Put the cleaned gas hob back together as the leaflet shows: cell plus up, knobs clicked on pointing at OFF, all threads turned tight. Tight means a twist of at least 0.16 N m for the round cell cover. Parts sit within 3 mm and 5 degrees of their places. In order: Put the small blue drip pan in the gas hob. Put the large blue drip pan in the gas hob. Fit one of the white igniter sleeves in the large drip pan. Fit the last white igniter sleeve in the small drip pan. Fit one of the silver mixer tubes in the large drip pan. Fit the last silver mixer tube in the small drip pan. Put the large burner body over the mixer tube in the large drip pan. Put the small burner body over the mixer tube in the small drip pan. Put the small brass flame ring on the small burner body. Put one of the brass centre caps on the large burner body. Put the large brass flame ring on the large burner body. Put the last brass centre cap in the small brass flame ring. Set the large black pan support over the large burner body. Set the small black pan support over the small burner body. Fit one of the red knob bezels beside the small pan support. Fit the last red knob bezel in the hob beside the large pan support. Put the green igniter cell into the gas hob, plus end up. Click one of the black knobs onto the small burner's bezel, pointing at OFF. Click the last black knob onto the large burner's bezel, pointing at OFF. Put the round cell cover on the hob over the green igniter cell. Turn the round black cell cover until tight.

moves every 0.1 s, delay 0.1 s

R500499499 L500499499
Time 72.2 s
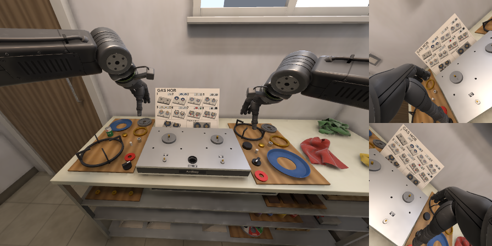C533 R555562350500600500502500600081t513490603i518589604m503590605r489590602l476588586e607524271 L462552354500600500499500400081t513510603i518411604m503410605r489410602l476412586e405513280 E501533

B503503497
B509510488
B519520476
B528529465
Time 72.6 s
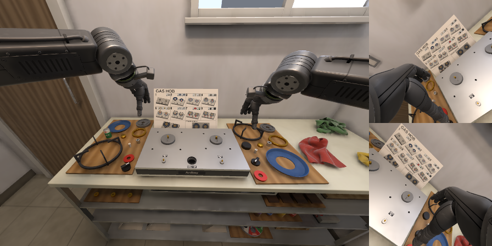C533 R555562350500600500501500600081t513490603i518589604m503590605r489590602l476588586e607524272 L462551355500600500499500400081t513510603i518411604m503410605r489410602l476412586e405513279 E501533

B536536456
B541541449
B545545445
B546546444
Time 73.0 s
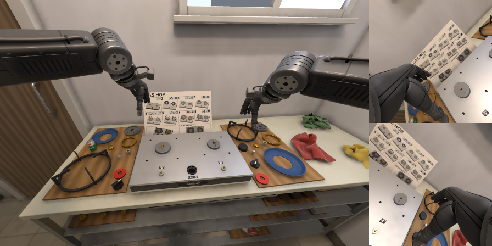C533 R555562350500600500502500600081t513490603i518589604m503590605r489590602l476588586e609523272 L463552355500600500499500400081t513510603i518411604m503410605r489410602l476412586e407513276 E501533

R500499498 B544544445
B540540450
L501499497 B534534458
B526526468
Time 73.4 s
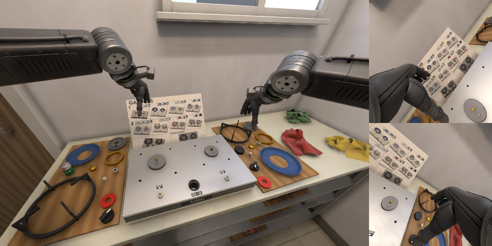C534 R555562350500600500502500600081t513490603i518589604m503590605r489590602l476588586e609523270 L463552354500600500499500400081t513510603i518411604m503410605r489410602l476412586e407513276 E501533

B517517479
B507508490
hold
hold
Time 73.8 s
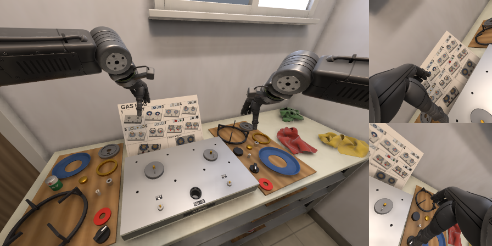C534 R556562349500600500502500600081t513490603i518589604m503590605r489590602l476588586e608523270 L463552353500600500499500400081t513510603i518411604m503410605r489410602l476412586e406512278 E501533

hold
hold
hold
hold
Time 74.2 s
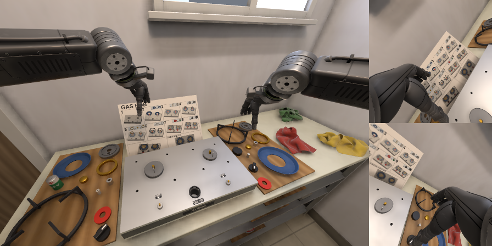C533 R555562350500600500501500600081t513490603i518589604m503590605r489590602l476588586e607523271 L462552354500600500499500400081t513510603i518411604m503410605r489410602l476412586e405513280 E501533

hold
hold
hold
hold
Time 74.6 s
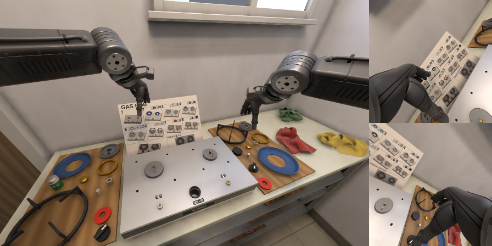C533 R555562350500600500502500600081t513490603i518589604m503590605r489590602l476588586e607523271 L462552354500600500499500400081t513510603i518411604m503410605r489410602l476412586e405513280 E501533

hold
R500504499e499505501 L500505499e501506501
R500512498e499513501 L500512498e501514501
R500521498e499522501 L500521498e501522501
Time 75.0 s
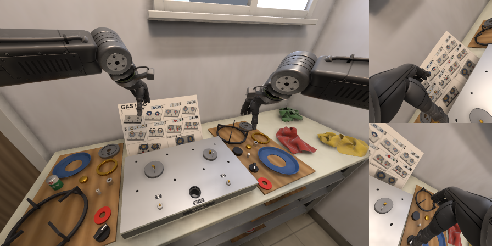C533 R555562350500600500502500600081t513490603i518589604m503590605r489590602l476588586e607523271 L463552354500600500499500400081t513510603i518411604m503410605r489410602l476412586e405512280 E501533

R499526499e499527501 L499525499e501527501
R499524499e499526502 L499524499e501526501
R499517499 L499517499e501519501
hold
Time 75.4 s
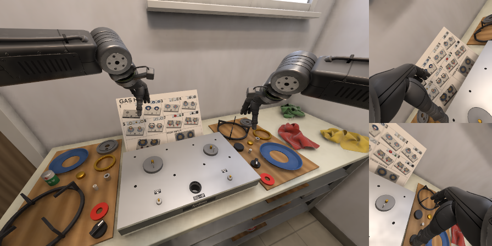C533 R555562350500600500502500600081t513490603i518589604m503590605r489590602l476588586e607523271 L462552354500600500499500400081t513510603i518411604m503410605r489410602l476412586e405512279 E501533

R500502499
hold
L500500499
hold
hold
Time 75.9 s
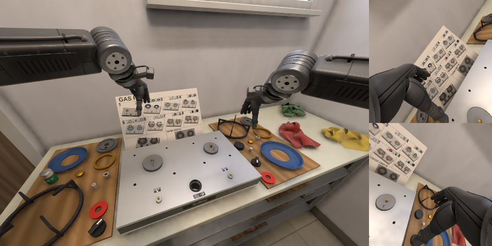C533 R555562350500600500502500600081t513490603i518589604m503590605r489590602l476588586e607523271 L462552354500600500499500400081t513510603i518411604m503410605r489410602l476412586e405513279 E501533

E503503
E521517
E547538
E569556
E573559
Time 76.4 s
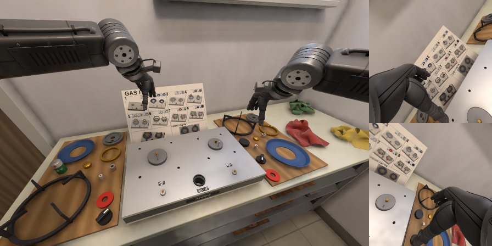C537 R563560346500600500508500600081t513490603i518589604m503590605r489590602l476588586e610522264 L471551357500600500492500400081t513510603i518411604m503410605r489410602l476412586e409511286 E505536

E553544
hold
hold
hold
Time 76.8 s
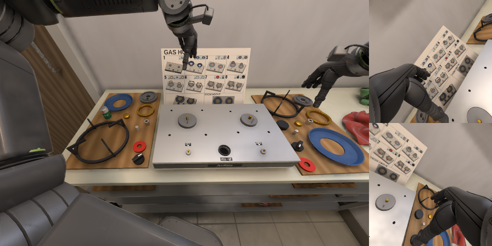C548 R591556328500600500533500594081t513490603i518589604m503590605r489590602l476588586e615518237 L504547361500600500467500406081t513510603i518411604m503410605r489410602l476412586e426507308 E519548

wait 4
Lr500501500
Li501500500r500515501l500505502
Li502500500m501500500r500540492l503528506
Lm502500500r502552467l506550491
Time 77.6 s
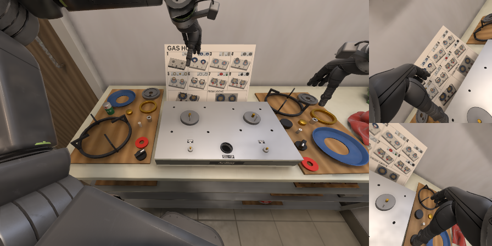C549 R592556327500600500534500594081t513490603i518589604m503590605r489590602l476588586e615518236 L505546361500600500466500406081t513510603i518411604m503410605r489415603l476414587e427507309 E520549

Lr502536454l505546466
Ll502525462
Ll501503475
Lr500500496l501499494
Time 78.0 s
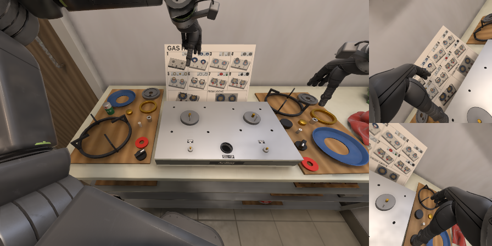C549 R592556327500600500534500594081t513490603i518589604m503590605r489590602l476588586e615518236 L505546361500600500466500406081t513510603i520411604m505410605r491466559l482469559e427507309 E520549

Ll501500498
Rr500499500 Ll500500498
Ri501500500r500485501l500495502 Ll500500498
Ri502500500m501500500r501459492l503472506
Rm502500500r502448467l506450491
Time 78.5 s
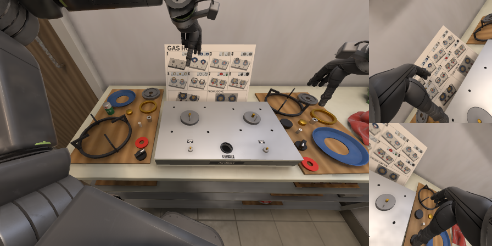C549 R592556327500600500534500594081t513490603i518589604m503590605r489585603l476586587e615518236 L505546361500600500466500406081t513511603i520411604m505410605r491466556l482468551e427507309 E520549

Rr502465458l505454466 Ll500499500
Rr501487465l501476462
Rl501496477
Rr500500494
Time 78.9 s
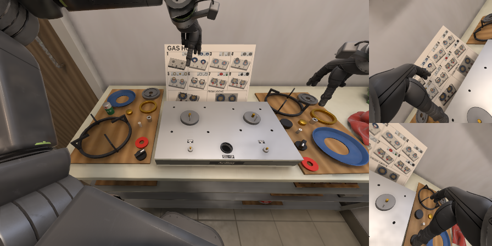C549 R592556327500600500534500594081t513490603i520589604m505590605r491534562l481531559e615518236 L505546361500600500466500406081t513511603i520411604m505410605r491466555l482467550e427507309 E520549

R500499498t500502501i500495501m500498500l501501496 L498499499t500498501i500505501m500502500
R507499495501498500500t500507501i500490501m500492500 L490499501501501500500t500493501i500511501m500508500
R517500492501495500500t500511501i500486501m500488500 L480500503501503500500t500489501i500514501m500512500
R531507486502491499500t500513501i500488500m500488500 L465505506502505499500t500487500i500512500m500512500
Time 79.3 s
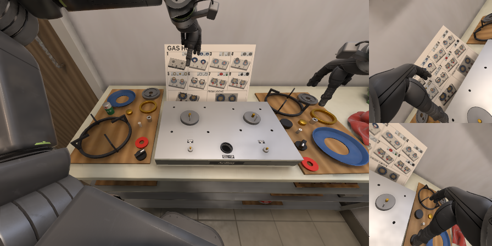C549 R592556327500600500534500594080t513492604i520583605m505586605r492534556l482533551e615518235 L505546361500600500466500406080t513508604i520417605m505414605r491466555l482467550e426507309 E520549

R542516482503488499500t500512500i500489500m500488500 L452513508502507499500t500488500i500511500m500512500
R550526478504486499500t500511500i500489500m500488500e520535463 L442521510502508499500t500488500i500511500m500512500e449530491
R554532477504485499500t500511500i500489500m500488500 L437526511502508499500t500486500i500511500m500512500e448534487
R556536476504484499500t500511500i500488500m500488500 L436529512502508499500t500487500i500512500m500512500
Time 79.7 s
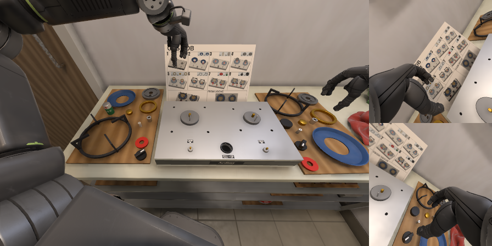C549 R604560322500600503522497597048t513508605i520567606m505570605r492534556l482533550e621527226 L491550364501600502460502409048t513492604i520433606m505430605r491466555l482467550e414514308 E520549

R557538476504484499500t500510500i500494500m500488500 L436531512503509499500t500490500i500506500m500512500
R557538476504484499500t500510500i500494500m500495500 L436532512503509499500t500492500i500506500m500505500
R556539476504485499500t500504500m500495500 L436533512502509499500t500497500m500505500
R555540477504485499500t500505500 L436533512502508499500i500502500m500501500
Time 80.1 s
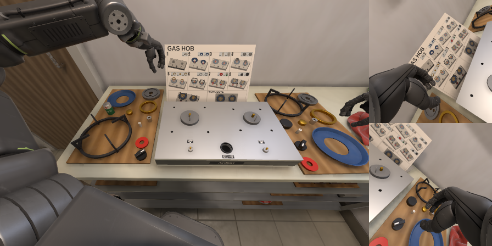C549 R623573315500600507504493600024t513520605i520557606m505557605r492534556l482533550e625540214 L471560369503600505451506413022t513478605i520444606m505443605r491466555l482467550e397528302 E520549

R555541477504485500500t500505499i500496499m500496499r500500499 L436533512502508499500t500495499i500504499m500504499r500500499l501500499
R555542477504485500500t500502500i500499500m500499500r500499500 L437534512503508499500t500499500i500501500m500501500r501500500l501500500
R554543477504485500500r500499500 L437535512503509499500t500497499i500502499m500502499
R553545478505485500500r500500501 L437535511503509498500t500501500i500499500m500500501
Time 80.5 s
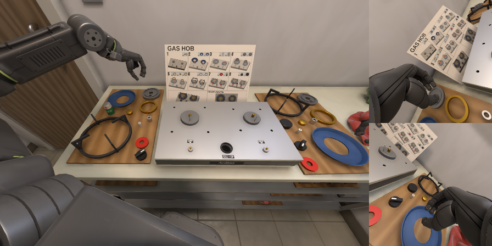C549 R641586308498599511487489598015t513525604i520552605m505553605r492534555l482533550e626547209 L450571373505600507443509419015t513475604i520448605m505447605r492466555l482467550e387542295 E520549

R551545479504486499500r500501500 L438536511502509499500
R543543483504488499500 L438536512502508498500r499500500
R533538487503491499500 L438537512502508499500m500500499
R520527492 L438537512502508499500m500500499
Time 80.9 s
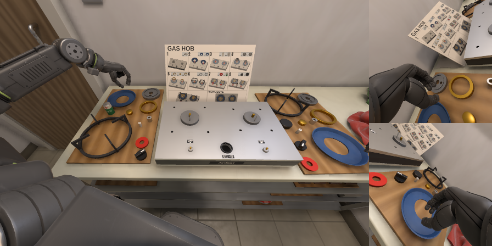C549 R657601302495599515472484595016t513525605i520553606m505554605r492534556l482533550e627551214 L430583377508599509435512425016t513475604i520447605m505446606r492466555l482467550e383551289 E520549

L439538511503508499500
L440539511503508499500
L442540511503507499500
L450538510502506499500
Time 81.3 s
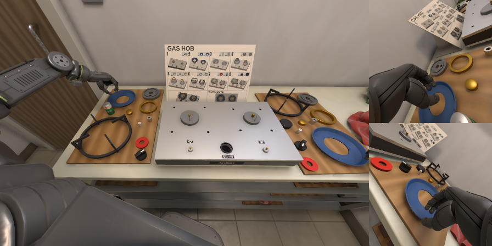C549 R662608300494598517467483593016t513525605i520553606m505554605r492534556l482533550e627554218 L411595381511599510428515432016t513475604i520447605m505446605r491466555l482467550e383552289 E520549

Re501500501 L461534508502505499500e514506524
L476523505
hold
L496504500
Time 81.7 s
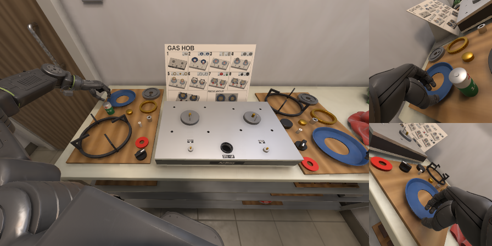C549 R663607300495599516467483593016t513525605i520553606m505554605r492534556l482533550e627553218 L397606384514598511425517437016t513475604i520447605m505446605r491466555l482467550e387553296 E520549

hold
hold
hold
L500499499
hold
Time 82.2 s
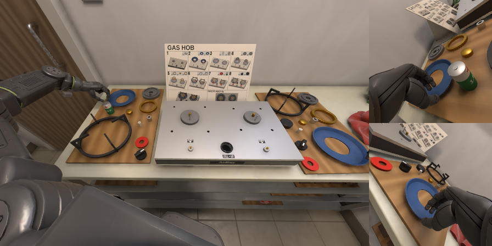C549 R663607300495599516467483593016t513525605i520553606m505554605r492534556l482533550e627553218 L396607384514598511424517437016t513475604i520447605m505446605r491466555l482467550e387553297 E520549

R500499498
hold
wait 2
R499508500 L501508500
R498516501500499500500 L501516500500501500500
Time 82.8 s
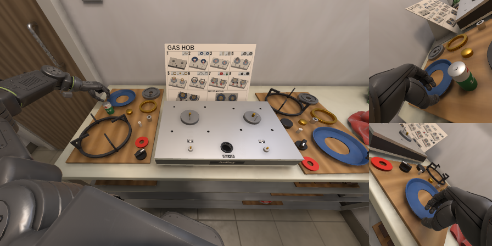C549 R663607299495599516467483593016t513525605i520553606m505554605r492534556l482533550e627553218 L396607384514598511424517437016t513475604i520447605m505446605r491466555l482467550e387553296 E520549

R498522503 L502522501
R498523503 L502522502
R498516502e499511506 L502515501
Re499508502 L501508500e502507502
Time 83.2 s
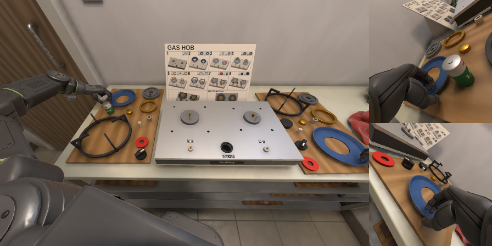C549 R662613300494599516466483593016t513525605i520553606m505554605r492534556l482533550e627555220 L396613385514598511424517438016t513475604i520447605m505446605r491466555l482467550e389555299 E520549

hold
hold
Rt501499500 Lt500500501
Lt501500501
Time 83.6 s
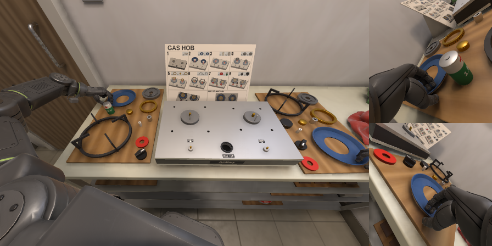C549 R662614301495599516467483593015t512526604i520553606m505554605r492534556l482533550e627557221 L397615385514598511424517438015t512475604i520447605m505446605r491466555l482467550e389556300 E520549

R500502500
R500503501t500504501i500494500m500495500 Lt501496500i500505500m500504500
R500504501500500501500 L501504500t500495500
R499505501t500505500i500493500m500494500 L501505500i500505500m500504500
R499506502t500507499i500498499m500494499 L502505501t500495500i500504500
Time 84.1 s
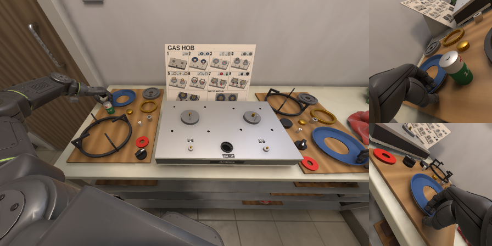C549 R662614301494599516467483593010t512527605i520550606m505550606r492534556l482533550e627557222 L397615385514598511424517437010t512472604i520450605m505449605r491466555l482467550e390556300 E520549

Rt500507499m500494499e499506501 Lt500496500i500499500m500499500
Rt500506500m500497500 Lt501495500i500499500e501504500
Rt501505498i499496499m500498499 L501505501t501496500
R500506501t502513495i499492498m499495497r500500498l500500498 Lt501499500i500501500
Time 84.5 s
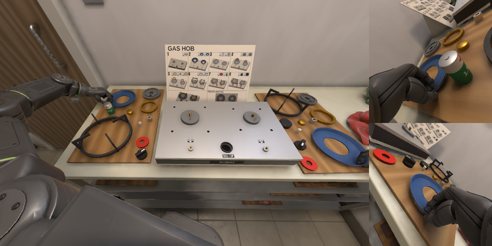C549 R662615302494598516467483593003t512531605i520548605m505545606r492534556l482533550e627559222 L397616386514598511424517437005t512468605i520451606m505450605r491466555l482467550e390557301 E520549

Rt503520490i498489496m499491494 Lt501493497i499505498m500504498r500500499l500500499
R500505501500500500500t503520491m499490495r500500498 Lt502486494i498509497m500508497r500500497l500500498
Rr500500498l501500498 Lt502481491i498511496m499510496
Rr500500498 Lm499507497r500500498l501500498
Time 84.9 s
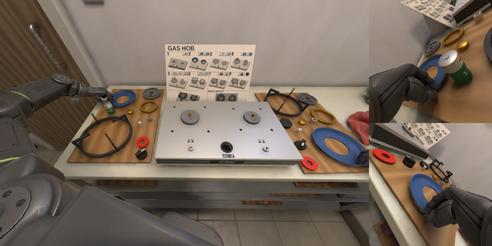C549 R662615302494598517467482593000t512532604i520545605m505545605r492534554l482533548e627559222 L397615386514598511424518437001t512466604i520452605m505451604r491466554l482467549e390558300 E520549

Rr500500498l501500498 Lr500500498l501500498
Lr500500498
Rm500491495r500500498l500500498
L500501501501500499500r500500498l500500498
L500497500503500496500
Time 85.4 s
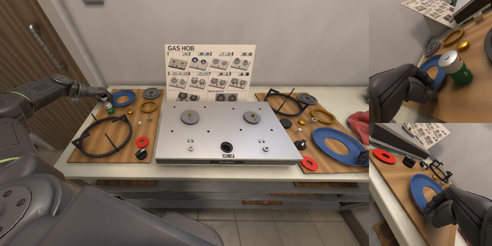C549 R662615302494598517467482593000t513532604i520545605m505545605r492534550l482533545e627559222 L397615386514598511424518438000t512466604i519453605m505452604r492467551l482467547e390558300 E520549

Rt502520492r500501498l500501499 L500492500506500493500
L500486499508500491500r500499498l500499498
L501481499510500488500
L502478500512500486500
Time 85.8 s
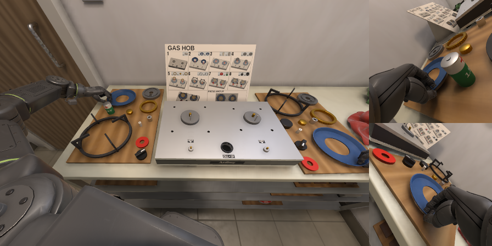C549 R662615301494598517467482593000t513532604i520545605m506545604r492535548l482534544e627559221 L397613385522596518426528439000t512464603i519453605m505452604r492466549l482466544e389558298 E520549

Rr500501499l500501499 L503478501513500485500
L503477502513500485500t503484493m500507497r500499499l500499499
L502475502512499486500
L501471501509499488500
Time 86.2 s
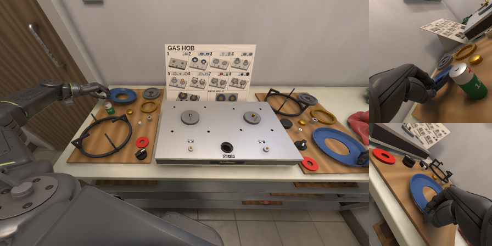C549 R662615301494598517467482593000t513532604i520545605m506545604r492535548l482535543e627559221 L399606387537588530432548445000t512463603i520453605m505451605r492465547l482465543e387561295 E520549

L502460500506500492500t502486494i498510495m500509495r500499499
L505447500e495491491
L511436500e493483491
L517432499t502488495m499511495e493480490
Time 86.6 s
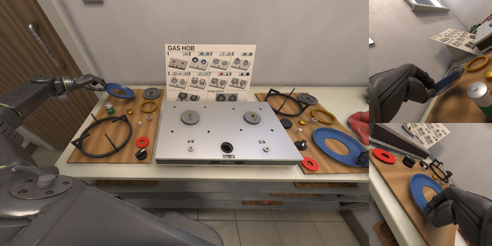C549 R662615301494598517467482593000t513532604i520545605m506545604r492535548l482535543e627559221 L400593387544582536437557448000t512462602i520453605m506450605r492464547l482465543e385562292 E520549

L526432498e493479490
L534434498
L543440497
L550446496
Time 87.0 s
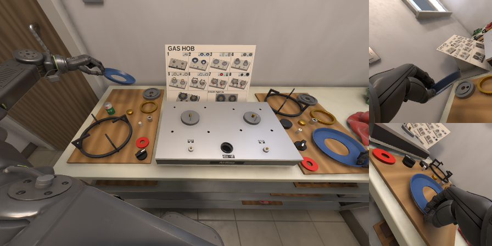C549 R662615301494598517467482593000t513532604i520545605m506545604r492535548l482535543e627559221 L408572387544582536437557448000t512462602i520453605m506451606r492464547l482465543e383556289 E520549

L557454494t503488495m498511493
L562460493
L567468491
L569473490
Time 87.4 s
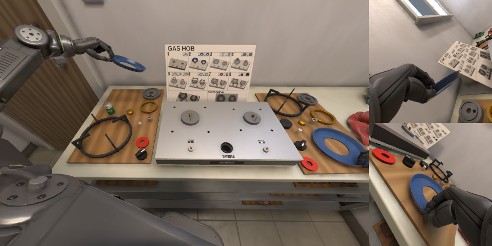C549 R662615301494598517467482593000t513532604i520545605m506545604r492535548l482535543e627559221 L426557385544582536437557447000t512462603i519452605m505451605r492464547l482465543e383554289 E520549

L571479488
Rt501520491m499492496r499501499 L572484486
L573489484
L574493482
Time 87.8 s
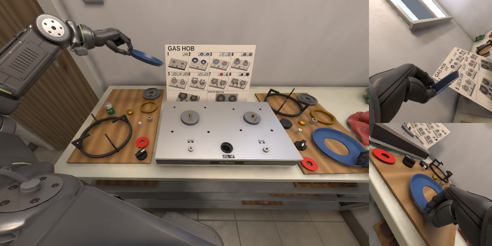C549 R662615301494598517467482593000t513532604i520545605m506545604r492536547l482535543e627559221 L449551382544582536437557447000t512462603i519452605m504451605r492464547l482465543e385557293 E520549

L573496481
L572498479
L571501478t502489496i498511496
L571504476
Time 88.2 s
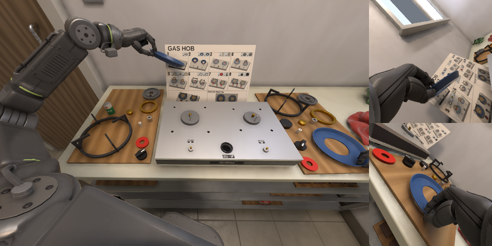C549 R662615301494598517467482593000t513532604i520545605m506545604r491536547l482535543e627559221 L472550376544582536437557448000t512462603i519452605m504451605r492464547l482465543e391560301 E520549

L570506475
L569507474
L568510472
L567511471
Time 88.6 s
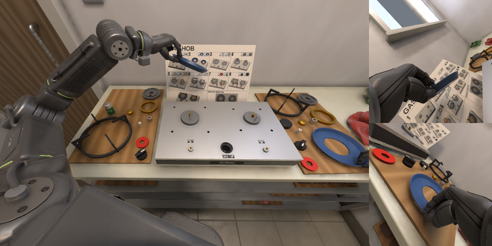C549 R662615301494598517467482593000t513532604i520545605m506545604r491536547l482535543e627559221 L495552368544582536437557448000t512463603i519453605m504451605r492464547l482465543e400565310 E520549

L567514470
L566515470
L565517469e554514523
L564519468e552512519
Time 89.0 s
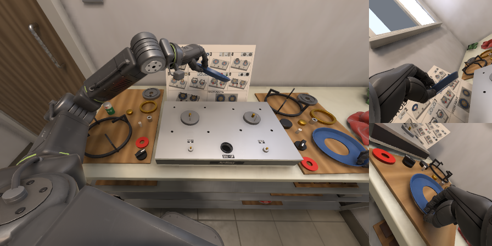C549 R662615301494598517467482593000t513532604i520545605m506545604r491536547l482535543e627559221 L516556359544582536437557448000t512463603i519453605m504451605r492464547l482465543e415570320 E520549

L562521466e552510516
L561524466
L559526465
L557529466
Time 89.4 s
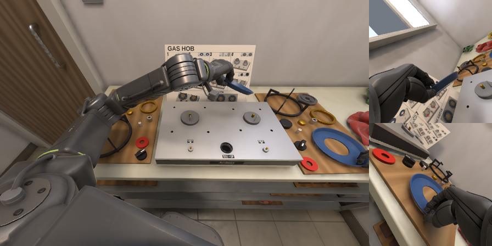C549 R662616301494598517467482593000t513532604i520545605m506545604r491536547l482535543e627559221 L537564348545582536437557448000t512463603i519453605m504451605r492464547l482465543e432574325 E520549

L551531469
L544532472
L533532479
L522530485e518518492
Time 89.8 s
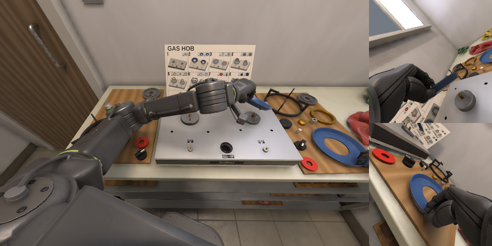C549 R662615301494598517467482593000t513532604i520545605m506545604r491536547l482535543e626559221 L553574338544582536437557448000t512463603i519453605m504451605r492464547l482465543e449581326 E520549

L512521492e508510495
hold
L501504499t501489495m500511493
hold
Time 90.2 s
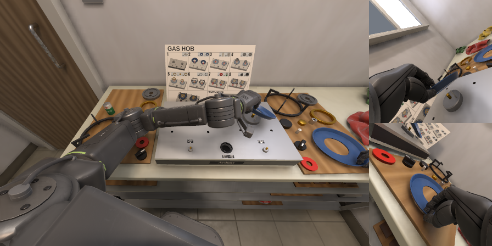C549 R662616301494598517467482593000t513532604i520545605m506545604r491536547l482535543e626559221 L558581335545582536437558448000t512463603i519453605m504451605r492464547l482465543e454586324 E520549

hold
hold
hold
L504504497
L508510495
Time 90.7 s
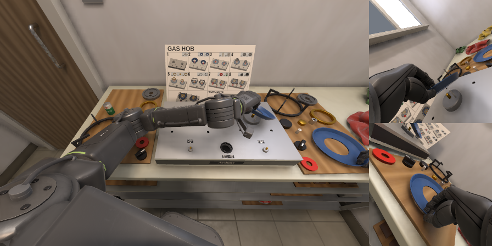C549 R662616301494598517467482593000t513532604i520545605m506545604r491536547l482535543e626559221 L557581335545582536437558448000t512463603i519453605m505452604r492464547l482465543e454586324 E520549

L509515494500500501500
L506516495499500501500
L502512497
L500507499
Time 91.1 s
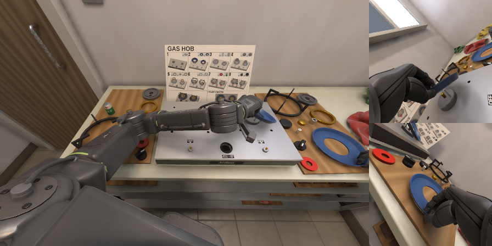C549 R662616301494598517467482593000t513532604i520545605m506545604r491536547l482535543e626559221 L560585334544582536436557448000t512463603i519453605m505452604r492464547l482465543e456588322 E520549

hold
hold
hold
L498503504499503502500t502491497i499509496m500510494
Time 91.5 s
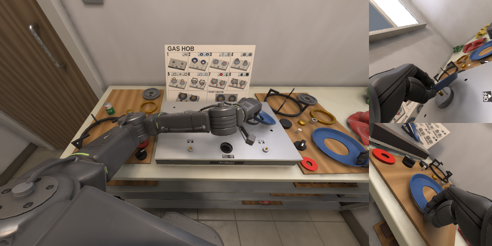C549 R662616301494598517467482593000t513532604i520545605m506545604r491536547l482535543e626559221 L560587334544583535436556447000t512463603i519453605m505452604r492464547l482465543e456589322 E520549

L496506507498506504500t502493498i499508497m500508495
Rt500520492m498493497 L495508509497509505500t501494498i499507497m499507496
L495508509496509505500t501495498i499506498m499506497
L497506506497507503500i499505498m499505498
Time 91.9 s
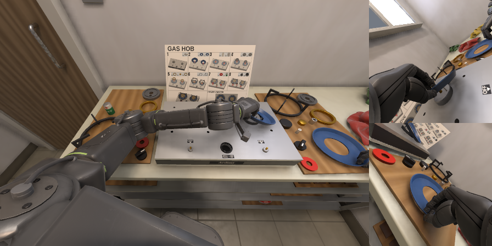C549 R662616301494598517467482593000t512532604i520545605m505545605r491536547l482535543e627559221 L559589335542585531431552451000t512464603i519454605m505452604r492464547l482465543e454588323 E520549

L498503504t501495498m500504498
Li500504498m500503498
Lt501496499
Li500503499
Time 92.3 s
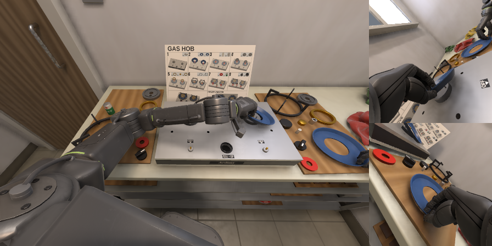C549 R662616301494598517467482593000t512532604i520545605m504546605r491536547l482535543e627559221 L558590337542587527427550453000t512465603i520454605m506452604r492464547l482465543e451586323 E520549

Lt500496499m499502499r500500501
L499502500499500501500
L496506500498501504500l500500501
L494510499497502506500
L494514499496502507500
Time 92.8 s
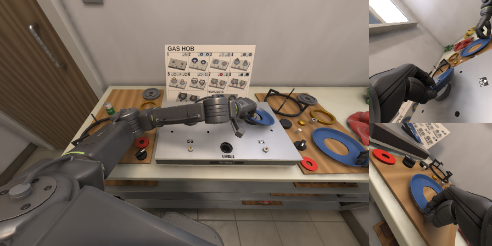C549 R662616301493598517467482593000t512532604i520545605m504546605r491536547l482535543e627559221 L558591337540588526426548453000t512466604i520453605m505452604r492464547l481465543e451586324 E520549

L496516498495501508500
L497517499494500509500
L498517499495500509500
L499517499495500508500
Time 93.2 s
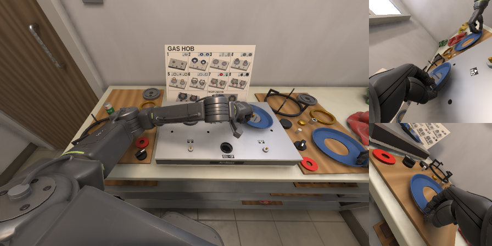C549 R662616301494598517467482593000t512532604i520545605m504546605r491536547l482535543e627559221 L556597336533592520422538451000t512466604i520454605m505453603r492464548l481465544e451585324 E520549

L500514499496500506500
Rt500520491m500493497 L500509500
hold
hold
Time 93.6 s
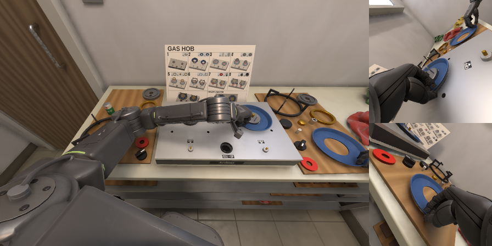C549 R662616301494598517467482593000t512532604i520545605m505546605r491536547l482535543e627559221 L556601336527595517420531450000t512466604i520454605m505453603r492464548l481465544e452585324 E520549

R500501500502500500500 Lt500496499i499502499m501500500
R500497500505500501500 L500500500t500499500i500501500m500501500
R500491500508500503500 Lt500501500i500499500m500499500
R499484500511500504500 L499498500t500501500
R498478500514500505500e500506489 L496490498t500502500i500498500m500497500e499493503
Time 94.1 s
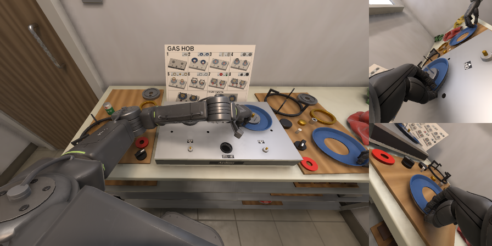C549 R662615301492597521467477592000t511533604i520545605m505545605r491536547l482535543e626559220 L555600335526595516419531450001t512467604i520454605m505453603r492464548l481465544e452585324 E520549

R498474500517500506500e499508488 L492479497t500503500i500497500m500497500e496486506
R498474501518500506500e499509490 L482471498500502501500t500507499i500494500m500494500r500501501l500501501e488481507
R498473502518500506500t501517493i498490496e498508492 L472469501499504502500t500511499i500490500m500490501r500501504l500500502
R496470506517500506500e499507496 L457473504498506503500t500509500m500492501r500501503l501501504
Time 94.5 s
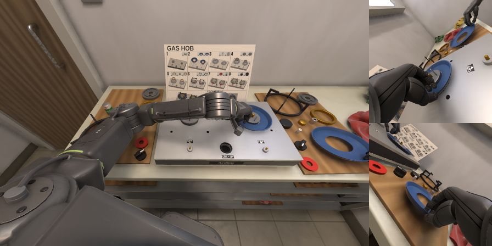C549 R661608302486592537469460586000t511535603i520545605m505545605r491536547l482535543e626561215 L553595335526595516419531450009t512471604i520450605m505449603r492465548l481465544e450581325 E520549

R495465510514500505500m500492496e499506499 L445477507498508504500m500496502l500500503
R494461509510500504500e500503499 L436483508498510505500r500502503l501502503
R493458507506500502500e500499497 L431487509497511505500l501501503
R490457504503499501500t502514494i497489495m499489494e500496495 L430492508497511505500
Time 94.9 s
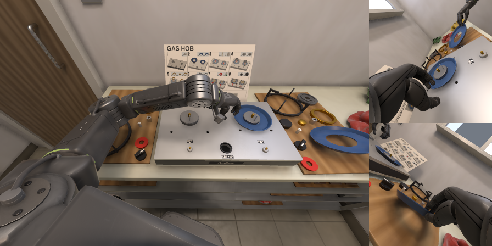C549 R660597305481583552472445579000t510536603i520546605m505547606r491536547l482535543e625563213 L538588337524596513414527456026t512480604i520442605m505441605r492466552l482466548e435575326 E520549

R483458503502498500500 L429495508497511506500t501500500r500500501l500500501
R472460505501497500500t505513494m499486492 L429498508497511506500r500499501
R461461507501496500500 L429499509498511506500
R450464510501495500500 L430501509498510506500r500499501
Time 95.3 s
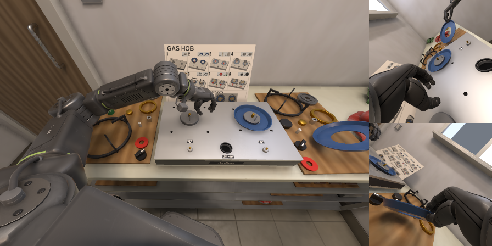C549 R656584307480582553471443577000t508536602i519545605m503548607r491536547l482535543e626560210 L515586339519598507408520466026t513480604i520442605m505441606r492467554l482467550e414570319 E520549

R442467511501494501500t507513495m502487493 L430503509498510506500
R436472512501493501500 L430506508498510506500
R434476512500493501500 L429508508498511506500
R432480512500492500500 L430510509498511506500
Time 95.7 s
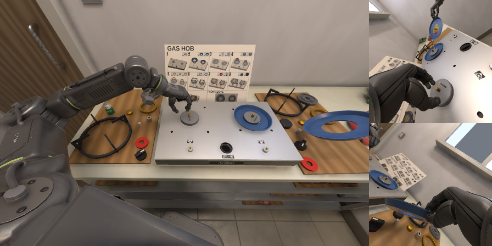C549 R639573311477582552467443575000t509536602i519545605m505547606r491536547l482535543e625557206 L493587342513599504404514477026t513480604i520442605m505441606r492466555l482467550e398565309 E520549

R432483513501492500500 L430513509499511506500
R431485513501492501500t507513495m498487492 L432516509499511506500
R431487513501492501500 L433520508499510506500
R430489513501492501500 L436525507499510506500
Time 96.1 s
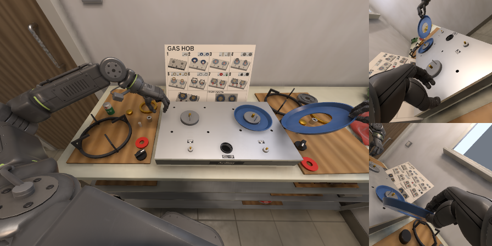C549 R617568315473582550461443572000t509536602i519545605m504547606r491536547l482535543e626556206 L471591345507600501401508488026t513480604i520442605m505441606r492466555l482467550e388561297 E520549

R430491513501492501500t508515495i498488495m504490494e503501521 L441531506500509506500
R430492513501493501500i498487494m504492495 L454535505500507505500
R430493513500493500500 L469534503
R430494513500493500500t506514494m500490494 L483525501500502502500
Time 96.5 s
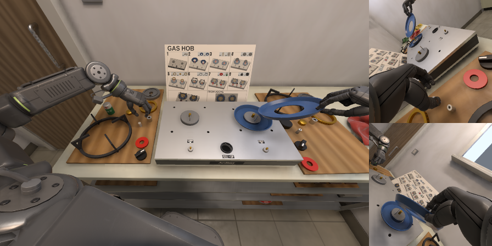C549 R595564319469582548455443568000t511535603i519546605m504546605r491536547l482535543e626557211 L452600347502600500400502499026t513480604i520442605m505441606r492466555l482467550e384557290 E520549

R431495514501492500500m499488493
R431497513501492501500
R431498513501492501500
R430500513501493501500t505513495m497487492
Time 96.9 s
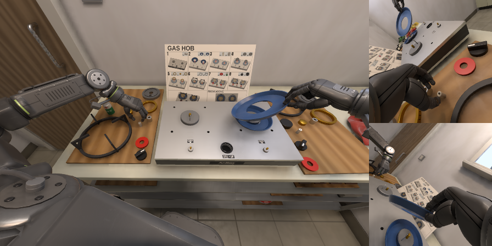C549 R572563324465582545449443565000t511535603i519545605m508546606r491536547l482535543e626558223 L447606348500600500400500501026t513480604i520442605m505441606r492466555l482467550e383557289 E520549

R430500513501493501500e490497549
R430503513501493501500e485496553
R431504512500492500500t507514495m501488493e482498554
R432507512500492500500m502490494e479501554 Le501501501
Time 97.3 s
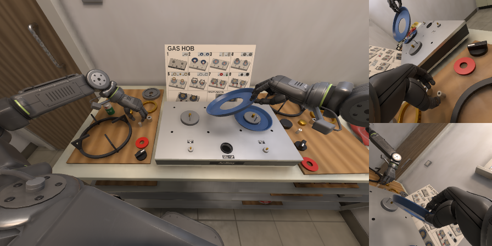C549 R549564329461582542444443560000t510534603i519545605m503545605r491536547l482535543e623558239 L447607348500600500400500500026t513480604i520442605m505441606r492466555l482467550e383558289 E520549

R435510512500493500500e475504552
R442512511501494501500m498488493e474507546
R450515509501495501500e475510539
R462517506e479512529
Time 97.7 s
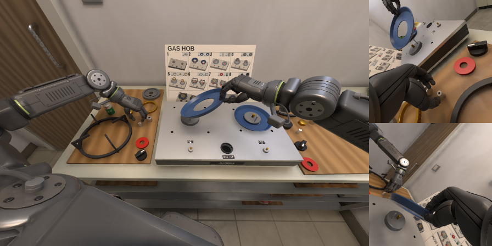C549 R528567333458582538439443556000t512534603i519545605m507546605r491536547l482535543e616558256 L447607348500600500400500500026t513480604i520442605m505441606r492466555l482467550e383557289 E520549

R474519504501498500500m496487492
R486514502
hold
hold
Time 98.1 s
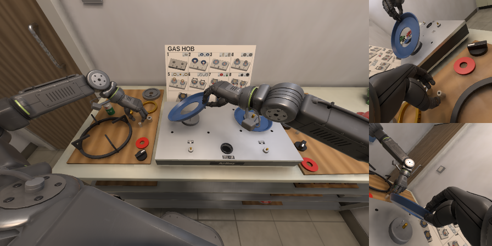C549 R517573335457582537438443553000t512534603i519545605m507546606r491536547l482535543e611562263 L448607348500600500400500500026t513480604i520442605m505441606r492466555l482467550e383557289 E520549

R500500499500499501500
hold
hold
hold
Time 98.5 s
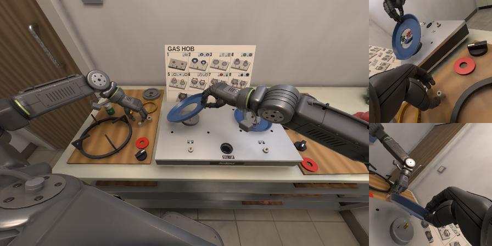C549 R516574335456582537437443553000t512534603i519545605m507546606r491536547l482535543e610563264 L448607348500600500400500500026t513480604i520442605m505441606r492466555l482467550e383557289 E520549

hold
hold
Rt506514495i498489495m497486491
R501499498 L501498498
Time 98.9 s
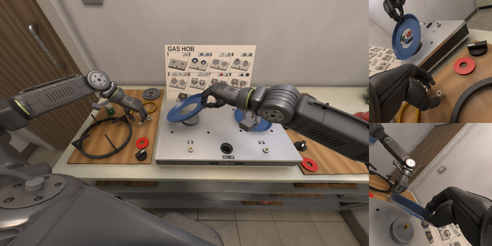C549 R516574335456582537437443553000t512534603i519545605m507546606r491536547l482535543e610562264 L448607348500600500400500500026t513480604i520442605m505441606r492466555l482467550e383557289 E520549

hold
Rt506515494m499488492
R501499498 L501499498
Rm500489493
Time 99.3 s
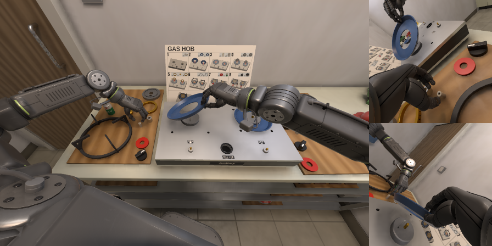C549 R517574335456582537437443553000t512534604i520545605m504545605r491536547l482535543e611562264 L448607347500600500400500500026t513480604i520442605m505441606r492466555l482467550e383557289 E520549

Rm502491494
hold
R500502498 L500502499t500498500m500502499
R499508497t503515494m499489493 L500508499t500494499i500502500m500504499r500500499l500500499
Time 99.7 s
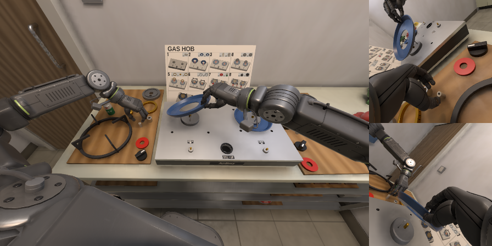C549 R517574335456582537437443553000t514533604i520545605m505545605r491536547l482535543e611562264 L448607347500600500400500500026t513480604i520442605m505441606r492466555l482467550e383557289 E520549

R498514496 L500513499t500499500i500499500m500501499r500500501l500500501
R498518496 L500516499t500496499i500502500m500502499r500500499l500500499
R499519495500500499500 L500513499t500502501i500500501m500498501r500500501l500500501
R502518495498500498500 L501508499
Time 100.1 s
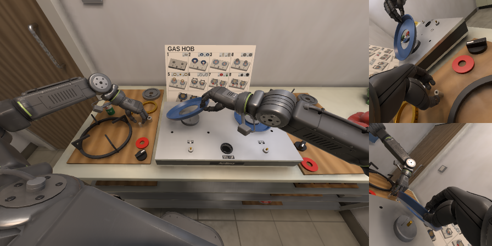C549 R516578334456582537437443553000t514533604i520546605m506544605r491536547l482535543e610565263 L448610347500600500400500500021t513477604i520442605m505444604r492466555l482467550e383558289 E520549

R504517494497500496500
R506516493496500495500
R506513493496500495500
Rt501515494
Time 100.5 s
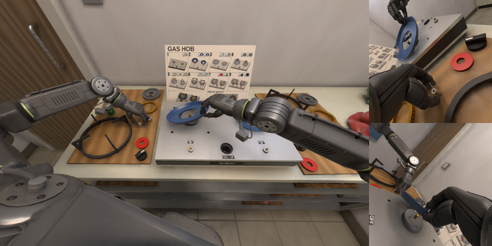C549 R517584333459584534435447554000t514533604i520545605m506544604r491536547l482535543e611567262 L448612347500600500400500500024t513479605i520442606m505442606r492466556l482467550e384559290 E520549

hold
hold
hold
R502503502499497498500t501513495i497490496m498491495 L500500499t500496500i500505500m500503500
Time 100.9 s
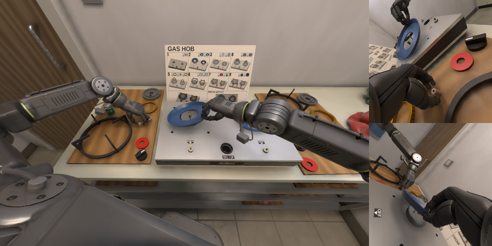C549 R518586332461586532434450556000t514533604i520545605m506544604r491536547l482535543e611566262 L448613347500600500400500500024t513479605i520442606m505442606r492466556l482467550e384559290 E520549

R504507506498495497500t501511496i498492497m498493496 L500501499t500494500i500507500m500506500
R505509509497493496500t501509497i498493497m499494497 L500502499t500494500i500507500
R505508509498493497500t501508497i499494498m501496498e496488508 Lt500495500i500507500m500506500
R504505506499494498500i499495498m501497498 Lt500495500i500507500m500506500
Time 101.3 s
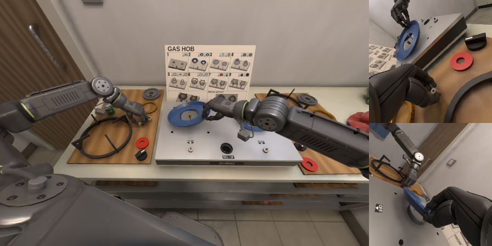C549 R519588334463588529430453554000t513532604i520544605m504544604r491536547l482535543e611564263 L448613348500600500400500500013t513474605i520449606m505447606r492466556l482467550e384559290 E520549

Rt501507498i499496499 Lt500495499i500508499m500506499
Lt500500499i499503499m500506500
R501499499500500500500t500507498i499497498m500498499 Lm500505500
Lt501493498i499505498m500501499r500500499l500500499
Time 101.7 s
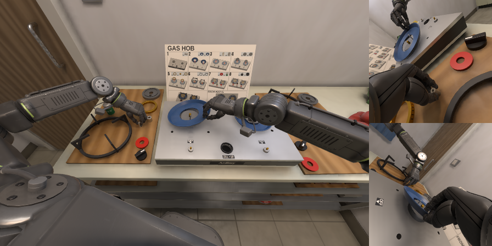C549 R520589335463589526426455550000t513532604i520545605m505544604r491536547l482535543e610562264 L448613348500600500400500500006t512472605i521454606m505454606r492466556l482467550e383559290 E520549

Lt501489497i499507498r500500498l500500498
Lt501491498r500500497l501500498
Lm500502499l501500498
R500502497499501499500t500506498i499496499r500500501 Lt502494499m500503498r500500498l501500498
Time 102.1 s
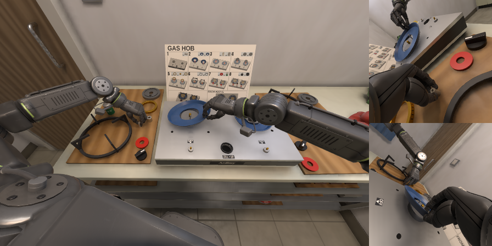C549 R520589335463589526427455551000t513532604i520545605m505544604r491536547l482535543e610562264 L448613347500600500400500500004t511470604i521454606m505453605r492466554l482467549e383559290 E520549

R501506495498502497500 Lr500500498l500500498
R502511494497502496500
R503515494497501495500l500499501 Lt503492498r499499498l500499499
R503517495496501494500 Ll500499499
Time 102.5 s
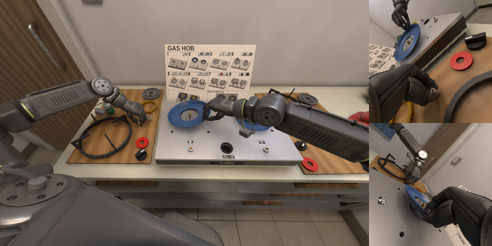C549 R520591334465590525426457553000t513532604i520545605m505544604r491536548l482535543e610561265 L448613347500600500400500500004t511471605i521455606m505454605r492466551l482467546e383559290 E520549

R503517496496500494500
R502517497496500494500 Ll500500499
R502516497496500494500
R501513498 Lr500499499
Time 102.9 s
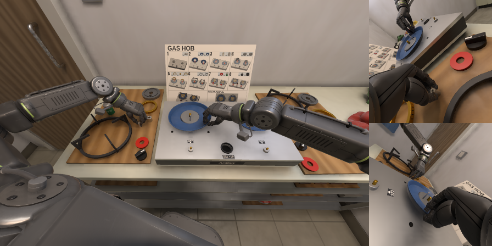C549 R521596333471593521424464555000t512532604i520545605m505544604r491536548l481534544e609562265 L448613348500600500400500500004t512471605i521455606m505454605r491465550l482466545e384559290 E520549

Lt503491498
hold
Rm500499500
Li498506498m500503499
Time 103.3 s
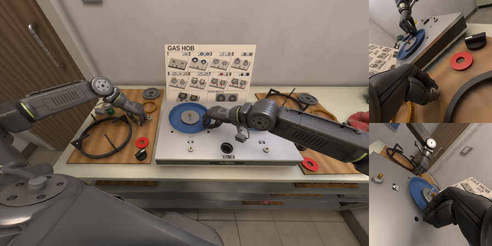C549 R521600333475595519423468556000t512531604i520545605m505544604r491536548l481534544e609562266 L448613347500600500400500500004t512470605i521454606m505454605r491465549l482466545e384559290 E520549

Lt503491497r500500499l500499499
R500500499t500505499i500498500 L501497499
Rt500502500i500499500m500499500 L501489499i498507498m499504498
R500499499t500499500i500501500m500501500 L502479498
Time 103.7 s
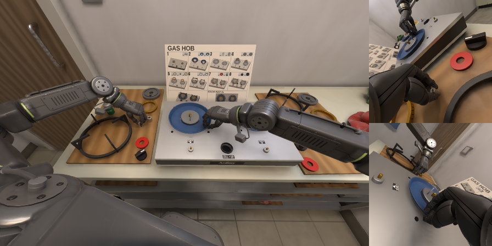C549 R521600333475595519423469556001t512531604i520545605m505544604r491536548l481534544e609562266 L448613348500600500400500500004t512470605i521454606m506453605r491465548l482465544e384559290 E520549

Rm500502500 L510471497
R501497498t500498500i500502500m500502500 L521467496
R504488497t500497500i500503500m500503500 L536466494
R508477496t500494500i500507500m500507500r500499501l500500501 L546466493
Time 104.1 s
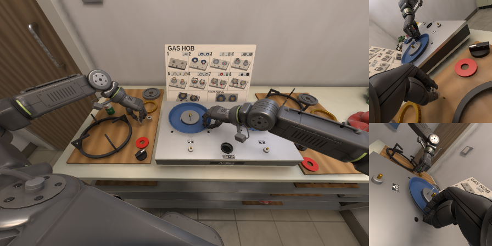C549 R521600333475595518423469556004t512530605i520546605m505546605r491536548l481534544e609562266 L450605347500600500400500500003t512470605i521454607m505454605r491465548l482465544e384558290 E520549

R518469496499502499500t500489499i500511500m500511500r500499503 L554467491e520510529
R530468498498503498500t500492500m500510501r500500503l501498503 L557468491
R546472500497505497500t500496500r500500503l501498503 L559470490
R559478502497507496500l501499503e519485473 L561473490
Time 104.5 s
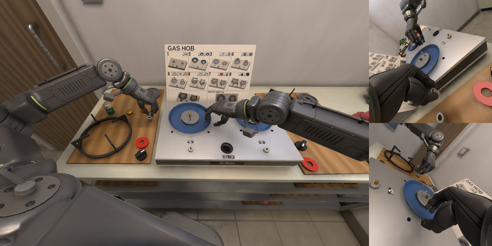C549 R526592332476595518424470557023t512520604i520556605m505556605r491535550l482534545e611558263 L466594345500600500400500500003t512470605i521454607m505454605r491465548l482465544e389561298 E520549

R567484503496508495500r500500502e519488470 L561475490e537501538
R571489503496509495500e517491470 L562477490e539494537
R572493503496509495500r500500502l500500501e516494472 L559481490e539488534
R573496503496509495500l500500501 L556486491
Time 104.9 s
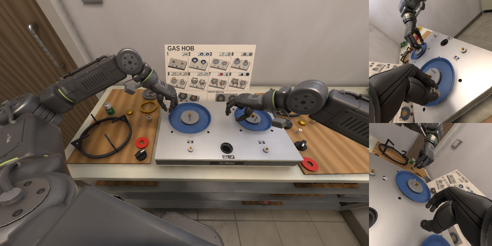C549 R546586334482597516427476564026t512520604i520558605m505558605r491535553l482533548e617554254 L486586342500600500400500500003t512470605i521454607m505454605r491465548l482465544e400563310 E520549

R573499503495509495500l500500501 L546495492
R572502503495509495500r500499501l500500501 L535502494
R572505503495509495500 L520504496
R572507503495509495500 L509503497
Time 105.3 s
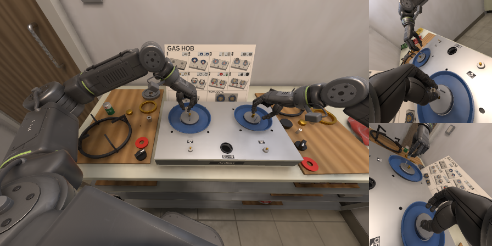C549 R570585335488598513433483572026t512520605i520558605m505558605r491535555l482532549e621553246 L502584340499600500400499500003t512470605i521454607m505454605r491465548l482465544e411561319 E520549

R571510503495508495500e503501494
R571512504495509495500e501500498 Li498508497m500502499
R570516504495509496500e500500502
R569520504495509496500
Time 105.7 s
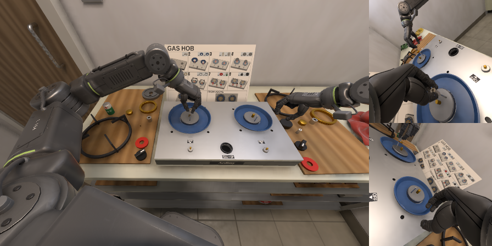C549 R594588336493599508440490579026t512520605i520558605m505558605r491534555l482532550e622554242 L504584340500600500400500500003t512470605i521454607m505454605r491465548l482465544e413561320 E520549

R566526504495508496500
R561532503495507496500
R547537502496506496500
R532537501
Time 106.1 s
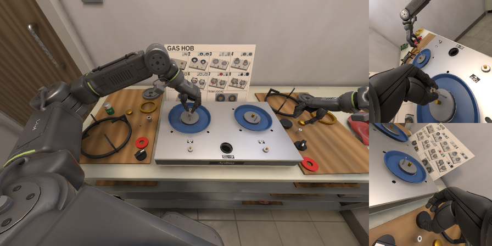C549 R616596337497600503447496585026t512520605i520558605m505558605r491534555l482532550e621556244 L504584340500600500400500500003t512470605i521455606m505454605r491465548l482465544e413561320 E520549

R516527501499503498500
hold
R501505500500501499500
hold
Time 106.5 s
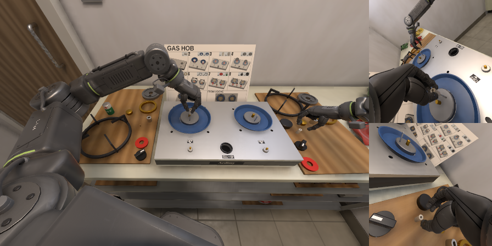C549 R624606338499600500451499587026t512520605i520558605m505558605r491534555l482532550e620560247 L504584340500600500400500500003t512470605i521455606m505454605r491465548l482465544e413561320 E520549

hold
hold
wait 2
R498499499 L499500500
R497499500 L498500500
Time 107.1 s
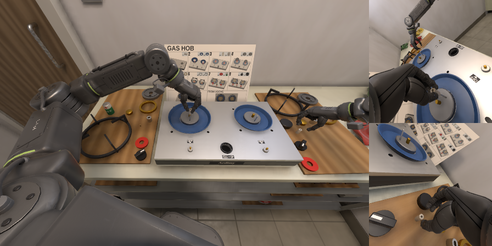C549 R624606338500600500451500587026t512520605i520558605m505558605r491534555l482532550e620560247 L504584340500600500400500500003t512470605i521455606m505454605r491465548l482465544e413561320 E520549

hold
hold
R499499499
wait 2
R500505498t500501500i500499500m500499500 L500502499496500499500
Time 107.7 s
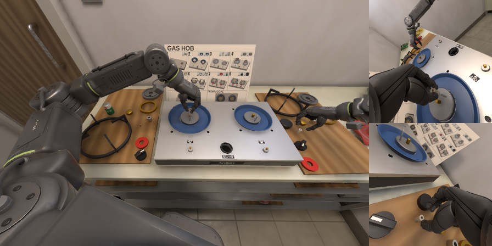C549 R624606338500600500451500587026t512520605i520558605m505558605r491534555l482532550e620560247 L504584340500600500400500500003t512470605i521455606m505454605r491465548l482465544e413561320 E520549

R500511498 L500504500493500498500
R500515498 L500506500493500498500
R500515499 L500505500
L499504499
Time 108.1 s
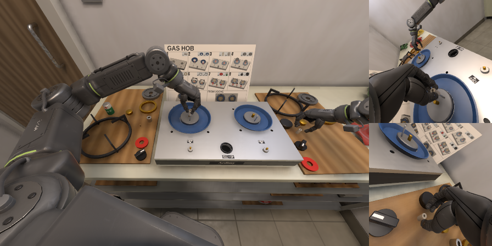C549 R624610338500600500451500587024t512521604i520557605m505558605r491534555l482532550e620561247 L504586340502600494400502500003t512470605i521455606m505454605r491465548l482465544e413562320 E520549

R499505498 L499503499
L499503499
hold
hold
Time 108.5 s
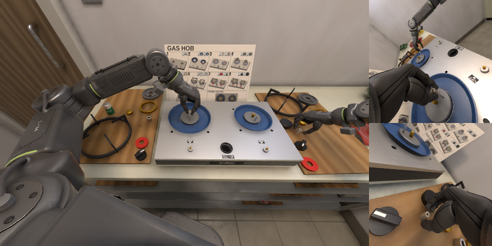C549 R624612338500600500451500587024t512521604i520557605m505558605r491534555l482532550e620562247 L504587340502600493400502500003t512470605i521455606m505454605r491465548l482465544e413563319 E520549

L500501499
hold
hold
L499499499
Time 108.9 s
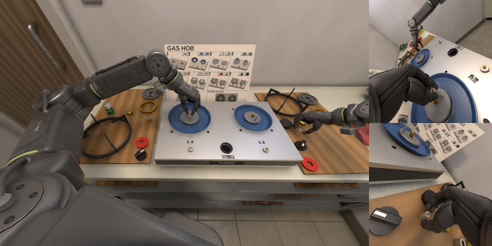C549 R624612338500600500451500587024t512521604i520557605m505558605r491534555l482532550e620562247 L504588340502600493400502500003t512470605i521455606m505454605r491465548l482465544e413563319 E520549

hold
hold
R500500500t500503500i500498500m500497500 L499506499
R500501500t500505500i500495500m500495500 L499513499
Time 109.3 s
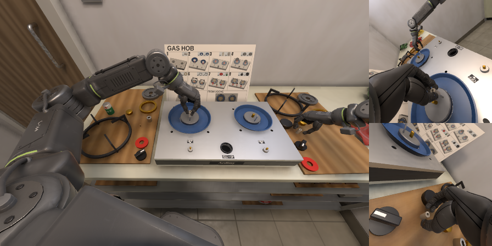C549 R624612338500600500451500587024t512521604i520557605m505557605r491534555l482532550e620562247 L504588340502600493400502500003t512470605i521455606m505454605r491465548l482465544e413563319 E520549

Rt500505500m500495500 L499518499
R499501499t500504500i500495500m500495500 L500518499
Rt500504500i500495500m500495500 L500513499
Rt500504500i500495500m500495500
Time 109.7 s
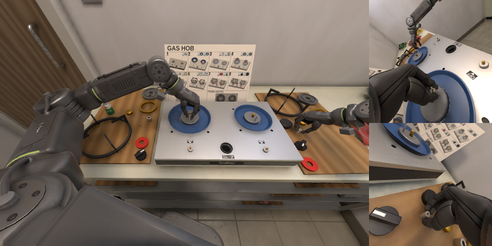C549 R624612338500600500451500587012t513527605i520551605m505551605r491534555l482532550e620562247 L504593340502600493400502500003t512470605i521455606m505454605r491465548l482465544e412565319 E520549

Rt500505500i500495500m500495500 Lt504491497
Rt500503500i500494500m500495500
Rt500500499i500499500 L499500499
Rt501506498i499498499m500498499
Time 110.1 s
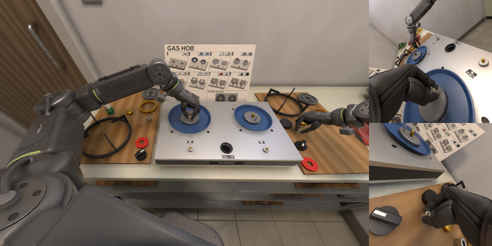C549 R624612338500600500451500587006t512528605i520547606m505546606r491534555l482532550e620562247 L504594340502600493400502500003t512470604i521455606m505454605r491465548l482465544e412566319 E520549

Rt501511497i499497498m500498498r500500498l501501498
Rt501509498
R499493499t500506499r500500498l501500498 Lt502496499i499504499m500501500
R498482499r500500498l500500498 L500499499t500499500i500500501m500501500
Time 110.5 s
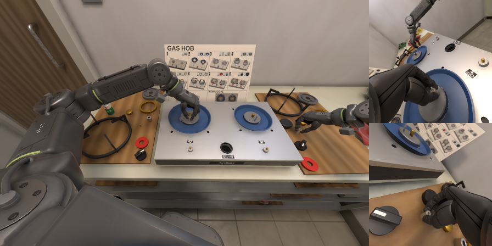C549 R624613338500600500451500587004t513530605i520547606m505547606r491534553l482533548e620563247 L504594340502600493400502500003t512470604i521455606m505454605r491465548l482465544e412566318 E520549

R491471499500497500500t501506498i499497499r500500498e501486502 Lt500501500i500499500m500499500
R478464500500492500500r500500498 Lt500501500i500497500m500498500
R464461500500487500500 L499493500t501502500i500497500m500497500
R450461501500482500500r500501498l500501499 L498483500t501502500i501493501m500497500
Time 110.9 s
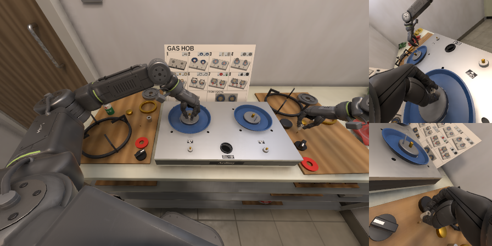C549 R620604338500600500447500585005t513530605i520547605m505546605r492534551l482533546e620559247 L504594340502600493400502500007t512473605i521454607m505452605r491465548l482465544e412566319 E520549

R441462501500478500500t501507498i499496499 L492475502t501508499i500485498m500492500r500501502l500500501
R436465501500476500500t501508497m500496498l500501499 L484474505501500500500t500512499i500480497m500487500r500502503l501502504
R433468501500475500500r500500499l500500499e490488521 L471480509t500509500i499486497r500501505e494494496
R432470501500475500500t501508498i499495498r500500499e487487524 L457491514502500501500t500504500i499494499l500500502e474491484
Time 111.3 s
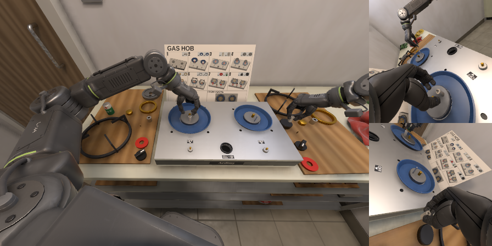C549 R602592338500600501428500570004t513530604i520547606m505546605r492535550l482534545e619555249 L501587341502600494400502500029t512482604i521439605m505442605r492466551l482466546e412564319 E520549

R432473501500475500500e485488527 L446502517i499500501r500499503l500500501
R433478501500476501500e483485528 L439511519503500501500i500502501m501499500r500500502l500500501
R440486500500478501500e483487526 L438518519l501501502
R452496500500482501500 L439524519503500501500l500500501
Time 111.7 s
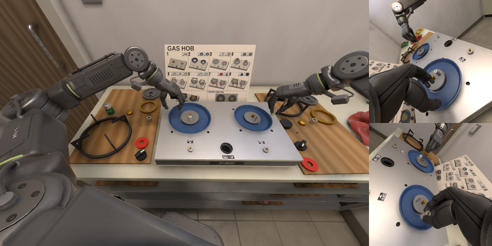C549 R580584339500600501412500547004t513530605i520547605m506546605r492535549l482534545e615551257 L484588347501600496400501500034t512484604i520437605m505438605r492466555l482467548e402562312 E520549

R468502499500488500500 L441529519503500501500l500500501
R483504499 L444533518503500501500
R493502499 L451535515
L461534511502500501500
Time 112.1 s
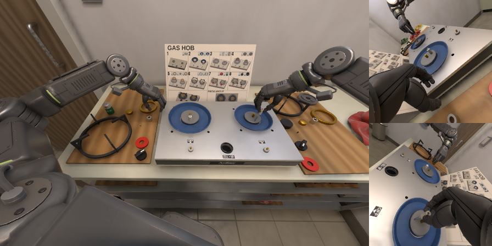C549 R570584339500600500406500535004t513530605i520547605m506546605r492535549l482534544e612549262 L465597353501600499400501500034t512484604i520438606m506438605r492466555l482467550e393561303 E520549

L474528507
L486517503
hold
hold
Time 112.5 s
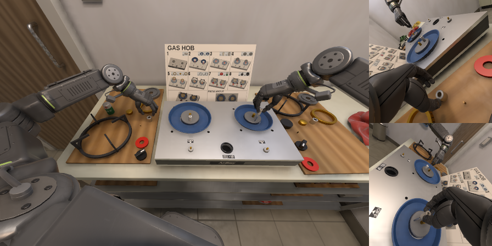C549 R570584339500600500406500535004t513530605i520547605m506546605r492535549l482534544e612549262 L457606356501600500400501500034t512484604i520438606m506438605r492466555l482467550e390562299 E520549

hold
L501499499
hold
hold
R501500498 L501499499
R502500498 L502499499
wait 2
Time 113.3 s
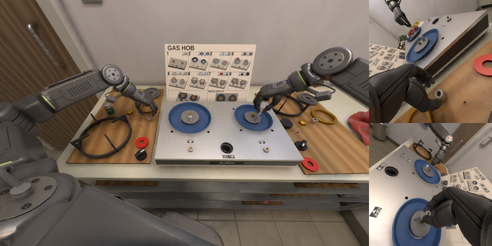C549 R570584339500600501406500535004t513530605i520547605m506546605r492535549l482534545e612549262 L457606356500600500400500500034t512484604i520438606m506438605r492466555l482467550e390562299 E520549

hold
L500499499
hold
R500499499500500501500 L500500499
R500502499498500503500 L500505499
R500504499497500505500 L500511499
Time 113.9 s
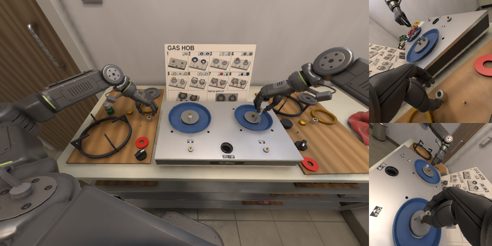C549 R570584339500600500406500535004t513530605i520547605m506546605r492535549l482534544e612549262 L457606356500600500400500500034t512484604i520438606m506438605r492466555l482467550e390562299 E520549

R501505498 L500515499
R501504498 L500516499
R501504498 L500511499
R500503498 L500506499
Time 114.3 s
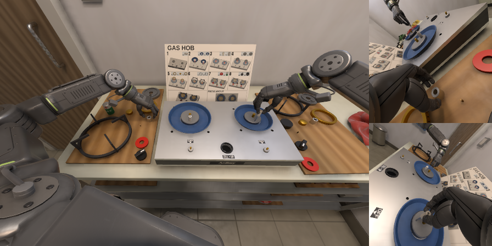C549 R570586339496600498406497535004t513530605i520547605m506546605r492535549l482534545e612551263 L457611356500600500400500501034t512484604i520438606m506438605r492466555l482467550e390563299 E520549

R500503499
R500503499
hold
hold
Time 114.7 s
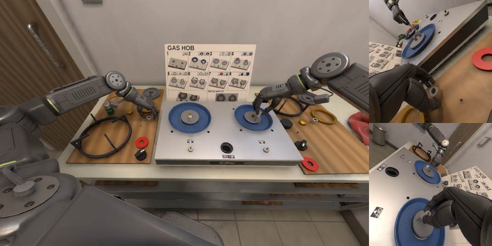C549 R570587339496600498406497535004t513530605i520547605m506546605r492535549l482534544e612551263 L457612356500600500400500500034t512484604i520438606m506438605r492466555l482467550e390564299 E520549

hold
hold
R500506499 L500500499t500496500i500506500m500505500
R500513499 L500501499
R500518499 Lt500496500i500506500m500505500
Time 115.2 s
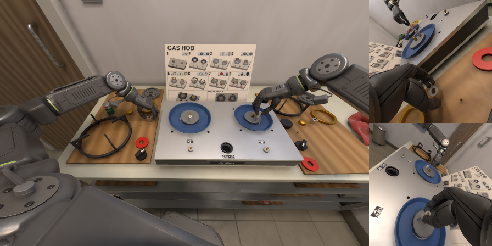C549 R570588339496600498406497535004t513530605i520547605m506546605r492535549l482534544e612552263 L457612356500600500400500500029t512482604i520441606m506440605r492466555l482467550e390564299 E520549

R501518499 Lt500496500i500506500m500505500
R500513498 Li500506500m500505500
Lt500497500i500506500m500505500
R500502498 Lt500501500i500502499m500505500
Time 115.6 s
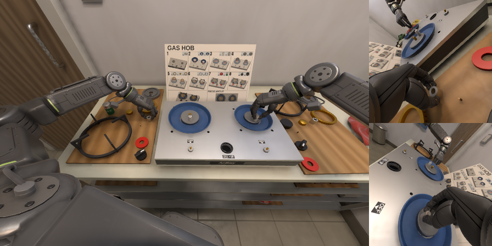C549 R570594339496600498406497535004t513530605i520547605m506546605r492535549l482534544e612554262 L457613356500600500400500500019t512478604i520447606m506447605r492466555l482467550e390564299 E520549

L500500499m500505500
Ri499497499m499497499l500501499 Lt500498500i499504499m499500500
L500500499t501492499i499506499m499502499r500500499l500500499
Lt501494499i499505499m500501499r500500498l500500498
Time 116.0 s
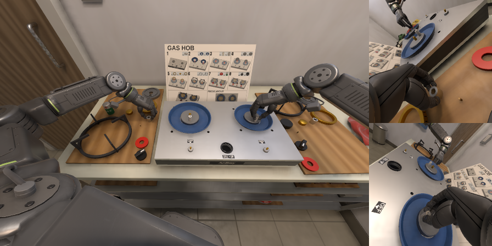C549 R570594339496600498406497535004t513530605i520547606m505546605r492535549l481535544e612555262 L457613356500600500400500500017t512479604i520449606m505449606r492466555l482467550e390564299 E520549

Lr500500497
Li499505499m500502499l501500498
Lr500499498l501499498
hold
Lr500499498
L499500498
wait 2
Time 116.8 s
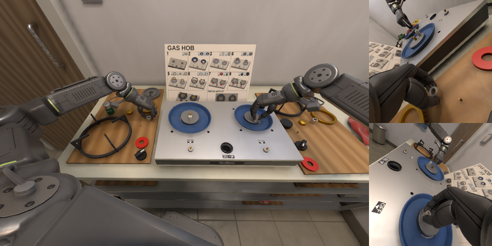C549 R570594339496600498406497535004t513530605i520548606m505546605r492535549l481535544e612555262 L457613356500600500400500500016t512478604i520449606m505449605r492465550l482466546e390564299 E520549

Lt500494499i499506498l500500499
hold
Lt501493499i499507498r500500499
Ll500500499
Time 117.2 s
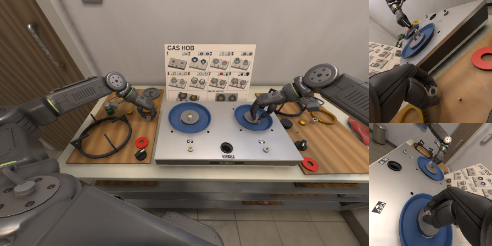C549 R570594339496600498406497535004t513530605i520548606m505546605r492535549l481535544e612555262 L457613356500600500400500500016t511478604i520449606m505449605r492465550l482466545e390564299 E520549

R500499499t500504499i500498499m500498499 L500494499r500499499
Rt501500500i500499500m500499500 L501484499
R500498499t500499500i500501500m500501500 L506470498
Rt500498500i500502500m500502500 L515457496e505490508
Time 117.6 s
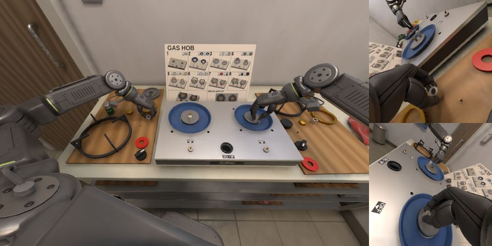C549 R570594339496600498406497535006t513529605i520548606m505547606r492535549l481535544e612555262 L457610356500600500400500500016t511478605i521449606m505449605r492464549l482466544e390564299 E520549

R501493499t500498500i500503500m500503500 L527451493
R503483499t500498500i500503500m500503500 L539452490
R508476500500504500500t500493500i500508500m500509500r500500502l500500501 L548458488
R517475502500510500500t500488500i500512500m500513500r500500503l501498503 L554464486
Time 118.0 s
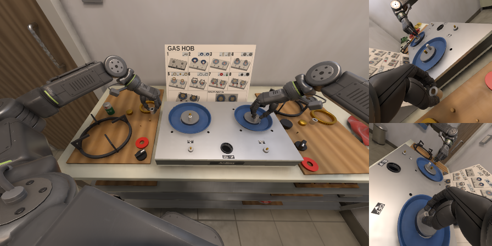C549 R570591339496600498407497535012t513526605i520552606m505550606r492535549l481535544e612554262 L466596354500600500400500500016t511478605i521449606m505450605r492464549l482466544e392561302 E520549

R527480503501517500500t500491500r500500503 L559472485
R534487504501521500500r500500503l500499502e509490487 L562477485t503493498r500500499
R538493505501524499500l500500501 L563484485e537501530
R539498505500524499500m501501500r500500502l500500501 L562491485e538499528
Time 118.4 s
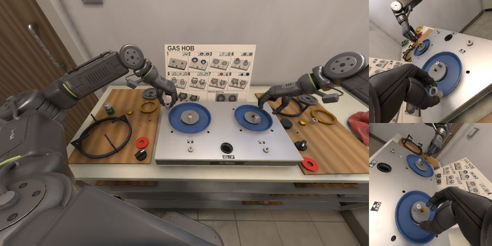C549 R579585341495600499414497552033t513517605i520563606m505562606r492535553l482533547e614551259 L485587350500600500400500500016t512478605i521449606m505450605r492464548l482466544e401561311 E520549

R539500505500525499500l500500501 L554499486e535501523
R539502505500525499500l500500501 L542508489
R539504505500525499500r500499501l500500501 L528511492i498507497m501500500
R539505506500525499500l500500501
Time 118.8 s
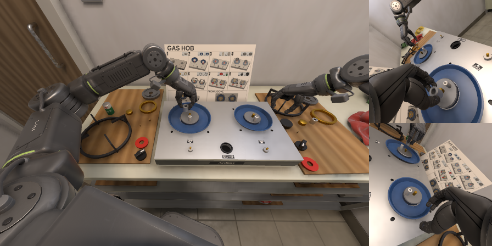C549 R591585343496600500432498573034t513516605i520563606m506563606r492535554l482533548e616548254 L501587346500600500400500500016t513478604i521449606m505450605r492464548l482466544e412562319 E520549

R538506506501524499500l501500501
R538507505501524499500r500499501l501500501
R539507505500524499500 L500500499
R539508505500525499500l500500501
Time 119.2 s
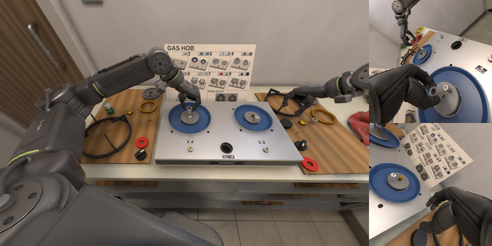C549 R604588345497600501455498589034t513516605i520563606m506563606r492534555l482533549e618549251 L504588345500600500400500500016t513478604i520450605m506449605r492464548l482466544e414563320 E520549

R539509506500525499500
R539510506500525498500
R538510506500525498500
R538511506500525499500
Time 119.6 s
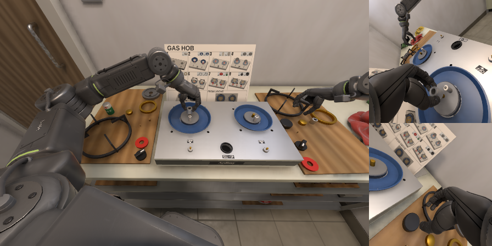C549 R617591347498600501481499598034t513516605i520563606m506563606r492533556l482533550e619549250 L504588346500600500400500500016t513478604i520450605m506449605r492464548l482466544e414563320 E520549

R538511506500525499500e496498507
R538512505500525499500
R538513506500524499500 Lt501492498m499501500
R538515506499524499500
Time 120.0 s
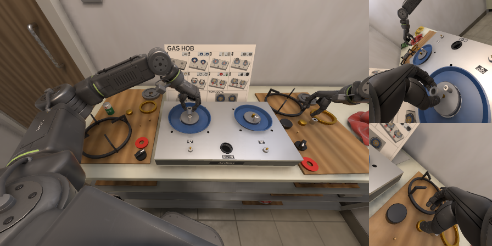C549 R630595349498600501510499600034t513516605i520563606m506563606r492533556l482533550e618549251 L504589346500600500400500500016t513478604i520450605m506449605r492464548l482466544e414563320 E520549

R538516506499524499500
R538518506499525498500
R535519505500523498500
R529521504500520499500
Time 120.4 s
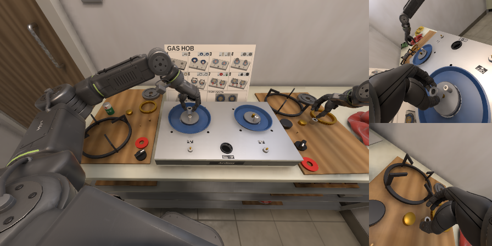C549 R643601352499600500536500593034t513516605i520563606m506563606r492533556l482533550e615551257 L504589346500600500400500500016t512478604i520450605m505450605r492464548l482466544e414563320 E520549

R521519503500514499500
R512512501500508499500
hold
hold
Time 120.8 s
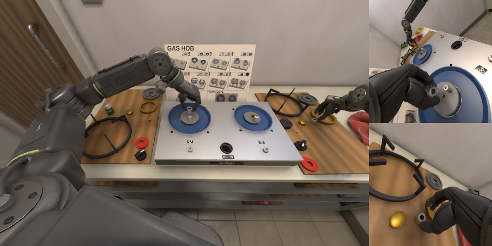C549 R650606353499600500550500587034t513516605i520563606m506563606r492533556l482533550e611554262 L504589345500600500400500500016t512478604i520450605m505450605r492464548l482466544e414563320 E520549

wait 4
R498499499
hold
R498499499
R498499499
hold
Lt500492498
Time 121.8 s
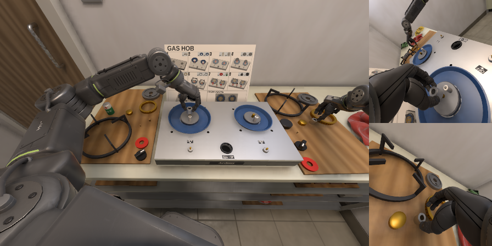C549 R650606353500600500550500586034t513516605i520563606m506563606r492533556l482533550e611554263 L504589345500600500400500500016t512478604i520450605m505450605r492464548l482466544e414563320 E520549

hold
R499500499
R499505498 L500502500
R500511498 L501504500501500499500
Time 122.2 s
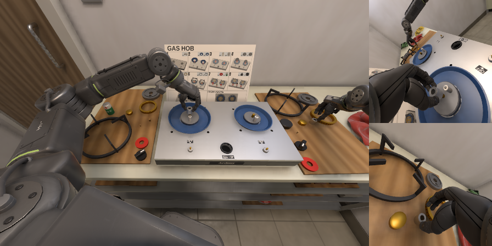C549 R650606353500600500550500586034t513516605i520563606m506563606r492533556l482533550e611554263 L504589345500600500400500500016t511478604i520450605m505449605r492464548l482466544e414563320 E520549

R500516497 L501505500
R500516498 L501504500t503493498i499506498
R499511498 L500503499
L500503499
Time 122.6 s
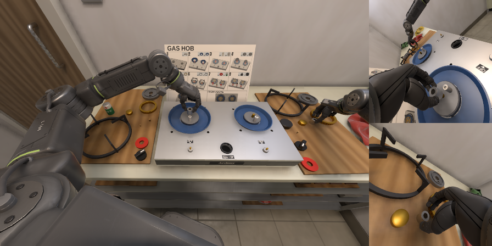C549 R650611353500600500550500586034t513516605i520563606m506563606r492533556l482533550e611557263 L504590346501600501400501500016t511478604i520450605m505449605r492464548l482466544e414564320 E520549

L500503499
hold
L499501499
hold
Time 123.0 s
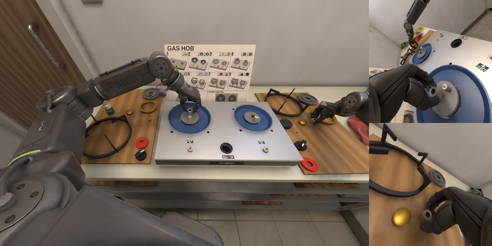C549 R650612353500600500550500586034t513516605i520563606m506563606r492533556l482533550e611558263 L505591346501600501400501500016t512478604i520450605m505450605r492464548l482466544e414564320 E520549

L499500499
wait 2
R499500499t500506500i500493500m500494500 L500503499
R499501499 L500506499
Rt500506500i500493500m500494500 L499508499
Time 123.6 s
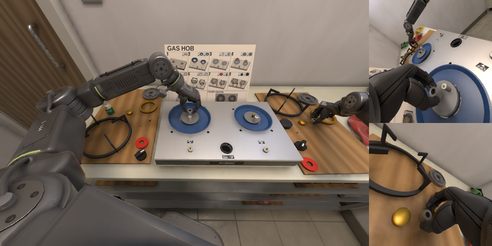C549 R650613353500600500550500586028t513519605i520559606m506560606r492533556l482533550e611558263 L504592346501600501400501500016t512478604i520450605m505450605r492464548l482466544e414565320 E520549

Rt500506499i500493499m500494499 L499508499
Ri500493500m500494500 L499506499
Rt500502500i500496500m500494500
R499500498t500502499i499498499m500499499
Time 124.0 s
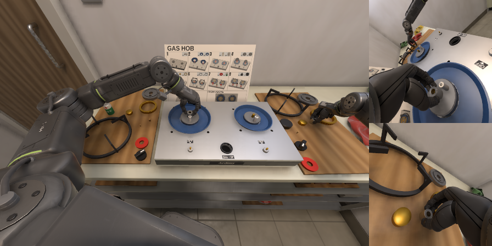C549 R650613353500600500550500586017t513523605i521552606m506553606r492533556l482533550e611558263 L504595346501600501400501500016t512478604i520450605m505450605r492464548l482466544e414566319 E520549

Rt501508498i499497498m499498498r500501498l500500499
Rt501510497r500500497l500500498
Rt501509498i499496499m500497499l501500498
Rr500500498l501500498
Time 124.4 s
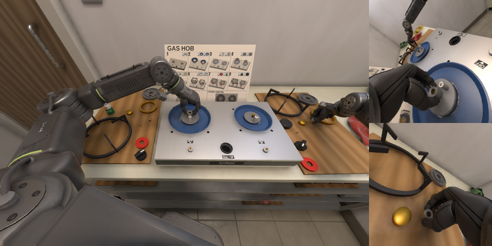C549 R650613353500600500550500586016t513524604i520552605m505553605r492534554l482533549e611558263 L504595346501600501400501500016t512478604i520450605m505450605r492464548l482466544e414566319 E520549

Rr500500498l501500498
R497493499r500500498l500500498 Lt501496500i500503499
R495482498500499500500 L500499499t500501500i500501500m500501500
R486471497500494500500r500500498l500500498e507483491 L500498499i500499500m500499500e502501501
R474465496500487500500e511479485 Lt500501500i500498500m500498500e501498501
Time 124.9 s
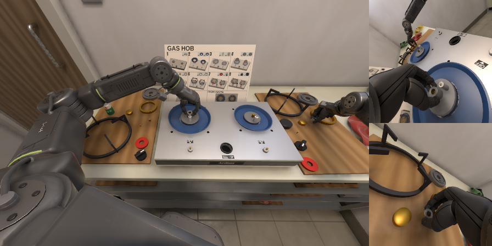C549 R649612353500600500550500587016t513525604i520553606m506553605r492533551l482533546e611557263 L504595346501600501400501500017t512479604i520449605m505450605r492464548l482466544e414566319 E520549

R461465495500481500500 L499492499t500502500i500497500m500497500
R453468494500477500500 L498481500t500503500i500497500m500496500
R449473494500475500500t500507499r500501499l500501499 L494470504500498500500t500505500i500491500m500490500r500501502l500500501
R448477494500474501500 L488463512500495501500t501503500r500501504e499479502
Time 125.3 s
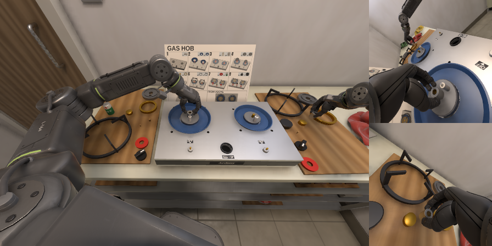C549 R639601352501600500535500594016t513525604i520553606m506553605r492533550l482533545e615550256 L504592346501600501400501500022t512481604i520446606m505447605r492464548l482466544e414565320 E520549

R448480494500474501500 L478462523500490501500t501500500r500501503l500501504e494477499
R448482494500474501500 L467466535500485501500e488477495
R447483494500474501500t500507498r499501499 L459474543500481500500r500500502l500501503e484479492
R447484494499474501500 L453483549500479501500e484483492
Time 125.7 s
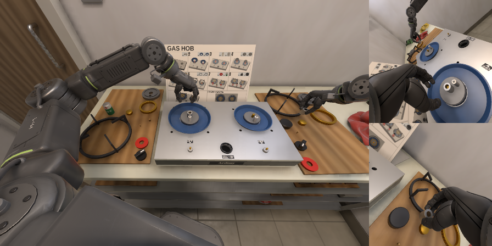C549 R623594350501600501507499600016t512524605i520552606m506553605r492534549l482534544e618548252 L499581352500600501400500491032t512483604i520438605m505438605r492466552l482467548e412558319 E520549

R447486494499474500500 L451491551500478501500l501500501e488489493
R448488494500474500500 L451498552500478501500r500500502l501500501e491495495
R448489495500474501500 L451504553500478501500e495499497
R448490494500474501500 L451510552500478501500l500500501e497500499
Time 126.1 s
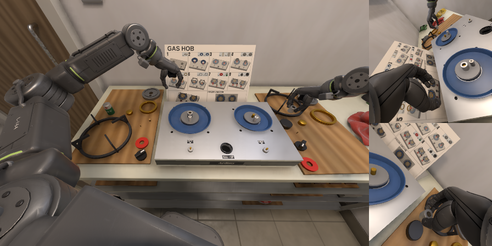C549 R606590349501600500478500598016t512524605i520552606m506553605r491535548l482534544e618547252 L484577369500600500405500468032t512483604i520438605m505438605r492466554l482467549e407554317 E520549

R447491494500474501500 L452515552500478501500
R447493494500473501500 L452520550500478501500
R448495494500474501500 L454526549500479501500r500501501
R448497495500474500500e489502518 L456532547500480502500
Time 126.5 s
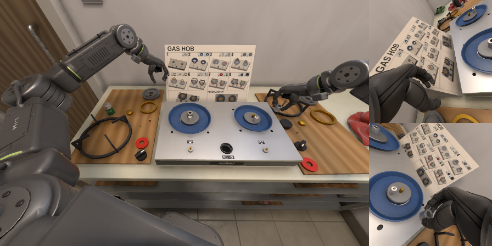C549 R590587347500600500451500587016t512524605i520552606m506553605r491535548l482534544e617547254 L468581386499600499416499446032t512483604i520438605m505438605r492466555l482467550e407554316 E520549

R452501495500476500500e488503520 L460540543501481502500
R459506495499479500500e488504519 L465548537501483502500
R470508496499485501500e491505514 L473552528501487501500
R483506497500491501500 L482551518501491501500
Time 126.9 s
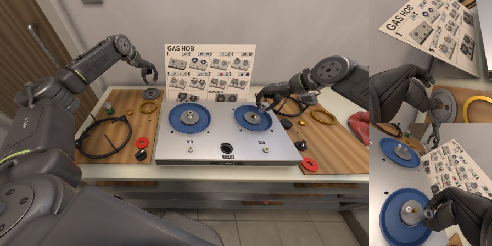C549 R574587346501600500429500571016t512524605i520552606m506553605r491535548l482534544e613548259 L454592401499600498429497429032t512483604i520438605m505438605r492467556l482467550e410557318 E520549

L491540510
L497524504
hold
L500503499
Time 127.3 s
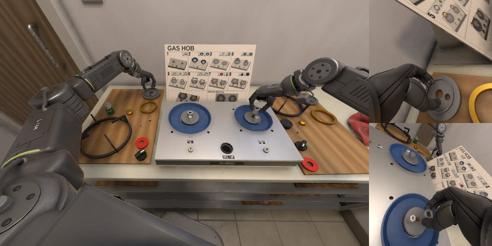C549 R570588345500600500424500565016t512524605i520552606m506553605r491535548l482534544e612548261 L450606406499600498435497424032t512483604i520438605m505438605r492467556l482467550e413562319 E520549

hold
hold
hold
Rt502508498r500501500
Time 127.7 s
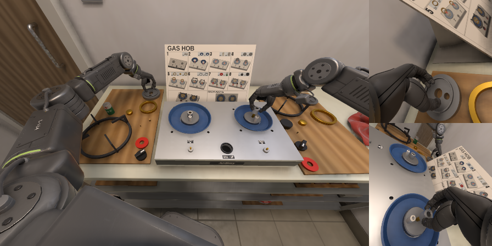C549 R570588345500600500424500565016t512524605i520552606m506553605r491535548l482534544e612548261 L450607406498600498435497424032t512483604i520438605m505438605r492467556l482467550e413563319 E520549

L501499498
R501499498
L501498498
hold
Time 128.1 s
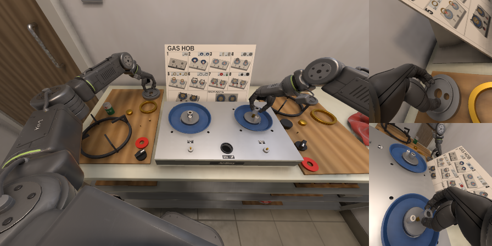C549 R570588345500600500424500565016t513524605i520552606m506553605r491536548l482534544e612548261 L450607406498600498435497424032t512483604i520438605m505438605r492467556l482467550e413563319 E520549

hold
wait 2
Lt500502501i500497500
Rt500507498 Lt500513502i500485499m500492500r499500503l500500501
Lt498529497i499469494m500478498r498492524l500500513
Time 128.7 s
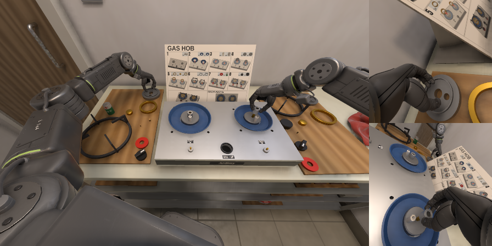C549 R570588345500600500424500565016t513524605i520552606m506553605r491536548l482534544e612548261 L450607406498600498435497424033t512483604i520438606m505438605r492467556l482467550e413563319 E520549

Lt500538489i498462488m499465493r496463540l497483534
Lt499533485i497468485m498462486r497431529l493447531
Lt501520487r498433506l492431505
Lm499487492r502461492l494449487
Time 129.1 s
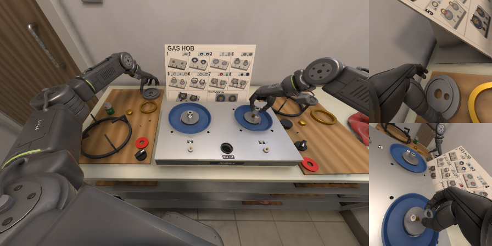C549 R570588345500600500424500565016t513524604i520552606m506553605r491536548l482534544e612548261 L450607406498600498435497424081t512522597i518397595m504403599r488431598l479448586e413563319 E520549

Lt501503497r502486493l499479486
Lr501495496l500493492
R501501499499500500500 L500504499t500499501i500501501m500500501r500498499l501497497
R501504499498500500500 L500513499t500496503i500502502m500502501
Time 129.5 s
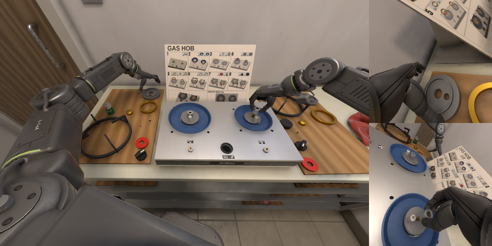C549 R570588345500600500424500565016t513524604i520552606m506553605r491536548l482534544e612548261 L450607406498600498435497424081t513531590i517390589m503390591r489391589l474397573e413563319 E520549

R501505499498500501500 L500521499t500499501i500501501m500501500
R500505499 L500525499m500501500
R500504498 L500521498t500502499
R500504498 L501513498
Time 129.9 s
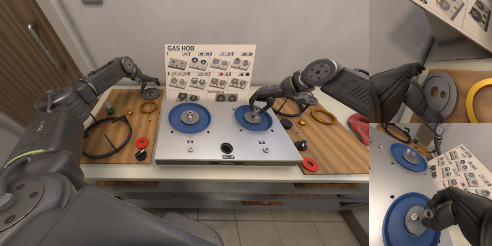C549 R570590345499600498424501565016t513524604i520552606m506553605r491536548l482534544e612549262 L450613406498600498435497424081t512529591i517392591m503391592r489390589l475396572e413565319 E520549

R500503498
R500503499
R500502499 L500499499
hold
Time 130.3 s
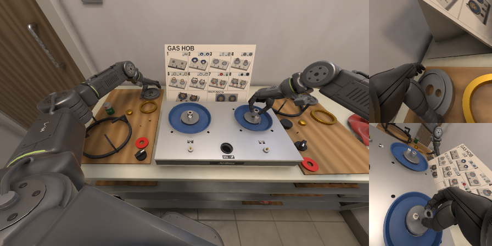C549 R570591345499600498424501565016t513524604i520552606m506553605r491536548l482534544e612550262 L450616406498600498435497424081t512530591i517391591m503391592r489390589l475396572e414567319 E520549

hold
hold
R500503498
R501506498
R501508499
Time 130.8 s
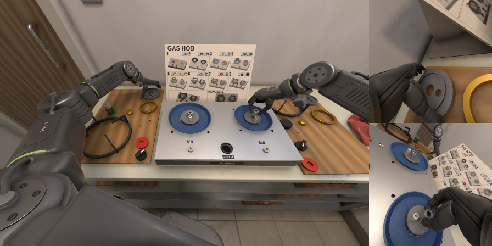C549 R570592345499600498424500565016t513524604i520552606m506553605r491536548l482534544e612550262 L450616406498600498435497424081t512530591i517391591m503391592r489390589l475396572e414567319 E520549

R501508499
R500505499
hold
hold
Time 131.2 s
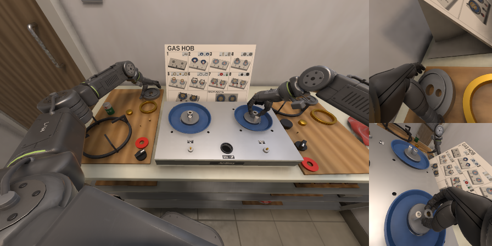C549 R570594345499600498424500565016t513524604i520552606m506553605r491536548l482534544e612551261 L450616406498600498435497424081t512530591i517391591m503391592r489390589l475396572e414567319 E520549

hold
Rt500504499i500498499m500498499 L500500498t500496504i500504504m500504504r500506504l501505505
R500499499t501500500i500499500m500499500 L500501498
Rt500499500i500501500m500501500 Lt500496503i500505504m500504504r500505504l501505505
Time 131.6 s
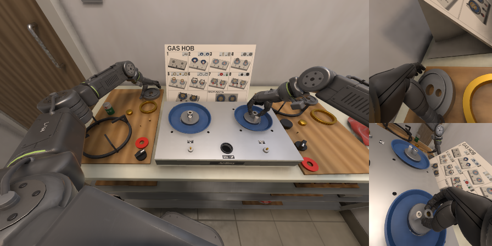C549 R570595345499600498424500565016t513524604i520552605m506553605r491536548l482534544e612551262 L450616406498600498435497424081t512529592i517392592m503392593r489391590l475398574e414567319 E520549

R500497499t500499500i500502500m500502500 Li501507505m500505504r500504503l500505504
R502490498t500498500i500503500m500503500 L501500499t500498501i501506505m500505504r500504503l500505504
R505482498500502500500t500497500i500503500m500503500 Lt500497502i500506504m500505504r500505503l500507505
R515480498500507500500t500494500i500507500m500507500r500500501l500500501 Lt500496502i500501500m500506503r500504503l500507505
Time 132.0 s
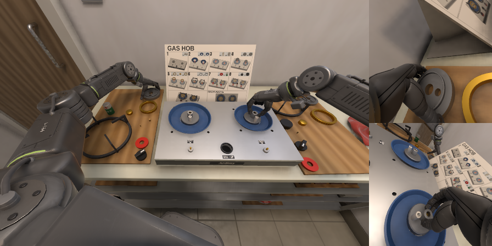C549 R570594345499600498424501565020t513522605i520555606m506555605r491536548l482534544e612551261 L450617406498600498435498424081t513525595i518399597m503398598r489398595l477408583e414567319 E520549

R526483498500512499500t500496500 Lt500496502m500506503r500504503
R539489497500517499500r500498504l500499504 Lt500496503m500501501r500504503l500504502
R547494497500521499500r500499503e511493481 Lt500496502m500501500r500505503
R551498497500523500500l500500502e511493480 Lt500496502r500505503l500499500
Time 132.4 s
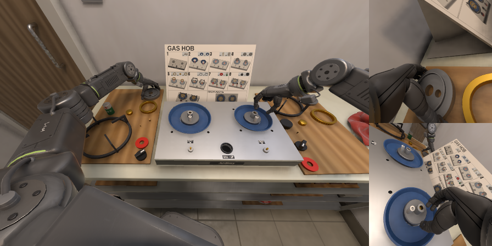C549 R577588345499600498431501573031t513517605i520561606m506562605r491535550l482534545e614549258 L450617406498600498435498424081t512520598i518400597m503401601r489403599l477416588e414567319 E520549

R553501497500524500500r500500502l500500501e510496482 Lt500496502r500501500
R553502497500524500500l500500501e509500482 Lt500496502
R553503497500524499500r500500502e507499486 Lt500498501r500501500l500502501
R553505497500524499500r500500502l501500501 Lt500492502i500505502m500503501l500493495
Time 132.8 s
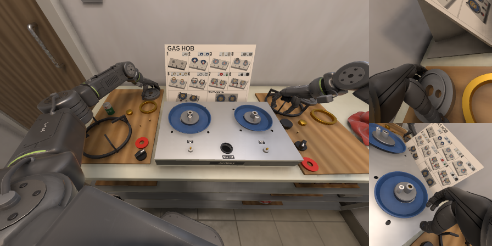C549 R594588344499600498453501588032t513517605i520562606m506562605r491534553l481533548e618547252 L450617406498600498435498424081t512516600i518400597m503401600r489405599l477416588e414567319 E520549

R553505497500524499500l501500501 Lt501482504i499510504m500507502r500503501
R553506497500524499500 Lt501474504i499513504m500509502r501504501
R553506497500524499500l500500501 L500499499i499511504m500509502r501505502
R553508497500524499500r500499501 L500498499t500476504m500510502
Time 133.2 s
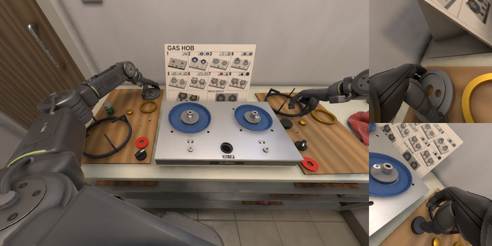C549 R611590344499600498478502598032t513517605i520562606m506562605r491534555l482533549e620547248 L450617406498600498435498424081t513513601i518403598m503402601r489405599l477412585e414567319 E520549

R552508497500524499500 L500497499i499511504
R552509497500524499500e499499502 L500496499r501506502
R553510496500524499500 L500495499t499476503
R553510496500524499500 L500494498
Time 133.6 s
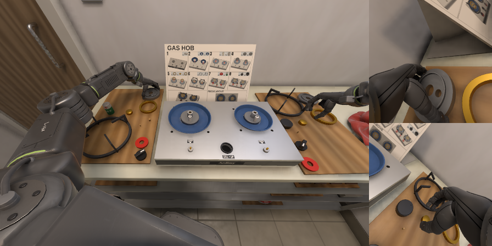C549 R628593343498600498505502600032t513517605i520562606m506562605r491533556l482533550e621548246 L450616406498600498435497424081t513513601i518403599m503403601r489406600l477411585e414567319 E520549

R553511497500524499500 L500493498
R552514497500524499500
R550516497499523499500 Lt497478503m501510502l499498499
R544519497499520499500
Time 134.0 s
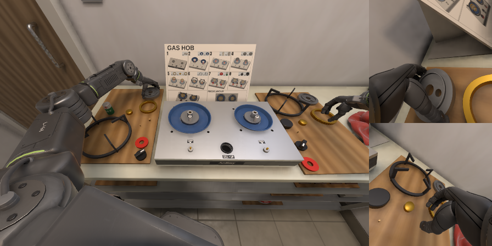C549 R646596342498600498532502595032t513517605i520562606m506562605r491533556l482533550e619549249 L450615406498600498435497424081t514512602i518402598m503402600r489405600l477411585e413566319 E520549

R535519497500516499500 L500497499
R521515498500511499500
hold
R503503499 Lt496478503i500512505
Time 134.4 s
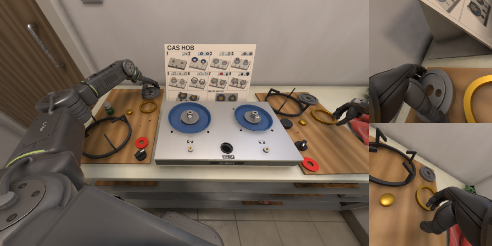C549 R659602341498600498550503587032t513517605i520562606m506562605r491533556l482533550e617552254 L449615406498600498435497424081t513512602i518402598m503402600r489405600l476409584e413566319 E520549

hold
hold
hold
L500489498
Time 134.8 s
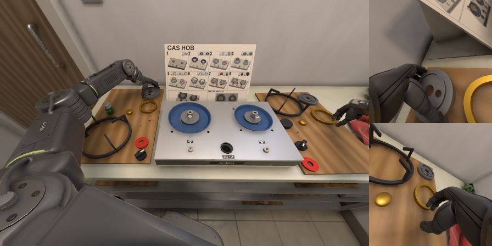C549 R660603342498600498552503586032t513517605i520562606m506562605r491533556l482533550e616553255 L450615406498600498435497424081t511513602i518403599m503402601r489405600l476409584e413566319 E520549

L500478498
L501465498t499477503i499510503
L502455497
L504445495
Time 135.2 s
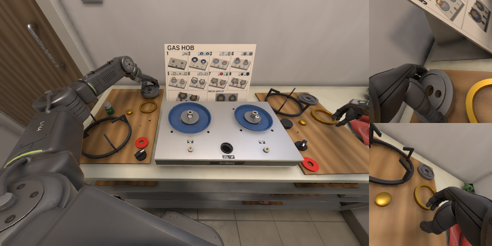C549 R659603342498600498552503586032t513517605i520562606m506562605r491533556l482533550e617553255 L450610406498600498435497424081t511513601i519403599m503402601r489405600l476409584e412564319 E520549

L506438491e498474502
L509434487t500478504r501507502
L513433483
L518436478
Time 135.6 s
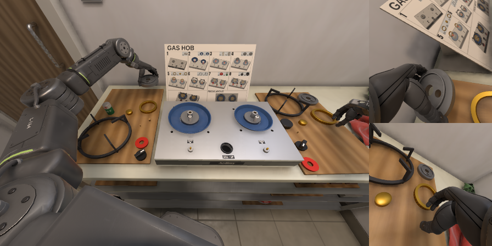C549 R659603342498600498552503586032t513517605i520562606m506562605r491533556l482533550e616553255 L451592404498600498435498424081t512512602i518403599m503402601r489405600l476409584e411557318 E520549

L523441473
L528449467e495478495
L532457463e494475494
L536467457e493475493
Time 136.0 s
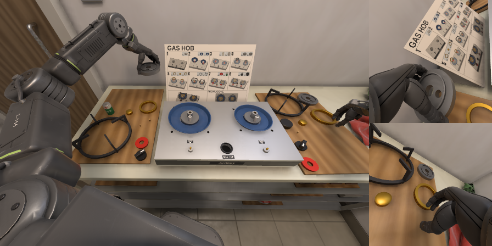C549 R659604342498600498552503586032t513517605i520562606m506562605r491533556l482533550e616553255 L458572396498600499435498424081t512513601i518403599m503403601r489406600l476409584e409550317 E520549

L539476453e493477492
L543487449e495484494
L545496447e498490497
L546505447e501495500
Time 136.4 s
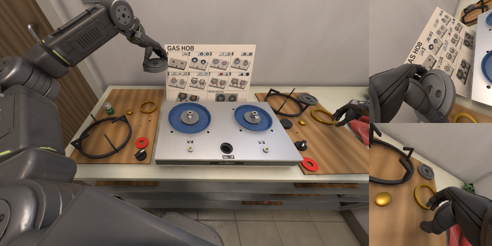C549 R659604342498600498552503586032t513517605i520562606m506562605r491533556l482533550e616553255 L470564382498600499435498424081t512513601i518403599m503403601r489406600l476409584e406543315 E520549

L545511447e503498502
L544519448t500477503i498509503m500509502r501505502e507501505
L543524449e510502507
L542530451e512504509
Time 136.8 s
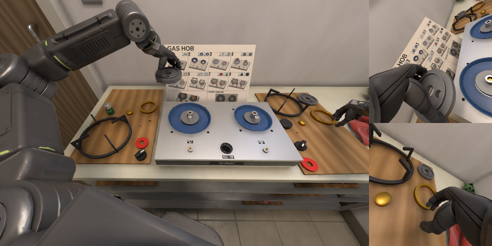C549 R659604342498600498552503586032t513517605i520562606m506562605r491533556l482533550e616553255 L485567366498600499435498424081t512513601i518403599m503403601r489406600l476409584e406542314 E520549

L540534454e515505511
L535537459499501499500
L529537464
L521536473t498478504i499510504m501511503r502507502
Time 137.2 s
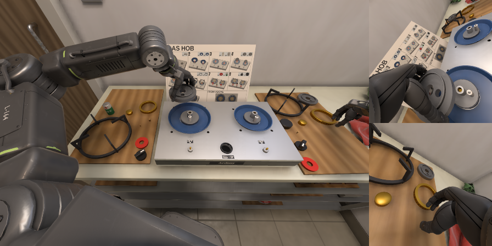C549 R659604342498600498552503586032t513517605i520562606m506562605r491533556l482533550e616553255 L498578351498600499435498424081t513512601i518402598m503403601r489406600l476409584e410543318 E520549

L514531481
L507521490
hold
Lt497477503m501509501r501505501
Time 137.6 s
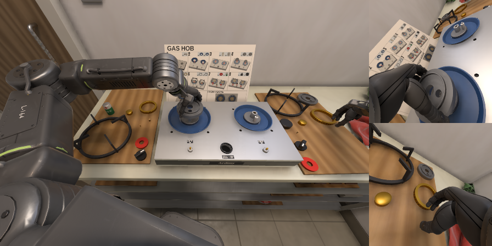C549 R659604342498600498552503586032t513517605i520562606m506562605r491533556l482533550e616553255 L504589344498600498435498424081t513513601i518403599m503403601r489406601l476409584e414547320 E520549

hold
hold
hold
hold
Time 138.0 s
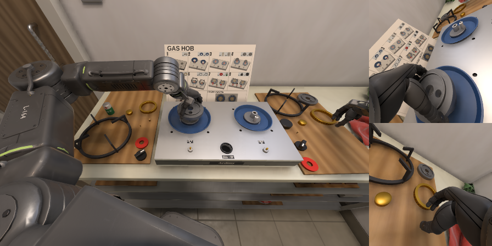C549 R659604342498600498552503586032t513517605i520562606m506562605r491533556l482533550e616553255 L504590344499600498435497424081t513513601i518403599m503403601r489406600l476409584e414547320 E520549

hold
L498499499t497478503m501511502r502507502
hold
hold
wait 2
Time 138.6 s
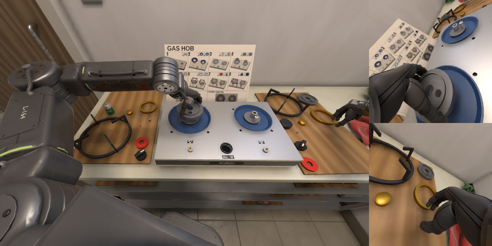C549 R659604342498600498552503586032t513517605i520562606m506562605r491533556l482533550e616553255 L504590344499600498435497424081t512512602i518402599m503402601r489406600l476409584e413548320 E520549

L503501500500500508500e516490507
L505504500500500515500e528479511
L506505500500500519500e535472512
L505503500500500518500e533472509
L502502499500500512500e524479505
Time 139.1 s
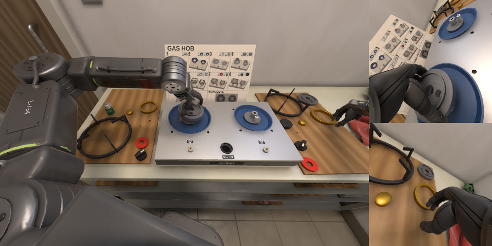C549 R659604342498600498552503586032t513517605i520562606m506562605r491533556l482533550e616553255 L505591344486599497436489424081t512512602i518402599m503402601r489406600l476409584e420543322 E520549

L499501499e513484501
L497500499
L496499499
L496499499
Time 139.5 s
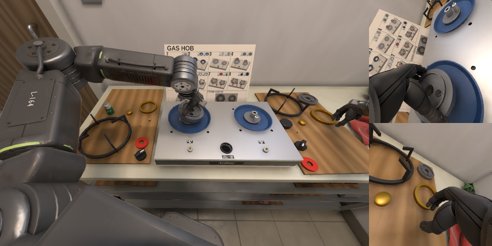C549 R659604342498600498552503586032t513517605i520562606m506562605r491533556l482533550e616553255 L505592344476597497437482424081t512512602i518402599m503402601r489406600l476409584e425536323 E520549

L496499499
L495499499500500495500t498479503i499509503m500511503
L495499499500500489500
L496500499500500484500
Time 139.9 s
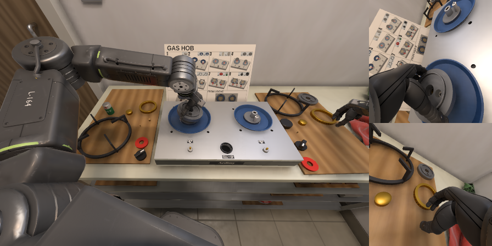C549 R659604342498600498552503586032t513517605i520562606m506562605r491533556l482533550e616553255 L504592344477597497437483424081t512512602i518402599m503402601r489406600l476409584e423536323 E520549

L496500499500500483500
L497500499500500486500
L499500499500500491500
hold
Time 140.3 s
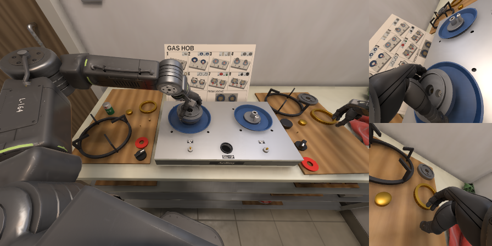C549 R659603342498600498552503586032t513517605i520562606m506562605r491533556l482533550e616553255 L504592344494600497435494424081t512512602i518402599m503402601r489406600l476409584e416541320 E520549

L501499499500500498500
L500499499
hold
hold
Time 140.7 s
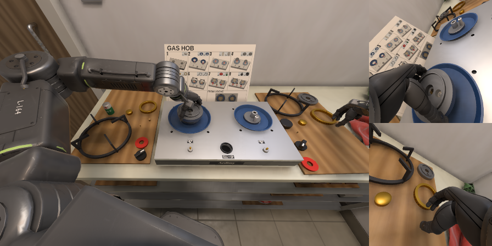C549 R659604342498600498552503586032t513517605i520562606m506562605r491533556l482533550e616553255 L504593344498600497435497424081t512512602i518402599m503402601r489406600l476409584e414542320 E520549

L499504499
L499509499t498480503m501512502r501508503
L499513499
L498513500
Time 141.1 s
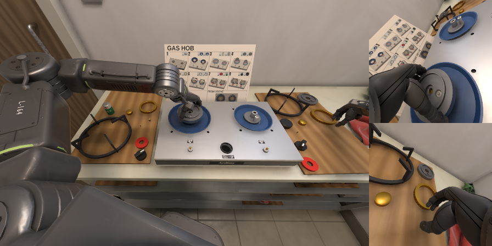C549 R659604342498600498552503586032t513517605i520562606m506562605r491533556l482533550e616553255 L504595344498600497435496424081t512512602i518402599m503402601r489406600l476409584e414543320 E520549

L499509499
L499504499
hold
hold
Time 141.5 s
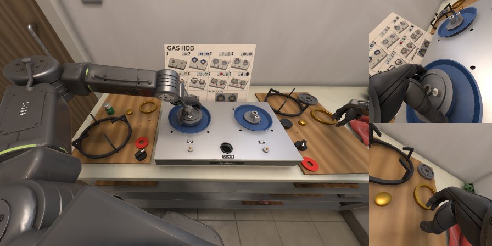C549 R659604342498600498552503586032t513517605i520562606m506562605r491533556l482533550e616553255 L504598344498600497435497424081t512513602i518403599m503403601r489406600l476409584e414544320 E520549

Lt499490502i499504502m500505501r501504501
Lt500499500i500500501m500500501r500500501
Lt500501499i500499499m500499499r500499499l500499499
L499497500t500502499i500499499m500499499r500499499l500498498
L500487500t499502499i500499498m500498498r500498498l500497498
L499475501t497502499i500497498m500498498r500497498e500487498
L494466507500499500500t500509495i500491494m500493494r500490493l499489490
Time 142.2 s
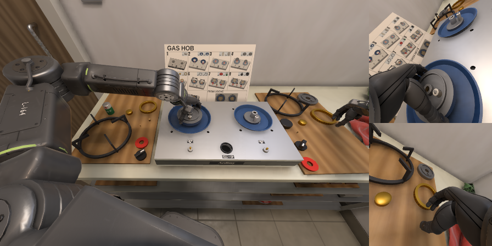C549 R659604342498600498552503586032t513517605i520562606m506562605r491533556l482533550e616553255 L504597344498600497435497424081t513515600i518400597m503400600r489404599l477409584e414544320 E520549

L488462515500498500500t502511493r501492494l499491492
L480459526501496500500t500509494i500496497r501493494
L473458536501495500500t500504496i500501500l499497496
L468458543501494500500
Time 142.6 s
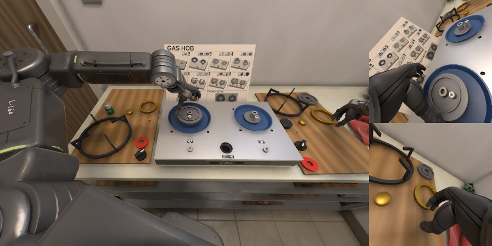C549 R659604342498600498552503586032t513517605i520562606m506562605r491533556l482533550e616553255 L501585349498600497436497423081t513526594i518392592m503394594r490394592l476399575e412540318 E520549

L465459546501493499500
L464461548501493499500e496491495
L463463548501493500500
L463464549501493500500
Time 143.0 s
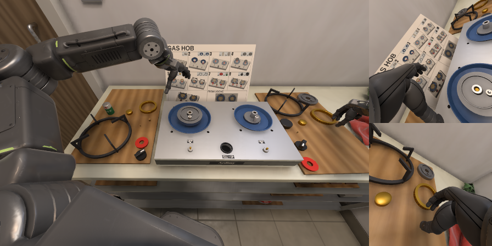C549 R659604342498600498552503586032t513517605i520562606m506562605r491533556l482533550e616553255 L491572363499600498442498419081t512528592i518394593m503393594r490393591l476399575e408537315 E520549

L463466550501492500500
L462468551501492500500
L461471552501492500500
L460474553502492500500
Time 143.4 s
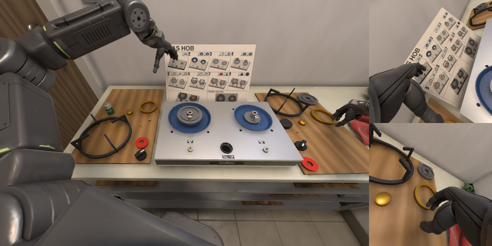C549 R659604342498600498552503586032t513517605i520562606m506562605r491533556l482533550e616553255 L479561380500600498449498414081t512528592i518394593m503393594r490393591l476399575e409535315 E520549

L460479554502492500500e523491511
L460485555502492500500
L460492554502491501500
L464504548502492501500
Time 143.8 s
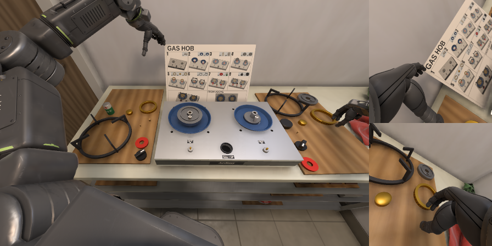C549 R659604342498600498552503586032t513517605i520562606m506562605r491533556l482533550e616553255 L466554398501600498456499410081t512528592i518394593m503393594r490393591l475399575e416532318 E520549

L470516539502493501500
L480527527
L487533517
L493526508501498501500
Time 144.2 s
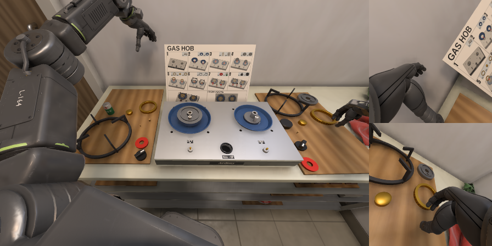C549 R659604342498600498552503586032t513517605i520562606m506562605r491533556l482533550e616553255 L455557412501600499463499407081t512528592i518394593m503393594r490393591l475399574e425534322 E520549

hold
L499505500
hold
hold
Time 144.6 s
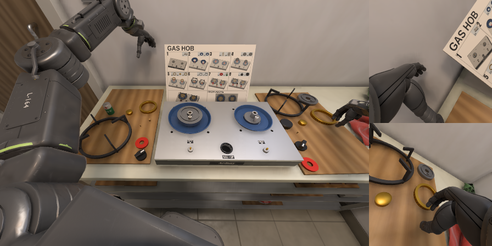C549 R659604342498600498552503586032t513517605i520562606m506562605r491533556l482533550e616553255 L454563414500600500464500407081t512528592i518394593m503393594r490393591l475398574e425537323 E520549

hold
hold
L500499498
L500499497
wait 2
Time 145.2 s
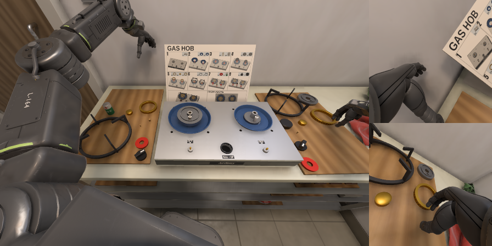C549 R659604342498600498552503586032t513517605i520562606m506562605r491533556l482533550e616553255 L454563414500600500464500407081t512528592i518394593m503393594r490393591l475398574e425537323 E520549

hold
L500490498
L500479498
L500464498
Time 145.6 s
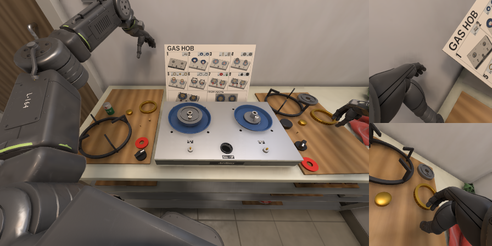C549 R659604342498600498552503586032t513517605i520562606m506562605r491533556l482533550e616553255 L454563414500600500465500406081t512528592i518394593m503393594r490393591l475398574e424537323 E520549

L500454498
L501453498
L501459498
L500473498
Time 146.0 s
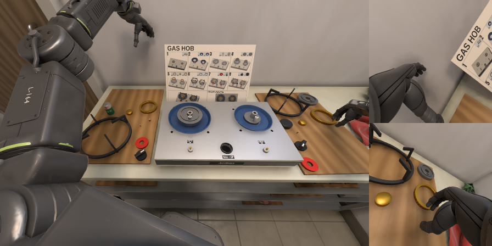C549 R659604342498600498552503586032t513517605i520562606m506562605r491533556l482533550e616553255 L454550414500600500464500407081t512528592i518394593m503393594r490393591l475398574e432531324 E520549

L500486497
hold
hold
hold
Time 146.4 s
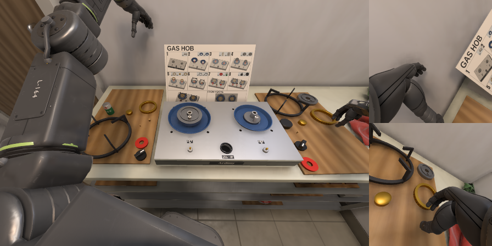C549 R659604342498600498552503586032t513517605i520562606m506562605r491533556l482533550e616553255 L454543414500600500464500407081t512528592i518394593m503393594r490393591l475398574e441526324 E520549

hold
hold
B500499501
B501493506
B504482515
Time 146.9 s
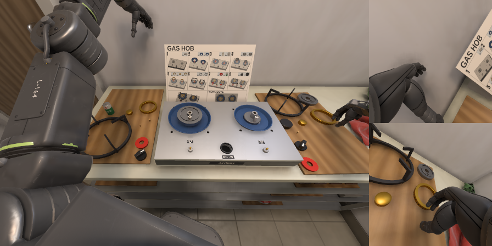C549 R659604342498600498552503586032t513517605i520562606m506562605r491533556l482533550e616553255 L454543414500600500465500407081t512528592i518394593m503393594r490393591l475398574e441526324 E520549

B507469525
B510458535
B512448543
B515441549
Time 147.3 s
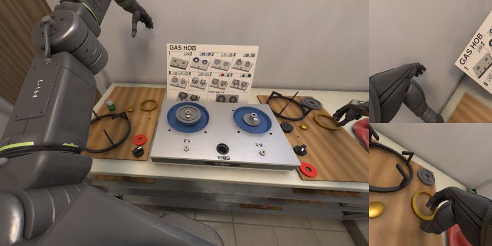C549 R660603342499600498552503586032t513517605i520562606m506562605r491533556l482533550e617553255 L455544414500600500464500407081t512528592i518394593m503393594r490393591l475398574e442526324 E520549

B516437552
B516437553
B515439551
B514444547
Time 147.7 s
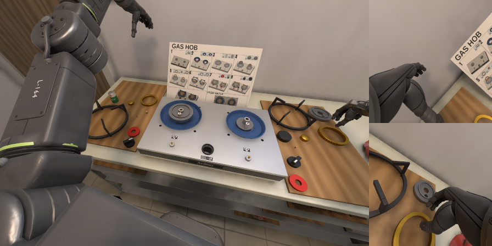C549 R659604342498600498552503586032t513517605i520562606m506562605r491533556l482533550e616553255 L454544414500600500465500407081t512528592i518394593m503393594r490393591l475398574e441527324 E520549

B512452540
B509462532
B506473522
B503486512
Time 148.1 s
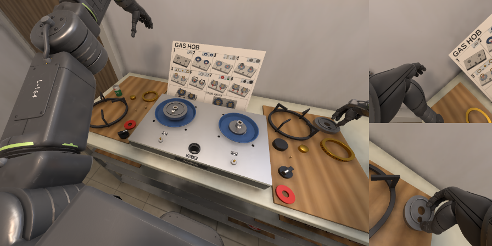C549 R659604342498600498552503586032t513517605i520562606m506562605r491533556l482533550e615553255 L454543414499600500465500407081t512528592i518394593m503393594r490393591l475398574e440526324 E520549

hold
hold
hold
hold
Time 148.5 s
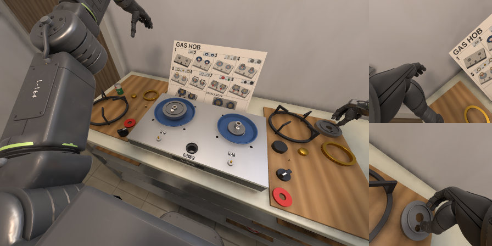C549 R659604342498600498552503586032t513517605i520562606m506562605r491533556l482533550e616553255 L454544414500600500465500406081t512528592i518394593m503393594r490393591l475398574e441526324 E520549

hold
hold
hold
hold
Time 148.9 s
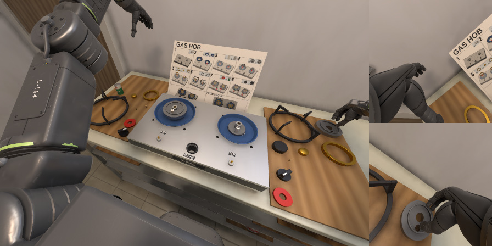C549 R659604342498600498552503586032t513517605i520562606m506562605r491533556l482533550e616553255 L454543414500600500465500407081t512528592i518394593m503393594r490393591l475398574e441526324 E520549

hold
hold
E496500
E477500
E449500
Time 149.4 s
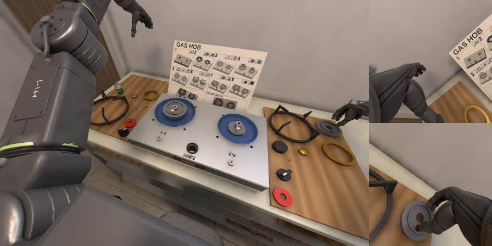C549 R659604342498600498551503586032t513517605i520562606m506562605r491533556l482533550e616553255 L454543414500600500465500406081t512528592i518394593m503393594r490393591l475398574e440526324 E520549

E427500
E425500
E445500
hold
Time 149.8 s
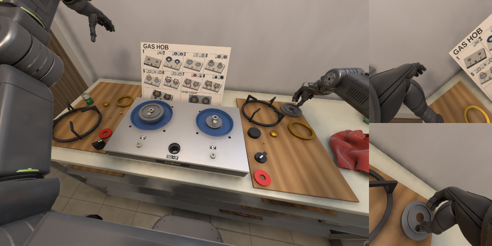C549 R628604377499600497529503596032t513517605i520562606m506562605r491533556l482533550e607553283 L411543398500600500488500401081t512528592i518394593m503393594r490393591l475398574e420526307 E506549

hold
hold
hold
hold
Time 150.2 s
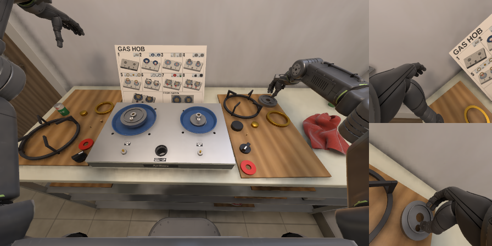C549 R612604390499600497519503598032t513517605i520562606m506562605r491533556l482533550e601553294 L394543388500600500499500400081t512528592i518394593m503393594r490393591l475398574e412526298 E500549

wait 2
Rt500495501i500507500m500502500
Rt500480501i500523498m500514500r500501509l501499503
Rt500465494i499536492m499532495r498518534l500504522
Rt499462486i498538485m498538490r496552539l496530537
Rt500472484i498525487m498532487r498572519l490564522
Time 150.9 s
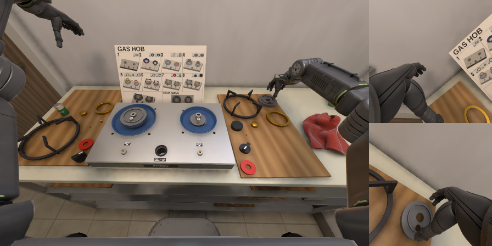C549 R612604390499600497519503598081t513490603i520591601m505585603r490541581l484534565e601553294 L394543388500600500499500400081t512528592i518394593m503393594r490393591l475398574e412526298 E500549

Ri498512491r500558497l492565498
Rm499509494l499538484
Rr501510494l501514487
R499500498t500501501i500499501m500497502r500499502l502502498 L500501497
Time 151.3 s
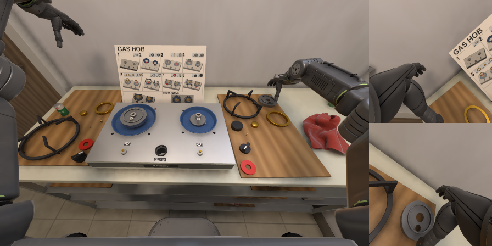C549 R612604390499600497519503598081t512469590i517609590m503610592r489609589l473601575e601553294 L394543388500600500499500400081t512528592i518394593m503393594r490393591l475398574e412526298 E500549

R499506498t500504504i500496504m500495504r500496504l502499501 L500512497
R499514499t500504504m500495504r500495504 L500526497
R499521499t500503503i500496503 L500542497
R498524499t500503502i500499500m500499500 L500554497
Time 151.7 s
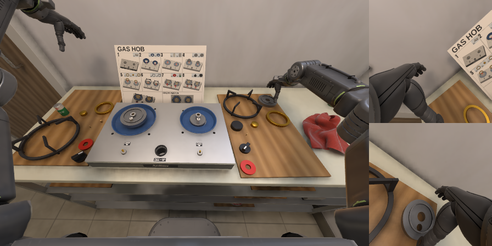C549 R612607390499600497519503598081t512473593i517606593m503606595r489606592l475601575e601554294 L394548388499600500499500400081t512528592i518394593m503393594r490393591l475398574e408529297 E500549

R498525498t500499498i500499501m500499500 L500560497
R499523498t500500499i500499501m500499501 L500563497
R500516498t500507504i500495503m500497502 L501563497e482528491
R500508498t500514508i500492504m500495502 L500563498e487527492
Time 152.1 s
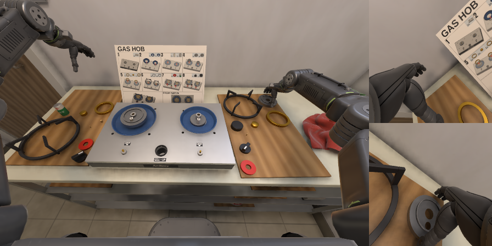C549 R611615390499600497519503598081t513474593i517604594m503604596r489605593l476601575e600558295 L394568387499600500499500400081t512528592i518394593m503393594r490393591l475398574e397539292 E500549

Rt500499500i500501500m500501500 L500564498e491525495
Rm500503499 L500564498
L500563498
L500561498
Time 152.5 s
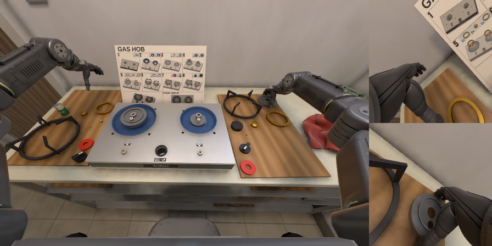C549 R611616390499600497519503598081t512476595i517603595m503604596r489605593l476601575e600559295 L394589387500600500499500400081t512528592i518394593m503393594r490393591l475398574e392547290 E500549

L500554498
L500545498
L501529498
L501515498
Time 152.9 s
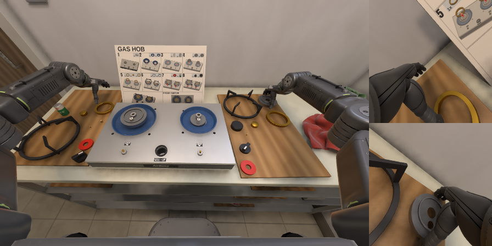C549 R611616390499600497519503598081t512474594i517604595m503605596r489605593l476601575e600559295 L394606387500600500499500400081t512528592i518394593m503393594r490393591l475398574e392555289 E500549

L501505498501500500500
L500501498
hold
hold
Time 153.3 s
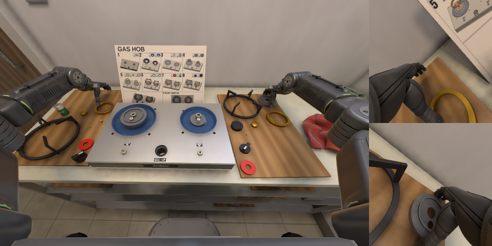C549 R611616390499600497519503598081t512474594i517604595m503605596r489605593l476601575e600559295 L394609387500600500499500400081t512528592i518394593m503393594r490393591l475398574e392557289 E500549

hold
hold
R499499498
hold
R499499498
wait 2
Li500500501
Lt500497503i500504504m501502502r500506503l500501500
Lt500492507i501510508m501507506r499534508l501514511
Lt500487509i502513509m502513509r501564490l504547512
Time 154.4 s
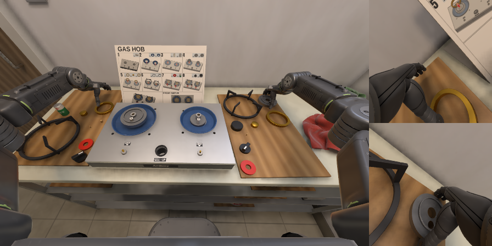C549 R611616390499600497519503598081t512474594i517604595m503605596r489605593l476601575e600559295 L394609387500600500499500400081t512527593i518395594m503394594r490394591l475399574e392557289 E500549

Lt500487507i502512507m501514508r502560468l506563489
Lt501491504i501508504m501510505r501535463l505549463
Lt500495502l502520467
Lt500498501m500502501r501502492l501502485
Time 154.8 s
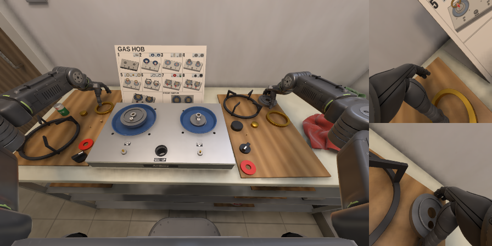C549 R611616390499600497519503598081t512474594i517604595m503605596r489605593l476601575e600559295 L394609387500600500499500400081t513513602i520409603m505409604r491464567l481465568e392557289 E500549

Lr500501495l501499494
Rt500502501i500497502m500497501r500498502l500498502 Lt500497501i500506502m500504501r500500496
R499500499t500505504i500494504m500495504r500495504l501496504 L500501499t500492501i500512501m500509500r500500497l500500498
R500501499501499500500t500504503i500494504r500495504 L500503499t500488501i500514501m500512500
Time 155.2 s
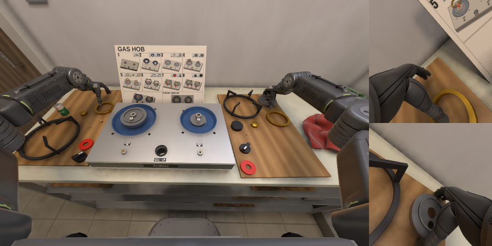C549 R611616390499600497519503598081t512475594i517603596m503604596r489605593l476601575e600559295 L394609387500600500499500400081t513510603i520412605m505411605r491467557l482467551e392557289 E500549

R500502499i500494504m500495504r500494504l501496504 L500506500t500489501i500511500m500512500
Rt500502501i500495503m500494503r500494504l500495504 L500508500t500489500i500510500m500512500
Rt500502501i500494503m500494503r500494503l500495504 L500508499t500489500i500511500m500512500
Rt500503502i500499500m500494503r500494503l500496503 L500509498t500489500i500511500m500512500
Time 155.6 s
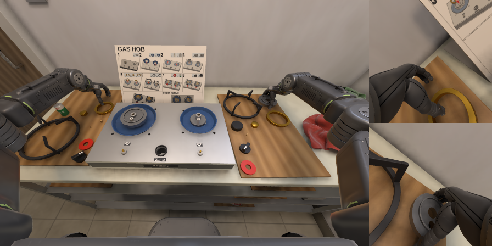C549 R611617390499600498518502598081t512479598i517597600m503598601r490597598l477595581e600559295 L394611387500600500499500400056t513496605i520428606m505427605r492466556l482467550e392558290 E500549

Rt500504502r500494503l500496503 L500509498t500489500m500512500
Rm500493503r500495502l500495503 L501509499t500490500i500506500m500505500
Rt500504502r500495501l500495503 L501507499t500501500i500502500m500501500
Rt500504502i500501499m500493502r499500500 L501505499t501495499i499506499m500504499r500500499l500500499
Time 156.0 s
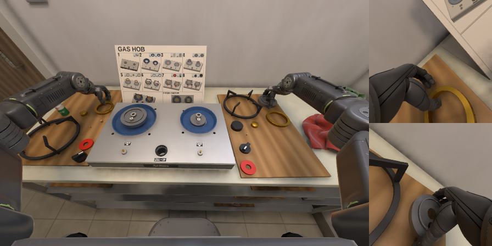C549 R611617391499600499518502598081t512484600i517595600m503596603r490591602l476589585e600559295 L394614387500600500499500400030t512483605i520440606m505440605r492466556l482467550e393560290 E500549

Rt500505503i500501500m500492502r500501500l500499501 L500503499t500498500i500502500m500502500r500500499
Ri500502499 Lt500494499i500503499m500502499
Rt500505502 Lt501487497i500505499m500505499r500499498l500500499
Rt500501500l500498501 Lt500499500i500499500m500500501r500500501l500500501
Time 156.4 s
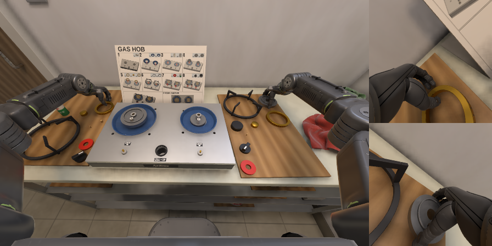C549 R611616391499600499518501598081t512487602i518597600m503594604r489591602l476586587e600559295 L394615388500600500499500400024t513480604i520444605m505442605r492466555l482467549e393561290 E500549

Rl500497502 Lr500500501
hold
Rt500505502i500498501m500497501r500499500l500503498 Lm500499500
Rt501516504i500493503m500495501r500498501
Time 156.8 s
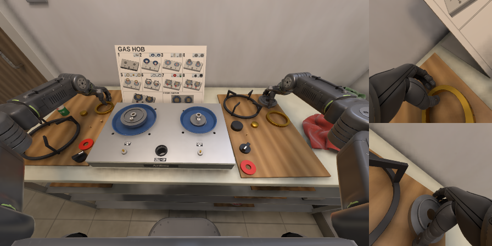C549 R611616391499600499518501598081t512488602i518598599m503593604r489591602l476584588e600559295 L394615388500600500499500400022t513478604i520443605m505443606r492466555l482467550e393561290 E500549

R500500498t501527504i500489504m500491501r500497501 Lt500501500
R500499498t501528503i500489503m500490501r500496501
Rt500526503m500488502r501494502
R499498498
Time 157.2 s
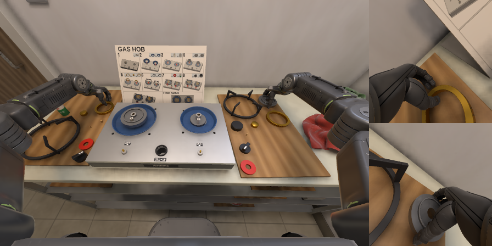C549 R611616390499600498518502598081t513493604i518593601m503594603r489591602l477585587e600559295 L394615388500600500499500400024t513479604i520443605m505442605r492466555l482467550e393561290 E500549

R499496498
R499495498r501494501
hold
L500499498
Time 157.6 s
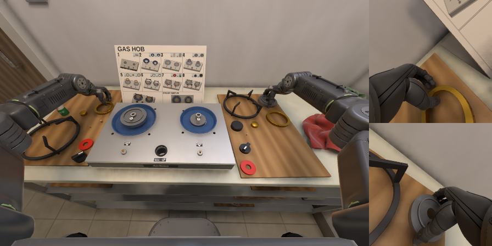C549 R611616390499600498518502598081t513492604i518593601m503593604r489590602l477585587e600559294 L394615387500600500499500400024t513479604i520443605m505442605r492466555l482467550e393560290 E500549

Rt498526503m501489502
hold
hold
L500501498t500495500i500505500m500505500
hold
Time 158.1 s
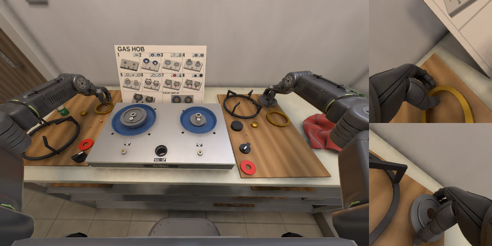C549 R611615390499600498518502598081t513492604i518593601m503593604r489590602l477586587e600559294 L394615387500600500499500400023t513479604i520443605m505443605r492466555l482467550e392560290 E500549

L500501498i500505500m500506500
Rt497525503 Lt500496500i500505500m500506500
Lt500496500i500505500m500506500
L500500499t500496500i500505500m500506500
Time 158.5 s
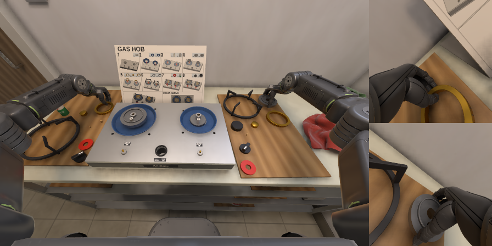C549 R611615390499600498518502598081t513492604i518593601m503593604r489590602l477586587e600559294 L394616387500600500499500400010t513473604i520450605m505450606r492466555l482467550e392561290 E500549

Lt500496500i500505500m500506500
Lt500501500i500506500m500501499
Lt500495498i499502499m500503498
Lt501486495i498505497m500507496r500500498l501500498
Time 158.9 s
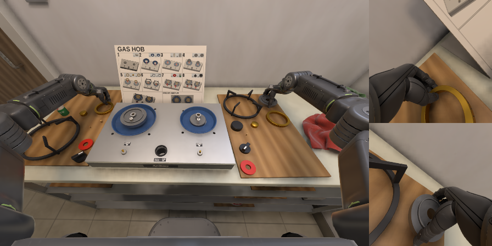C549 R611615390499600498518502598081t512492604i518593601m503593604r489590602l477586587e600559294 L394616387500600500499500400006t513472605i521454606m505453606r492466555l482467550e393561290 E500549

Lt502479492i498508495m499510495
L500500498t503478491i498510495m499510494r500500497l501500498
Lm499510495l501500498
Lr500500498
R499493498 Lr500500498l500500498
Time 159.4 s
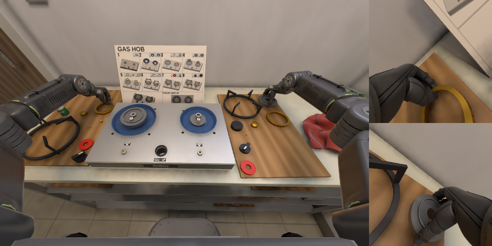C549 R611615390499600498518502598081t512492604i518593601m503593604r489590602l477586587e600559294 L394616387500600500499500400003t513470604i520454605m505454605r492466553l483467548e393561290 E500549

R499484498 Lr500500498l500500498
R496473497t499525503i498492503m500488502
R491464494500501500500 Lr500500498l500500498
R483459490
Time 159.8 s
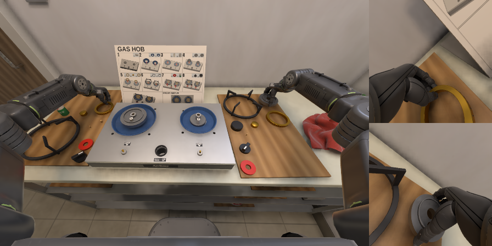C549 R611612390499600498518502598081t512492604i518593601m503593604r489590602l477587587e601557293 L394616387500600500499500400003t513470604i520454605m505454605r492466550l482467546e393561290 E500549

R472458485500501500500e513474488
R462460480500502500500e514473485 Lr500499499l500499499e502498502
R452463475
R446468472500502500500
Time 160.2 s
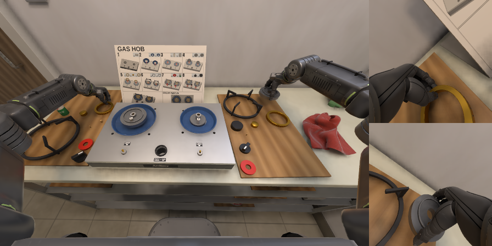C549 R603599386499600498520502598081t512492604i517593601m503594604r489590602l477587586e606549289 L394616387500600500499500400003t513470604i520454605m505454605r492466549l482467544e392561290 E500549

R442472470499502500500
R440477469499503500500 Lr499499499l500499499
R438480468e498485499
R437483468500503501500e495485502
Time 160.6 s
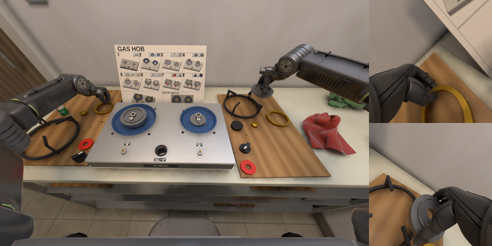C549 R586590378500600498522502597081t512492604i517593601m503594604r489590602l477587586e609543285 L394616387500600500499500400003t513470604i520454605m505454605r492465548l482466543e393560290 E500549

R436486468
R436489468499502500500
R436491468499502500500e481478513
R436492468499503500500e474466514
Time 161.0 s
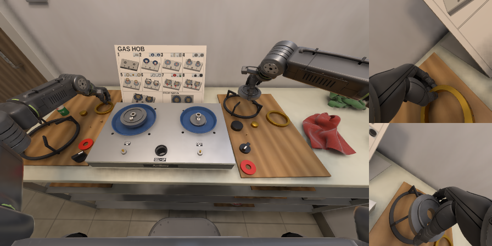C549 R565585368500600499525501597081t512492604i517593601m503594604r489590602l477587586e608539285 L394616387500600500499500400003t513470604i520454605m505454605r491465547l482465543e393560290 E500549

R436494468e467457514
R436496467499503500500e461455514
R436498467499503500500e457461516
R437500468e452464515
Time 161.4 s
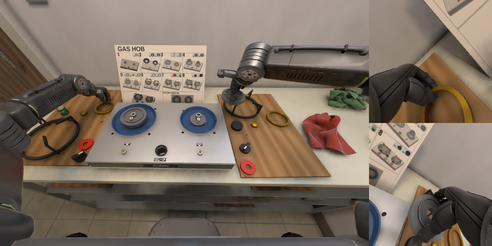C549 R545584358500600498528502596081t512492604i517593601m503594604r489590602l477587586e599527290 L394616387500600500499500400003t513470604i520454605m505454605r491465547l482465543e393560290 E500549

R439502469500502500500t498523503m501487502r502493502e447466514
R443504471500502500500e447469511
R449506473500502500500e451479511
R458508478500502501500e458487509
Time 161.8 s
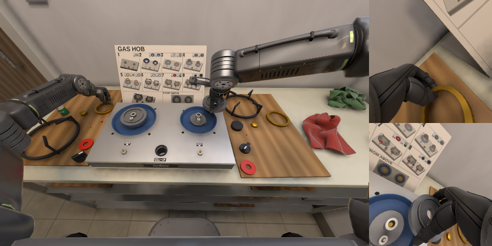C549 R524585348500600498531502595081t512492604i517593601m503593604r489590602l477587586e583515294 L394616387500600500499500400003t513470604i520454605m505454605r491465547l482465543e393560290 E500549

R468511483e464490506
R479510488499501501500e472492503
R489506493
R496502496
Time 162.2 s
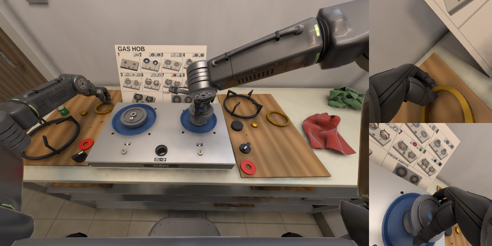C549 R512588342499600498533502594081t512491604i517593601m503593604r489590602l477587586e570511296 L394616387500600500499500400003t513470604i520454605m505454605r491465547l482465543e393560290 E500549

R500500498500500500500
R501499499
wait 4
R502499500
hold
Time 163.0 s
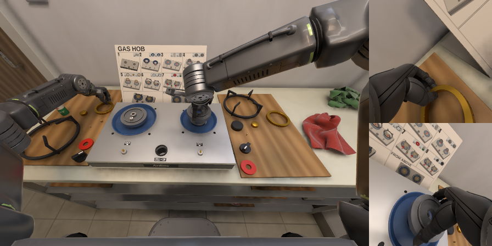C549 R511589341499600498533502594081t512491604i517593601m503593604r489590602l477587586e568510296 L394616387500600500499500400003t513470604i520454605m505454605r491465547l482465543e393560290 E500549

hold
Ri500493502
hold
hold
R503501500501498508500
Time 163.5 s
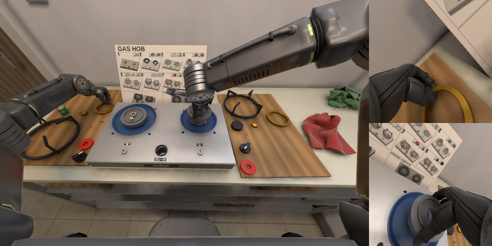C549 R512589341499600498533502594081t512491604i518593601m503593604r490590602l477587586e568510296 L394616387500600500499500400003t513470604i520454605m505454605r491465547l482465543e393560290 E500549

R506503500501497515500
R508504500501497519500
R507503500501498518500
R504502499
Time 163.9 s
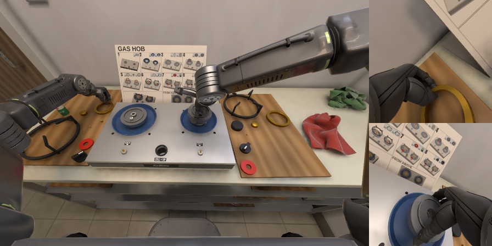C549 R513590342484599498530506595081t512491604i518593601m503593604r490590602l477587586e576513296 L394616387500600500499500400003t513470604i520454605m505454605r491465547l482465543e393560290 E500549

R501502499500500506500
R499501499
R498500499
R497499499
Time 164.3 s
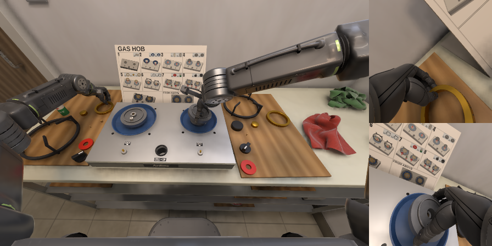C549 R512591342477597498529508595081t512491604i518593601m503593604r490590602l477587586e581516295 L394616387500600500499500400003t513470604i520454605m505454605r491465547l482465543e393560290 E500549

R497499499
R497500499500500495500e486494503
R497500499500500489500
R497501499500500484500
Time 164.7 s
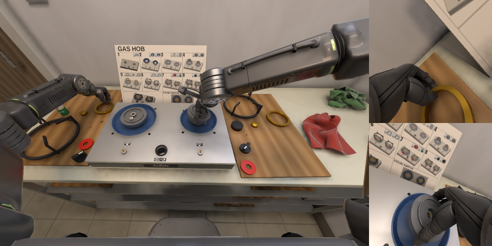C549 R511591342479598498529508595081t512492604i518593601m503593604r490590602l477587586e580515296 L394616387500600500499500400003t513470604i520454605m505454605r491465547l482465543e393560290 E500549

R497501499500500483500
R498501499500500486500
R500500499500500491500
R501500499t500523503i499493502r501493502
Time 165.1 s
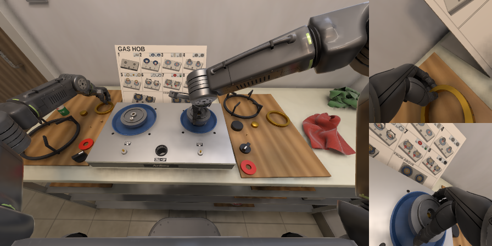C549 R511592342496600498530503595081t512491604i518593601m503593604r490590602l477587586e570512297 L394616387500600500499500400003t513470604i520454605m505454605r491465547l482465543e393560290 E500549

hold
hold
hold
hold
R501504499
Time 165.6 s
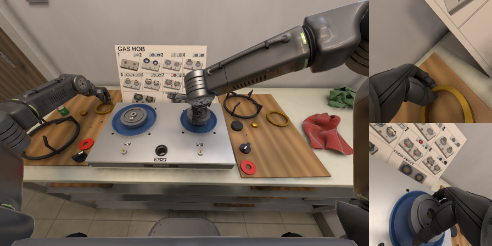C549 R511592342499600498530502595081t513491604i518593601m503593604r489589603l477587586e569512298 L394616387500600500499500400003t513470604i520454605m505454605r491465547l482465543e393560290 E500549

R502509499
R502513499
R502513499
R502509499t498524503
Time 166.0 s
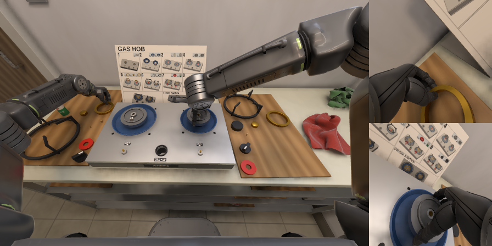C549 R511595342499600498530502595081t513491604i518593601m503593604r489589603l477587586e568513299 L394616387500600500499500400003t513470604i520454605m505454605r491465547l482465543e393560290 E500549

R501505499
R501501499
hold
hold
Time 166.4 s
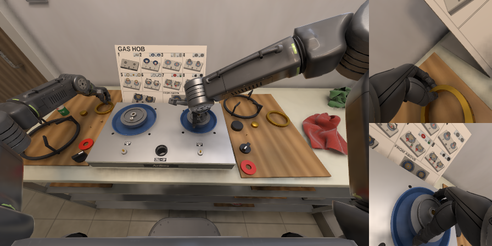C549 R512597342499600498530502595081t513491604i518593601m503593604r489589603l477587586e568515300 L394616387500600500499500400003t513470604i520454605m505454605r491465547l482465543e393560290 E500549

Rt498512502i499497501m501494501r500497501 L501490499497500500500
Rt499500500i500500501m500500501r500500501l500501500 L501480499495500500500
Rt500499500i500501500m500501500r500501499 L503467499494501500500
R501497499t500499500i500501499m500502499r500501499l500501499 L506459497495501500500t502479491i497511496m500509496r500499499
R501488498t501499500i500502498m500502498r500502498l500502499 L514455495497502500500
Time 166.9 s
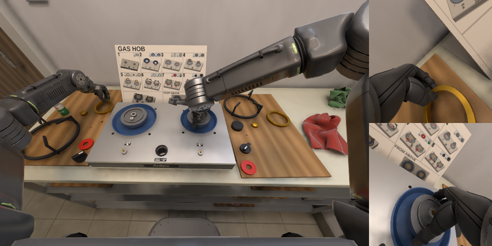C549 R512597342499600498530502595081t512489603i518594601m503594604r489591603l477587586e568515299 L394612387500600496498496400003t513470604i520454605m505454605r491465547l482465543e394558291 E500549

R503478499500499500500t500499500i500503498m500503498r500503498l500503498e503489492 L523455492498504500500
R509475501500498500500t500492496i500510494m500507495r500508495l500508495 L535457488499507500500
R518477504501496500500t501488493i500511493m500507495r501508495l500510492 L547460484499509500500
R533484508501492500500t500490494i500507495m500504497r500507495 L557465481500511500500e496483496
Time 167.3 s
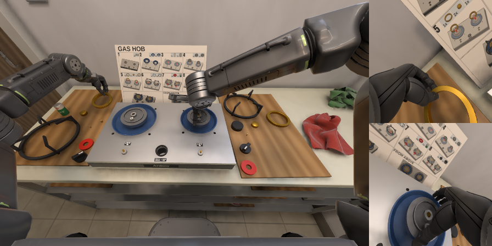C549 R512592342499600498529502596081t513487602i518599598m503598601r489595600l477590584e570512297 L400598385500600494495494400003t513471604i519455605m506455605r491464547l482465543e393552290 E500549

R548491512501488500500t499495497i500501499m500501499r500504497e551511485 L563469479500512500500e498484497
R559497515500486500500t499499499i500498502l500501499e567528483 L567474478499513500500e502486500
R565501516500484500500i500497502e572540480 L569478477499514500500e505489504
R568504517501484500500i500497502e570547476 L570483477499514500500e509491506
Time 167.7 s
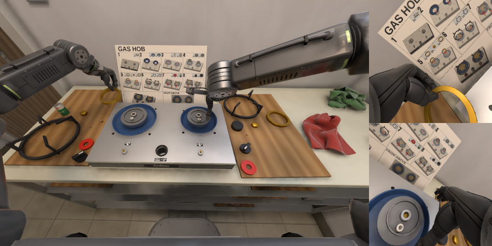C549 R525588346499600498518502598081t513477597i518605594m503602598r489602595l476599577e585514292 L419588380498600494482494402003t513471604i519455605m506455605r491464547l482465543e392547288 E500549

R569506517501484499500e560542471 L570485477499514500500i498509496m499507497e511491509
R569508517501484499500 L570487477499514499500e514492512
R569509517501484499500e542536469 L570489477499514499500e517493514
R568510517501484500500 L571491477500514499500e520493516
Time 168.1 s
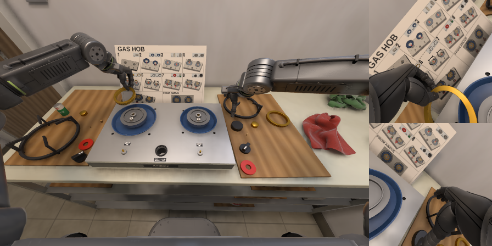C549 R546590352500600498500502600081t513477596i518602596m503602598r489602595l476598577e605527283 L440583373497600494467493406004t513471604i519454605m506455605r491464547l482465543e393544290 E500549

R568511518501484500500 L571493477500514500500e523495518
R568511518501483500500 L571494477500514500500e526494519
R568512518502483499500 L570495477499514500500e529495520
R567513517502484499500 L569496477499514499500e532494520
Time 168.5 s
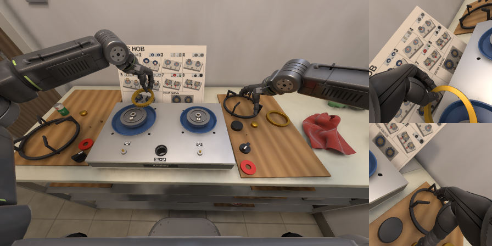C549 R568594358499600498482502598081t513477596i518602596m503602598r489602595l476598577e615537274 L463581366496600495453494412004t513471604i519454605m506455605r491464547l482465543e400541295 E500549

R567514517502484499500 L569497477499514499500e536495521
R566516517501484500500 L569499477500514500500e538496520
R562518516501484500500 L569501476500514500500e541498520
R552520514502487500500 L568503477500514500500e544499519
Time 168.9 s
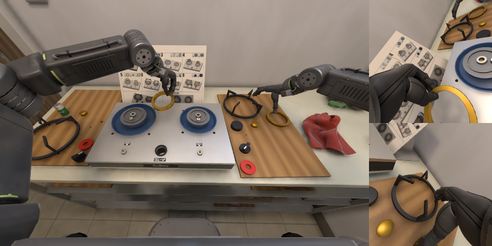C549 R590598364500600499464501593081t513477596i518602596m503602598r489602595l476598577e618543272 L486580359496600495440493420004t513471604i519454605m506455605r491464547l482465543e410539302 E500549

R540521510502490499500 L566504477499514499500e544501517
R524515506 L559505479499512499500t501478490i499509496
R511508502501497499500 L551507482500510499500
L540509485500508500500
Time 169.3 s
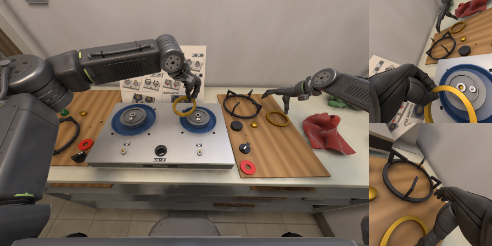C549 R605605368499600500452500588081t513477596i518602596m503602598r489602595l476598577e616549275 L508582352495600495428493431004t513471604i519454605m506455605r491464547l482465543e424539307 E500549

L530511489500506500500
L518508493500504500500
L508504496
hold
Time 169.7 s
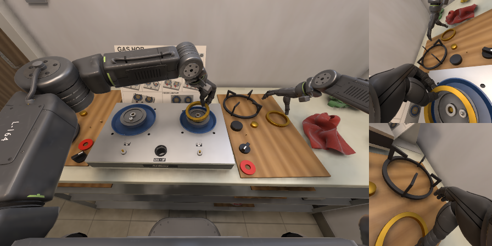C549 R606606369499600501451499587081t513477596i518602596m503602598r489602595l476598577e616549276 L519586348494600496423493436004t513471604i519454605m506455605r491464547l482465543e433541310 E500549

hold
hold
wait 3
R498498498 L498498499
R497498498
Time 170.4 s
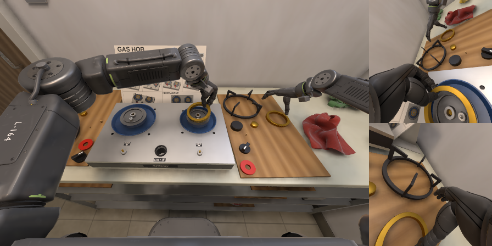C549 R606606369500600501451499587081t513477596i518602596m503602598r489602595l476598577e616549276 L520586348495600496423493437004t513471604i519454605m506455605r491464547l482465543e433542310 E500549

hold
hold
hold
L497502499
L495504498
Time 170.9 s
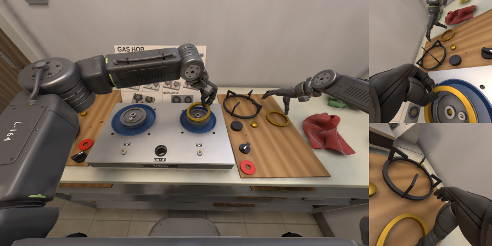C549 R606606368500600501451499587081t513477596i518602596m503602598r489602595l476598577e616549276 L520586348495600496423493437004t513471604i519454605m506455605r491464547l482465543e433542310 E500549

L495506498
L497506498
L499505499
L501505500
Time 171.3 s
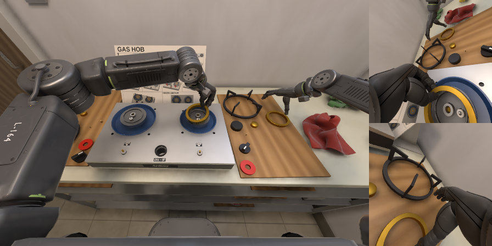C549 R606606368500600501451499587081t513477596i518602596m503602598r489602595l476598577e616549276 L519588348495600496423493437004t513471604i519454605m506455605r491464547l482465543e432543310 E500549

L502504501
L502504502
L502506502
L501507501
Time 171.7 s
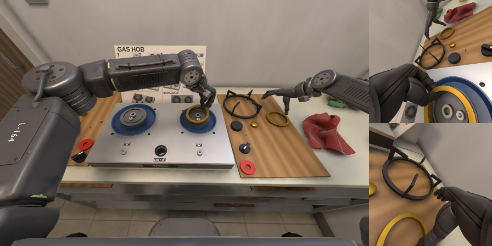C549 R606606368500600501451499587081t513477596i518602596m503602598r489602595l476598577e616549276 L519590349495600496423493437004t512471604i519454605m506454606r491464547l482465543e433544310 E500549

L500507500
L499505499
L499503498i499508497m499509496
L498502498
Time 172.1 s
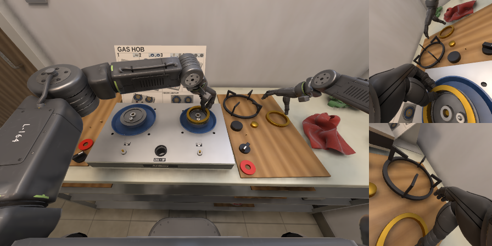C549 R606606368500600501451499587081t513477596i518602596m503602598r489602595l476598577e616549276 L520593349495600496423493437003t513470604i519454605m506454606r491464547l482465543e433545310 E500549

hold
hold
L499499498
hold
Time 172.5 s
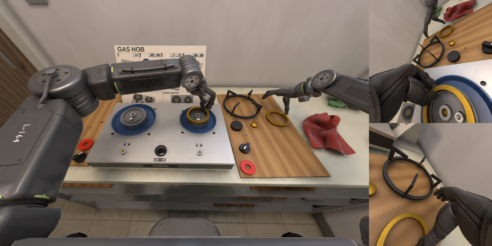C549 R606606368500600501451499587081t513477596i518602596m503602598r489602595l476598577e616549276 L520593349494600496423493437003t513469604i520453605m506454606r491464547l482465543e433546310 E500549

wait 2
Lt500489496i499505498m499505497
Lt501500500i500501500m500501500
Lt500501500i500499500m500499500
L499497499t500501500i500498500m500498500
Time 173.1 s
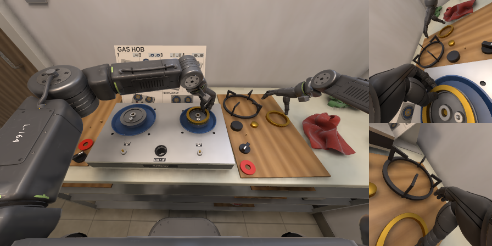C549 R606606368500600501451499587081t513477596i518602596m503602598r489602595l476598577e616549276 L520593349494600496423493437006t513471604i520453606m505453606r491464547l482465543e433546310 E500549

L499489499t500501500i500498500m500498500e502491499
L497480500t500502500i500497500m500497500e499489498
L486478501500498500500t500507500i500493500m500491499r500501503l500501503e492488497
L472482503500496499500t500505500m500493499e479493495
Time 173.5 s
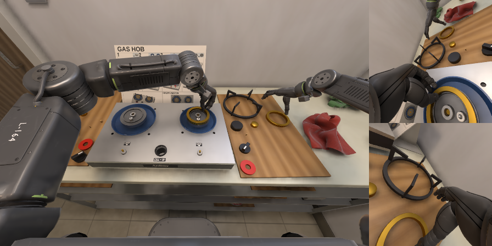C549 R606606368500600501451499587081t513477596i518602596m503602598r489602595l476598577e616549276 L519589349495600496423493437011t513473604i520450606m505450606r491464547l482465543e433543310 E500549

L455488505500494499500r500502505l501501505e464497491
L442493506500493499500r500501503l500500503e453499486
L433497507501492500500l500500502
L429499507501491500500r500500502l500500501
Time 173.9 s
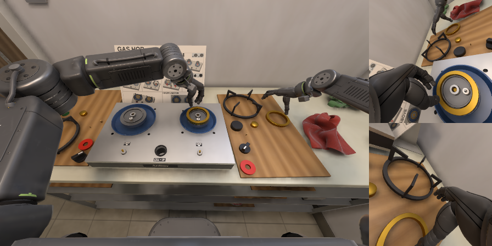C549 R606606368500600501451499587081t513477596i518602596m503602598r489602595l476598577e616549276 L505586351496600496427494432021t513477604i520444606m505444605r491466552l482466548e423541308 E500549

L428501507501490500500l500500501
L427503508500490500500r500500502
L427504508500490500500r500500502l501500501e454506471
L427505508500490500500e458506470
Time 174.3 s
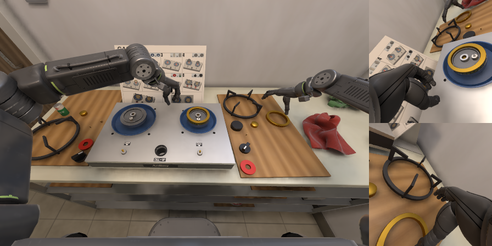C549 R606606369500600501451499587081t513477596i518602596m503602598r489602595l476598577e616549276 L482586354497600497435495424021t513477604i520444606m505444605r491466554l481466549e406543300 E500549

L427505507500490500500e461507469
L427506507500490500500l500501501e465507469
L427506507501491500500
L428507508501491500500
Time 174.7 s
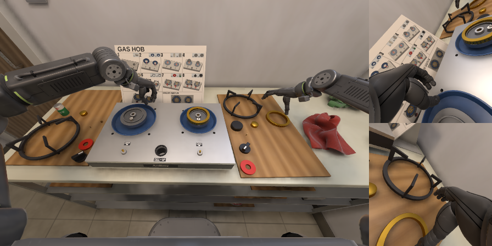C549 R606606369500600501451499587081t513477596i518602596m503602598r489602595l476598577e616549276 L459588357498600497444496417021t513477604i520444606m505444605r491466555l482467550e392545290 E500549

L428508508501490500500
L428508508501490500500
L428509507501490500500
L428509507501490500500e485504477
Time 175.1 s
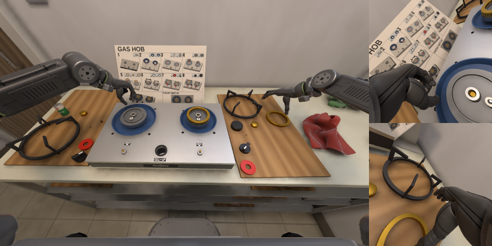C549 R606606369500600501451499587081t513477596i518602596m503602598r489602595l476598577e616549276 L436591360499600498453497412021t513477604i520444606m505444605r491466555l482467550e383549280 E500549

L429510507501490500500
L429511508501490500500
L429512508501491500500
R500499499 L429514507501491500500
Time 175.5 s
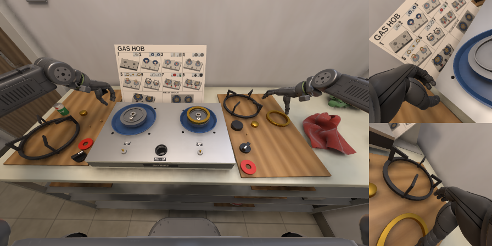C549 R606605369500600501451499587081t513477596i518602596m503602598r489602595l476598577e616549276 L413594363500600498463498407021t513477604i520444606m505444605r491466555l482467550e379550272 E500549

L430515507501491500500
L430516507501490500500
L432520507501490501500
L436522507501491501500e504507507
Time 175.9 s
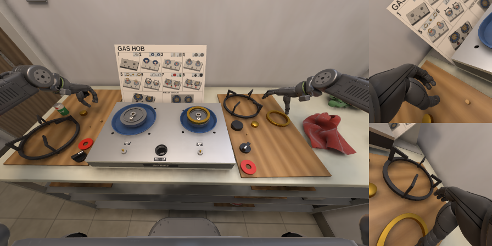C549 R606605369500600501451499587081t513477596i518602596m503602598r489602595l476598577e617549276 L390599365501600499472499404021t513477604i520444606m505444605r491466555l482467550e377553270 E500549

L447525506501493501500e506507510
L461526504501494501500
L477520502
hold
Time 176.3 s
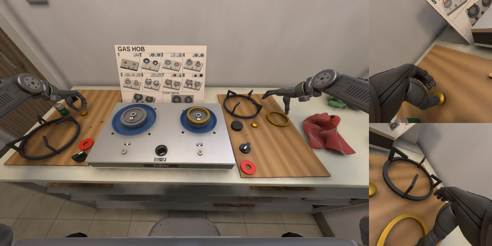C549 R606606369500600501451499587081t513477596i518602596m503602598r489602595l476598577e617549276 L373608367501600499480500402021t513477604i520444606m505444605r491466555l482467550e379556272 E500549

hold
hold
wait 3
L502499499
hold
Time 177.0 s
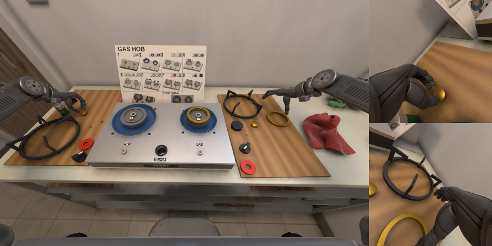C549 R606606369500600501451499587081t513477596i518602596m503602598r489602595l476598577e617549276 L371610367500600500481500402021t513477604i520444606m505444605r491466555l482467550e379557273 E500549

hold
hold
hold
R500497499 L500497499
R500491499e499493502 L500491499e501492502
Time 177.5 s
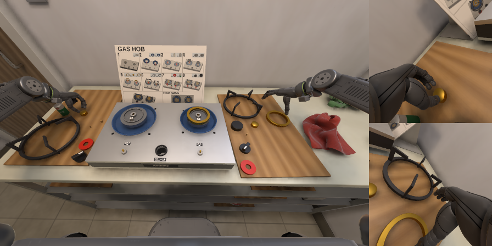C549 R606606369500600501451499587081t513477596i518602596m503602598r489602595l476598577e617549276 L372609367500600500481500402021t513477604i520444606m505444605r491466555l482467550e379557272 E500549

R500482499e499484502 L500481499e501484502
R500472499e499476502 L500472499e501475502
R500467498e500472501 L501467499e501472502
R500468498e499471502 L501467499e501471502
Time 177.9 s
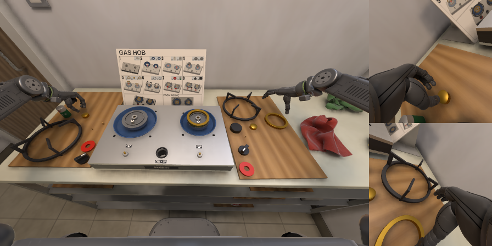C549 R606605369500600501451499587081t513477596i518602596m503602598r489602595l476598577e617550276 L372608367500600500481500402021t513477604i520444606m505444605r491466555l482467550e379558272 E500549

R500472499e499474502 L501471499e501474502
R500473499e498474503 L500473499e502475502
R500475499e499476502 L500476499e501476502
R500478499e499477502 L500479499e501477502
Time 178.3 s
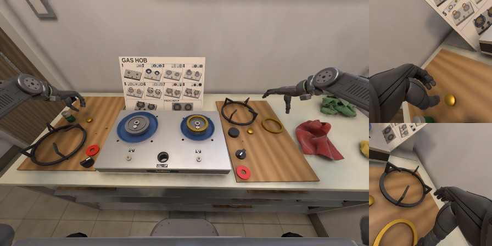C549 R606604369500600501451499587081t513477596i518602596m503602598r489602595l476598577e617550276 L372607368500600500481500402021t513477604i520444606m505444605r491466555l482467550e379557272 E500549

R500485499e498482503 L500485499e502482503
Re498489504
hold
hold
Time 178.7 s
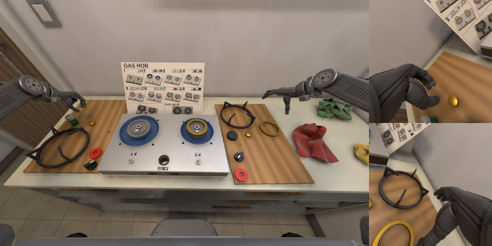C549 R606605369500600500451499587081t513477596i518602596m503602598r489602595l476598577e617549276 L372609368500600500481500402021t513477604i520444606m505444605r491466555l482467550e379556273 E500549

hold
L501499498
R500499498
R500503498500499500500 L500503498t500505501i499495500m500496500
R499512498500497500500 L500513498t500510501i499490500m500490500
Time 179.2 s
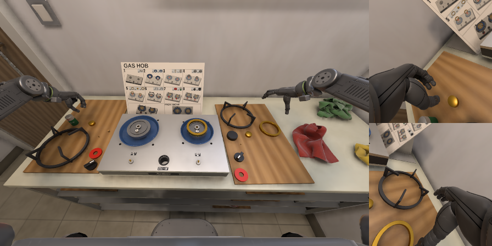C549 R606605369500600501451499587081t513477596i518602596m503602598r489602595l476598577e616548276 L372609368500600500481500402021t513477604i520444606m505444605r491466555l482467550e379556272 E500549

R498525498500494500500 L500526499t500511500i500489500m500489500
R497540497500491500500 L500537499
R497550496500489500500 L500542498
R497552496500488499500 L500540498501500500500
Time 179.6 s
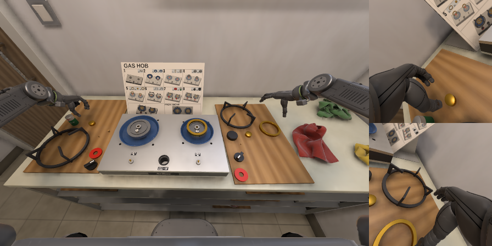C549 R605612368500600500447500585081t513477596i518602596m503602598r489602595l476598577e616552278 L372616368500600500481500402043t513488605i520433606m505433606r491466555l482467550e380559273 E500549

R497544496500490499500 L501532498
R498527497 L500519498
hold
hold
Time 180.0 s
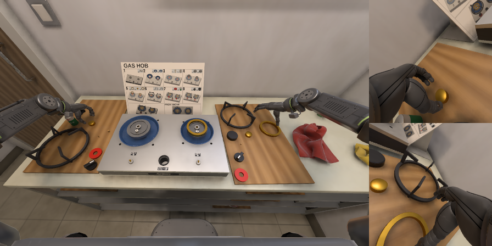C549 R604627367500600500437500578081t513477596i518602596m503602598r489602595l476598577e613560281 L372627367500600500481500402045t513489604i520432606m505432606r491466555l482467550e381564274 E500549

hold
hold
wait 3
R501500499
hold
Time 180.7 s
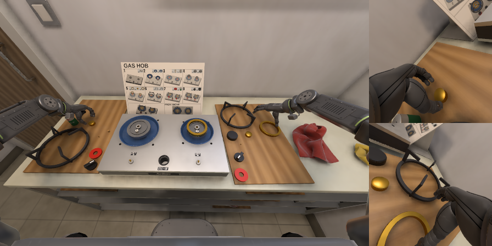C549 R604628367501600500437500577081t513477596i518602596m503602598r489602595l476598577e613560281 L372628367500600500481500402045t513489604i520432606m505432606r491466555l482467550e381564274 E500549

hold
R500499499
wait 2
Ri500499501
Rt500502502i501497503m501499501r500496502
Rt501506504i501493505m501495503r500474505l501487508
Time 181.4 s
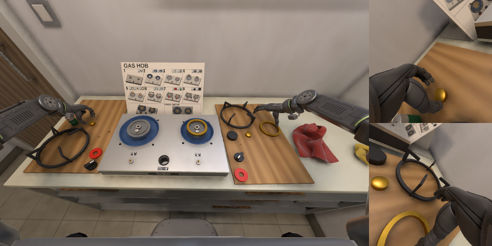C549 R605628367501600500437500577081t513477597i518601597m503602598r489602595l476598577e613560281 L372628367500600501481500402045t513489604i520432606m505432606r491466555l482467550e381564274 E500549

Rt502509505i502490506m502491505r501441488l503458510
Rt502510505i502491505m501490506r502441467l505439489
Rt501507503i501494503m501493504r502466460l504453467
Rt498504502r501490476l502479467
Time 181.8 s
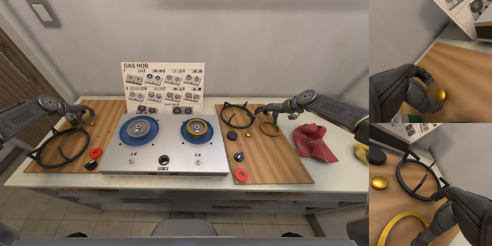C549 R605628367501600500437500578081t514487602i520591603m505592604r491538574l481542579e613560281 L372628367500600500481500402045t513489604i520432606m505432606r491466555l482467550e381564274 E500549

Rl501497482
Rr500499495l501499494
R500500499t500504501i500496501m500495500l501500497 L500502499
R500502499t500510501i500490501m500489500 L500508499
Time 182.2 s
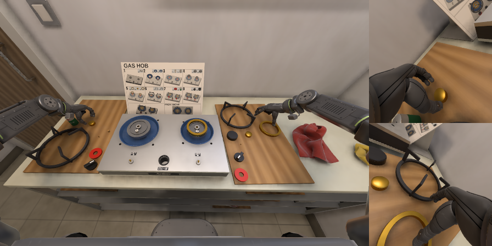C549 R605628367501600500437500578081t512490603i520589604m505590605r491534557l482533552e613560281 L372628367500600501481500402045t513489604i520432606m505432606r491466555l482467550e381564274 E500549

R500504499t500513501i500487501m500488500l500500499 L499514498
R500505499i500489500m500488500 L499517498
R500506499500500501500i500490500m500488500 L500516498
R500507499t500503499i500490500m500488500 L500510499
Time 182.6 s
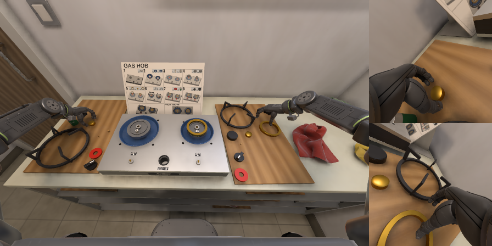C549 R605629367500600500437500577058t512504607i520574606m505575605r491534556l482533550e613561281 L371632367500600500481500402045t513489604i520432606m505432606r491466555l482467550e382566275 E500549

R500507498t500503498i500489500m500488500 L500505499
R500507498t500508500i500489500m500489500
R500507499t500510500i500494500m500495500
R500507499t500511500i500496500m500496500
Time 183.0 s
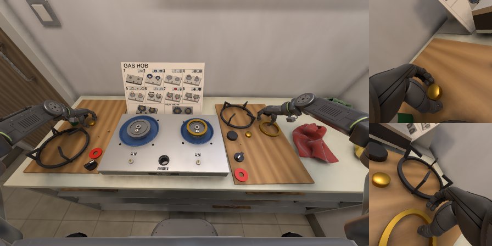C549 R605632367500600500437500577038t512510605i520560606m505560605r491534556l482533550e612563282 L371634367500600500481500402045t513489604i520432606m505432606r491466555l482467550e382568276 E500549

R500507499t500510500
R500505499t500504499i500496499m500496499l501500499
R500504499i500499500m500499500l501500500
Rt500502500m500501500
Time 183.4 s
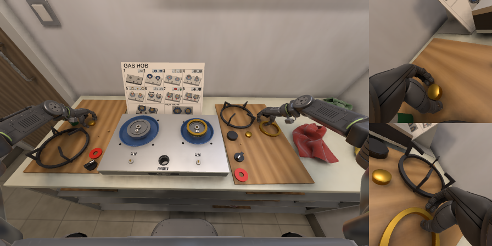C549 R605634367500600500437500577024t513519604i520556605m505556605r491534556l482533550e611564282 L371634367500600500481500402045t513489604i520432606m505432606r491466555l482467550e382568276 E500549

Rt500502500i500501500
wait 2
L501500499t500495500i500504500m500505500
L501501499t500494500i500505500
Li500505500m500505500
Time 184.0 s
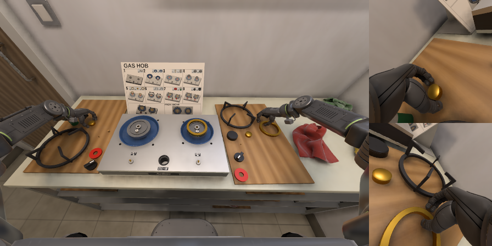C549 R605635367500600500437500577024t513521604i520557605m505558605r491534556l482533550e611564282 L371634367500600501481500402043t513488604i520433606m505433606r491466555l482467550e382568276 E500549

Lt500496500i500506500m500506500
L500500499t500496500i500506500m500506500
Lt500496500i500506500m500506500
Lt500496500i500506500m500506500
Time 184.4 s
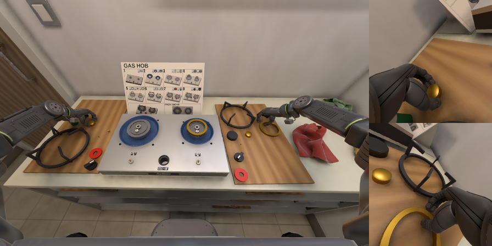C549 R605635367500600500437500577024t513521604i520557605m505558605r491534556l482533550e611564282 L371635367500600501481501402029t513482605i520441606m505441606r491466555l482467550e382568276 E500549

Lt500497499i499503499m500502499
L500499498499500500500t501488497i499505498m500505497r500500499l501500499
Lt502480494i499508497m500508496r500500497l501500498
L500499499t502479494i499510497m499509497
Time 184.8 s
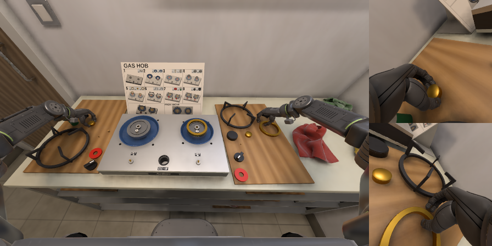C549 R605635367500600500437500577024t513521604i520557605m505558605r491534556l482533550e611564282 L371635367500600500481500402026t513481604i520443605m505443605r491466555l482467550e383568276 E500549

Lt502479494i498511497m499510497l501500498
Lr500500498l501500498
Lr500500498
Rt500504500i500495500m500495500 Lt501480494r500500498l500500498
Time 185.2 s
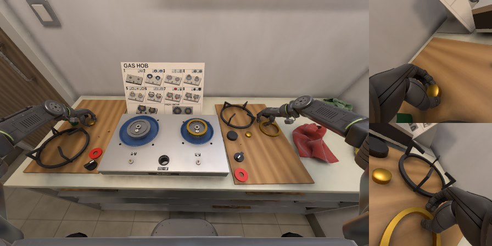C549 R605635367500600500437500577024t513521604i520557605m505558605r491534556l482533550e611564282 L371635367500600500481500402024t513480604i520443605m505444605r492466552l483467547e383568276 E500549

R499501499
Rt500504500i500495500m500495500 Lr500500498l500500498
R500501499t500504500i500495500m500495500
R500500499i500495500m500495500
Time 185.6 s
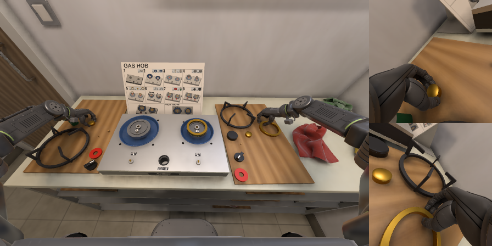C549 R605635367500600500437500577015t513525604i520553605m505553605r491534556l482533550e611565282 L371635367500600500481500402024t513480604i520444605m504444605r492467550l482467545e383568276 E500549

Rt500504500i500495500m500495500 Lr500499499l500499499
Rt500504500i500496500m500495500
R500500498t500504500i500500499m500495500
Rt500504499i499496499m500498499
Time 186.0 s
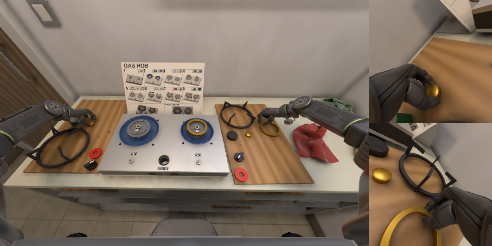C549 R605635368500600500437500577006t513529605i520548606m505547606r491534556l482533550e611565283 L371635367500600500481500402024t512480604i520444605m504444605r492466548l482466544e383568276 E500549

Rt501512496i498493498m500495497r500500498l500500498 Lr500499499l500499499
Rt502519492i498489496m499491494
Rt502520491i498488495m499490494r500500497l501500498
Rt502520492i498487495m499489495l501500498
Rr500500498 Lr499499499
Rt502520491r500500498l500500498 L501497498
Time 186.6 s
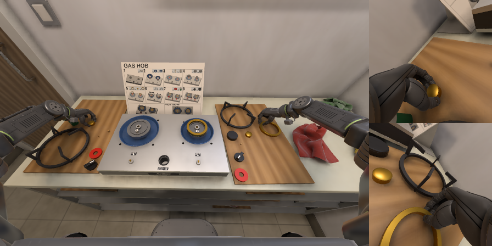C549 R605635367500600500437500577003t513530604i521546605m504546605r491533553l483533547e611565282 L371635367500600500481500402024t512480604i520444605m504444605r492465547l482465543e383568276 E500549

Rt502521491r500500498l500500498 L504490497500501500500
L510481496501503500500e494487494
Rr500500498l500501498 L522473492501507500500
L536469488500511500500
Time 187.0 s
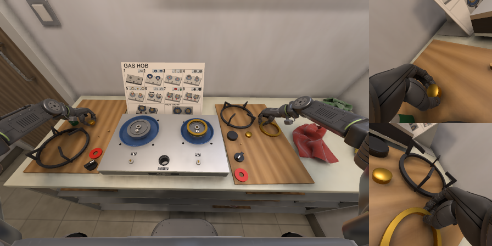C549 R605635367500600500437500577003t513530604i522546605m504546605r492533550l482533545e611565282 L373632366500600500479500402024t512480604i520444605m504444605r491464547l482465543e382567275 E500549

L548469484500516499500
Rt503521491r500501498l500501499 L556470481500518499500
L561472480500520499500
L563473479500521500500
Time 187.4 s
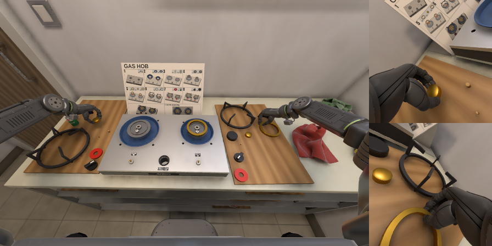C549 R605636367500600500437500577003t513530604i522546605m504546605r492534548l482534544e611565283 L388623362500600501464501407024t512480604i520444605m504444605r491464547l482465543e378561269 E500549

L564475479499522500500
L564476479499522500500e499491499
Rr500501500l500501499 L565477479499522499500
L565479478499522499500
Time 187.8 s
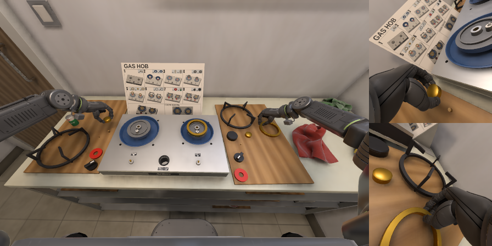C549 R605636367500600500437500577003t513530604i522546605m504546605r492534548l482535543e611565283 L408615356499600500443500418024t512480604i520444605m504444605r491464547l482465543e376559266 E500549

L566481478500522499500
L566483478500522499500
Rr500501499 L565485479500521499500
L561489480499520500500e511498521
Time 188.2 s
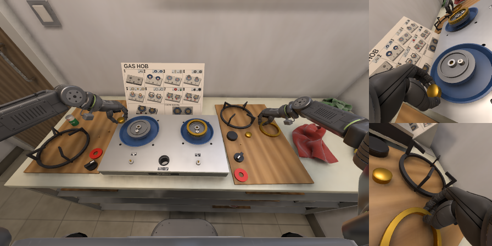C549 R605636367500600500437500577003t513530604i522546605m504546605r492535548l481535542e611565283 L429609349500600501425500434024t512480604i520444605m504444605r491464547l482465543e377557269 E500549

L551496483499517500500e511498520
Ri495488495 L539503486500514500500
L524504491
L512503495500504499500
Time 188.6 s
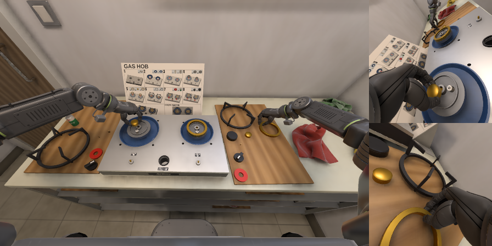C549 R604636367500600500437500577003t513530604i520546606m504546605r492536547l481536542e611565283 L445608344500600500414500449024t512480604i520444605m504444605r491464547l482465543e380557274 E500549

hold
hold
hold
L502502500498500505500
L504505500497500509500
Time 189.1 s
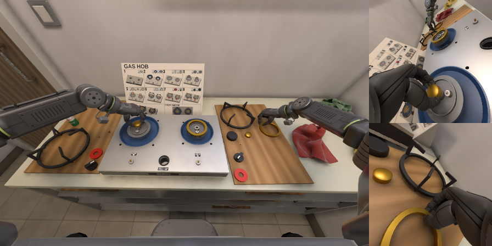C549 R605636367499600500437500577003t512530604i518547606m504546605r492536547l481536542e611565283 L447609343500600500413500451024t512480604i520444605m504444605r491464547l482465543e381557275 E500549

L505506501495500512500
L504505500495500511500
L503503500496500508500
L501502499
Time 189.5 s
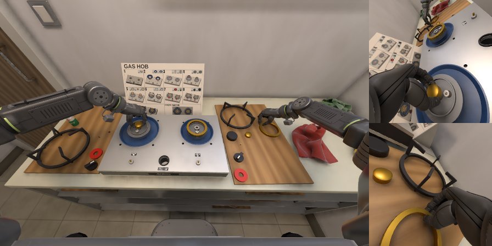C549 R604636367499600500437500577003t512530604i518546606m504546605r492536547l481536542e611565283 L448611344490599495413489451024t512480604i520444605m504444605r491464547l482465543e383556280 E500549

L499501499
L498500498
L498500498
L498500498
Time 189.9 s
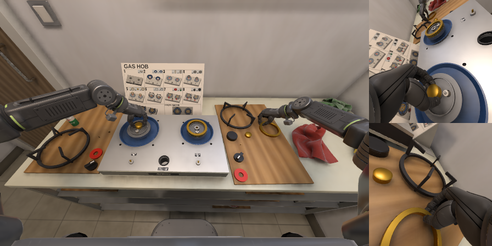C549 R605636367499600500437500577003t512530604i518546606m504546605r492536547l481536542e611565283 L448612344486599493414485452024t512480604i520444605m504444605r491464547l482465543e384556281 E500549

L498500498503500496500
L497500498505500493500
L497500498506500490500
L498500498506500489500
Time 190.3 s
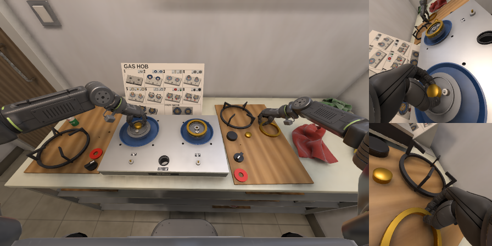C549 R604636367499600500437500577003t512530604i518546606m504546605r492536547l481536542e611565283 L447612343489599496413488451024t512480604i520444605m504444605r491464547l482465543e383556279 E500549

L499501498505500491500
Rt502521491i499488495 L499501499504500493500
hold
hold
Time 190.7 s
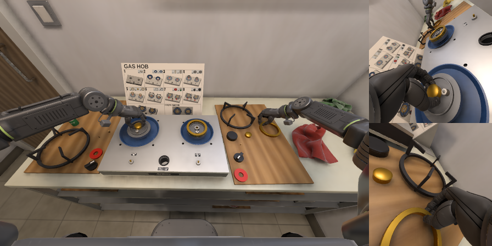C549 R605636367499600500437500577003t512530604i518546606m504546605r492536547l481536542e611565283 L447612343499600502413500451024t512480604i520444605m504444605r491464547l482465543e381558275 E500549

hold
hold
Lt500480494
hold
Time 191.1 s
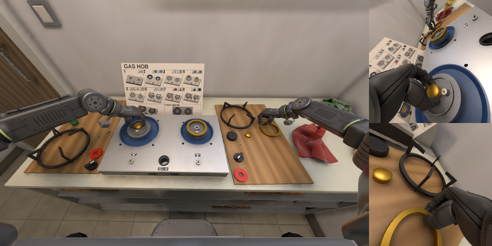C549 R605636367500600500437500577003t512530604i519546606m504546605r492536547l481536542e611565283 L447612343501600502413502451024t512480604i520444605m504444605r491464547l482465543e380559275 E500549

L500500498
hold
hold
hold
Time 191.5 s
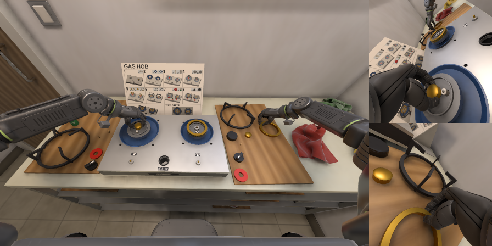C549 R605636367500600500437500577003t512530604i519546606m504546605r492536547l481536542e611565283 L447613343501600502413502451024t510480604i520444605m504443605r491464547l482465543e380559274 E500549

L500502499t503480494m501510496
L500505499
L500505499
hold
hold
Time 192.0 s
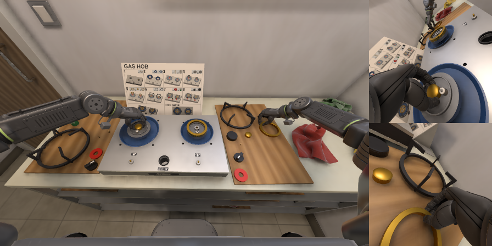C549 R605636367500600500437500577003t512530604i519546606m504546605r492536547l481536542e611565283 L447614343501600502413502451024t511480604i520444605m506443605r491464547l482465543e380559274 E500549

hold
R500491500498500498500 Lt502490498i499505499m500505498
R499481500496500496500 L500499499t500501500i500501500m500501500
R497468500496500496500 Li500499500m500499500
R494461499496500496500e503475499 L499497499t500501500i500498500m500498500
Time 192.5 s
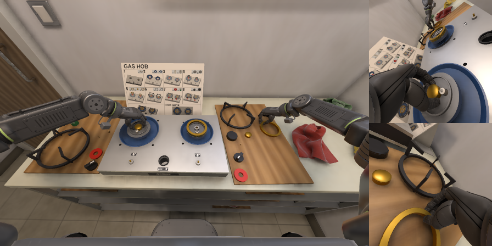C549 R604633367502600498437503577004t512530604i519546606m504545605r492536547l481536542e611564283 L447614343501600502413502451026t511482604i520443605m506443606r491464547l482465543e380559274 E500549

R486458497e504473498 L498489499t500501500i500497500m500497500e499495500
R477458496498499499500i499490496m500492496 L496481498t500502500i500497500m500497500e499493499
R463460495 L487478498500499500500t501505500i500495500m500494500r500501503l500500502e497489496
R451463494499498500500 L476480499499498501500t501503500l500501502e494492490
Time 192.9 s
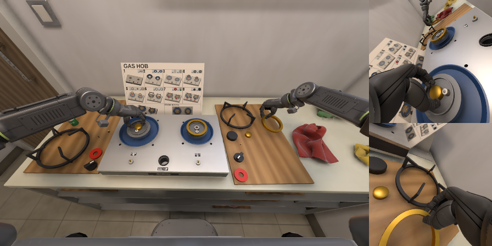C549 R600620367504600495437507577004t512528605i519545605m504545605r492536547l481536542e613555281 L446610343501600502413502451032t511484604i520440605m506439606r491464547l482465543e380558274 E500549

R441468493 L459486500499496502500i500497500m500497500r500501506l501502505
R435472492500498500500 L446490500498495502500t501500500l500501503
R432476492500498500500 L437495499498494502500m499500500l500500502
R431479491500498500500e488483513 L433498499498494502500r500500502l500500501
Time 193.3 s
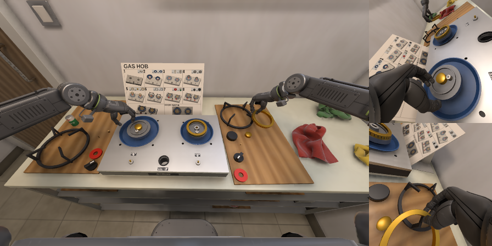C549 R581611365505600495435507576004t512528605i520545605m504545605r492536547l481536542e613548281 L433606343499600501415500447038t512486604i520436605m506435606r491466553l482467547e377556269 E500549

R430481492500498500500e484481516 L432501500498493503500l501500501
R429484491499497500500e479479520 L432503500498493503500l501500501
R429486491 L432505500498493503500r500500501l500500501
R429488491499497500500 L432506500498494503500l500500501
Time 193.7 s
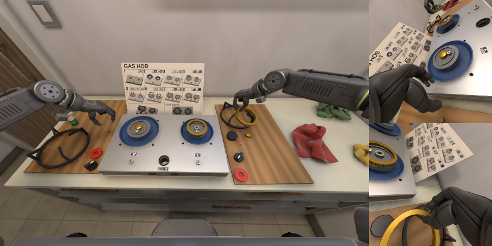C549 R559605363505600495433507574004t512528605i520545605m504545605r492536547l481536542e609542285 L411606343497600498419497441038t512486604i520436605m505435606r491466554l482467548e374556261 E500549

R429489491 L433508500498494503500r500501501l500500501
R429490491500498500500e465484526 L434510500497494503500
R429492491500498500500e461483526 L436512499497494503500
R429492491500498500500e457484526 L439515499498494503500
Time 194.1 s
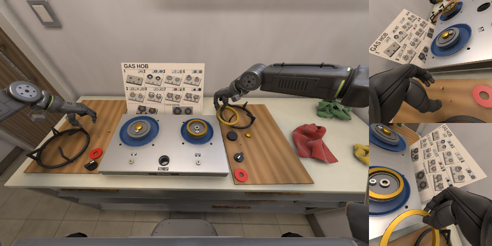C549 R536602360505600495432507573004t512528605i520545605m504545605r492536547l481536542e600537292 L389609344495600495424493436038t512486604i520436605m505435606r491466556l482467549e373556259 E500549

R429493491500497500500e454487525 L449518499498495502500
R429494491e451488523 L462519499499496502500
R430495491500498501500e448492522 L478514499
R430496491500498501500e446494520
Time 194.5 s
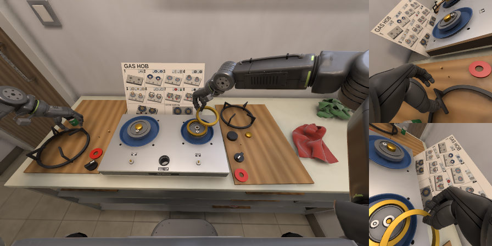C549 R512600358506600495430507571004t512528605i520545605m504545605r492536547l481536542e586531300 L373615343494600493427491432038t512486604i520436605m505435606r491466556l482467549e374558261 E500549

R430497491500498501500e444497518 L497502499
R430497490500497500500e442500516
R429498491e440504513
R429499491500498500500e439507510
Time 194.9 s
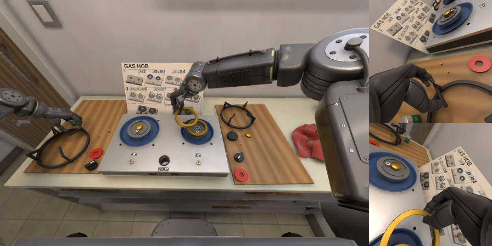C549 R489600356505600495428507569004t512528605i520545605m504545605r492536547l481536542e568530306 L371616343493599493428490432038t512486604i520436605m505435606r491466556l482467549e375559262 E500549

R429500491501498500500e438510506
R430501491501498500500e438518505
R431502491501498500500e442531504
R433503491500498501500e445540502
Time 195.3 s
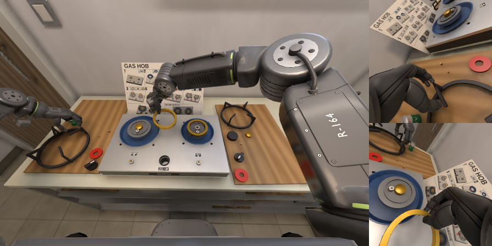C549 R466600353506600495426508567004t512528605i520545605m504545605r492536547l481536542e549532309 L372616343493599493428490432038t512486604i520436605m505435606r491466556l482467549e375558262 E500549

R439505492500498501500e448543498
R447506493e450541494
R458508494e458535491
R469510495500499500500e466531490
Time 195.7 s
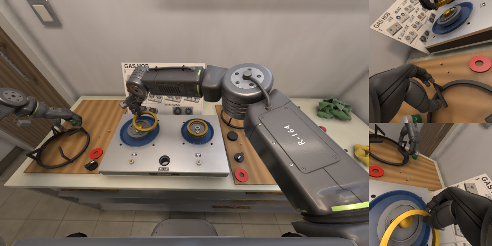C549 R446602351505600495425507566004t512528605i520545605m504545605r492536547l481536542e532544309 L372616343493599493428490432038t512486604i520436605m505435606r491466556l482467549e375558262 E500549

R483508497
hold
L502498499
hold
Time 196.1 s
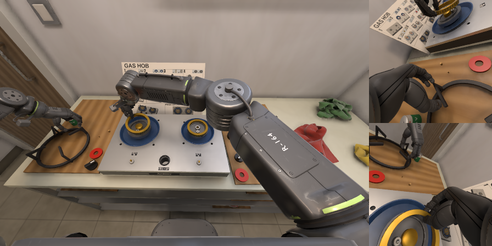C549 R439605350505600495424507565004t512528605i520545605m504545605r492536547l481536542e524552307 L372616344493599493428490432038t512486604i520436605m505435606r491466556l482467549e375558262 E500549

hold
hold
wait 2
R503498498t503524490i498491496 L502498499
hold
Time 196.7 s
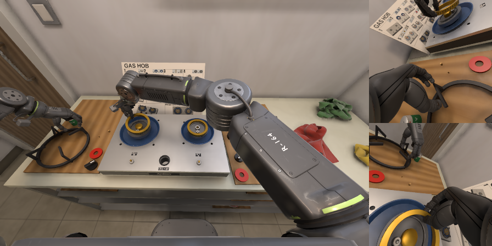C549 R439605350505600495424507565004t512528605i520545605m504545605r492536547l481536542e524552307 L372616344493599493428490432038t512486604i520436605m505435606r491466556l482467549e375558262 E500549

hold
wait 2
Lt500501500i499498500m500501499
Lt500506501i498492501m500509496
Lt500514501i496484501m499521483
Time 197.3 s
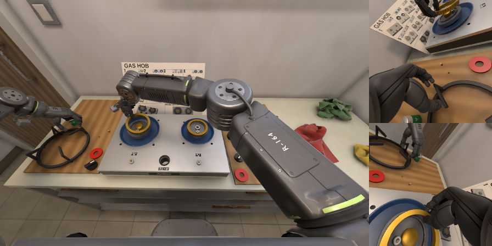C549 R440605350505600495424507565004t512529605i520545605m504545605r492536547l481536542e524552307 L372616344493599493428490432039t512487604i520434606m505436605r491466556l482467549e375558262 E500549

Lt500520500i495480499m500526467
Lt501518498i495485497m501516468
Lm501506479
Li498497499m500501490
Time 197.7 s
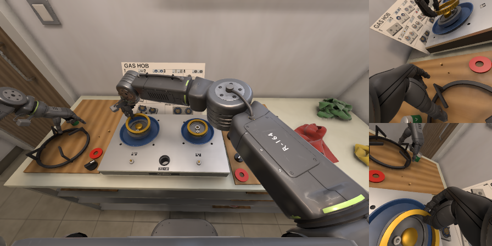C549 R440605350505600495424507565004t512529605i520545605m504545605r492536547l481536542e524552307 L372616344493599493428490432058t513508604i514413605m505463570r491466556l482467549e375558262 E500549

Lm500501495
Lm500500497
R501501498 L502503499t500496501i500505501
R501505497 L503510499e502500505
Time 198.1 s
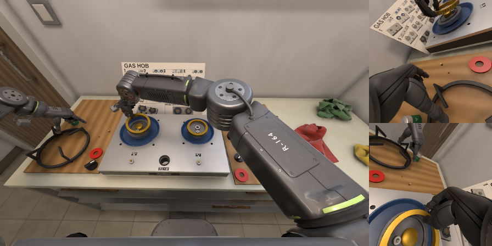C549 R440605350505600495424507565004t512529605i520545605m504545605r492536547l481536542e524552307 L372616344493599493428490432060t513510603i513411604m505463563r491466556l482467549e375558262 E500549

R501507496e497510500 L503517499t500494501i500504501
R501508497 L501521499i500504501
R501507498e498515498 L501518498t500490502i500511502m500500498r500500499
R500505499e497513497 Lt500499500i500502500m500501500r501500500
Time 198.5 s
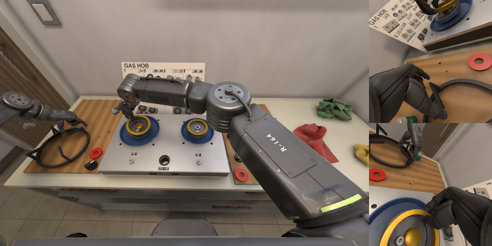C549 R439607350505600495424507565004t512529605i520545605m504545605r492536547l481536542e524553307 L372621344493599493428490432050t513504605i513418606m505463562r491467556l482467549e375559263 E500549

R499504500e494514496 L501504498t500492501i500507501m500500499r500500499
R498503500 L501500499t500485501i501513501m500500497r500500498l501500498
R498505501 Lt500481500i501517500m500500497
R499506501 Lt500489500i500508500m500500497r500500497
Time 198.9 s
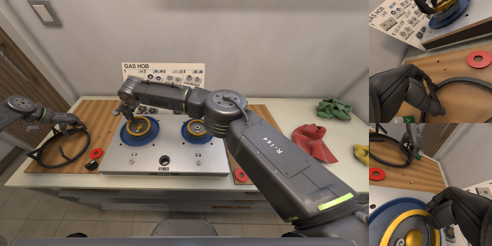C549 R439610350505600495424507565004t512529605i520545605m504545605r492536547l481536542e523558307 L372624344493599493428490432040t513498606i513427607m505463560r492467554l482467548e376560263 E500549

R500507500t503525489m501493497 Lt500491500i500506500m500500497l500500498
R501506499 Lt500493500i500504500r500500498
R501505498 Lt500496500i500501500m500500497r500500498l500500498
R502503498 Lt500499500i500498500r500500498
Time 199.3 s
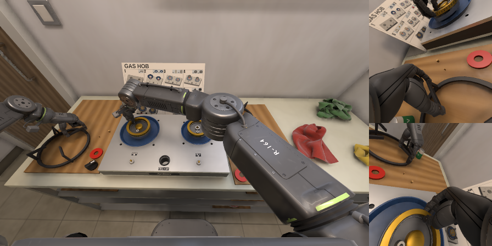C549 R438612351506600495424508565004t512529604i520546605m506546605r492536547l481536542e522560306 L372624344493599493428490432040t513498605i513427607m505463556r492467551l482467546e376560263 E500549

Lt499500500i500497499m500499499r500499498l500499499
Lt499501500i500496499m500500501r500499500
Li500498499m500500502r500499501l500500501
Lt500503499i500495499m500500505r500500504l500501503
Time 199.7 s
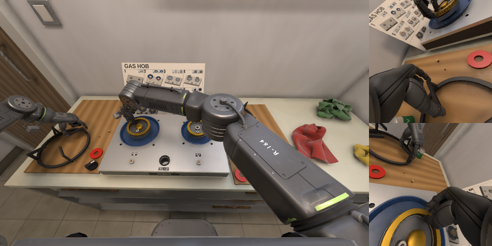C549 R438613351506600495424507565004t512530604i520546605m506546606r492536547l481536542e522560306 L372624344493599493428490432044t513500605i513423606m505463556r492466550l482466545e376560263 E500549

Lt500503499m500500505
Lm500500505r500500502
R502500498t503518493i498492497m499493497 Lt500497500i500504500r500500503l501500503
Rt501506498i499497499m500498499 L501500498t500494500i500506500
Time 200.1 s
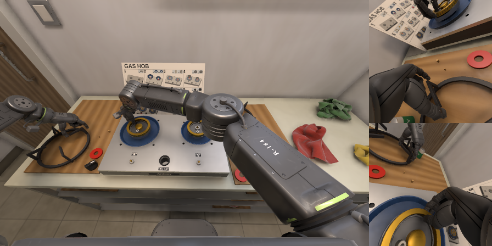C549 R438613351506600495424507565004t512530604i520546605m506546606r492536547l481536542e522560306 L372624344493599493428490432048t513502604i513420605m505463562r492466553l482467548e376560263 E500549

R502499498t500499500i500501500m500501500 Lt500494500i500506500
Ri500501500m500501500 L501501499t500499500i500506500
R501497499t500498500i500501500m500501500 L501500499i500506500
R501488499t500498500i500502500m500502500 Lt500492500i500507500
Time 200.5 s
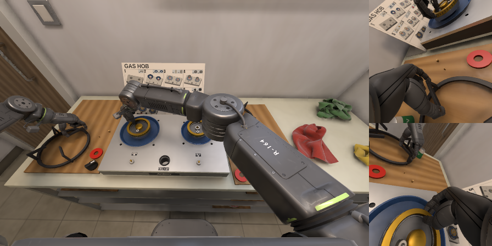C549 R438613350506600495424508565007t512529604i520549606m506549606r492536547l481536542e522560306 L372624344493599493428490432041t513499604i513427605m505463562r492466556l483467550e376560263 E500549

R503478499t500494500i500506499m500507499r500499501l500499501 Lt501475498i501520498m500500498r500500498l500500498
R512473499501499500500t500490500i500511499m500511499r500498503l501497502 Lt502462494i503533493m500500497
R525473499501498501500t500486500i500515500m500514499r500499505l500499503 Lt503458491i504538490r500500497l500500498
R543478499501497501500t500487500i500514500m499513500l501498504 Lt503458490i505540488m500500497l500500498
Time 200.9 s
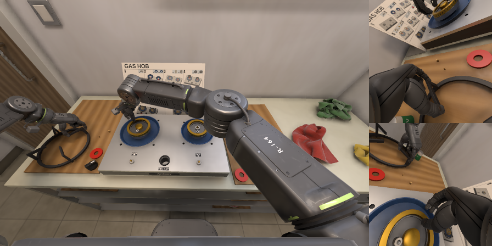C549 R440607351506600496424507565024t512521604i520557605m506557605r492534549l482533544e524558307 L372624344493600493428490432037t513496604i512428605m505463560r492466554l482467549e376560264 E500549

R557483498500496501500t500492500r500500502l500500505 Lr500500498
R567488498500496501500r500500502e569494512 Lm500500497r500500498l501500498e501502503
R570492497500495500500e570495507 Lr500500498
R572496497500495500500r500500502e571497501 L501499499500499501500
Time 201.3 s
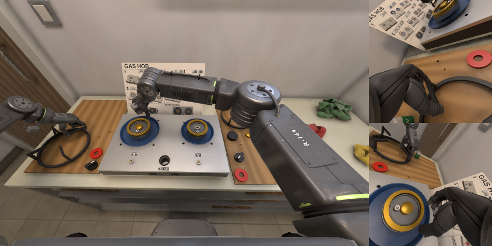C549 R457602351504600497422505562045t512511604i520568605m505568605r492534553l482533549e542555312 L372624344493600493427490432037t512495605i510428605m505463557r492466551l483467546e376560264 E500549

R572498497499495500500r500500502 Lm500500498r500500498l500500498
R573500498499495500500
R573502498499495500500r500500501
R573504498500495500500l501499501 Lt503459489m500499498r500499498l500499499
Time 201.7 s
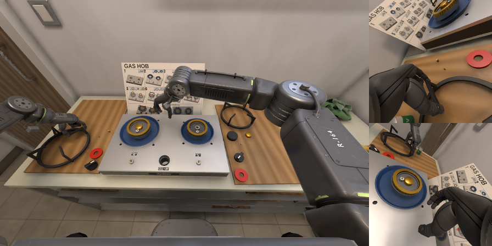C549 R480601350504600498418504557045t512510604i520568605m505568605r492534555l482533549e565555311 L372624344493599493428490431037t512495605i510428605m505463555r492466549l483467544e375560263 E500549

R572505497500495501500e560506478
R572506497500495501500e558504474
R572506498500495501500
R572508498500495500500 Lt503459490r499499499l500499499
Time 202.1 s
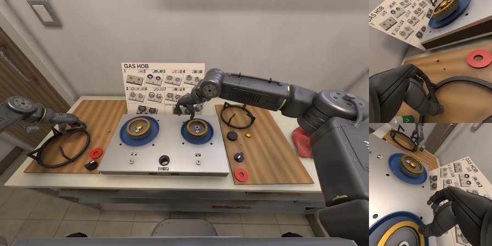C549 R503603350503600499415503553045t512510604i520568605m505568605r492534555l482532550e586557304 L372624344493599493428490431037t512495604i510428605m505462553r492465548l482466544e375560263 E500549

R572509498500495500500
R572510497499495500500
R572511498499495501500
R571512498500495501500e533504467
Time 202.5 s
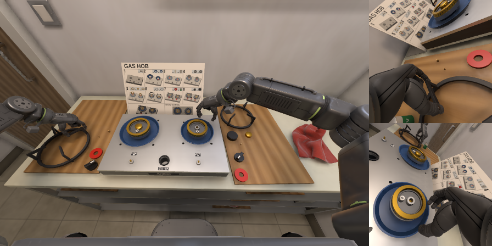C549 R526605349502600499412502548045t512510604i520568605m505568605r492534555l482532550e601559294 L372624344493599493428490431037t511495604i510428605m505462553r491465547l482465543e375560263 E500549

R571514498500495501500
R570516498500495500500
R569517498500495500500
R569519498500495500500
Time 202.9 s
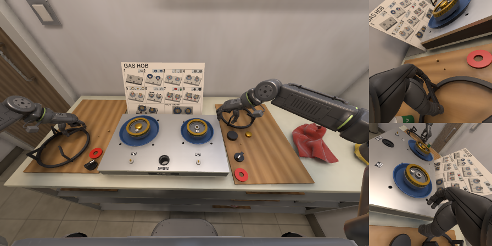C549 R548610349501600499410501543045t512510604i520568605m505568605r492534555l482532550e612560283 L371624344493599493428490431037t511495604i510428605m505462553r491465547l482465543e375560263 E500549

R568522498501495501500
R565527498500495501500
R560531498
R548534498500497500500e502508494
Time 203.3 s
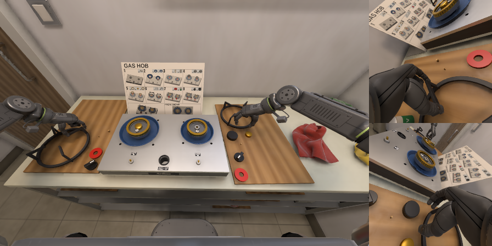C549 R570617349500600500407500538045t512510604i520568605m505568605r492534555l482532550e617563274 L371624344493599493428490431037t511495604i511428605m505462553r491465547l482465543e375560264 E500549

R533534498
R519525498 Lt502459490r500499500
hold
hold
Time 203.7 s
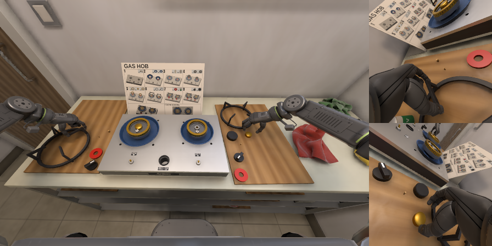C549 R580628349499600500407500536045t512510604i520568605m505568605r492534555l482532550e618566272 L371624344493599493428490431037t511495604i511428605m505462553r491464547l482465543e375560264 E500549

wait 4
R500500500
R499500500
hold
hold
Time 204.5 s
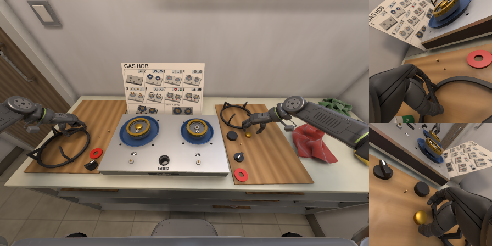C549 R581628349500600500407500536045t512510604i520568605m505568605r492534555l482532550e618567273 L371624344493599493428490431037t511495604i511428605m505462553r491464547l482465543e375560264 E500549

hold
R500506499
R500513500
R501518499
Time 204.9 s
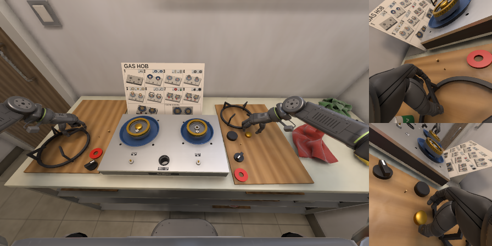C549 R580629349500600500407500536045t512510604i520568605m505568605r492534555l482532550e618567273 L371624344493599493428490431037t511495604i511428605m505462553r491464547l482465543e375560264 E500549

R501518499
R501513499
hold
hold
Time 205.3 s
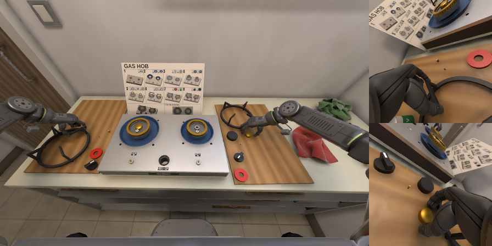C549 R581635349500600500407500536045t512510604i520568605m505568605r492534555l482532550e617569274 L371624344493599493428490431037t511495604i511428605m505462553r491464547l482465543e375560263 E500549

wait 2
R500500499t500505500i500495500m500495500
R500501499
Rt500505500i500495500m500495500
Rt500504500i500495500m500495500
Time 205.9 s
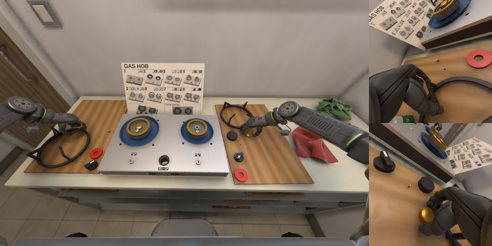C549 R580635349500600500407500536038t512513604i520565605m505564605r492534555l482532550e616570274 L371624344493599493428490431037t511495604i511428605m505462553r491464547l482465543e375560263 E500549

R501500499t500504500i500495500m500495500
Rt500504500i500495500m500495500
Rt500504500i500496500m500495500
Rt500502500i500495500m500495500
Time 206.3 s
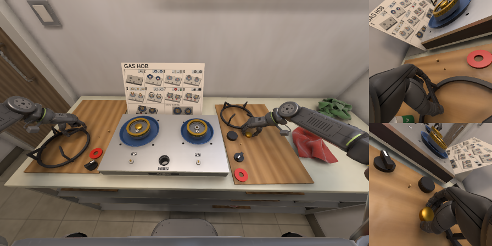C549 R580635349500600500407500536028t512518605i520559605m505558605r492534555l482532550e616570274 L371624344493599493428490431037t511495604i511428605m505462553r491464547l482465543e375560263 E500549

Rt501505499i499498500m500498499
Rt501514497i499496499m500495498r500500498l500500498
Rt502522494i498492497m500492496
Rt502521494i499491497m500491496r500500498l501500498
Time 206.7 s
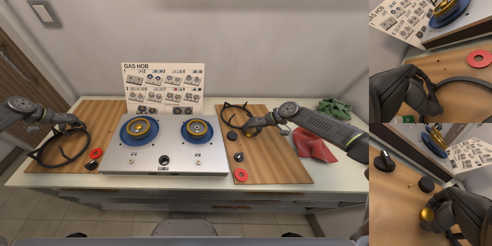C549 R581635349500600500407500536026t512519605i520558606m505557605r492534555l482532550e616570274 L371624344493599493428490431037t511495604i511428605m505462553r491464547l482465543e375560264 E500549

Rt502521494i499488497m500489496r500500498l501500498
Rr500500498
R498494499r500500498l500500498
R495484499i498489497r500500498l500500498
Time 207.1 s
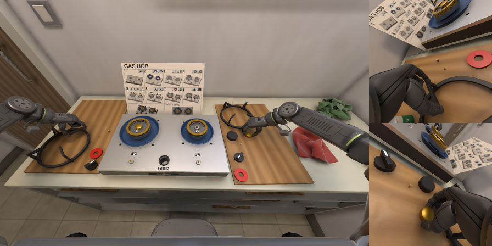C549 R581635349500600500407500536024t513520604i521557605m506556605r492534552l483533547e616570274 L371624344493599493428490431037t511495604i511428605m505462553r491464547l482465543e375560263 E500549

R484474498500502500500
R470466497500504500500r500500498l500500498
R456462495500507500500
R445462494500508500500e500483505
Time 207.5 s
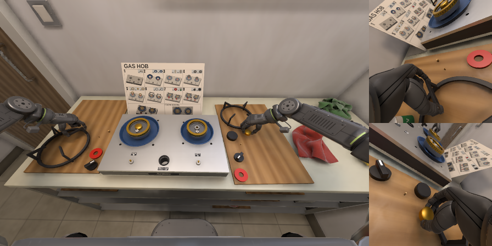C549 R576629349500600500407500538024t513520604i520557605m506556605r492534550l483533545e617567273 L371624344493599493428490431037t511495604i511428605m505462553r491464547l482465543e375560263 E500549

R439463493501509500500r499501499l500501499
R436465493500509501500
R435468492500510501500
R434470493500510501500
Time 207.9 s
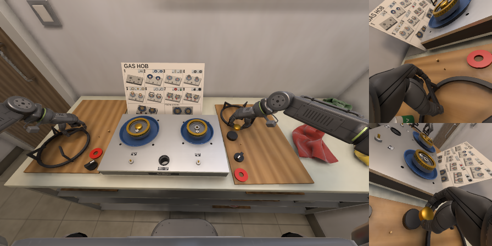C549 R557617347501600500411501546024t513520604i520557605m506556605r491534548l482533544e617562275 L371624344493599493428490431037t511495604i511428605m505462553r491464547l482465543e375560263 E500549

R432473493500510501500r500501499l500501499
R431475492500510501500
R432481492500510501500
R435487492501510501500e467493535
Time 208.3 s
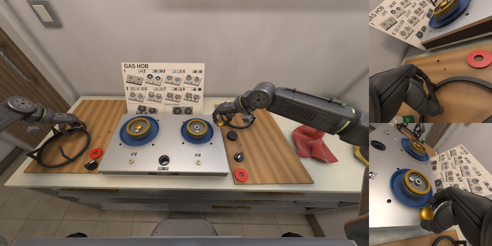C549 R535608345501600500417501556024t513520604i520557605m506556605r491535547l482534543e611560284 L371624344493599493428490431037t511495604i511428605m505462553r491464547l482465543e375560263 E500549

R444498493501508501500
R458508495501506501500
R474513496500504501500
R488511498
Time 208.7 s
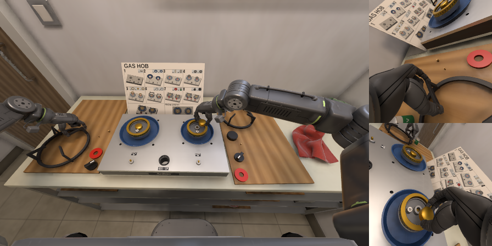C549 R516606343501600500423500564024t513520604i520557605m506556605r491535547l482535543e601559294 L372624344493599493428490431037t511495604i511428605m505462553r491464547l482465543e375560263 E500549

hold
R499501499
hold
hold
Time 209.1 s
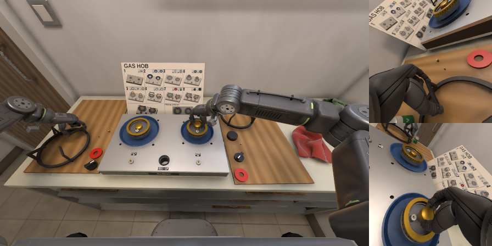C549 R513609343500600500424500565024t513520604i520557605m506556605r491535547l482535543e599560296 L371624344493599493428490431037t511495604i511428605m505462553r491464547l482465543e375560263 E500549

R499501500496500497500
R498503502492500494500
R498504503490500492500
R498503502491500492500
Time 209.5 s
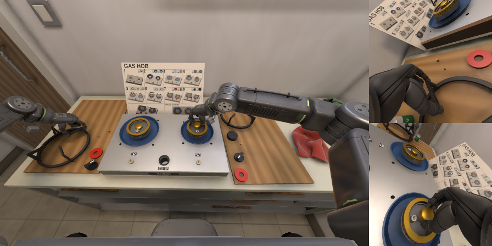C549 R512610343504600495424506565024t513520604i520557605m506556605r491535547l482535543e597560297 L371624344493599493428490431037t511495604i511428605m505462553r491464547l482465543e375560263 E500549

R499502500494500494500
R500501499
R502501499
R503500498
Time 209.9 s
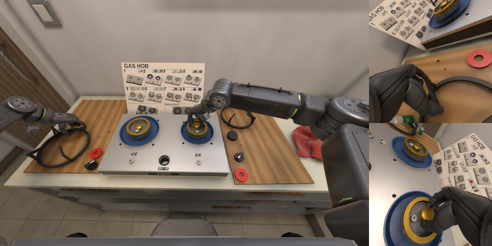C549 R512611343510599488425516564024t513520604i520557605m506556605r491535547l482535543e593559300 L372624344493599493428490431037t511495604i511428605m505462553r491464547l482465543e375560263 E500549

R503500497
R503500497501500500500
R503500497503500503500
R503501497506500506500
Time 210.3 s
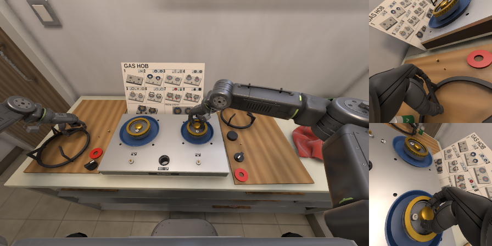C549 R513611343510599488425515564024t513520604i520557605m506556605r491535547l482535543e593559300 L372624344493599493428490431037t511495604i511428605m505462553r491464547l482465543e375560263 E500549

R503501497508500509500
R503501497508500510500
R502500498507500508500
R501500499505500506500
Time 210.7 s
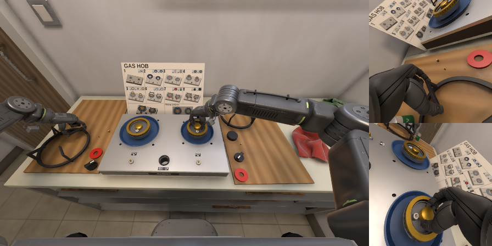C549 R513611342501600496424503565024t513520604i520557605m506556605r491535547l482535543e597561297 L371624344493599493428490431037t511495604i511428605m505462553r491464547l482465543e375560263 E500549

hold
hold
hold
hold
R501503499
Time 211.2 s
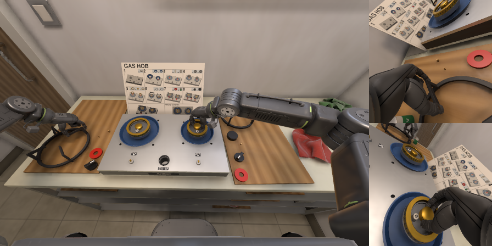C549 R513611343498600500424498565024t513520604i520557605m506556605r491535547l482535543e599562295 L372624344493599493428490431037t511495604i511428605m505462553r491464547l482465543e375560263 E500549

R501505499
R501505499
R501503499
hold
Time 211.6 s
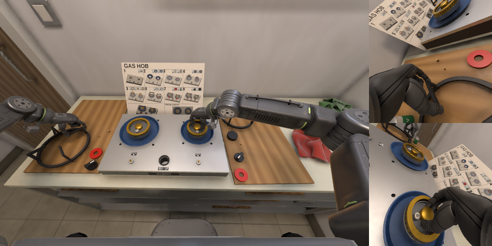C549 R513613343497600500424498565024t513520604i520557605m506556605r491535547l482535543e599563295 L371624344493599493428490431037t511495604i511428605m505462553r491464547l482465543e375560263 E500549

hold
hold
Rt501516496i499492498m499493498 L502495500498500502500
R501498499t500506499i500497499m500497499 L502489500496500504500
Rt500499500i500501500m500501500 L504480500496500504500
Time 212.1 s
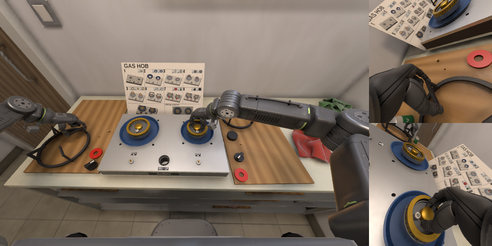C549 R513613343497600500424498565024t513520604i520557605m505556605r491535547l482535543e599563295 L372624344492599493428489431037t511495604i511428605m505462553r491464547l482465543e375560263 E500549

R502497499t500499500i500501500 L507471500496500504500
R503489499500501500500t500499500i500502500m500502500 L515464500
R505480500500502500500t500499500i500503500m500503500 L524460502
R513477506500507500500t500495500i500505500m500506500r500500501l500500501 L537460504
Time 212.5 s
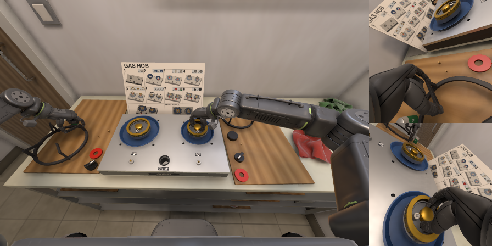C549 R513612342498600500424498565028t512517605i521559605m506558606r491535547l482535543e600563295 L373617344489599489429485432037t510495604i511427605m505462553r491464547l482465543e375558263 E500549

R522480513499513499500t500496500i499505500m500506500r500499504l501498502 L548461506e501489504
R531486520499519499500r500499503l500499504 L557466507e502489508
R536491523499523499500r500499505 L562470507e505490512
R539495525499525499500l500500502 L566475507e507492516
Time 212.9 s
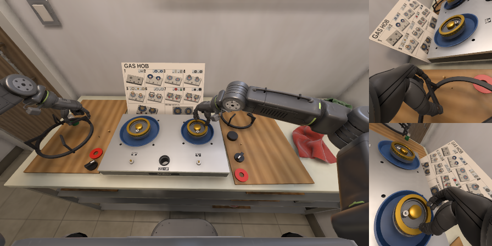C549 R519606346498600499433500574038t512514605i520564605m506564606r492534550l482533545e602560293 L387606346489599489429484432037t510495604i511427605m505462553r491464547l482465543e375555263 E500549

R539497525499525499500t500501500r500500504l500500503 L567478507e509492520
R539498526499525499500r500500502 L568481508e511493523
R539499526499525498500 L569484508e514494528
R539501526499525498500r500500501l501500501 L569487508499500501500e517493531
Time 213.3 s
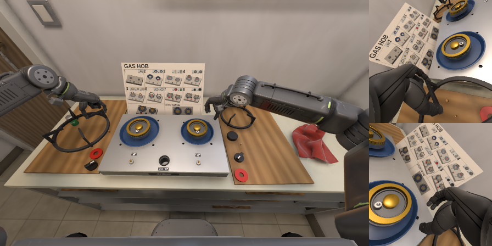C549 R531605355499600498456501590038t512514605i520565605m506565606r492534555l482533549e604559291 L408599349489599489429484431037t510495604i511427605m505462553r491464547l482465543e377552267 E500549

R540501525499525499500 L569489508e519493532
R540502525499525499500 L569492508e522493534
R540502525499525499500 L570495507e526495537
R539503526499525499500 L568499507e529497538
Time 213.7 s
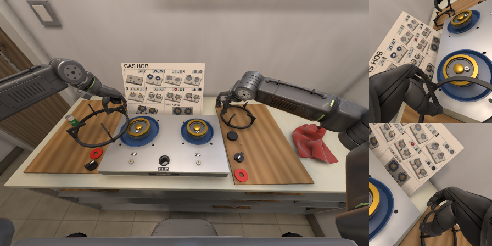C549 R543605363499600496482504598038t512514605i520565605m506565606r492534556l482533550e605558291 L430596352488599489429484431037t510495604i511427605m505462553r491464547l482465543e382550277 E500549

R539504526498525499500 L565503507e530496535
R539504526498525499500e490499509 L557507506
R539505525498526499500e489501509 L548511505t504460490
R539504525499525499500e487500511 L535515503
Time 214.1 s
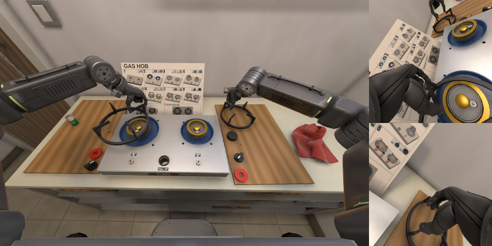C549 R556607372498600494511506599038t512514605i520565605m506565606r492534556l482533550e603558292 L451597355488599489429484431037t510495604i511427605m505462553r491464547l482465543e390549287 E500549

R538505525499525500500e485501512 L523518501
R539507525499525500500 L512514500
R538507526499525500500
R538509525499525500500
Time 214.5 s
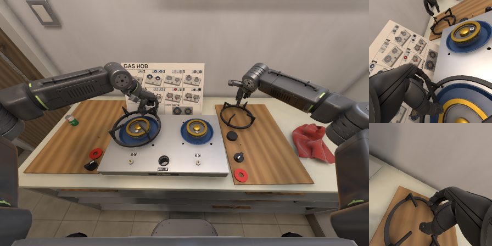C549 R568609381496600492538509592038t512514605i520565605m506565606r492534556l482533550e599558295 L460603356489599489429484431037t511495604i511427605m505462553r491464547l482465543e395550292 E500549

R537511525499525500500
R533515521499522500500
R527517517499518500500
R517513510500511499500 L500497498498499502500
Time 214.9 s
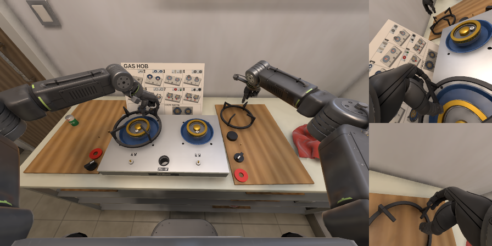C549 R581612390493599492562511578038t512514605i520565605m506565606r492534556l482533550e590560301 L461604356489599489429484431037t511495604i511427605m505462553r491464547l482465543e396551293 E500549

hold
hold
hold
hold
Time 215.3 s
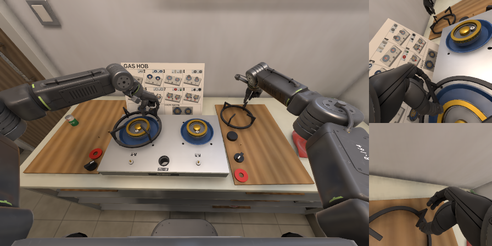C549 R585616392493599492569511571038t512514605i520565605m506565606r492534556l482533550e585562303 L460604356488599488430483431037t511495604i511427605m505462553r491464547l482465543e396551293 E500549

hold
hold
hold
R500499497 L500498499
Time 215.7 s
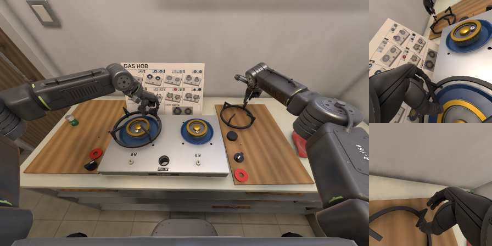C549 R585616393493599492569510571038t512514605i520565605m506565606r492534556l482533550e585562303 L460604356488599488430483431037t511495604i511427605m505462553r491464547l482465543e396551293 E500549

hold
hold
hold
L500497498
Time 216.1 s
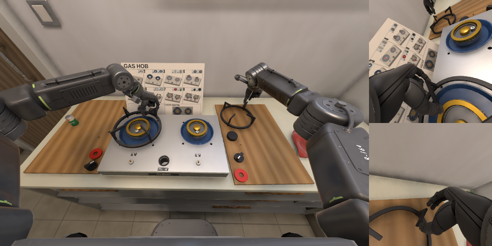C549 R585616392493599492569510571038t512514605i520565605m506565606r492534556l482533550e585562303 L460604356488599488430483431037t511495604i511427605m505462553r491464547l482465543e396551293 E500549

Rt500497500i499504501m499496498
Rt500490501i498512501m499485490
Rt500482500i495519500m499474474 Lt505461490i506541489
Rt500480498i495519497m500478467
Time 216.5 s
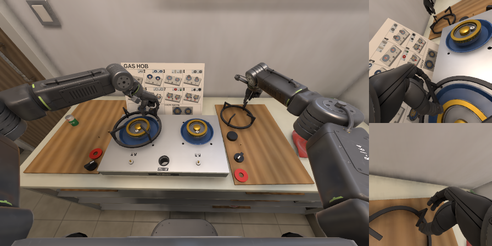C549 R585616392493599492569510571041t512511605i519570606m505558602r492534556l482533550e586562303 L460604356488599488430483431037t511495604i511427605m505462553r491464547l482465543e396551293 E500549

Rt501485498i496511497m501489473
hold
Rm500499494 Lt500461490i507542488
Rt500499500m500500496
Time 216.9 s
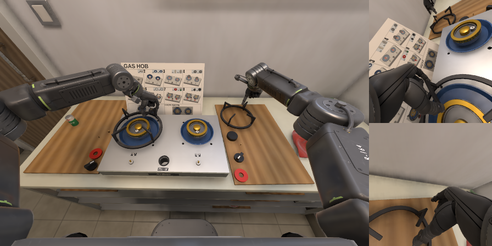C549 R585616392493599492569510571058t513490603i513585605m505536567r492534556l482533550e586562303 L460604356488599488430483431037t514494605i510427605m505462553r491464547l482465543e396551293 E500549

hold
Rt500501500i500499500
R501504498t500507501i499495500m500500499 L501501498500500500500
R502512498t500512501i499496500 L501505498502500498500
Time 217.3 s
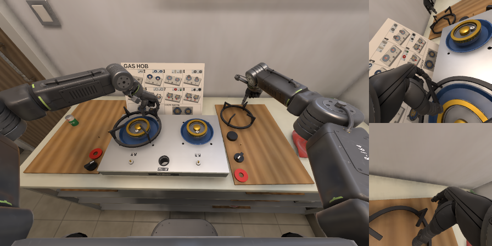C549 R585616392493599492569510571058t513489603i513584605m505536563r492534556l482533550e586562303 L460604356488599488430483431037t510494604i514427605m505462553r491464547l482465543e396551293 E500549

R502519498t500512501i500500499 L501508497503500498500
R501521497t500505500i500502499 L501509498
R499516497t500501499i500503498 L501507498
R499510497t500499500i500505499 Lt506462490i503542488
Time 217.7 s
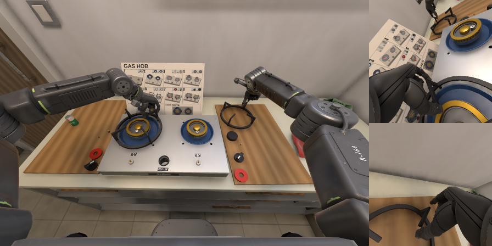C549 R585621392493599492569510571042t513502605i513577607m505536563r492534556l482533550e585564303 L461607356491599491429487430037t510494604i514427605m505462553r491464547l482465543e395552292 E500549

Rt500506500i500501500m500500499r500500499
R500500498t500501500i500504499m500501500r500499500
Ri500501499
Ri500501499
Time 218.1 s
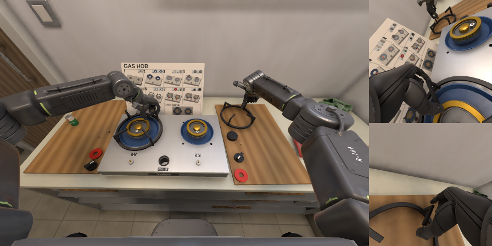C549 R585624392493599492569510571041t513504605i513579607m505537562r492534555l482533550e584566303 L461608356491599492429488431037t513494604i513427605m505462553r491464547l482465543e394553292 E500549

Ri500502499
R500499498t500503500m500499500r500501500 L500497499
R500500498i500503498 L499498500499501501500
R500501498t500503500i500508498 L499498500499502501500
Rt500503500
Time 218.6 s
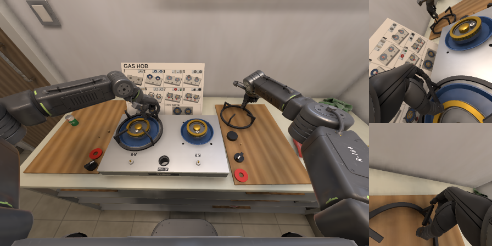C549 R585624392493599492569510571039t513505605i513577607m505536563r492534556l482533550e584566303 L461608356491599492429488431037t513494604i512427605m505462553r491464547l482465543e394553292 E500549

L500498499499500501500
Rt500503500 L501498498499498501500
L501497498499497501500
Rt500503500
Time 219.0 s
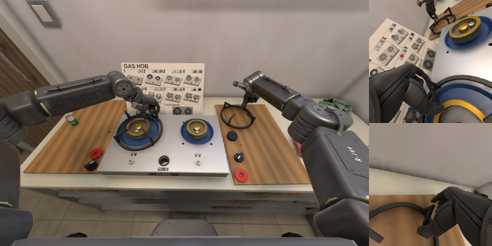C549 R585624392493599492569510571039t513508605i513583606m505536562r492534556l482533550e584566303 L460609356491599491428488431037t513494604i512427605m505462553r491464547l482465543e395554292 E500549

L500497499499500501500
L500499499
hold
L501500498
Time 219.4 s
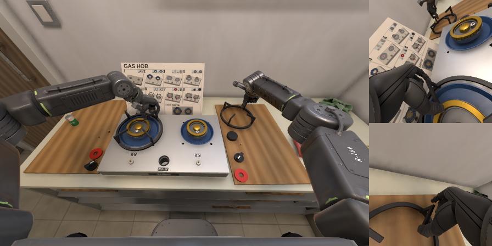C549 R585624392493599492569510571037t513510605i513583606m505536562r492534556l482533550e584566303 L460609356492599491429488431037t513494604i512427605m505462553r491464547l482465543e394554292 E500549

Ri500497501 L501500498
Rt500514498i500484502m500500498r500500498l500500499
Rt501528494i501470501m500500497l500500498
Rt503535489i503463496r500500497
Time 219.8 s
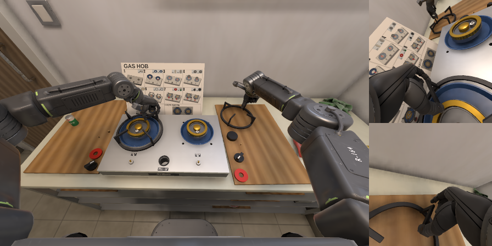C549 R585624392493599492569510571033t513511605i513578607m505536562r492534555l482533549e584566303 L461609356492599491429488431037t513494604i512427605m505462553r491464547l482465543e395554292 E500549

Rt503530490i503468496m500500497l501500498
Rt503532488i503466492r500500498l501500498
Ri502465491m500500497r500500498
Rt503532487r500500498l500500498 L500499499
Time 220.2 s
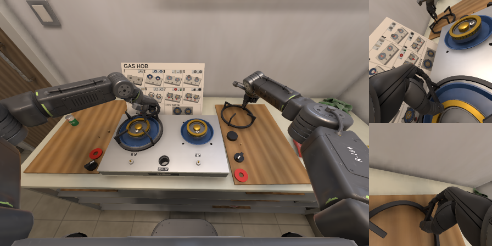C549 R585624392493599493569510571024t513517604i514571608m505536558r492534552l483533547e584566304 L461610356492599491429488431037t513494604i512427605m505462553r491464547l482465543e395554292 E500549

Rt503533487m500500497r500500498 L500500499
L500501499
Ri503466492m500500498r500500498l500501498 L501501499
hold
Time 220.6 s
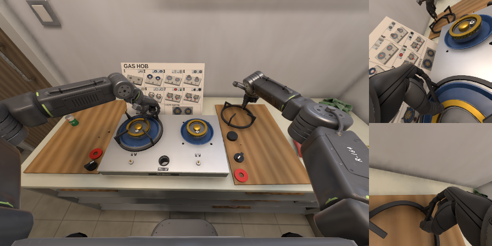C549 R585624392493599493569510571024t513517604i513571607m505536555r492534550l482533545e584566303 L461610356492599491429488431037t513494604i513427605m505462553r491464547l482465543e395554292 E500549

L501499498
Rm500501499r500501499l500501499 Lt502461490i505543488
hold
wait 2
R500491498498500502500r499501499 L500499499501499500500t501480498i504523498
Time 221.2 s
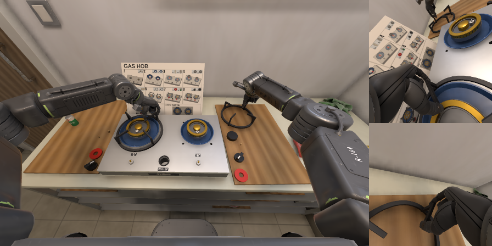C549 R585624392493599493569510571024t513517604i513571607m505537553r492535548l482535543e584566303 L461611356491599491429487431037t512494604i511427605m505462553r491464547l482465543e395555292 E500549

R500482498497500504500 Lt501500500i501500500
R497469497497498504500 L500498499t500501500i500499500
R492459495498496502500e505480500 Lt500501500i499498500
R483455490499492501500e513477496 L500498498i499498500
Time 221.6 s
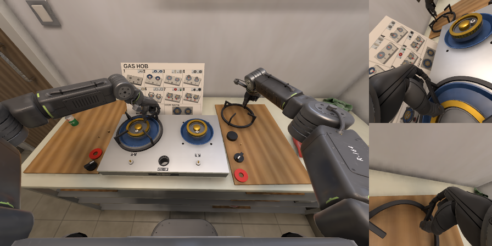C549 R585621392491599490569514571025t513517604i513572607m505537553r491535547l482535543e584564304 L460611356492599492429488430041t512497604i512425605m505462553r491464547l482465543e394555291 E500549

R476452486499488501500e516478493 L500497498t500501500i499498500
R468457483499484501500e516478492 L501488499t500508499i500493500m500501503r500502502l500501503
R464462482499481501500 L500478499i501494500m500500505r500503503
R462470481499480501500 L491472496500501499500t501504500i502498500m500500505r500501505l500501505
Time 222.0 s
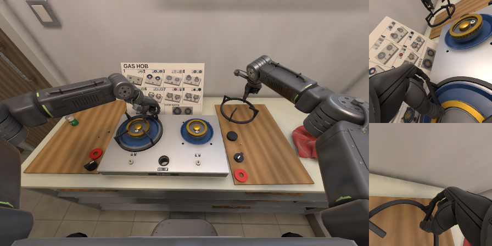C549 R578607389492599489560514579025t513517604i513572607m505537553r491535547l482535543e590557301 L461610356491599492430488430046t512500604i510421605m505462554r492465548l482465543e394554292 E500549

R461475480499479501500e507477495 L478472492501501499500t501499500m500500505r500500504l500501503e494495495
R460479480499479501500e505479496 L460476486502502498500t501498501m500501504r500501503l500500502e474496473
R460482480499479501500e502479498 L445481480503502497500m500501503r500501502l500500501
R459485480498479501500e499483499 L435486476503503497500t500499500r500500502l500500501
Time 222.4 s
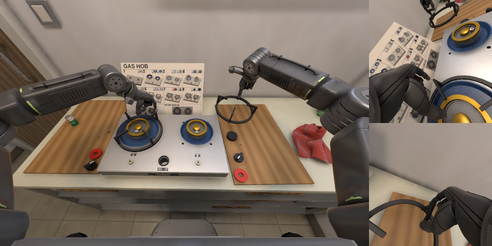C549 R566599383495599488541513590025t513517604i513572607m505537553r491535547l482535543e594551299 L455601354492599493429489431049t513503604i512419605m505463560r492466553l482467548e390552288 E500549

R459487480498479501500e497487501 L431491474503503497500m500500501
R460489480498479500500e497492501 L429495474502503497500
R460490480499479500500e496495502 L429498474502503497500r500500501l501500501
R460492480499479501500e495497503 L430503475502503497500
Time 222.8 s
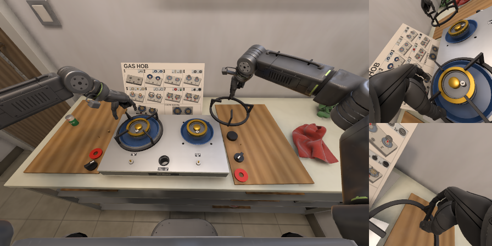C549 R553595378498599487519514597025t513517604i513572607m505537553r491535547l482535543e595546298 L434598347496600497426495433048t513502604i512419605m505464562r492466555l481466549e378552271 E500549

R461493480499479501500e494498504 L434507476502503497500
R461494481499479501500e492497505 L445512480502502498500l500501501
R461495481499479501500 L459516484
R461497481498480500500 L476513490
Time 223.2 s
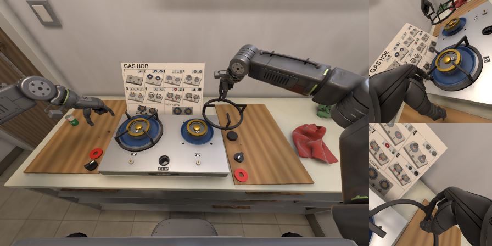C549 R540593372501599487495513599025t513517604i513572607m505537553r491535547l482535543e594545299 L413600340499600499424499435048t513502604i512419605m505464562r492467555l482467550e372554256 E500549

R462498481498480500500 L489507495500500500500
R462500480498480500500
R462500480499479500500
R462502480499479500500
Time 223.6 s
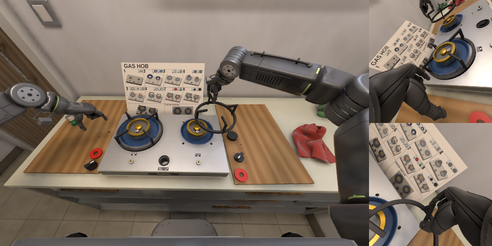C549 R528593366504599487473514595025t513517604i513572607m505537553r491535547l482535543e591545301 L407603338500600500424500435048t513502604i512419605m505464562r492467556l482467550e371555252 E500549

R461503480499479500500
R462506481499480500500
R462508481499480500500
R465511482499481500500
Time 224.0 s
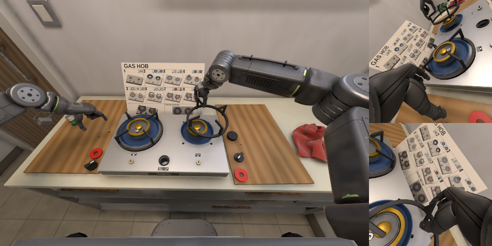C549 R515595360508599488451514586025t513517604i513572607m505537553r491535547l482535543e587547303 L407603338500600500424500435048t513502604i512419605m505463562r492467556l482467550e371555252 E500549

R469513483499483500500
R475517486499486500500 L501499498
R482519489499490500500
R490515493
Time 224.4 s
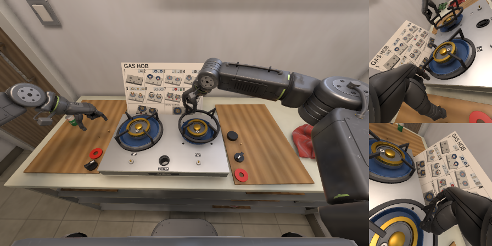C549 R504600355510599490435514575025t513517604i513572607m505537553r491535547l482535543e582550306 L407603338500600500424500435048t513502604i512419605m505464562r492467556l482467550e372555252 E500549

hold
hold
hold
hold
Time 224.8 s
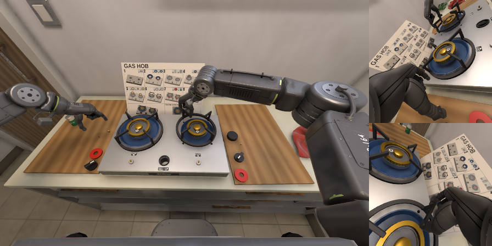C549 R501604354510599490431514571025t513517604i513572607m505537553r491535547l482535543e580552306 L407603338500600500424500435048t513502604i512419605m505464562r492467556l482467550e372555252 E500549

R501497499499500499500
hold
hold
L502499499
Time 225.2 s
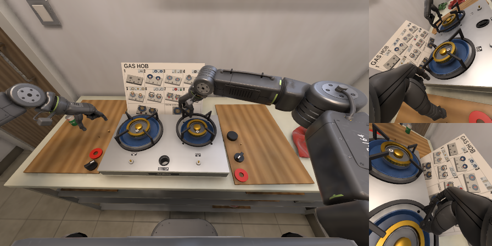C549 R501604354510599490431514571025t513517604i513572607m505537553r491535547l482535543e580552307 L407603338500600500424500435048t513502604i512419605m505464562r492467556l482467550e371555252 E500549

R501498498499500499500
hold
hold
hold
R501502499498499498500
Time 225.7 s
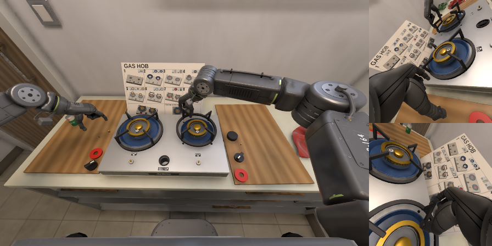C549 R501604354510599490431515571025t513517604i513572607m505537553r491535547l482535543e580552307 L407603338500600500424500435048t513502604i512419605m505464562r492467556l482467550e372555252 E500549

R501506499497499497500
R501509499497499497500
R501509499
R501506498
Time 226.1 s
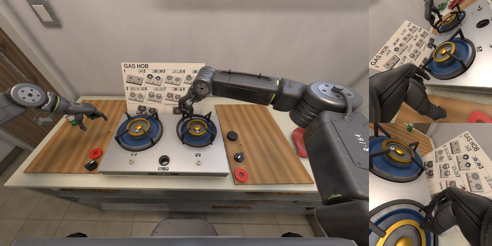C549 R502606354512599488431517570025t513517604i513572607m505537553r491535547l482535543e579553307 L407603338500600500424500435048t513502604i512419605m505464562r492467556l482467550e372555252 E500549

R501502498 L501498499
hold
hold
hold
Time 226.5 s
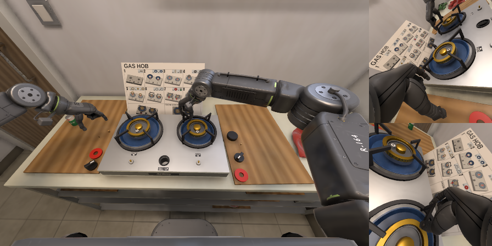C549 R502608353513598488431518570025t513517604i513572607m505537553r491535547l482535543e579554307 L407603338500600500424500435048t513502604i512419605m505464562r492467556l482467550e371555252 E500549

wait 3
R502498499
hold
hold
R501497499
hold
R501497499499500499500
hold
R500498499
hold
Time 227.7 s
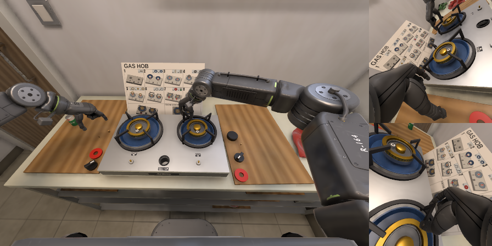C549 R502608354513598487431518570025t513517604i513572607m505537553r491535547l482535543e579554307 L407603338500600500424500435048t513502604i512419605m505464562r492467556l482467550e372555252 E500549

R500499498
R501500498
R501501498
R501502499
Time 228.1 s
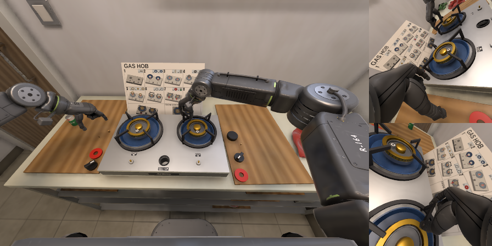C549 R502608354513598487431518570025t513517604i513572607m505537553r491535547l482535543e579554307 L407603338500600500424500435048t513502604i512419605m505464562r492467556l482467550e372555252 E500549

R501502499
R501502499
R501501499
R501501499
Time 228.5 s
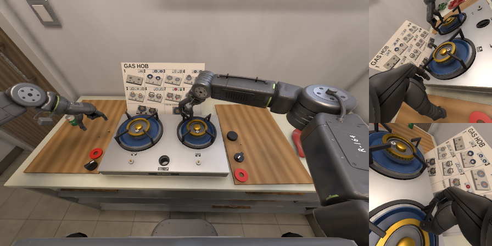C549 R502610354513598487431518570025t513517604i513572607m505537553r491535547l482535543e578555307 L407603338500600500424500435048t513502604i512419605m505464562r492467556l482467550e372555252 E500549

hold
hold
hold
R501499498500500500500t501526492i502473496r500501500
Rt500509498i500491500r500501500
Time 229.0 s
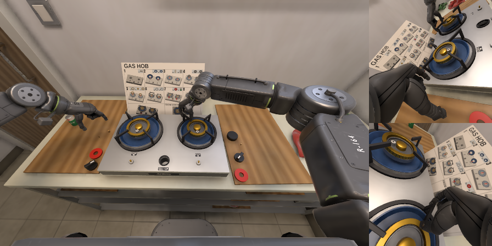C549 R502611354513598487431518570025t513517604i513572607m505537553r491535547l482535543e578556307 L407603338500600500424500435048t513502604i512419605m505464562r492467556l482467550e372555252 E500549

Rt500499500i500501500r500499500
R501498499500500500500t500499500i500501500r500499500
Rt500498500i500501501
R500497499t500498500i500501501
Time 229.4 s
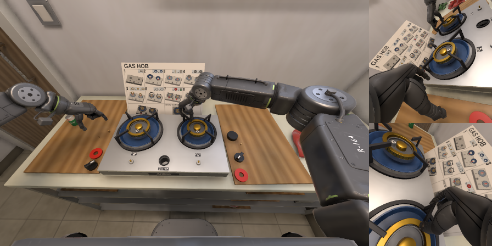C549 R502611354513598487431518570028t513515604i513574607m505537553r491535547l482535543e579556307 L407603338500600500424500435048t513502604i512419605m505464562r492467556l482467550e372555253 E500549

R499489500t500494500i500505500m500500501r500500501l500499501
R500480500t500490500i500507499m500499505r500498502
R508476496500498501500t500489500m500500505r500499505l500498504
R518478488501494501500m500500505
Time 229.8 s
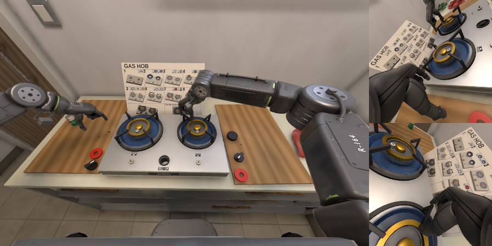C549 R501608354513598487431518570036t513509605i513579607m505537555r492534548l482534543e578555308 L407603338500600500424500435048t513502604i512419605m505464562r492467556l482467550e372555253 E500549

R534485478502490502500t500497500i500500499m500500505r500500503l501498503e537492483
R547490470502486502500i500498500r500500502l501500504
R557496464502484503500i500498500r500500502l500501503
R562501461502483503500i500497500r500500502l500501502
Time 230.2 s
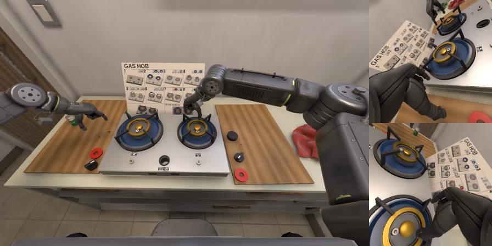C549 R510602349512599491425515564043t513502605i513580606m505537562r492533553l482532548e589552303 L407603338500600500424500435048t513502604i512419605m505464562r492467556l482467550e372555253 E500549

R563504460501482504500i500496500
R564506460501481503500r500500501
R564508460501481503500
R563510460501482504500
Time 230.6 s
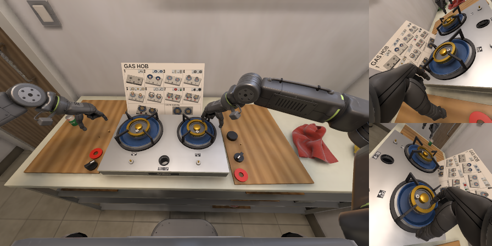C549 R529603337510599495413511548041t513502605i513576606m505537562r492533555l482533550e608555288 L407603338500600500424500435048t513502604i512419605m505464562r492467556l482467550e371555253 E500549

R563513460500482504500
R563514460500482504500
R563517461500482504500
R562520461500482504500
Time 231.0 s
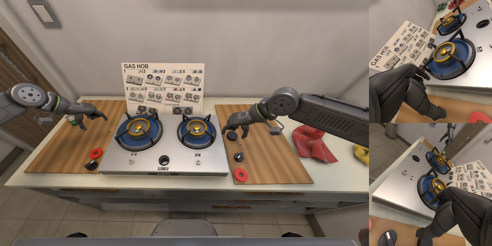C549 R549607325506600499405506530041t513502605i513576606m505537562r492533555l482533550e621557268 L407603338500600500424500435048t513502604i512419605m505464562r492467556l482467550e371555253 E500549

R560524463500482503500
R556527465500483503500
R545531472500487503500
R533532479500491502500
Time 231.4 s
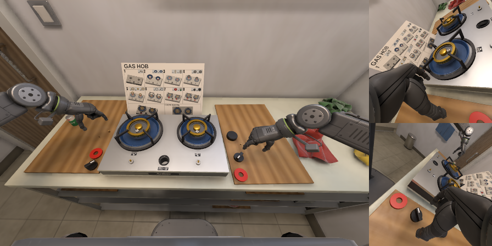C549 R569614313502600500401502510041t513502605i513576606m505537562r492533555l482533550e627557250 L407603338500600500424500435048t513502604i512419605m505464562r492467556l482467550e371555253 E500549

R519524487
R509513493499497500500
R503504497
hold
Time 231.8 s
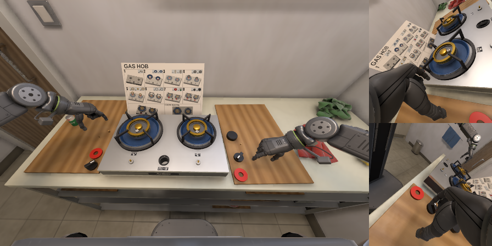C549 R577622308499600500400499502041t513502605i513576606m505537562r492533555l482533550e628557245 L407603338500600500424500435048t513502604i512419605m505463562r492467556l482467550e371555253 E500549

hold
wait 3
R499500500
hold
hold
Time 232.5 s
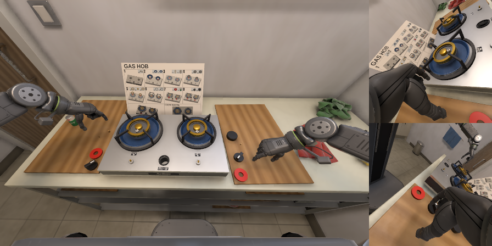C549 R577622308500600500400500501041t513502605i513576606m505537562r492533555l482533550e628557246 L407603338500600500424500435048t513502604i512419605m505464562r492467556l482467550e371555253 E500549

hold
B500501500
B496509500
B489523500
B483536500
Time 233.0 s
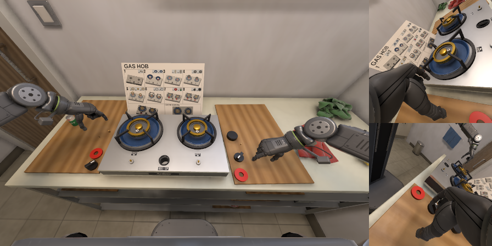C549 R576623308499600499400499502041t513502605i513576606m505537562r492533555l482533550e626557245 L406603338499600500424499435048t513502604i512419605m505463562r492467556l482467550e370555253 E500549

R494496496501500499500 B480541500
B481538500
B486528500
hold
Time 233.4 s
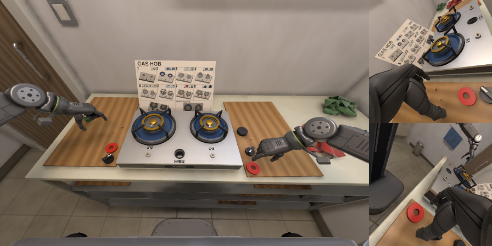C549 R577622308500600500400500501041t513502605i513576606m505537562r492533555l482533550e629557246 L407603338500600500424500435048t513502604i512419605m505463562r492467556l482467550e373555254 E500549

hold
hold
hold
hold
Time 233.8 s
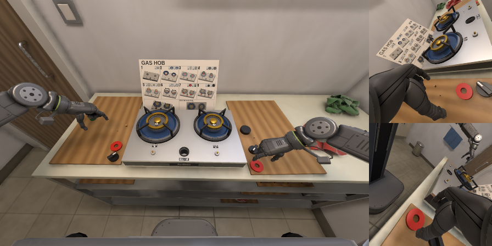C549 R577623308500600500400500502041t513502605i513576606m505537562r492533555l482533550e627557245 L407603338499600500424499435048t513502604i512419605m505463562r492467556l482467550e371555253 E500549

hold
hold
hold
hold
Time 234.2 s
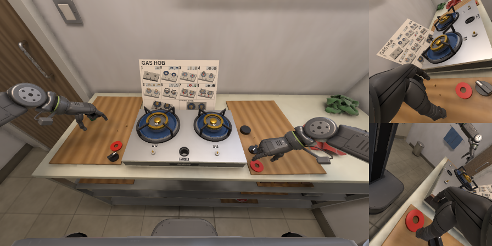C549 R577622308500600500400500502041t513502605i513576606m505537562r492533555l482533550e628557246 L407603338500600500424500435048t513502604i512419605m505463562r492467556l482467550e372555254 E500549

hold
hold
hold
Ri500501500m500500501
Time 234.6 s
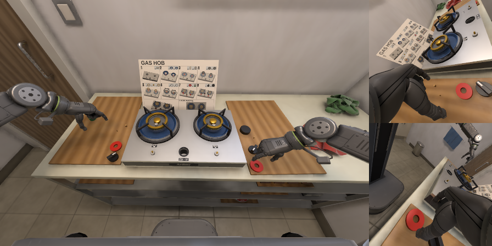C549 R577623308500600500400500502041t513502605i513576606m505537562r492533555l482533550e628557246 L407603338500600500424500435048t513502604i512419605m505463562r492467556l482467550e371555253 E500549

Rt500496500i502504500m499501512
Rt500492500i505509499m499510529
Rt500489499i505511499m500535539
Rt500491498i505508498m501546528
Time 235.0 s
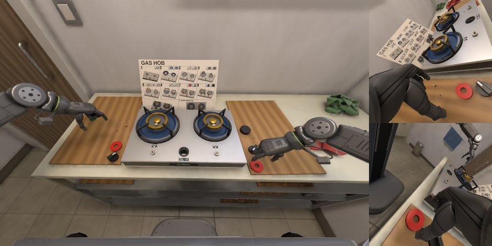C549 R577623308500600500400500502048t513498605i515581606m504538577r492533555l482533550e628557246 L407603338500600500424500435048t513502604i512419605m505463562r492467556l482467550e371555253 E500549

Ri503504499m501537511
Rm501522501
Rt500499500m500510500
hold
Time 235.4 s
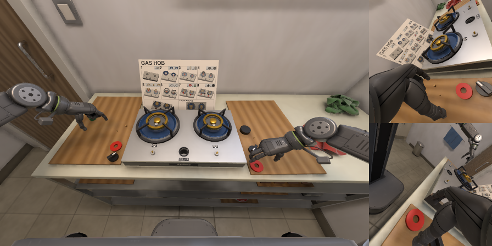C549 R577623308500600500400500502081t513490603i520589604m505585605r492533555l482533550e628557246 L407603338500600500424500435048t513502604i512419605m505463562r492467556l482467550e371555253 E500549

hold
R499508499t500505501i500497501m500499500 L504506497
R498516499t500511501i500491501m500493500 L508514494
R498524499t500508501m500490500 L512526491500501500500
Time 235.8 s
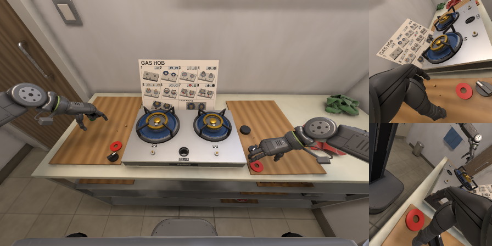C549 R577623308500600500400500502081t513491604i520588604m505589605r492533555l482533550e628557246 L407603338500600500424500435048t513502604i512419605m505463562r492467556l482467550e371555253 E500549

R499526498t500505500i500494500m500495500 L515537489
R499526498t500501500i500499500m501500500 L517547487
R500523499t500506500i500497500m500498500 L518552487
R500516499t500501500i500499500 L516550487501501500500
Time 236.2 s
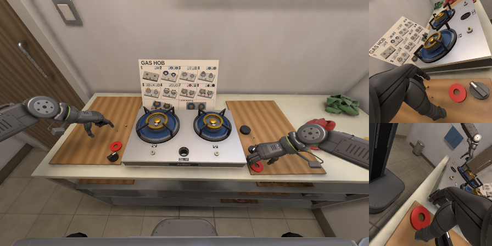C549 R576631308500600500400500502069t513499604i520579605m505582605r492533555l482533550e627559248 L411614336500600500423499436048t513502604i512419605m505463562r492467556l482467550e371557253 E500549

L513542490
R500503499 L508527493
L504513496
hold
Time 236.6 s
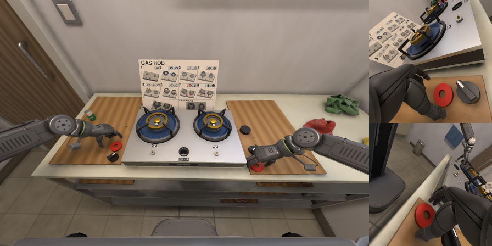C549 R576635308500600500400500502065t513501604i520578605m505579605r492533555l482533550e627560249 L416629332500600500423500437048t513502604i512419605m505463562r492467556l482467550e372559254 E500549

hold
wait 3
L499500500
hold
hold
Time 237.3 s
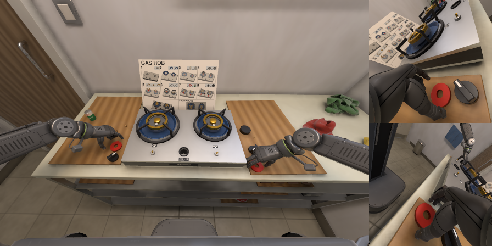C549 R576635308500600500400500502065t513501604i520578605m505579605r492533555l482533550e627560249 L416630332500600500423500437048t513502604i512419605m505463562r492467556l482467550e372560254 E500549

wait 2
Lt500501501i501499501m500500504
Lt500504500i503496500m499496519
Lt500506500i506494500m499476537
Lt500506499i506494499m500456536
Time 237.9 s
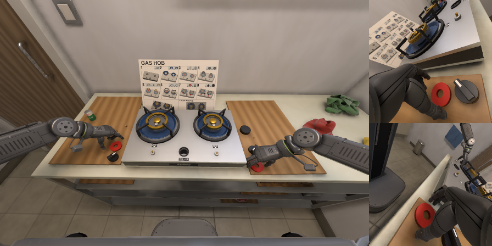C549 R576635308500600500400500502065t513501604i520578605m505579605r492533555l482533550e627560249 L416630332500600500423500437053t513505604i515416605m504462576r492467556l482467550e372560255 E500549

Lt500505499i502496499m501457521
Li502498499m501469505
hold
hold
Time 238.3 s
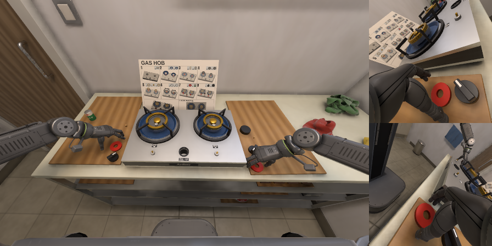C549 R576635308500600500400500502065t513501604i520578605m505579605r492533555l482533550e627560249 L416630332500600500423500437081t513510603i519413605m505414606r492467556l482467550e372560255 E500549

R500500499t500503500i500497500m500497500 L500505499500500499500t500498501i501502500m500503500
R500501499t500505500i500494500m500495500 L501511499t500492501i500504500m500510500
R500502499t500505500m500495500 L501515499t500490501i500502500m500505500
Rt500505500i500494500m500495500 L500515499t500496501i500499499m500505500
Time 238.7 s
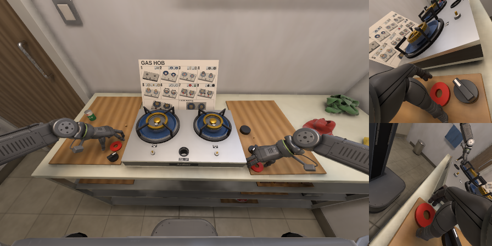C549 R576636308500600500400500502058t513504604i520574605m505575605r492533555l482533550e627560249 L416632332500600500423500437075t513507604i520420607m505418605r492467556l482467550e372560255 E500549

Rt500505500i500495500m500495500 L500510499i500497498m500503500
Rt500505500i500495500m500495500 Lt500501500i500497498
Rt500501500i500498500m501500500 Lt500500499i501492498
Rt500505500i500497500m500498499 Lt500498499
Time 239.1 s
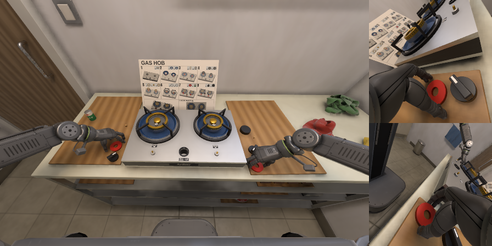C549 R576636308500600500400500502051t513507604i520570605m505572605r492533555l482533550e627560250 L416635332500600500423501437070t513503605i519421607m505421605r492467556l482467550e372561256 E500549

Rt500510500i500495500m500495499r500501498l500500498 Lt499500500i500494498m500501500
Rt501514499i500493500m500493499r500500497 Lt500495501i500502500m500503500r500499499l500500499
Rl501500498 Lt500498500i500501500m500500499r500499500
Rt501514498i499491499m500494499r500500498l501501498 Li500505500m500499500
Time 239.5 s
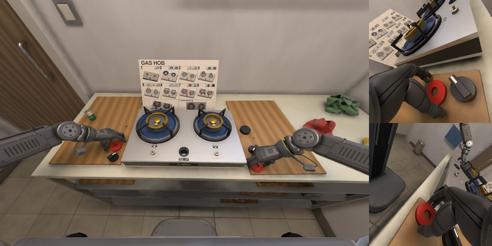C549 R576636308500600500400500502048t513509605i520569605m505570605r492534553l482533548e627560250 L416635332500600500423500437068t513500605i520416606m505423605r492466555l482467550e372561256 E500549

Ri499490499r500500498 Lr500500501
R500493499r500500498l500500498 L500500499t500497500i500504500m500505501
R500482500t501514499r500500498l500500498 L500502499t500496500i500504500m500505500
R498465500 Lt500496500i500504500m500505500
R493450500500502500500r500501498l500500498 Lt500496500i500504500m500505500
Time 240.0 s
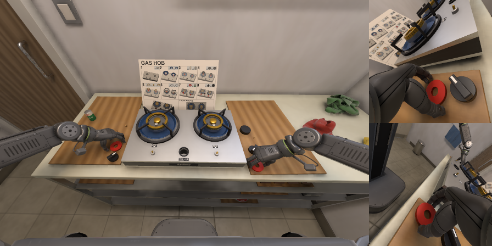C549 R576634308500600500400500502048t513509604i520569605m505570605r492534550l482534546e627560249 L416636332500600500423500437062t513497605i520421606m505425606r492466556l482467550e372561256 E500549

R485440501500505500500 Lt500496500i500504500m500505500
R475438502500508500500 L500500499t500496500i500504500m500505500
R463445504500512500500 Lt500496500i500504500m500505500
R451457506500516500500t502515498r500501499l500501499 Lt499500500i500504500m500502500
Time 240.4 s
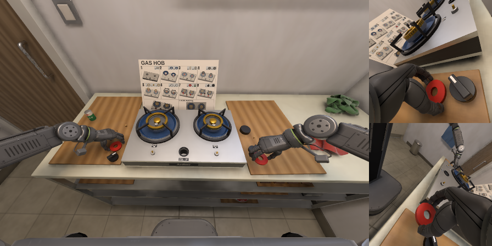C549 R572617309500600500400500506048t513509605i520569605m505569605r492535548l482534544e628556245 L416636332500600500423501437052t513493605i520427605m505430605r492466556l482467550e372562256 E500549

R441472508500520500500 Lt500501500i500504500m500500499
R435487509500522501500 Li500505500
R432502509500523501500e489507545
R433515509500522501500 Lt500495500i500501500m500502500r500500499
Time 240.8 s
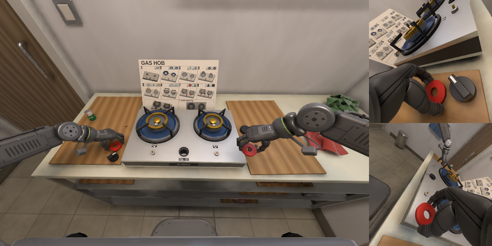C549 R555606311502600500403502526047t513509604i520569605m505569605r492535547l482535543e626557252 L416636332500600500423500437051t513494605i520431606m505431605r492466556l482467550e372562256 E500549

R440525507501519501500 Lt500489500i500503500m500505500r500500497l501499499
R453530505501515502500 Lt501484499i500505500m500507500l501500498
R468526502501510502500 Lt501486499i499506499m500506499l501500498
R484517500 Lt500486499i499507499m500507499r500500498l500500498
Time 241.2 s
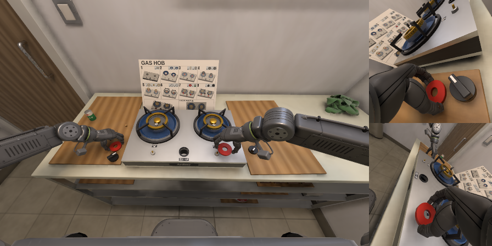C549 R536612314501600499412501547047t513509604i520569605m505569605r492535547l482535543e621561268 L416636332500600500423500437048t513492605i520431606m505432605r492466553l482467549e373562256 E500549

Lt500486498r500500498l500500498
Lr500500498l500500498
R500501499 Lr500500498
Lr500500498l500499498
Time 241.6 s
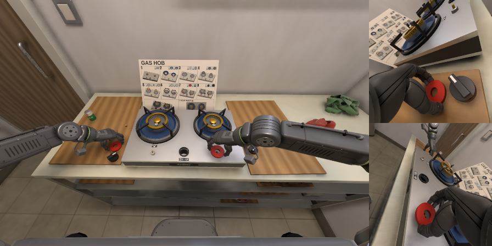C549 R532617314500600500414500551047t513509604i520569605m505569605r492535547l482535543e619564271 L416636332500600500423500437047t513492604i520432605m505432605r492466551l482467546e372562256 E500549

hold
R501502499 Lr500499498l500499498
R501504499
R501505499
R501505499
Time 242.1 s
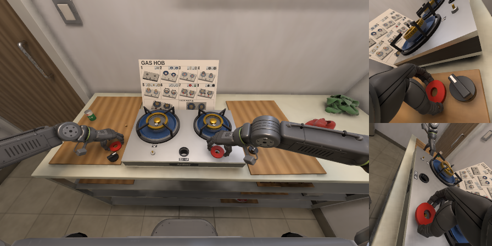C549 R532617314500600500414500551047t513509604i520569605m505569605r492535547l482535543e619564271 L416636332500600500423501437047t513492604i520432605m505432605r492465548l482466543e373562256 E500549

R500504499 Lr499499499l500499499
R500504499
R500503499
R500503499
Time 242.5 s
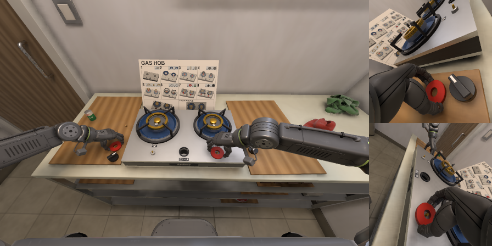C549 R532619314500600500414500551047t513509604i520569605m505569605r492535547l482535543e619565271 L416636332500600500423501437047t513492604i520432605m505432605r491465547l482465542e372562256 E500549

hold
hold
hold
R501502499
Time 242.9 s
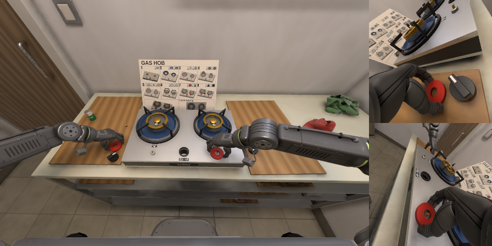C549 R532620314500600500414500551047t513509604i520569605m505569605r492535547l482535543e619565271 L416636332500600500423501437047t513492604i520432605m505432605r491464547l482465542e372562256 E500549

R501505499
hold
hold
hold
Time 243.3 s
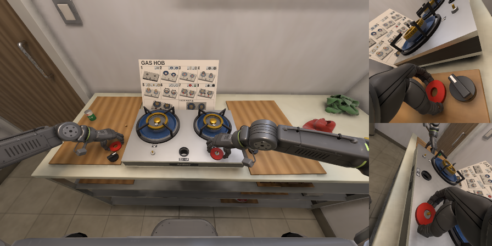C549 R532621314500600500414500551047t513509604i520569605m505569605r492535547l482535543e619566271 L416636332500600500423501437047t513492604i520432605m505432605r491464547l482465542e372562256 E500549

R500500499t501511499i499493499m500496500 L501489499
Rt500504500i500498500m500499500 L502477499
Rt500499500i500501500m500501500 L507461498500501500500
R501498499t500499500i500501500m500502500 L513451495500502500500
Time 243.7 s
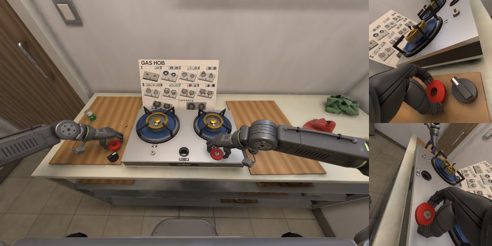C549 R532621314500600500414500551049t513508604i520569605m505570605r492535547l482535543e619566271 L416632332500600500423500437047t513492604i520432605m505432605r491465547l482465542e372561255 E500549

R502491499t500499500i500502500m500502500 L524447491499503500500
R506482500500499500500t500498500i500503500m500503500 L534448488499504500500
R515478503500495501500t500495500i500506500m500505500r500500501l500500501 L544455484499504500500
R527479507500491501500r500499504l501498502 L550463482500505500500t501486499m500508498r500499500e501492510
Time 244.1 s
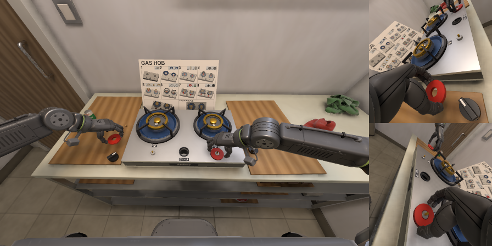C549 R533618314500600500414500550054t513506604i520572605m505573605r492535547l482535543e619565271 L424616330500600500421500439047t512492604i520432605m505432605r491464547l482465542e371558253 E500549

R542484511500487500500r500499503l500498504 L556473480500506500500
R553489513500484500500r500499505l500499503 L560481479500506500500
R559494515500482500500t499500500l500500502 L562491478500507500500
R562499516500481500500r500500504l501500501 L562499478500506499500
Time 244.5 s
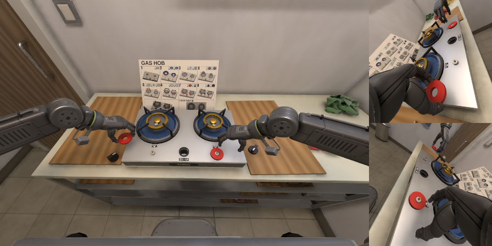C549 R546613318500600500407500537062t513502604i520576605m505576605r492534552l482533547e623560264 L442607324500600500417500444047t513492604i520432605m505433605r491464547l482465542e372556257 E500549

R562505516501480500500r500500502l500500501 L558509479500506499500
R561510516501480500500l500500501 L552518481500505499500e515506535
R557518515501481499500l500500501 L540525485500504499500
R550524513500483499500l500500501 L527527489500503499500
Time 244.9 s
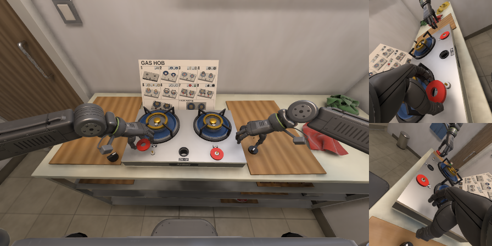C549 R566615324499600500401499516061t512502604i520576605m505576605r492534555l482533548e624559258 L461610317500600500414500449047t513492604i520432605m505433605r491464547l482465542e376557267 E500549

R538528509500487499500l500500501e496506510 L514520493
R525529505500492499500l500500502e496505510
R513522502 L501504498
hold
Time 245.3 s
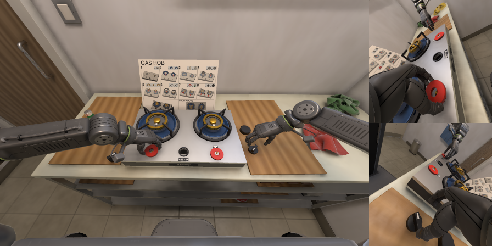C549 R578624327499600500400499502061t512502604i520576605m505576605r492534555l482533550e623562260 L466616315500600500413500451047t513492604i520432605m505433605r491464547l482465542e379559272 E500549

R501504499500499499500
hold
hold
hold
R500509499t500501500i499499500m500499500 L500501499502500500500
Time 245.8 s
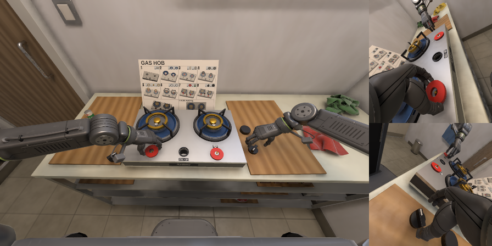C549 R579626327500600500400500501061t512502604i520576605m505576605r492534555l482533550e623562262 L466617315501600500413500451047t513492604i520432605m505433605r491464547l482465542e379560273 E500549

R500518499t500506500i499497500m500497500l501500499 L500503499503500501500
R500525499t500502500l501500500 L500505499
R500525499t500503500i500498500 L500505500
R500518499t500508500i500495500m500496500r500500499l500500499 L500504499
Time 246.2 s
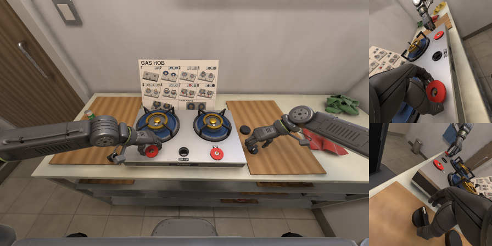C549 R579630327500600500400500501056t512506604i519574605m505574605r492534555l482533550e623564263 L466618315500600502413501451047t513492604i520432605m505433605r491464547l482465542e379560273 E500549

Rt500501500i500499500m500499500r500500501l499500500 L500503499
Rt500498500r500500501l500500501 L500503499
Rl500500501 L500503499
hold
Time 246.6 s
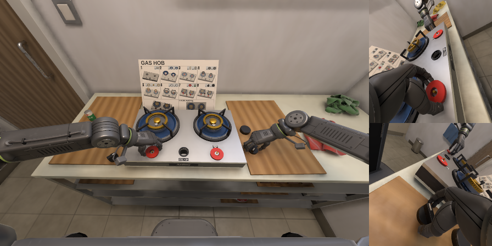C549 R579635327500600500400500501051t512508605i520572605m505572605r492534556l482533550e622565263 L466619315500600502413501451047t513492604i520432605m505433605r491464547l482465542e379561273 E500549

hold
hold
hold
L500502499
L500504499
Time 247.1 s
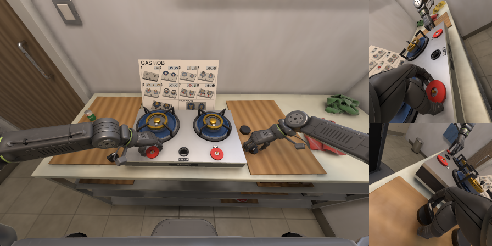C549 R579635327500600500400500501054t512506605i520573605m505572605r492534556l482533550e622565263 L466620316500600502413501451047t513492604i520432605m505433605r491464547l482465542e379561273 E500549

L500504499
L499503499
hold
hold
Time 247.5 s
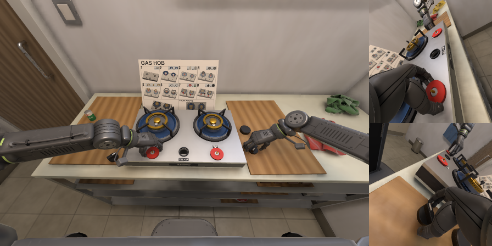C549 R579635327500600500400500501054t512506605i520573605m505572605r492534556l482533550e622565263 L466621316500600502413501451047t513492604i520432605m505433605r491464547l482465542e379562273 E500549

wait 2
R499500500t500503500i500497500m500497500 L500499499t500489500i500505500m500506499
R499501500t500505500i500495500m500495500 Lt500496500i500502500m500502500
Rt500505500i500495500 Lt500501500i500499500m500499500
R499501499t500505500i500495500m500495500 L499497499t500501500i500498500m500499500
Rt500504500i500495500m500495500 L498487500t500501500i500498500m500498500
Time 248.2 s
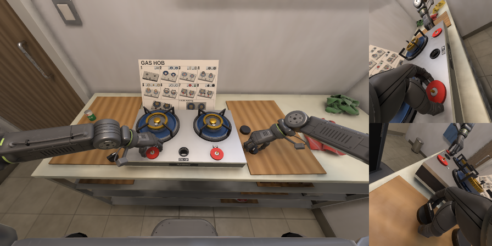C549 R579635327500600500400500501045t512510605i519568605m505568605r492534556l482533550e622565264 L466621316500600502413501451049t513494604i520431605m505432605r491464547l482465542e379562273 E500549

Rt500504500i500495500m500496500 L495476501500498500500t500502500i500498500m500498500
Rt500504500i500495500m500496500 L485466508500494500500t500505500i500494500m500494500r500501501l500500501
Rt500499500i500501500m500496500 L473463516500489500500t500504500i500494500m500493500r500500503l501502502
R500499499t500501500i500499500m500500501 L459465525500484500500t500502500r500501504l500501503
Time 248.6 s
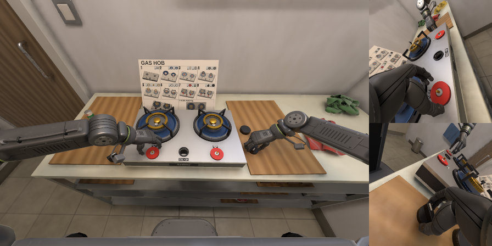C549 R579636327500600500400500501038t512513605i520563605m505563605r492534556l482533550e622566263 L464615316499600502414501449056t513496605i520428605m505428605r491464547l482465543e378559271 E500549

Rt501510498i500496499m500498499r500500499l500500499 L449470531500480500500l500501505
Rt501517497i500492499m500494498r500500497l501500498 L442476535500477500500r500502504l500501504
Rt501513498i500494499m500495498 L440481537500475500500l501501503
Rt501514498i499492499m500494498r500500497l501500498 L438485538500475500500r500501503l501501502
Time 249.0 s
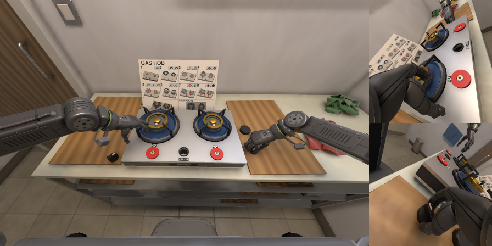C549 R579635327500600500400500501036t512515604i520563605m505563605r492534555l482533549e622566264 L450605326499600502426501433062t513498605i520424605m505423605r491465552l482467548e374556263 E500549

Rl501500498 L438489538500474500500
Rr500500498l500500498 L437492538500474500500l500500501
Rr500500498l500500498 L437494538500474500500r500500501
L437497538500475500500
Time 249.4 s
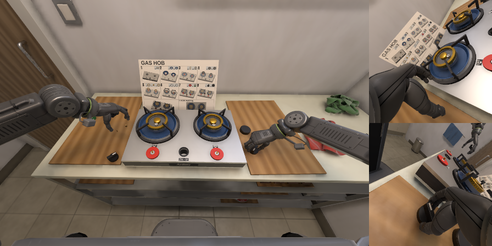C549 R579635327500600500400500501035t512515604i520563605m505562605r492534552l483533547e622566264 L430601338500600501448501415062t513498604i520424605m505423605r491466555l482468550e373555258 E500549

Rr500500498l500500498 L437499539500475500500e502497509
L437502539500474501500
L438503539500474501500
Rr499501498l500501499 L438506538500474501500
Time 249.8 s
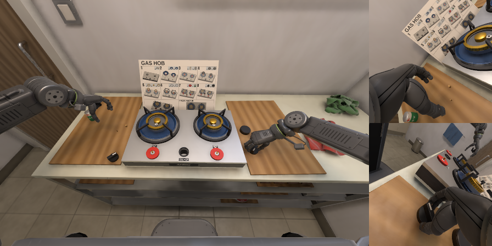C549 R579636327500600500400500501035t512515604i520563605m505562605r492534549l482533545e622566264 L409600351501600500474500404062t513498605i520424605m505423605r491466556l482468550e373555260 E500549

L438509538500474501500
L438512538501474501500
L439516538501475501500e515503532
L442522536501476501500
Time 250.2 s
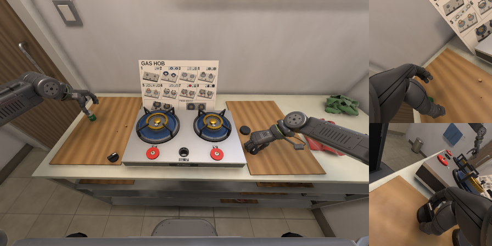C549 R579636327500600500400500501035t512515604i520563605m505562605r491535548l482534544e622566264 L389603364501600499502499400062t513498605i520424605m505423605r491466556l482468550e376556267 E500549

L446528533501478501500
L458532526501482502500
L471534518501488502500
L484526509501493502500
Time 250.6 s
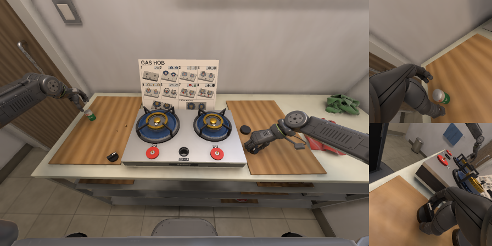C549 R579635327500600500400500501035t512515604i520563605m505562605r491535548l482534544e622565263 L371610375502600499527499404062t513498605i520424605m505423605r491466556l482468550e382557278 E500549

hold
hold
hold
hold
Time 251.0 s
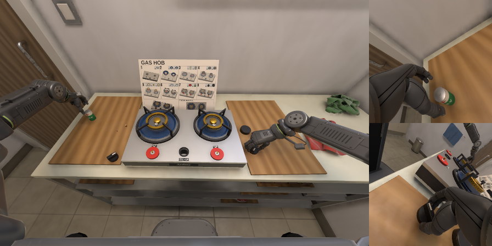C549 R579635327500600500400500501035t512515604i520563605m505562605r491535548l482534544e622565263 L367617377501600500533500406062t513498605i520424605m505423605r491466556l482468550e385560282 E500549

hold
hold
Rt502514498r500501499l500501499 L500506499t500495500i500505500m500505500
L500512499
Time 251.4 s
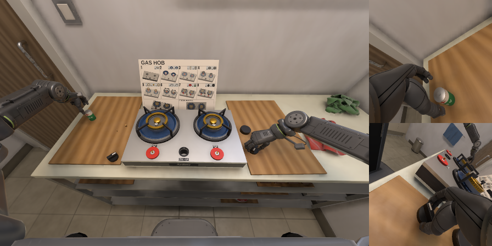C549 R579635327500600500400500501035t512515604i520563605m505562605r491535548l482534544e622565263 L367617377500600500533500406062t513498605i520424605m505423605r491466556l482468550e385560282 E500549

L500517499t500495500i500505500m500505500
L500516499t500495500i500504500m500504500
L500512499t500497500i500502500m500502500
Lt500490500i499505500m500505500r500500498l500499499
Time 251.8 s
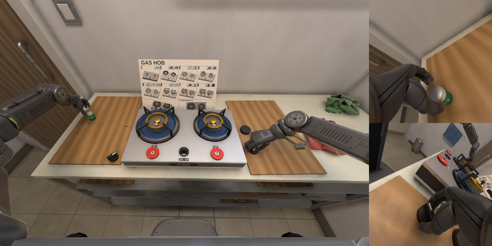C549 R579635327500600500400500501035t513515605i520563605m505562605r491535547l482535543e622565263 L367622377500600500533500406050t513492605i520430605m505429605r491466556l482468550e386562283 E500549

Lt500498500i500501500m500501500r500499500l501500500
Lt500501500r500500501
Lr500500501l500500501
hold
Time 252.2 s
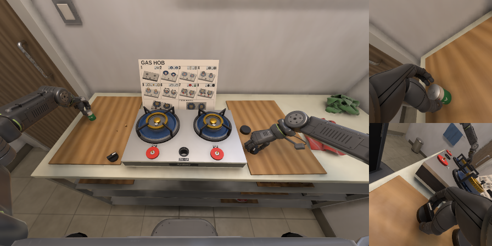C549 R579635327500600500400500501035t513515605i520563605m505562605r491535547l482535543e622565263 L367623377500600500533500406044t513488605i520432605m505432605r491466555l482467550e386563283 E500549

Lt500495500i500505500m500505500
L501500498t500495500
Lt500495500i500505500m500505500
Lt500495500i500505500m500505500
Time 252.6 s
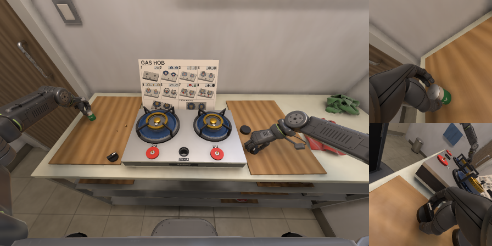C549 R579635327500600500400500501035t513515605i520563605m505562605r491535547l482535543e622565263 L367623377500600500533500406037t513486605i520436605m505436605r491466556l482467550e386563283 E500549

L500500499i500505500m500505500
Lt500496500i500505500m500505500
Lt500501500i500506500m500505500
Lt500499500i500501500m500501500
Lt500490498i499504499m500503499r500500499l501500499
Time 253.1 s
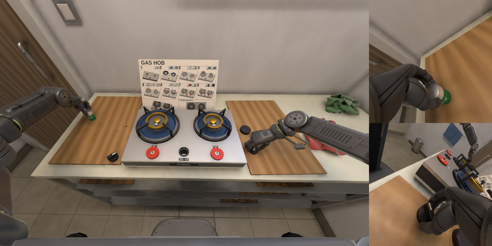C549 R579635327500600500400500501035t513515605i520563605m505562605r491535547l482535543e622565263 L367624377500600500533500406029t513483605i520442606m505441605r491466556l482467550e386563283 E500549

Lt501481495i499506498m500505497r500500497l501500498
Lt502477493i499510497m500509496
Lr500500497l501500498
L501497499t502479494i498512497m500510497l500500498
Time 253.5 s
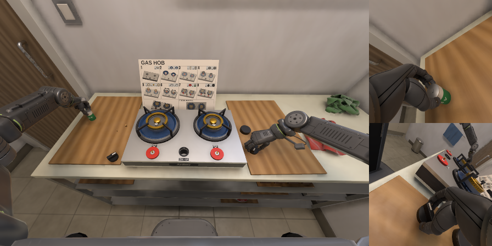C549 R579635327500600500400500501035t513515605i520563605m505562605r491535547l482535543e622565263 L367624377500600500533500406026t513481604i520442605m505442605r492466553l482467549e386563283 E500549

L502488498r500500498l500500498
L506477496500501500500r500500498l500500498
L517466490500505500500
L530459484500508500500r500500498l500499498
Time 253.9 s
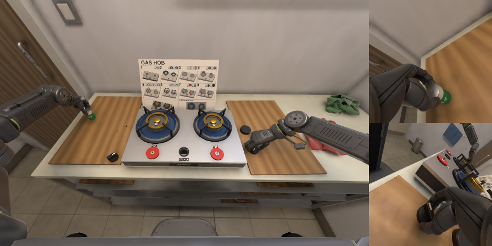C549 R579635327500600500400500501035t513515605i520563605m505562605r491535547l482535543e622565263 L368621377500600500533500405026t513481604i520442605m505442605r492466551l482467546e386562282 E500549

L543459478500512500500e481480474
L552462475500514500500
L557467472500515499500r500499498l500499499
L560471471499516499500
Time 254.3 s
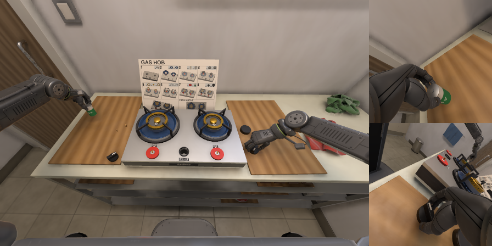C549 R579635327500600500400500501035t513515605i520563605m505562605r491535547l482535543e622565263 L379608372499600501522501402026t513481604i520442605m505442605r492466549l482466544e380556274 E500549

L561474470499517499500
L562477470499517500500
L563478470499517499500
L564481469499517499500r500499499l500500499e498493495
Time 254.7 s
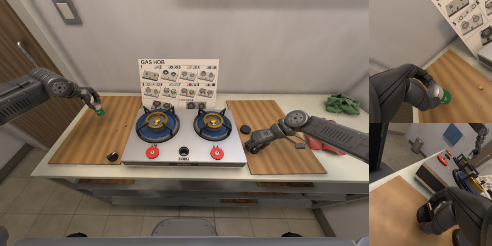C549 R579634327500600500400500501035t513515605i520563605m505562605r491535547l482535543e622565263 L399600363499600501504501400026t513481604i520442605m505442605r492466548l482465544e376553267 E500549

L564482469499518499500
L564484469499518499500
L564486469499518499500
L564487468499517499500
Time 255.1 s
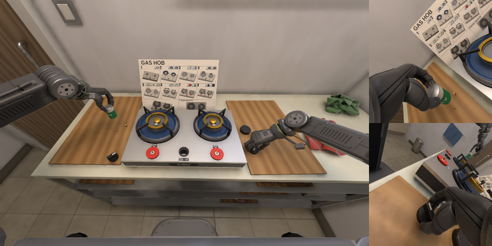C549 R579635327500600500400500501035t513515605i520563605m505562605r491535547l482535543e622565263 L419594354500600500485500401026t513481604i520442605m505442605r492465547l481465543e376552266 E500549

L565489468500517499500
L565490468500518500500e510493518
L566492469500518500500
L565493469499518500500
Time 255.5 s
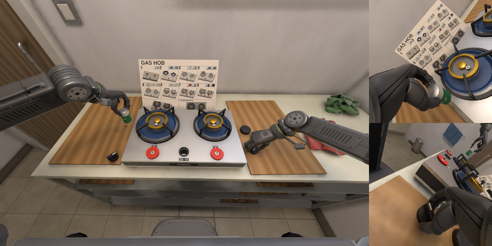C549 R579635327500600500400500501035t513515605i520563605m505562605r491535547l482535543e622565263 L440591344500600501467500406026t513481604i520442605m505442605r492465547l481465543e377551270 E500549

L565495468499518499500
L565498468499518499500
L565501468499518499500
L565503468500518499500
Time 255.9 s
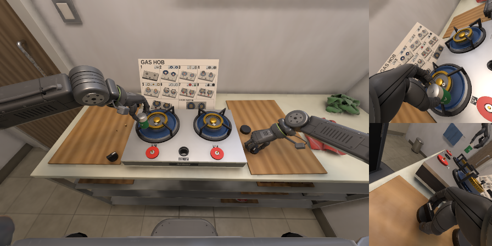C549 R579635327500600500400500501035t513515605i520563605m505562605r491535547l482535543e622565263 L461589334499600500449500414026t513481604i520442605m505442605r492465547l481465543e382548278 E500549

L564508469500518499500e533498537
L563513469500517499500
L559520471500516499500
L552528474500514499500
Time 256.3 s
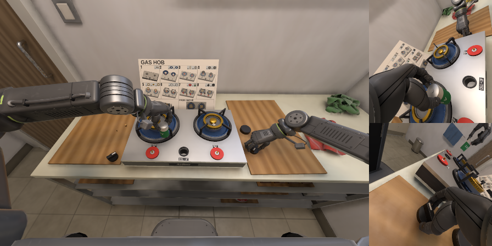C549 R579635327500600500400500501035t513515605i520563605m505562605r491535547l482535543e622565263 L482591324500600500433500426026t513481604i520442606m505442605r492465547l481465543e392548290 E500549

L539533480500511499500
L525535486500507500500
L512526492
hold
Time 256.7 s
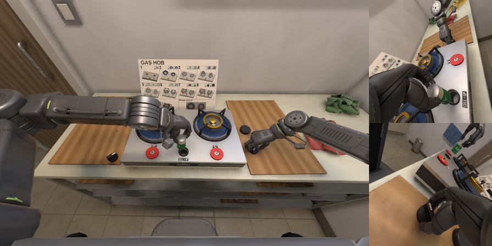C549 R579635327500600500400500501035t513515605i520563605m505562605r491535547l482535543e622565263 L496601318500600500423500436026t513481604i520442605m505442605r492465547l481465543e403553299 E500549

hold
Lt503479494r500499500
hold
L500499499
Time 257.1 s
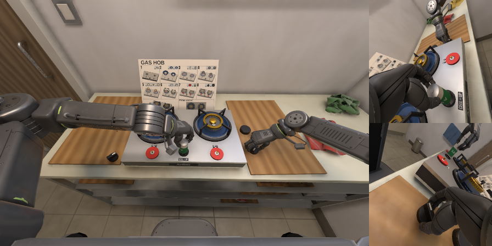C549 R579635327500600500400500501035t513515605i520563605m505562605r491535547l482535543e622565263 L498605317500600500423500437026t513481604i520442606m505442605r492464547l481465543e404556300 E500549

L499500499500500499500
L499503498500500498500
L498504498
L498505498500500498500
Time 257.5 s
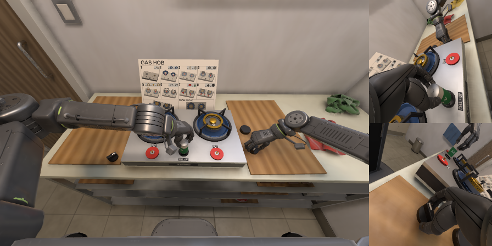C549 R579635327500600500400500501035t513515605i520563605m505562605r491535547l482535543e622565263 L498605317500600500423500437026t513481604i520442606m505442605r492464547l481465543e404556300 E500549

L499504499
L499503499
L499503499
L499502499
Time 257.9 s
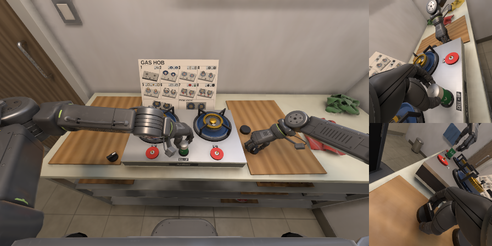C549 R579635327500600500400500501035t513515605i520563605m505562605r491535547l482535543e622565263 L498607317502600500423502437026t513481604i520442606m505442605r492464547l481465543e403558299 E500549

L499502499
hold
hold
hold
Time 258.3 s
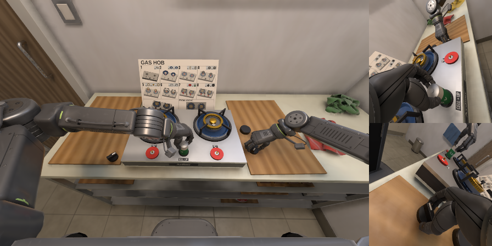C549 R579635327500600500400500501035t513515605i520563605m505562605r491535547l482535543e622565263 L498608317502600500423502437026t513481604i520442606m505442605r492464547l481465543e403559299 E500549

hold
hold
hold
L498499498
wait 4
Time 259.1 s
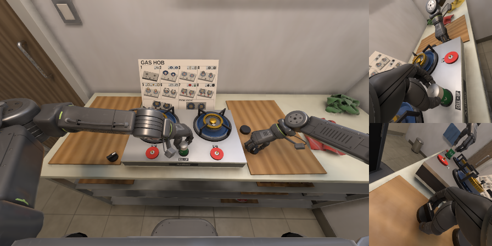C549 R579635327500600500400500501035t513515605i520563605m505562605r491535547l482535543e622565263 L497608316502600500423502437026t513481604i520442606m505442605r492464547l481465543e403559299 E500549

L499505499
L499510499
L499515499
L499516499
L499516499e502507500
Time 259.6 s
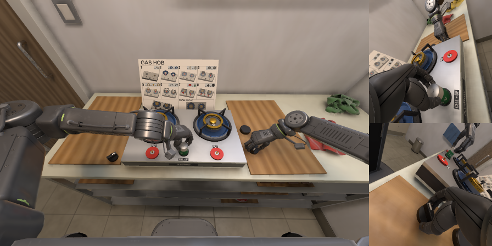C549 R579635327500600500400500501035t513515605i520563605m505562605r491535547l482535543e622565263 L497611317502600500423502437026t513481604i520442606m505442605r492464547l481465543e403560299 E500549

Rt500514497i499492498m500495499r500501500 L499516499t501479494
L499516499
L499515499
L499510499
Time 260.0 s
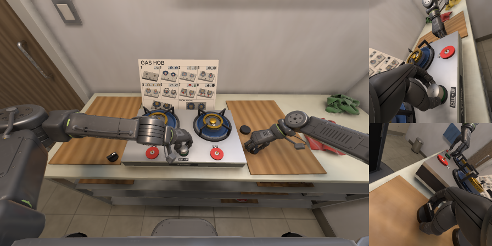C549 R579635327500600500400500501035t512515604i520563605m506562605r492536547l482535543e622565263 L497616317502600500423502437026t513481604i520442606m505442605r492464547l481465543e403563299 E500549

hold
hold
hold
Rt503514498
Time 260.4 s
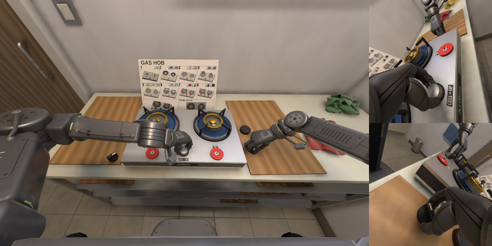C549 R579635327500600500400500501035t512515604i520563605m506562605r492536547l482535543e622565263 L497619316502600500423502437026t513481604i520442606m505442605r492464547l481465543e403565298 E500549

hold
R499493499 Lt501489498i499506499m500505499
R498481500500501500500 Lt499500500i500501500m500501500
R495466502501505500500 L500498499t500501500i500499500m500499500
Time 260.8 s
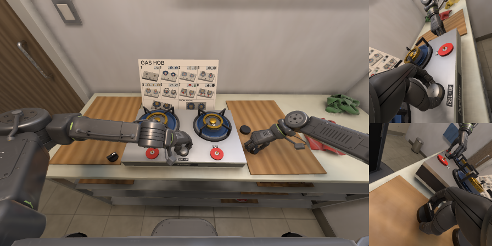C549 R579635327500600500400500501035t513515605i520563605m506562605r492536547l482535543e622565263 L497619317502600500423502437026t513481604i520442606m505442605r492464547l481465543e403565298 E500549

R491455505501512500500 Lt500501500i500498500m500498500
R487452507500518500500 L499493499t500501500i500498500m500498500
R484457509500523500500t501515497i499491499m500494499 L497484499500501500500t500502500i500497500m500497500
R482464509500524500500t501517496i499490498m500493498 L489478499500503500500t500505500i500493500m500494500r500501503l500501503
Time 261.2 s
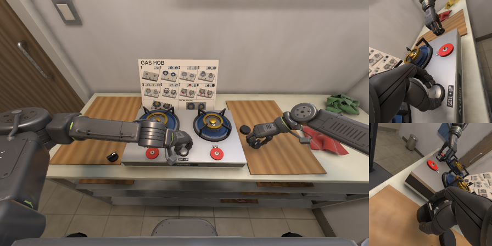C549 R577623328500600501401500512035t513515605i520563605m506562605r492536547l482535543e623562260 L498619317502600500423502437031t513483605i520440606m505440605r492464547l481465543e403565299 E500549

R481471509500525500500t501519496i499489498m500492498 L476478499500507500500
R481475507500525501500t502520496 L460483499500512500500r500502506l501501505
R481479506500525501500 L445488500500517501500l501500503
R481481505501525501500 L436492499500520501500m500499500r500500503l500500502
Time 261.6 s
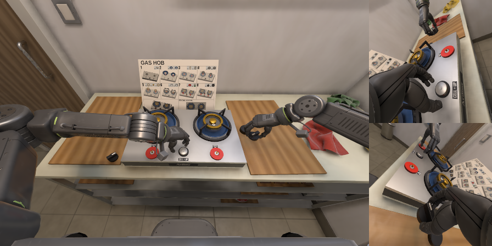C549 R571613332501600500408501538035t512515604i520563605m506562605r492536547l482535543e624559258 L491612317502600500419501442041t513488605i520434606m505434605r492465551l482466546e397560294 E500549

R481484504501525500500e500493501 L431495500500522500500r500500502l500500501e453485447
R481485503500526500500 L429498500500523500500l500500501
R482487502500526500500 L428501501500523500500r500500502l500500501
R482488501500526501500 L428504500500523500500l500500501
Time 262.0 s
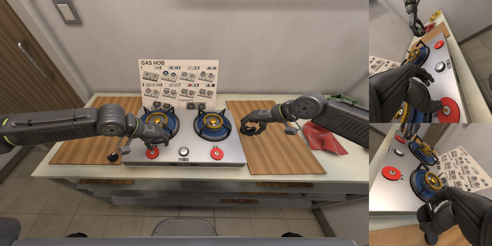C549 R566607334501600500422501563035t512515605i520563605m506562605r492536547l482535543e625557258 L470611317501600500407501462042t513488605i520433606m505433605r492466554l482467548e382555278 E500549

R482489500501525501500 L428507500500523500500l500501501
R482490498501525501500 L428509500500523500500
R481491497501525500500 L429512500500523501500
R482493496500525500500 L430516500500522501500
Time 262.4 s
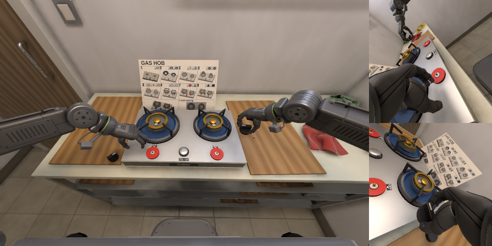C549 R560604334500600500443500582035t512515605i520563605m506562605r492536547l482535543e624557260 L447613317501600500401501487042t513488605i520433606m505433605r492466556l482467550e374556263 E500549

R482494496500525500500 L433521499500521501500
R482495495500526501500 L442526499499519501500
R482495493500526501500 L456530499500515501500
R482496491500526500500e488500526 L472527499e502504507
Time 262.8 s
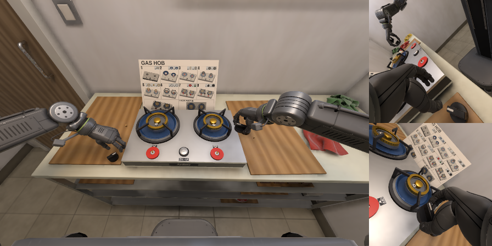C549 R554602333501600500469500595035t512515605i520563605m506562605r492536547l482535543e622557265 L426619317501600500401501510042t513488605i520433606m505433605r492466556l482467550e373558258 E500549

R482497490501525500500e485494529 L486518499500505501500
R482498489500525500500e483485532
R481499488500525500500e478463534
R481499487500525500500e470443537
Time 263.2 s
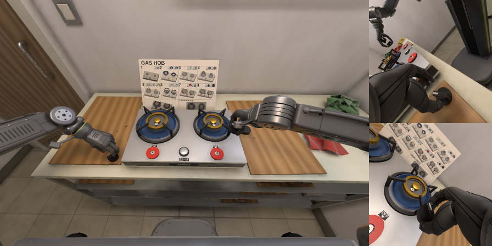C549 R548601330500600500497500600035t512515605i520563605m506562605r492536547l482535543e618556274 L419625317501600500402501519042t513488605i520433606m505433605r492466556l482467550e373558259 E500549

R483500487500525500500e462428535
R485501485500526499500e454428533
R486503484500526499500e446433530
R485505483500526499500e441443528
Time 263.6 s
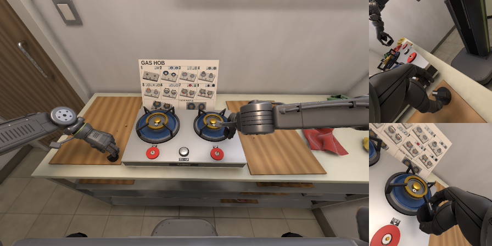C549 R542601326499600500525500597035t512515605i520563605m506562605r492536547l482535543e608537285 L419626317500600500402500519042t513488605i520433606m505433605r492466556l482467550e373558259 E500549

R484507482500526500500e437453526
R484511481500526500500t503520495m499491497e436465524
R483516479499526500500e436476523
R485522480499523500500e438487521
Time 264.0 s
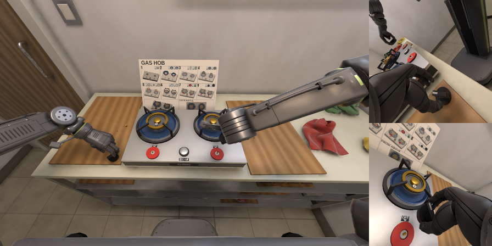C549 R537604321500600501552499586035t513515605i520563605m506562605r492536547l482535543e588520294 L419626317500600500402500519042t513488605i520433606m505433605r492466556l482467550e373558259 E500549

R487528483499519500500e441494519
R492526488500513500500e453498514
R496518492e471500509
hold
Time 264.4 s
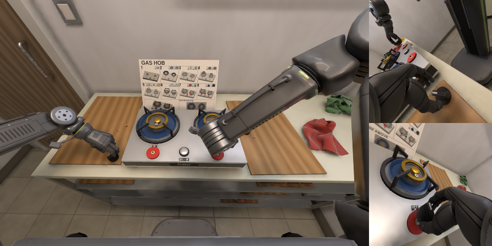C549 R532612315500600500570499572034t513515604i520563605m505562605r492536547l482535543e570516300 L419626317500600500402500519042t513488605i520433606m505433605r492466556l482467550e373558259 E500549

hold
hold
hold
hold
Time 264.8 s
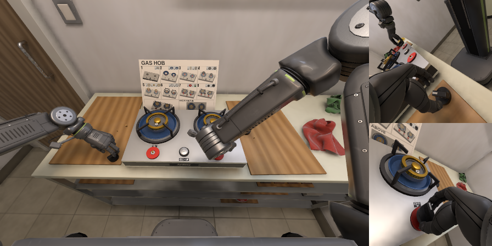C549 R532614314500600501572500570034t513515604i520563605m505562605r492536547l482535543e566517301 L419626317500600500402500519042t513488605i520433606m505433605r492466556l482467550e373558259 E500549

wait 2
L502499499
hold
L502499499
hold
Rt501519496i498488498m500492498
hold
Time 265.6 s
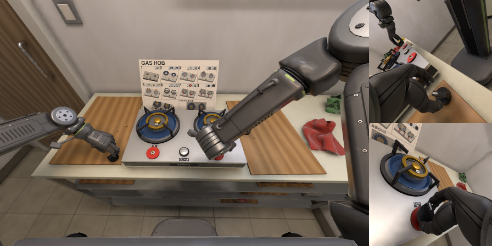C549 R532614314500600500572499570034t513515604i520563605m505562605r492536547l482535543e566517301 L419626317500600500402500519042t513488605i520433606m505433605r492466556l482467550e373558259 E500549

R501500499 L501500499t500502500i500498500m500497500
R503502499501499502500t501516496i499490498m500493498e500499499 L501508500t500506500i500494500m500494500
R504504498502499503500t500513497i499492498m500495498e499497498 L501517500
R504505498m500495499e496495498 L501524500
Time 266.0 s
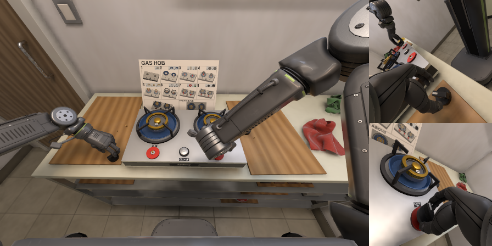C549 R532614314500600501571500570035t513515605i519563605m505562605r492536547l482535543e566517301 L419626317500600500402500519047t513490605i520431606m505430605r492466556l482467550e373559259 E500549

R503504498e493495498 L501525499
R502503499e493497500 L501518499
R501503499
R501503499
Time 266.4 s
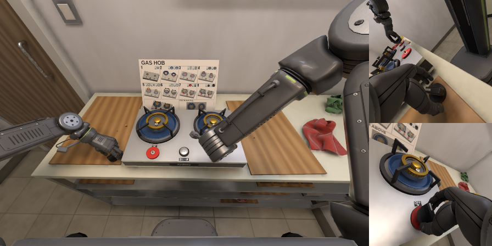C549 R533616314498600502571500571035t512515604i519563605m505562605r492536547l482535543e564515301 L419634318500600500402500519054t512494605i520427606m505427605r492466556l482467550e374561261 E500549

R501503499
hold
hold
hold
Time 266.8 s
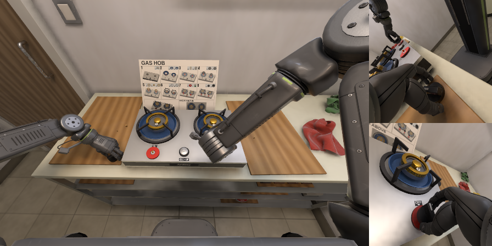C549 R533617314498600502571500571035t512515604i519563605m505562605r492536547l482535543e564516301 L419635318500600500402500519054t512494605i520427606m505427605r492466556l482467550e374561261 E500549

hold
hold
hold
R502500498
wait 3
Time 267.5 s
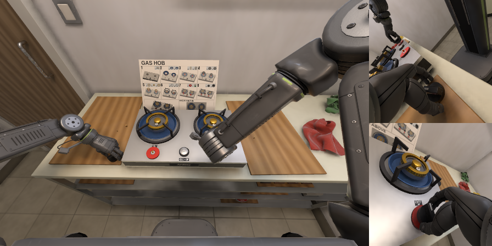C549 R533617314498600502571500571035t512515604i519563605m505562605r492536547l482535543e564516301 L419635318500600500402500519054t512494605i520427606m505427605r492466556l482467550e375561261 E500549

R501502499500501500500t503521495i499489498m500491497
R501504499500502500500t503525493i499487497m500489496
R501506499t503526493i499485497m500488496
R501507499
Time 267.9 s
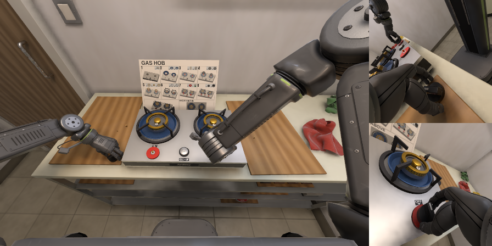C549 R533618314498600502572500570034t513515604i519563605m505562605r492536547l482535543e564516302 L419635318500600500402500519054t512494605i520427606m505427605r492466556l482467550e375561261 E500549

R501508499t502526493
R501509499t502528492i499485497m500488497
R501510499t503532490i498483496m499486496
R501510499t503535488i498481495m499484495e503513506
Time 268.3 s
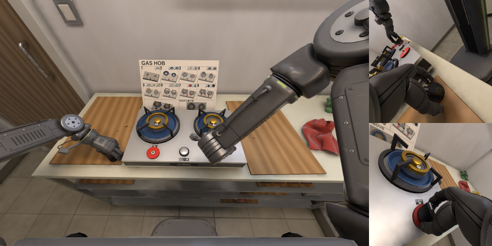C549 R533619315498600503572500569034t513515604i520562605m506561604r492536547l482535543e563518303 L419635318500600500402500519054t512494605i520427606m505427605r492466556l482467550e375561262 E500549

Rt504536486m499483494
hold
R502506499
R502502499
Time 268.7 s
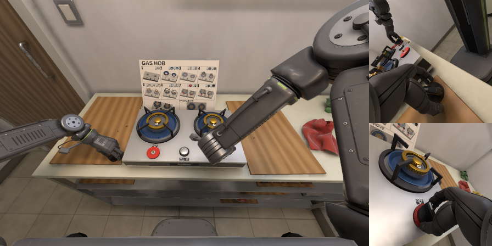C549 R533619315498600503572499569033t513516604i520562605m505561604r492536547l482535543e565519304 L419635318500600500402500519054t512494605i520427606m505427605r492466556l482467550e375561263 E500549

R502498499
R502495499
hold
R501496499
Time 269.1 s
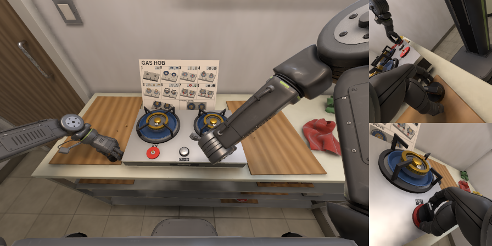C549 R533618314498600502572500569033t513515604i520562605m505560604r492536547l482535543e565519303 L419635318500600500402500519054t512494605i520427606m505427605r492466556l482467550e375561262 E500549

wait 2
R501499499t502529492i499486497m500488496 L501500499t500497500i500501500m500503500
R501500499t501510498i500495499m500496499 L501501499t500495500i500503500m500505500
Rt500499500i500501500m500501500 Lt500495500m500505500
Rt500499500m500501500 L501501499t500496500i500504500m500505500
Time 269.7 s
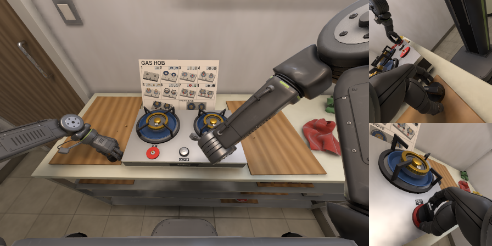C549 R533618314498600502572500569034t513515604i520562605m505561605r492536547l482535543e565519302 L419635318500600500402500519050t513492605i520429606m505430605r492466556l482467550e375561261 E500549

Rt500499500i499502500m500501500 Lt500496500i500504500m500505500
R501498499t500499500i500502500m500502500 Lt500496500i500504500m500505500
R501489498t500495500i500505500m500506500r500499501l500500501 Lt500496500i500505500m500505500
R502477499t500490500i500510500m500511500l501498502 Lt500501500i500506500m500501500
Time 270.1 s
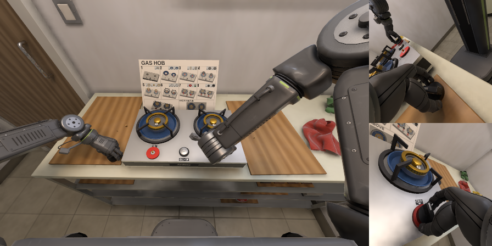C549 R533618314498600502572500569039t513512604i520565605m505563605r492536547l482535543e565519303 L419636318500600500402500519040t513487605i520433606m505436606r492466556l482467550e375561262 E500549

R505466501500497500500t500489500i500513500m500513500r500498505l500498504e517473479 Li500506500
R509460506500494500500t500493500i500508500r500499504l500499503e525470473 Lt500495499i499503499m500503499
R516464512500488500500e534474470 Lt501485498i499504499m500507498r500500498l501499499
R522472518500483500500r500500502l501500501 Ll501499498
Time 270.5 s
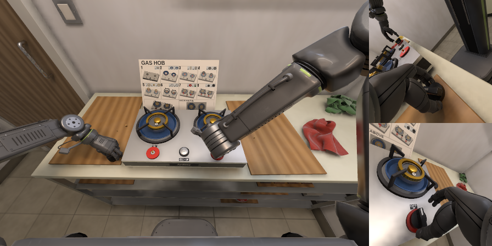C549 R534609315498600502570500571063t513501605i520577605m505576605r492534551l482533546e570511297 L419635318500600500402500519038t512488605i520438606m505437605r492466556l482467550e375561262 E500549

R527483522500479500500l501500501 Lt501485498i499506499m500507498r500500497
R529490525500477500500r500500502l500500501e557512476 Lt501485497i499507499m500508498l500500498
R530497525500476499500r500500502l500500501e563527478 Lt501484497r500500498l500500498
R530501526500476499500l500500501e564538478 Li499508499r500500498
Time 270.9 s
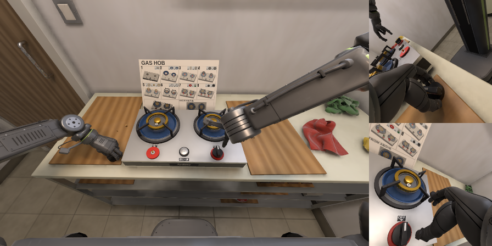C549 R541602322497600501554501584065t513500604i520578605m505578605r492534553l482533548e585508288 L419636318500600500402500519036t513486605i520437606m505438605r492466553l482466548e375561262 E500549

R530505525501476499500r500500502l500500501e560543477 Lr499500498l500500498
R530507526501476499500l500500501e554545475 Li499509498m500509497r499500498
R530509525501476499500l500500501e548546474 Lt501483496r500500498l500499498
R531511526501477499500e540545475 Lr500499498
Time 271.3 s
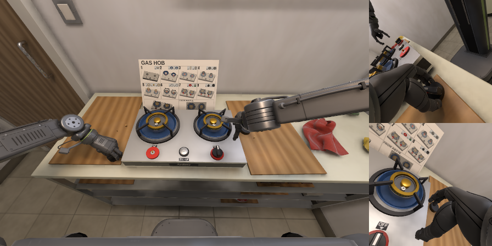C549 R550603330498600500529501596065t513500604i520578605m505578605r492534555l482533549e604520280 L419635318500600500402500519035t513486605i520437606m505438605r491466550l482466545e374561262 E500549

R531513526501477500500l501500501e532542477 Lt501482496r500499498l500499498
R531514526501477500500e525539480
R530516526501476500500e519536484 Lt501481496r500499499
R530518525501476499500e513531489 Li499509498m500509497r500499499
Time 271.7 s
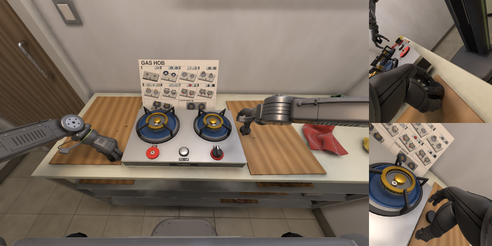C549 R560607339499600499503501600065t513500604i520578605m505578605r492534556l482533550e616534273 L419635318500600500402500519035t513486604i520438605m505438605r492465548l482465543e374561262 E500549

R530521525501476499500e509527493
R530524526501476500500e504525500 Lt501480495m500510497
R530528526501476500500e500523506
R528531525501477500500e497525511 Lt502479495i499510498
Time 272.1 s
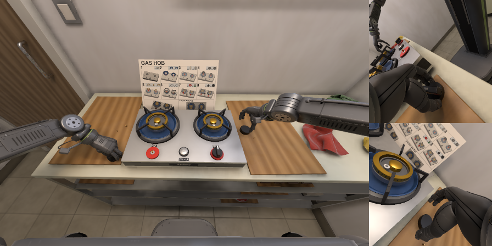C549 R569613347500600499475501597065t513500604i520578605m505578605r492534556l482533550e620544270 L419635318500600500402500519035t512486604i520438605m505438605r492464547l482465543e374561262 E500549

R523534521502482500500e495524513
R517534516502487500500e494523514
R510525509501492500500e495515510
hold
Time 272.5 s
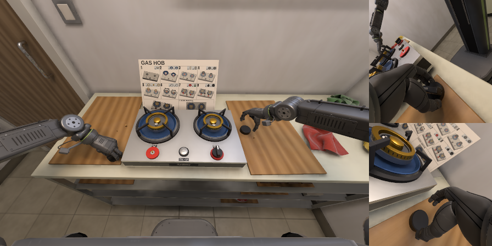C549 R577624355500600500454500589065t513500604i520578605m505578605r492534556l482533550e618551273 L419635318500600500402500519035t512485604i521438605m505438605r492464547l482465543e374561262 E500549

hold
hold
hold
hold
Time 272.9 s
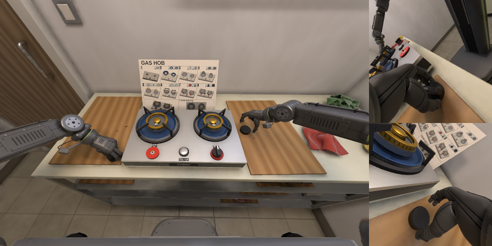C549 R579627356500600500451500587065t513500604i520578605m505578605r492534556l482533550e618553274 L419635318500600500402500519035t512485604i521438605m505438605r492464547l482465543e374561262 E500549

hold
hold
R499500499
hold
R499500499
R499499499
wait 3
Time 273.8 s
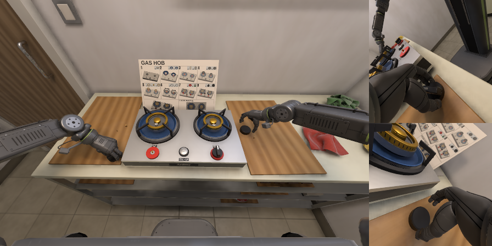C549 R578628356500600500451500587065t513500604i520578605m505578605r492534556l482533550e618553274 L419635318500600500402500519035t512485604i521438605m505438605r492464547l482465543e374561262 E500549

R500506499 L501487499500499500500
R501513499 L504474499500498500500
R501518498 L513458499500493500500
R501517498 L523450498500488500500
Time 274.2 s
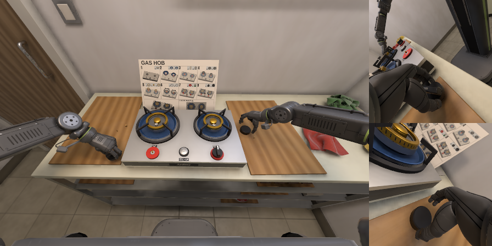C549 R578630356500600500451500587065t513500604i520578605m505578605r492534556l482533550e618553275 L420631318500600500402500517035t512485604i521438605m505438605r492464547l482465543e374560261 E500549

R501512498 L534449497500482500500
L542455496500478500500
R500502499 L546464496500476500500
L548471496500475499500
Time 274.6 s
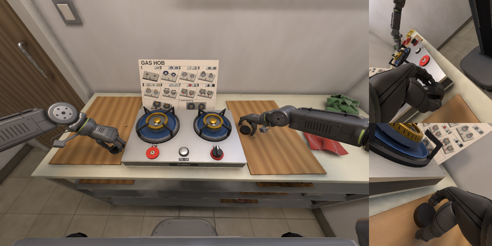C549 R579634356500600500451500587065t513500604i520578605m505578605r492534556l482533550e617555276 L430615317499600500400499498035t512485604i521438605m505438605r492464547l482465543e372557256 E500549

L548477497500475499500t503479495i498510498
L548482496500475498500e503494513
L548487497500475499500e506494519
L548492496500475499500e509494525
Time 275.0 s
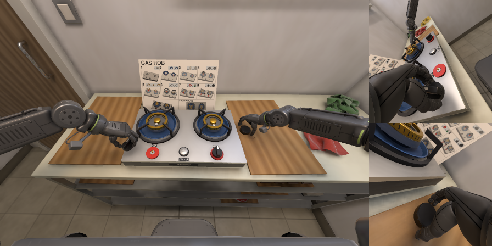C549 R578634356500600500451500587065t513500604i520578605m505578605r492534556l482533550e617555276 L446608316499600500405499470035t513485604i520438605m505438605r492464547l482465543e373555258 E500549

L547500496500475499500e512497532
L545507496500476499500
L537516497501480499500
L527522498501486499500
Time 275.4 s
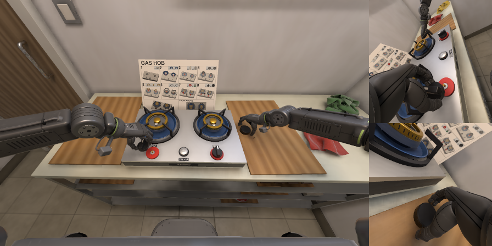C549 R578634356500600500451500587065t513500604i520578605m505578605r492534556l482533550e617555276 L461608316499600499417499445035t514485604i520438605m505438605r492464547l482465543e376554267 E500549

L516519498501492499500
hold
hold
hold
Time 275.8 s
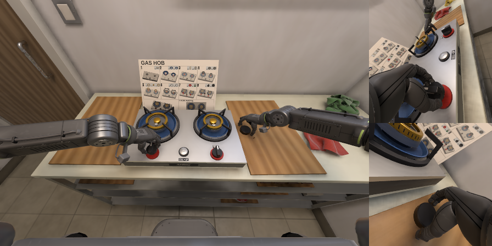C549 R578634356500600500451500587065t513500604i520578605m505578605r492534556l482533550e617555276 L466614315500600500422500437035t514485604i520438605m505438605r492464547l482465543e379556273 E500549

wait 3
L499500499t500479495
hold
hold
R499500499t500505500i500496500m500495500 L498503499
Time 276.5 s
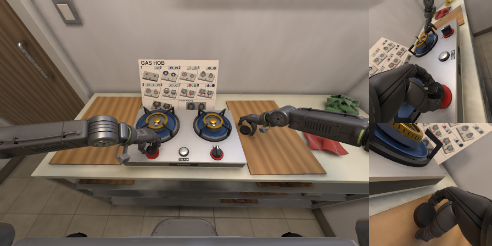C549 R578634356500600500451500587065t513500604i520578605m505578605r492534556l482533550e617555276 L466614315500600500422500437035t513485604i520438605m505438605r492464547l482465543e379557273 E500549

R499501500 L497505500500501501500
Rt500505500i500495500m501495500 L497506500
R500501499t500505500i500495500m501495500 L498505500
R500500499t500505500i500495500m500495500 L499504499
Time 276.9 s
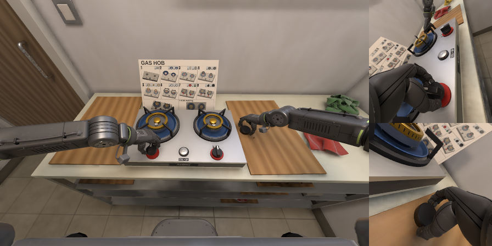C549 R578635356500600500451500587055t513505605i520573605m505573605r492534556l482533550e617556276 L465615316499600500422499438035t512485604i520438605m505438605r492464547l482465543e379557273 E500549

Rt500504500i500495500m500495500 L499503499
Rt499500500i500495500m500495500 L500503499
Rt500504500i500499500m500499500 L500503499
Rt501514499i499496500m500496499r500500498l500500498 L500503499
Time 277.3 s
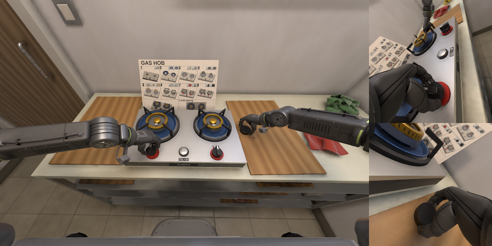C549 R578635356500600500451500587048t513507605i520568606m505568605r492534556l482533550e617556276 L465616316499600500422499438035t512485604i520438605m505438605r492464547l482465543e379558273 E500549

Rt502522497i499493499m500493498
Rt502522497i499490499m500490498r500500497l500500498
Rt501522496i499488498m499488497l500500498
Rr500500498
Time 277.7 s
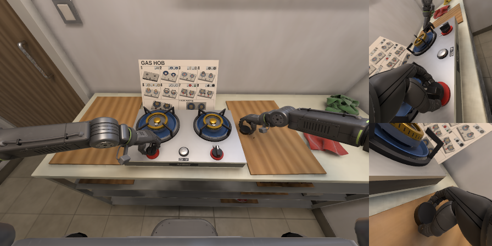C549 R578635356500600500451500587045t513511605i520569605m505568605r492534553l482533548e616556276 L465616316499600500422499438035t512485604i520438605m505438605r492464547l482465543e379558274 E500549

Rr500500498l501501498
Rr500500498 L499501499t503479495
L499499499
Rr500500498l500500498 L499497499
L500495499
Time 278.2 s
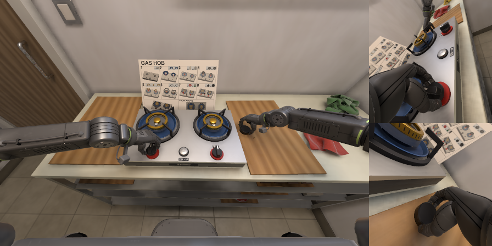C549 R578635356500600500451500587045t513510605i520568605m505567605r492534551l483534545e616556276 L465616316499600500422499438035t513485604i520438605m505438605r492464547l482465543e379558273 E500549

L500494499
Rr500501498l500501499
hold
hold
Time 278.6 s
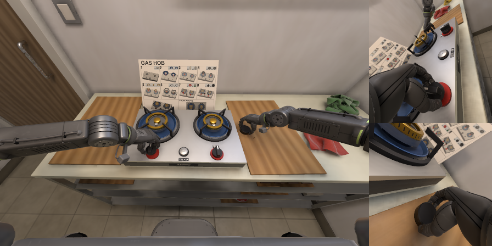C549 R578635356500600500451500587045t513510605i520568605m505567605r492535548l482534543e617556276 L465615316499600500422499438035t513485604i520438605m505438605r492464547l482465543e379557273 E500549

hold
Rr499501499 L500500499
L501501499
L501502499500499500500
L501503499
L500504499
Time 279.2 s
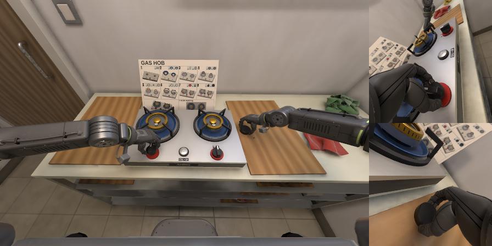C549 R578635356500600500451500587045t513510605i520568605m505567605r491536547l482535543e617556276 L466615316499600500422499438035t513485604i520438605m505438605r492464547l482465543e379557273 E500549

hold
L499503499
L500503499
hold
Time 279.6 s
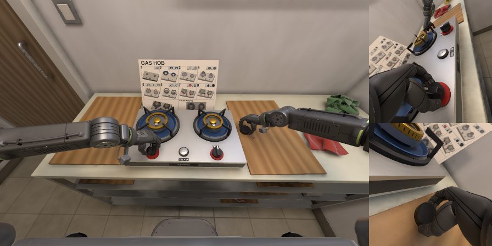C549 R578635356500600500451500587045t513510605i520568605m505567605r491536547l482535543e617556276 L466616316499600500422499437035t513485604i520438605m505438605r492464547l482465543e379558274 E500549

hold
hold
hold
L499501499t502470491i498515497m499515495
L499503499t503465488i498517496m499517494
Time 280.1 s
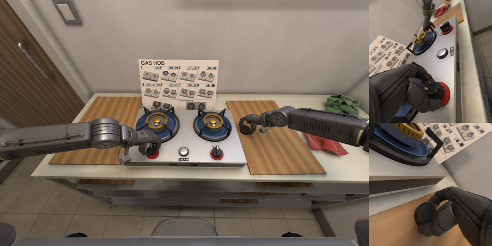C549 R578635356500600500451500587045t513510605i520568605m505567605r491536547l482535543e617556276 L466617316499600500422499437035t513485604i520438605m505438605r492464547l482465543e380558274 E500549

L499506499t503463486i498520495m500519493
L500508499m500519493
L500508499
L500509498
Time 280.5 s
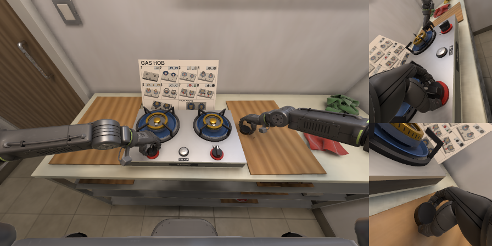C549 R578635356500600500451500587045t513510605i520568605m505567605r491536547l482535543e617556276 L466618316499600500422499437033t513485604i521439605m505439605r492464547l482465543e380559274 E500549

Rt500522496m501489498 L499510499
L499511499
hold
hold
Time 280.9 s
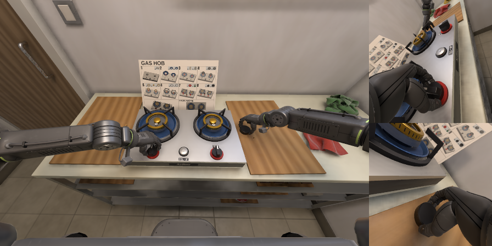C549 R578635357500600500451500587045t512510605i520568605m506568605r491536547l482535543e616556277 L466619316499600501422500437033t512485604i521439605m504440605r492464547l482465543e380559275 E500549

L498506499
L498502499
L499498499
L499496499
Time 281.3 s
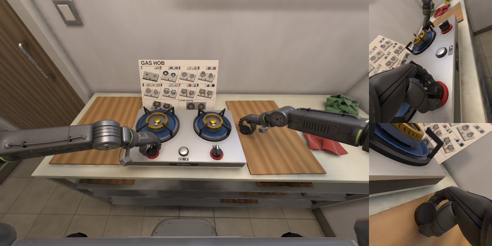C549 R578635357500600500451500587045t511510605i520568605m506568605r491536547l482535543e616556277 L466619316499600500422500437033t512485604i521439605m504440605r492464547l482465543e379559274 E500549

Rt503522496 L499496499
hold
hold
hold
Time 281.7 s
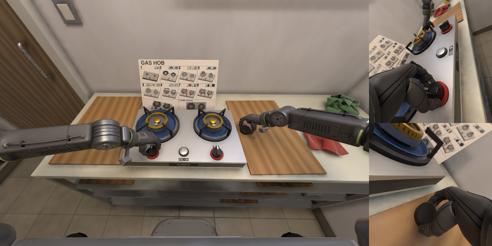C549 R578635356500600500451500587045t512510605i520568605m506568605r491536547l482535543e616556276 L466618315499600500422499437033t512485604i521438606m504439605r492464547l482465543e379559274 E500549

R499488498 L499498499t501480496i498510498m500510497
R498475498500499500500 L499500499t500501500i500501500m500501500
R493458496500496500500 Li500499500m500499500
R486447492500492500500e506482488 Lt500501500i500498500m500499500
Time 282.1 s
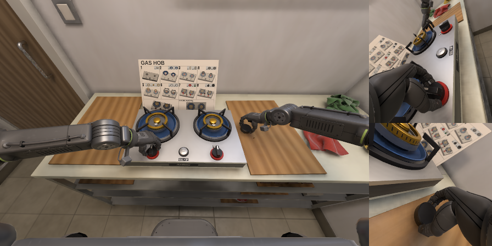C549 R578630356500600500451500587045t512510605i520568605m506567605r491536547l482535543e617555275 L466618315499600500422499437037t513487605i521437606m504438606r492464547l482465543e379559273 E500549

R477443488500486500500 Lt500501500i500498500m500498500
R470446484500481500500 L499498499t500502500i500498500m500498500e501496502
R464454482500478500500 L500490499t500506499i499492499m500492499r500500502l500501503
R461462481500476500500 L499479499t500506500i499492500m501491500r500501503
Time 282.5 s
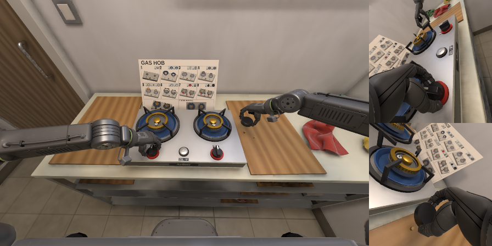C549 R571613353501600500438500579045t512510605i520568605m506567605r491536547l482535543e619549271 L465618316499600500422499437041t513489604i521434606m504435606r492464547l482465543e379559274 E500549

R460470480500476501500 L495471501t500504500i499495500m501494500r500502504l501502503
R460476480499475501500 L488467503r500501505l501501504
R460480480499475501500 L475467506i500501500r500500503
R460484480499475500500e490493516 L463468509t500499500r500499503
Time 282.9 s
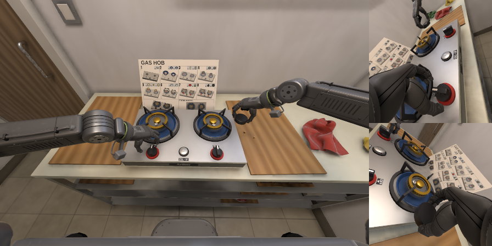C549 R559603347500600501420500559045t512510605i520568605m506567605r491536547l482535543e618547272 L463609316499600500422499437053t512494604i520428606m505428605r492466553l482467548e378555272 E500549

R460487480500476500500e490492515 L452471512r500500502l500500501
R460490480500476500500 L445474514500499499500l500500501
R461492480500476500500 L442478515l500500501
R461494480500476501500 L441481516
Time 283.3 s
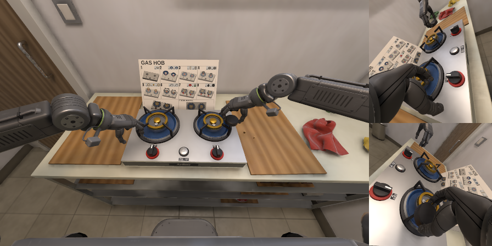C549 R546599340501600501406500535045t512510605i520568605m506567605r491536547l482535543e616545277 L448600320499600500422499437052t513493604i520428606m505428605r492466555l482467549e373552261 E500549

R461496480500476501500 L442487516500499500500
R461498480499476501500 L446493514
R462500480499476500500t503522496 L456501511
R462501480500476500500e479500524 L468507508500499500500
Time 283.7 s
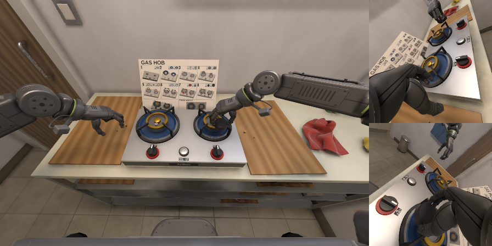C549 R533598334500600500400500509045t513510605i520568605m506567605r491536547l482535543e611545283 L430596326500600500423500436052t513493604i520428606m505428605r492466555l482467550e371553251 E500549

R462504480500476500500e476500525 L481508504
R462505480500476501500e473501526
R462508480500476501500
R462509480500476500500
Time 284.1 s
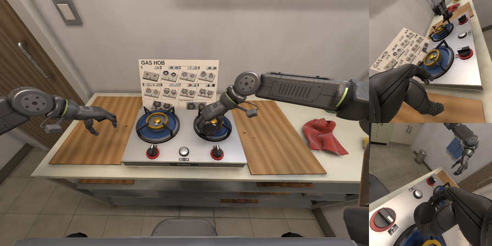C549 R521599328500600500402500481045t514510605i520568605m506567605r491536547l482535543e604545291 L423598327501600500423500436052t513493604i520428606m505428605r492466555l482467550e370553248 E500549

R462512480500476500500
R462515481500476500500
R462522480500476501500
R464527481500477501500e460516523
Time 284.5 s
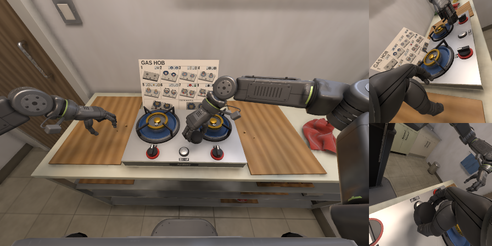C549 R508604322501600500411501455045t514510605i520568605m506567605r491536547l482535543e594547300 L423598327500600500424500436052t513493604i520428606m505428605r492466555l482467550e370553248 E500549

R471532484500481501500
R480533489500487500500
R490525493500493500500t500523496
hold
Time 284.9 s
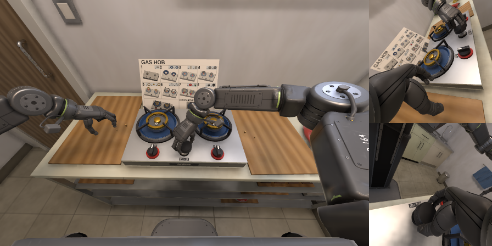C549 R499613317501600500421500438045t514510605i520568605m506567605r491536547l482535543e583552306 L423598327500600500424500436052t513493604i520428606m505428605r492466555l482467550e371553248 E500549

hold
hold
R500500499
hold
hold
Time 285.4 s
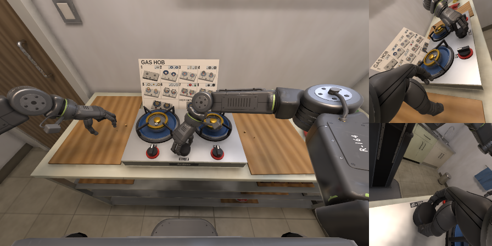C549 R498616317500600500422500437045t513510605i520568605m506567605r491536547l482535543e581554307 L423598327500600500424500436052t513493604i520428606m505428605r492466555l482467550e371553248 E500549

hold
R502499499 L502499499
L503499499
hold
hold
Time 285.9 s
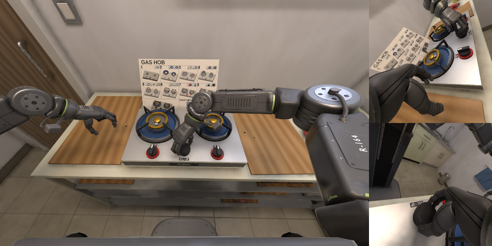C549 R498616317500600500422500437045t513510605i520568605m506567605r491536547l482535543e581554307 L424598327500600500424500436052t513493604i520428606m505428605r492466555l482467550e371553248 E500549

L501499499
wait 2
R500502498503500500500
R500504497505500499500
R499504496506500498500
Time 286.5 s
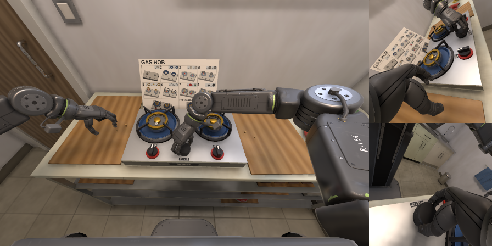C549 R498616317500600501422501437045t513510605i520568605m506567605r491536547l482535543e581554307 L424598327500600500424500436052t513493604i520428606m505428605r492466555l482467550e371553248 E500549

R499503497505500497500
R500503498
R501503499
hold
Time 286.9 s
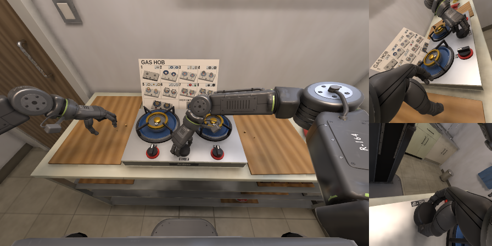C549 R498617317503600506422507437045t513510605i520568605m506567605r491536547l482535543e580553307 L424598327500600500424500436052t513493604i520428606m505428605r492466555l482467550e371553248 E500549

R503501500
hold
R503500500
R503500500499500501500
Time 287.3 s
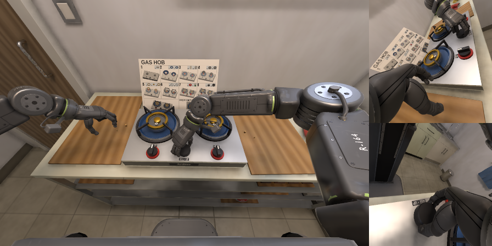C549 R498618317503600507422507437045t512510605i520568605m506567605r491536547l482535543e580553307 L424598327500600500424500436052t513493604i520428606m505428605r492466555l482467550e371553248 E500549

R503501501498500503500
R503501501497500504500t503523495i499489499m499489497
R503501501497500504500
R502500500498500503500
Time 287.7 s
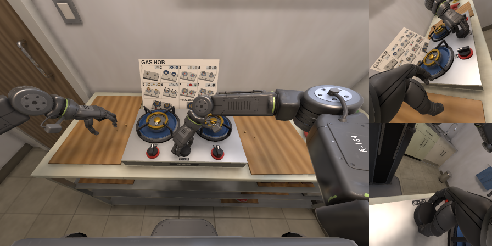C549 R498618317500600504422503437045t513511605i520568605m505567605r491536547l482535543e581555306 L424598327500600500424500436052t513493604i520428606m505428605r492466555l482467550e371553248 E500549

R501501499
hold
R501500499500500500500
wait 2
R501501499500522500500e512490495
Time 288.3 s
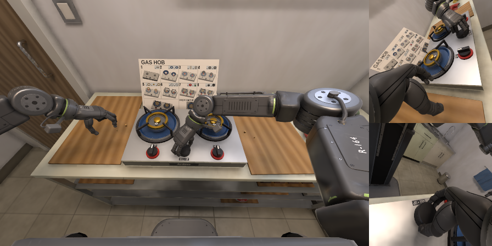C549 R498618317498600502422500437045t513511604i520568605m505568605r491536547l482535543e582556306 L424598327500600500424500436052t513493604i520428606m505428605r492466555l482467550e371553248 E500549

R501501499499542501500
R501500499499554501500
R502500499499555502500e513460491
R502500498499552502500e508467493
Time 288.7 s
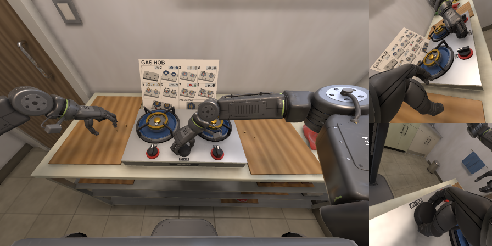C549 R498619317499600503406500467045t513511604i520568605m505567605r491536547l482535543e587552304 L424598327500600500424500436052t513493604i520428606m505428605r492466555l482467550e371553248 E500549

R501501497499550502500e510494494
R501501497499549502500e514523494
R500501498499554502500
R500500499500560503500
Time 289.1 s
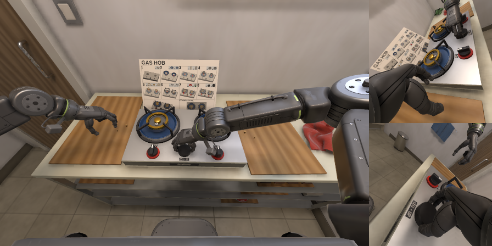C549 R499619317500600502403500523045t512511604i520568605m505568605r491536547l482535543e590547302 L424598328500600500424500436052t513493604i520428606m505428605r492466555l482467550e371553248 E500549

R500500499500566503500e484537508
R500500499500569503500e466518517
R499500499500569503500e445489525
R498500498500568502500e416440527
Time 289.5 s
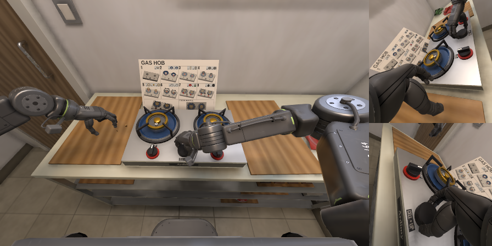C549 R498619317499600500440499580045t512511604i520569605m505568605r491536547l482535543e587559304 L424598327500600500424500436052t513493604i520428606m505428605r492466555l482467550e370553248 E500549

R499500499500568501500e397412518
R501499500501569500500t506521497i499488499e392411504
R502499500501570499500e402433491
R501499500500570499500t508521497e418457485
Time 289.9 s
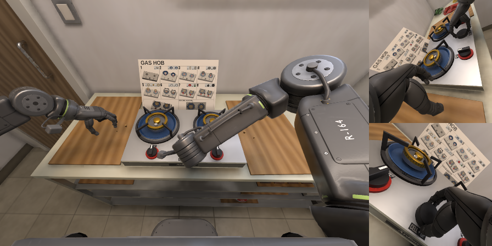C549 R498619316497600500511500599045t509511604i520568605m505568605r491536547l482535543e559538310 L424598327500600500424500436052t513493604i520428606m505428605r492466555l482467550e370553248 E500549

R501499500499570500500e434475484
R501499500499570501500e449486486
R500499500499560501500e463494490
R499499500500539500500t504524495m500490498
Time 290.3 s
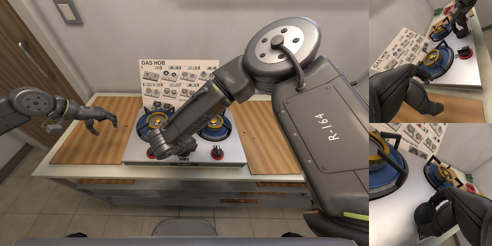C549 R499619317498600502578501563045t513510605i520567605m505567605r491536547l482535543e537526306 L424598328500600500424500436052t513493604i520428606m505428605r492466555l482467550e371553249 E500549

R499499500500519500500
hold
hold
hold
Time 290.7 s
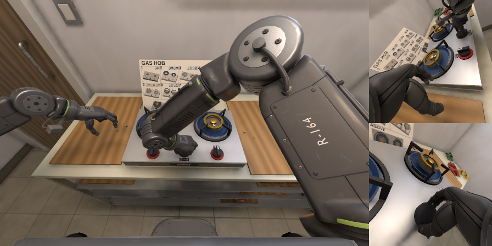C549 R499619317499600502594501534045t512510604i519568606m505567605r491536547l482535543e532526304 L424599328500600500424500436052t513493604i520428606m505428605r492466555l482467550e371553249 E500549

Rt503518497i499491499m500491498
R500499500t501507500i500496500m500497500
Rt500499500i500501500m500501500
R500499500500497501500i500501500m500501500
R501499500500479500500t501499500i500502500m500501500e509500502
R501499500501458499500t501498500i500502500m500502500e521503506
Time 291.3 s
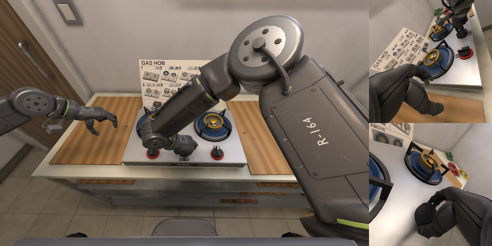C549 R498619317498600502594501535049t512508604i519570606m504569605r491536547l482535543e532525304 L424599328500600500424500436052t513493604i520428606m505428605r492466555l482467550e371553249 E500549

R501499499501442499500t501494500i500505500m500505500r500500501l500500501e534507510
R501499498501434499500t500493500m501506500r500500503
R501499498501432499500t500496500m501504500r500499503l500498504
R500499498502431499500t500499500r500499505l500499503
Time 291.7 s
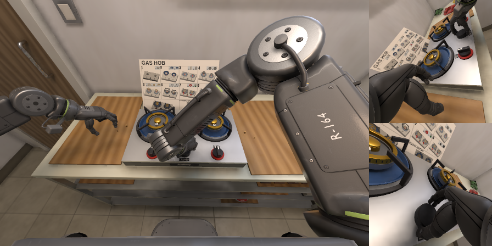C549 R499619317499600502556500583060t513502605i519575606m505575605r491535549l482535544e540526306 L424598327500600500424500436052t513493604i520428606m505428605r492466555l482467550e371553248 E500549

R500499497501431499500t500501500i501500500l501498503e558505503
R500500497501431499500r500499504l501499502e576520504
R502500498501431500500t500501500l501499502
R503500499502431500500t500501500e572517492
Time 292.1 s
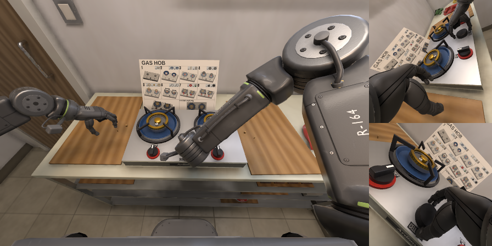C549 R498619317499600501482499598060t513502605i520575606m505575605r491534554l482532548e557526307 L424598328500600500424500436052t513493604i520428606m505428605r492466555l482467550e371553249 E500549

R503499499502431500500l500500501e559509488
R501499499502431500500
R501499500502431500500
R500498501502432501500l500501501
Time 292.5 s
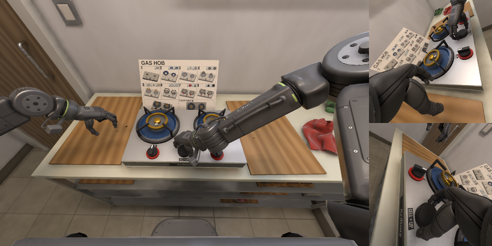C549 R498619317500600502418499557059t513503605i520575606m505575605r491534555l482532549e575529304 L424598327500600500424500436052t513493604i520428606m505428605r492466555l482467550e370553248 E500549

R500497501501436501500e462467495
R502497500500440500500e466483500
R504499498500440498500e477503506
R505500498501437497500e488521512
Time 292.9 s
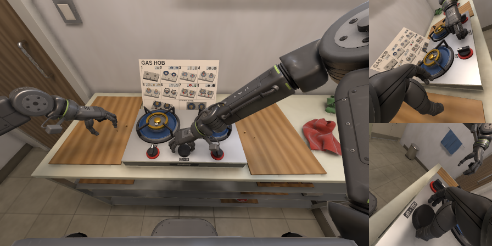C549 R497618317496600503401497489060t513502604i520575606m505575605r491534555l482533550e567519303 L424598327500600500424500436052t513493604i520428606m505428605r492466555l482467550e371553248 E500549

R505501500501446497500t499502500e494526513
R505501501501465497500t500501500e497521510
hold
hold
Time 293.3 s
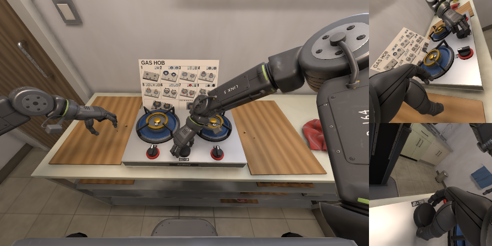C549 R498619317498600502421500439059t513504604i520575606m505575605r491534555l482533550e564525306 L424598327500600500424500436052t513493604i520428606m505428605r492466555l482467550e371553248 E500549

hold
hold
R501500500t500503500i500499500m500497500
R501501500t500505500i500497500m500495500e502506502
R501501499t500505500i500497500m500495500
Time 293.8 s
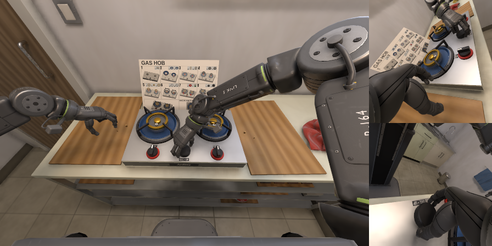C549 R498619317498600502422500437058t513504604i520575606m505575605r491534555l482533550e564526306 L424598327500600500424500436052t513493604i520428606m505428605r492466555l482467550e371553248 E500549

R501501499500504500500t500505500i500496500m500495500
R501500499500521501500t500504500i500497500m500495500
R501500499499542501500t500499500i500496500m500495500
R501499498499558501500t500499500i500496500m500500499
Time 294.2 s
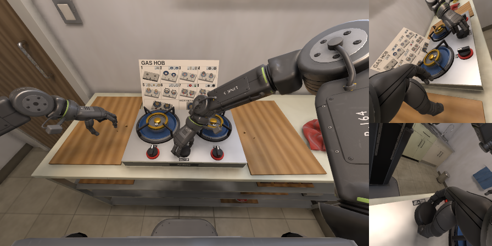C549 R498620317498600502419500441048t512509604i520570606m505569605r491534555l482533550e566527306 L424599327500600500424500436052t513493604i520428606m505428605r492466555l482467550e371553248 E500549

R501499498499566502500i500496500m500501500
R501499499499569502500t501501500i499500500m500499500
R502499500499569502500t501510499i499497499m500495499l500500499
R502500499499569502500t502519498i499493499m500491498r500500498l500500498
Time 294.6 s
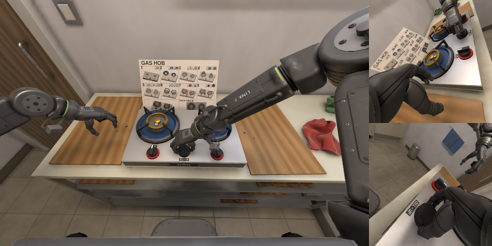C549 R498619317498600502400498506049t512506604i520568606m505569605r491534555l482533550e568520303 L424598327500600500424500436052t513493604i520428606m505428605r492466555l482467550e370553248 E500549

R502499499499569502500t503524497i499490499m500490498l501500498e492510506
R502499499499569501500i499491499r500500497l501500498e498529514
R502500499498569500500t504525497i499491499m500490498l501500498e492538518
R502500498498569500500t504525496r500500498
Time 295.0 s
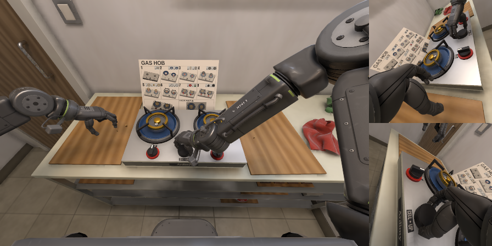C549 R498619317497600502433496574045t510507604i520565605m505566605r491534553l482533548e566521304 L424598327500600500424500436052t513493604i520428606m505428605r492466555l482467550e370553248 E500549

R502500498498569500500r500500498l500500498e463528515
R501500497499568500500r500500498e443507506
R500500497499568500500e436493499
R500499498499569500500i499490498r500501498l500501498e438489494
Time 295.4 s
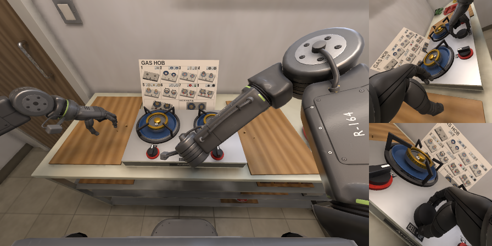C549 R499619317498600501504499600045t511508604i520566606m506566605r492533550l482533546e557530308 L424598327500600500424500436052t513493604i520428606m505428605r492466555l482467550e371553248 E500549

R500499498499569501500e445491491
R500499498499569501500e451493489
R499499498499566501500e460494489
R499499499500548501500m499489497r500501499l500501499
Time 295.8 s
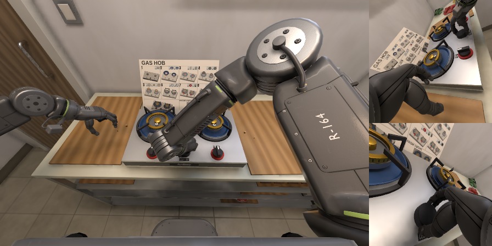C549 R499619317498600502573500569045t511509604i520566605m506566605r492534549l482534544e539526306 L424598328500600500424500436052t513493604i520428606m505428605r492466555l482467550e371553249 E500549

R498499499500527501500
hold
R499499499
Rt505523496r500501499
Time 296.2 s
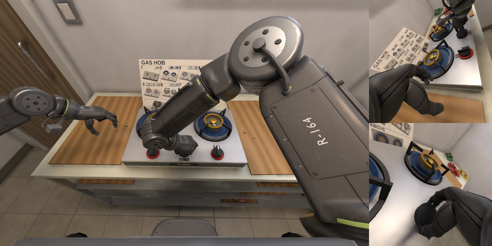C549 R499619317499600502594500533045t511509604i520566605m505566605r492535548l482535543e532526304 L424598327500600500424500436052t513493604i520428606m505428605r492466555l482467550e371553248 E500549

hold
Rt502511499i499494499m500494499
Rt499500500i500499500m500499500r500499501
R500498500t499499500i500501500m500501500
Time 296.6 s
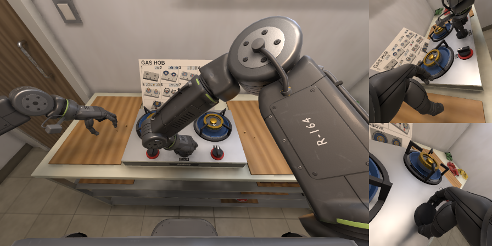C549 R499619317499600502594500533046t512509604i520567605m505567605r492536547l482535543e532526304 L424598327500600500424500436052t513493604i520428606m505428605r492466555l482467550e371553248 E500549

Rt499498500i500501500m500501500
R500499499500488501500t500498500i500502500m500502500
R500499499500468500500t500498500i500502500m500502500e513500504
R501499499501449499500t501495500i500506500m500506500r500500502l500499502e526504508
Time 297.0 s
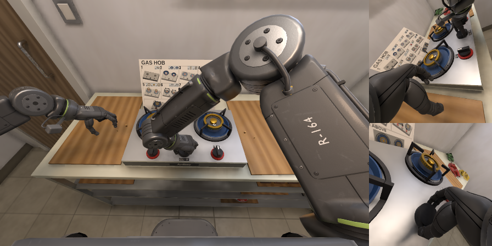C549 R499619317498600502592501538051t511506604i520570605m505570605r492535548l482535543e532525304 L424598327500600500424500436052t513493604i520428606m505428605r492466555l482467550e371553248 E500549

R501499499501437499500t501497500r500498503l501498503e537507510
R501500499502433499500m501503500r500499505l501498505
R500499498502431499500t501500500l500500503
R500499497501431499500r500500502l500500503e547495501
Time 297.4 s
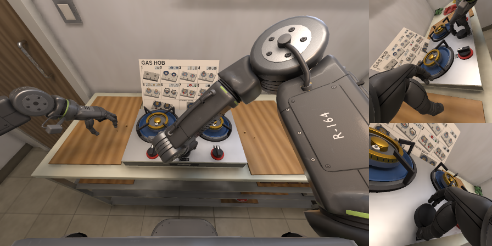C549 R499619317498600502547499588059t512503604i520575605m505575605r492533552l482533547e542526307 L424598327500600500424500436052t513493604i520428606m505428605r492466555l482467550e371553248 E500549

R500499497501431499500r500500502e568512504
R501499498501431499500e577519501
R502500499501431500500l500500501e576520495
R503500499502431500500r500500501e567515489
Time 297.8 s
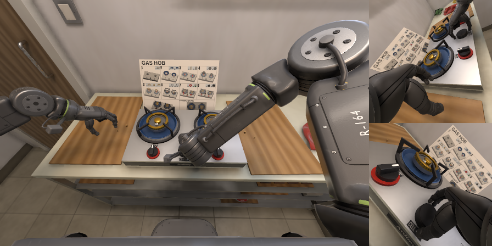C549 R498619317499600501472499596059t512503604i520575605m506575605r492533554l482533549e560527307 L424598327500600500424500436052t513493604i520428606m505428605r492466555l482467550e371553248 E500549

R502499499502431500500
R501499499502431500500
R501498500502431500500
R500497501502434501500e466463494
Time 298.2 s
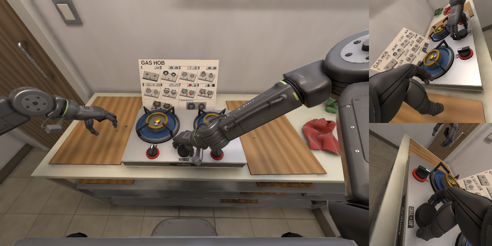C549 R498619317499600502413499549059t512503604i520575605m506575605r492533555l482533550e575528304 L424598327500600500424500436052t513493604i520428606m505428605r492466555l482467550e370553248 E500549

R501497501501438500500e464476499
R503498500500441499500
R505500498500439497500t500501500e484512509
R505500499500440497500e492526513
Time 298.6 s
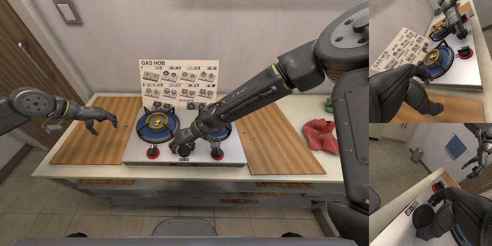C549 R497619317497600503402497480060t513503604i520575605m506575605r492533555l482533550e566519303 L424599327500600500424500436052t513493604i520428606m505428605r492466555l482467550e371553248 E500549

R505501501501455497500e497526512
hold
R503500501500490499500
hold
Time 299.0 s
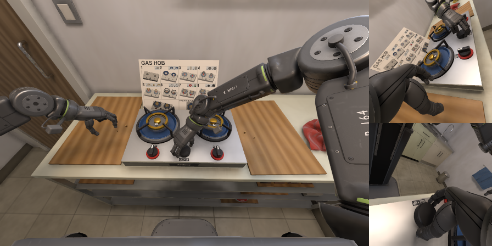C549 R498619317498600502422500438059t513503604i520575605m506575605r492533555l482533550e564526306 L424599327500600500424500436052t513493604i520428606m505428605r492466555l482467550e371553248 E500549

hold
R501500499
Rt500505500i500494500m500495500
R501502499
Rt500505500i500494500m500495500e502505501
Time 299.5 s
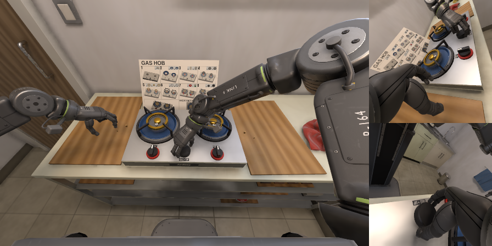C549 R498619317498600502423500437057t513504604i520573605m506574605r492533555l482533550e564527306 L424599327500600500424500436052t513493604i520428606m505428605r492466555l482467550e371553248 E500549

Rt500505500i500498500m500495500
R501500499500512500500t500505500i499500500m500495500e509502499
R501500499500533500500t500503500i499498500m500499500
R501500499500552501500t501511499i499493500m500495499r500501499l500500499
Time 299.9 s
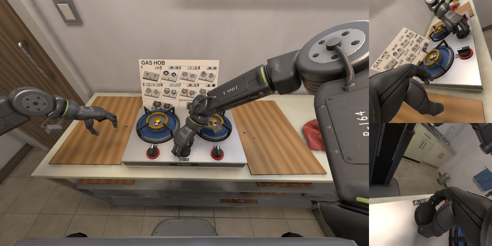C549 R498619317498600502421500438048t513509604i520570605m506569605r492533555l482533550e566527306 L424598327500600500424500436052t513493604i520428606m505428605r492466555l482467550e371553248 E500549

R501499499499563502500t502519497i500489499m499491498r500500497l501500498
R501499499499567502500t503522497i500489499m499490498
R501499499499569502500t503523496i499488499m500490498r500500498l501500498
R501499499499569501500r500500498l500500498
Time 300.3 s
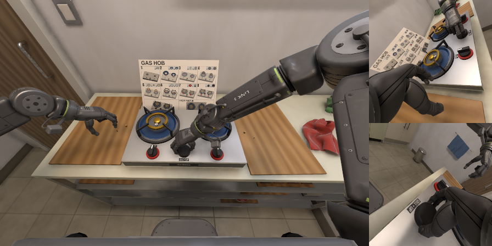C549 R498620317498600502400498496045t511510604i520568605m505567605r492534553l483533548e569522303 L424599327500600500424500436052t513493604i520428606m505428605r492466555l482467550e370553248 E500549

R500499499499569502500i499490499m500491498r500500498l500500498e488500502
R500499499499569502500t505524496r500500498l500500498e498522511
R502499498499569501500e497536516
R502499498498569500500t507525496i499493498m500493498r500500498l500500498e488540519
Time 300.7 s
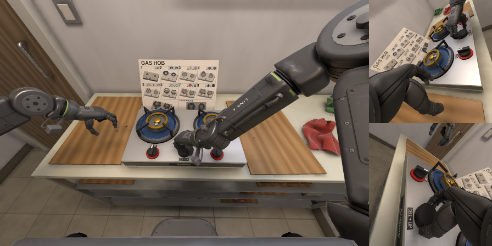C549 R498620317497600502426496567045t510508604i520565606m505565605r492533551l482533546e565520303 L424598327500600500424500436052t513493604i520428606m505428605r492466555l482467550e370553248 E500549

R502500498498569500500
R500499497499569500500e454519512
R500499498499569500500t505525496i499491499r499501499l500501499e437497502
R499499498500569500500e434489496
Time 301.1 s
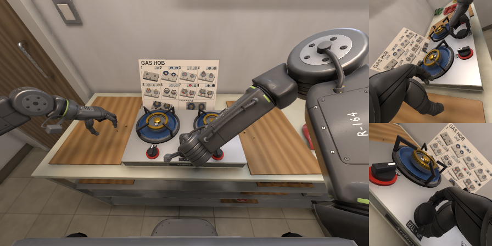C549 R498620317498600501495499600045t512509604i520567605m505566605r492533549l482533544e559531308 L424598327500600500424500436052t513493604i520428606m505428605r492466555l482467550e370553248 E500549

R499499499500569500500e438487491
R499499499500569501500e448491490
R499499499500569501500t505523496i499489499m499491498r500501499l500501499e455492489
R499498499500558501500e467496491
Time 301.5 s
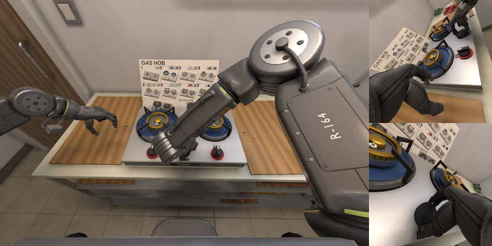C549 R499620317498600502566500575045t512510604i520567605m505567605r491534548l482534543e540527307 L424598328500600500424500436052t513493604i520428606m505428605r492466555l482467550e371553249 E500549

R499498500500537501500
hold
hold
hold
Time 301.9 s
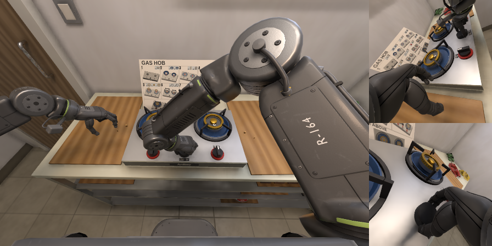C549 R499620317498600502594501534045t512510604i519568605m504567605r491535547l482535542e532526305 L424598328500600500424500436052t513493604i520428606m505428605r492466555l482467550e371553249 E500549

hold
Rt503518498i500491499m501493499r500501500
R500498500t501506500i500497500m500498500
Rt500499500i500501500m500501500r500499500
R500498500500497500500t500499500i500501500r500499500
R500498500500479500500t501499500i500502500m500502500e508499502
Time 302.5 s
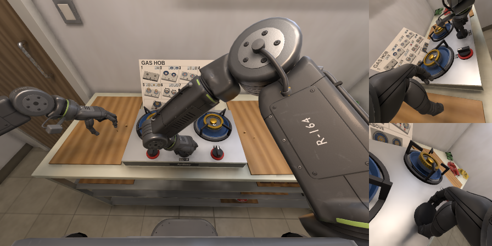C549 R499620317498600502594501533047t512508605i519569606m504568606r492535547l482535542e532526305 L424598328500600500424500436052t513493604i520428606m505428605r492466555l482467550e371553249 E500549

R501499499500458499500t501498500i500502500m500502500e520502506
R501500499501441499500t501494500i500505500m500505500r500500501l500500501e534507510
R500500498501434499500t500495500m501506500r500499503l500499503
R500499499502432500500t500498500m501504500l501497504
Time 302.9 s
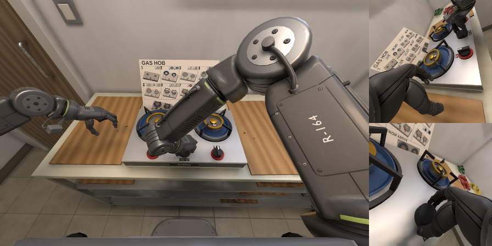C549 R499620317499600502577500564054t513505605i519572606m504571605r492535547l482535543e537526306 L424599327500600500424500436052t513493604i520428606m505428605r492466555l482467550e371553248 E500549

R500499498501431499500r500499505l500499503e543493501
R500499497501431499500r500500504l500500502e561507504
R501499497501431499500r500500503l500500501e574518503
R502499498502431500500r500500503l500500501
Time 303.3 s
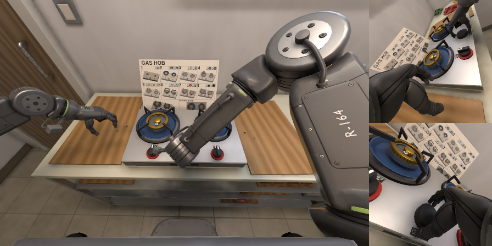C549 R498619317499600501510499599059t513503605i519575606m505575605r492533553l482533547e551525307 L424598327500600500424500436052t513493604i520428606m505428605r492466555l482467550e371553248 E500549

R502499499502431500500r500500502l500500501e571517491
R502499499502431500500l500500501
R501499499502431500500l501500501
R501499500502431500500l501499502
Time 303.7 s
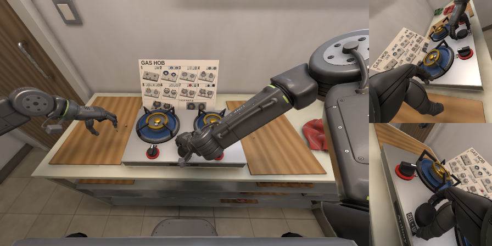C549 R498619317499600501438499578059t513503605i519575606m505575605r492534555l482533548e573530305 L424598327500600500424500436052t513493604i520428606m505428605r492466555l482467550e370553248 E500549

R500498500502431501500l500500501
R500497501501431500500l500500501e463471497
R501497500501431500500
R505499499501431497500e477510510
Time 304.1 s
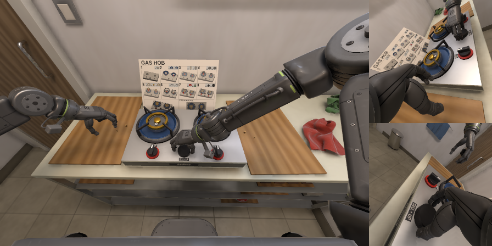C549 R497619317497600503401496512059t513503605i519575606m505575605r492534555l482533549e570521303 L424598327500600500424500436052t513493604i520428606m505428605r492466555l482467550e371553248 E500549

R506501499501435496500t499502500e488525514
R506501501501453497500t499502500e495525512
R505501501500474497500e497517508
Re499507503
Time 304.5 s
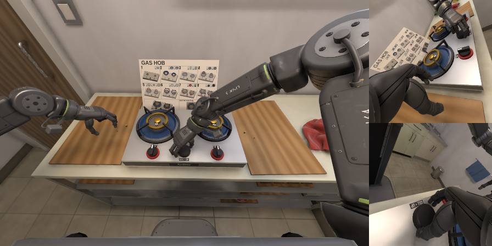C549 R498619316497600502417499444059t513503605i519575606m505575605r492534555l482533550e565525306 L424598327500600500424500436052t513493604i520428606m505428605r492466555l482467550e371553248 E500549

hold
hold
hold
R501501500t500504500i500496500m500495500
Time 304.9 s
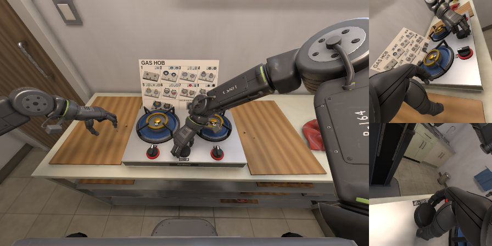C549 R498619317498600502423500437059t512503605i519575606m505575605r492534555l482533550e564527306 L424598327500600500424500436052t513493604i520428606m505428605r492466555l482467550e371553248 E500549

R501502499
Rt500504500i500496500m500495500
R501501499500504500500t500504500i500496500m500495500e506503500
R501500499500521501500t500504500i500496500m500495500e514499497
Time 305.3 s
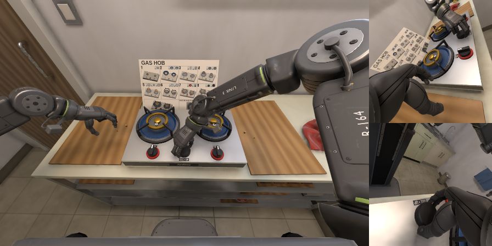C549 R498620317499600502422500437050t512508605i519570606m505570606r492534555l482533550e564527306 L424598327500600500424500436052t513493604i520428606m505428605r492466555l482467550e371553248 E500549

R501499499500542501500t500499500i500496500m500499500
R501499499499558502500t501507500i500498500m500497499
R501499499499566502500t502516498i500494499m500493498r500500498l500500498
R501499499499569502500t503523497i499491499m500490498l501500498
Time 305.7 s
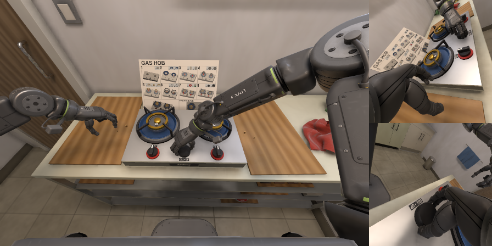C549 R498620317498600502403499477047t512508605i520568606m505568605r492534555l482533550e568525305 L424598327500600500424500436052t513493604i520428606m505428605r492466555l482467550e371553248 E500549

R501499499499569501500m500491498r500500497
R501499499499569501500t503524496i499490499m500489498l501500498e485492499
R501499499499569502500i499491499r500500498e494512507
R501499499499569501500t504524496m500490498r500500498l500500498e500532514
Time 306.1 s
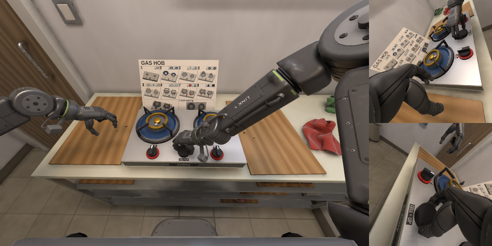C549 R498620317498600502414497552045t511508605i520566605m505566605r492534552l483533547e566518302 L424598327500600500424500436052t513493604i520428606m505428605r492466555l482467550e370553248 E500549

R502499499499569501500r500500498l500500498
R502499498499569500500e479538518
R501499498499569500500t505524496r500500498l500501498e463528515
R501499497499569500500e445508507
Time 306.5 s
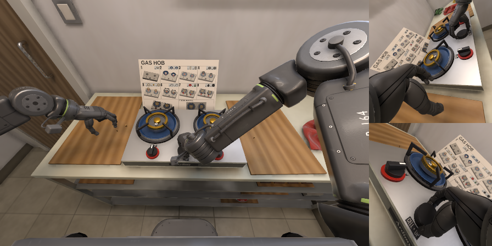C549 R498620317497600502475498597045t512508605i520566606m505566606r492533550l482533545e564528307 L424598327500600500424500436052t513493604i520428606m505428605r492466555l482467550e370553248 E500549

R500499498499569501500e436493499
R500499498499569501500r500501499l500501499e436487493
R499499498500569501500e443488490
R500499499499569501500e451491489
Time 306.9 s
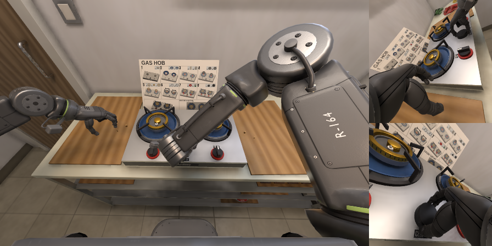C549 R499620317498600502550500587045t510509604i520567606m506567606r492534548l482535543e547529308 L424598327500600500424500436052t513493604i520428606m505428605r492466555l482467550e371553248 E500549

R500499499499566501500t509523496m498489497r499501499e460493489
R500498498499548501500t512524496m498488497
R499498499500528501500t516523496i498491498
hold
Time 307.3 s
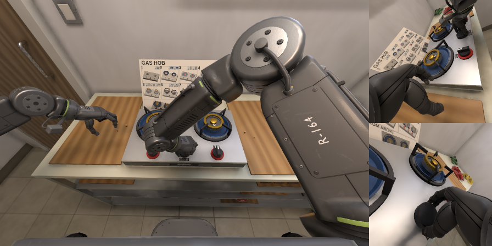C549 R499620317498600502592501539043t504511603i521567606m505567605r491535547l482535543e533526305 L424598328500600500424500436052t513493604i520428606m505428605r492466555l482467550e371553249 E500549

Rt520522496i497489498r500501499
R499498501500502500500
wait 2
Rt511511500i498494500m499494499
Rt499500500i500500501m500499500
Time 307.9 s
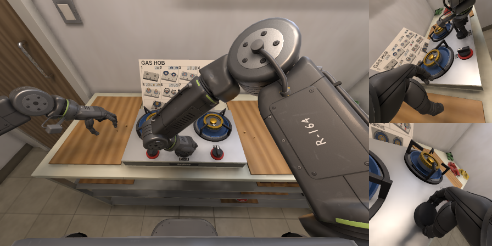C549 R499620317499600502594501534043t504512603i522567605m505567605r491536547l482535543e532526305 L424598328500600500424500436052t513493604i520428606m505428605r492466555l482467550e371553249 E500549

Rt500499500i500501500m500501500
R500496500t501499500i500502500m500501500
R501488499t502498500i500502499m500501500e501490496
R504479499500498500500t502498500i500503500m500502500e505481493
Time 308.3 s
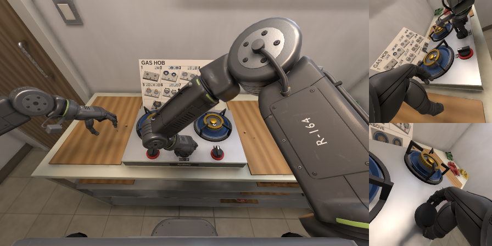C549 R499619317498600502594501533047t502509603i522569606m505569606r491536547l482535543e532526304 L424598327500600500424500436052t513493604i520428606m505428605r492466555l482467550e371553248 E500549

R514474500500493500500t505492500i499507499m501507499r500499503l500500502e517477494
R524473502499488500500t507494501i499505500l500499503e530477496
R535476504499482500500t506496501m500503500r500499506l500498505e539476495
R541479505500479500500t504500500i499500500e538469488
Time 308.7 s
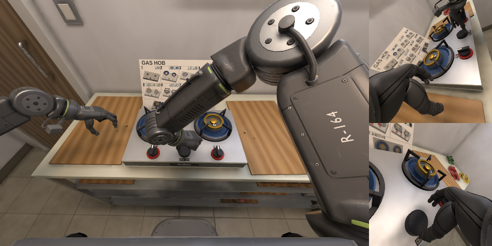C549 R503612317498600502591501541060t508503604i521575605m506576605r491535550l482534545e537520303 L424598327500600500424500436052t513493604i520428606m505428605r492466555l482467550e371553248 E500549

R544482505500477499500t503501500l500500502e539469485
R545483505500476499500r500500502l501500501e543472483
R545484505500476499500l501500501e548478483
R545486505500476499500l500500501e552482482
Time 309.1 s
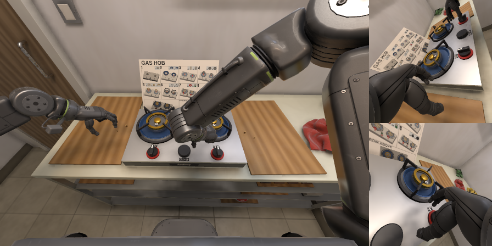C549 R517606320498600501578501563059t512503604i520575605m505575606r492534554l482533548e550510299 L424598327500600500424500436052t513493604i520428606m505428605r492466555l482467550e371553248 E500549

R545487505500477499500r500500501l500500501e554486480
R545488504500477499500l500500501
R545489504500477499500e568501477
R545489504500476499500e579513474
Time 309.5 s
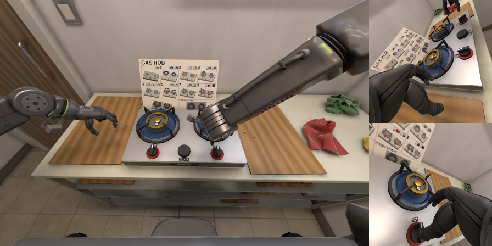C549 R531601322498600501558500581059t512503604i520575605m505575606r492534555l482533550e568504292 L424598327500600500424500436052t513493604i520428606m505428605r492466555l482467550e371553248 E500549

R545490505500476499500e586526469
R546491505500476499500e587535462
R546492505500477499500e584543454
R545493505500477500500e576551448
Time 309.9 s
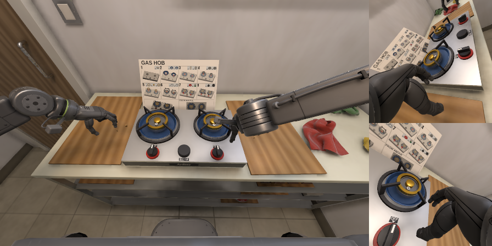C549 R546598324499600500534501594059t512503604i520575605m505575606r492534555l482533550e594510282 L424598327500600500424500436052t513493604i520428606m505428605r492466555l482467550e370553248 E500549

R545494505500477500500e567558444
R545496505501476499500e557564442
R545497505501476499500e545566443
R544500505501477499500e533564448
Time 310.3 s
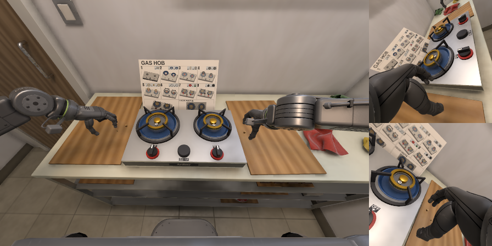C549 R560596326499600499508501600059t512503604i520575605m505575606r492534555l482533550e618528265 L424598328500600500424500436052t513493604i520428606m505428605r492466555l482467550e370553249 E500549

R538504504501480499500e521555459
R531508503501483499500
R520507501501489499500
R511504500
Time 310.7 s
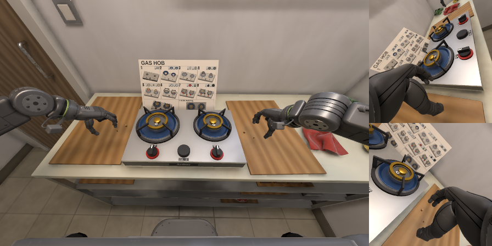C549 R572598327500600500486500599059t512503604i520575605m505575606r492534555l482533550e627547250 L424598328500600500424500436052t513493604i520428606m505428605r492466555l482467550e370553249 E500549

hold
hold
hold
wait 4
R499499499
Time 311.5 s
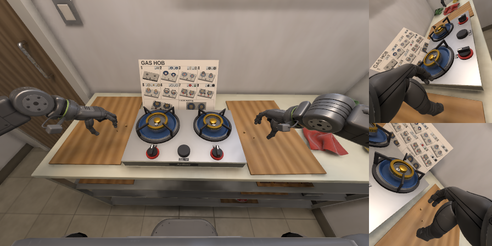C549 R574598328500600500483500599059t512503604i520575605m505575606r492534555l482533550e627550247 L424598328500600500424500436052t513493604i520428606m505428605r492466555l482467550e370553249 E500549

hold
hold
hold
hold
hold
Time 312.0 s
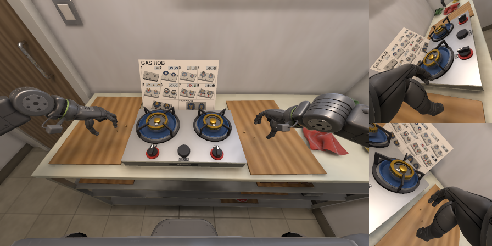C549 R573598328500600500483500599059t512503604i520575605m505575606r492534555l482533550e627550248 L424598328500600500424500436052t513493604i520428606m505428605r492466555l482467550e370553249 E500549

hold
hold
hold
hold
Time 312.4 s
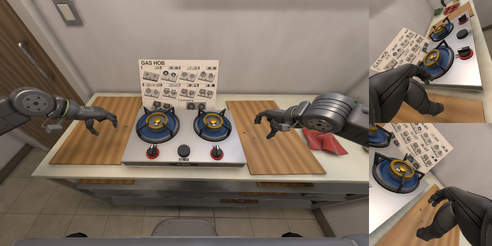C549 R573598328500600500483500599059t512503604i520575605m505575606r492534555l482533550e627550248 L424598328500600500424500436052t513493604i520428606m505428605r492466555l482467550e370553249 E500549

done
